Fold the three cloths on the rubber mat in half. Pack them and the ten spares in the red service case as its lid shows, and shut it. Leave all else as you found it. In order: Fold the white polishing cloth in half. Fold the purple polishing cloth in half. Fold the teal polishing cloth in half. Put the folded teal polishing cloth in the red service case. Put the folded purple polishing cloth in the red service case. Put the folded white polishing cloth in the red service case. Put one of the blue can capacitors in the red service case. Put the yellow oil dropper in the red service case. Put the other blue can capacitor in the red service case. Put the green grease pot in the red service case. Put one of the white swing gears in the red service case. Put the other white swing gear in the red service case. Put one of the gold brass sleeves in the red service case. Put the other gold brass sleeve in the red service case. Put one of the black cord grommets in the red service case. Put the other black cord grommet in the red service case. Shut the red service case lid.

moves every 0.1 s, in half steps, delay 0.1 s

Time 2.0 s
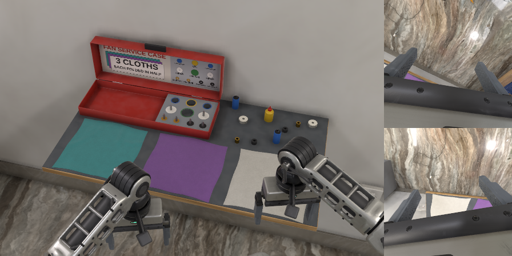C545 R545741411500600500400500493110e593707361 L462742396500600500400500492110e421715345

hold
E496510
E485535
E472568
E460598
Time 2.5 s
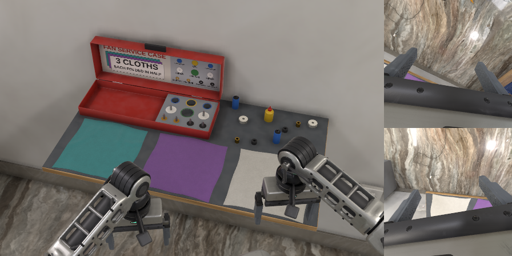C545 R545741411500600500400500493110e593707361 L462742396500600500400500492110e421715345

E453613
E455609
E464587
E478552
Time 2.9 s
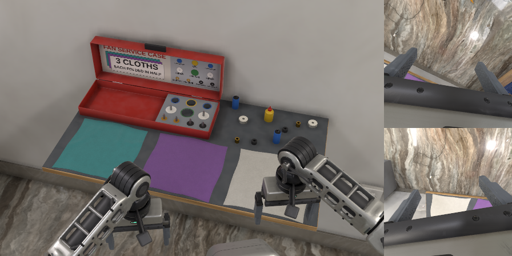C545 R545741411500600500400500493110e593707361 L462742396500600500400500492110e421715345

hold
hold
hold
hold
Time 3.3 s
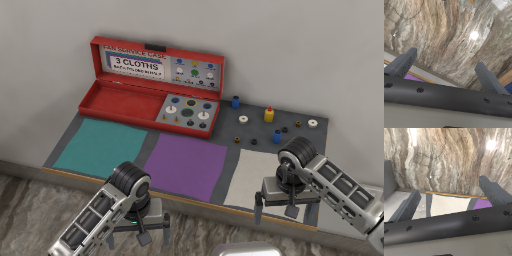C545 R545741411500600500400500493110e593707361 L462742396500600500400500492110e421715345

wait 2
R500498500 L500498500
R500492500e500492500 L500492500e500492500
R500480500e500478500 L500478500e500478500
R500466500e500464500 L500466500e500464500
R500454500e498458500 L500456500e502458500
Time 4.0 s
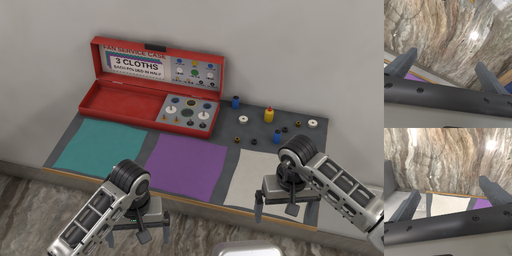C545 R545738411500600500400500493110e593702361 L462738396500600500400500492110e421711345

R500448500e496458502 L500448500e504456500
R500454500e498460502 L500452500e502458500
R500458500e500460500 L500458500e500458500
R500460500e500460500 L500460500e500460500
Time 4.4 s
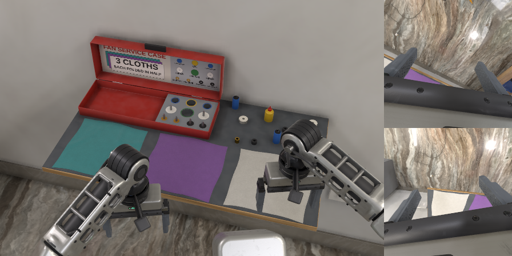C545 R545727411500600500400500493110e592693361 L462727396500600500400500492110e421701345

R500460500e500460500 L500462500e500460500
R500462500e500460500 L500462500e498460500
R500462500e500460500 L500462500e498460500
R500460500e500460500 L500460500e500460500
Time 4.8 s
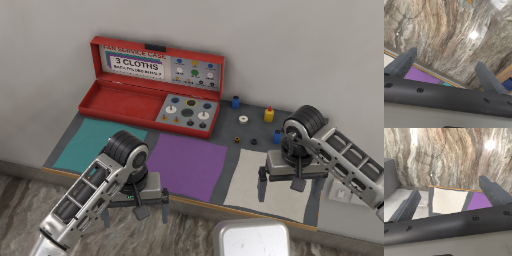C545 R545718411500600500400500493110e592684361 L462719396500600500400500492110e421692345

R500458500e500460500 L500460500e500460500
R500462500e502460500 L500462500e498460500
R500474500e506460498 L500472500e494464500
R500488500e504476498 L500488500e494480500
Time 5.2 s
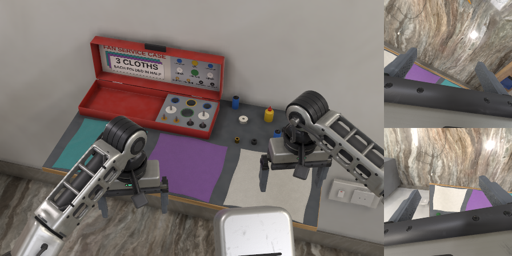C545 R545709411500600500400500493110e593675361 L462710396500600500400500492110e421684345

hold
hold
hold
hold
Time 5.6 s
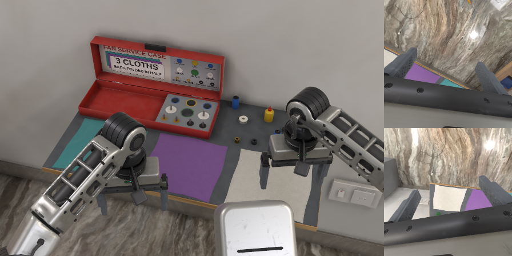C545 R545709411500600500400500493110e593674361 L462709396501600500400501492110e421683345

hold
B502500505
B506500516
B511500530
R498500502 L498500502 B517501543
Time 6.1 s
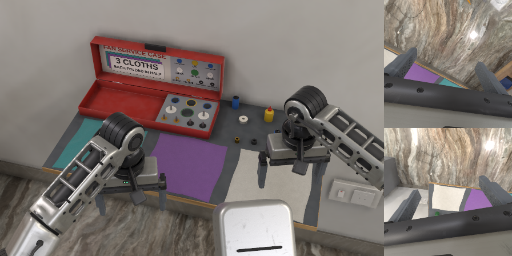C545 R542708413500600500401500490110e590674367 L460709396500600500401500489110e419683342

R498500502 L498500500 B521501554
B524501563
R498500500 L498500500 B526502569
R498500499 B527502572
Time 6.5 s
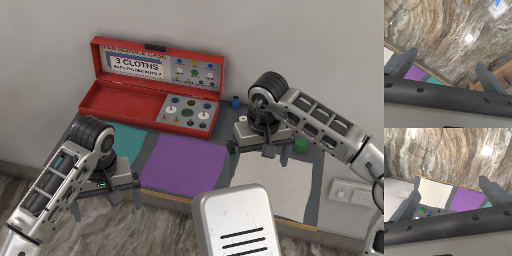C545 R522708425500600500404500473110e577674389 L444709394500600500404500472110e413683333

B527502571
B526501568
B524501562
B520501553
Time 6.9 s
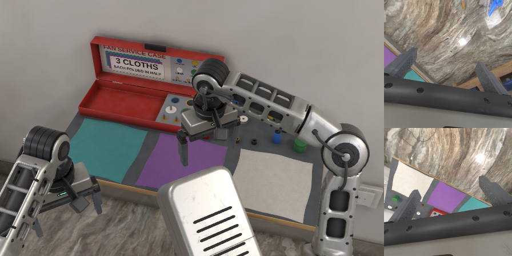C545 R496709435500600500412500452110e557674411 L426709387500600500412501452110e410683322

B516501542
B511501530
R503498499 B506500516
R504498501 L502498501 B504500504
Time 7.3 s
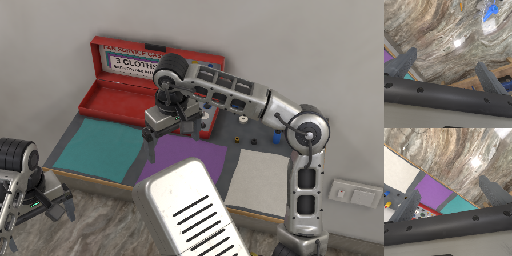C545 R480709437500600500418500442110e547674419 L417709382501600500419501442110e409683316

B509500499
B520500499
B531500501
B541500501
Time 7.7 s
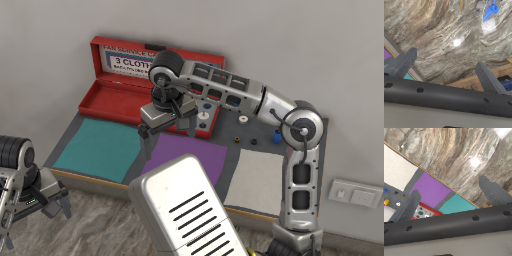C545 R478708442500600500418500442110e543674426 L414709387500600501419501442110e404683323

R499502502 L499502502 B549500500
B555500500
B560500500
B563500500
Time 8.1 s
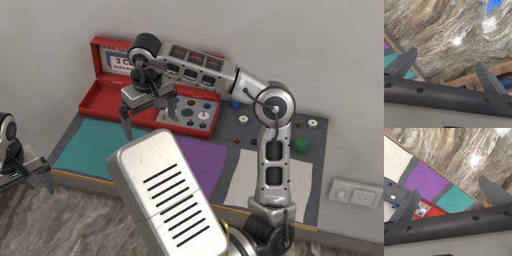C545 R464708461500600500418500442110e529674445 L401709405500600500419500442110e390683342

B565500500
B565500500
B564500500
B561500501
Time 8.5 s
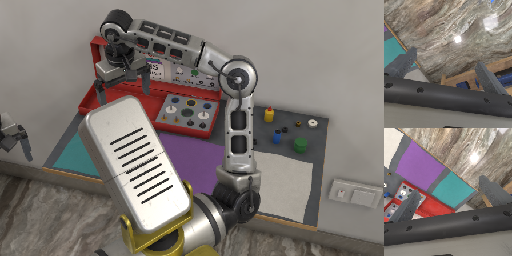C545 R447708484500600500418500442110e512674469 L384709429500600500419500442110e373683366

B555500501
B548500500
B540500500
B532500500
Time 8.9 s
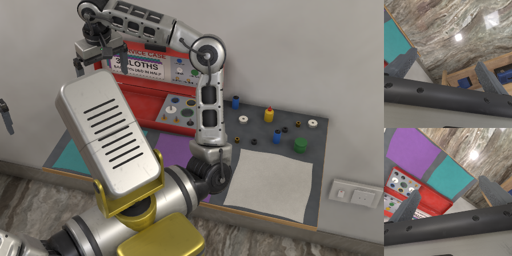C545 R433709504500600500418500442110e499674487 L370709448500600500419500442110e360683384

B522500500
B511500500
B503500498
B501500493
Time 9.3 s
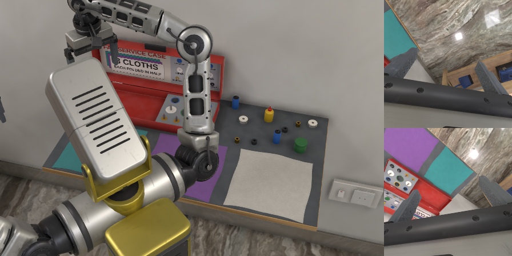C545 R428709511500600499418500442110e495674492 L365709455501600500419500442110e357683389

B502500486
B504500478
L501500503 B505500470
R502500501 B506500463
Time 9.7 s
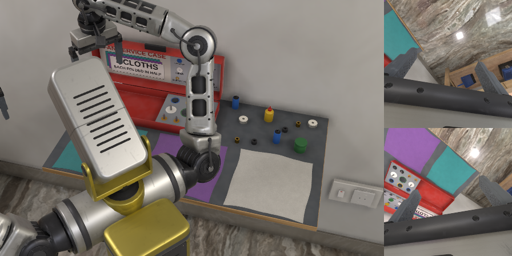C545 R433708512500600500415500447110e500674491 L367709460500600500416501446110e355683397

L502500501 B508500457
B509499451
B510499444
L502500501 B510500439
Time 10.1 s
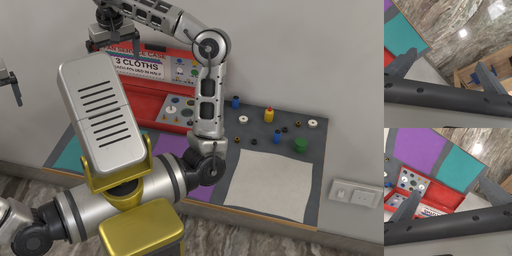C545 R446708518500600500409500459110e509674487 L373709476500600500409501458110e352683416

B511500435
R501500498 B511499430
B512499426
B513499424
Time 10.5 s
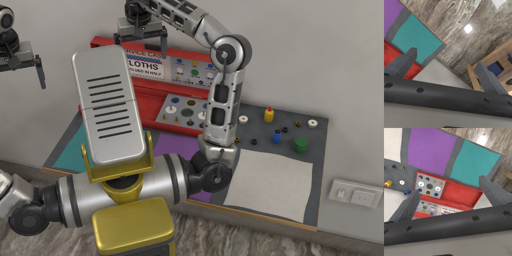C545 R465708522500600500402500479110e521674478 L385709497501600500402501478110e352683443

B513499422
B513499419
L502500500 B513499418
B514499419
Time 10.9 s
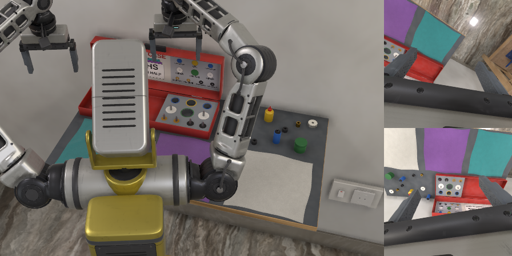C545 R489708522500600500400500504110e533674466 L405709517500600500400500503110e360683474

B514499419
B513499420
B513499422
B512499425
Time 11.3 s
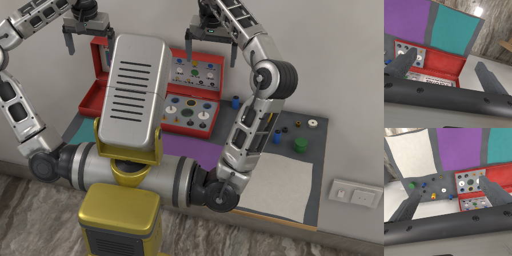C545 R512709517500600500404500528110e540674451 L430709532500600500404500528110e375683502

B512499428
R500500500 B511499432
B511500437
B510500442
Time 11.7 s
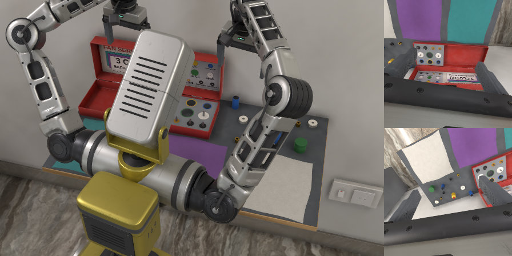C545 R531709507500600500413500549110e544674437 L454709540500600500412500548110e393683522

B509500447
B507499453
B506499460
L497500500 B506500467
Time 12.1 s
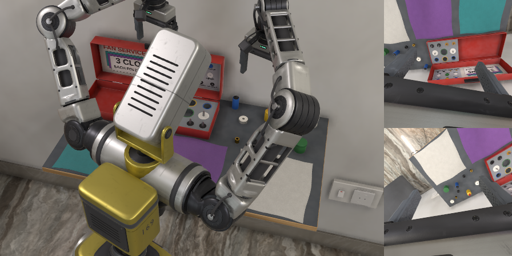C545 R543709497500600500421500562110e545674427 L472709542500600500421500561110e408683533

R498500501 B505500474
B503500481
B501500489
R498498501 L499498498
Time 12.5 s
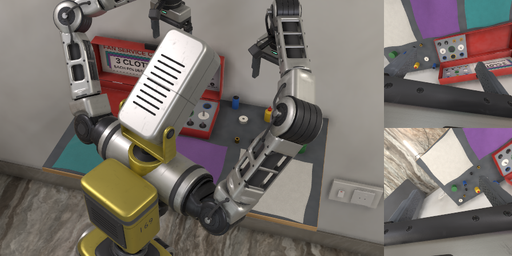C545 R548709493500600500426500567110e545674423 L480709542500600500426500567110e414683537

hold
L499500501
hold
hold
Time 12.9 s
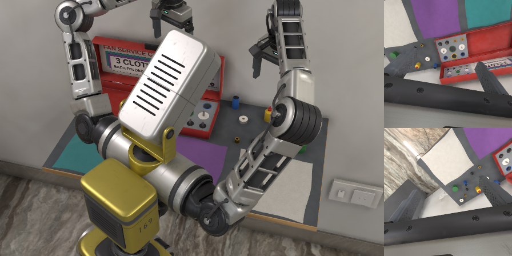C545 R548708493500600500426500567110e544674424 L480709542500600500426500567110e414683537

hold
R499500501
R494504505501500504500
R486510515504502510500
R477518523506506516500
R467522529509508522500
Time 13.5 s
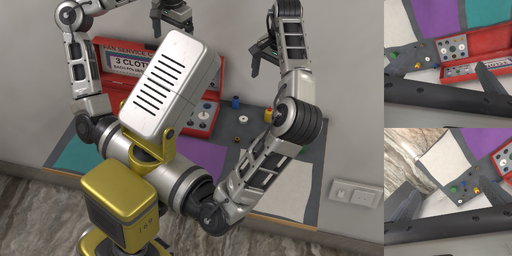C545 R546710495495600502427495568110e546675425 L480709542500600500426500567110e414683537

R457524536508510527500
R445524541508512536500
R436522546507518544500e537528518
R428516548507522553500e543534518
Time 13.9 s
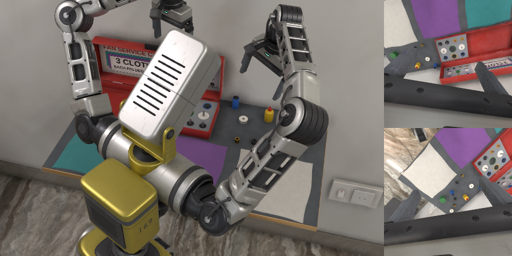C545 R535715503472595510437474573110e552680428 L480709542500600500426500567110e414683537

R421506549504528561500e543538518
R418494549498532569500e543544518
R419478548490536576500e546550518
R428462548481540584500e547556517
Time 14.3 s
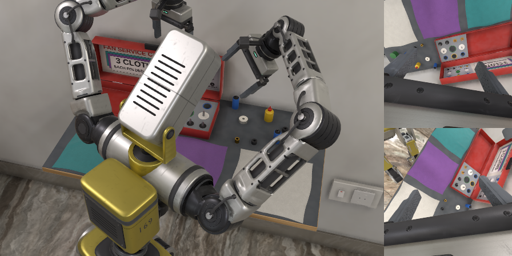C545 R518715514434572521474452584110e561689433 L480709542500600500426501567110e414683537

R445448549471544590500e547562514
R466438549461544597500e548568511
R491430551450542603500e546574510
R520432555440540610500e544580507
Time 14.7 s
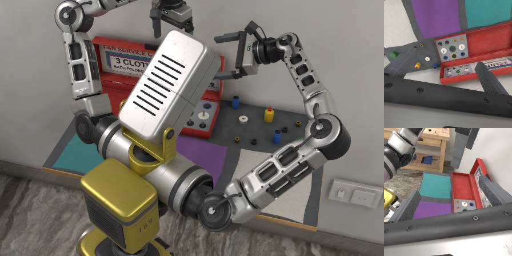C545 R507703525409522536531478592110e571703436 L480709542500600500426500567110e414683537

R549444558430536614500e541584501
R577464560421530619500e537588496
R600490558417524623500e532590490
R613522555412518624500e526592484
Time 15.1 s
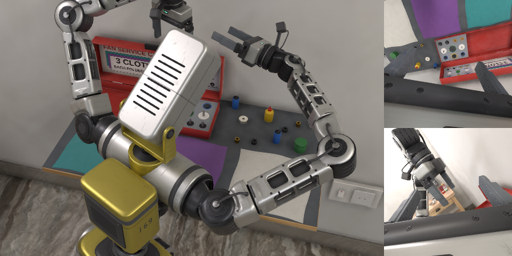C545 R520693538426473561536561570110e579721435 L480709542500600500426500567110e414683537

R613550549411514625500e519588486
R598562541415510618500e512574487
R571554528423506603500
R539536516433502587500
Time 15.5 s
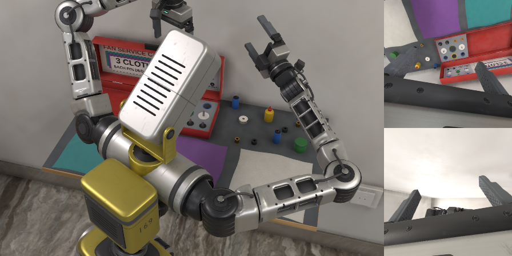C545 R543704548463471588461591514110e582737432 L480709542500600500426500567110e414683537

R509520508439498573500e498516510
R486514496441492560500e498504513 Le499500501
R471520486441490548500e496496514
R466538477442490531500e497494511
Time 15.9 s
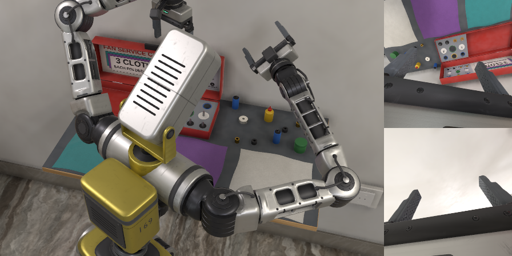C545 R543709548469497595420555475110e582738434 L480709542500600500426501567110e414683537

R476566473443490508500
R499598469443492484500
R530628465444494461500e502478487
R559648455445492444500e502472482
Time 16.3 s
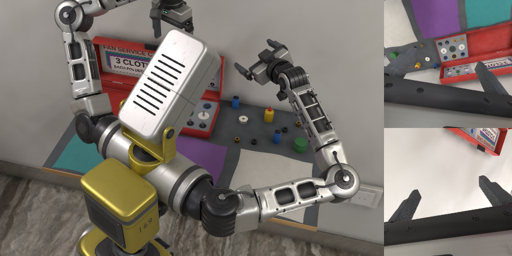C545 R541726542464538586422538451110e582735433 L480709542500600500426500567110e414683537

R578648441444488440500e503470476
R586632426445486444500e501474480
R586612416446482454500e501478480
R580592410448482463500e501480480
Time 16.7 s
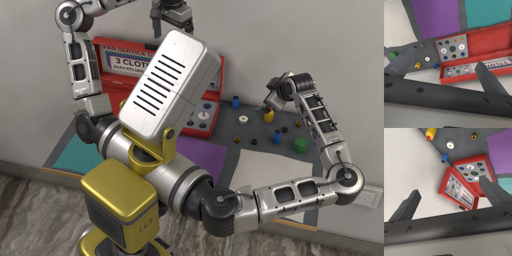C545 R558757528483580557445541427110e582730427 L480709542500600500426501567110e414683537

R572574409452482470500e501484480
R562558413455484476500e499484484
R551542419460486482500e499486487
R542530427465488488500e499488487
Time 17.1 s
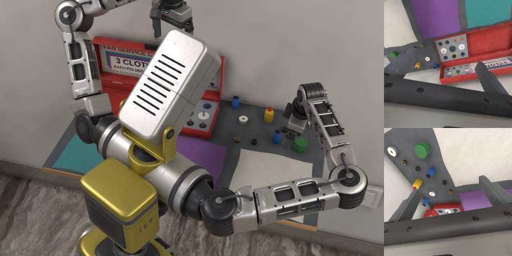C545 R572772508495597523463520409110e582727423 L480709542500600500426500567110e414683537

R533524438471488491500e499490490
R527516452476490494500e499494493
R519510464483494496500e500498494
R511506477490498498500e500498494
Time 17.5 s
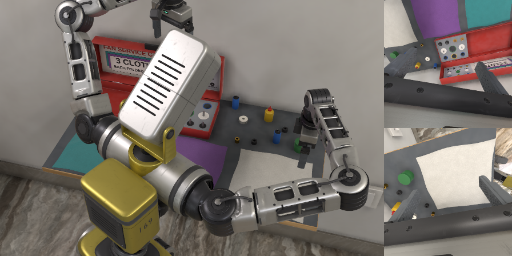C545 R579777495499600503471503404110e582725421 L480709542500600500426501567110e414683537

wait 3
R500500500
hold
L499500501
L493498504501498499500
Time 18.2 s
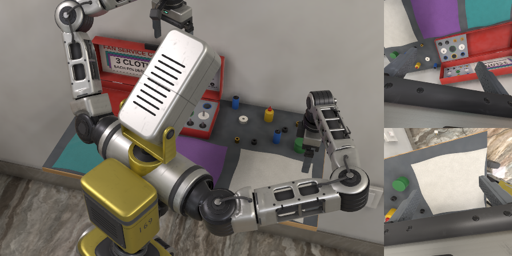C545 R580778493500600500472500404110e582725421 L480709542500600500426500567110e414683537

L488498508501496499500
L482496510501494499500e482498492
L475496514503492497500e475496487
L469494517503492497500e470500487
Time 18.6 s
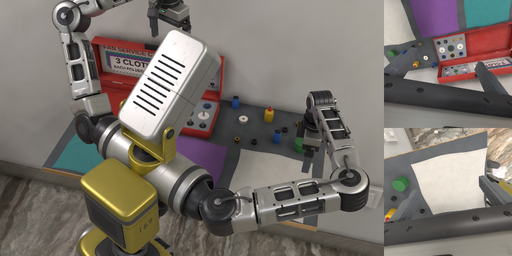C545 R580778493500600500472500404110e582725421 L477709544501600501423500564110e410683536

L464494519504490496500e465504488
L458496522504488496500e460506488
L452498524504488496500e457506485
L446500524503488495500e453510483
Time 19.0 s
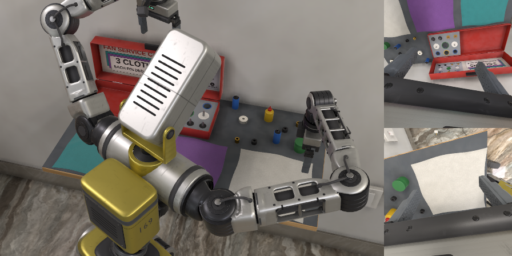C545 R580778493500600500472500404110e582725421 L468708549504600504418501558110e401684533

L442502522502486493500e447516483
L439504522499486493500e447520483
L438510521499488493500e447524483
L437516519499488493500e444530483
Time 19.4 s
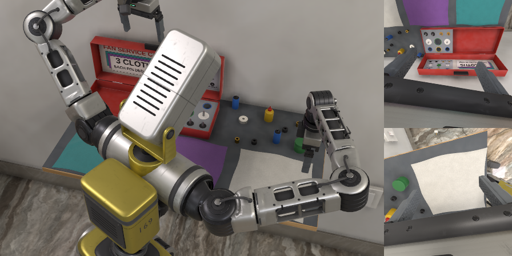C545 R580778493500600500472500404110e582725421 L455709554510599505413506549110e389689529

L438522518496488490500e444536486
L441528515495490488500e445542487
L445534514493494490500e448548490
L453538510492496488500e454552493
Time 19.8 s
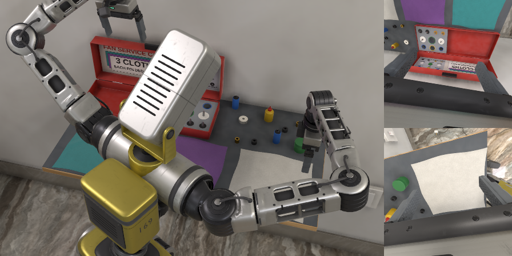C545 R580778493500600500472500404110e582725421 L442714558518598503410515542110e376699527

L460544506492498488500e459558499
L470550503492502488500e464560502
L482552500489506488500e473560506
L493554498489510488500e481560512
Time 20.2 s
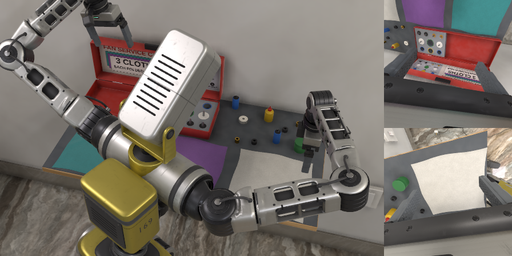C545 R580778493500600500472500404110e582725421 L434724559527596497412526541110e368712527

L505554493491514490500
L515552490493518490500
L526548487493520490500e503558527
L534544483495524491500e512554535
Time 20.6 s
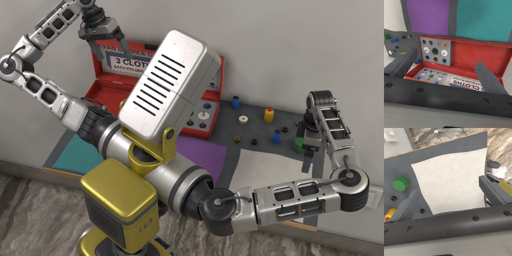C545 R580778493500600500472500404110e582725421 L436736557535593487421537548110e367726532

L541540480497528494500e519550539
L545534476499528496500e523540541
L547530471500530497500e530532540
L548526470503532497500e535524539
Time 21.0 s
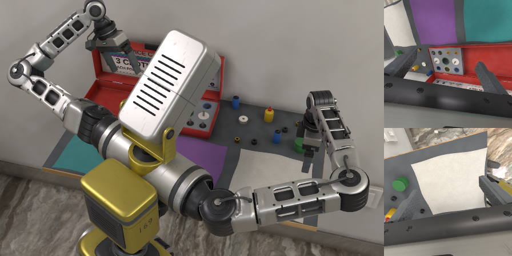C545 R580777493500600500472500404110e582725421 L445745552535591478434541563110e372735540

L547522469506532500500e537518539
Re499496501 L543516467507530502500e538506536
Re499500501 L540514467508530503500e536496532
L537512467512530505500e541492531
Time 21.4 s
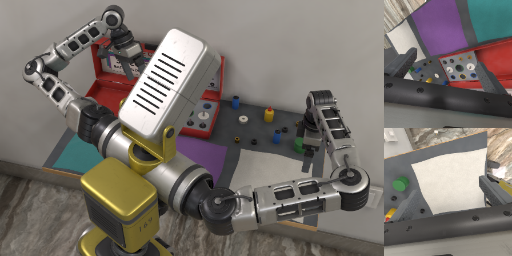C545 R580778493500600500472500404110e582725421 L455749545529592474451538579110e381737548

L533512468514530506500e538488528
L527510470514528506500e537480523
L521508473514524506500e533478519
L517508477515522508500e532470515
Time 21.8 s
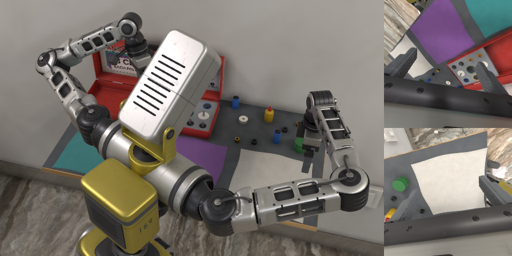C545 R580777493500600500472500404110e582725421 L462752538519596479469526591110e389733554

L514508480514520509500e530470513
L510508481514518509500e525472510
L505508485514516509500e524470506
L503506489512514508500e520474504
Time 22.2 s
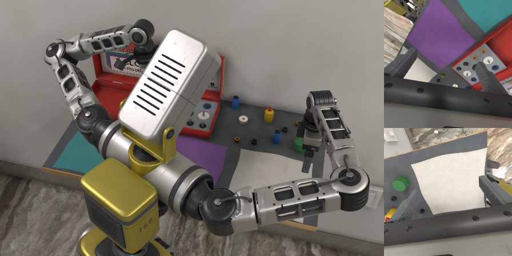C545 R580778493500600500472500404110e582725421 L465754534509599488482514597110e395726556

L503504492511512506500e515476502
L502504493511512506500e514476501
L500504494508508506500
L499502496507506505500e510484499
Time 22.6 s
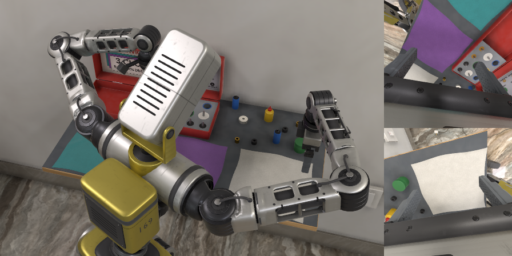C545 R580778493500600500472500404110e582725421 L465755532503600496490504599110e399721557

L499502499507504505500
L499502499504504502500
L499502499501502501500
hold
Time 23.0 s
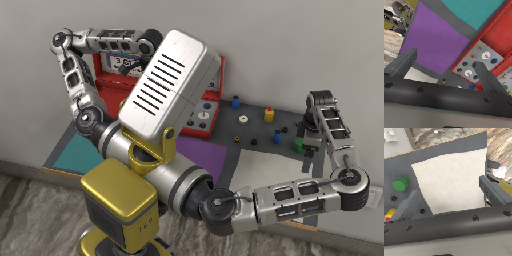C545 R580778493500600500472500404110e582725421 L465755531500600500494500600110e400720557

hold
R500506500500500500497 L513506496500502500500
R500510500500500500492 L529514490500506500492e525488507
R500518500 L543524485500508500500e543484510
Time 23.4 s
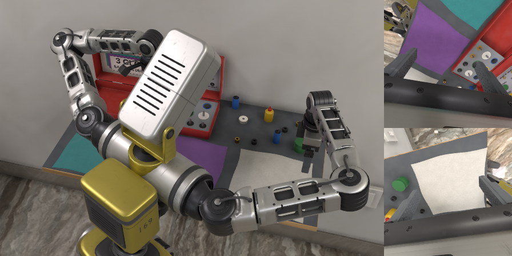C545 R580778493500600500472500404102e582725421 L467756531500600500495500600110e403718557

R499522501500498500493 L555530480500510500495
R499526501 L565534477500512500500
R500530500500500500493 L572538476500514500493
R500530500 L574540474499514499500
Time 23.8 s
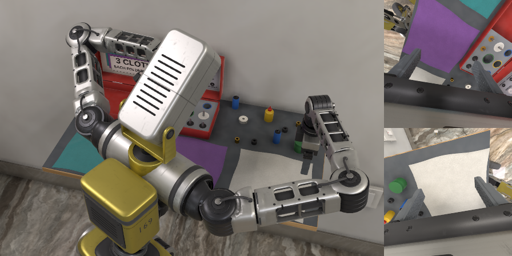C545 R580784493500600500473500404088e583728421 L480763526499600500503500600090e419716560

R499530501500500500493 L574540474499514499494
R497530500 L572540476499514499500e585502496
R499528501500500500493 L574540474501514499494e583502493
R500528500 L574540474501514499500e583512491
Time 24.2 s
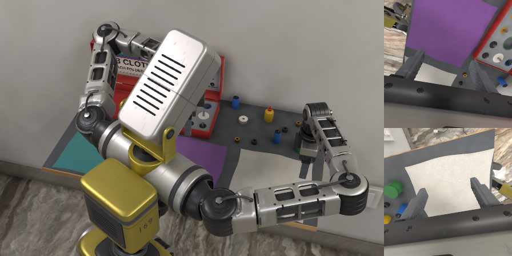C545 R579790493500600500472500404074e583730421 L496772520499600500514500599078e439717560

R500530500500500500494 L575540476499514499493e579516486
R499530501 L574540477499514499500
R497530500500500500493 L572542476500514497495
R497530500 L568548477500510497500
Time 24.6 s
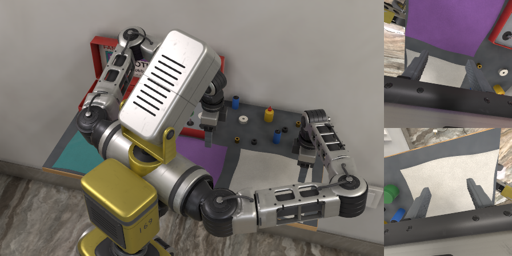C545 R579797493500600500472500404061e583733422 L512781515499600500525500597066e456721556

R500530500500500500495 L565554480500504500495
R500530500 L562558479
R500528500 L561560481500500497496
R500526500 L555558483e547528471
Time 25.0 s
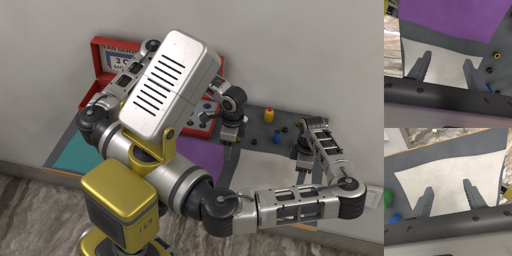C545 R579804493500600500472500404056e583736423 L527794509499600500528501596057e470729550

R499524501e500504506 L548554484
R499522501e500500506 L532548490500500500500
R500518500 L517544495
R500514500 L507536499
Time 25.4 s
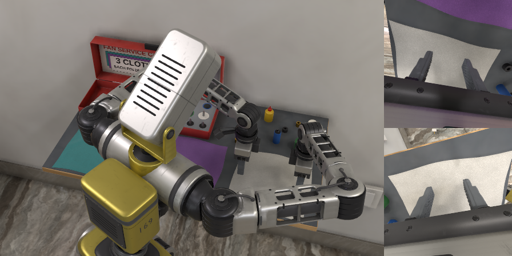C545 R579809493500600500472500404056e583737423 L535805506499600500528500596057e477735545

R500510500 L503526500
L500514500
hold
L499500501
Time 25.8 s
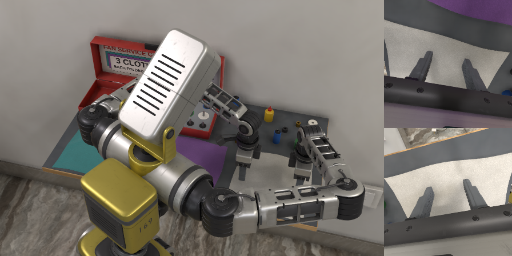C545 R579811493500600500472500404056e583738424 L536810506500600500528500596057e478737545

hold
hold
hold
R500508500 L500508500
R500516500 L500516500
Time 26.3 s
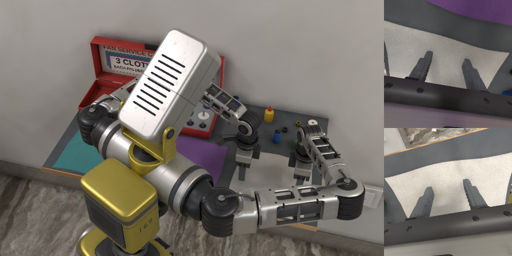C545 R579811493500600500472500404056e583738424 L536810506500600500528500596057e477737545

R500518500 L501518499
R500516500 L500516500
R500514500 L500514500
R500512500 L500512500
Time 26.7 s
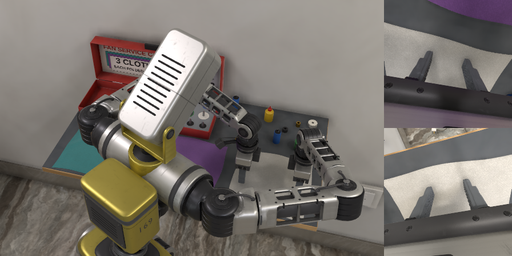C545 R579814493500600500472500404056e583740424 L536814506500600500528500596057e478739544

R500510500 L500510500
R501506499 L500506500
hold
L500502500500500500497
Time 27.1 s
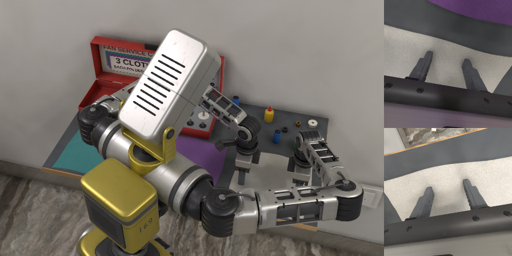C545 R579816493500600500472500404056e583741424 L536816506500600500528500596055e478740544

R499502499 L500502500500500500509
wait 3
R500502500500500500493 L500502500500500500493
hold
hold
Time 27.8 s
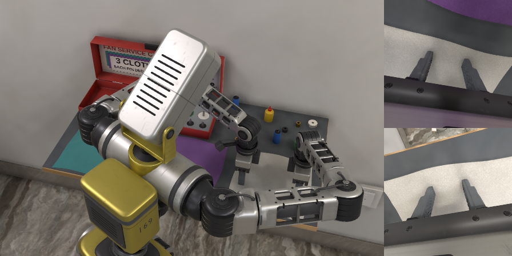C545 R579816493500600500472500404049e583741424 L536816506500600500528500596049e478740544

hold
R500502500499500501493 L500500500500500500493
hold
hold
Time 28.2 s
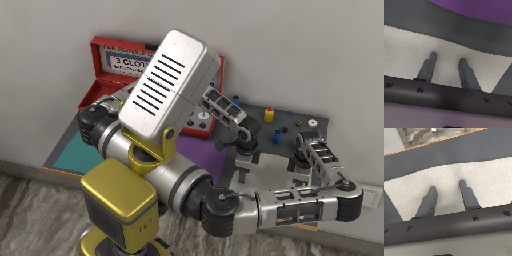C545 R579816493500600500472500404042e583741424 L536816506500600500528500596042e478740544

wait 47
R500502500500500500492 L500502500500500500493
hold
hold
hold
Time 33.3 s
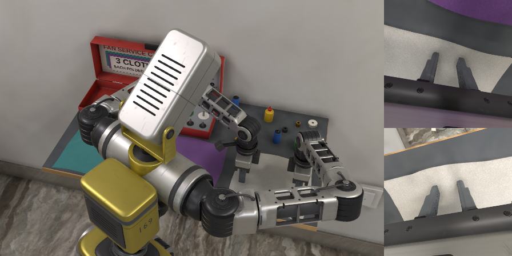C545 R579816493500600500472500404034e583741424 L536816506500600500528500596035e478740544

R500502500500500500493 L500502500500500500493
hold
hold
hold
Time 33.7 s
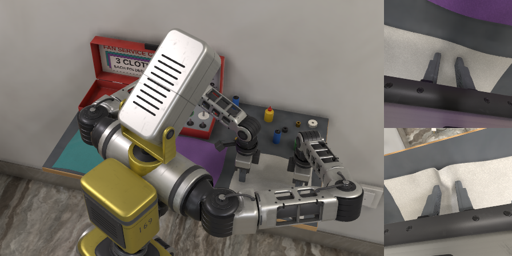C545 R579816493500600500472500404028e583741424 L536816506500600500528500596028e478740544

R500502500500500500493 L500500500500500500493
hold
hold
hold
R501502499500500500493 L500502500500500500493
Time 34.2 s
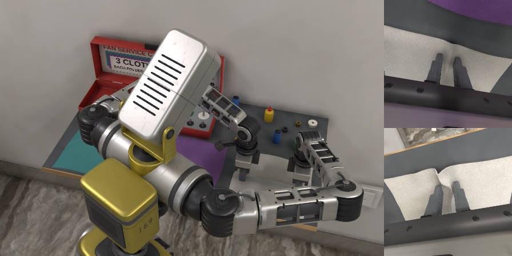C545 R579816493500600500472500404021e583741424 L536816506500600500528500596021e478740544

hold
hold
R500502500
R500502500500500500493 L500502500499500501493
R500502500500500500493 L500502500499500501493
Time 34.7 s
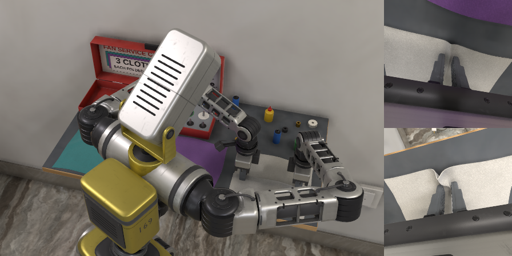C545 R579816493500600500472500404006e583741424 L536816506500600500528500596004e478740544

L501502501500500500495
hold
hold
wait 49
R501496501 L501494501
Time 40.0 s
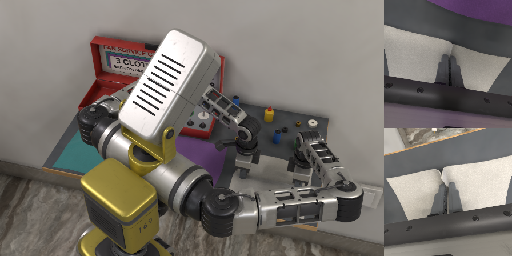C545 R579816493500600500472500404006e583741424 L536816506500600500528500596002e478740544

R501486501 L501484501
R501474504500500500495 L500472503
R503464506 L501464504
R502458509 L503460506
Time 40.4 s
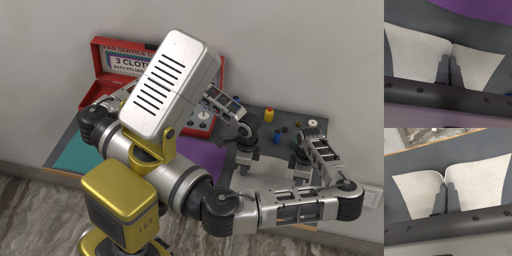C545 R579811494500600500472500404002e583739424 L536810507500600500528500596002e477737545

R502456509 L503458506
R504456510 L502456509
R504456513501500499500e498478504 L502456511503500500500
R505458517506500497500e499478501 L505458517507500499500
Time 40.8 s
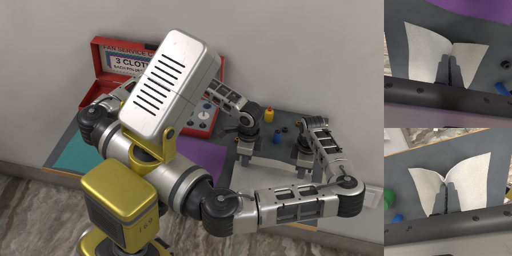C545 R580801496500600501472501404002e583735425 L537801509500600501528499596002e476733546

R505458520509500498500e499482499 L505458520510500496500
R507460523511500498500e499486499 L506458522511500498500
R506460524511500498500e497486500 L507460523511500498500e496466496
R507462523510500496500 L507462523510500496500
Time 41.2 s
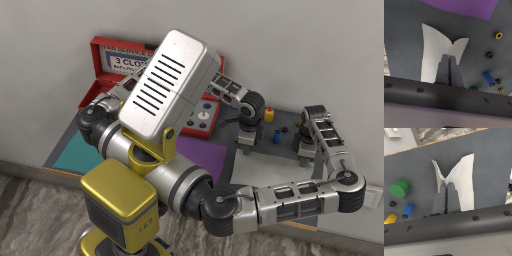C545 R581792501502600509472509404002e583731425 L538791514502600508528491596002e475726545

R506466522510500496500 L506466522510500496500
R506470519509500498500 L506470519509500498500
R505476514507500499500 L505476514507500499500
R502482511506500497500 L502482511
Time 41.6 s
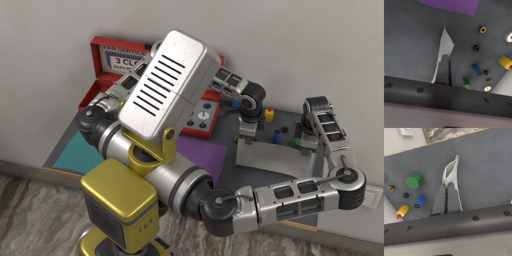C545 R582785505504599515473515405002e582729425 L539785518504599515528485595002e474721545

R502488509 L502488509504500499500
R503494506 L501494504
R501498501
L500500500
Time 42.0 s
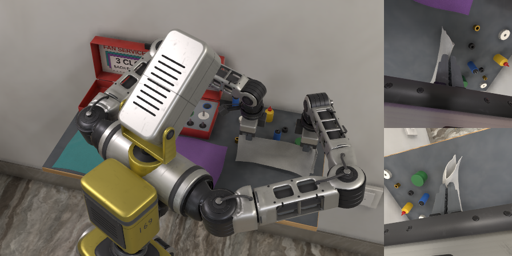C545 R583783506505599516473517405002e582729426 L540783519505598517528483595002e474720544

hold
hold
hold
hold
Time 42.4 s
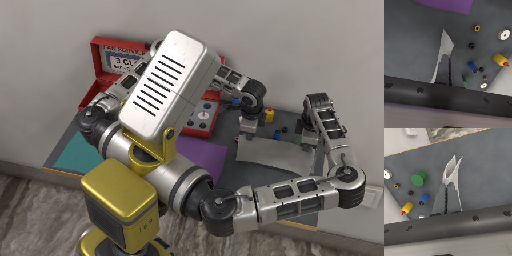C545 R583783506505599516473517405002e582728425 L540783519505598517528483595002e474720544

hold
hold
R499508496503500500500 L499506496
R498514491504500499500 L498514491501500499500
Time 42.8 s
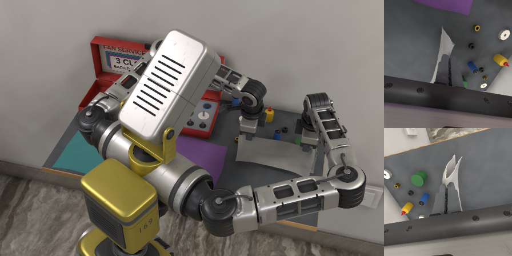C545 R583784506505598517473517405002e582729425 L539783519505599517528483595002e474721544

R496522487504500499500 L496522487504500499500
R494526481504500499500 L494526481507500499500
R493524471509500498500 L492526473509500498500
R492520464511500498500 L489520464510500496500
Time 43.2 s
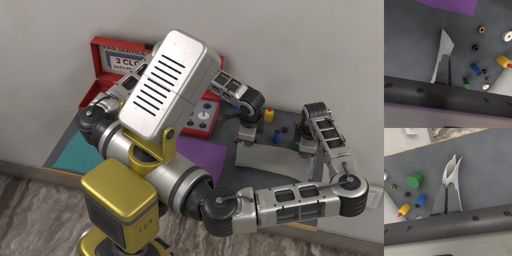C545 R581789502506598521473522406002e583732418 L538789514506598521527478594002e476722543

R489518461511500498500 L489518461511500498500e520488477
R489518461511500498500 L489518461511500498500e523490474
R491520463510500496500 L489518461510500496500
R489522464510500496500 L488522462510500496500
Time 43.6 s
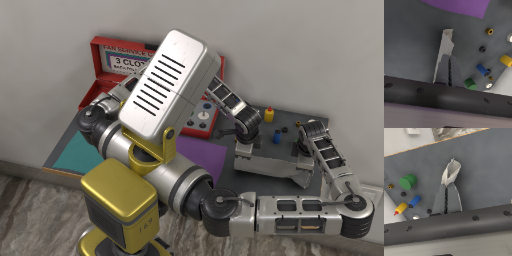C545 R579793493509595530474531409002e583734406 L536793506509595529526469591002e481721538

R489524464510500496500 L489524464511500498500
R491524463510500499500 L491524463510500499500
R491524463510500499500 L489524464509500498500
R491526465509500498500 L489526467510500496500
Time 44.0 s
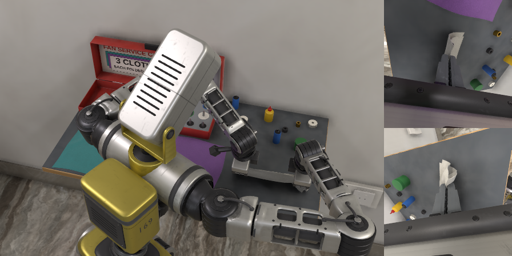C545 R577798485510592537474538411002e581738394 L533798498511592537526462589002e486722531

R490528468509500498500 L490528468509500498500
R492530467509500498500 L492530467509500498500
R492530467509500498500 L492530467509500498500
R492530470509500498500 L490530468509500498500e522526470
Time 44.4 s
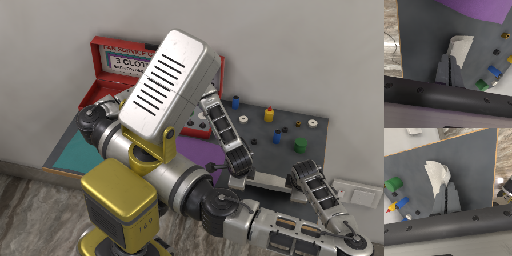C545 R575805478512590543475545414002e577741384 L531805490513589543525455586002e492725524

R490530471506500497500 L492530473e517538480
R493530474506500497500 L493528474504500499500e514548485
R495526480 L494524478504500499500e511544488
R495522483503500500500 L495522483504500499500e508530488
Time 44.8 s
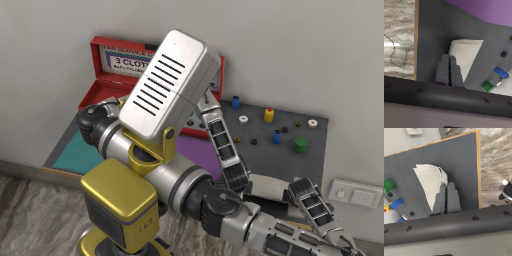C545 R573811472513587547476548416002e574742378 L530811484513588546524452584002e495735520

R496516487 L496518490e506528489
R496510490501500499500 L498512491e503522495
R499504496 Le501512499
L499502499
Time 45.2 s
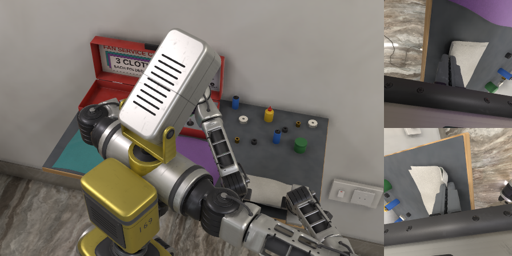C545 R572814470514587548476550417002e573742376 L529814483514587548524450584002e496739518

hold
hold
R500500500500500500518 L500498500500500500518
R500498500 L500496500
R500496500 L500496500
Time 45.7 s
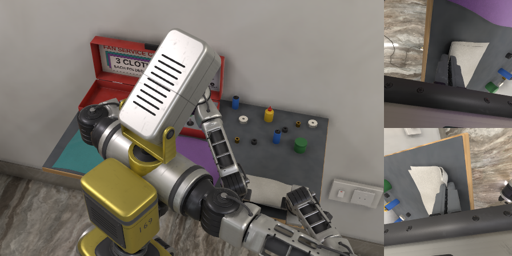C545 R572814470514587548476550417018e573742376 L529814483514587547524451584020e496739519

R500494500 L500496500
R499488496 L499488496
R498480491499500501500 L498480491
R498468491491500502500 L496468490493500501500
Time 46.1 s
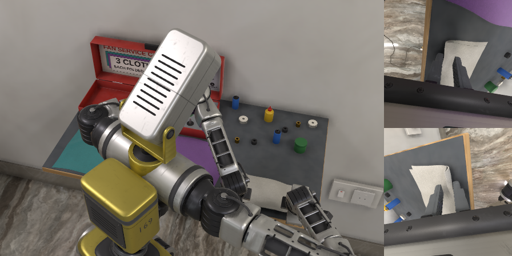C545 R572812469514587548476550417020e571742374 L529811482514587547524451584020e496738519

R493460495486502505506 L495460497486502505506
R476466506483508508500 L482466519483508508500
R458478516481514509506 L471478537481514509506
R448486523481518509500e540488577 L465486548481518509500
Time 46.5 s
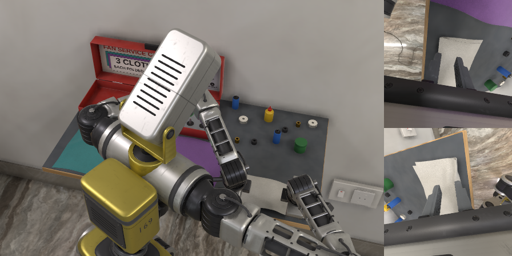C545 R568804469511592537470539413033e575741381 L526804484512592537530461587033e490735530

R445490525481520509506 L462490553482520510506
R445492525481520509500 L459492553482520510500
R445492525482520510507 L459494553482520510507
R442492525482522510500 L459492556482520510500
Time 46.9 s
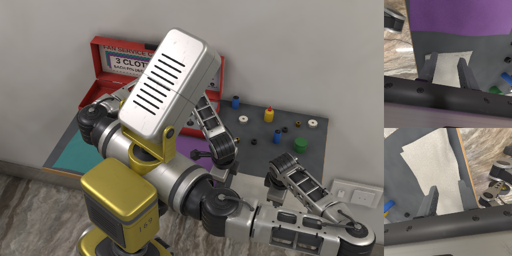C545 R556802475509597522455524414046e582738401 L517802495509597522545476586046e475734547

R442492525482522510505e510484593 L457492554482520510505
R446492524484518509500 L462492550484520509500
R451492520484518509504 L466492546485518508504
R457492517487516509500 L471492539488516508500
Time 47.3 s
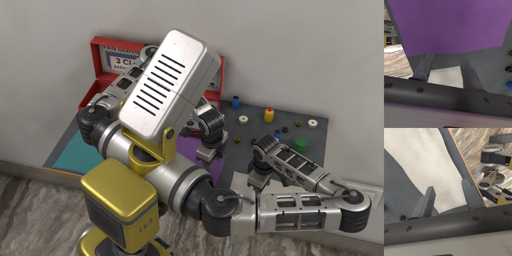C545 R544800480504600508441509420054e584736420 L509800507505600508559491580055e457735558

R465494515490512507500 L474494534490512507500
R475496511493508504500 L482496524491508505500
R481498509494506503500 L488498516494506505500
L494500508
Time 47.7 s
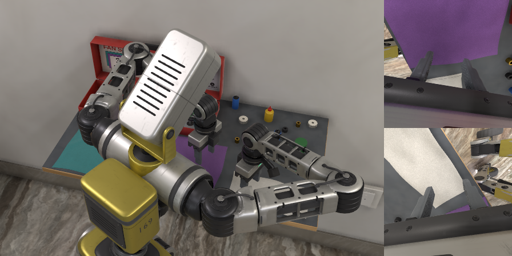C545 R537799483501600500434501425054e582735429 L504799514501600500566499575054e449735561

R499500501 L497500503
R500500500
hold
B500500501
B500500508
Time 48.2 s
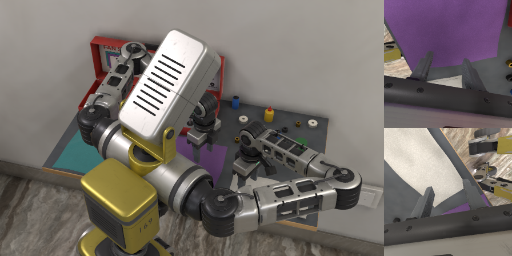C545 R536799484500600500433500426054e582735430 L503799514500600500567500574054e448735561

B500500522
B500500537
L498500501 B500500550
R498500501 B500500560
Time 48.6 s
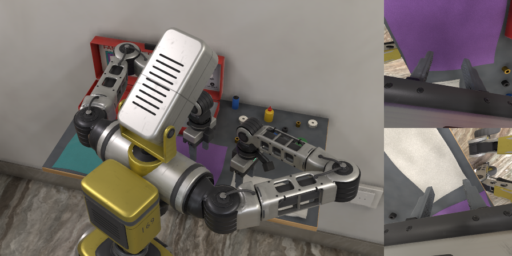C545 R532799490500600500440500420054e583735442 L497799518500600500560500580054e436735559

B500500566
B500500569
B500500567
B500500562
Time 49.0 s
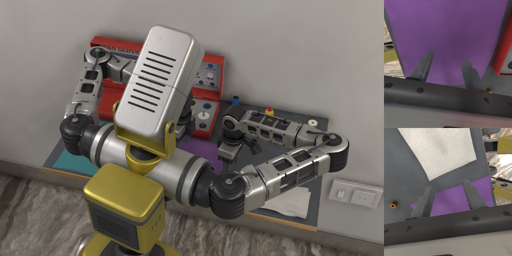C545 R521799504500600500457500410054e581735468 L481799524500600500543500590054e412735552

B500500553
B500500542
B500500528
B500500513
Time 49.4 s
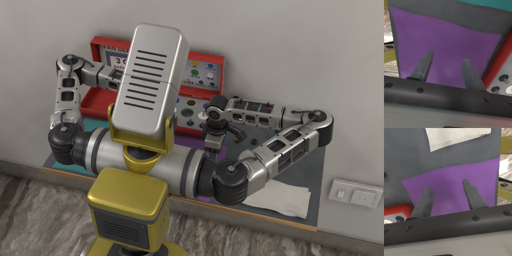C545 R511799512500600500471500404054e576735484 L468799526500600500529500596054e398735545

R502500499 L502500499
hold
hold
hold
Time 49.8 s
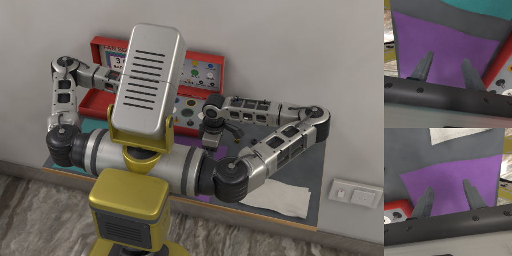C545 R511799513500600500473500404054e576735485 L468799526500600500527500596054e398735544

R498514501 L498514501
R494528502 L494528502
R492538500 L492538502
R490542501 L490542501
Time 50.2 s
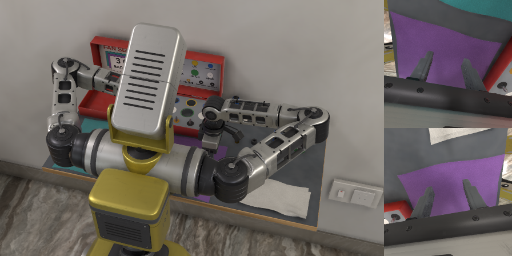C545 R510803513500600500473500404054e575738486 L467803527500600500527500596054e397738544

R492542502 L490544501
R494540502 L494540502
R496534499 L496534501
R498528501 L498528501
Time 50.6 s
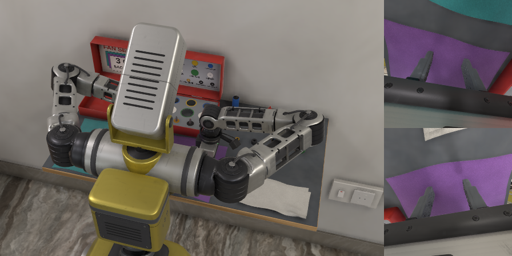C545 R508812513500600500473500404054e574743488 L465812527500600500527500596054e396743544

R498520501 L498522501
R500514500 L500514500
L500506500
hold
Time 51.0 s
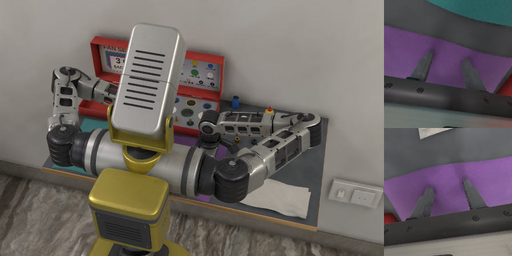C545 R508816513500600500473500404054e573745488 L465816527500600500527500596054e396745544

R500502500
hold
R500502500500502500493 L500502500500500500493
hold
R500502500500500500500
hold
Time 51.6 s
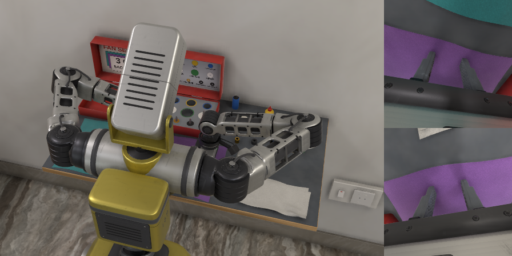C545 R508816513500600500472500404048e573745488 L465816527500600500527500596048e396745544

hold
R502502499500500500493 L500502500500500500493
hold
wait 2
R500502500500500500493 L500502500500500500493
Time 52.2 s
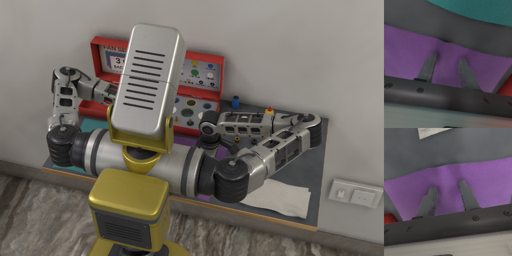C545 R508816513500600500472500404041e573745488 L465816527500600500527500596041e396745544

hold
hold
hold
R500502500500500500493 L500502500500500500493
hold
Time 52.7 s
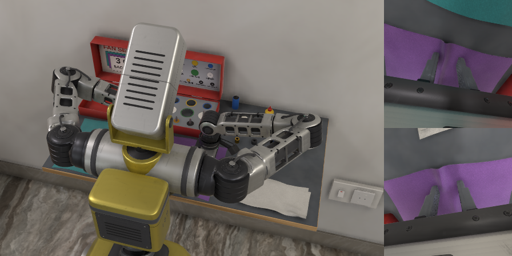C545 R508816513500600500472500404027e573745488 L465816527500600500527500596027e397745544

hold
hold
R500502500500500500493 L500504500500500500493
hold
hold
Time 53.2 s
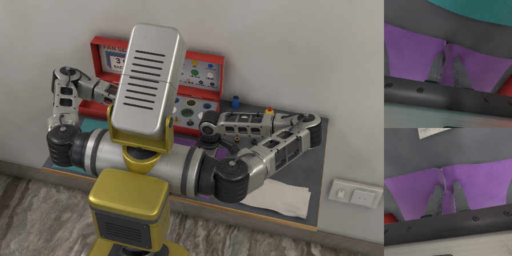C545 R508816513500600500472500404021e573745488 L465816527500600500527500596021e397745544

hold
R502502499500500500493 L500504500500500500493
hold
R500504500
hold
R500502500500500500493 L500504500500500500493
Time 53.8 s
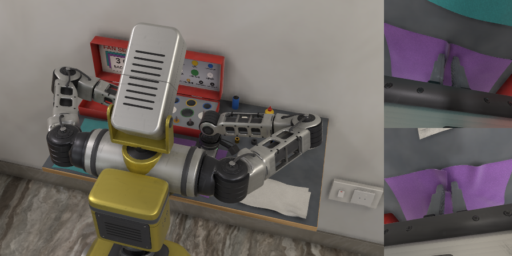C545 R508816513500600500472500404014e573745488 L465816527500600500527500596014e397745544

R500504500500500500493 L500504500500500500493
R502504499500500500495 L501504502500500500495
hold
hold
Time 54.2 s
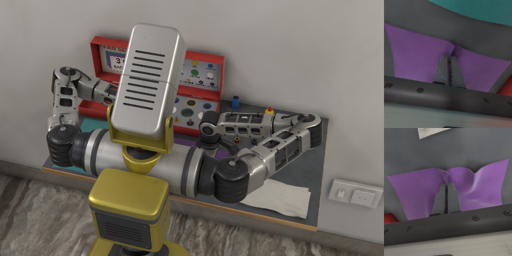C545 R508816513500600501472501404002e574745488 L465816526500600500528500596002e397745544

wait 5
R503494503 L502494506
R504484505 L502484508
R503470510 L501470510
R503458512 L501460510
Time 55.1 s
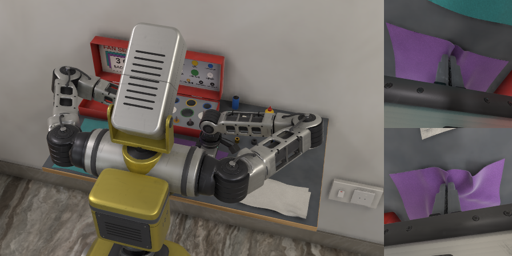C545 R508814514500600500472500404002e574743487 L465814527500600500528500596002e396743544

R504452515e499468502 L504454513e501470502
R505452517e499478502 L505450517e500466500
R507454523501500498500e498472501 L507452523e501482502
R509456531504500499500 L508456529504500499500e498476499
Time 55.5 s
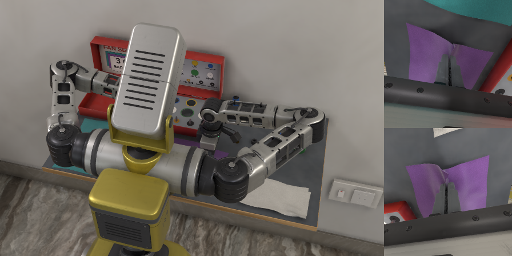C545 R509803518500600501472501404002e574737488 L466803531500600500528500596002e396738544

R510458537506500498500 L508460535508500498500
R511462538510500497500 L511462538510500497500
R512466542512500497500 L512466542510500497500
R513466546512500497500 L513468544512500499500
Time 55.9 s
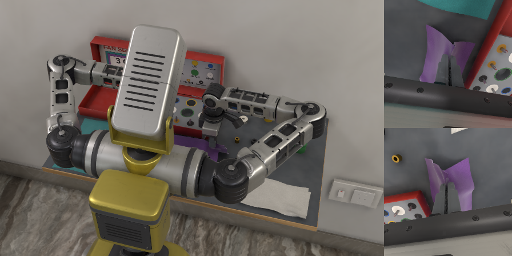C545 R512794526502600506472507404002e573733488 L468794539502600506527494596002e396733544

R513468544510500497500 L512468542512500499500
R511472538510500497500 L511470538510500497500
R509476533508500498500 L508474535508500498500
R508480529508500498500e495484504 L508480527506500498500
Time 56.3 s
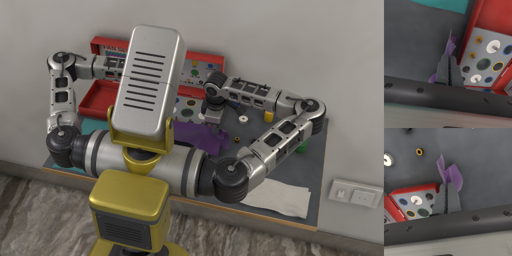C545 R514787535504599513473514405002e572730488 L471787548504599513527486595002e397729544

R506484521 L505486519506500498500
R504490513504500499500 L504490515
R502496508 L502496508502500499500
L501498502
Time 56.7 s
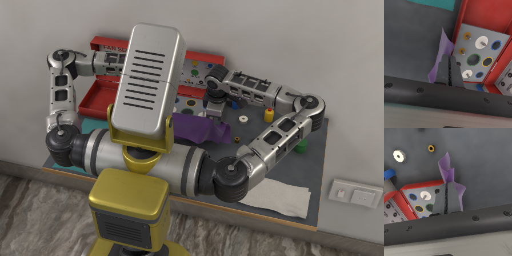C545 R515784539505599517473517405002e572728489 L472784552505599516527483595002e397728544

hold
hold
hold
hold
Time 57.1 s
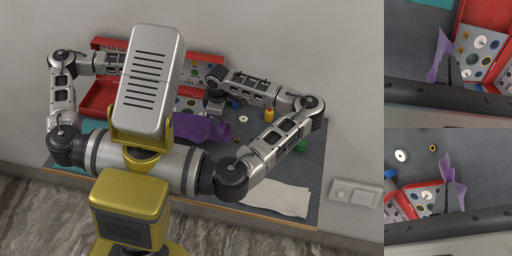C545 R515784540505598517473517405002e572728489 L472784552505599516527483595002e397728544

hold
hold
hold
hold
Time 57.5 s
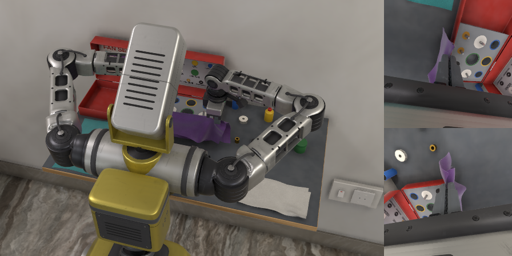C545 R515784539505598517473517405002e572728489 L472784552505599516527483595002e397728544

hold
hold
hold
hold
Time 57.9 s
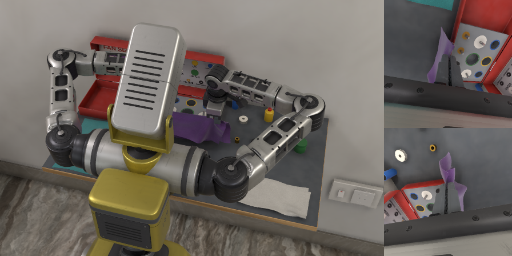C545 R515784539505598517473517405002e572728489 L472784552505599516527483595002e397728544

hold
hold
hold
hold
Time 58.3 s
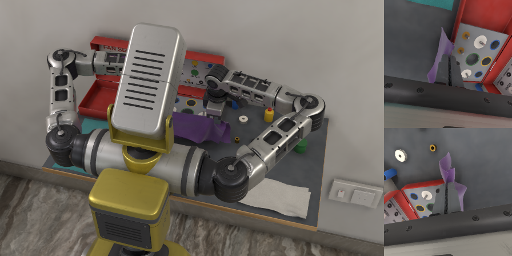C545 R515784539505598517473517405002e572728489 L472784552505599516527483595002e397728544

hold
R497500488 L497500490
R493498477498500501500 L493500477498500501500
R490498465494500502500 L490498463494500502500
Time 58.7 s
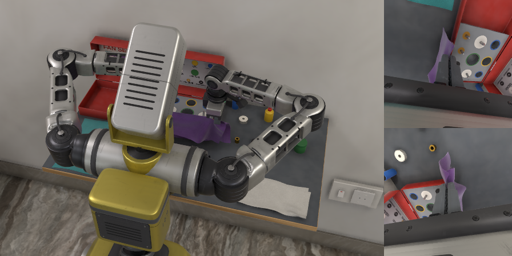C545 R515784538504599517473517405002e572728488 L472784550505599516527483595002e397728543

R489500455492500500500 L487498456492500502500
R487500446492500500500 L485500448492500502500
R484498442492500502500 L484500442492500502500
R483498440492500502500 L483500438492500502500e495492497
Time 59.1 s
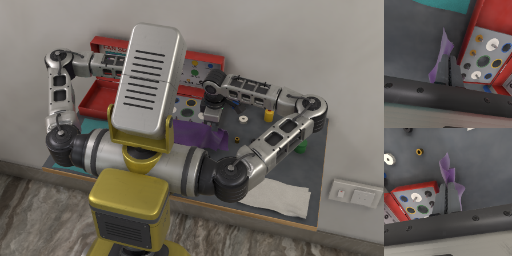C545 R512784527504599511472512405002e574728487 L469784540503599511527488595002e395728543

R483500438490500503500 L483500438490500503500
R483502438490500503500 L481502441490500503500
R483506440492500502500e503494495 L481504441492500502500
R484506444494500502500 L484504444495500504500
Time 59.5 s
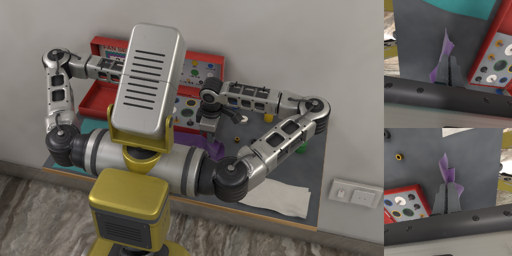C545 R508784514502600505472505404002e575727485 L465784526502600505528495596002e394727543

R486504450494500502500 L485504448495500504500
R488504458494500502500 L487504456494500502500
R490504463496500501500 L490504465
R492502473496500501500 L492504473496500501500
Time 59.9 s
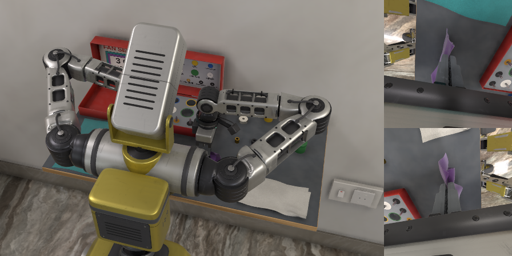C545 R505785503501600502472502404002e575727485 L462785516500600502528498596002e395727543

R497502482 L495504481
R498508492496500501500 L498508494496500501500
R501514504494500502500 L502512506494500502500
R504518515492500502500 L504518515492500502500
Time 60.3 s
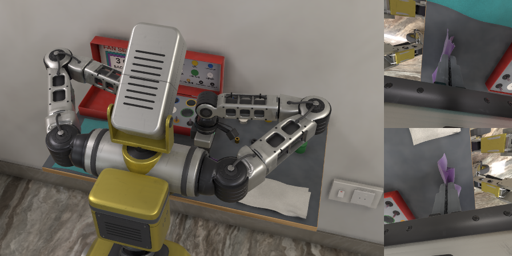C545 R504786500500600499472499404002e575729485 L461786513500600499528501596002e395729543

R507520523492500502500 L506520521490500503500
R509518531492500502500 L509518531492500502500
R510514537492500502500 L510514537494500502500
R511514538494500502500 L511514538494500502500e498504501
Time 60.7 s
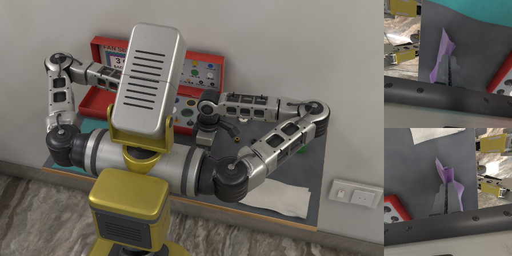C545 R506790506498600493472492404002e575732486 L463790518498600493528508596002e395733544

R511518538494500502500e497506505 L511518538494500502500
R511520538494500502500 L511520538494500502500
R510520537496500501500 L508520537496500501500
R510522535496500501500 L508524535496500501500
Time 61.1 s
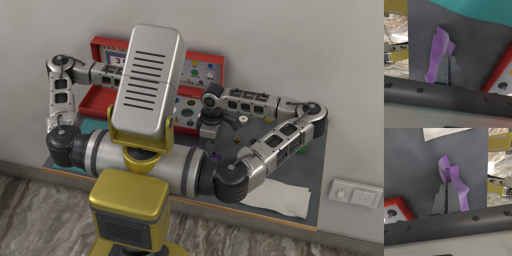C545 R508795514496599488472487405002e573734488 L465794527496599488527513595002e396735544

R510524535496500501500 L510524535496500501500
R510526535496500501500 L510526535494500502500
R509526533494500502500 L509526533494500502500
R509528533 L509528533496500501500
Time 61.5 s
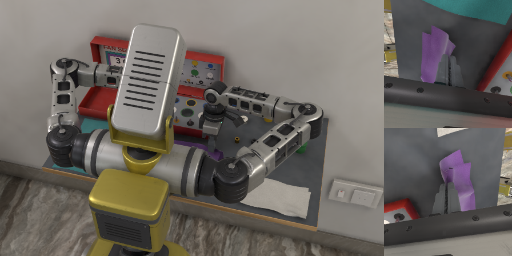C545 R510800522495599484473484405002e571738490 L467800535495599484527517595002e398739545

R511530530496500501500 L509528533496500501500
R511530530496500501500 L509530531496500501500
R509530531496500501500 L508532529496500501500
R508530527 L508530527
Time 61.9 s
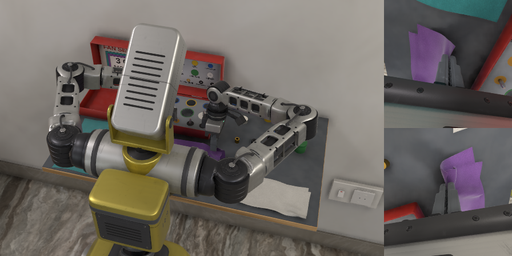C545 R513807529494598481473480406002e569742493 L469807542494598480527520594002e402743545

R507528523 L505528524
R505524519 L505526519
R504522515 L504522515
R503518512 L504516513
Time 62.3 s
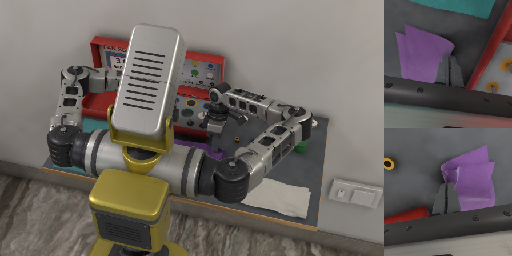C545 R514812534494598480473479406002e567745495 L471813546494598480527521594002e404746545

R503510510 L503510510
R502504506 L501506504
hold
hold
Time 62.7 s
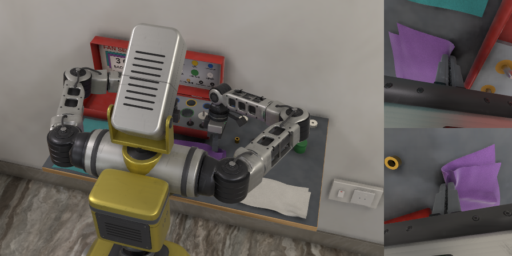C545 R514815536494598480473480406002e566746495 L471815548494598480527521594002e405747545

hold
R502500499500500500520 L500498500500500500520
R502498499 L500496500
R500496500 L500496500
R498494501 L500494500
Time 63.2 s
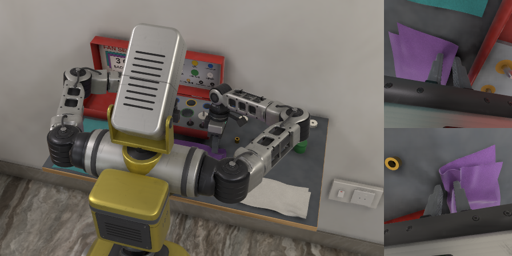C545 R515814536494598481473480406022e566746495 L471814548494598480527521594022e405747545

R501488502 L501488502e502484501
R501480502 L501480504e502484501
R501480502506500498500 L501480502506500498500e492484500
R499486498513500496500e510482493 L499486498513500496500e483486499
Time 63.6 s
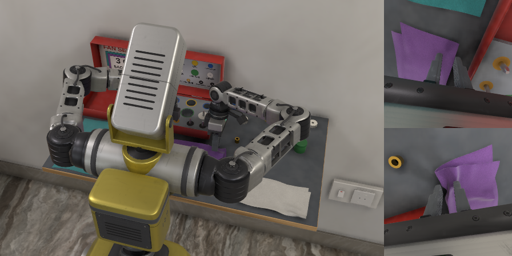C545 R515811536494598481473480406022e567744495 L471811549495598481527520594022e404744545

R495488489515500496500 L496488487515500496500
R489488476515500496500 L493488475515500496500
R484494465513500496500 L490494463513500496500
R480498458510500497500 L487498456510500497500
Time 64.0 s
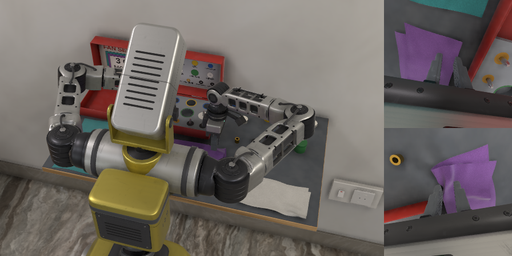C545 R513809532498600493472492404022e570741492 L470809545498600492528508596022e399741545

R480500458508500498500 L487500456508500498500
R483498463508500498500 L489498462508500498500
R487498470506500498500 L491498469506500498500
R490500478 L494500479504500499500
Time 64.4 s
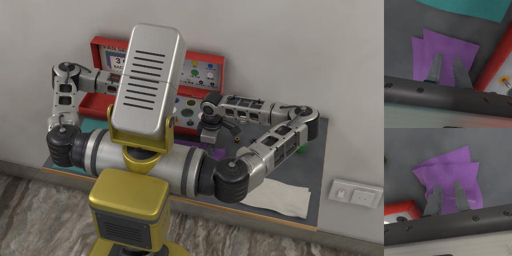C545 R509808524500600499472499404022e571740490 L468808535500600499528501596022e397741544

L497500490
R499500496500500500500 L499500496
hold
R500500500
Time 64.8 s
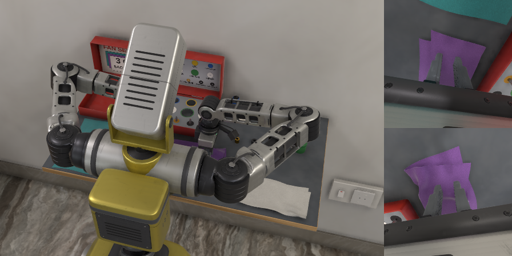C545 R508808521500600500472500404022e571741490 L467808533500600500528500596022e396741544

R500502500 L500502500
R499508498 L498508499
R499516496 L497516497
R499522496 L495522497
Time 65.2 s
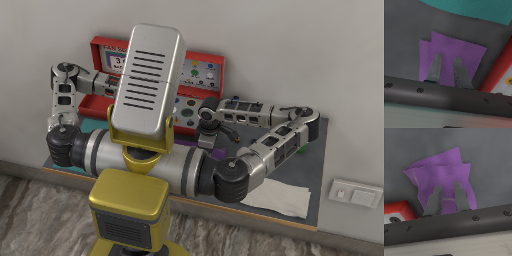C545 R508810521500600500472500404022e571742490 L466810533500600500528500596022e396742544

R497522497 L495522497
R497520497 L498520499
R499516498 L500516500
R500512500 L500512500
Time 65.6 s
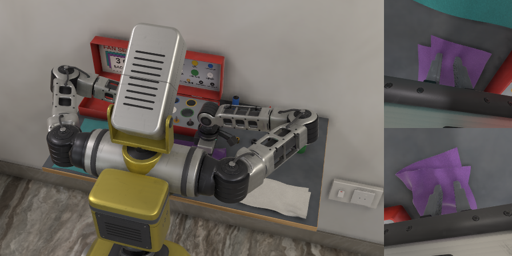C545 R507814520500600500472500404022e571744491 L466814533500600500528500596022e396744544

R500510500 L499510498
hold
L500502500
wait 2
R504500501500496500500 L501502498500498500500
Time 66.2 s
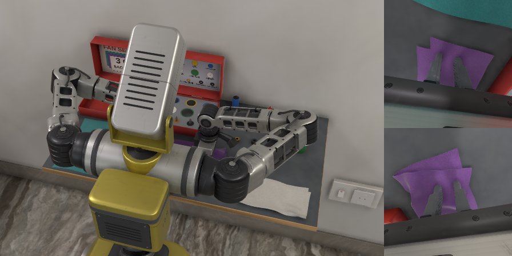C545 R507816520500600500472500404022e571745491 L466816533500600500528500596022e396745544

R507500502500492500500e503492497 L503502495500494500500e509492502
R511502501500490500500 L504502491500492500500e511496501
R513502503500488500500 L506502490500490500500
R513500503500486500500 L506502490500488500500
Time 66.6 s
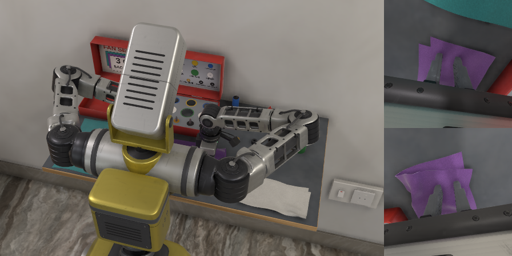C545 R509816521500600500480500402022e572744490 L466816531500600500522500598022e397744544

R513502503500486500500 L506502490500490500500
R513502503500486500500 L505502488498490501500
R513500503499488498500 L505502488498490501500
R511502501499490498500 L506502490500490500500
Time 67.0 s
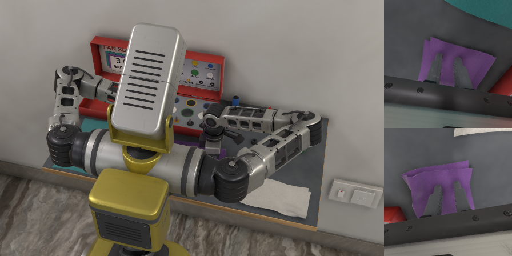C545 R512816521500600500490500401022e573743488 L467816529499600500514500599022e399745544

R508502500500490500500 L504502493499492498500
hold
L501502498
hold
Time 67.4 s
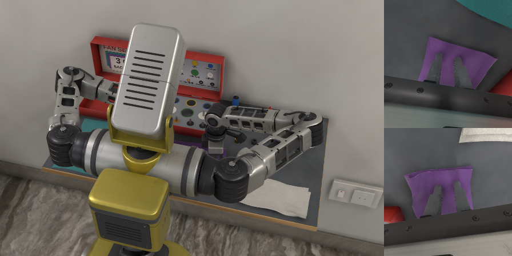C545 R513816521500600500494500400022e574743487 L468816528500600500511500599022e399745544

hold
R501486502 L500488500
R499472502502500499503 L500474500
R488466503502506499503 L493466510500504500500
R475468507500512500503 L483466519500510500506
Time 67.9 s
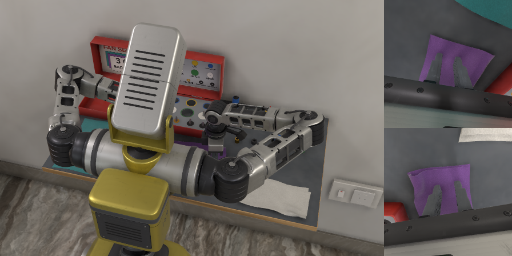C545 R512811522500600501492501400025e574741488 L467811529500600500512500599022e398743544

R456476514500518500500 L471474537500516500500
R443486520500524500505e457494545 L458486549500522500505
R438490522500528500500e451494547 L453490555500526500500
R440490521500528500505e450498543 L453490555500526500504
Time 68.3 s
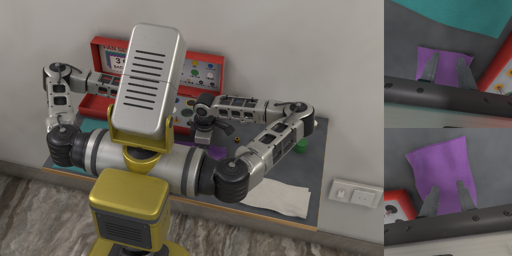C545 R501807526500600500475500403033e565739496 L459807539500600500528500596033e388740542

R439490519500528500500e451500539 L454490557501526502500
R437490520501528502504e448500537 L454490557501526502505
R438490522501528502500e447498534 L453490555500526500500
R439492519500528500504e447500532 L453492555502524499504
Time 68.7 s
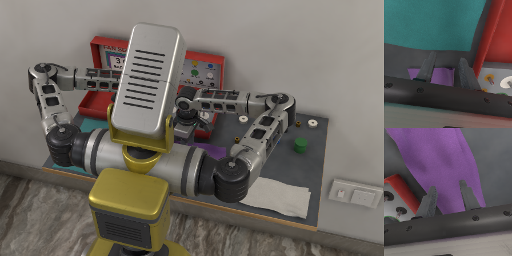C545 R487805530500600500455500411042e553739505 L449805552500600499546501589042e379738539

R445492518500524500500e447500527 L458492551502524499500
R451492516500522500500e454498521 L463492544500522500500
R462494513501518502500e465498516 L471492535500516500500
R474496510501512502500 L478496525500510500500
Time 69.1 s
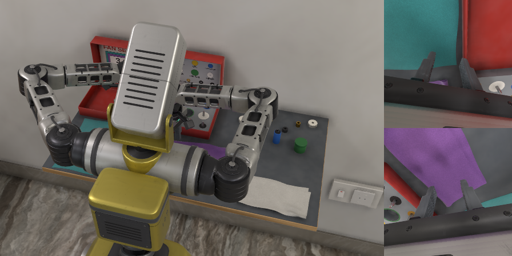C545 R476803534500600500440500420046e543739510 L441803561500600500560500580046e374737536

R487498504 L491498513501506502500
R496500501502502499500
hold
hold
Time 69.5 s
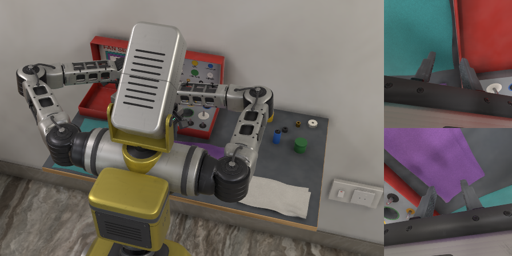C545 R474803535500600500438500422046e541739510 L439803563500600500562500579046e373737536

hold
B500500509
B500500524
R498500501 L496500499 B500500540
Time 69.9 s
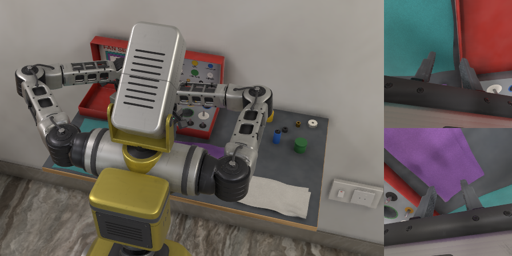C545 R471803535500600501441500420046e539739513 L436803562499600500559500581046e371737533

B500500553
R498500498 B500500562
B500500566
R498500500 B500500565
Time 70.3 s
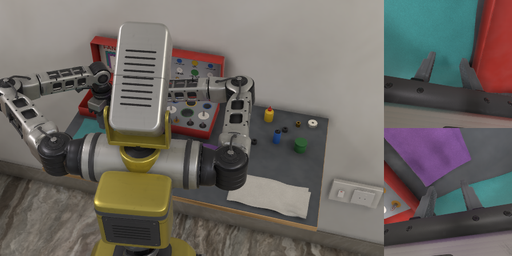C545 R454803535500600500456500410046e525739526 L414803556500600500543500590046e355737515

B500500560
B500500550
B500500537
R502500500 B500500520
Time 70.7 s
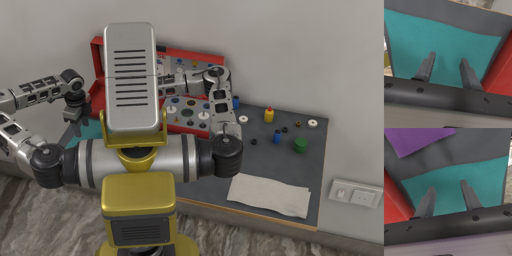C545 R439803534500600500471500404046e511739535 L397803547500600500529500596046e345737498

hold
R504500500 L502500502500500500500
hold
hold
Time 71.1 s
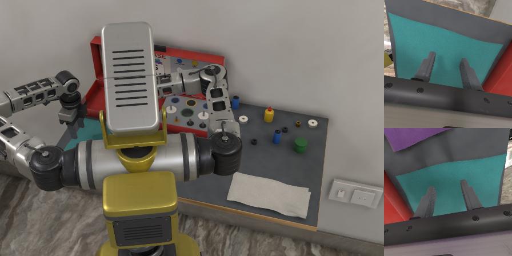C545 R439803533500600500472500404046e511739536 L396803547500600500528500596046e345737497

hold
R496514502 L496514502
R492530501 L494530501
R492540501 L492540501
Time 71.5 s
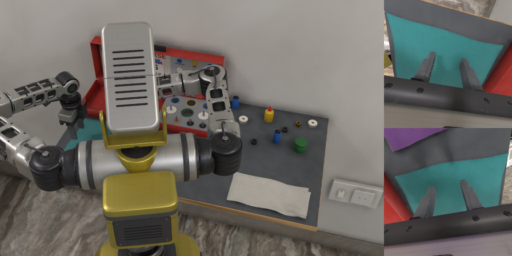C545 R438806533500600500472500404046e510741536 L395806547500600500528500596046e345738497

R492540501 L492542501
R494536501 L494538501
R496532500 L498530502
R500524500 L500522500
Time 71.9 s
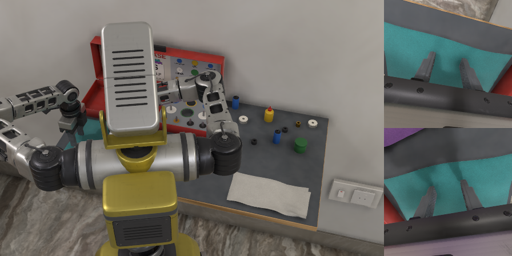C545 R437814534500600500472500404046e508745535 L394814547500600500528500596046e345742497

R500516500 L500516500
L500510500
R500502500
hold
R500502500498500500500
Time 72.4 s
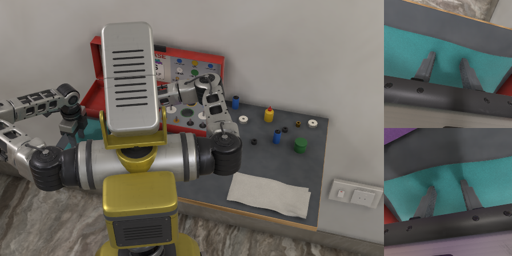C545 R437816534500600500472500404046e508746535 L394816547500600500528500596046e345743497

hold
R500502500500500500500
R500502500500500500495 L500502500500500500495
hold
hold
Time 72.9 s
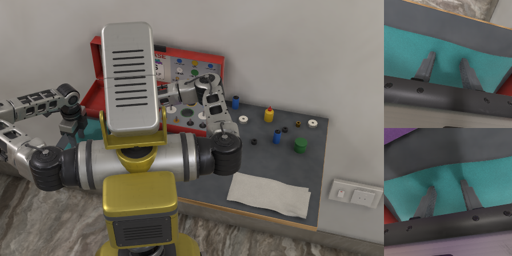C545 R437816534500600500472500404041e508747535 L394816547500600500528500596042e345743497

hold
R500502500500500500495 L500502500500500500495
hold
R500502500500500500496 L500502500500500500496
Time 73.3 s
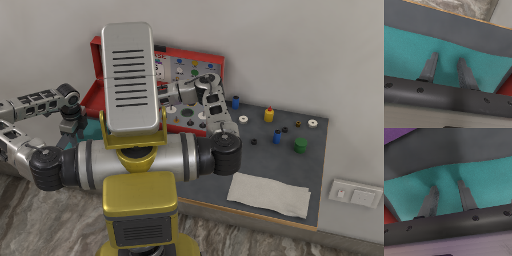C545 R437816534500600500472500404037e508747535 L394816547500600500528500596037e345743497

hold
hold
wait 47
R500502500500500500495 L500502500500500500495
hold
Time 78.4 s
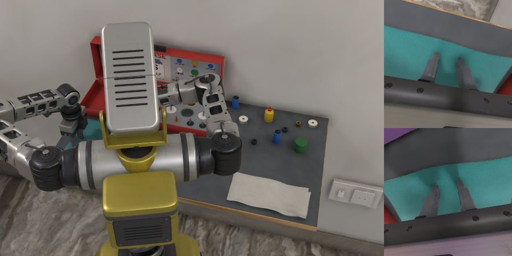C545 R437816534500600500472500404033e508747535 L394816547500600500528500596030e345743497

hold
hold
R502502500500500500495 L500502500500500500495
hold
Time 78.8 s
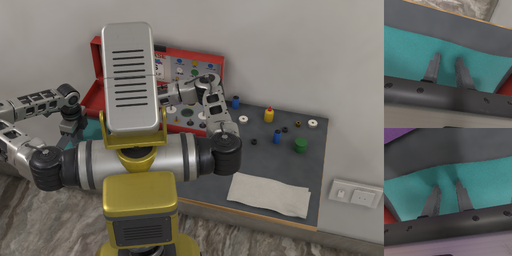C545 R437816534500600500472500404023e508747535 L394816547500600500528500596024e345743497

hold
R500502500500500500496 L500502500500500500496
hold
R500502500500500500497 L500502500500500500497
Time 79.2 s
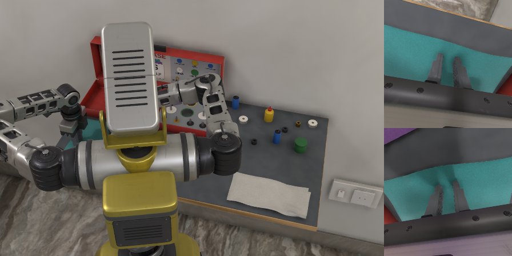C545 R437816534499600500472500404020e508747535 L394816547500600500528500596020e345743497

hold
R500502500500500498497 L500502500500500500497
hold
hold
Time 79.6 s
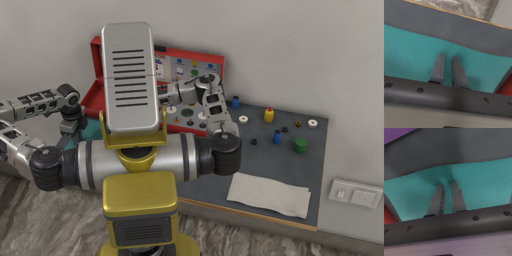C545 R437816534500600500472500404014e507746535 L394816547499600500528500596014e345743497

R500502502500500500493 L500502500500500500493
R500502502500500500493 L500502500500500500493
R500502500500500500495 L500502500500500500495
hold
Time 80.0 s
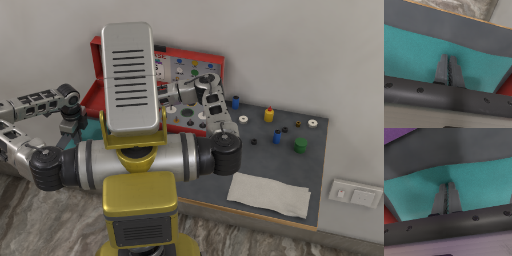C545 R437816534500600500473500404000e507746535 L394816547499600500528500596000e345743497

hold
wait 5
R500496502 L500496500
R500492502500500500540 L500492500500500498540
R500490500500500502540 L500490502500500498540
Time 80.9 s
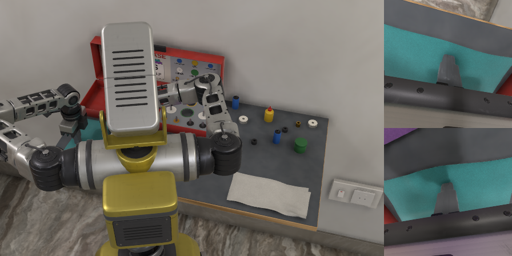C545 R437815534500600500473500404003e507746535 L394815547500600500528500596000e345743497

R500492500500500500539 L500492502500500500540
L502496502500500500517
hold
R500504500 L500504500
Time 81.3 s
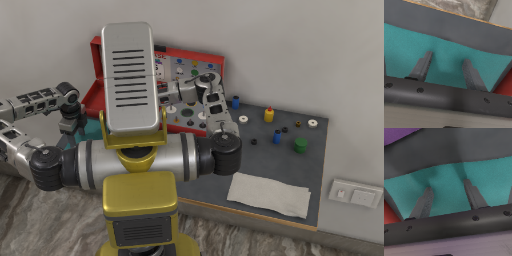C545 R437814534500600500473500404057e508746535 L394814548500600500528499596058e345742497

R500506500 L500508500
R500510500 L500510500
R500510500 L500510500
R500508500
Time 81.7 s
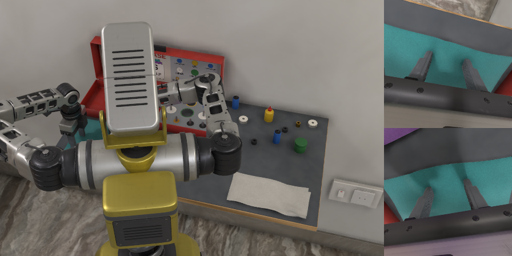C545 R437816534500600500473500404057e507747535 L394816548500600500528500596058e345743497

hold
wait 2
R500502500500500500491 L500504500500500500490
L500504500500500500490
hold
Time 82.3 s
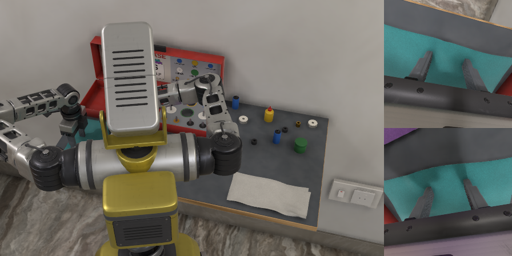C545 R437816534500600500473500404048e508747535 L394816547500600500528500596048e345743497

hold
R500504500500502500494 L500502502500500500494
hold
R500502502500500500500
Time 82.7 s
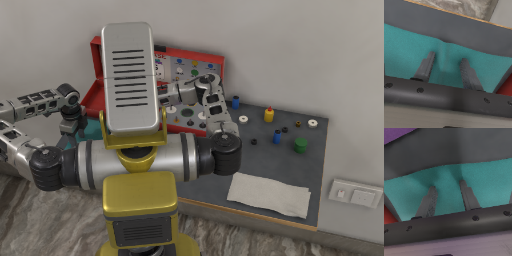C545 R437816534500600500472500404042e508747535 L394816548500600500528500596042e345743497

hold
hold
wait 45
R500504500500500500492 L500504500500500500493
hold
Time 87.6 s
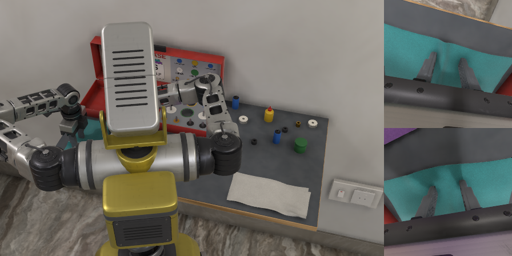C545 R437816534500600500472500404035e508747535 L394816548500600500528500596041e345743497

hold
hold
R500502500500500500493 L500502500500500500492
hold
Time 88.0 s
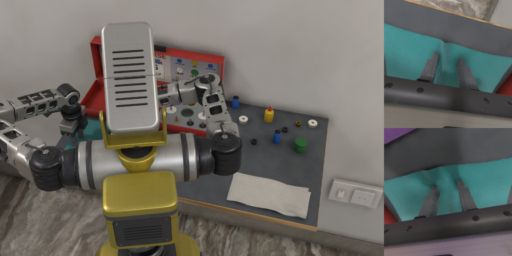C545 R437816534500600500472500404028e508747535 L394816548500600500528500596028e345743497

R502504502
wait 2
R502504502500500500495 L500504502500500500496
R502504504500500500490 L502504504500500500490
R501504506 L501504506
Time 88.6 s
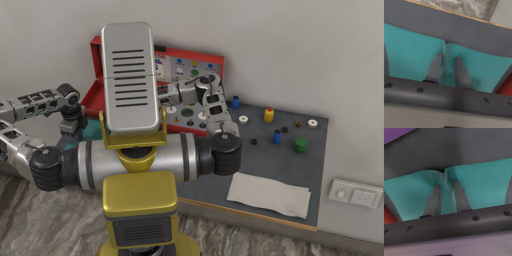C545 R437816534499600500473500404018e508747535 L394816548500600500528500596018e346743497

R503504508500500500496 L501504506500500500496
R503504510 L501504508
R503504508500500498493 L501504508500500500493
R505504513500500498493 L503504512500500500493
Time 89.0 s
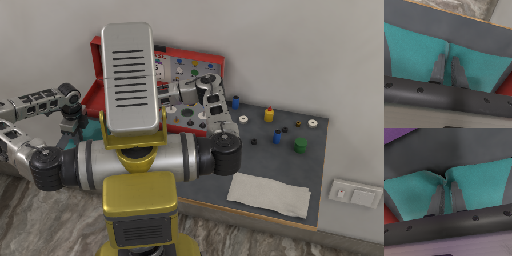C545 R437816535499600500473500404005e508747535 L394816549500600500528500596005e346743498

R504504515 L504504515
R505504513502502500495
L501504506
hold
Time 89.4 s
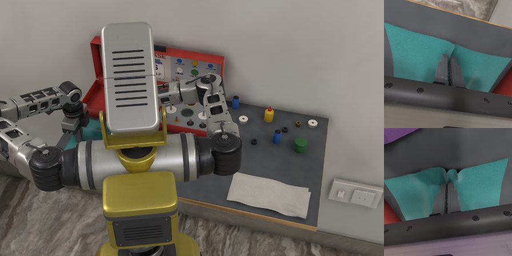C545 R438816536499600500472500404002e509747535 L395816550499600499528501596005e347744499

hold
hold
R502494502e496486502 L500494502
R502486500e500484502 L498486498e496486496
R499474494 L497474494502500498495
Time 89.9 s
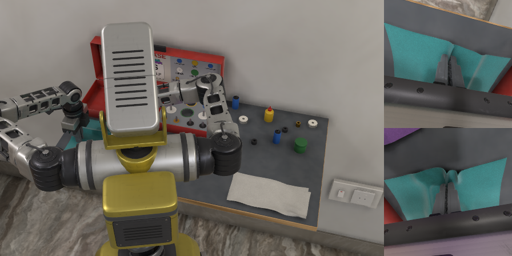C545 R438815537500600500472500404002e509745536 L395815550500600500528501596003e347742499

R499464492 L497464490
R497458492 L495458487500500500500
R497454490 L496454485
R496454485 L496454483
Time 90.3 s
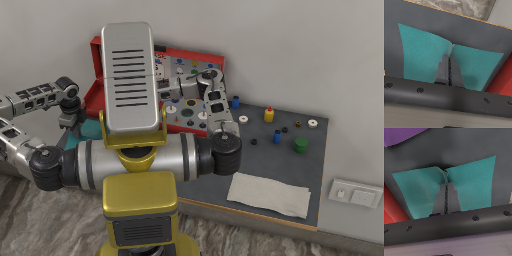C545 R437807535500600500472500404002e509741536 L394807548500600501528499596002e344739496

R496456481 L494458479
R494458477 L494460477
R493462475 L493460475
R491464473 L491462471
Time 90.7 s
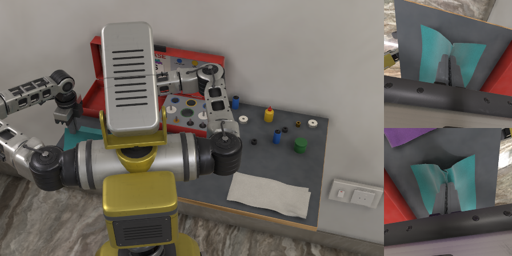C545 R436797530500600500472500404002e508736536 L393797543500600501528499596002e341735492

R491464471e486472497 L491464469
R491466471498500500500e488474497 L491466469e488482477
R493468471 L493468473
R495474475 L494474477
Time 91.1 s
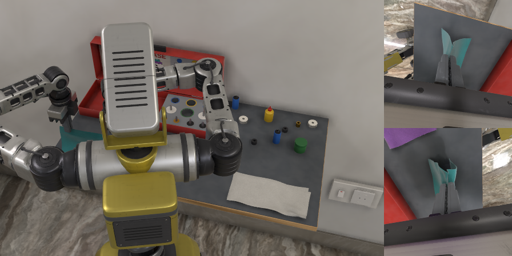C545 R434789524500600500472500404002e505731535 L391789537500600501528499596002e338732486

R494480481 L494480481
R495484487 L496484485
R497490490 L497490490
R498502496498500500500 L500502498498500502500
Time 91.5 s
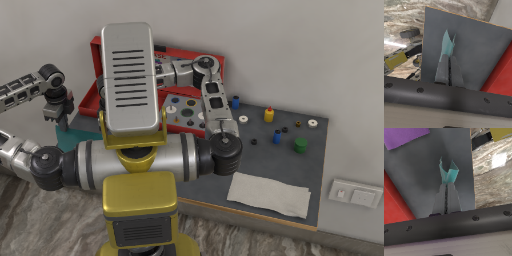C545 R433785520500600500472500404002e504729535 L390785533500600500528500596002e337731483

R502514502496500502500 L501512506494500501500
R503522510492500503500 L502520514492500501500
R504524517492500503500 L506524519492500503500
R507522527492500501500 L507522527494500503500
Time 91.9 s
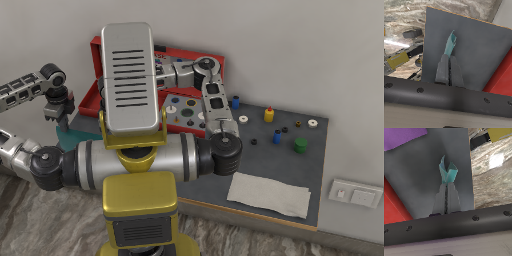C545 R433788521498600495472495404002e506733535 L390788534499600496528504596002e339732488

R510518535494500501500 L510518535494500501500
R512516538494500501500 L512516539494500501500
R512516538494500501500 L510518539494500503500
R510520537494500501500 L510520537496500502500
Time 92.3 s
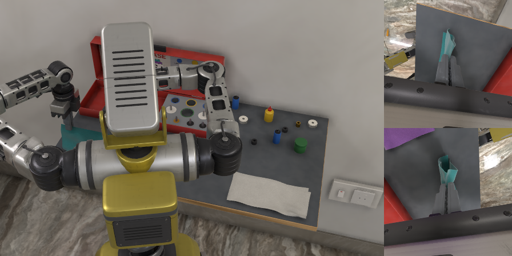C545 R436792529497599490472490404002e510737536 L393792542497599490528510596002e345733497

R510522537496500502500 L510522535496500502500
R510522535496500502500 L510522535496500502500
R510524533496500502500 L510524535496500502500
R508526533496500502500 L508526535496500502500
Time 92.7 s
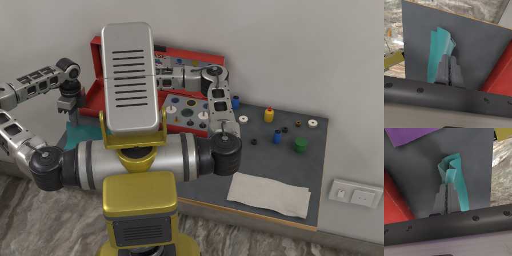C545 R438797537496599486472486405002e512741536 L395797550496599486528514595002e351736504

R509528533496500502500 L509528533496500502500
R508528533494500501500 L508528533496500502500e535504530
R508528533494500501500e502512498 L508528533496500502500e535508528
R509530531496500502500 L509528531496500502500
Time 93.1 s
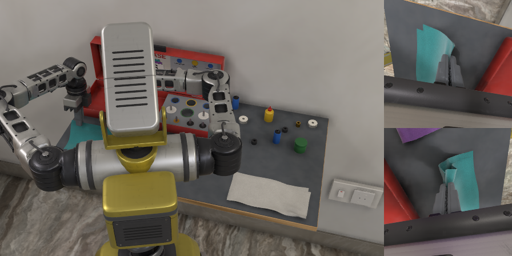C545 R440803544495598482473481406002e512745536 L397803558495598482527518594002e359738510

R509530529498500502500 L509532529496500502500
R507532525 L507532527
R507530525 L505528525
R506524521500500500500 L504526521
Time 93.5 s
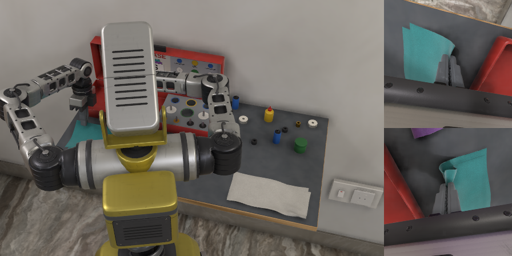C545 R442810551494598480473479406002e512748535 L399810564494598480527521594002e366742515

R504522515 L504522517
R503516510 L505516513
R503510508 L503510508
R502506504 L502506504
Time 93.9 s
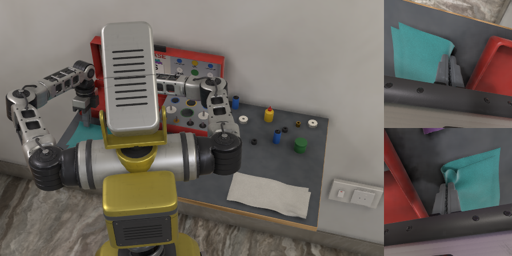C545 R443814554494598480473479406002e511750535 L400814567494598480527521594002e370745517

hold
hold
hold
hold
hold
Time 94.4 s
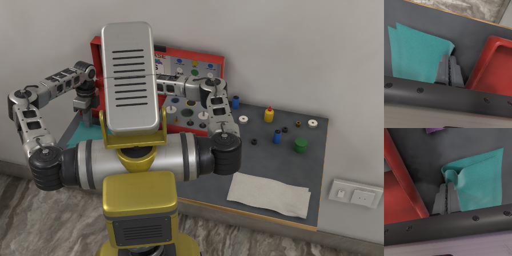C545 R443815554494598480473479406002e511750535 L400815568494598480527521594002e370745517

R500498500500500500522 L500498500500500500522
L500496500
R500496500 L500496500
R500494500 L500494500
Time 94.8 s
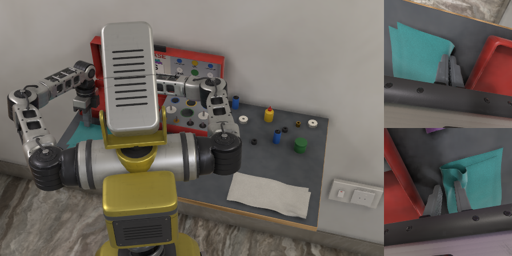C545 R443814554494598480473479406024e511750535 L400814568494598480527521594002e369745516

R500488502 L500488502
R502482504500500500506 L502480504502500500506
R503480510508500497500 L503480508508500497500
R504484515517500496500 L503484512517500494500
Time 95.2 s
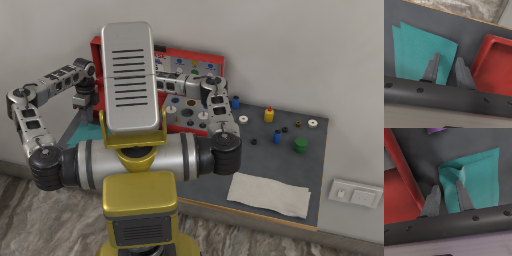C545 R443811555495598483473482405030e511748535 L400811569495598483527518595030e368743516

R503488512521500494500 L503490512519500494500
R503492510519500494500 L503492510517500496500
R501494508 L501494506510500497500
R502498504502500500500
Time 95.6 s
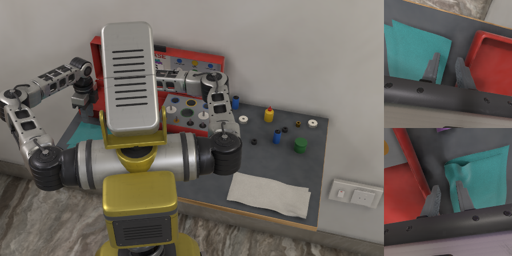C545 R444809558499600495472495404030e512745536 L401809571499600495528505596030e364742513

R500500500
hold
R500502498500500500497 L502502500500500500494e502490502
R498508496e500496500 L502508500e502494500
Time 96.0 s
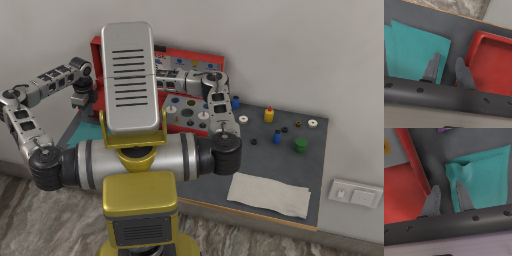C545 R444809557498600495473495404027e512746536 L401809571499600495528505596026e364741513

R499514494500500500497 L502514500500500500492
R499518490 L500520500
R501524488502500498500 L502526500502500500500
R501520494 L502520500
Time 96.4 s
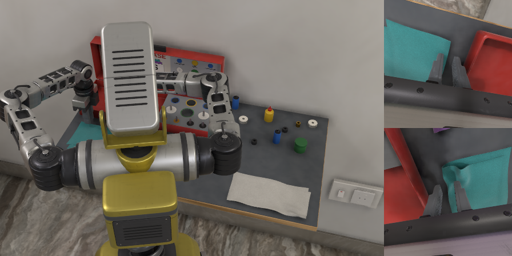C545 R444813556499600496472496404024e512746536 L401813571499600496528504596018e364743514

R498516496500500500500 L500516498
R500512500 L500512500
R500510500 L500510500500500500503
R498506498 L499504494
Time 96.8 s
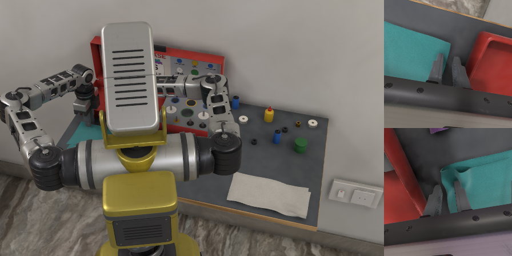C545 R444816555499600496472496404024e512748535 L401816571499600496528504596021e364744514

R499502494500500500503 L495502487
R497502490 L494502481
R495502487 L493500475500500500506
R496500485 L493500473
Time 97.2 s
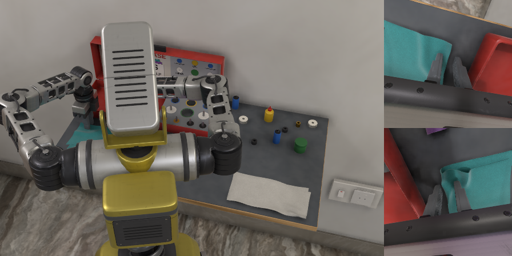C545 R443816553499600496472496404024e512748535 L400816567499600496528504596027e361744511

R496500485500500500504 L493500475
R497502490 L494502479
R499502492 L496502485
L497500492
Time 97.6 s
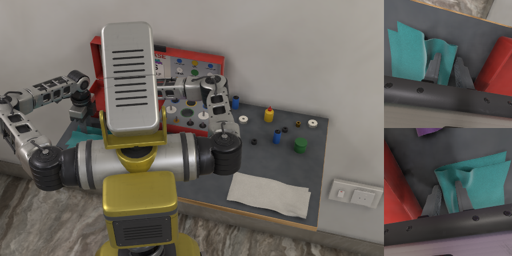C545 R442816551499600496472496404028e512748535 L399816563499600497528504596027e357744509

hold
hold
hold
R500500502500500500496 L500502502498500500497
R500500504500500500490 L502502504500500500493
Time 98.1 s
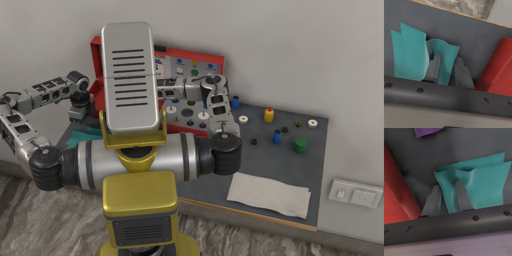C545 R442816551499600496472496404028e512748535 L399816562499600496528504596027e357744509

R502502504 L502500504500500500500
R502502504500500500496 L502500504500500500494
R501502506 L501502506
R501502508500500500493 L501502506500500500493
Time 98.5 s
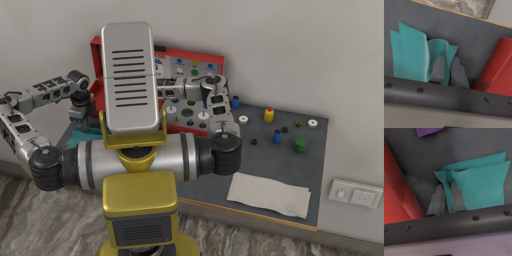C545 R443816552499600496472495404014e512748535 L399816563499600496528504596014e358744509

R503502508500500500493 L503500508500500500493
R503504508 L501502510
R505502511 L501502508
hold
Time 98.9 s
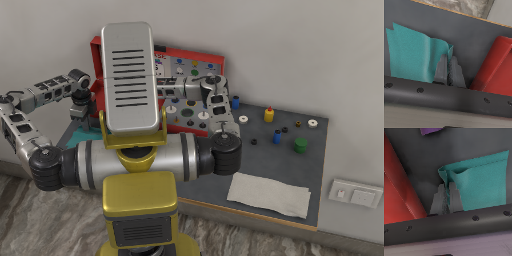C545 R443816553498600495473495404008e512748535 L399816565499600496528505596006e359744510

hold
L500502502
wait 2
R502492502502500498500 L500492502502500500500
R502480500504500498500 L500478502504500498500
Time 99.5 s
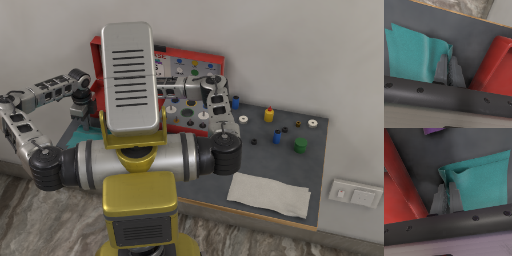C545 R443816553499600496472495404007e512748535 L400816565499600496528504596006e359744510

R498464498506500499500 L500464500506500499495
R498452496506500499500 L500452498506500499500e485472490
R498444496506500499500e504460502 L500444500506500499500
R500440498508500497500 L500440502508500497500
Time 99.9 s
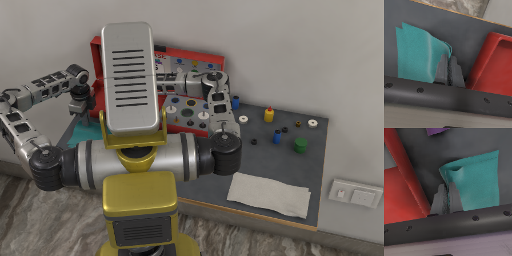C545 R443807553500600500472500404007e513741536 L400807565500600500528500596004e356738508

R500438502508500497500 L500438504508500497500
R502440504510500497500 L501438506510500497500
R505440511513500495500 L503438512512500497500
R504438517515500496500 L504440517515500496500
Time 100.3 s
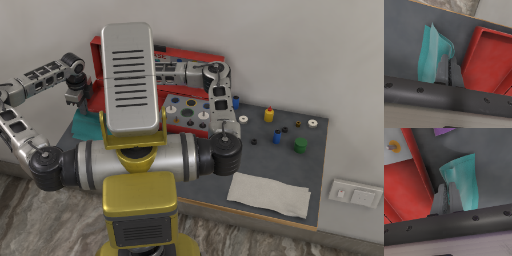C545 R443793554502600508472508404007e513733536 L400793566502600508528491596003e353733505

R506442521517500496500 L506444523517500496500
R507448525517500494500 L507446527517500496500
R510456533517500494500 L508456533517500496500
R512464539517500496500e499470494 L510466541519500496500e505486507
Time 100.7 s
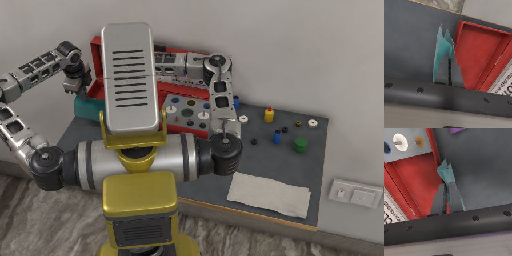C545 R445781559506598520473521406007e512726535 L402780571506598520527479594003e353730505

R515476550517500496500 L513476550519500496500e511492509
R516486556519500494500 L516486556519500496500e517498514
R518496560519500494500 L515498562519500494500
R517502562519500494500 L517502564519500494500
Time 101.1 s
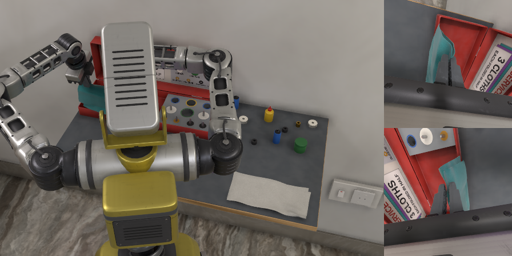C545 R448776570509594533474535410007e513723534 L405776583509594533526466590003e357729508

R517504564517500496500 L517504564519500496500
R517508564515500496500 L517506564517500496500
R519512562515500496500 L517512562515500496500
R518514560514500498500 L516514560515500496500
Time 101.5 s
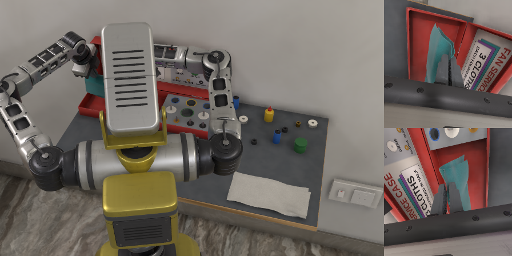C545 R452777584513589544476546415007e512724535 L409777597513589544525454585003e363733513

R518516558512500497500e496508502 L516514558514500498500
R516516554510500497500e494508501 L514514556512498497500
R513516548510500497500e490512503 L513516548510498497500
R512518539 L510516539508500499500
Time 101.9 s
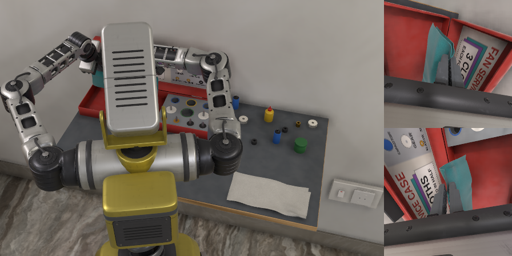C545 R456780597515584552477554419007e511727535 L413780609515584552523446581003e371736517

R509518529504500498500 L507518531
R508518523 L505516525504500500500
R504514517502500500500 L504512517
R503510512502500500500 L503510512
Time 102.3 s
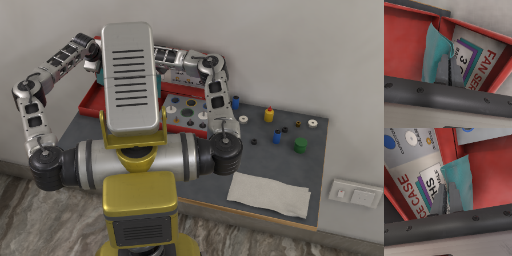C545 R458784603516582554477557421007e509730535 L414784616516582555523443579003e376739520

hold
hold
hold
hold
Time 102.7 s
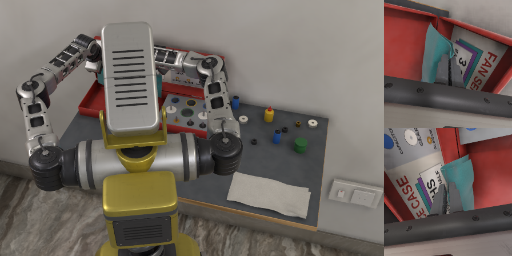C545 R458785604516582555477557421007e509730535 L415785617516582555523443579003e377739520

hold
hold
hold
hold
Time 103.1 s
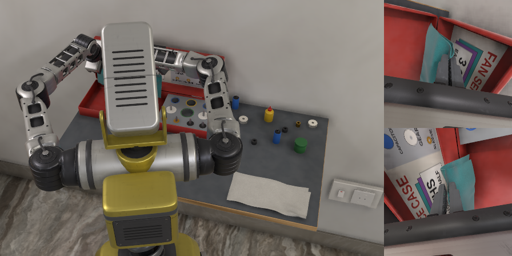C545 R458785604516582555477557421007e509730535 L415785617516582555523443579003e377739520

hold
hold
hold
hold
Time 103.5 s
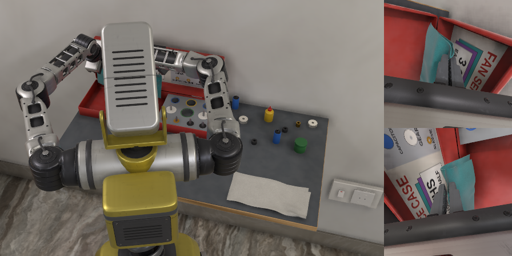C545 R458785604516582555477557421007e509730535 L415785617516582555523443579003e377739520

hold
hold
R502506498 L502506500
R504514496498500502500 L504514498498500500500
R507522493494500501500 L505522494494500501500
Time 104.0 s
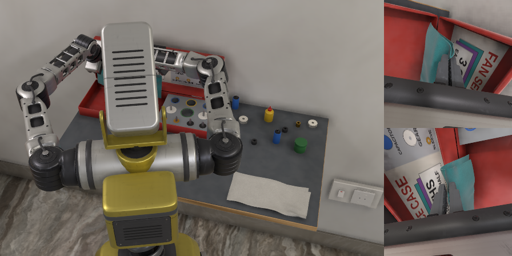C545 R458786604515582555477557421007e510731535 L415786616516582554523443579003e378740520

R505526487492500501500 L505526488492500501500
R499524476490500503500 L498526478490500503500
R493522467485500504500 L491524469487500505500e488496497
R492524465483500504500 L490522465485500504500
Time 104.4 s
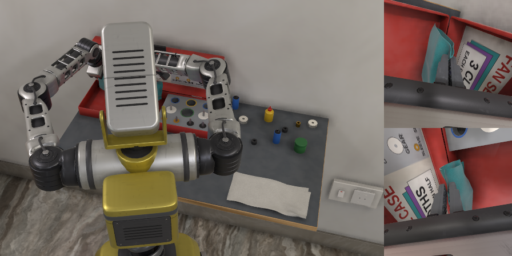C545 R458792599513587547476549416007e512733536 L415792612514587548524450583003e377741520

R492524465483502504500 L490524465483500504500
R490524465485502504500 L490526465483500504500
R490526465485500504500 L490526465483500504500
R491528467483500504500 L490528467483500504500
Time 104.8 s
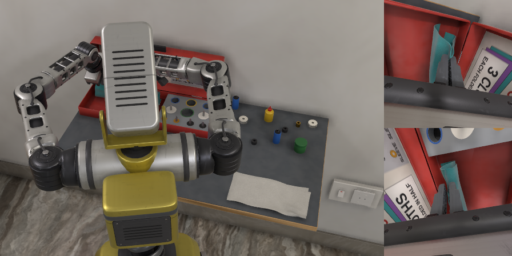C545 R456797591510592537474538411007e512736536 L413797604511592537526462589003e375741519

R492528467483500504500e500510500 L492528467483500504500
R491530469483500504500e500510502 L491528469483500506500
R493530469483500504500 L489530469483500506500
R493530471483500504500 L491532471483500504500
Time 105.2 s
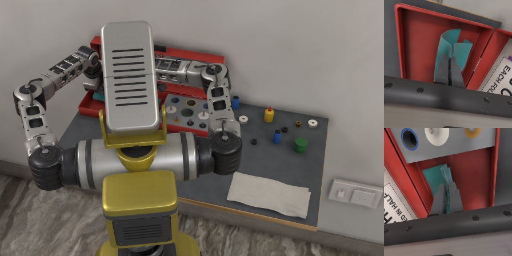C545 R454804584507597525473526407007e512739536 L411804597507597525527474593003e375743519

R493530471483500504500 L491532473485500504500
R493530473486500502500 L493530475487500505500
R494528477490500503500 L494528477487500505500
R494524481492500503500 L494524481490500503500
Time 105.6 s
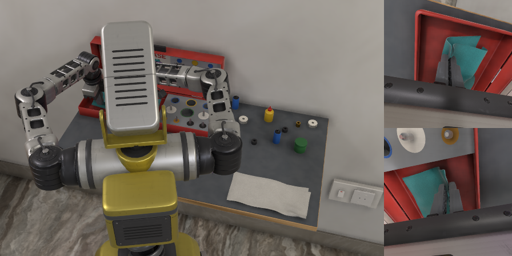C545 R452810578504599515472515405007e512743536 L409810591504599515528485595003e375745519

R496520485492500501500 L496520485494500501500
R497516490494500501500 L495514489496500502500
R499510492 L495512491496500502500
R500506496498500500500 L497510494
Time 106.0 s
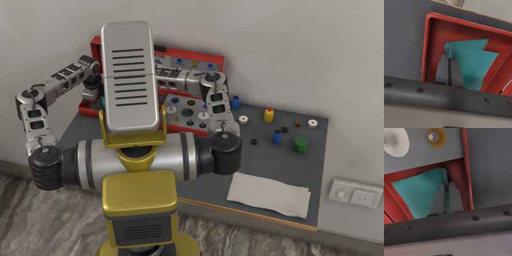C545 R451814576503599511472511405007e512746536 L408813589504599511528488595003e375747519

R500504498 L498508498498498502500
L498506500
hold
R500502500500500500500 L498504500
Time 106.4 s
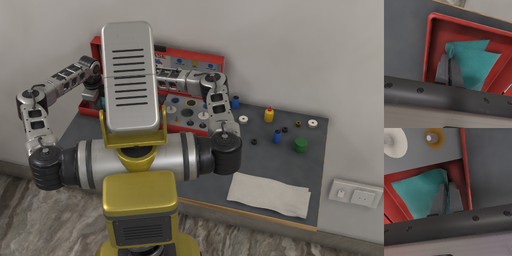C545 R451814576503599510472511404007e511746536 L408813589503599511527489596003e375747519

R501494506502500498500 L499496506502500500500
R504486515506500499500 L502486514506500499500
R508474523512500497500 L505472525512500497500
R509462529515500496500 L509460531517500496500
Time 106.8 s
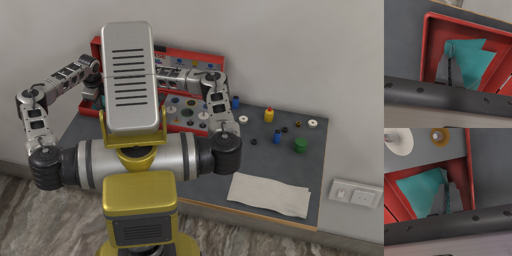C545 R452811578504599515473516405007e512744536 L409810591504599515527484595003e375746519

R511456531517500494500 L510452535519500494500e496476502
R510456535519500494500e502468502 L510454539521500494500
R512460538521500494500e502470500 L510456541521500494500
R510462539521500494500e498476500 L510460541521500494500
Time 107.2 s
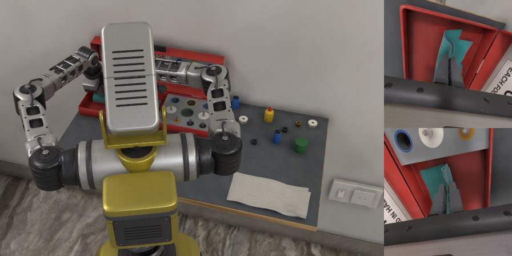C545 R454801586508595529474530408007e512738536 L411800600509595530526469591003e374741519

R510466537521500494500e498480500 L512466539521500494500
R510468537521500494500e500478498 L512466539521500494500
R512472538519500496500 L512470539521500496500
R510474535517500496500 L512474539519500496500
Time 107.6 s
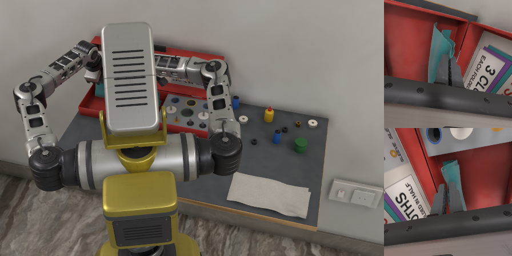C545 R457794594512590543475545414007e512733536 L414793608513589544525455586003e376740520

R510478533515500496500 L510482537517500496500
R509482529513500495500 L507486531515500496500
R506488523508500497500 L505490525510500497500
R504490517506500499500 L504492517506500499500
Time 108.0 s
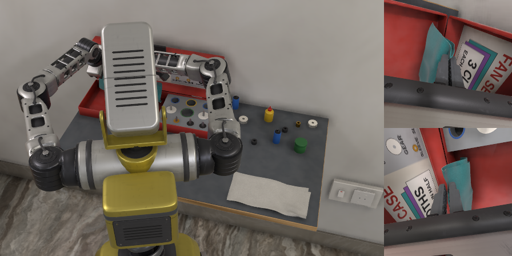C545 R458790601515585551477553418007e511732536 L416789615515584552524445580003e378740521

L501496508
L500500502
hold
hold
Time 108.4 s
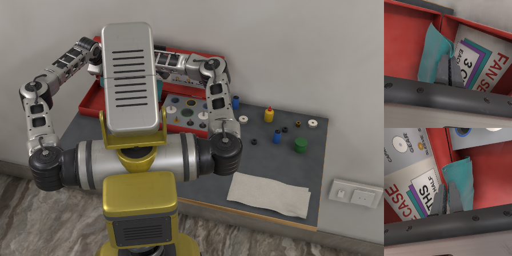C545 R459789602515584552477554419007e511732536 L416789616516583553523444580003e379741521

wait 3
R498506496498500500500 L498506500
R497514490494500501500 L498516500
R494520479492500503500 L498524496498500502500
R493520471490500503500 L497526492496500502500
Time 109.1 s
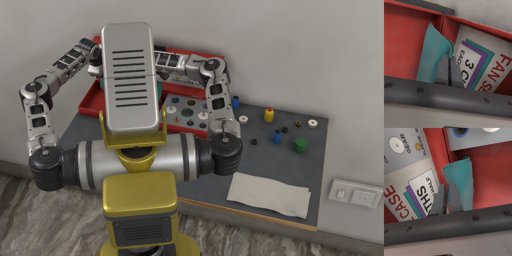C545 R458791600514586550476552418007e511733536 L416791616516583553523445580003e379742521

R492522467488500503500 L494526483492500503500
R491522467485502504500 L491526475488500503500
R493522467483502504500 L491524471487498505500
R493524469483500504500 L491522469487498505500
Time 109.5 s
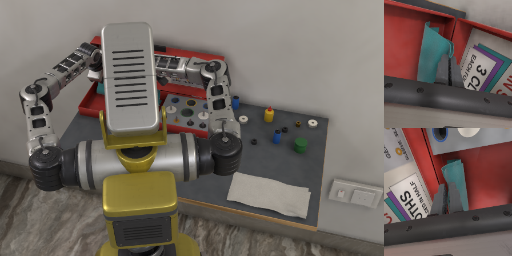C545 R456796593512590541474543413007e512735536 L415797612514587547524451584003e378743520

R493524471485500504500 L489520471485500504500
R493524471486500502500 L489520471485500504500
R493524473486500502500 L489522471485500504500
R493524473485500504500e498508502 L489524471485500504500e494500495
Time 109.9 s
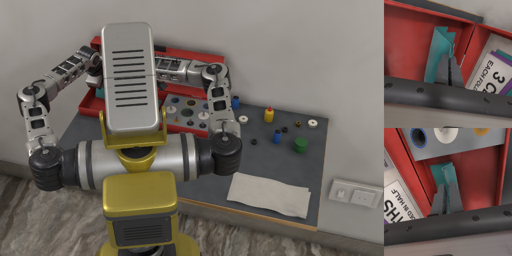C545 R454802587509595530474532409007e512739536 L413802605511592538526461588003e376744520

R493524475485500504500 L491526471485500504500e496498496
R495524473483500504500 L491526469487500505500
R495526473485500504500 L491528471490500503500
R494526477488500503500 L491526473492500501500
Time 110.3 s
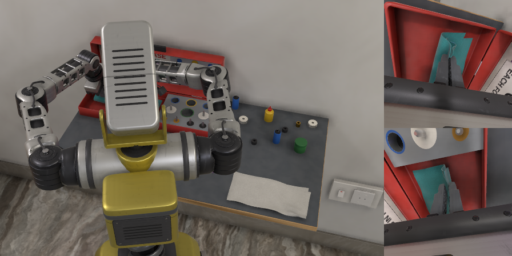C545 R453807581505598519473520406007e512741536 L411807598508596528527470592003e374745519

R494524479490500503500 L492522477492500501500
R496518483492500503500 L494516481
R498514486492500501500 L496512485498500502500
R497512490 L495510489498500502500
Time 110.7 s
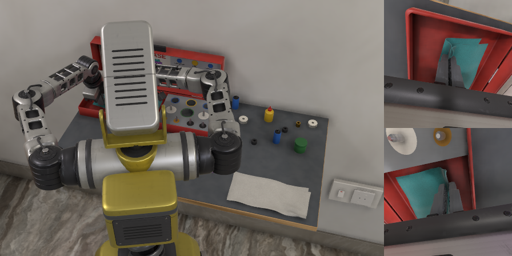C545 R452812577503599512472512405007e512744536 L410812594507597524527475593003e372746517

R498506496498500500500 L497506494
hold
hold
L498500498496500502500
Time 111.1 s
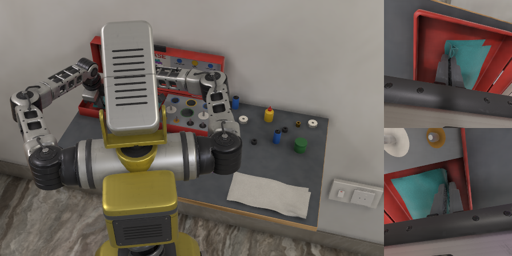C545 R451813576503599510472510404007e511745536 L409812593507597524527475593003e371747517

L497498494494500503500
L497494492492500503500
L495494489490500503500
L493496487490500503500
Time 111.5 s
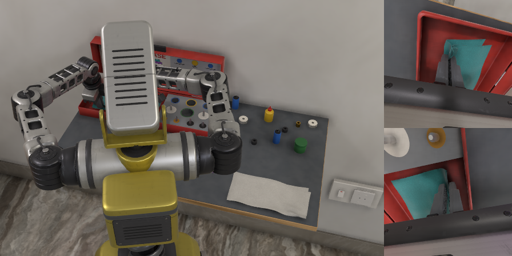C545 R451813576503599510472511404007e511745536 L409812591506598518528481594003e373746518

L493500487490498503500
L495502487492498503500
L497502490494500503500
hold
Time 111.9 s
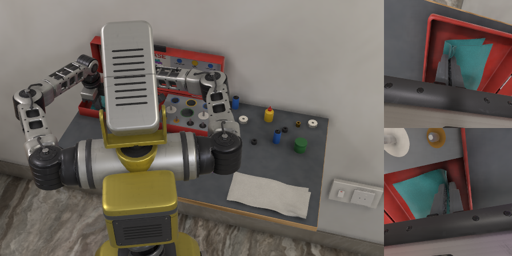C545 R451813576503599510472511404007e511745536 L408812588503599512527488595003e374746518

hold
L498502500498500500500
hold
hold
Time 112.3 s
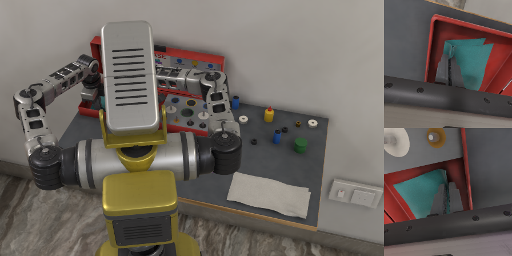C545 R451813576503599510472511404007e511745536 L408812588503599510528489596003e374746518

L501500506504500500500
R502500500 L505502513508500499500
L506502517512500497500
R504500500 L506502519515500496500
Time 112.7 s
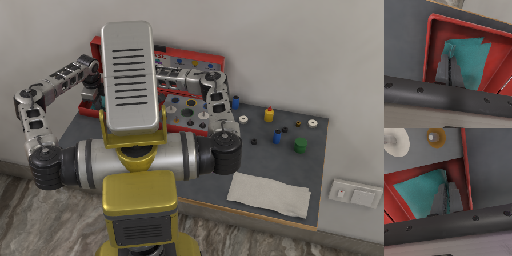C545 R451813576503599510472511404007e512745536 L408812590504599514527485595003e373746518

L506502517513500495500
R502500500500500500513 L506500515510500497516
R502498502 L503498508
R502496504 L502496502502500500500
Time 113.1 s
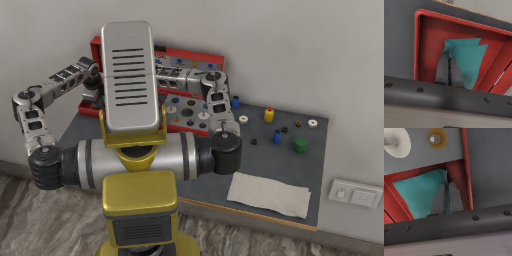C545 R452813576503599510472511404020e512745536 L410812593507597523527476593018e372747518

R502496504 L502494500
R500494502 L500492500
R500484502 L498484496496500502500
R500472500 L499474494492500503500
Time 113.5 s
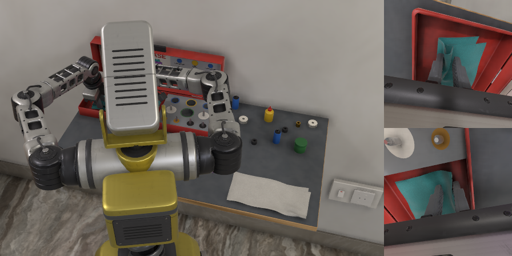C545 R452812577503599510472510404020e512744536 L410811593506597523527476593019e372746518

R498458498 L499462494490500503500e513472509
R498450496 L498456496485500504500
R500462498 L500464498485500504500
R500480500 L502480498490500503500
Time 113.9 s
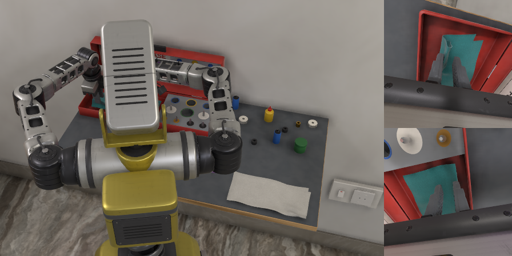C545 R452802576503599510472511405020e513739536 L409802592503599514528486595019e377740520

L500490500
R498496500 L500496500498500500500
hold
hold
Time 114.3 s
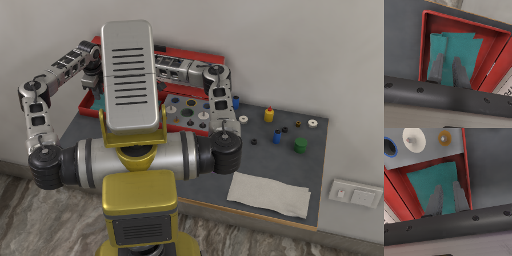C545 R452800576503599510472511404020e513738536 L409800592503599510528490596019e378740521

L499510510498500500500
L500518520496500502500
L502520522494500503500
L500516520
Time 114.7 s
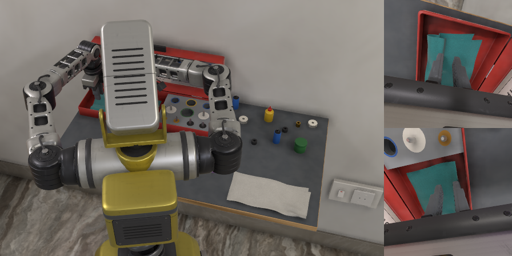C545 R452800576503599510472511404020e513738536 L409803595502600508528492596019e387742523

L500516520496500502500
L498514518496500502500
L501510508e582510507
Le542504501
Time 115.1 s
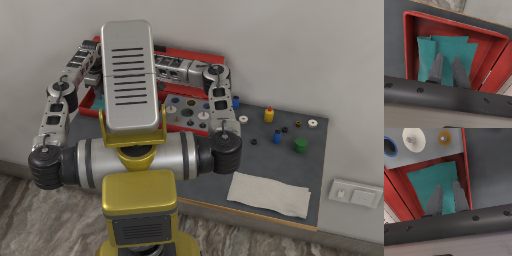C545 R452800576503599510472511404020e513738536 L409806598501600504528496596019e404744524

hold
hold
L500500500500500500500
hold
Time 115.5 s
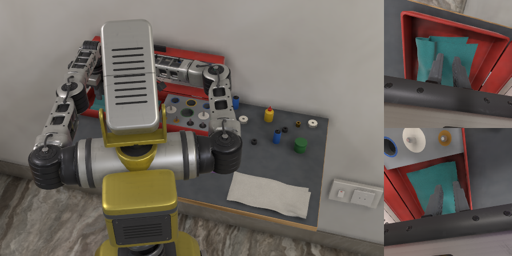C545 R452800576503599510472511404020e513738536 L409807598501600504528496596019e405745524

L500500500e510500499
L499502508504500500500e482500498
L501502512510500497500e432506495
L499508510517500494500
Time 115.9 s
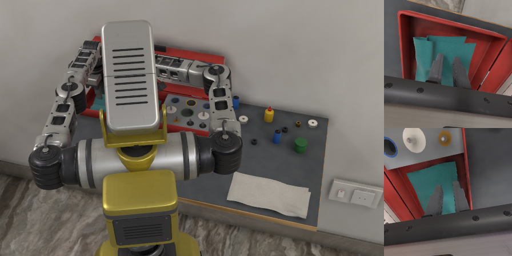C545 R452800576503599510472511404020e513738536 L409807599502600507528493596019e399745524

L500506514523500492500
L502510514521500494500
L502506516521500494500
L503508512517500494500
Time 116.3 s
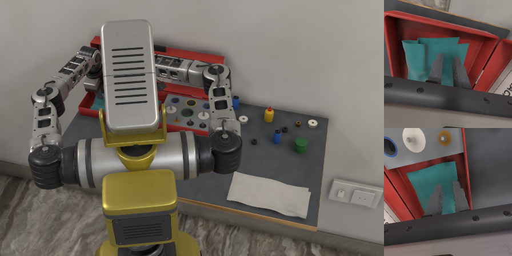C545 R452800576503599510472510404020e513738536 L410808603506597524527476593019e384748522

R500500500 L501514510513500495500
L501518508
L502518504
L502514502502500500500
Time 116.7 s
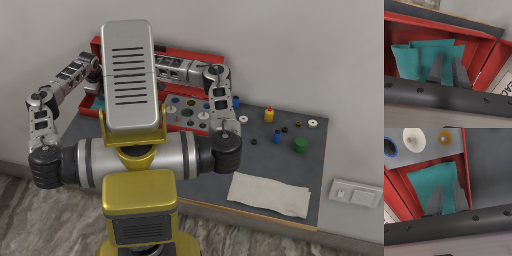C545 R452800576503599510472511404020e513738536 L410812604508595529527470592019e382750521

hold
L498502500
hold
hold
L498500498
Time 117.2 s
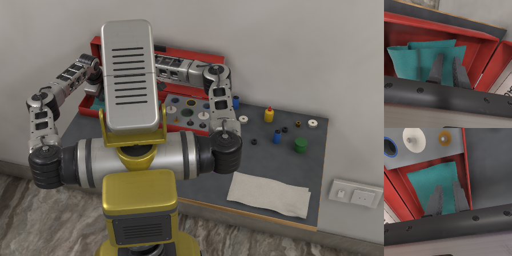C545 R452800576503599510472511404020e513738536 L410813605508595530527469591019e382751520

L498500496
L497502494
L495502491
L493500491
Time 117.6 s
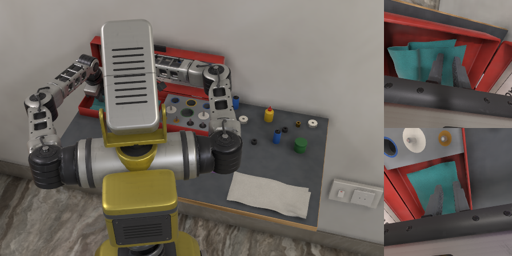C545 R452800576503599510472511404020e513738536 L409813603508595530526469591018e380751520

L495502491
L495502491
L495500493
L496502496
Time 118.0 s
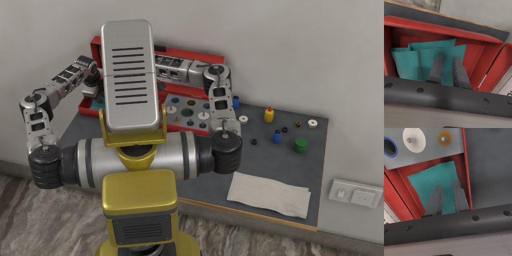C545 R452800576503599510472511404020e513738536 L408813601508595530527469591018e377751519

hold
hold
L504502504
L505500511
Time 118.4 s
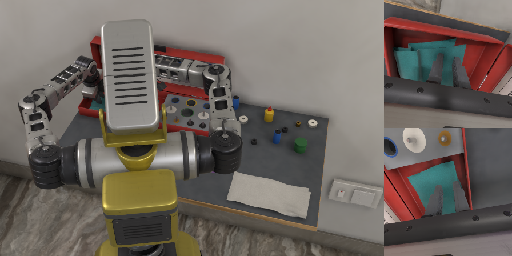C545 R452800576503599510472511404020e513738536 L408813602508595530526469591019e377751519

L508500515
L510502517
L510500517
L508500517
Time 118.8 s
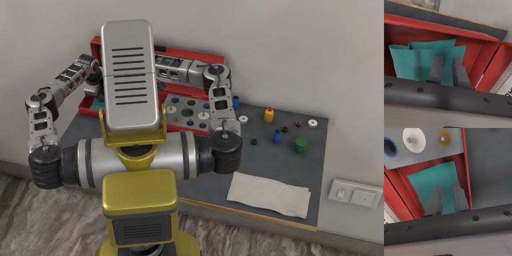C545 R452800576503599510472511404020e513738536 L410813605508595529527469591019e383751521

L508502515
L507498511
L503488506
L498476500498498500512
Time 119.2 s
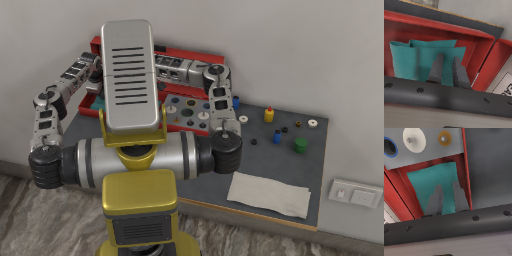C545 R452801576503599510472511404020e513738536 L411812607508595530527469591019e387750522

L489478487494492499500
L484486478492486499512
L480490476490484499500
L480490476490486497507
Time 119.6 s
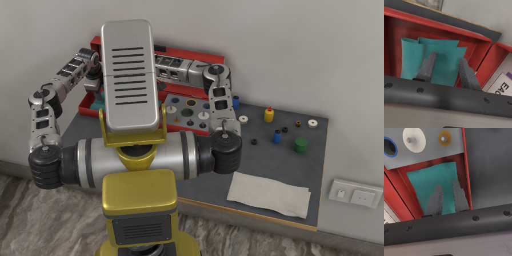C545 R452800576503599510472511404020e513738536 L408808603506597525518474595043e383748521

L484492480490486497500
L488494483492488499500
L493496489
hold
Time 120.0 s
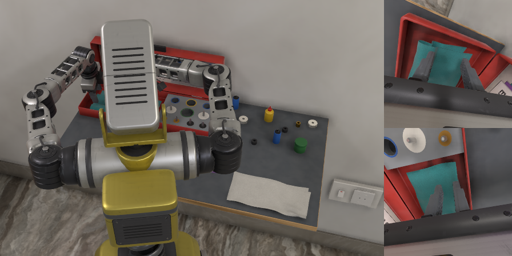C545 R452800576503599510472511404020e513738536 L405807600506598520510479597050e379748520

hold
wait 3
R498500500 L498500500 B500500498
R494500499500498500500 L494500497498498500500 B500500494
R492500499 L490500497e494492497 B500500491
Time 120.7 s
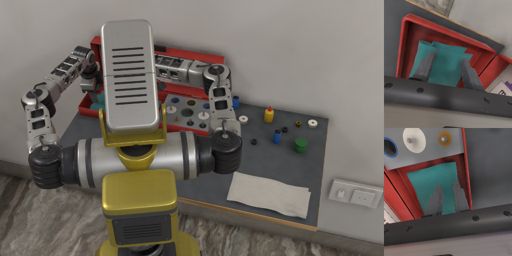C545 R452800576503599510472511405020e513738536 L406807600506598520511480597050e380748521

R488500499500498500500 L486500497500498500500 B500500488
R484500499500496500500 L480500494500496500500 B500500484
R480500500500496500500 L475500490500496500500 B500500482
R476500498500494500500 L471500490500494500500 B500500480
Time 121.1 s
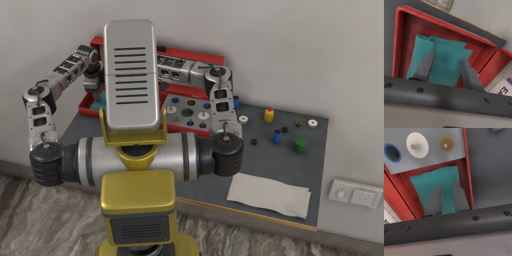C545 R455800576503599510470510405020e514739533 L409807601506598519513480597050e379747523

R470500498500494500500 L465500488500494500500 B500500479
R466500499500494500500 L462500487500494500500 B500500479
R464500497500492500500 L458500485500492500500 B500500480
R464500498500492500500 L458500486500492500500 B500500481
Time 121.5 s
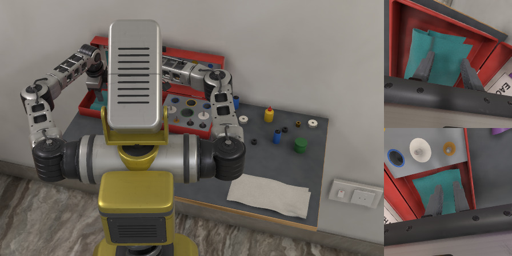C545 R456800576503599510469510405020e513739529 L411806602506598520514480597050e377747525

R466500498500492500500 L460500486500492500500 B500500483
R468500499500492500500 L462502487500492500500 B500500485
R470500499500494500500 L463500487500494500500 B500500488
R474500499500496500500 L469500490500496500500 B500500491
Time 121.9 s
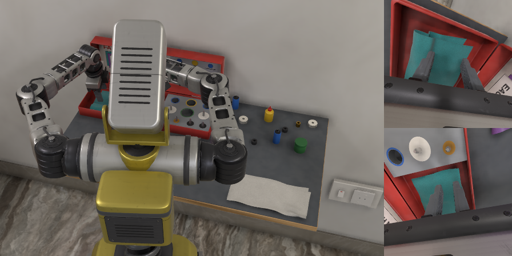C545 R456800577503599510470510405020e510740526 L410807601506598520513479597050e373747526

R480500497500496500500 L475500491500496500500 B500500495
R484500499500496500500 L480500493500496500500
R486500499 L484500495500496500500
R490500499500498500500 L488500497e492494497
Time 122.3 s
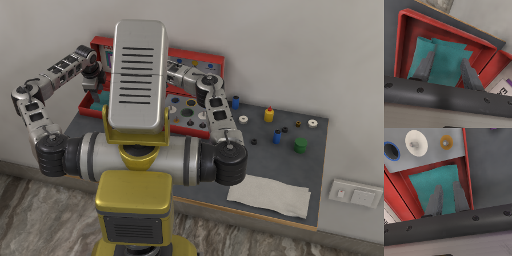C545 R453800576503599509472510405020e507740526 L406807600506598520511479597050e370747525

R494500500 L494500498e494492496
hold
R500500500
hold
hold
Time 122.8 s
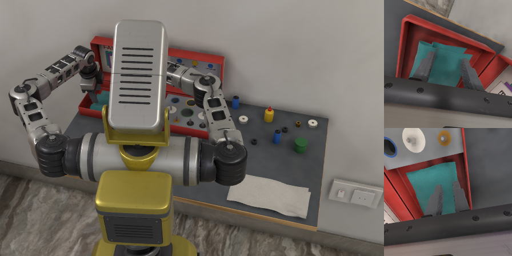C545 R452800576503600509472510404020e506740526 L405807600506598520510479597050e369746525

R500500500 L498502500496498500504
L496506500490496503510
L496508498486494503500
L496508498484492503506
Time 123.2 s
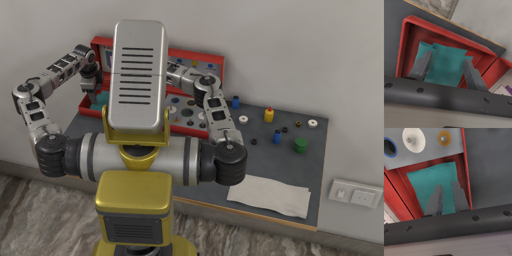C545 R452800576503599510472510405020e506740526 L405808600504599514508486599060e373746526

L496508498484492503500
L494508498484492503505
L494508498484492503500
L496510500486494503500
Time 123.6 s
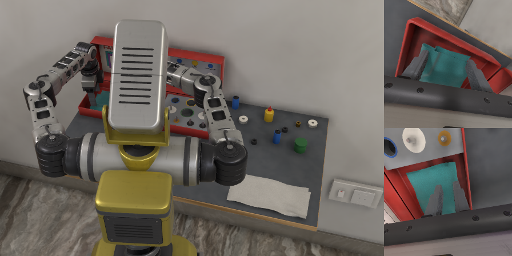C545 R452800576503599510472510405020e506740526 L403809599501600502502498600071e381747530

L498516500492496503500
L498524498
L498522500
L500516500
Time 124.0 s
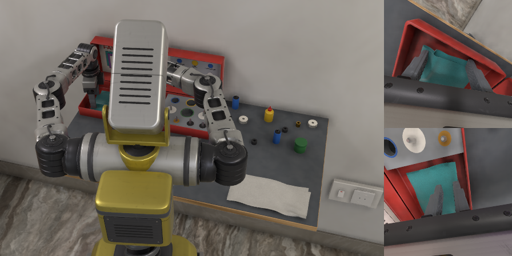C545 R452800576503599510472510405020e506740526 L403813599500600498500502600071e386749531

L502512500
hold
hold
L500504502500502500505
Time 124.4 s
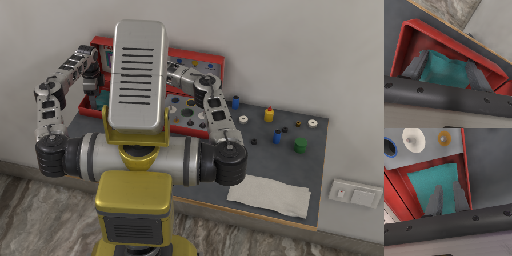C545 R452800576503599510472510405020e506740526 L403814599500600499500501600071e386749531

L500504504500504500509
L502504506498504500500
L502504506498504500505
L502504504
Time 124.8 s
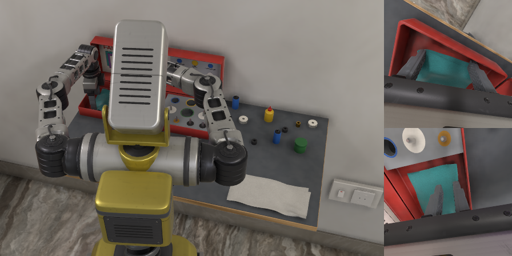C545 R452800576503599510472510405020e506740526 L404814600500600498503502600085e388749532

L500504504500504500504
L500504504
L500502504
L500490502498502502500
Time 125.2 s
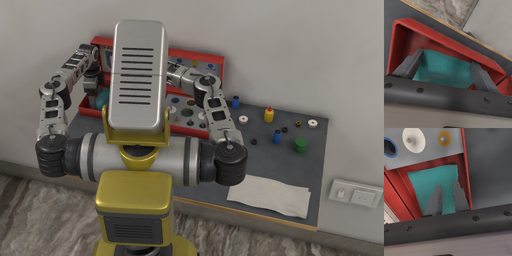C545 R452800576503599510472510405020e506740526 L404814601500600499504501600088e390749532

L502476500500502500490
L506466494502504500500
L507464483504508500482
L510466477506512500500
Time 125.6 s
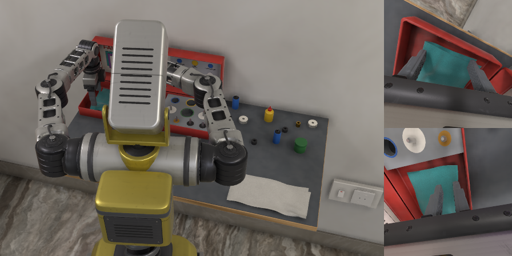C545 R452800576503599510472510405020e506740526 L405808600500600500508500600060e384746531

L514470475506514498487
L514474475506512498500e455482481
L512476475506512498493
L509482481504510498500
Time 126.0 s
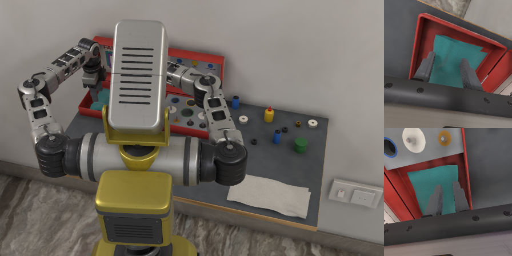C545 R452800576503599510472510405020e506740526 L408802594501600505518494598040e373743527

L507488487502506500500
hold
L502498498
hold
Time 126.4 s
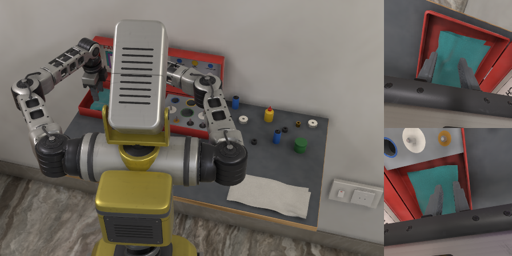C545 R452800576503599510472510405020e506740526 L409800592502600506521494598040e372742526

hold
R505498486498500500500 L505498488500502500497
R512496471496500502504 L510496471498504500495
R519492457492500503500 L517494453496504500500
R526490444490500503500 L524494440494506502495
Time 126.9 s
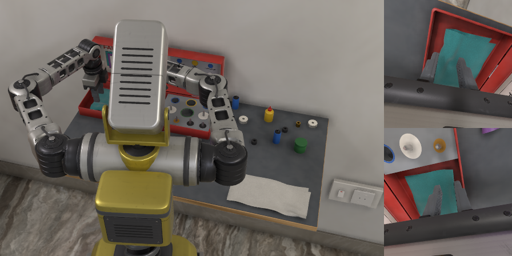C545 R454800570502600506472507404024e513740526 L411799586502600505523495597035e368742525

R536490439490498503500 L529494432492508503500
R548494441490498503500 L537494431492508503500
R561500452492498503500e574498493 L550498441494502500500
R570504463494496500503e577496487 L561504452496498500500
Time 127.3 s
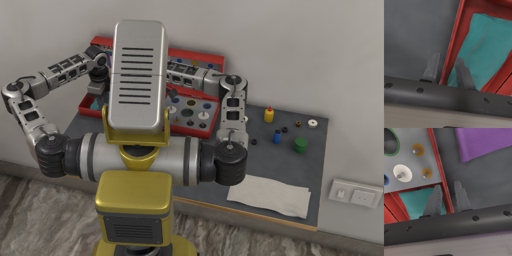C545 R465798558500600501473501404024e529740525 L419798572500600501527499596030e366742523

R576508471496496500500 L571506459496496500500e529498518
R578510475496496500500 L578508465496496500497
R578508475496496500500 L580506469498496500500
R578508475498496500500 L578508469498496500500
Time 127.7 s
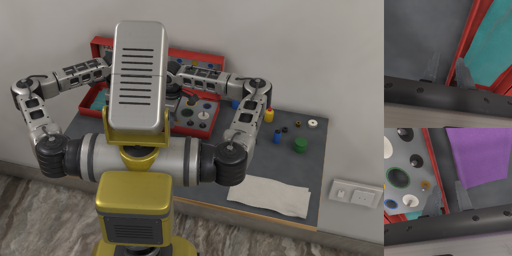C545 R482800552499600498476498403027e546740520 L436800564499600498524502597027e374743527

R578508475498496500500 L576508467498496500500
R580508475496494500500 L578510467498496500500
R579508477e563496458 L578510467498494500500
R577510477498496500500 L576508469498494500500
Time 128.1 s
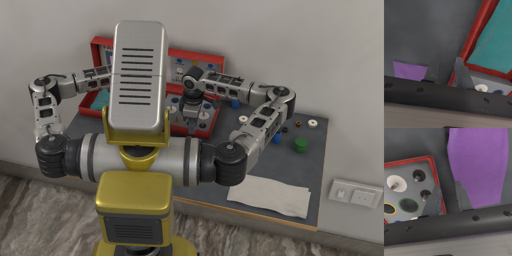C545 R499802546499600497480497402027e561741511 L453802556499600497520503598027e386745532

R571514479498496500500 L570514471
R565522482 L563522476498498500500
R551526487 L549528481
R540528491 L539528485
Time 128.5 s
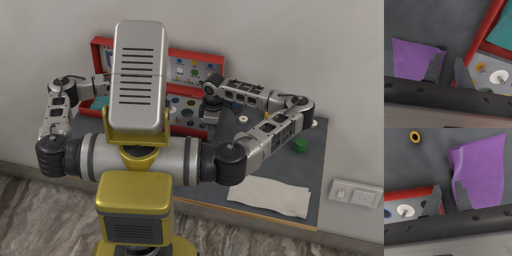C545 R513806542499600496481496402027e572742501 L467806550498600495518505598027e398748533

R528524496 L527522490
R520516497 L520516493
R510508499500500500500 L510508497
hold
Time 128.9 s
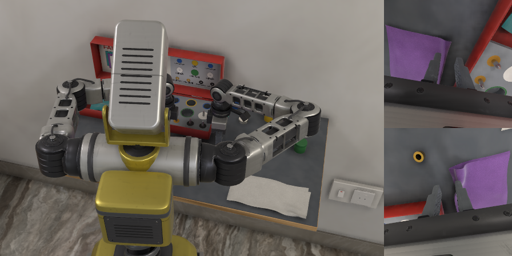C545 R518810541499600496481496402027e574744498 L471810549499600495518505598027e402750533

R500500500
hold
L500502500
R498502496 L500506498
R493506492 L500510496e500498500
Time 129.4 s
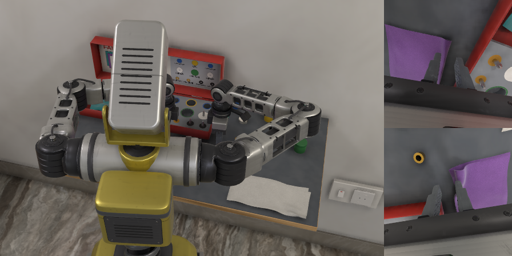C545 R518810541499600496482496402027e574744498 L471810549499600496518505598027e402751533

R493512492 L500512496
R496516494 L500514498
R498516496 L500516498
R498514498 L500514500
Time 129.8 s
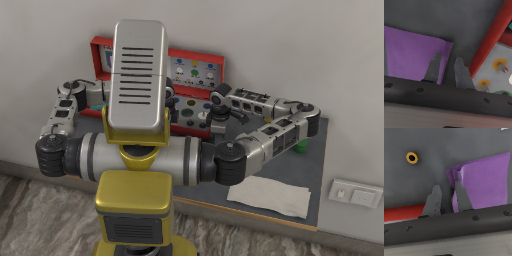C545 R517813539499600496481496402027e574745498 L471813548499600495518505598027e402751533

R498514500 L500512500
R500512500 L500510500
R500510500 L500508500
R500506500
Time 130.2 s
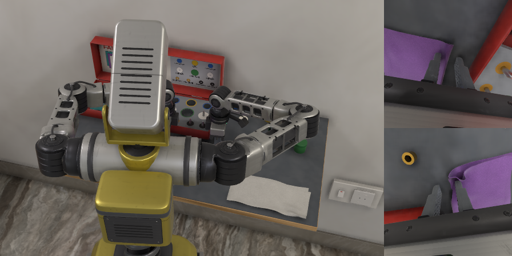C545 R517816539499600496482496402027e573746499 L471816548499600496518505598027e402752533

R500504498 L500502496
R500504494 L497502492
R499502488 L497502488
R499502484 L497500486
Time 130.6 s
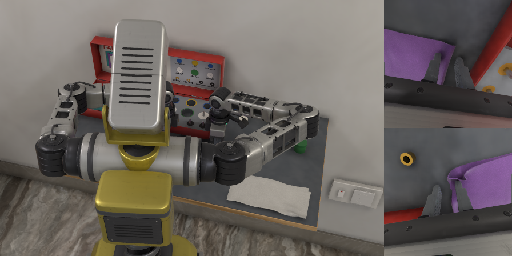C545 R516816538499600496481496402027e574746498 L471816547499600496519504598027e402753533

R497502484 L497500484
R497502486 L497502484
R497502488 L497500486
R499502492 L497500490
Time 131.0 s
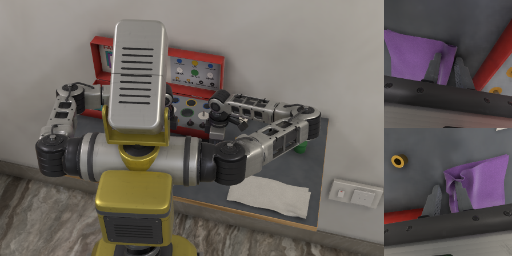C545 R516816535499600496482496402027e574747497 L470816543499600496518504598027e400753533

hold
hold
hold
R500502500500500500497 L502500500500500500497
R500500502500500500492 L502500502500500500492
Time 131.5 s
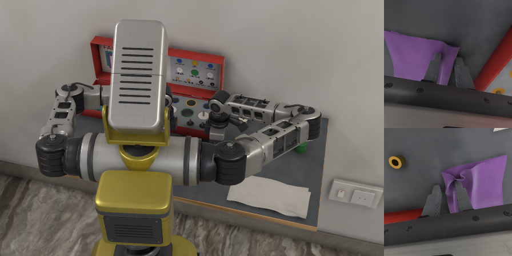C545 R516816535499600496481496402024e575747497 L470816543499600496518505598024e400753533

L500500504
R500502506500500500495 L500500506500500500495
R500502506 L501500508
R503502508500500500493 L503502508500500500493
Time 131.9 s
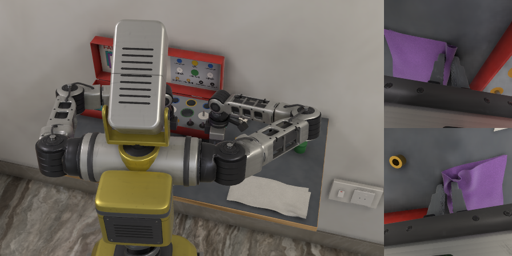C545 R516816535499600495482495402014e574747497 L470816544499600496518505598014e401753533

R503502510500500500493 L503502508500500500493
R503502510 L503502508500500500495
R503502508502500500500 L501502508500500500495
L500502506
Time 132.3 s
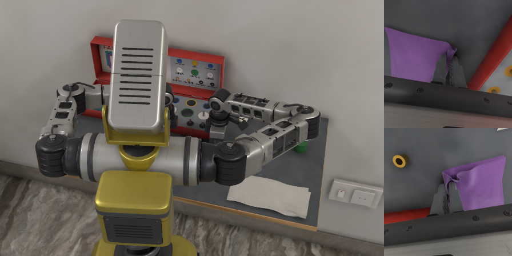C545 R516816537499600495482495402007e574747498 L471816545499600495518505598008e401753533

hold
R500502504
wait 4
R500494502 L500492502502500500500
R500484500 L498484500
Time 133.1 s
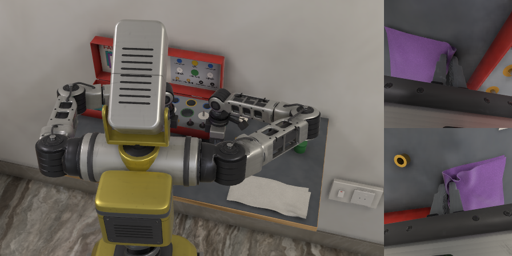C545 R516816537499600496482495402007e574746498 L471816545499600495518505598008e401753533

R498472498502502500495e502482500 L496474500502502500500
R498464496 L496464498502502500500
R496454494504502498500 L496452496504502498500
R493446492 L494446496
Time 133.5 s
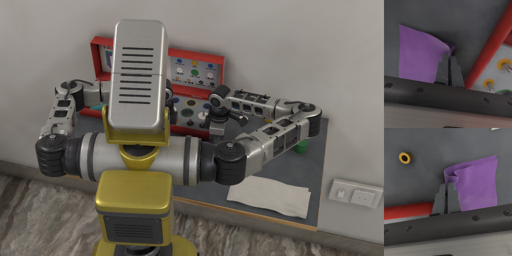C545 R516809536499600497481497402002e575742497 L470809545499600497519503598003e399749533

R488442495504502500500 L488442499504502500500
R482444497504502500500 L482444501504502500500e478464501
R472448502506502498500 L472448506506504500500
R464452506508504497500 L465452510506504500500
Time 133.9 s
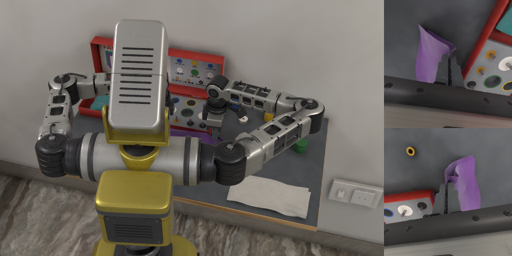C545 R512796535500600501479501402002e574738499 L467796545500600501521499598003e394742534

R455458509508504497500 L457458515508504497500
R449462511508504497500e461472539 L449464519508504497500
R445466516508506497500 L445466522508506497500
R443468518510506497500 L443468522510506499500
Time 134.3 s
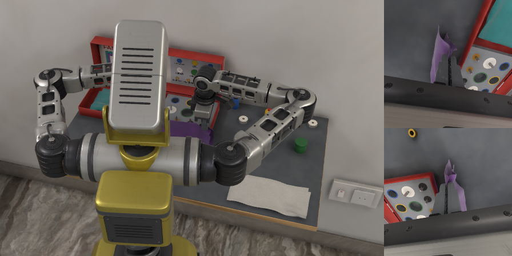C545 R502787538502600507476507403002e566733507 L457787549502600507524493597003e383738531

R443472518510504499500 L443472522510504499500
R441476518510504499500 L443476522508504497500
R439480520 L441480524506502500500
R439484522506500498500 L439484524504500500500
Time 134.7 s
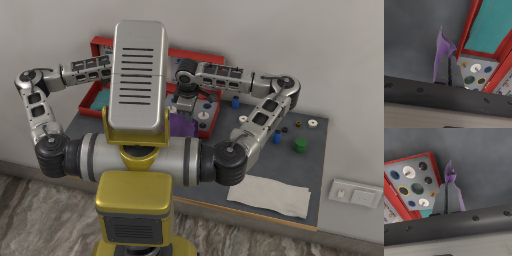C545 R489781542504599513473514405002e554729515 L444781554504599513528486595003e372736526

R439488524506500498500 L439488524504500500500e450490471
R437490524 L438490526504500500500
R437494524504500500500 L438492526504500500500
R437496524506500500500 L438496526504500500500
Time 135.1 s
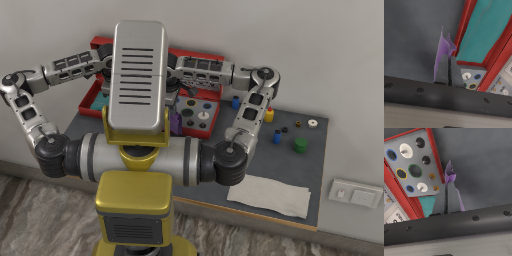C545 R475778547505599516473517405002e540728522 L430778560505599516528483595003e362735520

R437494524506500500500e437488516 L436496526506500500500
R438494526506500500500 L438494526506500498500
R439494524 L439494524
R443496522504500500500 L443496524504500500500
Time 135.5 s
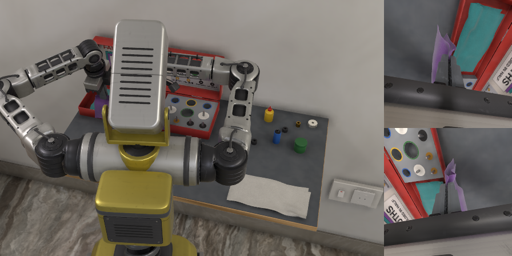C545 R461777553506598520473520406002e526726525 L416777565506598520527479594003e354735514

R451496519504500500500 L451496521
R457496517504500500500 L457496519504500500500
R465496514504500500500 L465496514
R471496512 L469498512502498500500
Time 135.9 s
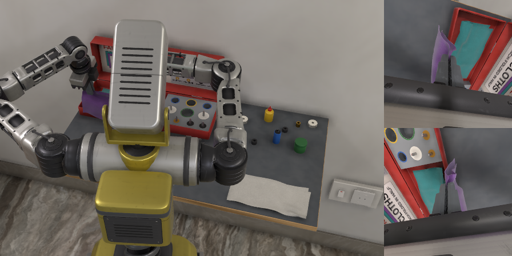C545 R450776557506597522473523407002e515726525 L406776570506597522527477593003e350736510

R479498509502500500500 L479498509
R484500507502500500500 L484498507502500500500
R492500505
L498500500
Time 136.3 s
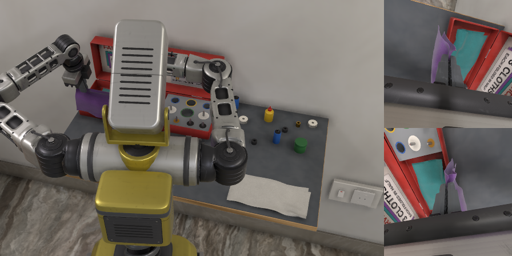C545 R446776559507597523473524407002e511726525 L401776572507597523527476593003e348736508

hold
hold
hold
hold
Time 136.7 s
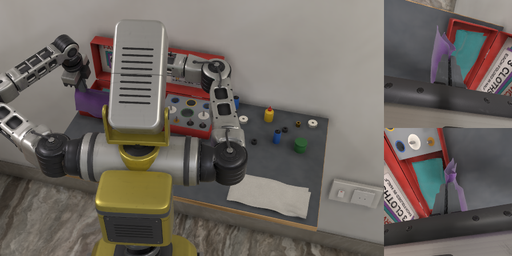C545 R446776559507597523473524407002e511726525 L401776572507597523527476593003e348736508

hold
R505500512504500498500 L505500512502500500500
R510498523508500497500 L510500525506500498500
R513498537512500497500 L513500539512500495500
R517500549516500497500 L515498549516500497500
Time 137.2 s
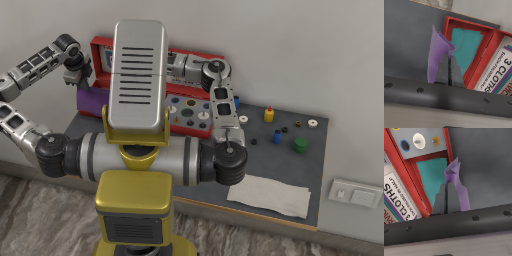C545 R448776564508596528473529408002e511726525 L403776577508596528526471592003e350736510

R520500559518500495500e504492498 L520498559518500497500
R522500565518500495500e500492498 L522500565518500495500e518500523
R520502565518500495500 L520502565518500495500
R520504565518500495500 L520504565520500495500
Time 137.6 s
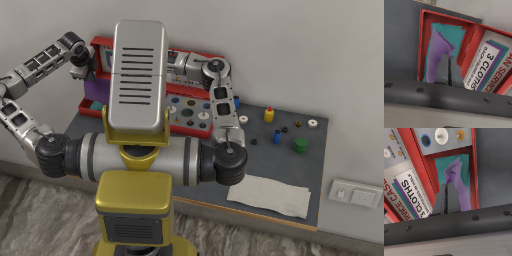C545 R453776578512591540474542413002e511725525 L408776591512591540525459587003e355737515

R518508563518498495500 L518508565518500495500
R518510563516500495500 L518510565516500495500
R518512561514500497500 L518510563514500497500
R516512557514500497500 L516510557514500497500
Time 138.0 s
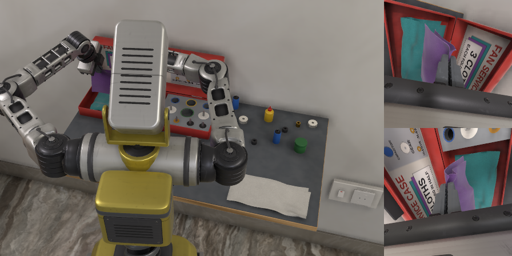C545 R457778592515585550476552418002e509728525 L412778605515585550524448582003e361740520

R513512547512500497500 L513514549512500497500
R509514540508500497500 L511516541508500497500
R508516532506500500500 L508514532506500498500
R508516524504500500500 L506514524
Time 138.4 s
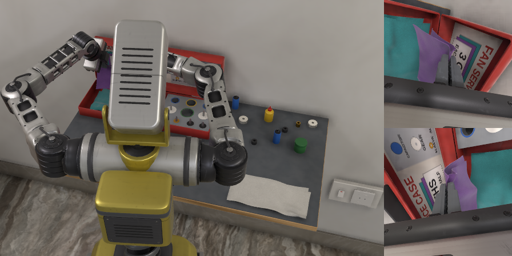C545 R459781601516582555477558422002e507731525 L415781614516582555523442579003e367742524

R505512518 L505512518502500500500
R503510512 L503510514
R500514504 L502516504
R500522494498500500500e500502500 L500522496
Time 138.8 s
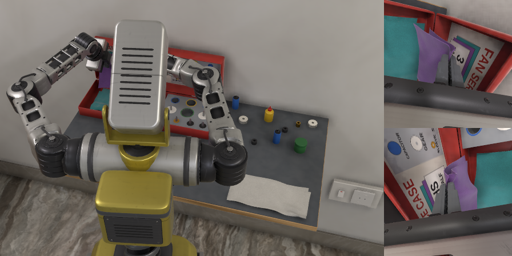C545 R460784604516581556477558422002e505734525 L416784617517581556523442578003e369744525

R497528486 L497530492498500500500
R495528484496500502500 L495532488496500502500
R495530478492500503500 L495532482494500502500
R492528474492500503500 L493530478494500502500e490502495
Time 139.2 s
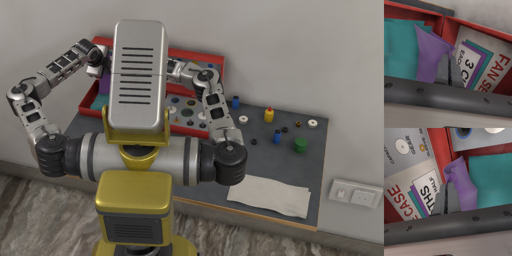C545 R459791600515583553477555420002e506735526 L415791614516583554523444580003e368746524

R492526472494500502500 L492528474494500502500
R492526470494500500500 L492526472492500501500
R492524470494500500500 L492528470492500501500
R492524472494500502500 L492526472494500502500
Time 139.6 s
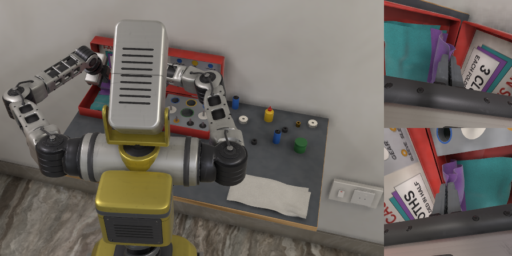C545 R457796594514586549476551417002e508737526 L413797608515586549524449582003e365747522

R494524472494500502500 L492526470494500502500
R492526472494500500500 L492524470494500502500
R492526472494500500500 L490524471494500500500
R492524472 L492524470496500500500
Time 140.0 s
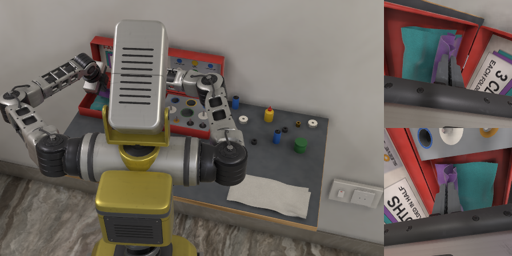C545 R455802587513588545476547415002e509740526 L411803602513588546525452584003e361749519

R494524472496500502500 L492524470496500500500
R492524472 L492522472496500502500
R492524474496500500500 L492522474496500502500
R492522476496500500500e496506500 L492520474494500500500
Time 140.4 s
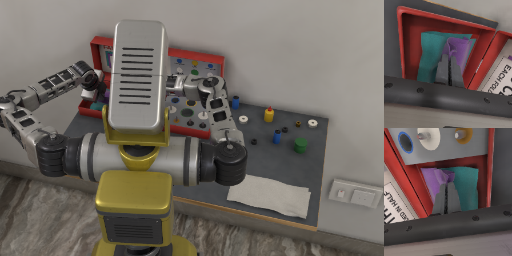C545 R454807582512589543475545414002e510742526 L410808596512589543525455586003e358750516

R495520480496500500500e496504500 L494516476
R495514484496500500500e502504498 L495514480496500502500
R497512486e498506500 L495510486
R497510490e498504500 L497508490
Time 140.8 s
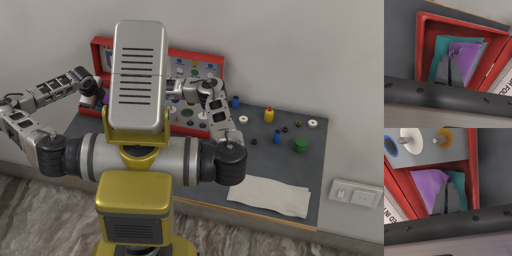C545 R453811578512590541475543413002e509743526 L408811591512591541525458587003e356751514

R498504496498500500500
hold
R502500500
hold
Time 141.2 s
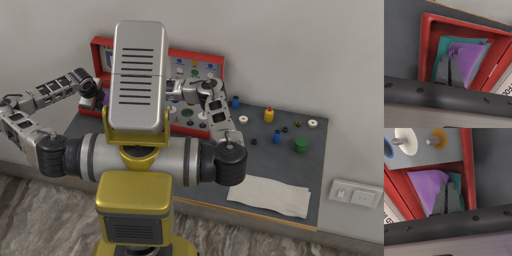C545 R452811577512591540475542413002e509744526 L408811591512591541525458587003e356751514

hold
R500492506502500500500 L500490506
R503484512 L503480514502500500500
R505476518504500500500 L505468522504500498500
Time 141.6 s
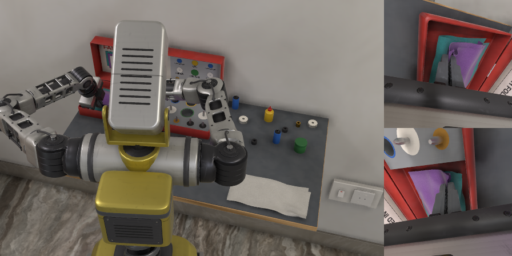C545 R453810578512590541475543413002e509743526 L409809592512590541525457587003e356751515

R505470522504500500500 L508460528506500498500e509482511
R506464528504500500500 L508454534506500500500
R506460532506500498500 L511452537506502500500
R508462534506500498500 L511452541510506501500
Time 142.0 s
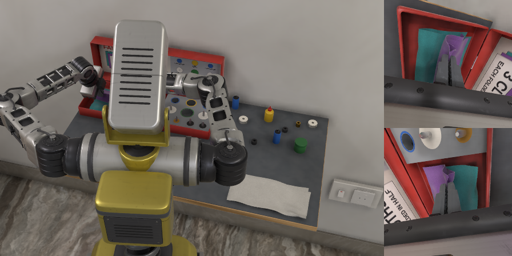C545 R454802584513589544475546415002e509739526 L411800599513588545525453585003e359747518

R508462534508500497500 L511454543512510503500
R510464535508500497500 L513458545514512503500
R511466537508500497500 L513462545514512505500
R511470537508500497500 L511472541512514505500
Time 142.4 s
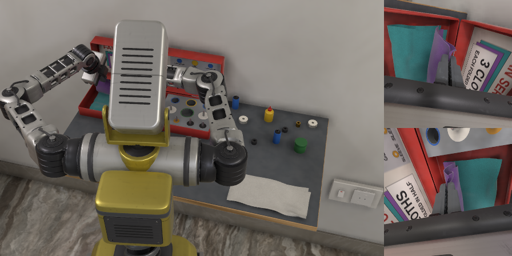C545 R456794592514586549476551417002e508736526 L413790609515584552534446577003e364745521

R510474535508500497500 L511480537510514505500
R508482532508500499500 L508486532510510505500
R508486528508500499500 L506490526508508505500
R505490522506500498500 L505492518506508506500
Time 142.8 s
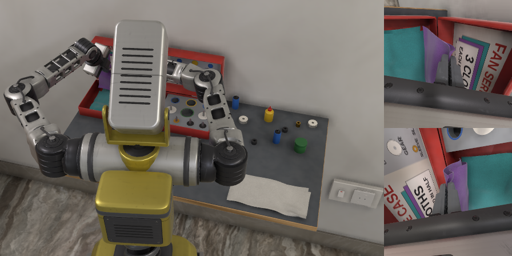C545 R458790599515583554477556420002e507735526 L415787616516581557542442570003e368744524

R503494516 L505494512
R503496508 L502498506502502500500
L500500502
hold
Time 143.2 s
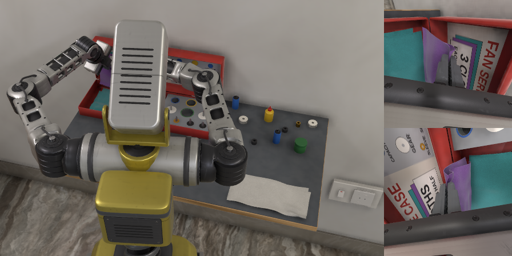C545 R459789601516582555477557421002e505735525 L416786618517580558545442568003e369744525

hold
hold
R502502498 L502510500
R504506498 L502518500
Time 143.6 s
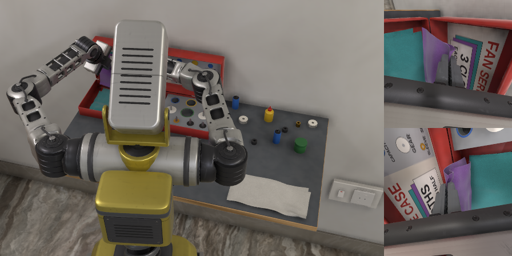C545 R459789601516582555477557421002e506735526 L416787618517580558545441568003e369744525

R502508498 L502524496498500502500
R500508494 L500524494496500502500
R497508490e504496500 L497520488496498500500
R497510488498500500500e502494500 L495514484496498498500
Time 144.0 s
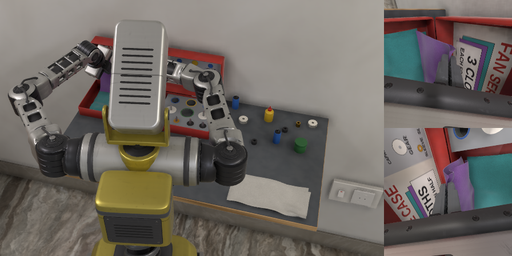C545 R459791600516582555477557421002e506735526 L416792616516581556545443569003e369746524

R495508486496500502500 L493508478496496498500
R495508484494500502500 L494506474494496498500
R497510480 L492506474494494498500e485492493
R495514478496500500500 L492508472494494496500
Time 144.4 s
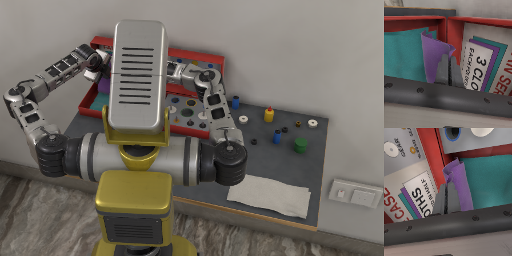C545 R458793596515584552477554419002e508735526 L414794611515583553541446573003e365746522

R492518474496500500500 L492512470492494497500
R492522472494500502500 L490518469490492499500
R492526470494500502500 L490524467490492499500
R492530468492500503500 L490530465490492499500
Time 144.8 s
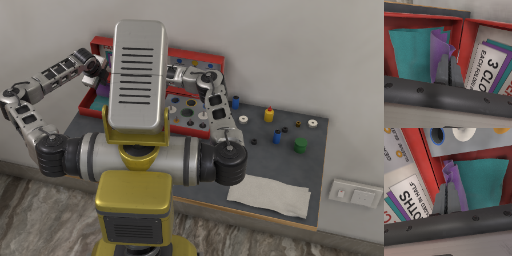C545 R456797590514586549476551417002e509737526 L412797604514586549536450579003e362746520

R490534467490500501500 L489534463490492499500
R490536467490500503500 L492536464490492499500
R490534467494500502500 L492534468492492497500
R492532470496500502500 L492534470494492496500
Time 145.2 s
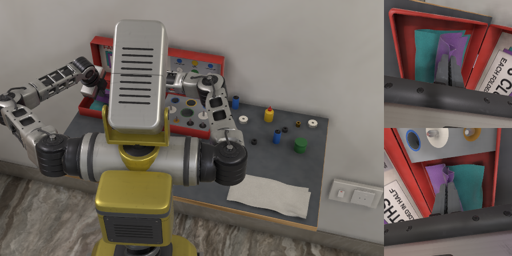C545 R454805583512589543475545414002e510741526 L410805597512589543530455584003e358749517

R492530472496500500500 L492530472494494498500
R494524476496500500500 L493524478494496500500
R495518480496500500500 L495516482496496498500
R497512486 L497512486
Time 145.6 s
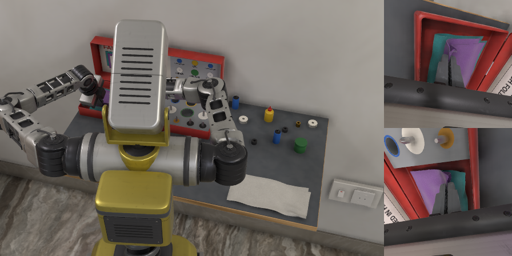C545 R453810578512591541475543413002e510744526 L409810591512591540526458587003e356751514

R497506492
L500502498
L500500500500498500500
hold
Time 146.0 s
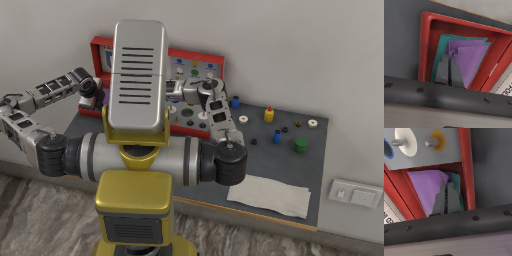C545 R452811577512591541475542413002e510744526 L409811591512591540525458587003e356751514

hold
R500496502500500500516 L500498502500500500515
R500494504 L500494504
R500494504498500502500 L500492502498500500500
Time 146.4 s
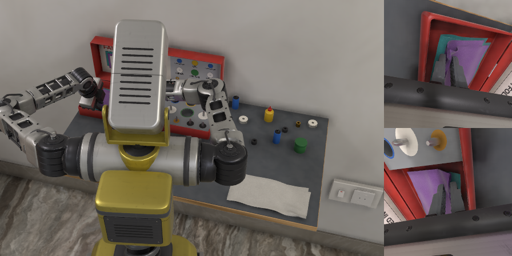C545 R452811577512591541475542413018e510744526 L409811591512591540525458587018e356751514

R500494500496500502500 L500494500496500500500
R500488496492500503500 L498488498492500503500
R500478494488500503500 L496480494488500505512
R497468492484500503500e502480500 L496470496480496503500
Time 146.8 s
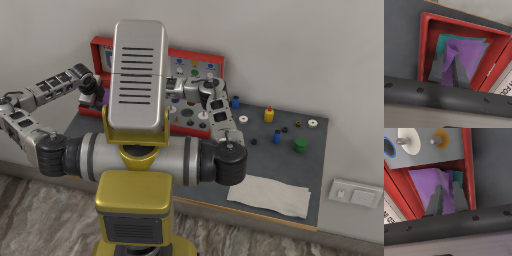C545 R452808576510593535474537411018e510743526 L408808590510593535526464589030e357749515

R497460488480500505504e500480502 L494464500472488504515
R495460486478500505500e498482500 L493466509468484504500e545474539
R497466488478500505503 L495476512468480504506
R497474490482500505500 L497484512476482504500
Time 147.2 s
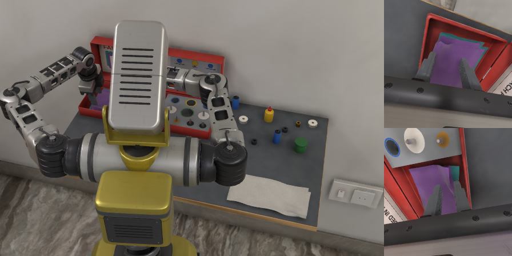C545 R451799574506598520473521406026e510739526 L407801592504599514515486598051e366744523

R497484492488500503500 L497494510484486503500
R498492496 L498498506492492503500
hold
hold
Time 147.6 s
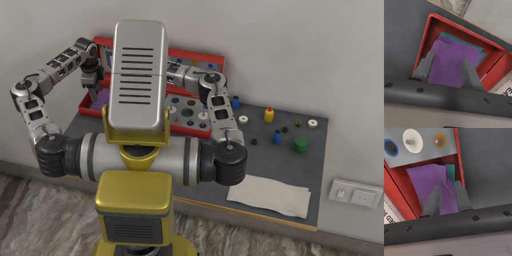C545 R451797573504599515473516405026e509738526 L407800593502600506509494599051e371744526

hold
R507498489498498500500 L503496486500502500496
R514494477496496500500 L508492469500504500489
R522492466492494503500 L511488453500506502500
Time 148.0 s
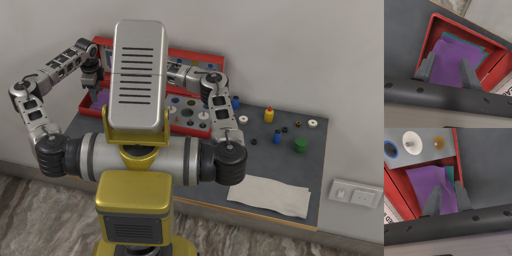C545 R453796570504599514474514404026e512738526 L407799590502600507511493599040e368743524

R527492456490494503503 L516488439498508502491
R535492452490492503500 L525486430498510500500
R541492451488490503500 L531486428498510500500
R549494457492488501500 L541490431498502500500e487494491
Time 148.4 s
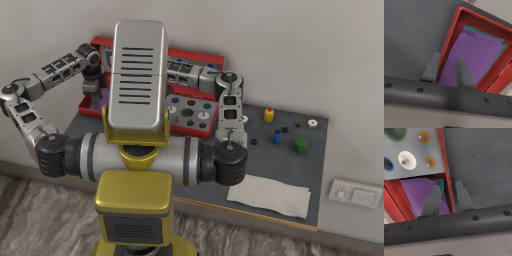C545 R460794560501600507480507402029e525738526 L412796575501600506518494598031e361743520

R556498466496486498500 L554494438498492500500e500496500
R562502474498484500500 L562500444498486500500e515498511
R565504478498484500500 L569502447498486500500
R565502478500484500500 L571500449498486500500
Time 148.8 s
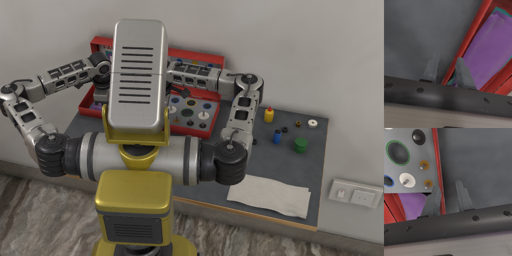C545 R473795554500600505492505400029e539738523 L425795562500600506509494599031e363742521

R565504478500484500500 L571502449498484498500
R565504480500486500500e560496474 L571504451500484498500
R565504480498486498500e560494470 L571504451500484500500
R567502477498484498500e560498466 L571502451500484500500
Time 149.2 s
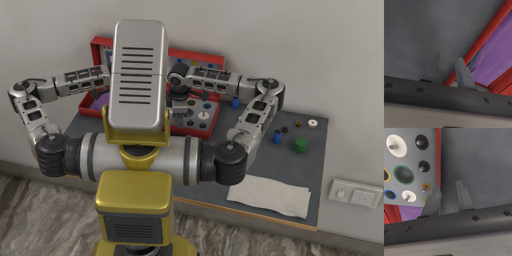C545 R488795549500600505503505400029e554737516 L441796551500600505497495600031e372744526

R567504477500484500500e560500462 L571502451500486500500e554496524
R565504478500486500500 L571502449498486500500
R565504478500486500500 L571502449498484500497
R565504480498484500500 L569502451500484500500
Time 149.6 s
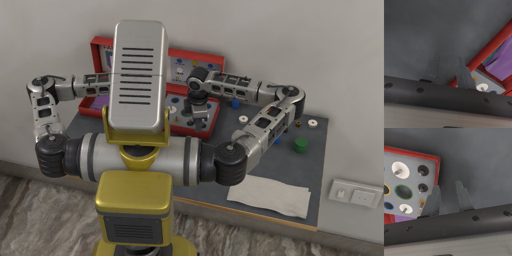C545 R502796543499600506515506401029e567738507 L457796539499600505485495599031e385744531

R565504480498484500500 L569502451500484500500
R565504478500486500500 L571502449500484498500
R565504478500486498500 L571504451500486498500
R561502480500486498500 L567502453500486500500
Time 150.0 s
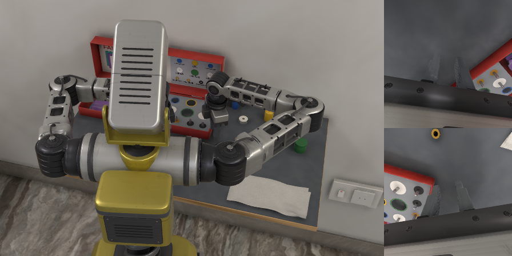C545 R517797538499600505527505404029e577738495 L472797528499600505474495596028e401746534

R557502482500486500500 L559502456500486500500
R549502485500488500500 L552502462500488500500
R539502487500492500500 L542502471500492500500
R527502490500494500500 L533500478500494498500
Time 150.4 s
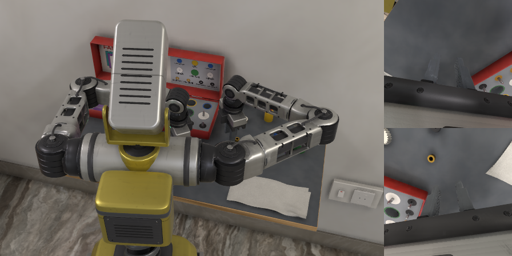C545 R528797535498600505535506406029e583739484 L484797520498600505465494594028e415747533

R520502493498496500500 L523500484500496498500
L512500493500498500500
R504500500
hold
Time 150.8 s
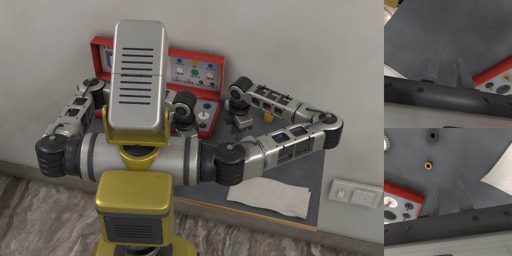C545 R531798534498600505537505407029e584739482 L487797518498600505463494593028e418747533

hold
L500500500
B500500493
B500500482
B500500469
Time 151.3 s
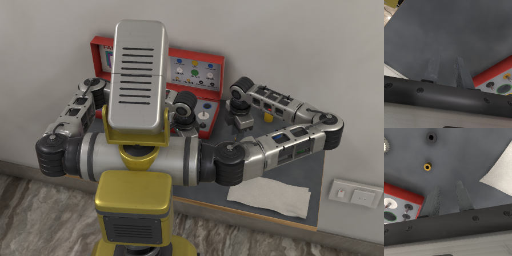C545 R533797532498600505534505406029e585739479 L489797517498600505465495594028e421747534

R502500498 B500500458
B500500448
L502500498 B500500440
B500500433
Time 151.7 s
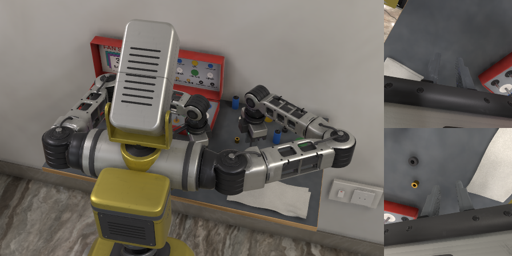C545 R546797519499600505519505402029e589739459 L500797511499600505480495598028e435747539

B500500428
B500500426
R501500497 B500500426
B500500428
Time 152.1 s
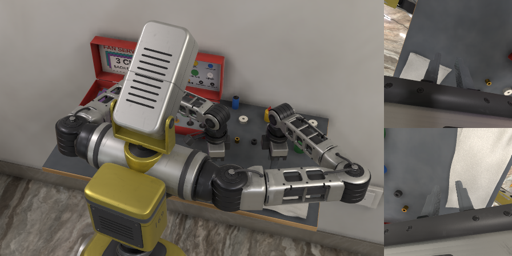C545 R561797498500600505497505400029e589739429 L515798500500600505503495600028e457747542

R500500500 B500500433
B500500439
B500500447
B500500458
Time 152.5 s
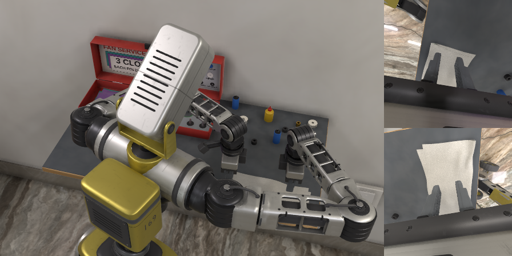C545 R569797477501600505478505403029e584739404 L524797489501600505522494597028e476747540

R498500501 B500500469
L500500503 B500500481
R500500503
Re503490506
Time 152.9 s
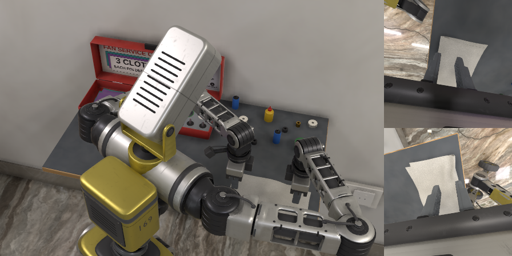C545 R571797471501600505471505404029e581739397 L527797485501600505528494596028e482747539

hold
R500500500
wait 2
R500502500 L500502500
R502510496 L500510497
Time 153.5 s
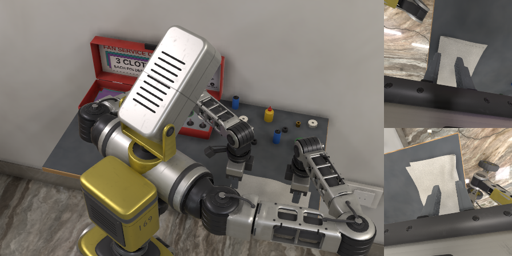C545 R571798471501600505472505404029e582737397 L527798485501600505528495596028e482747539

R503522492500500500497 L502522493
R503530489 L502530487
R504534486 L502536487
R504536486 L502536487
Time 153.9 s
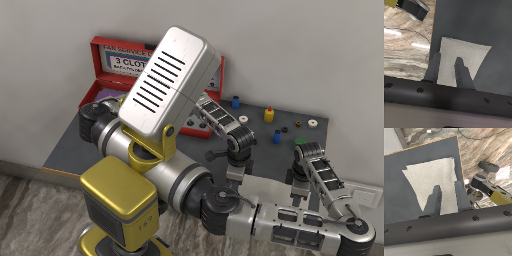C545 R572803469501600505472505404026e581739395 L528803483501600505528494596028e483751537

R505536488 L501536486
R503534489 L503534489
R502532490 L502534493
R503528495 L500528494
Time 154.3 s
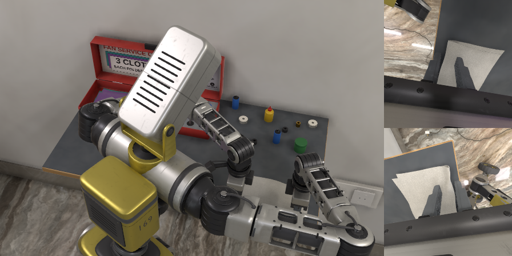C545 R572811466501600505472505404026e580742393 L528811481501600505528494596028e484755535

R501524499 L500522497
R500518500 L500518500
R500512500 L500512500
R500506506 L500506503
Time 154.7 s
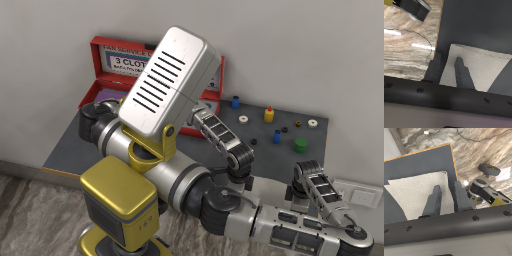C545 R573815466501600505472505404026e580743394 L528816480501600505528494596028e483757535

R502502511 L501502504
R504500513 L503500506
R504500513 L503500506
R502500509
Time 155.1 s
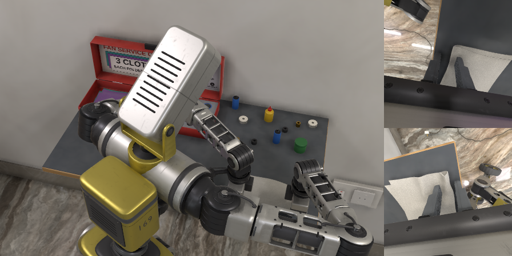C545 R573816468501600505472505404026e581743396 L528816481501600505528494596028e483757535

hold
hold
R501502501500498500496 L500500503500500500495
R501500504500498500492 L501500504500500500491
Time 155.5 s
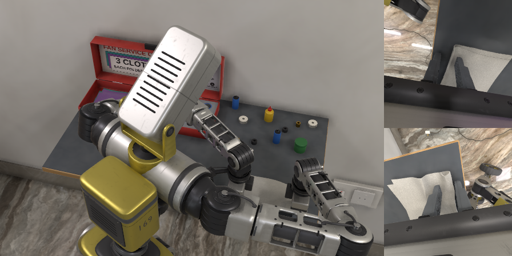C545 R574816469501600505472505404022e581743397 L528816481501600505528494596028e483757535

R501500504 L503500506
R501502504500500500496 L503500506500500500486
R501502504 L501500504
R501500504500500500493 L501502504500500500473
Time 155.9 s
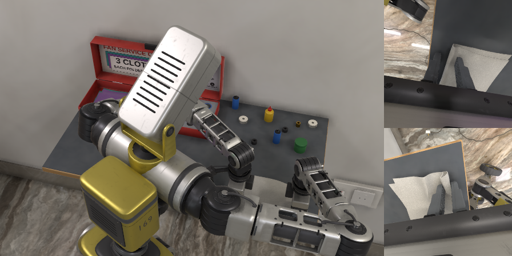C545 R574816470501600505473505404014e581744398 L529816483501600505528494596013e482757536

R501500507500500500493 L501502507
R502502509 L501502510
R504502507500500500495 L502502509
L503502506
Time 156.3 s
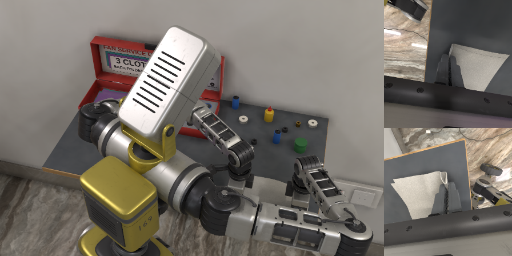C545 R574816471501600505473505404002e582744399 L529816484501600505528495596002e482757536

R503502503
hold
hold
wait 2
R501494504 L501494504
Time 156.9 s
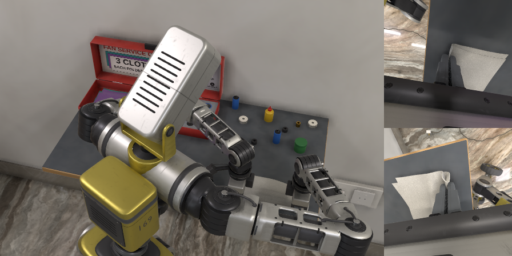C545 R574816471501600505473505404002e582744399 L529816484501600505528495596002e482757537

R503488506 L501486507
R502478509501500499500 L502476509
R502470511 L505468512
R505462514 L503460516
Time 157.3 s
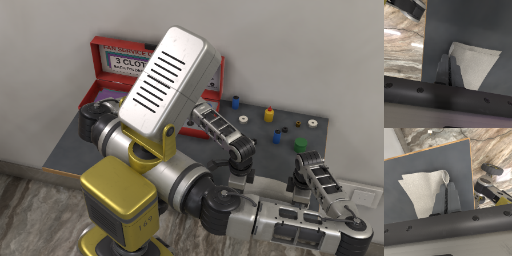C545 R575811473502600506473506404002e582743400 L530811486502600505528494596002e482754538

R505456517e504482510 L503454519501500499500
R503452521e505476514 L504450523
R502450523501502499500 L504448529503500500500
R500450524503504500500 L501450531503504500500
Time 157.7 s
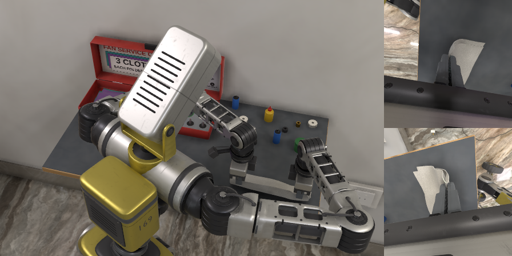C545 R576801478502600506472506404002e583738403 L531800492502600507528493596002e480748541

R497450527503506500500 L498450534503506500500e486462520
R494450527501508499500 L496452538503508500500e485466519
R491452529503508497500 L495456542503508500500e479474522
R486456529504510499500 L491460543503508500500
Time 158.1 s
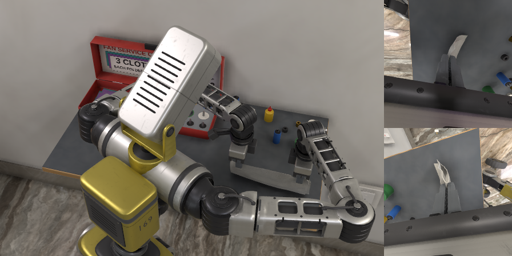C545 R574790484503600508467509406002e583735408 L530789500503600508533491594002e477741545

R480462529503510500500 L485464543504510499500
R473468527501512499500 L482468543504512499500
R466474525503514497500 L475474544503514500500
R459480523504516499500 L469482544501516499500
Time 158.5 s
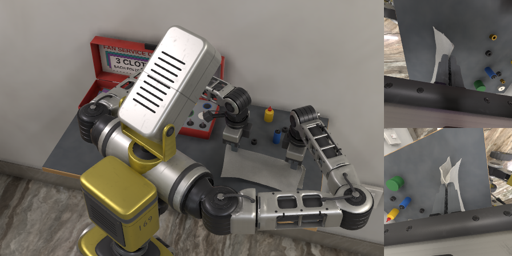C545 R569782490505599510458511410002e584732415 L526782510505599510542489590002e470737551

R453486523503516500500 L468486545501516499500
R453490523501516499500 L465490545503516500500
R454492520501514499500 L465492542503514500500
R459492518501512499500 L468492536501512499500
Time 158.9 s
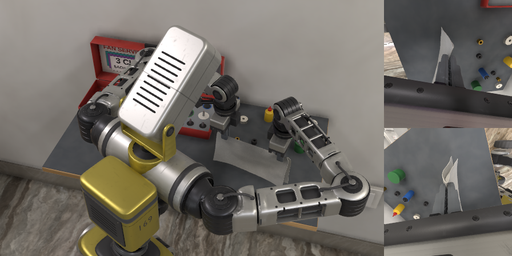C545 R558780495507599511448513415002e583730423 L518780519507599511552487584002e459737558

R465494515501512501500e494486529 L474492531500512500500
R471496513501510501500 L477496526501510501500
R475496509501508499500 L482498522503508500500
R481496506501506499500 L486496518501506499500
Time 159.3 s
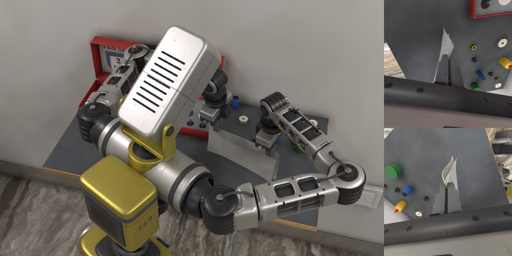C545 R551778498508599511442514420002e582728429 L513778525508599511558486580002e451737561

R487498506500504500500 L489496512500504500500
hold
R499500501
hold
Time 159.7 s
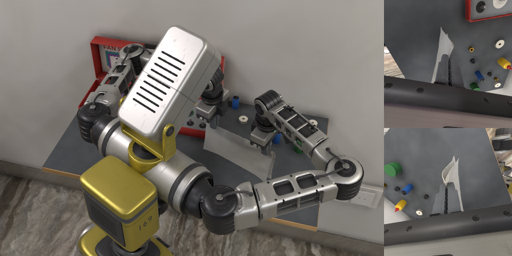C545 R550778499508599511440514421002e582727430 L512778527509599511560486579002e449737561

hold
hold
B500500504
B500500513
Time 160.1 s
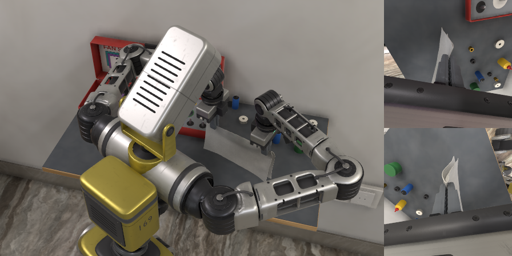C545 R549778499508599511441514421002e582727431 L512778527508599511559486579002e448737561

B500500525
L498500501 B500500537
B500500547
L498500501 B500500556
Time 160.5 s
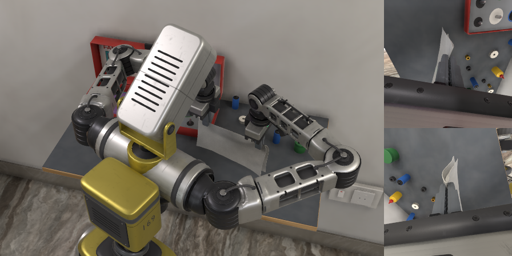C545 R543778508507599512450514415002e582727444 L502778532507599512551486585002e436737559

R498500501 B500500564
B500500570
L498500501 B500500573
B500500575
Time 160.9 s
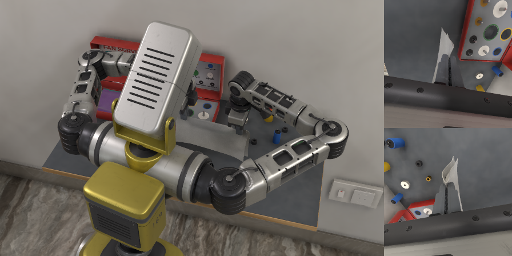C545 R527778524504599513468514406002e579727470 L483778540505599513532486594002e412737552

B500500574
B500500571
B500500567
B500500560
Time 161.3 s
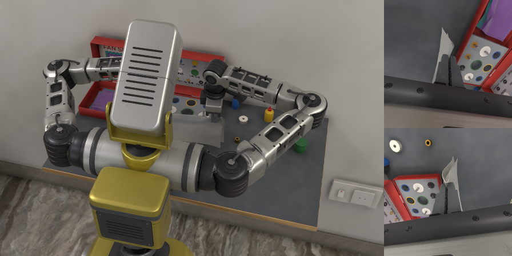C545 R508778537501599513490514401002e570727496 L461778542502599514510486599002e389737538

B500500551
B500500542
R502500500 B500500531
L502500500 B500500518
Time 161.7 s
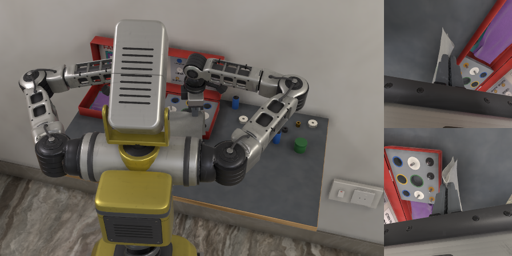C545 R495778543500599514503514401002e562727510 L447778541500599514497486599002e377737528

B500500507
R504500500
hold
hold
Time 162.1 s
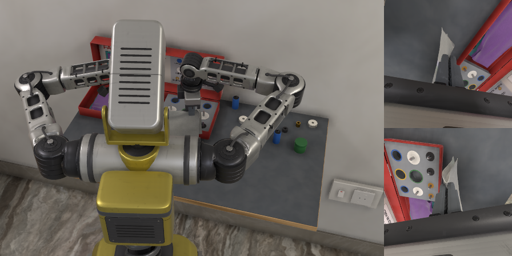C545 R494778543499599514504514401002e562728511 L447778541500599514496486599002e376737527

hold
R500500500 L500500500
hold
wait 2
R492498502500502500500 L492500504
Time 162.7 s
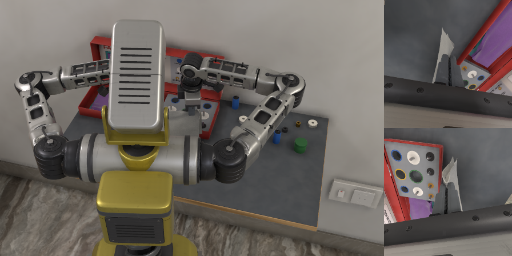C545 R494778543499599514504514401002e562728511 L447778541500599514496486599002e376737527

R484498505502502500500 L484498511502502500500
R476498509502504500500 L477496515502504500500
R468496511504506500500 L471496519502506500500
R460494513504508500500 L461496525504508500500
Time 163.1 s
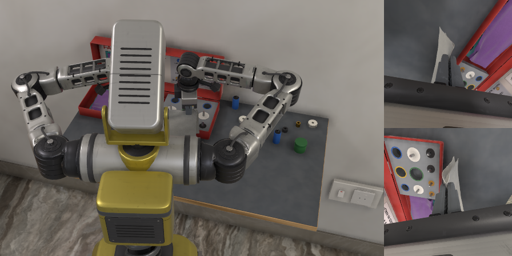C545 R490778545500599515502515401002e557727515 L443777544500599515498485599002e372737525

R453494516504508500500 L453496532506510500500
R447494518506510500500 L449494534506510500500
R443492520506512500500 L447494536504510500500
R443492520506512500500 L445492536504510500500
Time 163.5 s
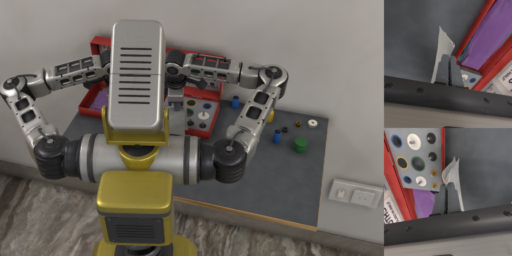C545 R479776548501598518494518402002e546725521 L432776551502598518505481598002e363737520

R443492520506510500500 L443492536506510500500
R445494522506510500500e443486516 L445494538506510500500
R447494526506512500500 L449494540506510500500
R453496532508510500500 L454496546508510500500
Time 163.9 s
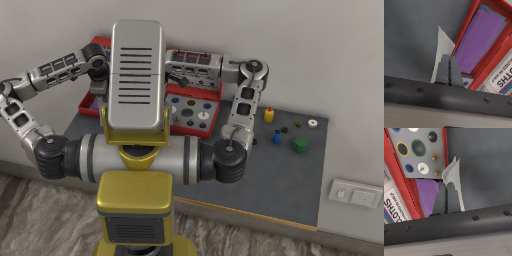C545 R466775553504597522486522403002e532723525 L420775559504598522513478597002e355737514

R457498538512510500500 L460496550510510500500
R462498545514510497500 L466496555512510500500
R468498551514508497500 L470498559514508497500
R474500555516508497500 L474500563514508497500
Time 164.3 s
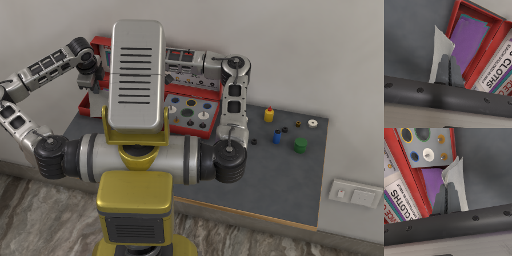C545 R457774563507595529479530407002e521723526 L412774571506596529520471593002e353738512

R478502557516508497500 L480500565514508497500
R486502559516504497500 L486502567514508497500e506502506
R494502560514502495500 L490502566514506497500e508498508
R502506560514498493500 L498502566516506497500
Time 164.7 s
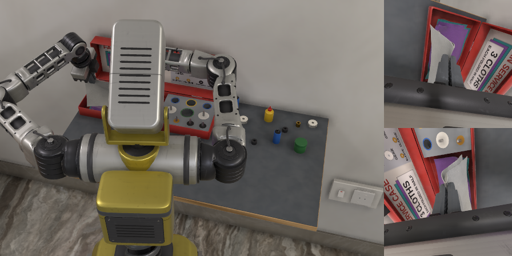C545 R453774576511591539476541412002e513723527 L408774586510592537525461589002e354739513

R508506560514496493500 L506504566516504497500
R514506562514494493500 L512508566516504497500
R516508561514494493500e488506500 L516508565518504497500
R516508557514494493500e490506500 L518508563516502497500
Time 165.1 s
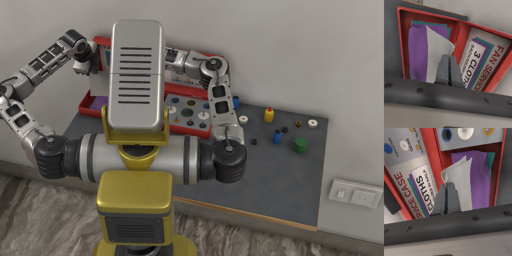C545 R455776589514586548481550416002e510725527 L410776600514587547527451583002e360741518

R516508553512494494500e490508500 L516508559514502499500
R514512544510492492500 L514512550512504502500
R511516536508488490500 L512516542510506502500
R509516528506488490500 L509516534508506502500
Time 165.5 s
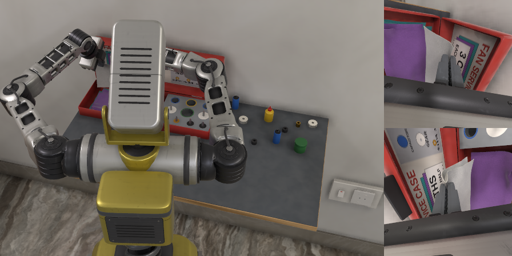C545 R459778600516581556489558419002e507728527 L413778612516582555529443577002e367743522

R507512522504492492500 L507514526506506504500
R505510516502494494500 L505512518504504504500
R502510510502494496500 L502510512504502502500
R502512506 L502512506
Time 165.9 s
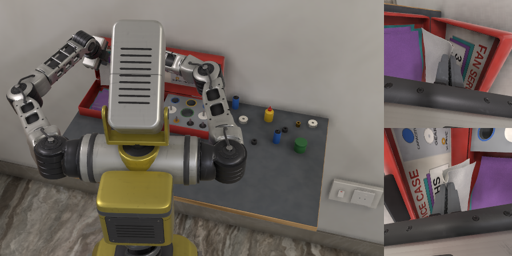C545 R460781605517579559498560420002e506730527 L415781618516580557533441573002e370745524

R502514502 L500514502
R500516498 L500516500
R498516494 L498518496
R498514488498502502500 L496516488498500500500
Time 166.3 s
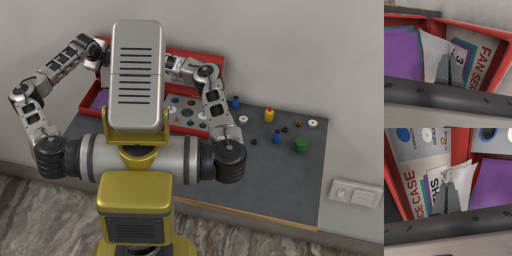C545 R460784605517579559499560420002e506732527 L415784618516580558534440573002e370746524

R497512482496504502500 L495512482496498498500
R495510476496504504500 L493510476494496498500
R491508474496504504500 L491508472494496498500
R491508470494504504500 L491508470494496498500
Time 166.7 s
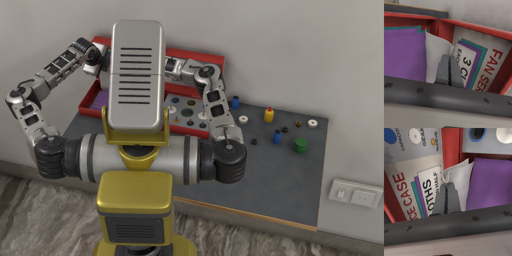C545 R459787600516580557495559419002e508732527 L413787614516582556532442575002e366747521

R491510466492506506500 L491512468492496500500
R493514466492508508500 L491516466490496500500
R493518466492508506500e504500500 L489520464490496500500e479496485
R489524464492508506500e502502500 L489526462490496500500
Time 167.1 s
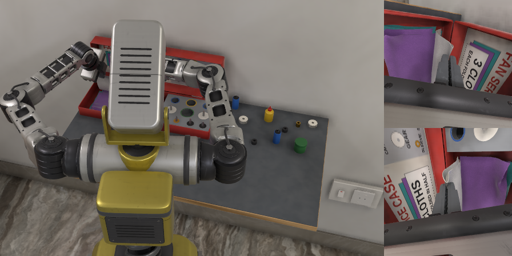C545 R457790593515584552488554417002e510733528 L411790606515585551529447580002e362747518

R489528462492508506500 L489532460490496500500
R491534462492508506500 L488540458490496500500
R489538460492508506500 L489542460492496500500
R491538462492506506500 L489542462492496500500
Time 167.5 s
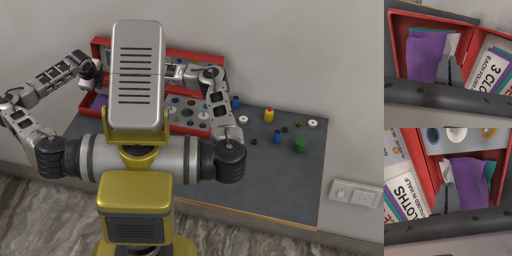C545 R454797585514588546480548415002e510736528 L409798597513588545527453584002e357750515

R493538468492504504500 L491542464494498500500
R493534474492504504500 L493538470494498500500
R493528476494504504500 L493532478
R495520482 L493522484498500500500
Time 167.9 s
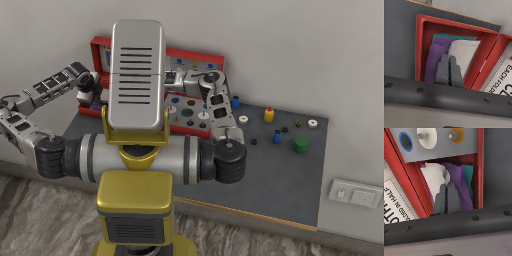C545 R452804578512590541476543413002e511740528 L407806590512590541525457587002e354752511

R498512488 L496514488
R498506494 L498506494
R500502498 L500502498
hold
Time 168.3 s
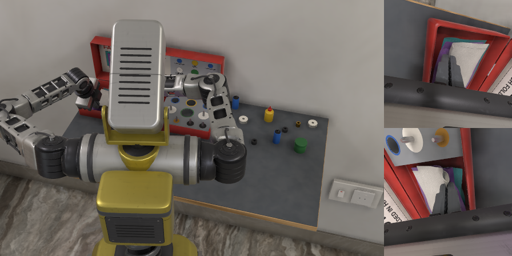C545 R452807576511591541475542413002e511741528 L406809588512590541525457587002e354753510

hold
R500498502500500500516 L500498504498500500514
R500498504 L500496506
R500496502 L502494504
R500494500 L502494500
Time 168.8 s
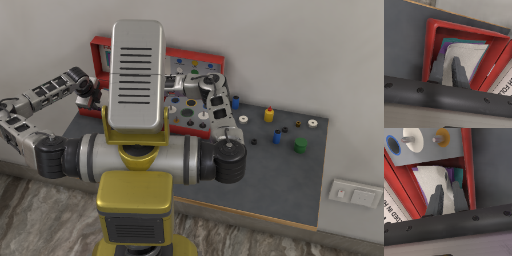C545 R452806576512591541475542413018e511740528 L406809589512591540525458587016e354753511

R500488496496500500500 L500486496498500502500
R498480492492500502500 L498478492492500502500
R498470490486500505500 L498466490486500505503
R495462486480500505506e502480502 L495458486480500507506
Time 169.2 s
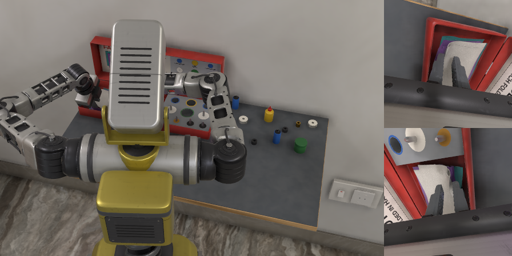C545 R451803575510592537474538411018e511739528 L406805588511593536525462589019e355750512

R495458482478500505500e500476500 L495454484478500507500e508484510
R493458480478500505504 L495454482478500505504e513474516
R495464484482500505500 L495462484480500505500e513472516
R496476488486500505500 L495472486486500505500e508480510
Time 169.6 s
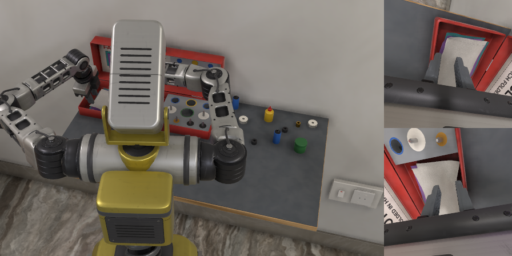C545 R450794571506597522473522406028e511734528 L405795584506597522527477594026e358745516

R498488492492500502500 L498488492492500502500e504492504
hold
hold
hold
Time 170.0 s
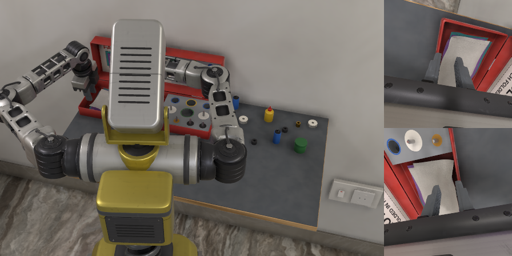C545 R450791570505598517473517405028e511734528 L404792583505598517527483595026e358744516

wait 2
R514500497500506502500
R528498495500512504500
R542498492500518506500
R552498488498522508500
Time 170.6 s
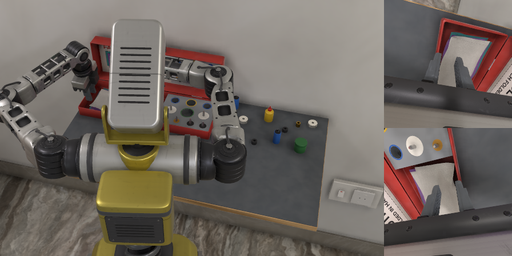C545 R454791569504599517467517407028e518734528 L404792583505598517527483595026e358744516

R562496486498526510500
R568494485498528510503
R569494485498528510500
R571496483498530510500
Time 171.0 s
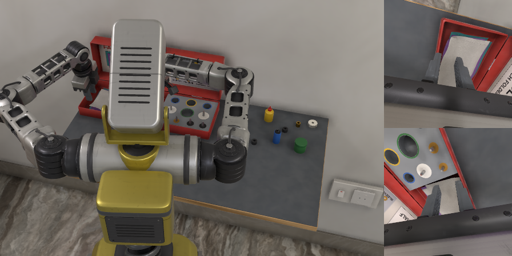C545 R468790566500599516448513416031e535735525 L404792583505598517527483595026e358744516

R571496483500530510500e579500473
R569494485500528510500e575496469
R569494485498528510500e571496465 L500498500
R569494485498530510500
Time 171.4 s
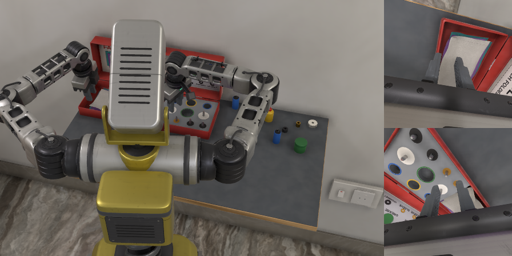C545 R484789562495598517429508430031e552734518 L404792583505598517527483595026e358744516

R569494485498530510503
R571494485498528510500
R575498485500528508500
R579500485502530506500
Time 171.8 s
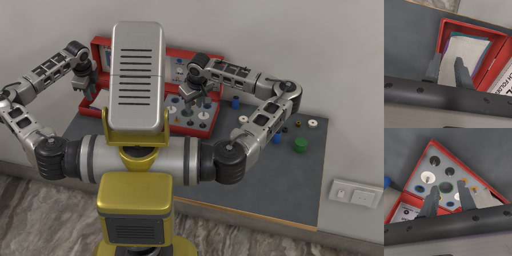C545 R500788559491598518415502448034e567736508 L404792583505598517527483595026e358744516

R583502485504530504500
R585504485504530502500
R587504485504530500500e548496436
R587504485506530500503
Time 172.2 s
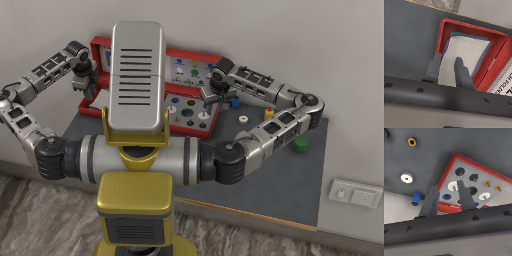C545 R518788555493597523405501469034e578736494 L404792583505598517527483595026e358744516

R587502485506530500500
R589504485504532500500
R589504485504532500500
R589504485506530500500
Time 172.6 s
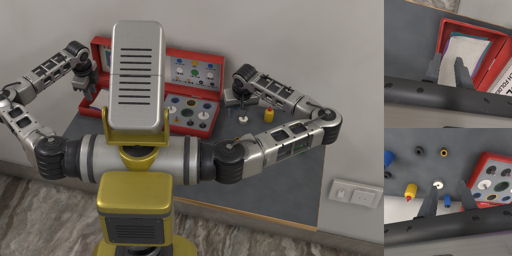C545 R538789552499596528400501493037e586737479 L404792583505598517527483595026e358744516

R589504485506530500500
R589504485506530500500
R583504485504530500500
R575508485504528500500
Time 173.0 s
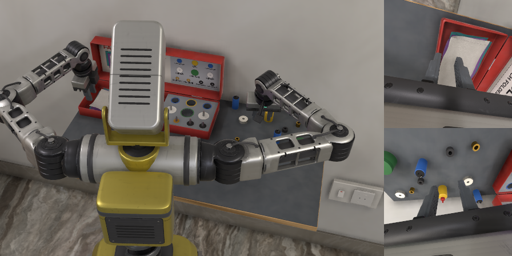C545 R558790548506595532401501516037e589738466 L404792583505598517527483595026e358744516

R554526492504518500500
R532542499502508500500
R514550501500504500500
R504550502
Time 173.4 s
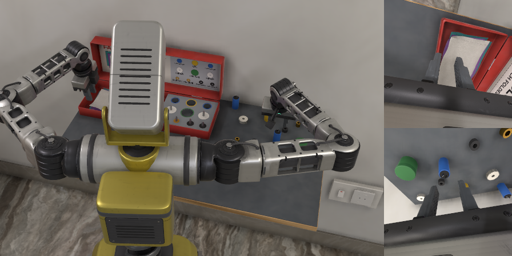C545 R568796546510594533404500528037e590739462 L404792583505598517527483595026e358744516

R500544502
R500536502
R500528502
R500520500
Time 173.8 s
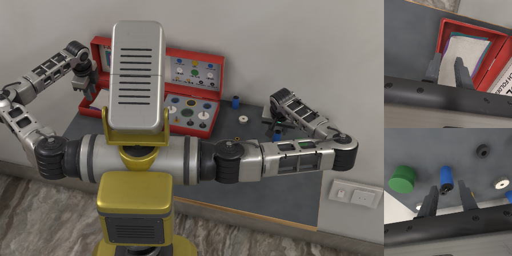C545 R569806547510594532404500528037e590740463 L404792583505598517527483595026e358744516

R500510500
hold
hold
hold
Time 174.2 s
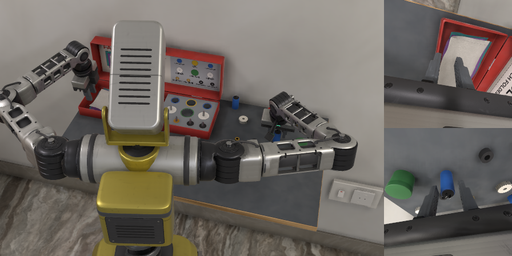C545 R569808547510594533404500528037e590740464 L404792583505598517527483595026e358744516

R500500500500500500463
hold
hold
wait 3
R500488500
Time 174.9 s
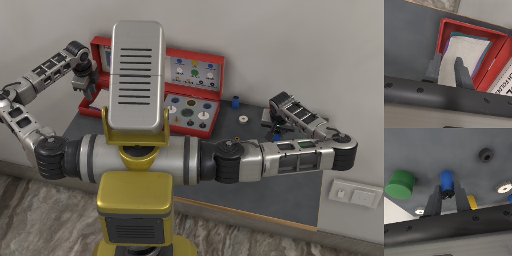C545 R569808547510594533404500528023e590740464 L404792583505598517527483595026e358744516

R500474500
R500458500
R498448500
R494440502
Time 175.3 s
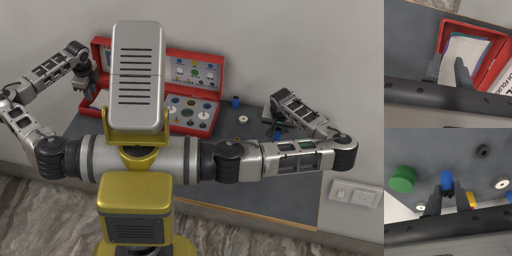C545 R569801547510594533404500528023e590739462 L404792583505598517527483595026e358744516

R484440509e500488510
R461456521e497490534
R437476534e490494558
R423492541e485498573
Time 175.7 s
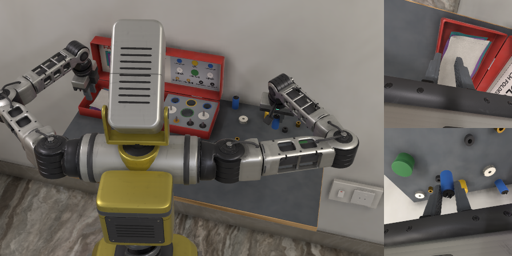C545 R562790550510594533404500528023e589737470 L404792583505598517527483595026e358744516

R418496543e477500579
R416498543e471500581
R414500543e467498579
R414500545e459498578
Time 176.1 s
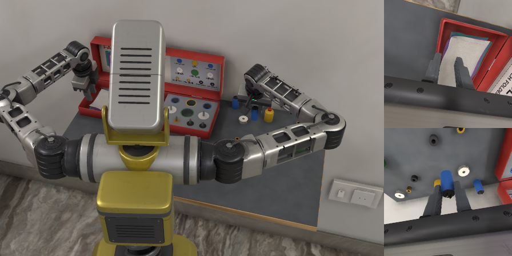C545 R544789560510594532404500528023e582737488 L404792583505599517527483595026e358744516

R416500543e453498576
R416500543e447498572
R416500543
R414498543
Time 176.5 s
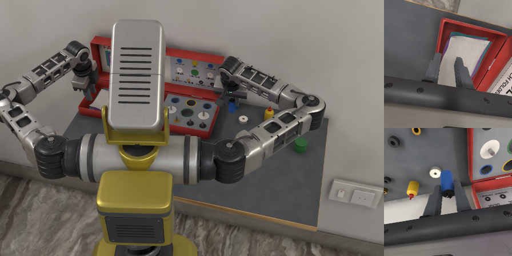C545 R525789570510594532404500528023e570737504 L404792583505598517527483595026e358744516

R414498543
R416500545
R416500545
R416498543e420496547
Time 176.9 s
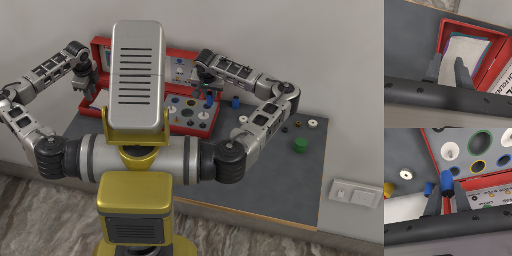C545 R506789580510594532404500528023e554738518 L404792583505598517527483595026e358744516

R416498543e417494541
R419498541e417498531
R425502539e417502527
R439506532e431502519
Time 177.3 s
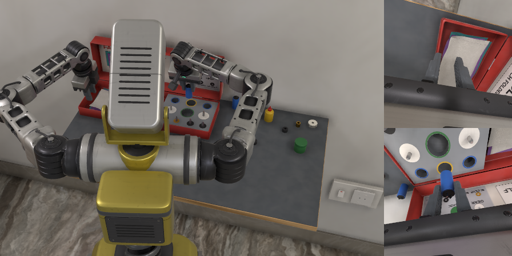C545 R488789589510594532404500528023e535737525 L404792583505599517527483595026e358744516

R455512524
R474524513
R490534506
R498530502
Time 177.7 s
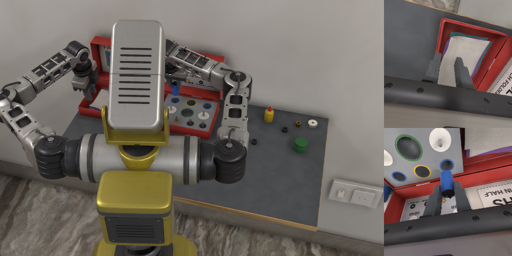C545 R479793594510594532404500528023e527740527 L404792583505598517527483595026e358744516

R500522500
R500512500
hold
hold
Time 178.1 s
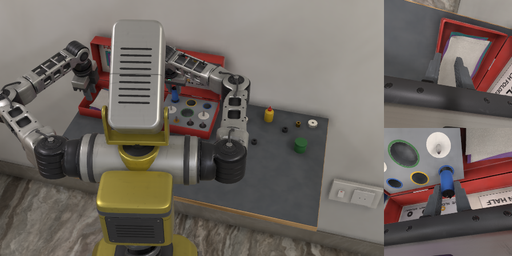C545 R479797594510594532404500528023e527741527 L404792583505598517527483595026e358744516

hold
R500504500
R500508500
R500514500
R500518500
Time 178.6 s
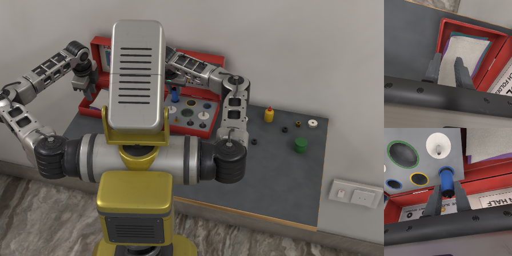C545 R479798594510594532404500528023e526742527 L404792583505598517527483595026e358744516

R500520500
R500520500
R500520498
R500520498
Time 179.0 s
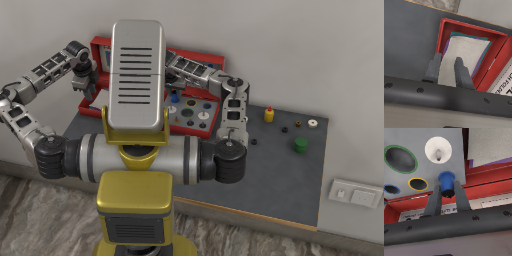C545 R479803594510594532404500528023e526745527 L404792583505598517527483595026e358744516

R500516500
R500512500
R500514500
hold
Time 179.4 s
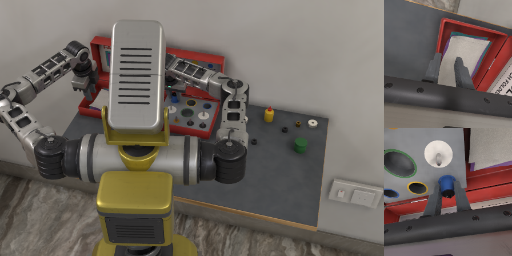C545 R479804594510594533404500528023e526745527 L404792583505598517527483595026e358744516

hold
R500508500500500500514
R500502500
hold
R500494500
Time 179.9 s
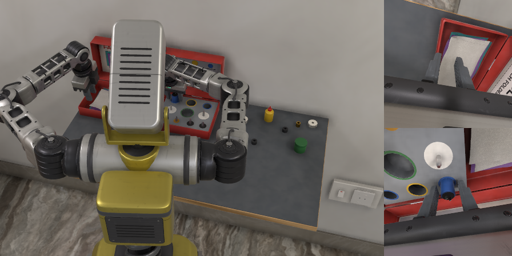C545 R479805594510594533404500528037e526746527 L404792583505599517527483595026e358744516

hold
hold
hold
hold
R500486496
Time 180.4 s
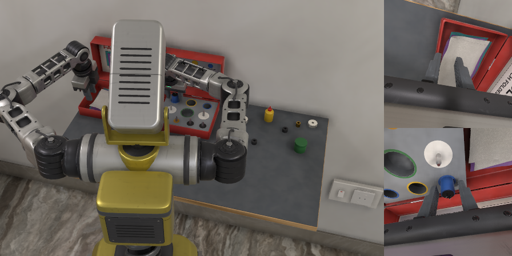C545 R479804594510594533404500528037e526745527 L404792583505598517527483595026e358744516

R498470490
R503456484e516470501
R515454481498500500503
R541466480
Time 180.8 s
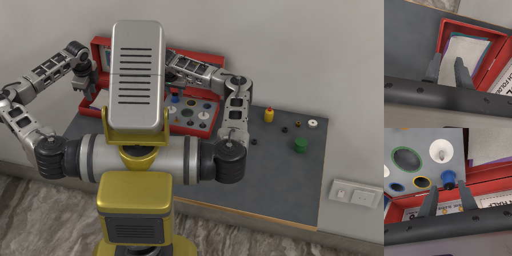C545 R480796591510594533404500528040e530740526 L404792583505599517527483595026e358744516

R567484479
R581496481500500500500
R585500481
R587500481
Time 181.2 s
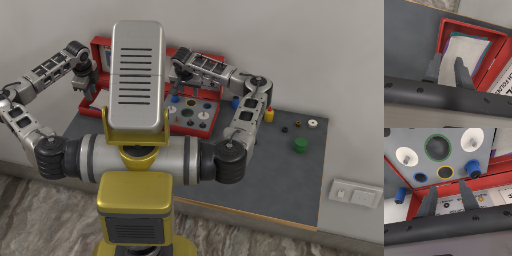C545 R497794586509594533404500528040e547740521 L404792583505598517527483595026e358744516

R587500481500500500503e573494461
R587500483e567494459
R587500483e562494458
R587500481
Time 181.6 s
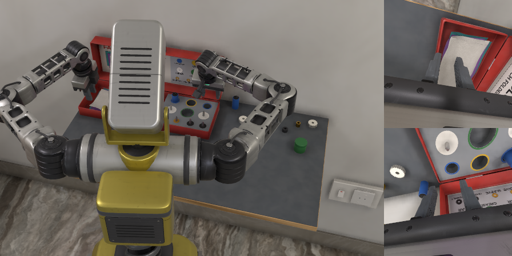C545 R517794582509594533404500528043e562739512 L404792583505599517527483595026e358744516

R587498481498500500503
R587500481
R587506481
R587508483
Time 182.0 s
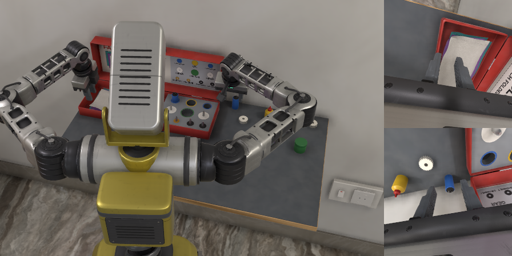C545 R536794578509594533404500528046e573739501 L404792583505598517527483595026e358744516

R585510483e536496453
R581510483
R575510485500500498503
R566510486
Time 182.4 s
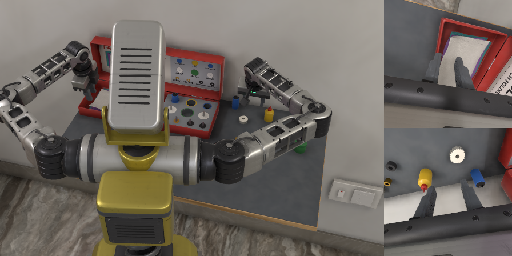C545 R554796574509594533404500527049e580739491 L404792583505598517527483595026e358744516

R554506490
R540504493
R526504493
R514502497
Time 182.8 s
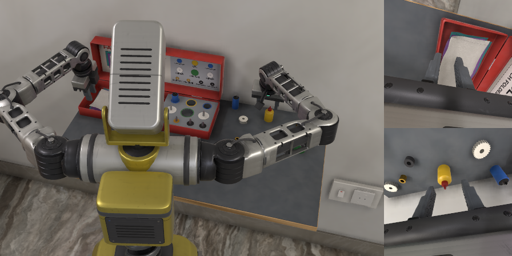C545 R564797572510594533404500527049e583740486 L404792583505598517527483595026e358744516

hold
R500500500
hold
R500502500
R502512504
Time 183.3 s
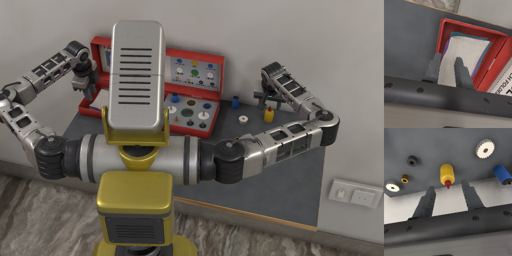C545 R564797571510594533404500528049e583740486 L404792583505598517527483595026e358744516

R502522508500500500497
R502530512
R503534514500500500497
R504534512
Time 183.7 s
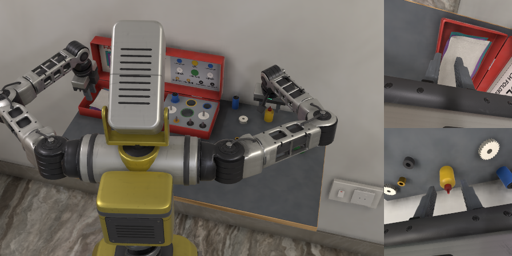C545 R565804574510594532404500528045e582742488 L404792583505598517527483595026e358744516

R504530510
R502524508
R502516506
R502508504
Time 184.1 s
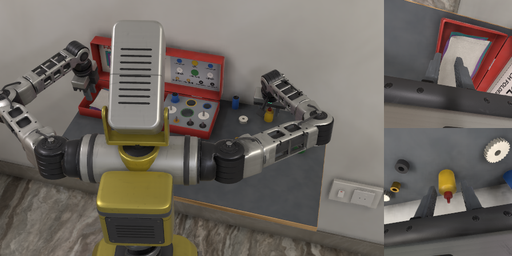C545 R566809576510594533404500528045e580744490 L404792583505598517527483595026e358744516

hold
R500500500
R498500500500500500460
R500500500500500500460
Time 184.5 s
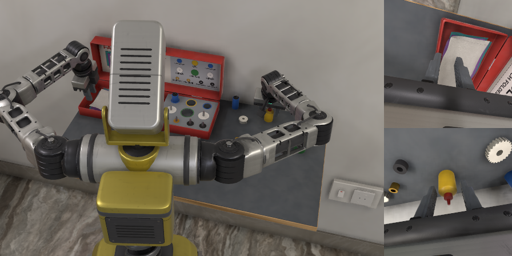C545 R566809576510594533404500528037e580744490 L404792583505598517527483595026e358744516

R500500500500500500463
hold
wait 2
R498486498
R496468498
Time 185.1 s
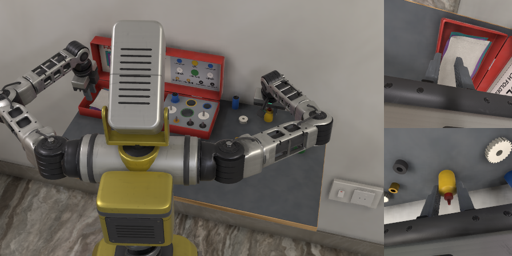C545 R565808576510594533404500528030e580744490 L404792583505598517527483595026e358744516

R492450498e504478496
R486444499
R466452499
R444466504
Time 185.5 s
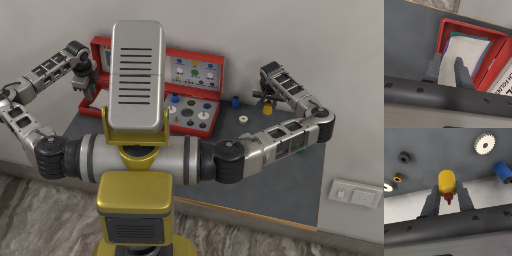C545 R561797575510594533404500528030e581740490 L404792583505598517527483595026e358744516

R428480507
R416492509
R412498509
R412498511e466494545
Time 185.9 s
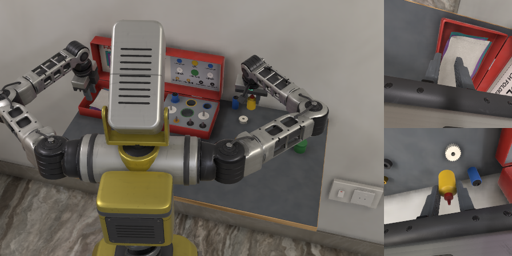C545 R544795577510594533404500528030e576740498 L404792583505598517527483595026e358744516

R413498515
R415498519
R415502521
R415502523
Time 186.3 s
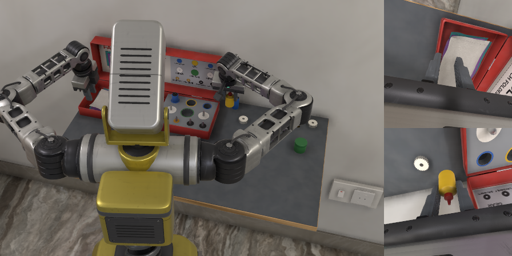C545 R525795582510594532404500528030e566739509 L404792583505598517527483595026e358744516

R415500523
R417500525e441496540
R421500523e439494538 Le500496500
R427500521e439502532
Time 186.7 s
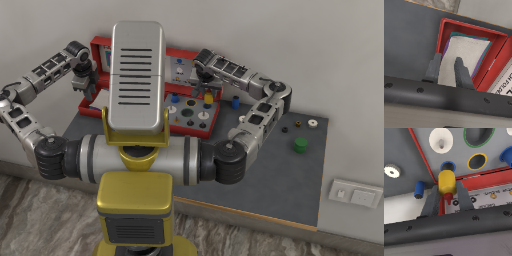C545 R506795587510594532404500528030e552739519 L404792583505599516527483595026e358744516

R441508516e453504522
R454516512
R470514511
R480514507
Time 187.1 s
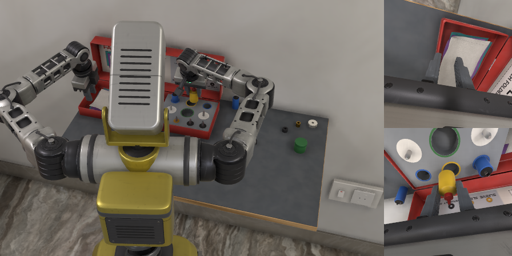C545 R496797590510594532404500528030e542741523 L404792583505598517527483595026e358744516

hold
R498504500
hold
hold
R500506500
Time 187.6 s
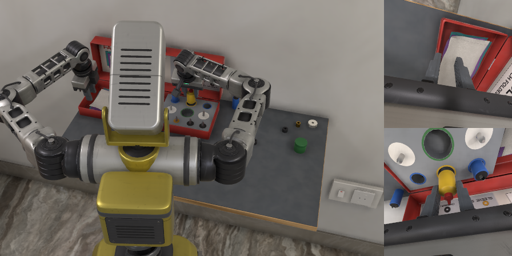C545 R494799591510594532404500528030e541741523 L404792583505598517527483595026e358744516

R500514500
R500520500
R500522500
R500522500
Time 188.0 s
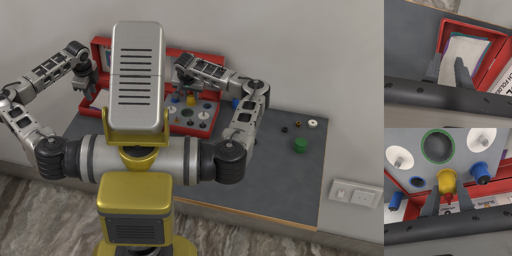C545 R494803591510594532404500528030e541744523 L404792583505598517527483595026e358744516

R500518500
R500514500
R500510500
R500506500
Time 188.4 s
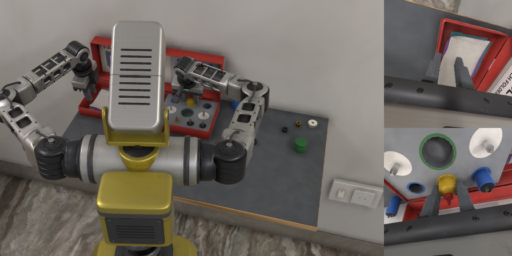C545 R494806591510594532404500528030e541745523 L404792583505598517527483595026e358744516

hold
hold
R500502500500500500513
hold
hold
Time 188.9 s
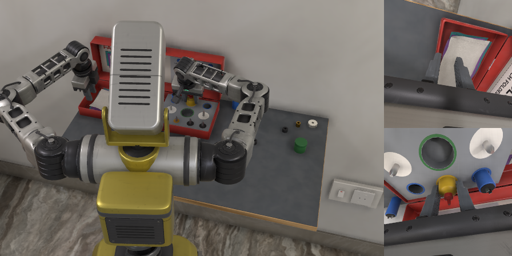C545 R494806590510594533404500528043e541745523 L404792583505598517527483595026e358744516

hold
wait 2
R500486496
R498470490
R499456484
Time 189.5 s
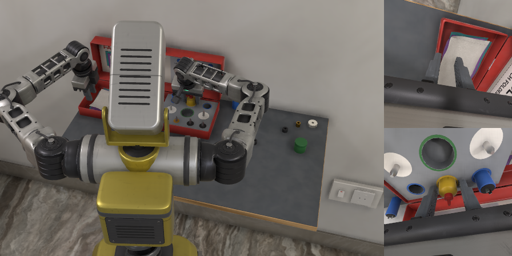C545 R494804590510594533404500528043e542744523 L404792583505598517527483595026e358744516

R503450480e520472493
R523456479504496500500e539470485
R545470480508490498500
R565486482510486498500
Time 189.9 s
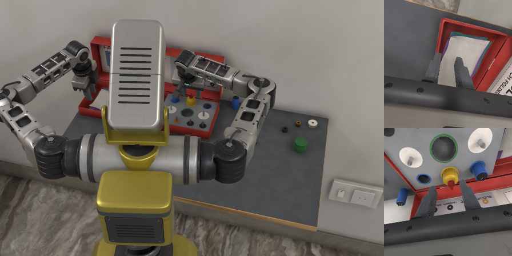C545 R498794586509593535403500525043e550739520 L404792583505598517527483595026e358744516

R575496485512484498500
R578502489512482498500
R574506495512480500500
R570510503514478499500
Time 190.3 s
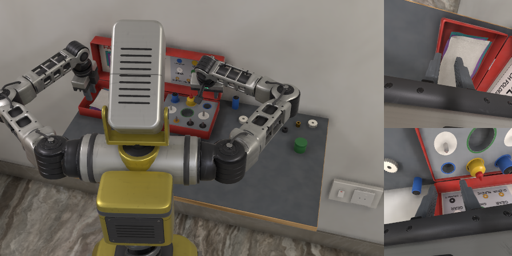C545 R514793582505589545401500512043e566740508 L404792583505598517527483595026e358744516

R566512510516478499500
R562512510516478501500
R556510508514480501500e536502455
R548508506512484500500
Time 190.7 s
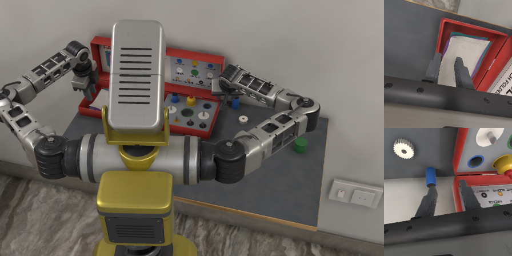C545 R528796584497583555400499495043e576742497 L404792583505598517527483595026e358744516

R540506506510486500500
R530506505508490500500
R520504503506494500500
R510502502
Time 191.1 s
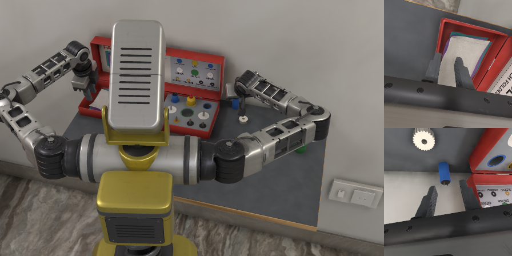C545 R536797585491579561401500486043e580742492 L404792583505598517527483595026e358744516

hold
hold
R498510508
R497520516500498500497
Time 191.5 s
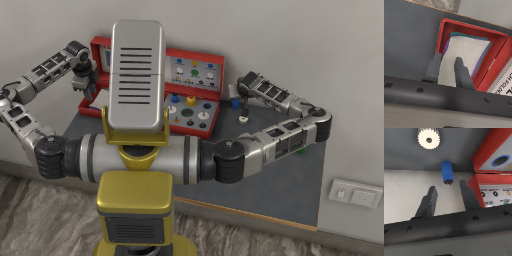C545 R537797585491579561401500485043e579743492 L404792583505598517527483595026e358744516

R497528520
R497530522500500500500
R497530524
R497526522
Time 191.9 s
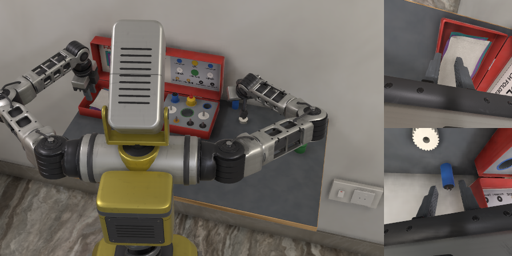C545 R536804590491579561401500485040e576746496 L404792583505598517527483595026e358744516

R497520516
R498514510500500500497
R498508504500500500497
R500502502
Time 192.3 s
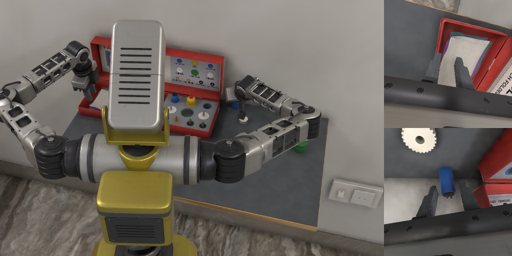C545 R536808593491579561401500485037e574747499 L404792583505598517527483595026e358744516

hold
R500498500500500500463
hold
hold
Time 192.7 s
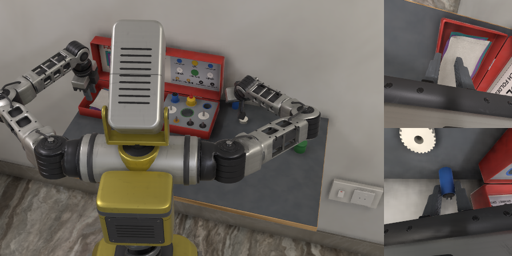C545 R536808594491579561401500485024e574747499 L404792583505598517527483595026e358744516

hold
R500500500
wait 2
R500486496
R500470488
R499456480
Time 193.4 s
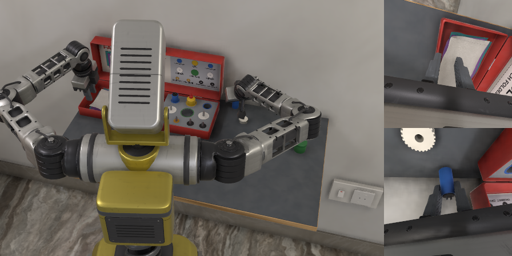C545 R536805592491579561401500485023e575746497 L404792583505598517527483595026e358744516

R493450474e515472483
R479454465500508500500
R460466455500514500500
R445478466500518500500
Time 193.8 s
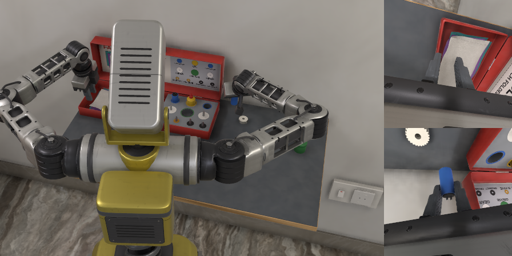C545 R531795585494579561400500490023e578742494 L404792583505598517527483595026e358744516

R435490482500520500500
R430498501500520500500
R432502513500520500500
R445506516500516500500
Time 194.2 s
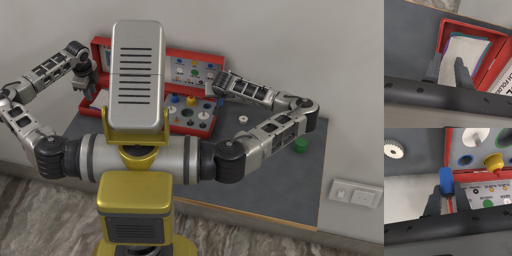C545 R516794584504579561400500506023e570743504 L404792583505598517527483595026e358744516

R456510514500510500500
R472514509500506500500
R482516505
R492512502e492500506
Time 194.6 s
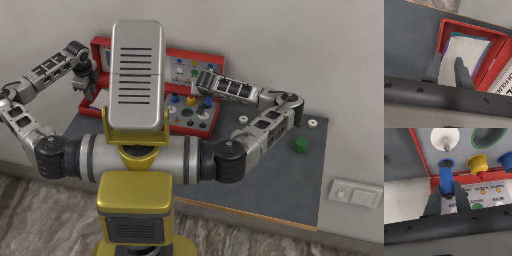C545 R509797586507579561401500511023e563745510 L404792583505598517527483595026e358744516

Re498496502
hold
hold
R500506500
R500514500
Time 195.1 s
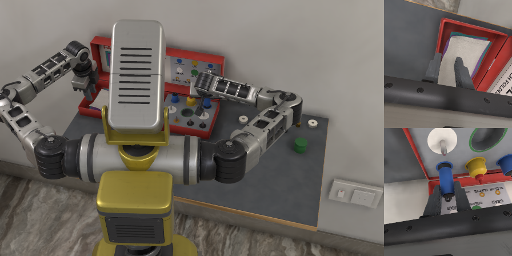C545 R509797586507579561401500511023e563745511 L404792583505598517527483595026e358743516

R500520500
R500522500
R500522500
R500520498
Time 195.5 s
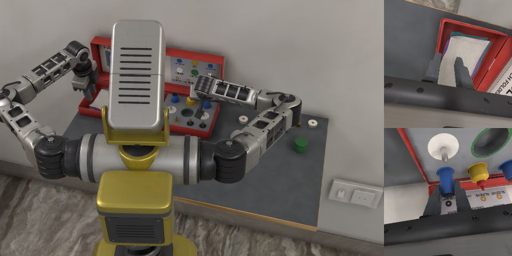C545 R509802586507579561401500511023e563747511 L404792583505598517527483595026e358743516

R500514498
R500510500
R500506500
hold
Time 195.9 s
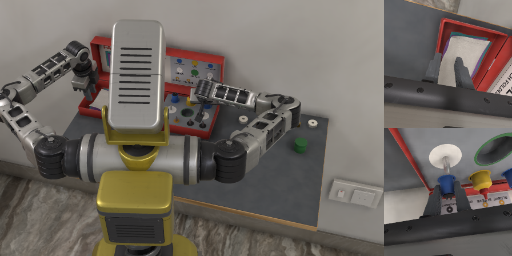C545 R509805586507579561401500511023e562748510 L404792583505598517527483595026e358743516

hold
R500502498500500500513
hold
hold
R500498502
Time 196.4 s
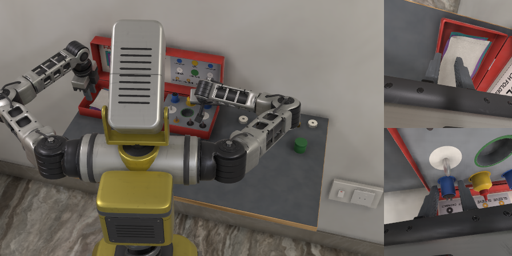C545 R509805586507579561401500511036e562749510 L404792583505598517527483595026e358744516

hold
hold
hold
R498486490
R499472480
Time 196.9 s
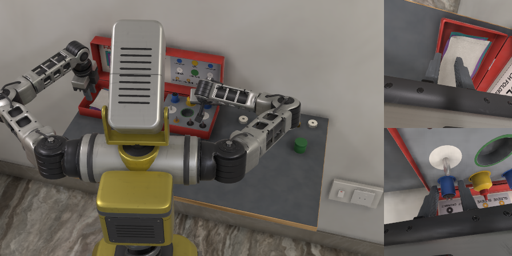C545 R509804586507579561401500511036e563748510 L404792583505598517527483595026e358743516

R505462470
R513458462498500500505e525476481
R534468457494504502500e537476469
R558486454490506502500e544480456
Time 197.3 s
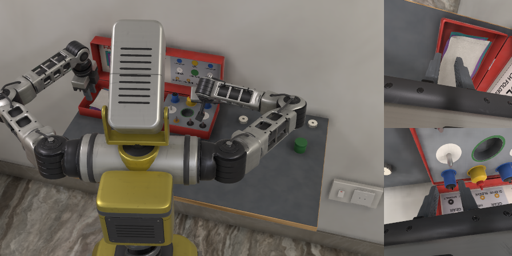C545 R511796578507579561401500511041e569744505 L404792583505598517527483595026e358743516

R574496453488506502500
R580500453486506503505
R582502453486506501500
R582500453488508500503
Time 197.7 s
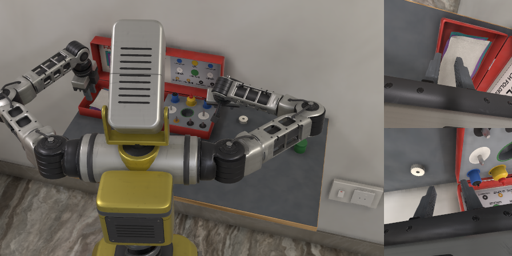C545 R527795568508585553401499516046e580741491 L404792583505598517527483595026e358743516

R580502453488508502500
R580504453488506502500
R580506455490506500500
R580506455492504500504
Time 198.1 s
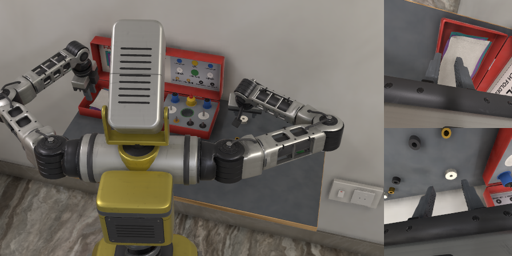C545 R546795557509589545402500521049e587740475 L404792583505598517527483595026e358743516

R582508457492504500500
R582510457492504502500
R580512457492504502500
R580512457494504500503
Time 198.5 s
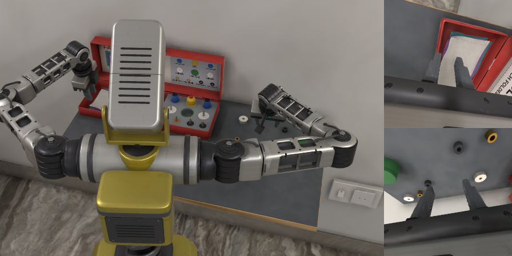C545 R564797547509591539403500524053e590738459 L404792583505598517527483595026e358743516

R577510459494504500500
R571508461494504502500
R559508468494504502500
R549506474
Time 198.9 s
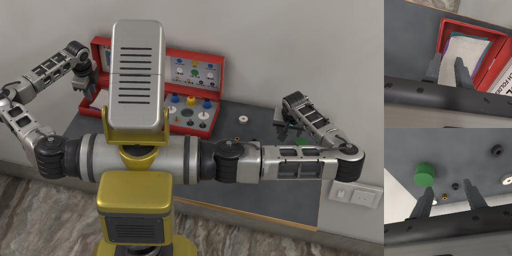C545 R580800538509593535404499527056e590737449 L404792583505598517527483595026e358743516

R537504481498502500500
R525502485e501504486
R514502493498500500500e502506494
hold
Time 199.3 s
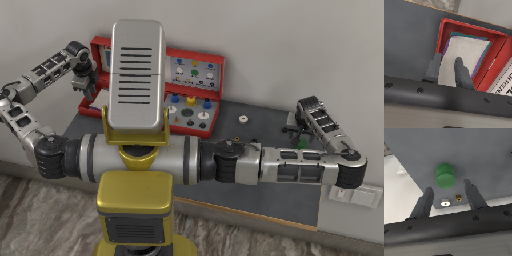C545 R587800534509594534404499528056e590737445 L404792583505598517527483595026e358744516

R500500500
hold
R500502500
R500512504
R502524508
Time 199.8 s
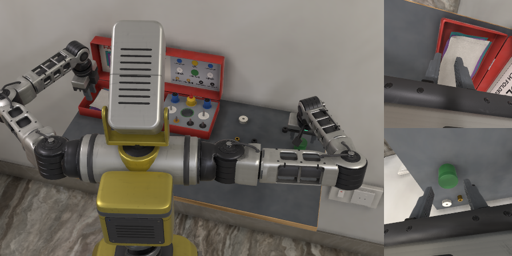C545 R587801534509594533404500528056e590737446 L404792583505598517527483595026e358744516

R502532512
R502534512500500500497
R502526510
R502518506
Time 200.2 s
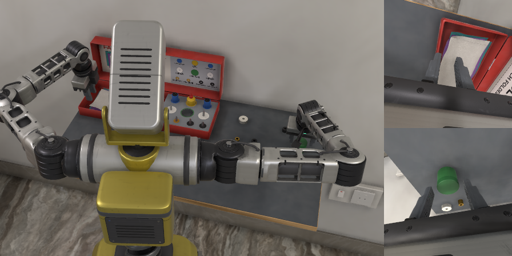C545 R588808537509594533404500527053e590738450 L404792583505598517527483595026e358744516

R500510502
hold
hold
R500500502500500500460
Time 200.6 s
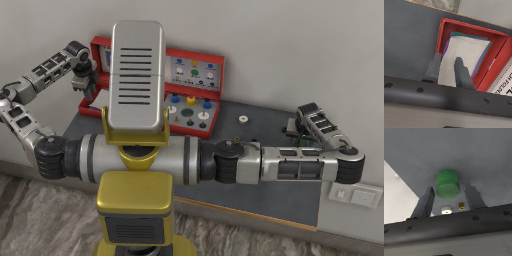C545 R588810537509594533404500527053e590738450 L404792583505598517527483595026e358744516

R500500502500500500460
R500500500500500500460
hold
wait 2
R496484500
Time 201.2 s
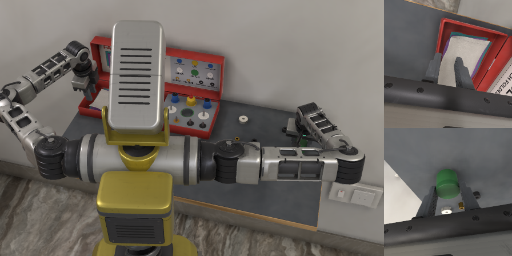C545 R588810537509594533404500527041e590738450 L404792583505598517527483595026e358744516

R492468502
R484454507
R472450511
R451460518
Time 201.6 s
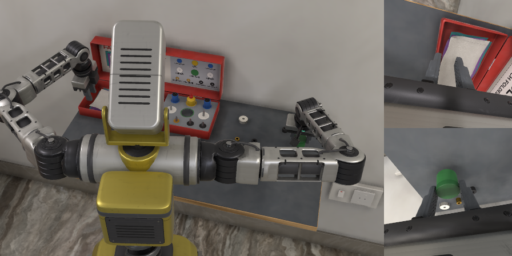C545 R585802538509594533404500528041e590737450 L404792583505598517527483595026e358744516

R431476529
R421486535
R417490535
R417490535e492498566
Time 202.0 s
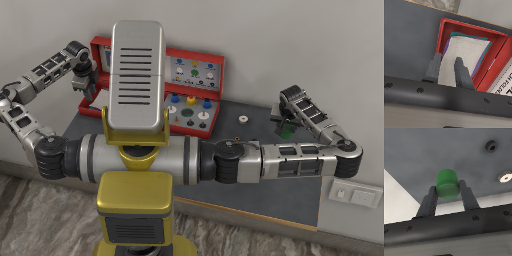C545 R570797545509594533404500528041e590739461 L404792583505598517527483595026e358744516

R417490533e489496570
R417492533e485498573
R417492535
R417490535
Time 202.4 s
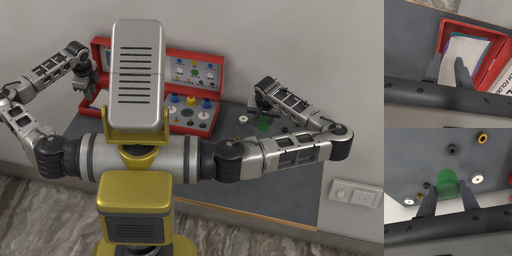C545 R551795552509594533404500528041e586738477 L404792583505599517527483595026e358744516

R417490535
R417492535
R415492533
R415494533e453494572
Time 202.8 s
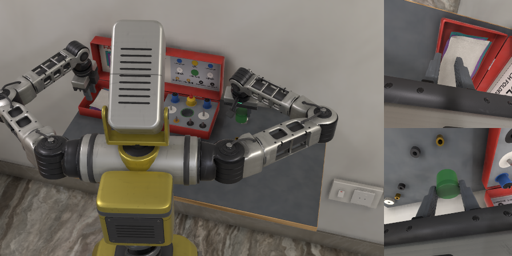C545 R533793560509594533404500528041e578739494 L404792583505598517527483595026e358744516

R415496533
R415498531
R415500529
R415500531
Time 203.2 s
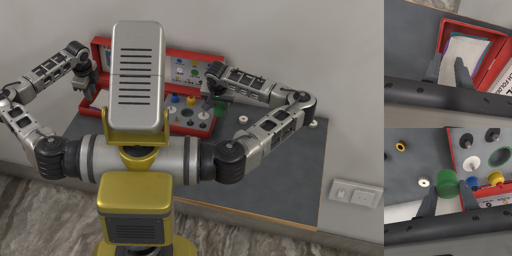C545 R514792568509594532404500528041e565739509 L404792583505598517527483595026e358744516

R417500531
R421500529
R431504525e437498536
R451516518e455500524
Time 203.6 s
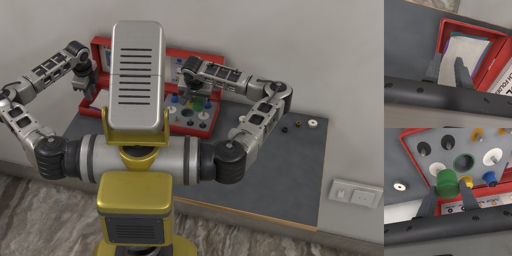C545 R496792575509594532404500528041e551739519 L404792583505598517527483595026e358743516

R472528511
R488530504
R494524502
R498514500
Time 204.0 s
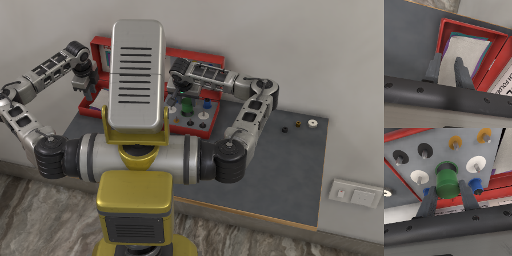C545 R490798577509594533404500528041e547742521 L404792583505598517527483595026e358743516

hold
R502500500
hold
R500500500
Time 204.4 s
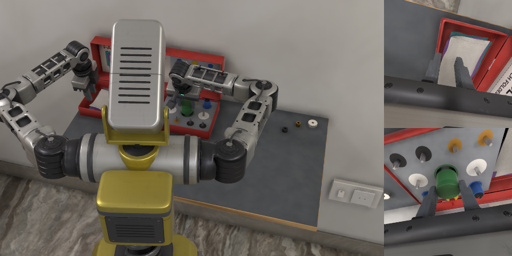C545 R490799577509594533404500527041e547742521 L404792583505598517527483595026e358743516

hold
R500502500
R500510500
R500516500
R500520500
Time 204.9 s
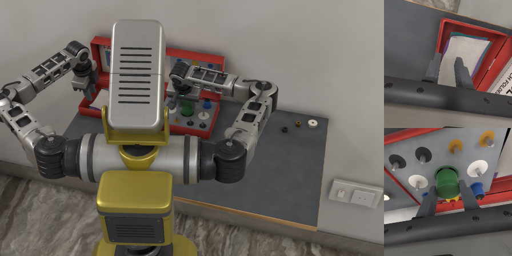C545 R490801577509594533404500528041e546743521 L404792583505598517527483595026e358743516

R500520500
R498520500
R498516500
R500512500
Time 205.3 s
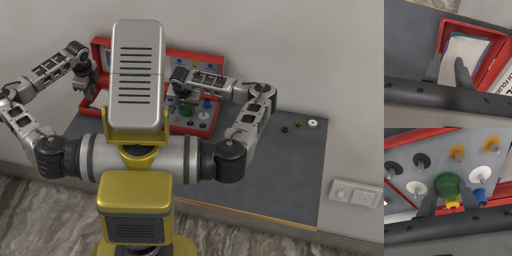C545 R490805577509594533404500528041e546745521 L404792583505598517527483595026e358743516

hold
R500502500
R500502500
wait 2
R500502500500500500511
hold
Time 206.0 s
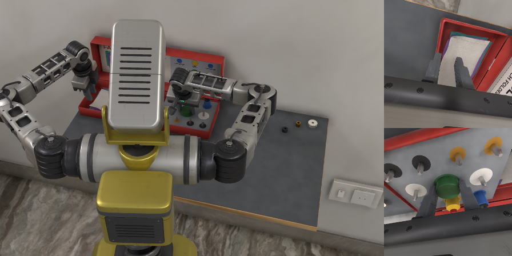C545 R490806577509594533404500528049e546746521 L404792583505598517527483595026e358743516

hold
R500498500
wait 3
R500484498
R502468496
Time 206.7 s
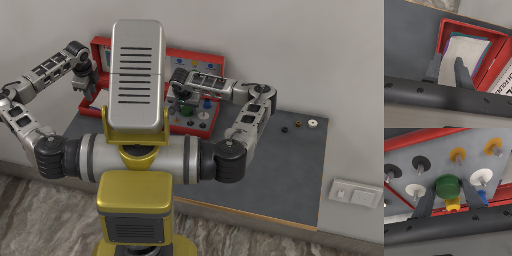C545 R490806577509594533404500528052e546745521 L404792583505598517527483595026e358743516

R512460494
R530462491
R560476492e545480478
R582492495
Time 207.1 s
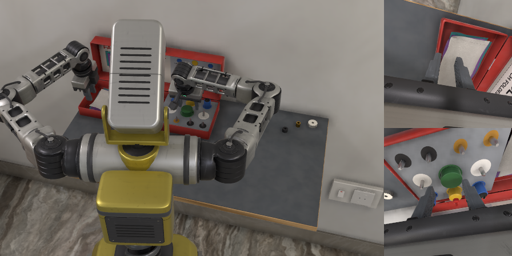C545 R495798575509594533404500527052e553741518 L404792583505598517527483595026e358743516

R592500495
R594502492
R594502492
R594502492
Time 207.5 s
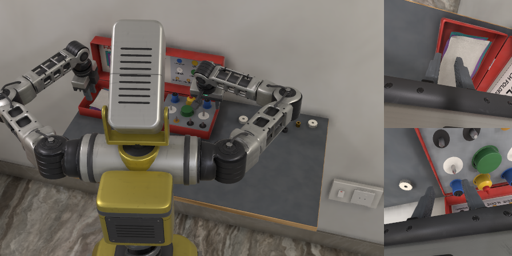C545 R515797573509594533404499527052e567741507 L404792583505598517527483595026e358743516

R592504495e546494452
R592506495e540492454
R594508494
R594510492
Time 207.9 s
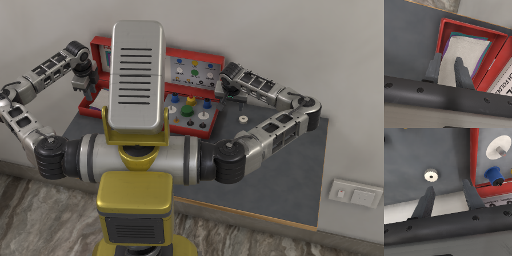C545 R536799572509594533404500527052e577740496 L404792583505598517527483595026e358744516

R592512493
R592514495
R594514494
R594512492e517494467
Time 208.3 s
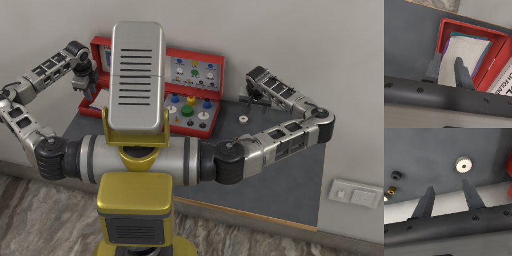C545 R557801570509594533404499527052e583742486 L404792583505598517527483595026e358744516

R592512493
R592512495
R594512494
R592510493
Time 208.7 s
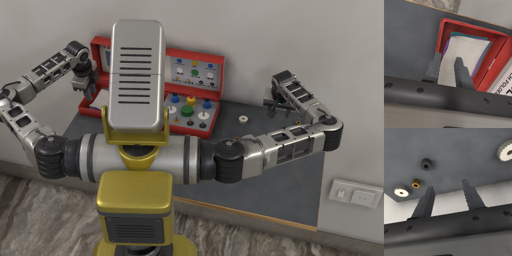C545 R578804569509594533404499527052e585741480 L404792583505598517527483595026e358744516

R586512493
R580510495
R568508495
R554506496
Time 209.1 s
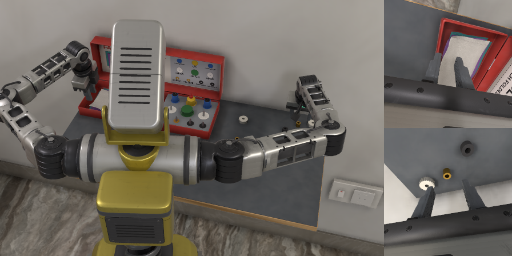C545 R596806567509594533404499527052e586742478 L404792583505598517527483595026e358743516

R540506496
R528504499
R516502499
hold
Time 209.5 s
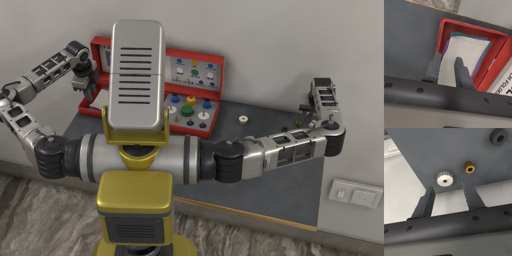C545 R604807566509594533404500527052e586743479 L404792583505598517527483595026e358743516

hold
hold
R500510502500500500496
R500520504500500500494
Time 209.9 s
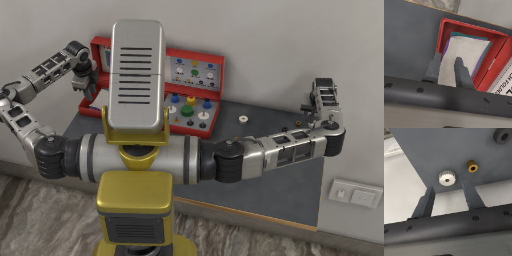C545 R605808566509594533404500528047e586743479 L404792583505598517527483595026e358743516

R502528506
R502528506
R500522506
R500516502
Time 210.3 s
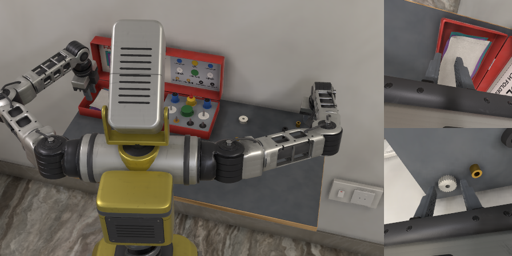C545 R605814568509594533404500527046e584745481 L404792583505598517527483595026e358743516

hold
hold
R500500500500500500460
R500500500500500500460
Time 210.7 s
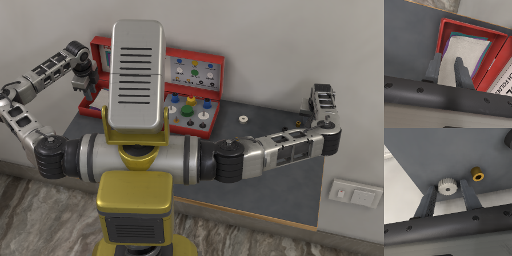C545 R605815568509594533404500527041e584746482 L404792583505598517527483595026e358743516

R500500500500500500460
hold
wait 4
R498484500
R494468500
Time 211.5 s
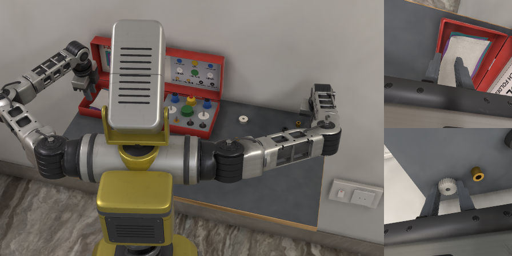C545 R605814568509594533404500527031e584745481 L404792583505598517527483595026e358743516

R484456501e506478494
R470452501
R446462502
R426480501
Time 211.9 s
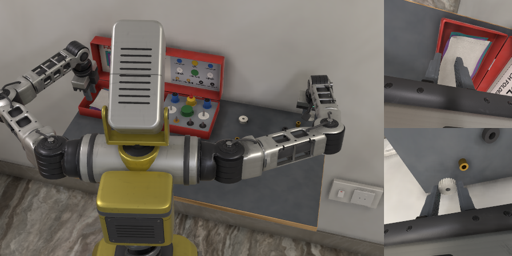C545 R598804568509594533404500527031e586741479 L404792583505598517527483595026e358744516

R414490501
R410492503
R410492503
R410492501
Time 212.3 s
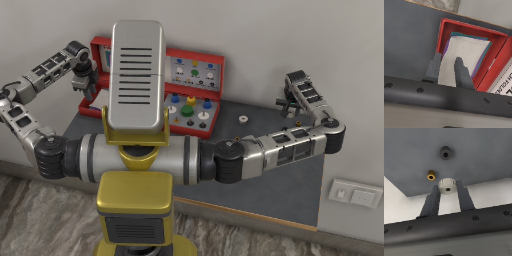C545 R578802569509594533404500528031e585741480 L404792583505598517527483595026e358744516

R408492503
R410492503e487494531
R410492501e485490533
R410490501500500500500
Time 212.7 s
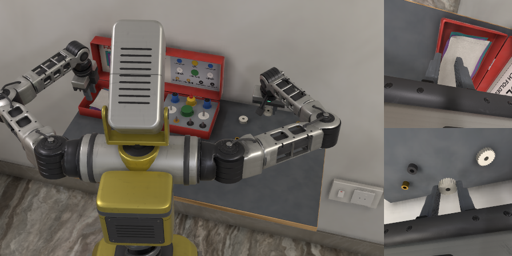C545 R558800569509594533404500528031e583740486 L404792583505598517527483595026e358743516

R410492501
R410492503
R410492503
R410492501
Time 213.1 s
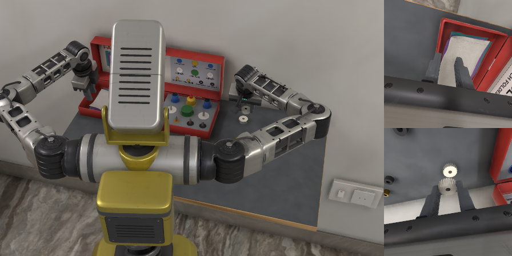C545 R538798570509594533404500528031e577740496 L404792583505598517527483595026e358743516

R410494503
R410494507e456496552
R410496513e446494556
R413498517e444498552
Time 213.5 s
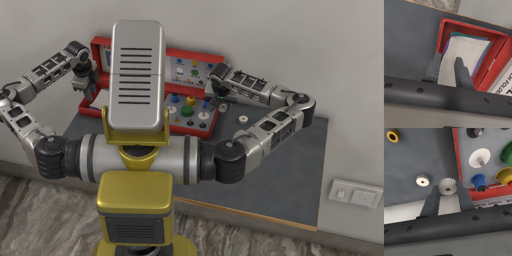C545 R518797572510594533404500528031e567740507 L404792583505598517527483595026e358744516

R413500517e436502552
R411500517e436504546
R411500519e430500545
R413500519e425502541
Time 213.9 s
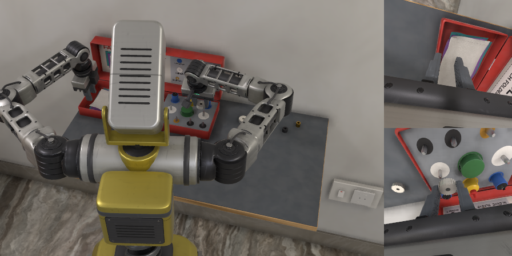C545 R498797576509594533404500528031e552740518 L404792583505598517527483595026e358744516

R419500517e431502533
R425500515
R436504512
R448508510
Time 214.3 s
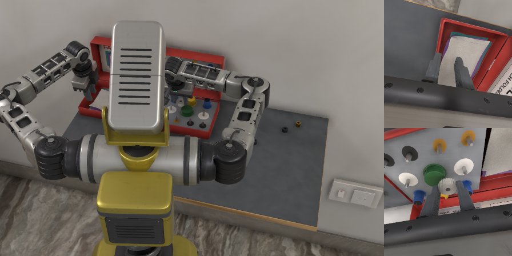C545 R481798580510594533404500528031e538741525 L404792583505598517527483595026e358744516

R464512507
R476512505
R488508502
hold
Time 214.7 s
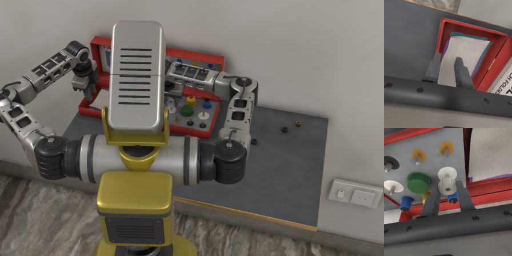C545 R475800581509594533404500528031e532743526 L404792583505598517527483595026e358744516

hold
R500506500
R500512500
R500518500
R500518500
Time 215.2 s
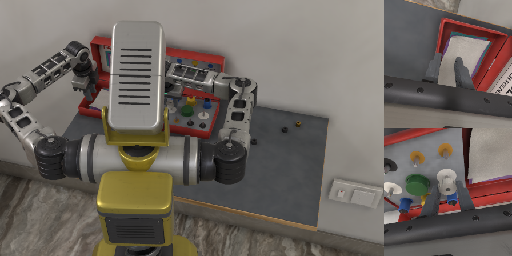C545 R475802581509594533404500528031e532744526 L404792583505598517527483595026e358744516

R500518500
R500518500
R500514500
R500508500
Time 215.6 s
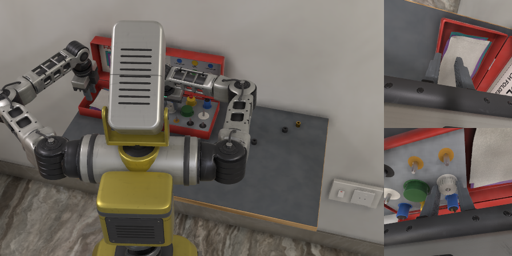C545 R475806581509594533404500528031e532746526 L404792583505598517527483595026e358744516

R500504500
hold
hold
R500500500500500500511
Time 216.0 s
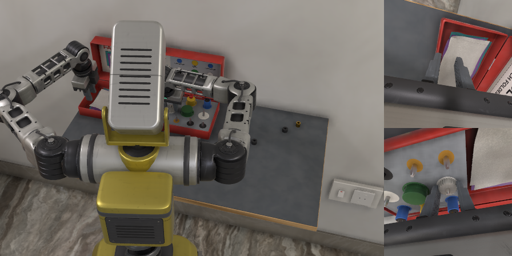C545 R475806581509594533404500528031e531746526 L404792583505598517527483595026e358744516

hold
R502498500
hold
hold
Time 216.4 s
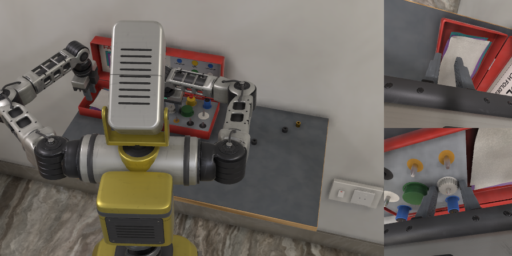C545 R476806581509594533404500528042e532746526 L404792583505598517527483595026e358744516

hold
R498486498
R500470496
R512462494
R528464491e528478495
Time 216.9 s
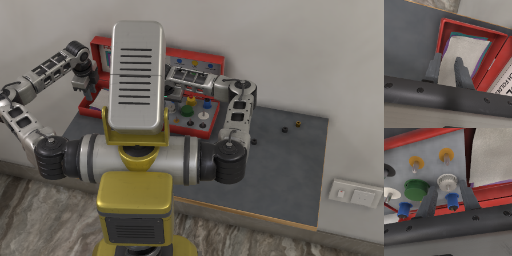C545 R476802580509594533404500528042e533744526 L404792583505598517527483595026e358744516

R554478490e552482486
R578492491500500500503e569492477
R588502491e571498473
R588502491e571498467
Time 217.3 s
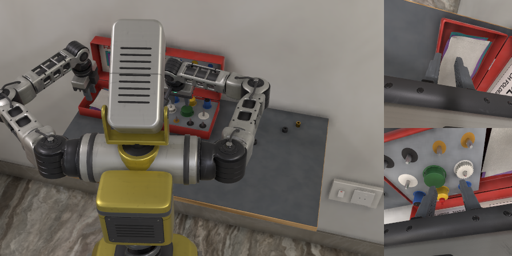C545 R489798578509594533404500528045e547741521 L404792583505598517527483595026e358743516

R588500491e569496463
R588500493
R588502493
R588500493500500500503
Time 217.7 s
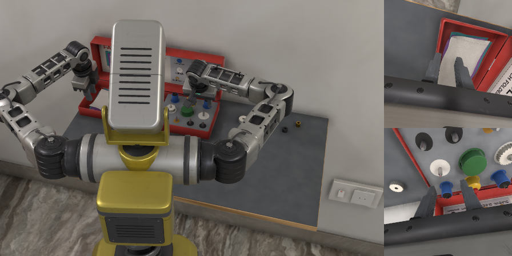C545 R509798576509594533404500528045e562741512 L404792583505598517527483595026e358744516

R586502491
R584508491
R578518491
R568528493e531502465
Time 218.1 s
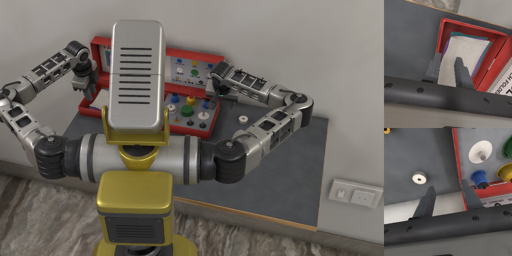C545 R528799574509594533404500527048e572742502 L404792583505598517527483595026e358744516

R556530494
R546526496
R534522497
R524514497
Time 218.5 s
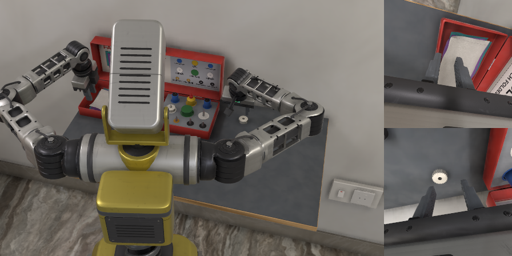C545 R540805573509594533404500527048e576743496 L404792583505598517527483595026e358743516

R512508498
hold
hold
hold
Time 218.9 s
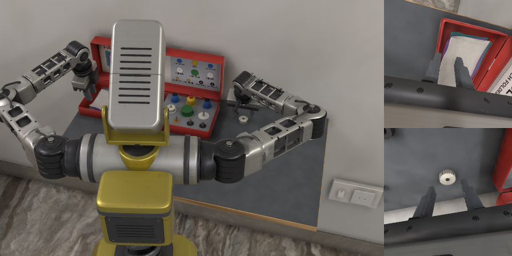C545 R542807572509594533404500527048e577743495 L404792583505598517527483595026e358743516

R500510502
R500522506498500500497
R500530506
R500530506500500500500
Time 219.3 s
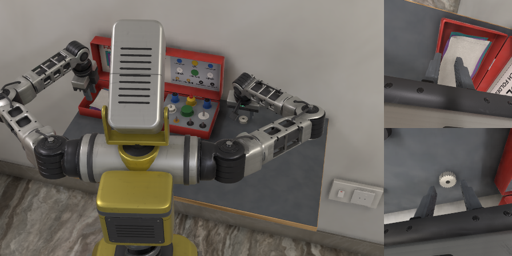C545 R542811573509594532404500527045e576745497 L404792583505598517527483595026e358743516

R502524504
R500516502
R500508502
hold
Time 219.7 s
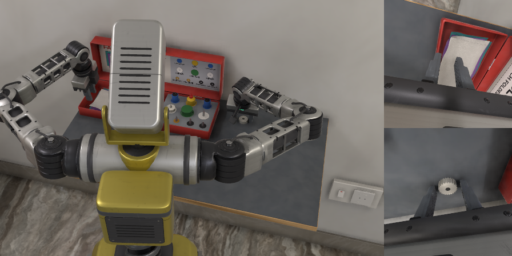C545 R542815574509594533404500528045e575746497 L404792583505598517527483595026e358743516

hold
R500500500500500500460
R500500500500500500460
R500500500500500500463
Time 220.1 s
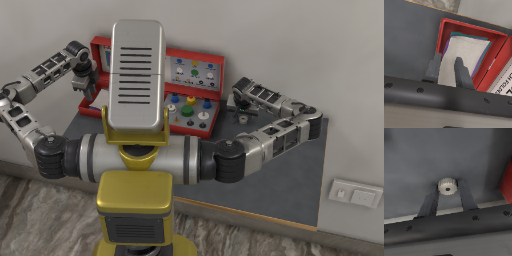C545 R542815574509594533404500528032e575746497 L404792583505598517527483595026e358743516

hold
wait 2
R498484500
R496466500
R492448498
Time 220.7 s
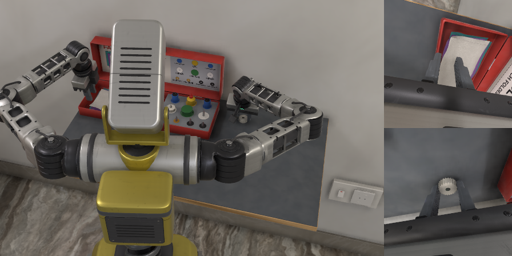C545 R542811574509594533404500528032e576745497 L404792583505598517527483595026e358743516

R484438497e500472504
R462444493
R438460488
R421476487
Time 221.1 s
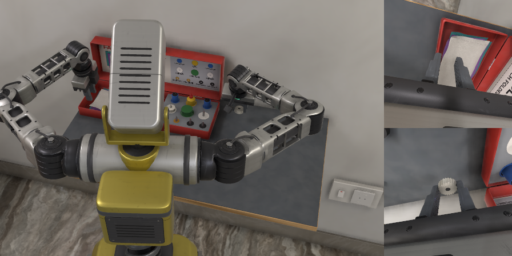C545 R533800572509594533404500528032e574741499 L404792583505598517527483595026e358743516

R416486489
R416494495
R420498503e456494544
R432502507e455496540
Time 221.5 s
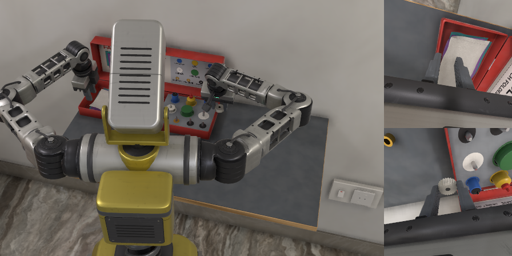C545 R515798572510594532404500528032e566740509 L404792583505598517527483595026e358744516

R446506504
R462510503
R474512503
R486508501
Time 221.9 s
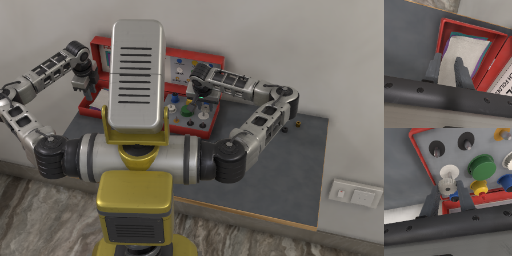C545 R506800573509594532404500528032e560742514 L404792583505598517527483595026e358743516

hold
hold
R502506500
R500512500
R500516502
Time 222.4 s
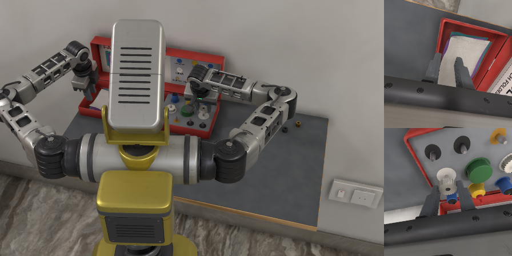C545 R505801572509594532404500528032e559742514 L404792583505598517527483595026e358743516

R500520502
R502520500
R500516498
R500512500
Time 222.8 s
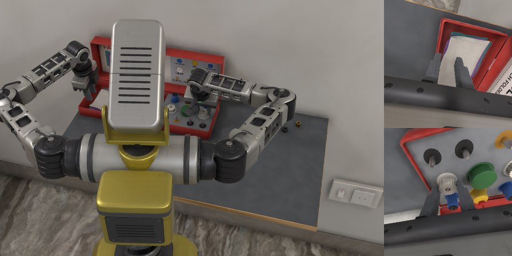C545 R505805573509594532404500528032e559744514 L404792583505598517527483595026e358743516

R500510500
hold
hold
R500502500500500500510
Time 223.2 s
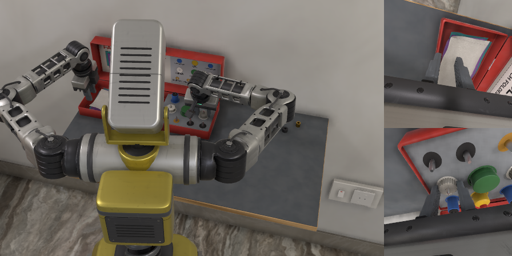C545 R505806573509594533404500528032e559745514 L404792583505598517527483595026e358743516

R500500500500500500509
hold
hold
hold
hold
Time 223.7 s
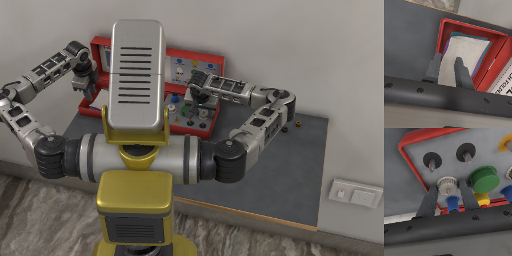C545 R505806573509594533404500528041e559745514 L404792583505598517527483595026e358743516

R500484498
R500470496
R512462494
R528464493500500500495
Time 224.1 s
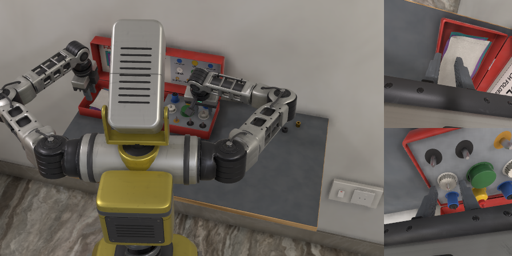C545 R506801572509594533404500528041e560743513 L404792583505598517527483595026e358743516

R552478494e539482471
R574494495500502500496
R586500495
R586504495
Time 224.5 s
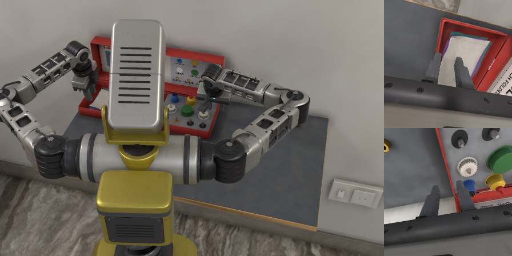C545 R521798570510594533404500528032e570741505 L404792583505598517527483595026e358743516

R586506495
R586510495
R586512495
R584512495
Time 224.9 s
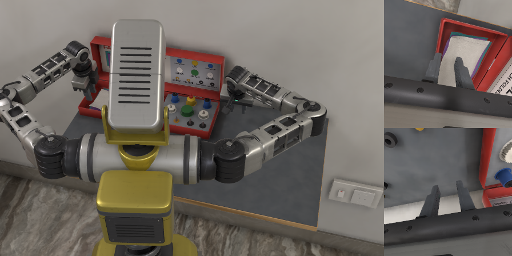C545 R540800569509594533404500528032e578741494 L404792583505598517527483595026e358743516

R584512495e526494457
R586512495
R586512495
R584514495
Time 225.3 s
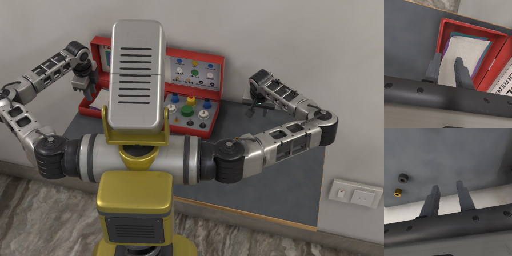C545 R559803568509594533404500528032e583741485 L404792583505598517527483595026e358743516

R584512495
R584512495
R580512495
R574512497
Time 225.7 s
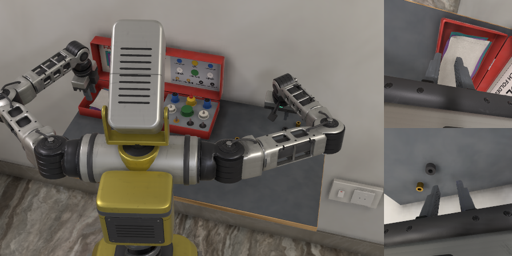C545 R578806566509594533404500528032e586742479 L404792583505598517527483595026e358743516

R564510496
R550506496
R538504499
R526504499
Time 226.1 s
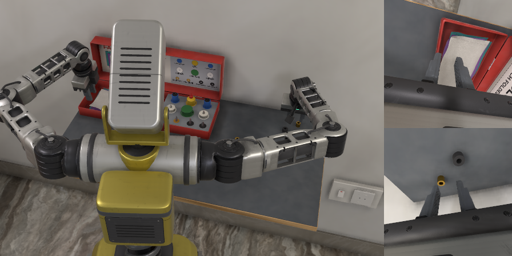C545 R589807566509594533404500528032e586742477 L404792583505598517527483595026e358743516

R514504497
hold
R500500500
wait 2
R500510502
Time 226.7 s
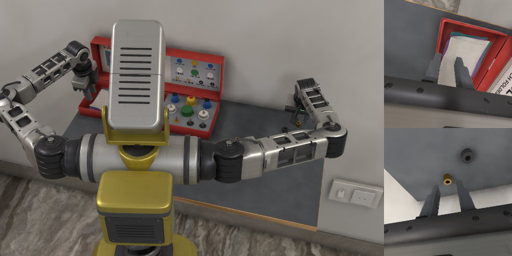C545 R591808565510594533404500528032e586742477 L404792583505598517527483595026e358743516

R500520504500498500496
R500524504
R502524504e496502512
R502522504e496500510
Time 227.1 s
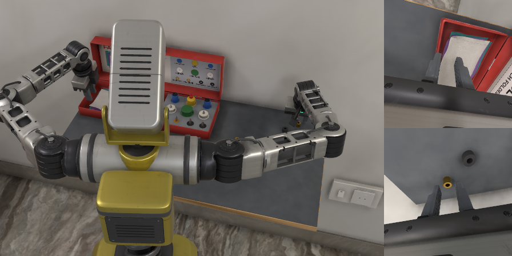C545 R591812566509594533404500527028e586743478 L404792583505598517527483595026e358743516

R500514504
R500508502
hold
R500500500
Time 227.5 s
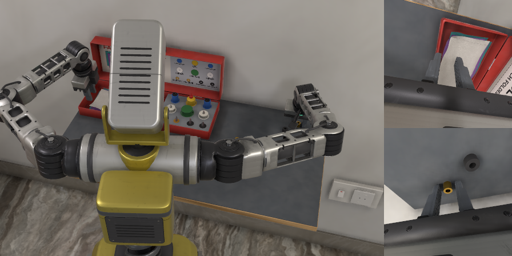C545 R592815567509594533404500528028e585744479 L404792583505598517527483595026e358743516

R500500500500500500472
hold
hold
hold
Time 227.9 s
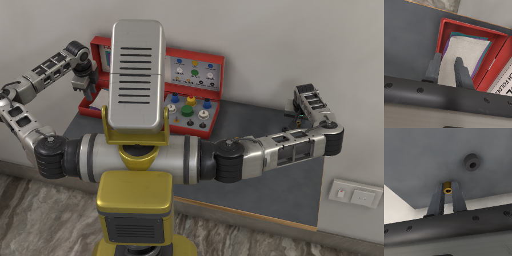C545 R592815567509594533404500528014e585744479 L404792583505598517527483595026e358743516

hold
hold
R496484500
R492466500
R484454501
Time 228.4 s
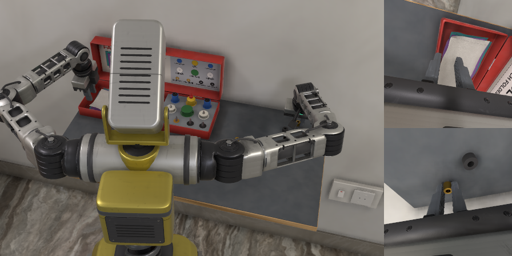C545 R591811567509594533404500527014e586743479 L404792583505598517527483595026e358743516

R472452501
R448464500
R424478501
R410486501
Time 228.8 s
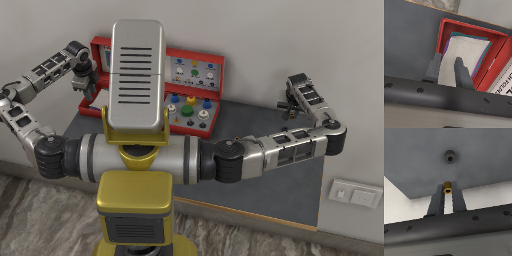C545 R580803567510594533404500528014e586741478 L404792583505598517527483595026e358743516

R408490501
R410492501e489494528
R410492501e485492535
R410490501
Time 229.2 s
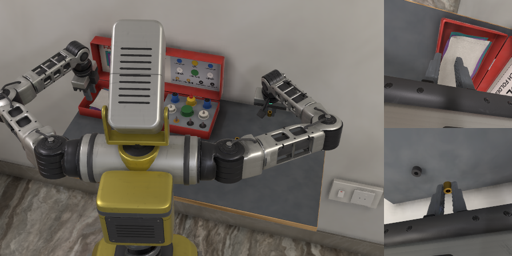C545 R559801567510594533404500528014e584740484 L404792583505598517527483595026e358743516

R408490501
R408490501
R410490501
R410490501
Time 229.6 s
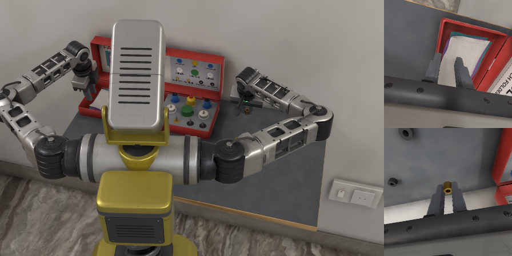C545 R539799568510594533404500528014e578741494 L404792583505598517527483595026e358743516

R410492501e462496551
R410494501e456494554
R408496501e454498552
R408498499e448500552
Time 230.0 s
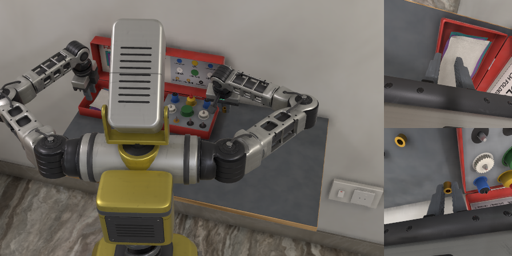C545 R519797568510594533404500528014e569740505 L404792583505598517527483595026e358743516

R410498501
R410500501
R408500501
R408500501
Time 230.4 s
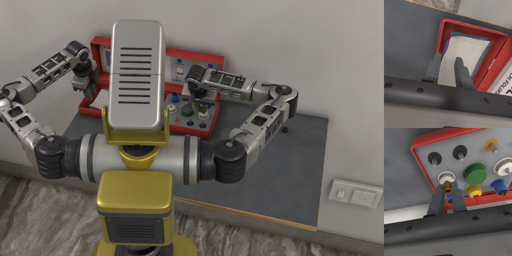C545 R498797569509594533404500528014e556741516 L404792583505598517527483595026e358743516

R410500501e427502539
R414500501e429500533
R422500501e433500527
R434504500e441502520
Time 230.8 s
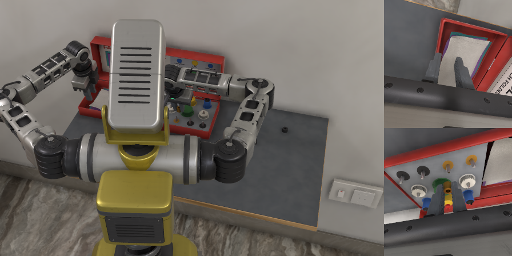C545 R479797569510594533404500528014e540741524 L404792583505598517527483595026e358743516

R448508500e454502514
R464510499
R476510499
R488508500
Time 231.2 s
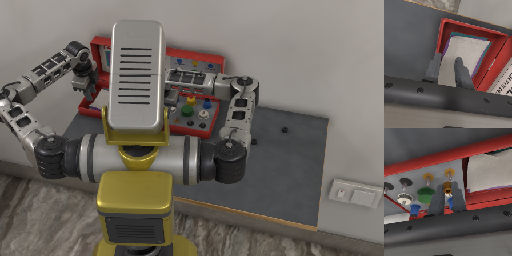C545 R470799569509594533404500528014e532742526 L404792583505598517527483595026e358744516

hold
R500500500
R500500500
hold
R500506500
R500512500
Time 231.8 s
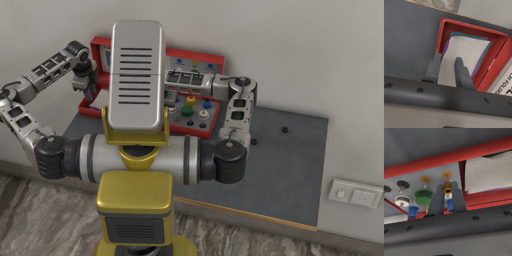C545 R470800569509594533404500527014e532743526 L404792583505598517527483595026e358744516

R500518500
R500520500
R500518500
R500516500
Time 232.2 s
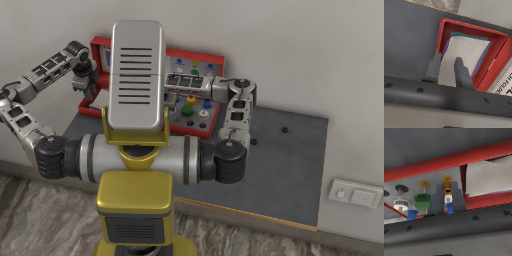C545 R470804569509594533404500528014e531745526 L404792583505598517527483595026e358744516

R500512500
R500508500
R500504500
R500502500
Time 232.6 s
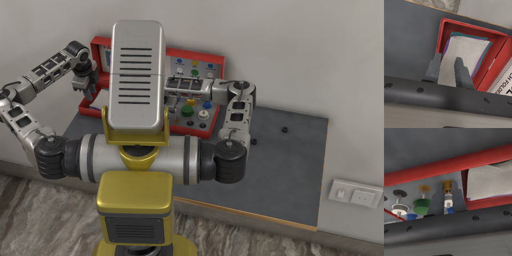C545 R470806569509594533404500527014e531746526 L404792583505598517527483595026e358744516

hold
hold
R500500500500500500511
hold
hold
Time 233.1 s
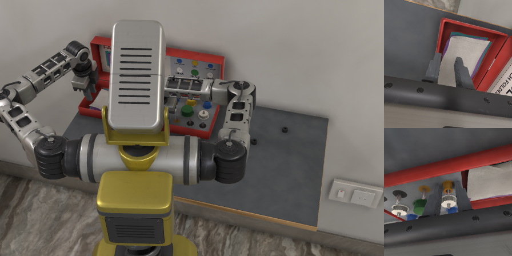C545 R470806569509594533404500527025e531746526 L404792583505598517527483595026e358744516

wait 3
R498484498
R500468494
R514462489
R531466485500502500503
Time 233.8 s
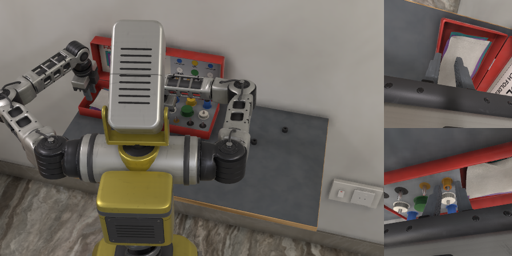C545 R470802568509594533404500527025e533744526 L404792583505598517527483595026e358744516

R553480480
R575494475e575490475
R585500471e583492467
R585500471e583492461
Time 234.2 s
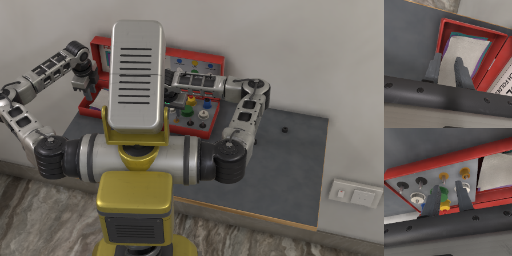C545 R483798563509594533404500528028e548741520 L404792583505598517527483595026e358743516

R583502471
R585502473498500498503
R585500473
R583500471500500500500
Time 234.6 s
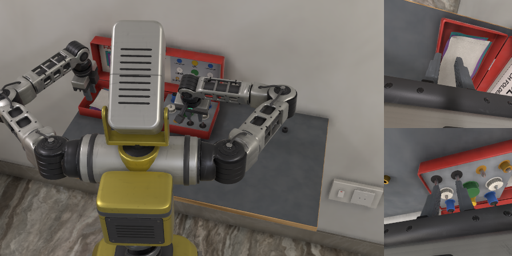C545 R502798557510594533404500528031e565741509 L404792583505598517527483595026e358744516

R583502471
R583506473
R575518475e548496436
R565526478
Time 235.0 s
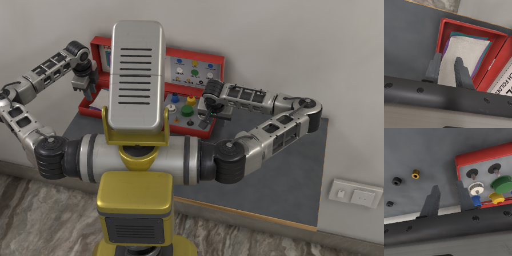C545 R520799550509594533404500528031e578741494 L404792583505598517527483595026e358744516

R553528482
R543528484
R534520491
R524514493
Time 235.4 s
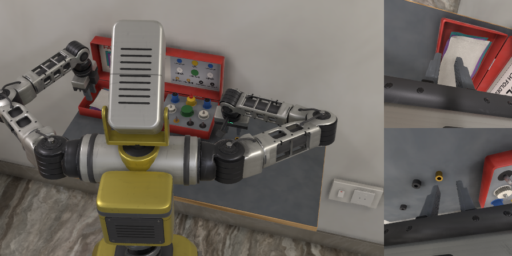C545 R532805546509594533404500528031e583742485 L404792583505598517527483595026e358744516

R512508496
hold
hold
R500512502
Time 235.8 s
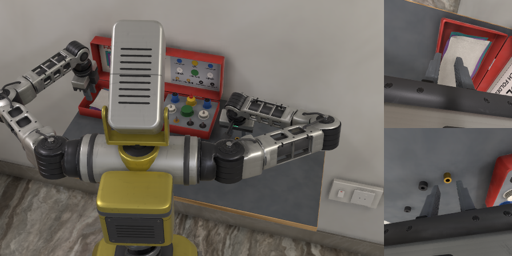C545 R534807546509594533404500528031e584742483 L404792583505598517527483595026e358744516

R500522504500500500497
R500528506
R502528506
R500524504
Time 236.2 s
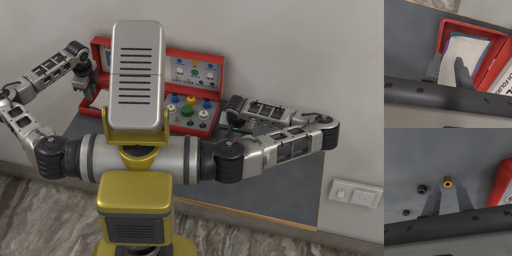C545 R534812547510594533404500528028e583744484 L404792583505598517527483595026e358744516

R500516504
R502508502
R500504500
hold
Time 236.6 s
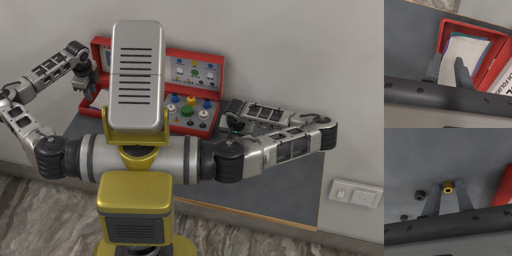C545 R534815547510594533404500528028e583745485 L404792583505598517527483595026e358744516

R500500500500500500472
hold
hold
hold
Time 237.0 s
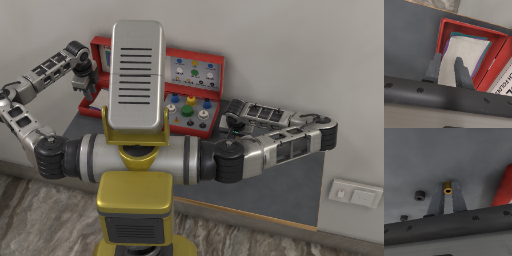C545 R534815547510594533404500528015e583745485 L404792583505598517527483595026e358744516

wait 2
R498484500
R496466502
R492448502
R486440505
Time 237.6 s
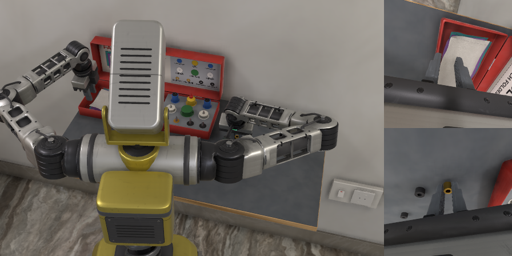C545 R534810547509594533404500528015e583743485 L404792583505598517527483595026e358744516

R464446511e485476533
R443460520e470484555
R427474527e457492570
R417486527
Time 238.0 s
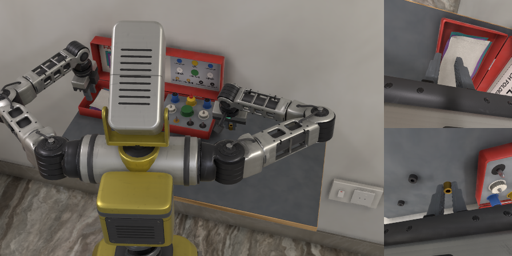C545 R524799551510594533404500528015e577740495 L404792583505598517527483595026e358743516

R415492529
R413498529
R413500529
R415500529
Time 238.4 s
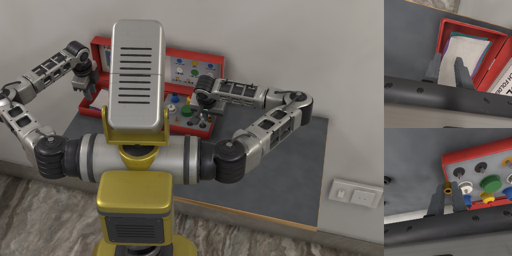C545 R505798557510594533404500528015e563741511 L404792583505598517527483595026e358743516

R419500529
R427500525e433496541
R439502520
R449506518
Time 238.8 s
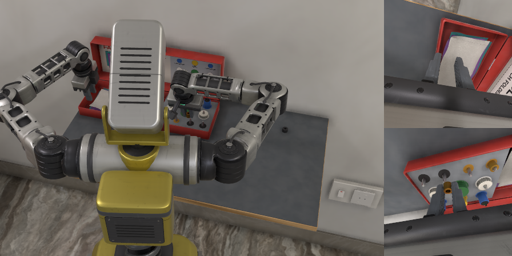C545 R488798563510594533404500528015e548741520 L404792583505598517527483595026e358744516

R462510511
R476510507
R490506504
hold
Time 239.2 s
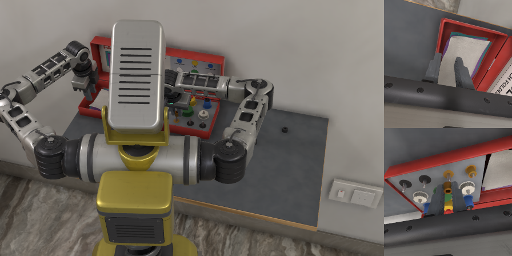C545 R481800566510594533404500528015e543742523 L404792583505598517527483595026e358744516

R500500500
hold
R500502500
R500506500
R500512500
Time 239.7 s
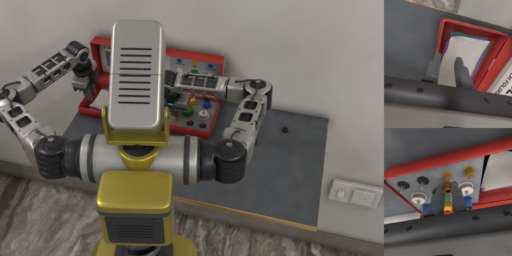C545 R481800566510594533404500528015e543743523 L404792583505598517527483595026e358744516

R500516500
R500520500
R500520500
R500516500
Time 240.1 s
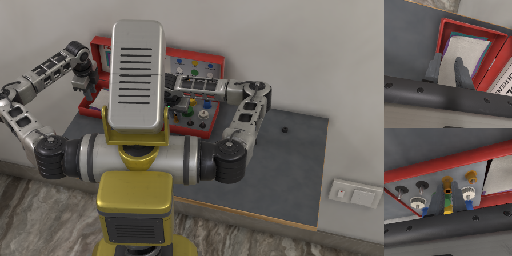C545 R481804566510594533404500528015e542745523 L404792583505598517527483595026e358744516

R500512500
R500508500
R500504500
hold
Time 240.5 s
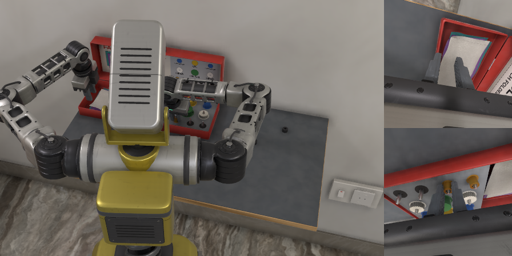C545 R481806566510594533404500528015e542746523 L404792583505598517527483595026e358744516

hold
R500500500500500500511
hold
hold
R498498500
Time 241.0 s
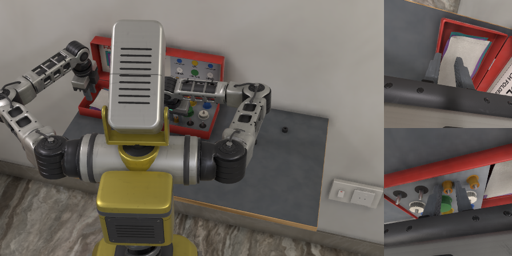C545 R481806566510594533404500528026e542746523 L404792583505598517527483595026e358744516

hold
R500500500
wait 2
R500484498
R502470496
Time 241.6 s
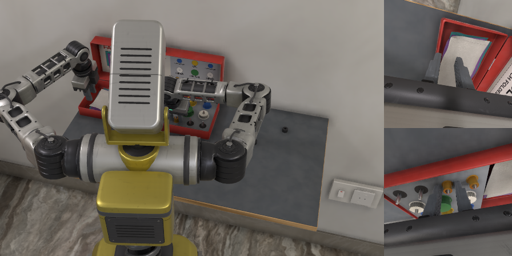C545 R481806566510594533404500528026e542745523 L404792583505598517527483595026e358744516

R514464493
R530466493500500500503
R556478494e551480478
R578492495e565488468
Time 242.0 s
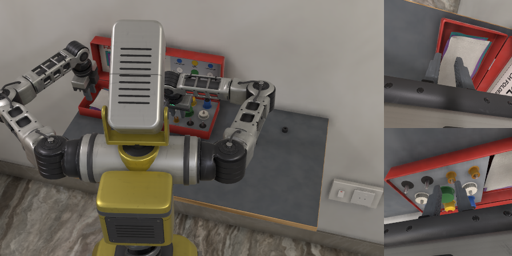C545 R485798564509594533404500528029e549741520 L404792583505598517527483595026e358743516

R588500495e571494459
R588502497498500500504
R588500497
R588500495
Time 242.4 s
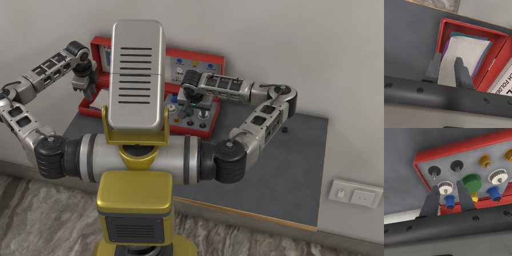C545 R505798564509594533404500528033e564741510 L404792583505598517527483595026e358743516

R586502495
R586504497
R588506497e546496444
R588510495500500500503e542492444
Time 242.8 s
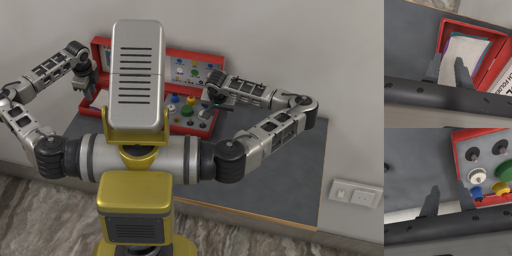C545 R524799562509594532404500528033e576740497 L404792583505598517527483595026e358743516

R586514495
R586514497
R588514497
R588516495
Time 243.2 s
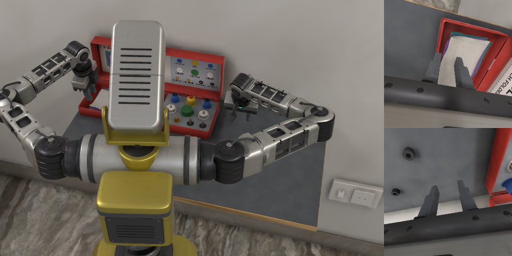C545 R543801561509594533404500528036e583740485 L404792583505598517527483595026e358744516

R586516495
R586514495
R582514495
R574514497
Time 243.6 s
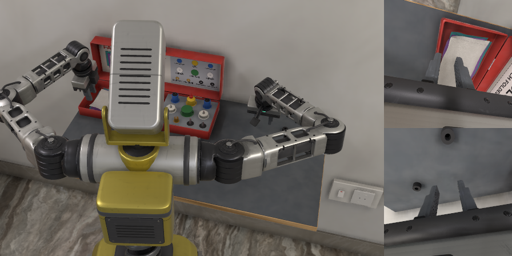C545 R563805560509594533404500528036e587741476 L404792583505598517527483595026e358744516

R562512498
R552508498
R540506496
R526506497
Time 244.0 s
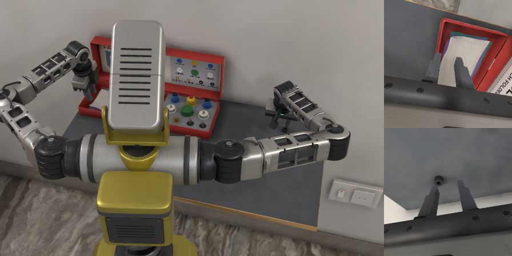C545 R576807559509594533404500528036e588741472 L404792583505598517527483595026e358744516

R514502499
hold
hold
R500500500
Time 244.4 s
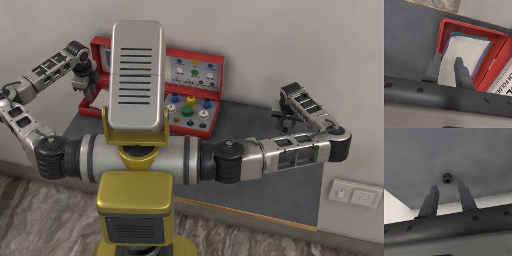C545 R578808559509594533404500528036e588741472 L404792583505598517527483595026e358744516

R500502500500500500497
R500510502500500500497
R500520504
R502524506e498498508
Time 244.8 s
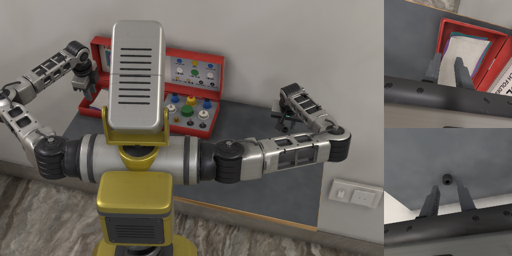C545 R578810559509594533404500528033e588742473 L404792583505598517527483595026e358744516

R502526504
R500520504
R500516502
R500508502
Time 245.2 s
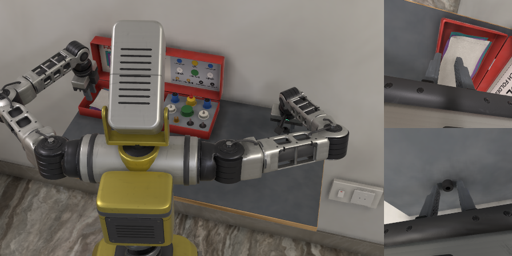C545 R579815560509594533404500528033e587742475 L404792583505598517527483595026e358744516

hold
hold
R500500500500500500467
hold
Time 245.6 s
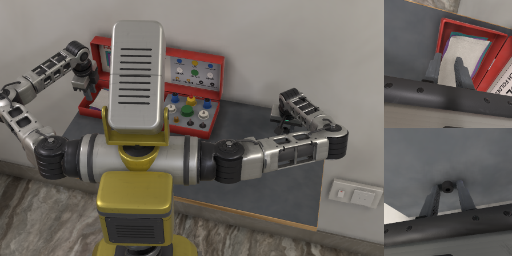C545 R579815560509594533404500528019e587742475 L404792583505598517527483595026e358744516

hold
hold
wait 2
R500500500500500500509
hold
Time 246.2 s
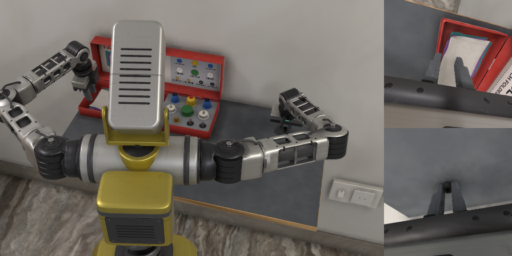C545 R579815560509594533404500528014e587742475 L404792583505598517527483595026e358744516

hold
R500498500500500500509
hold
R500500500500500500509
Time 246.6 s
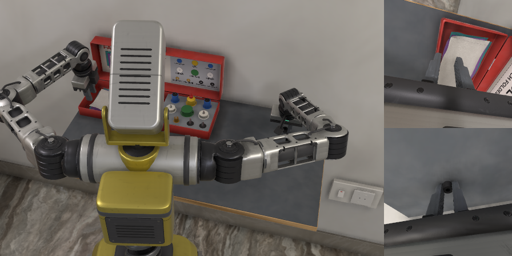C545 R579815560509594533404500528017e587742475 L404792583505598517527483595026e358744516

hold
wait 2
R498486500
R494468500500500500509
R486456501
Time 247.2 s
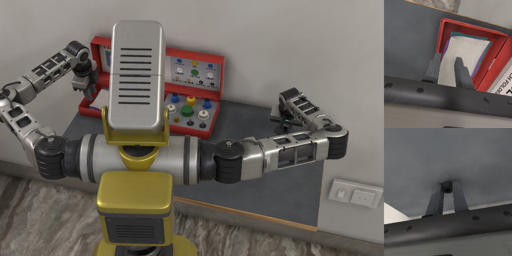C545 R578813560509594533404500528018e587741474 L404792583505598517527483595026e358744516

R474452501
R450462500
R430476501
R420484503
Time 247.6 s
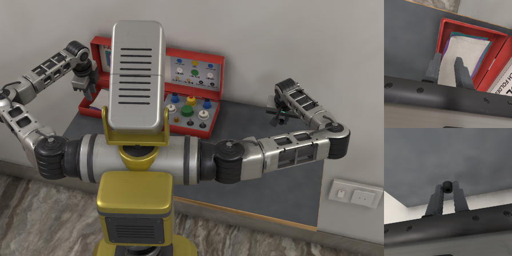C545 R570804560509594533404500528018e587740476 L404792583505598517527483595026e358744516

R416490501
R414492501500500500500e485496539
R414490501e482496543
R414488501e480496545
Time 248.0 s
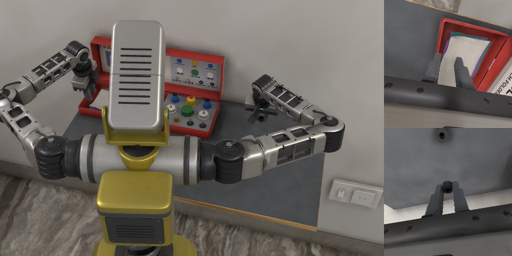C545 R551801561510594533404500528018e584740484 L404792583505598517527483595026e358743516

R414490501
R414490501
R414490501
R414492501
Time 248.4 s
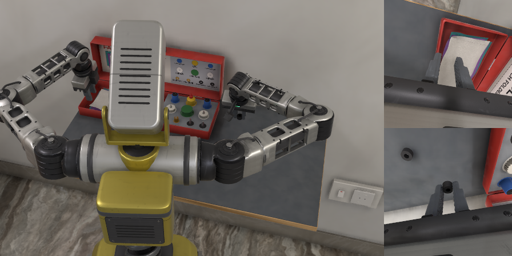C545 R532799561509594533404500528018e577740495 L404792583505598517527483595026e358744516

R414494501
R414496501e454496554
R416498501
R420500503
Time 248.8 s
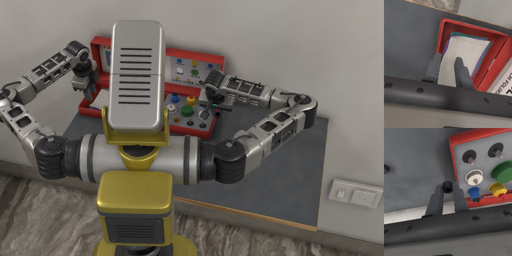C545 R513797562509594533404500528018e567740507 L404792583505598517527483595026e358744516

R426502501
R438504500
R450506502
R464508501
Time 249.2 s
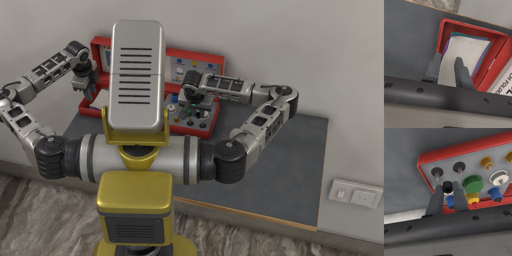C545 R498798562510594532404500528018e557741515 L404792583505598517527483595026e358744516

R476510501
R488508500
hold
hold
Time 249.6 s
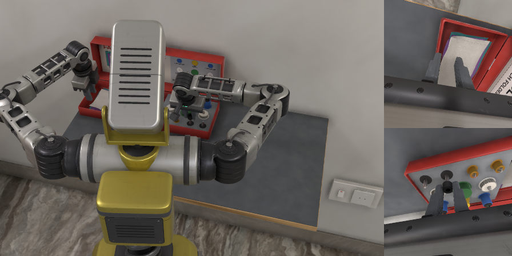C545 R493800562509594533404500528018e554742517 L404792583505598517527483595026e358744516

R500506498
R500512500
R500516500e496498502
R500520500e500502500
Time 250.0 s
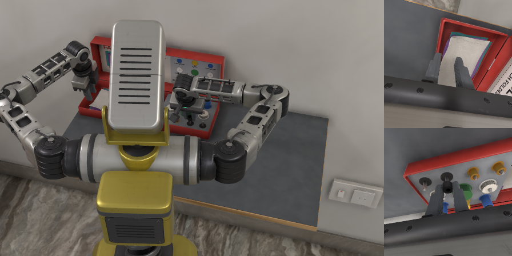C545 R493802562509594533404500528019e554743517 L404792583505598517527483595026e358744516

R500518498
R500518498
R498516498
R498512498
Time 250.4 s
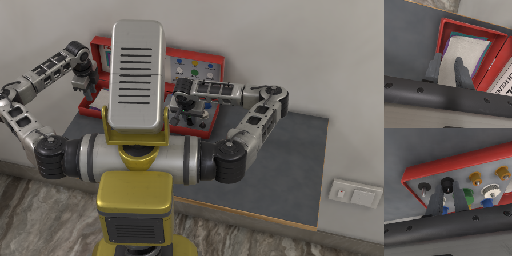C545 R493806563510594533404500528019e554744517 L404792583505598517527483595026e358744516

R498508498498500500509
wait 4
R500500498
hold
hold
R500500498500500500510
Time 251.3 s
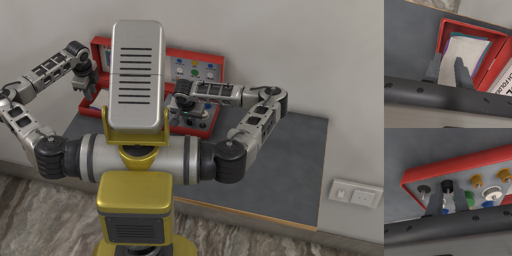C545 R493806563510594533404500528020e554745517 L404792583505598517527483595026e358744516

R498498498
hold
hold
hold
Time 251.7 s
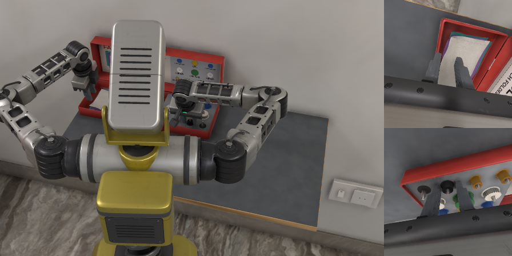C545 R493806562510594533404500528030e554745517 L404792583505598517527483595026e358744516

hold
R500486498
R502470494
R514462489
R530466487
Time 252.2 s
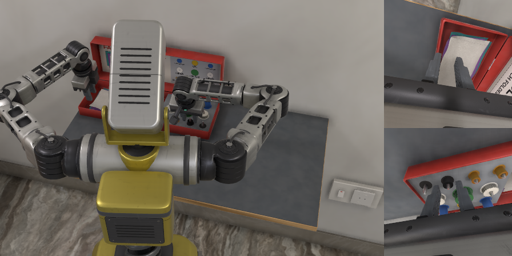C545 R494801561510594533404500528030e555742516 L404792583505598517527483595026e358744516

R553480482
R575494477500500500503
R585500477e566490443
R585502475
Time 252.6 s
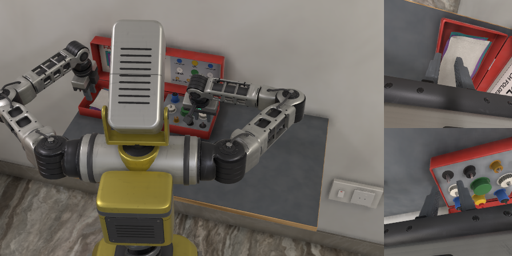C545 R509798556509594533404500528033e568740506 L404792583505598517527483595026e358744516

R585504475
R583510477
R581518477
R581524477
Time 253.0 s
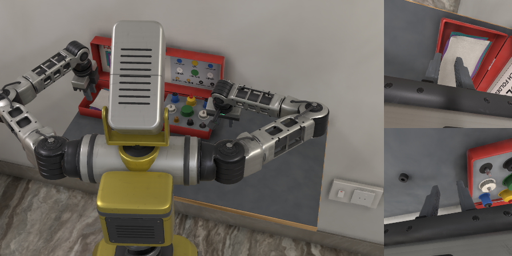C545 R528800551509594533404500528033e580741491 L404792583505598517527483595026e358744516

R577524477
R569524479
R557522482
R550516486
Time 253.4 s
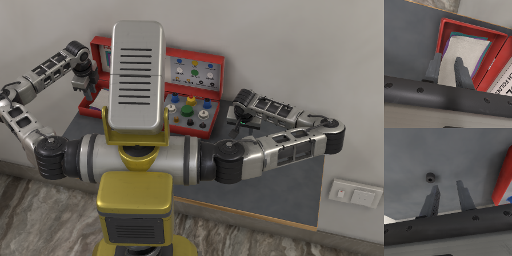C545 R543806546509594533404500528033e587741476 L404792583505598517527483595026e358744516

R538512491
R526510493
R512504496
hold
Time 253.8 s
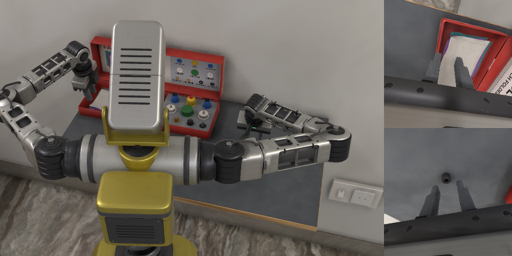C545 R549808544509594533404500528033e588741471 L404792583505598517527483595026e358744516

R500500500
hold
R500502500
R500510502
R500520504500500500497e498498508
R500524506
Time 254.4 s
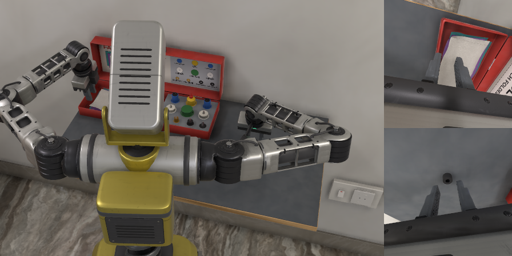C545 R549809544510594533404500528033e588741472 L404792583505598517527483595026e358744516

R502524506
R502522502
R500516502
hold
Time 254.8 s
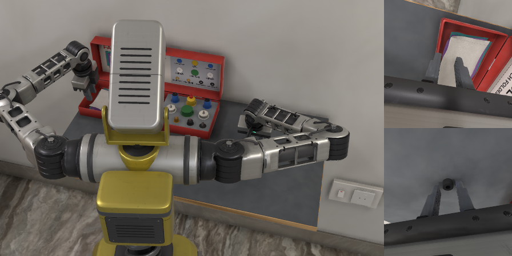C545 R549814545510594533404500528030e587742474 L404792583505598517527483595026e358744516

hold
R500500500500500500497
R500500500500500500496
hold
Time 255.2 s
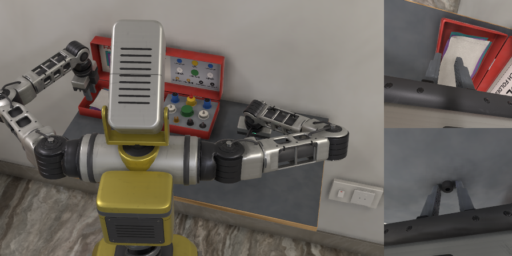C545 R549815546510594533404500528026e587742474 L404792583505598517527483595026e358744516

R500500500500500500497
hold
R500500500500500500497
hold
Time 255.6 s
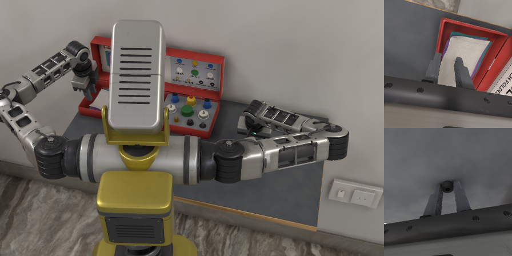C545 R549815546510594533404500528020e587742474 L404792583505598517527483595026e358744516

R500500500500500500497
hold
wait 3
R498484500
R494468502
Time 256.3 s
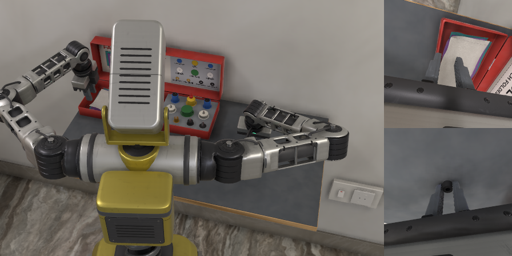C545 R549814546510594533404500528018e587742474 L404792583505598517527483595026e358744516

R486456505
R474450507
R452458514
R433470521
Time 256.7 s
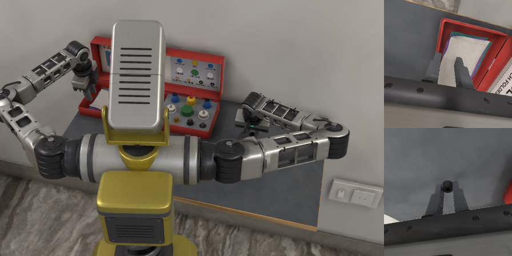C545 R545804547510594533404500528018e586741477 L404792583505598517527483595026e358744516

R423478523e471492571
R421480525e465490573
R421482525
R419484523
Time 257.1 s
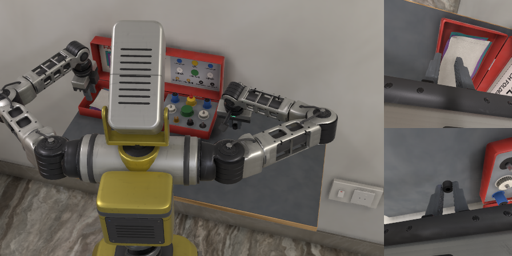C545 R528799552510594533404500528018e579739494 L404792583505598517527483595026e358744516

R423490523
R429496521
R441502516
R450506514
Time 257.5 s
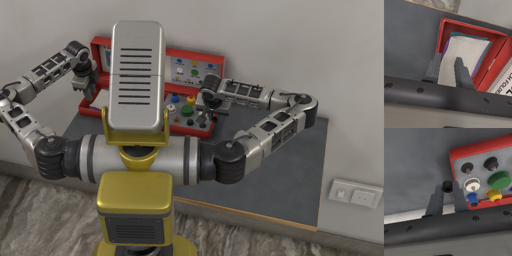C545 R511798557510594533404500528018e568740506 L404792583505598517527483595026e358744516

R464510511
R476510507
R490508502
hold
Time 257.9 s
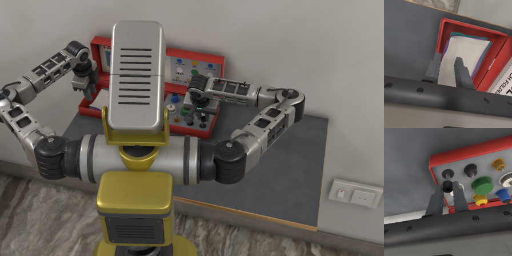C545 R504799559510594533404500528018e564741510 L404792583505598517527483595026e358744516

R500500500
hold
R500500500
R500506500
R500512500
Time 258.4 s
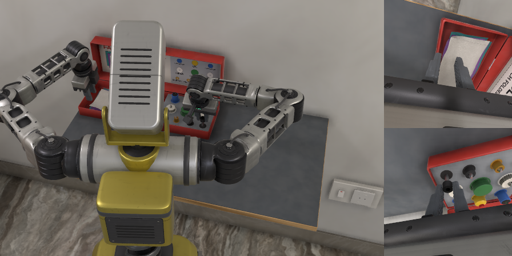C545 R504800559510594533404500528018e564742510 L404792583505598517527483595026e358744516

R500518500
R500520500
R500518500
R500516500
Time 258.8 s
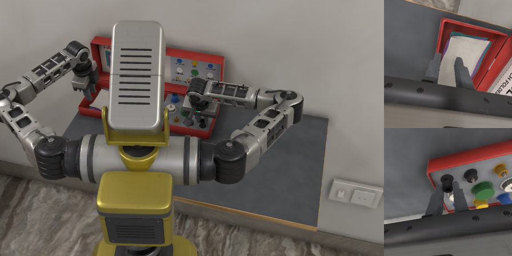C545 R504804559510594533404500528018e563744510 L404792583505598517527483595026e358744516

R500514500
R500510500500500500496
R500504500500500500509
hold
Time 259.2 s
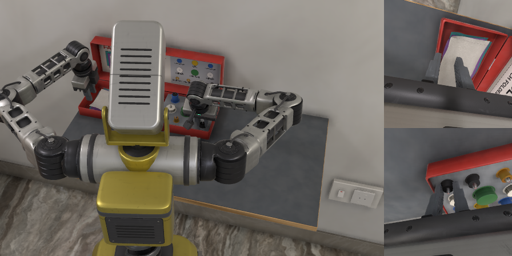C545 R504806559510594533404500528019e563745510 L404792583505598517527483595026e358744516

hold
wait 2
R498500500500500500510
R496500500500500500507
hold
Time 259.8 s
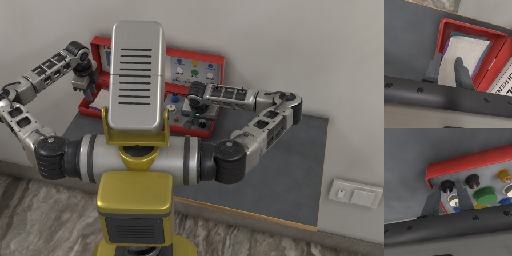C545 R504806559510594533404500528029e563745511 L404792583505598517527483595026e358744516

hold
hold
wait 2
R500492500e502488500 L506496502500496498503
R500486498 L512492504500490496507
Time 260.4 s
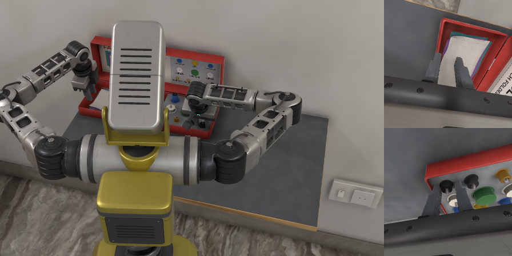C545 R504806559510594533404500528026e563744511 L405792583505598517526483595029e358744516

R500478498 L516486503502484494500
R500474496 L520482505502480492506
R502468494 L526476507502476492500
R504468494500500500505 L528476509502472490505
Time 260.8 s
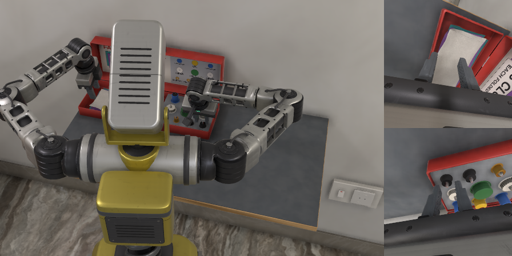C545 R504800558510594533404500528026e564741510 L409788584508598519510481598039e360743518

R508472492 L528476509502472490500
R514478489500500500507 L528474509502472490506
R521484485 L530474509504474490500
R527488483500500500507 L530476509504474490506
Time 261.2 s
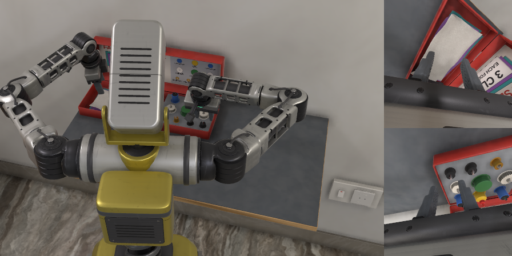C545 R507795556509594533404500528039e567739508 L416782586511597522488479597050e363742520

R531492483 L528476509502472490500
R531494483500500500508 L528474509502472488505
R533494483 L528474509502472488500
R533494481500500500507 L528476509502474490506
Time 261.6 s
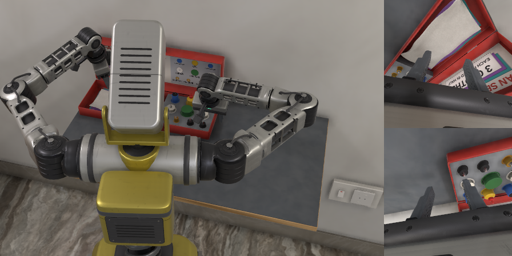C545 R514793552509594533404500528054e573738501 L422777588514595526465480592061e366740522

R531494481 L528476509502474490500
R531494483498500500507 L530474511502472490506
R531494483 L533474513502472490500e523484513
R533494483500500500508 L535474517502474490505
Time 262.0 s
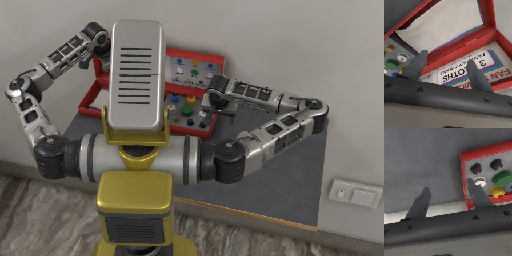C545 R521792548509594532404500528068e578738494 L429771590515594530445483582073e371738525

R533494481 L539474521504474490500
R531494483500500500507 L543474524504472490506
R531494483 L545472526502472490500
R533494483500500498507 L545472526502472490505
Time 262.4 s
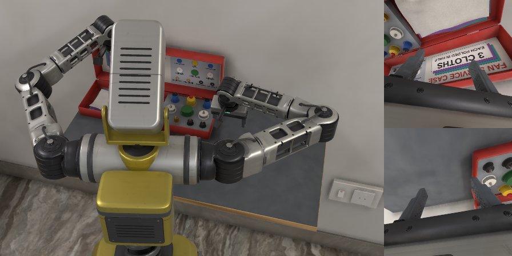C545 R528790544509594533404499528083e583738485 L438765595516592535428486568084e380735529

R533494481 L545472524504474490500
R531494481500500500508 L543472524504474490505
R531494481 L543472524502472488500
R533494483500500500506 L545474526502472488505
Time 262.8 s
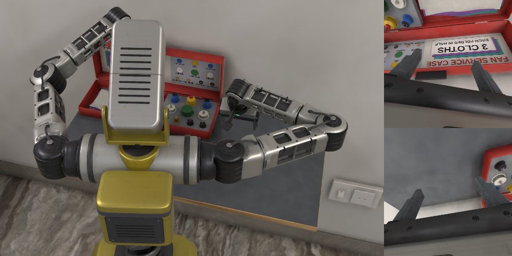C545 R535789539509594533404500527098e587737476 L448759601515591540414492551094e391732531

R531494483 L543476524504474490500
R527494485500502500504 L539478523504478492500
R524494487 L533486523502480494500
R520496489 L531494523502484494503
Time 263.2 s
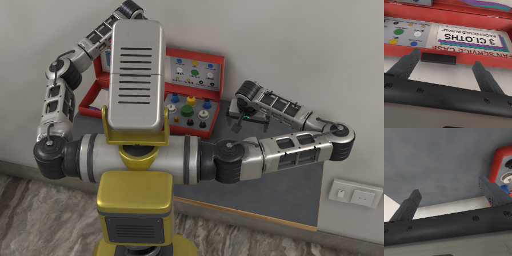C545 R542787536510594533404500528108e589737468 L457755606514589543406497534099e403728532

R514498491 L525500521502488494500
R510498494 L519502515502492496500
L508502508
L502500502500498500500
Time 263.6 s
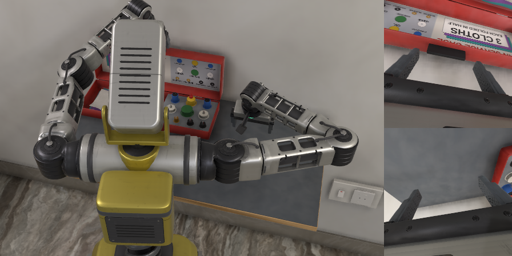C545 R544787534509594533404500528108e589737465 L461755609513588545404500528102e409727532

hold
hold
L502510504500500500497
L504520508500500500495
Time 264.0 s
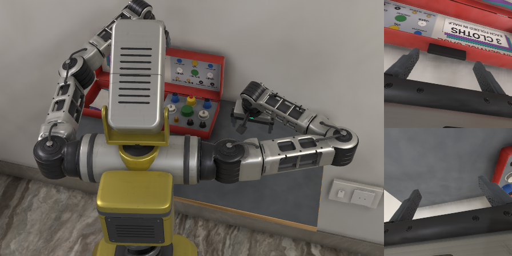C545 R544787534510594533404500528108e589737465 L461755610513588545404500528099e410728532

L504528510500500500497
L504528510500500500497
L504522508
L502514506
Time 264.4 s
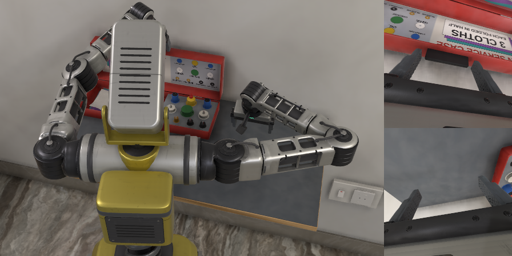C545 R544787535510594533404500528108e589737465 L462761612513588545404500527094e412730532

L500508502
hold
L500500500
L500500500500500500495
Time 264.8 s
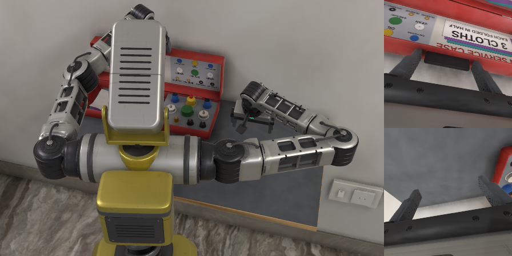C545 R544787535510594533404500528108e589737465 L462762612513588545404500527094e412731532

hold
L500500500500500500495
L500500500500500500495
L500500500500500500495
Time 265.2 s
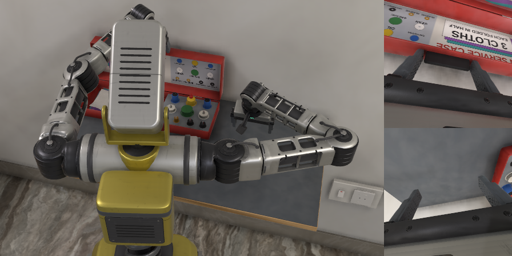C545 R544787535510594533404500528108e589737465 L462762612513588545404500528084e412731532

L500500500500500500495
L500500500500500500495
L500500500500500500495
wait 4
L498498492502500500500
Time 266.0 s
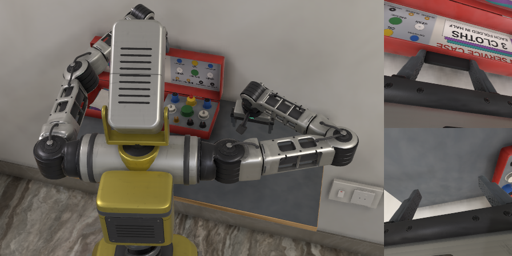C545 R544787535510594533404500528108e589737465 L463762612513588545404500528080e412731532

L495498482504500500500e462502501
L491498468506500500500
L488500458506502498500
L486502452506502498500
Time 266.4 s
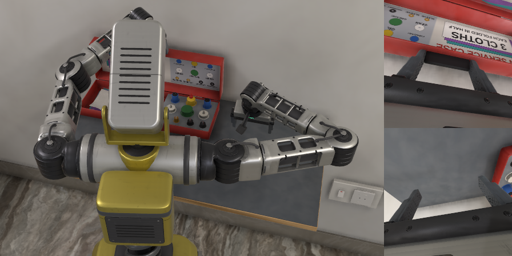C545 R544787535510594533404500528108e589737465 L461762607514586549404500527080e400733533

L486506450506500500500
L486510448508500498500
L486514448508502498500
L486518450506502500500
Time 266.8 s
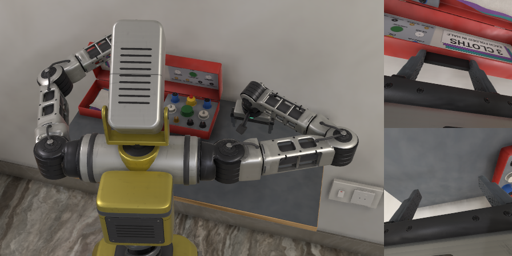C545 R544787535509594533404500528108e589737465 L458763596516582555404500528080e387737531

L486520452506500498500e458510488
L486524452508500498500
L488526454508500498500
L488530456506500498500
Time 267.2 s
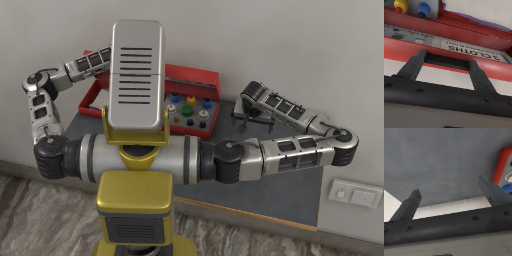C545 R544787535510594533404500528108e589737465 L455768586518577561404500528080e378741528

L488532458506500498500
L489536462508500498500
L491538464508500498500
L491542466508500498500
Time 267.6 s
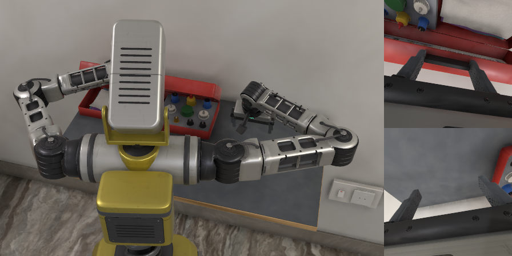C545 R544787534510594533404500528108e589737465 L452775577519572566404500528080e371746524

L491544468508500498500
L491546472508500498500
L493546476508500498500
L493548478508500498500e489522486
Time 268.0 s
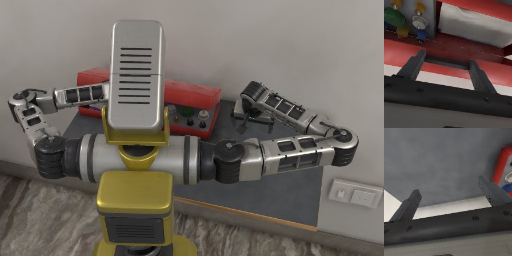C545 R544787534510594533404500528108e589737465 L450784570521567571404500528080e367754521

L495550480508500498500e489524486
L495546486508500498500
L498542488506500498500
L498538492504500500500
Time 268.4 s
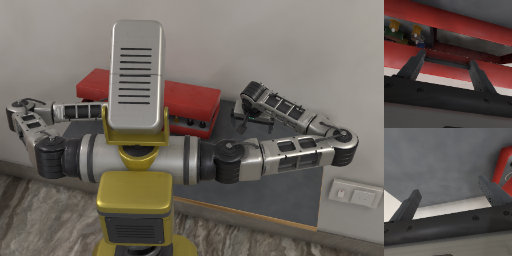C545 R544787534510594533404500528108e589737465 L449795566522561576404500528080e365760517

L500532496504502500500
L500526498504500500500
L500522498504500500500
L500518500
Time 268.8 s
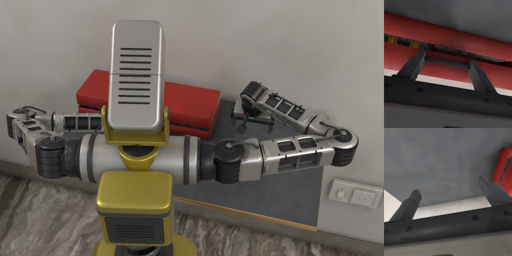C545 R544787534510594533404500528108e589737465 L449802565522558578404500527080e365764515

L500512500502500500500
hold
hold
hold
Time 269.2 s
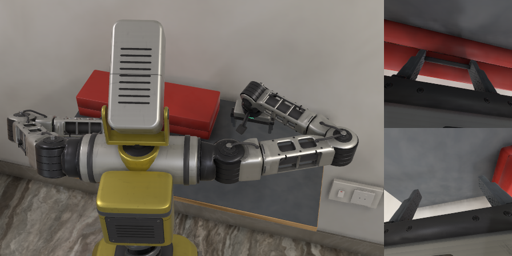C545 R544787535510594533404500528108e589737465 L449804564523557579404500528080e365765515

L500504502
L500506500
L500506500
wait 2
L500504500500500500530
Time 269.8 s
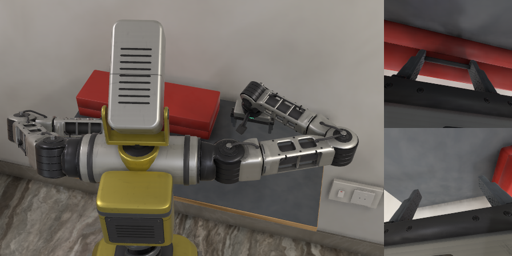C545 R544787534510594533404500528108e589737465 L449804564523557579404500528080e365765514

L500502500
L500500500
L500498500
hold
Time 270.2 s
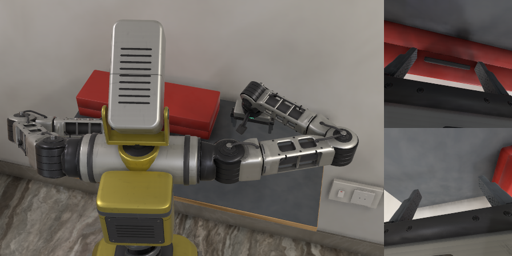C545 R544787535510594533404500528108e589737465 L449804564523557579404500528110e365766514

hold
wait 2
L498490488
L491480476
L483470469498500500500e480480495
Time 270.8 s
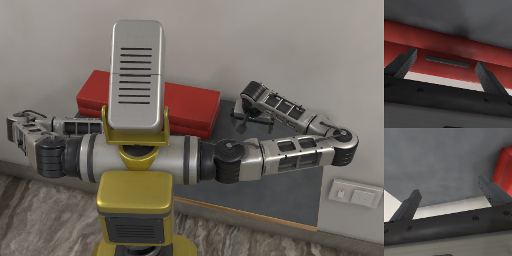C545 R544787535510594533404500528108e589737465 L448802562523557579404500528110e363765514

L473462467494500502500
L451462480486500505500
L432464495478500507500
L426466501474500507500
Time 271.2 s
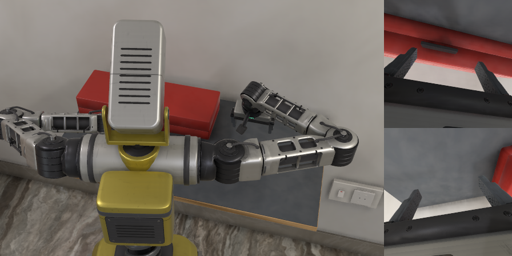C545 R544787535510594533404500528108e589737465 L437794557521565573404500528110e354756510

L430470503476500507500
L442474504480500505500
L452478504484500505500e471460473
L462484501488500504500e483472481
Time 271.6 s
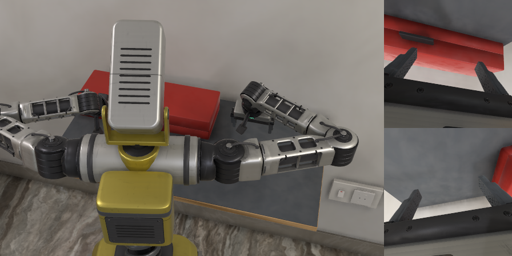C545 R544787535510594533404500528108e589737465 L424788558518576562404500528110e345746502

L474488501492500502500
hold
L496498500498498500500
L500500500
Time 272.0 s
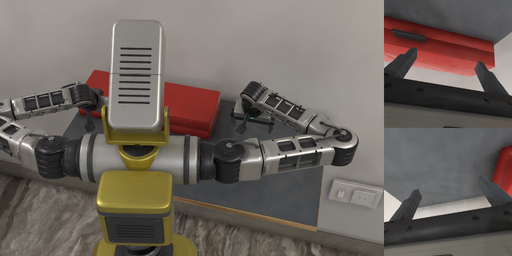C545 R544787535510594533404500528108e589737465 L421786558517579559404500528110e343744500

L500500502500500500500
hold
hold
hold
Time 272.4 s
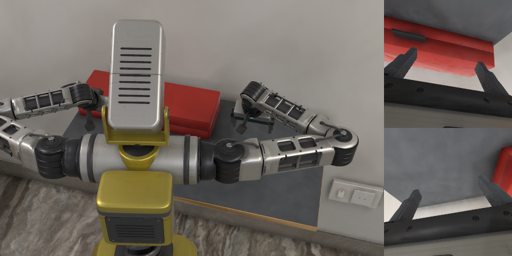C545 R544787535510594533404500528108e589737465 L421786558517579559404500528110e343744500

hold
hold
hold
hold
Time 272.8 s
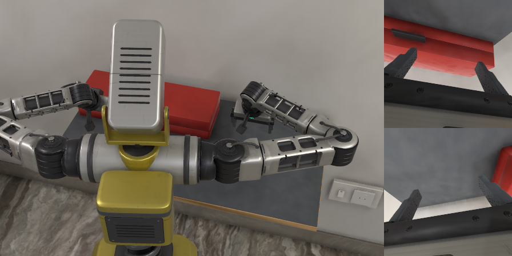C545 R544787535510594533404500528108e589737465 L421786558517579559404500528110e343744500

hold
hold
hold
hold
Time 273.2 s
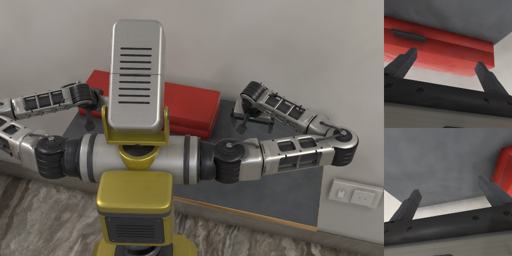C545 R544787535510594533404500528108e589737465 L421786558517579559404500528110e343744500

done
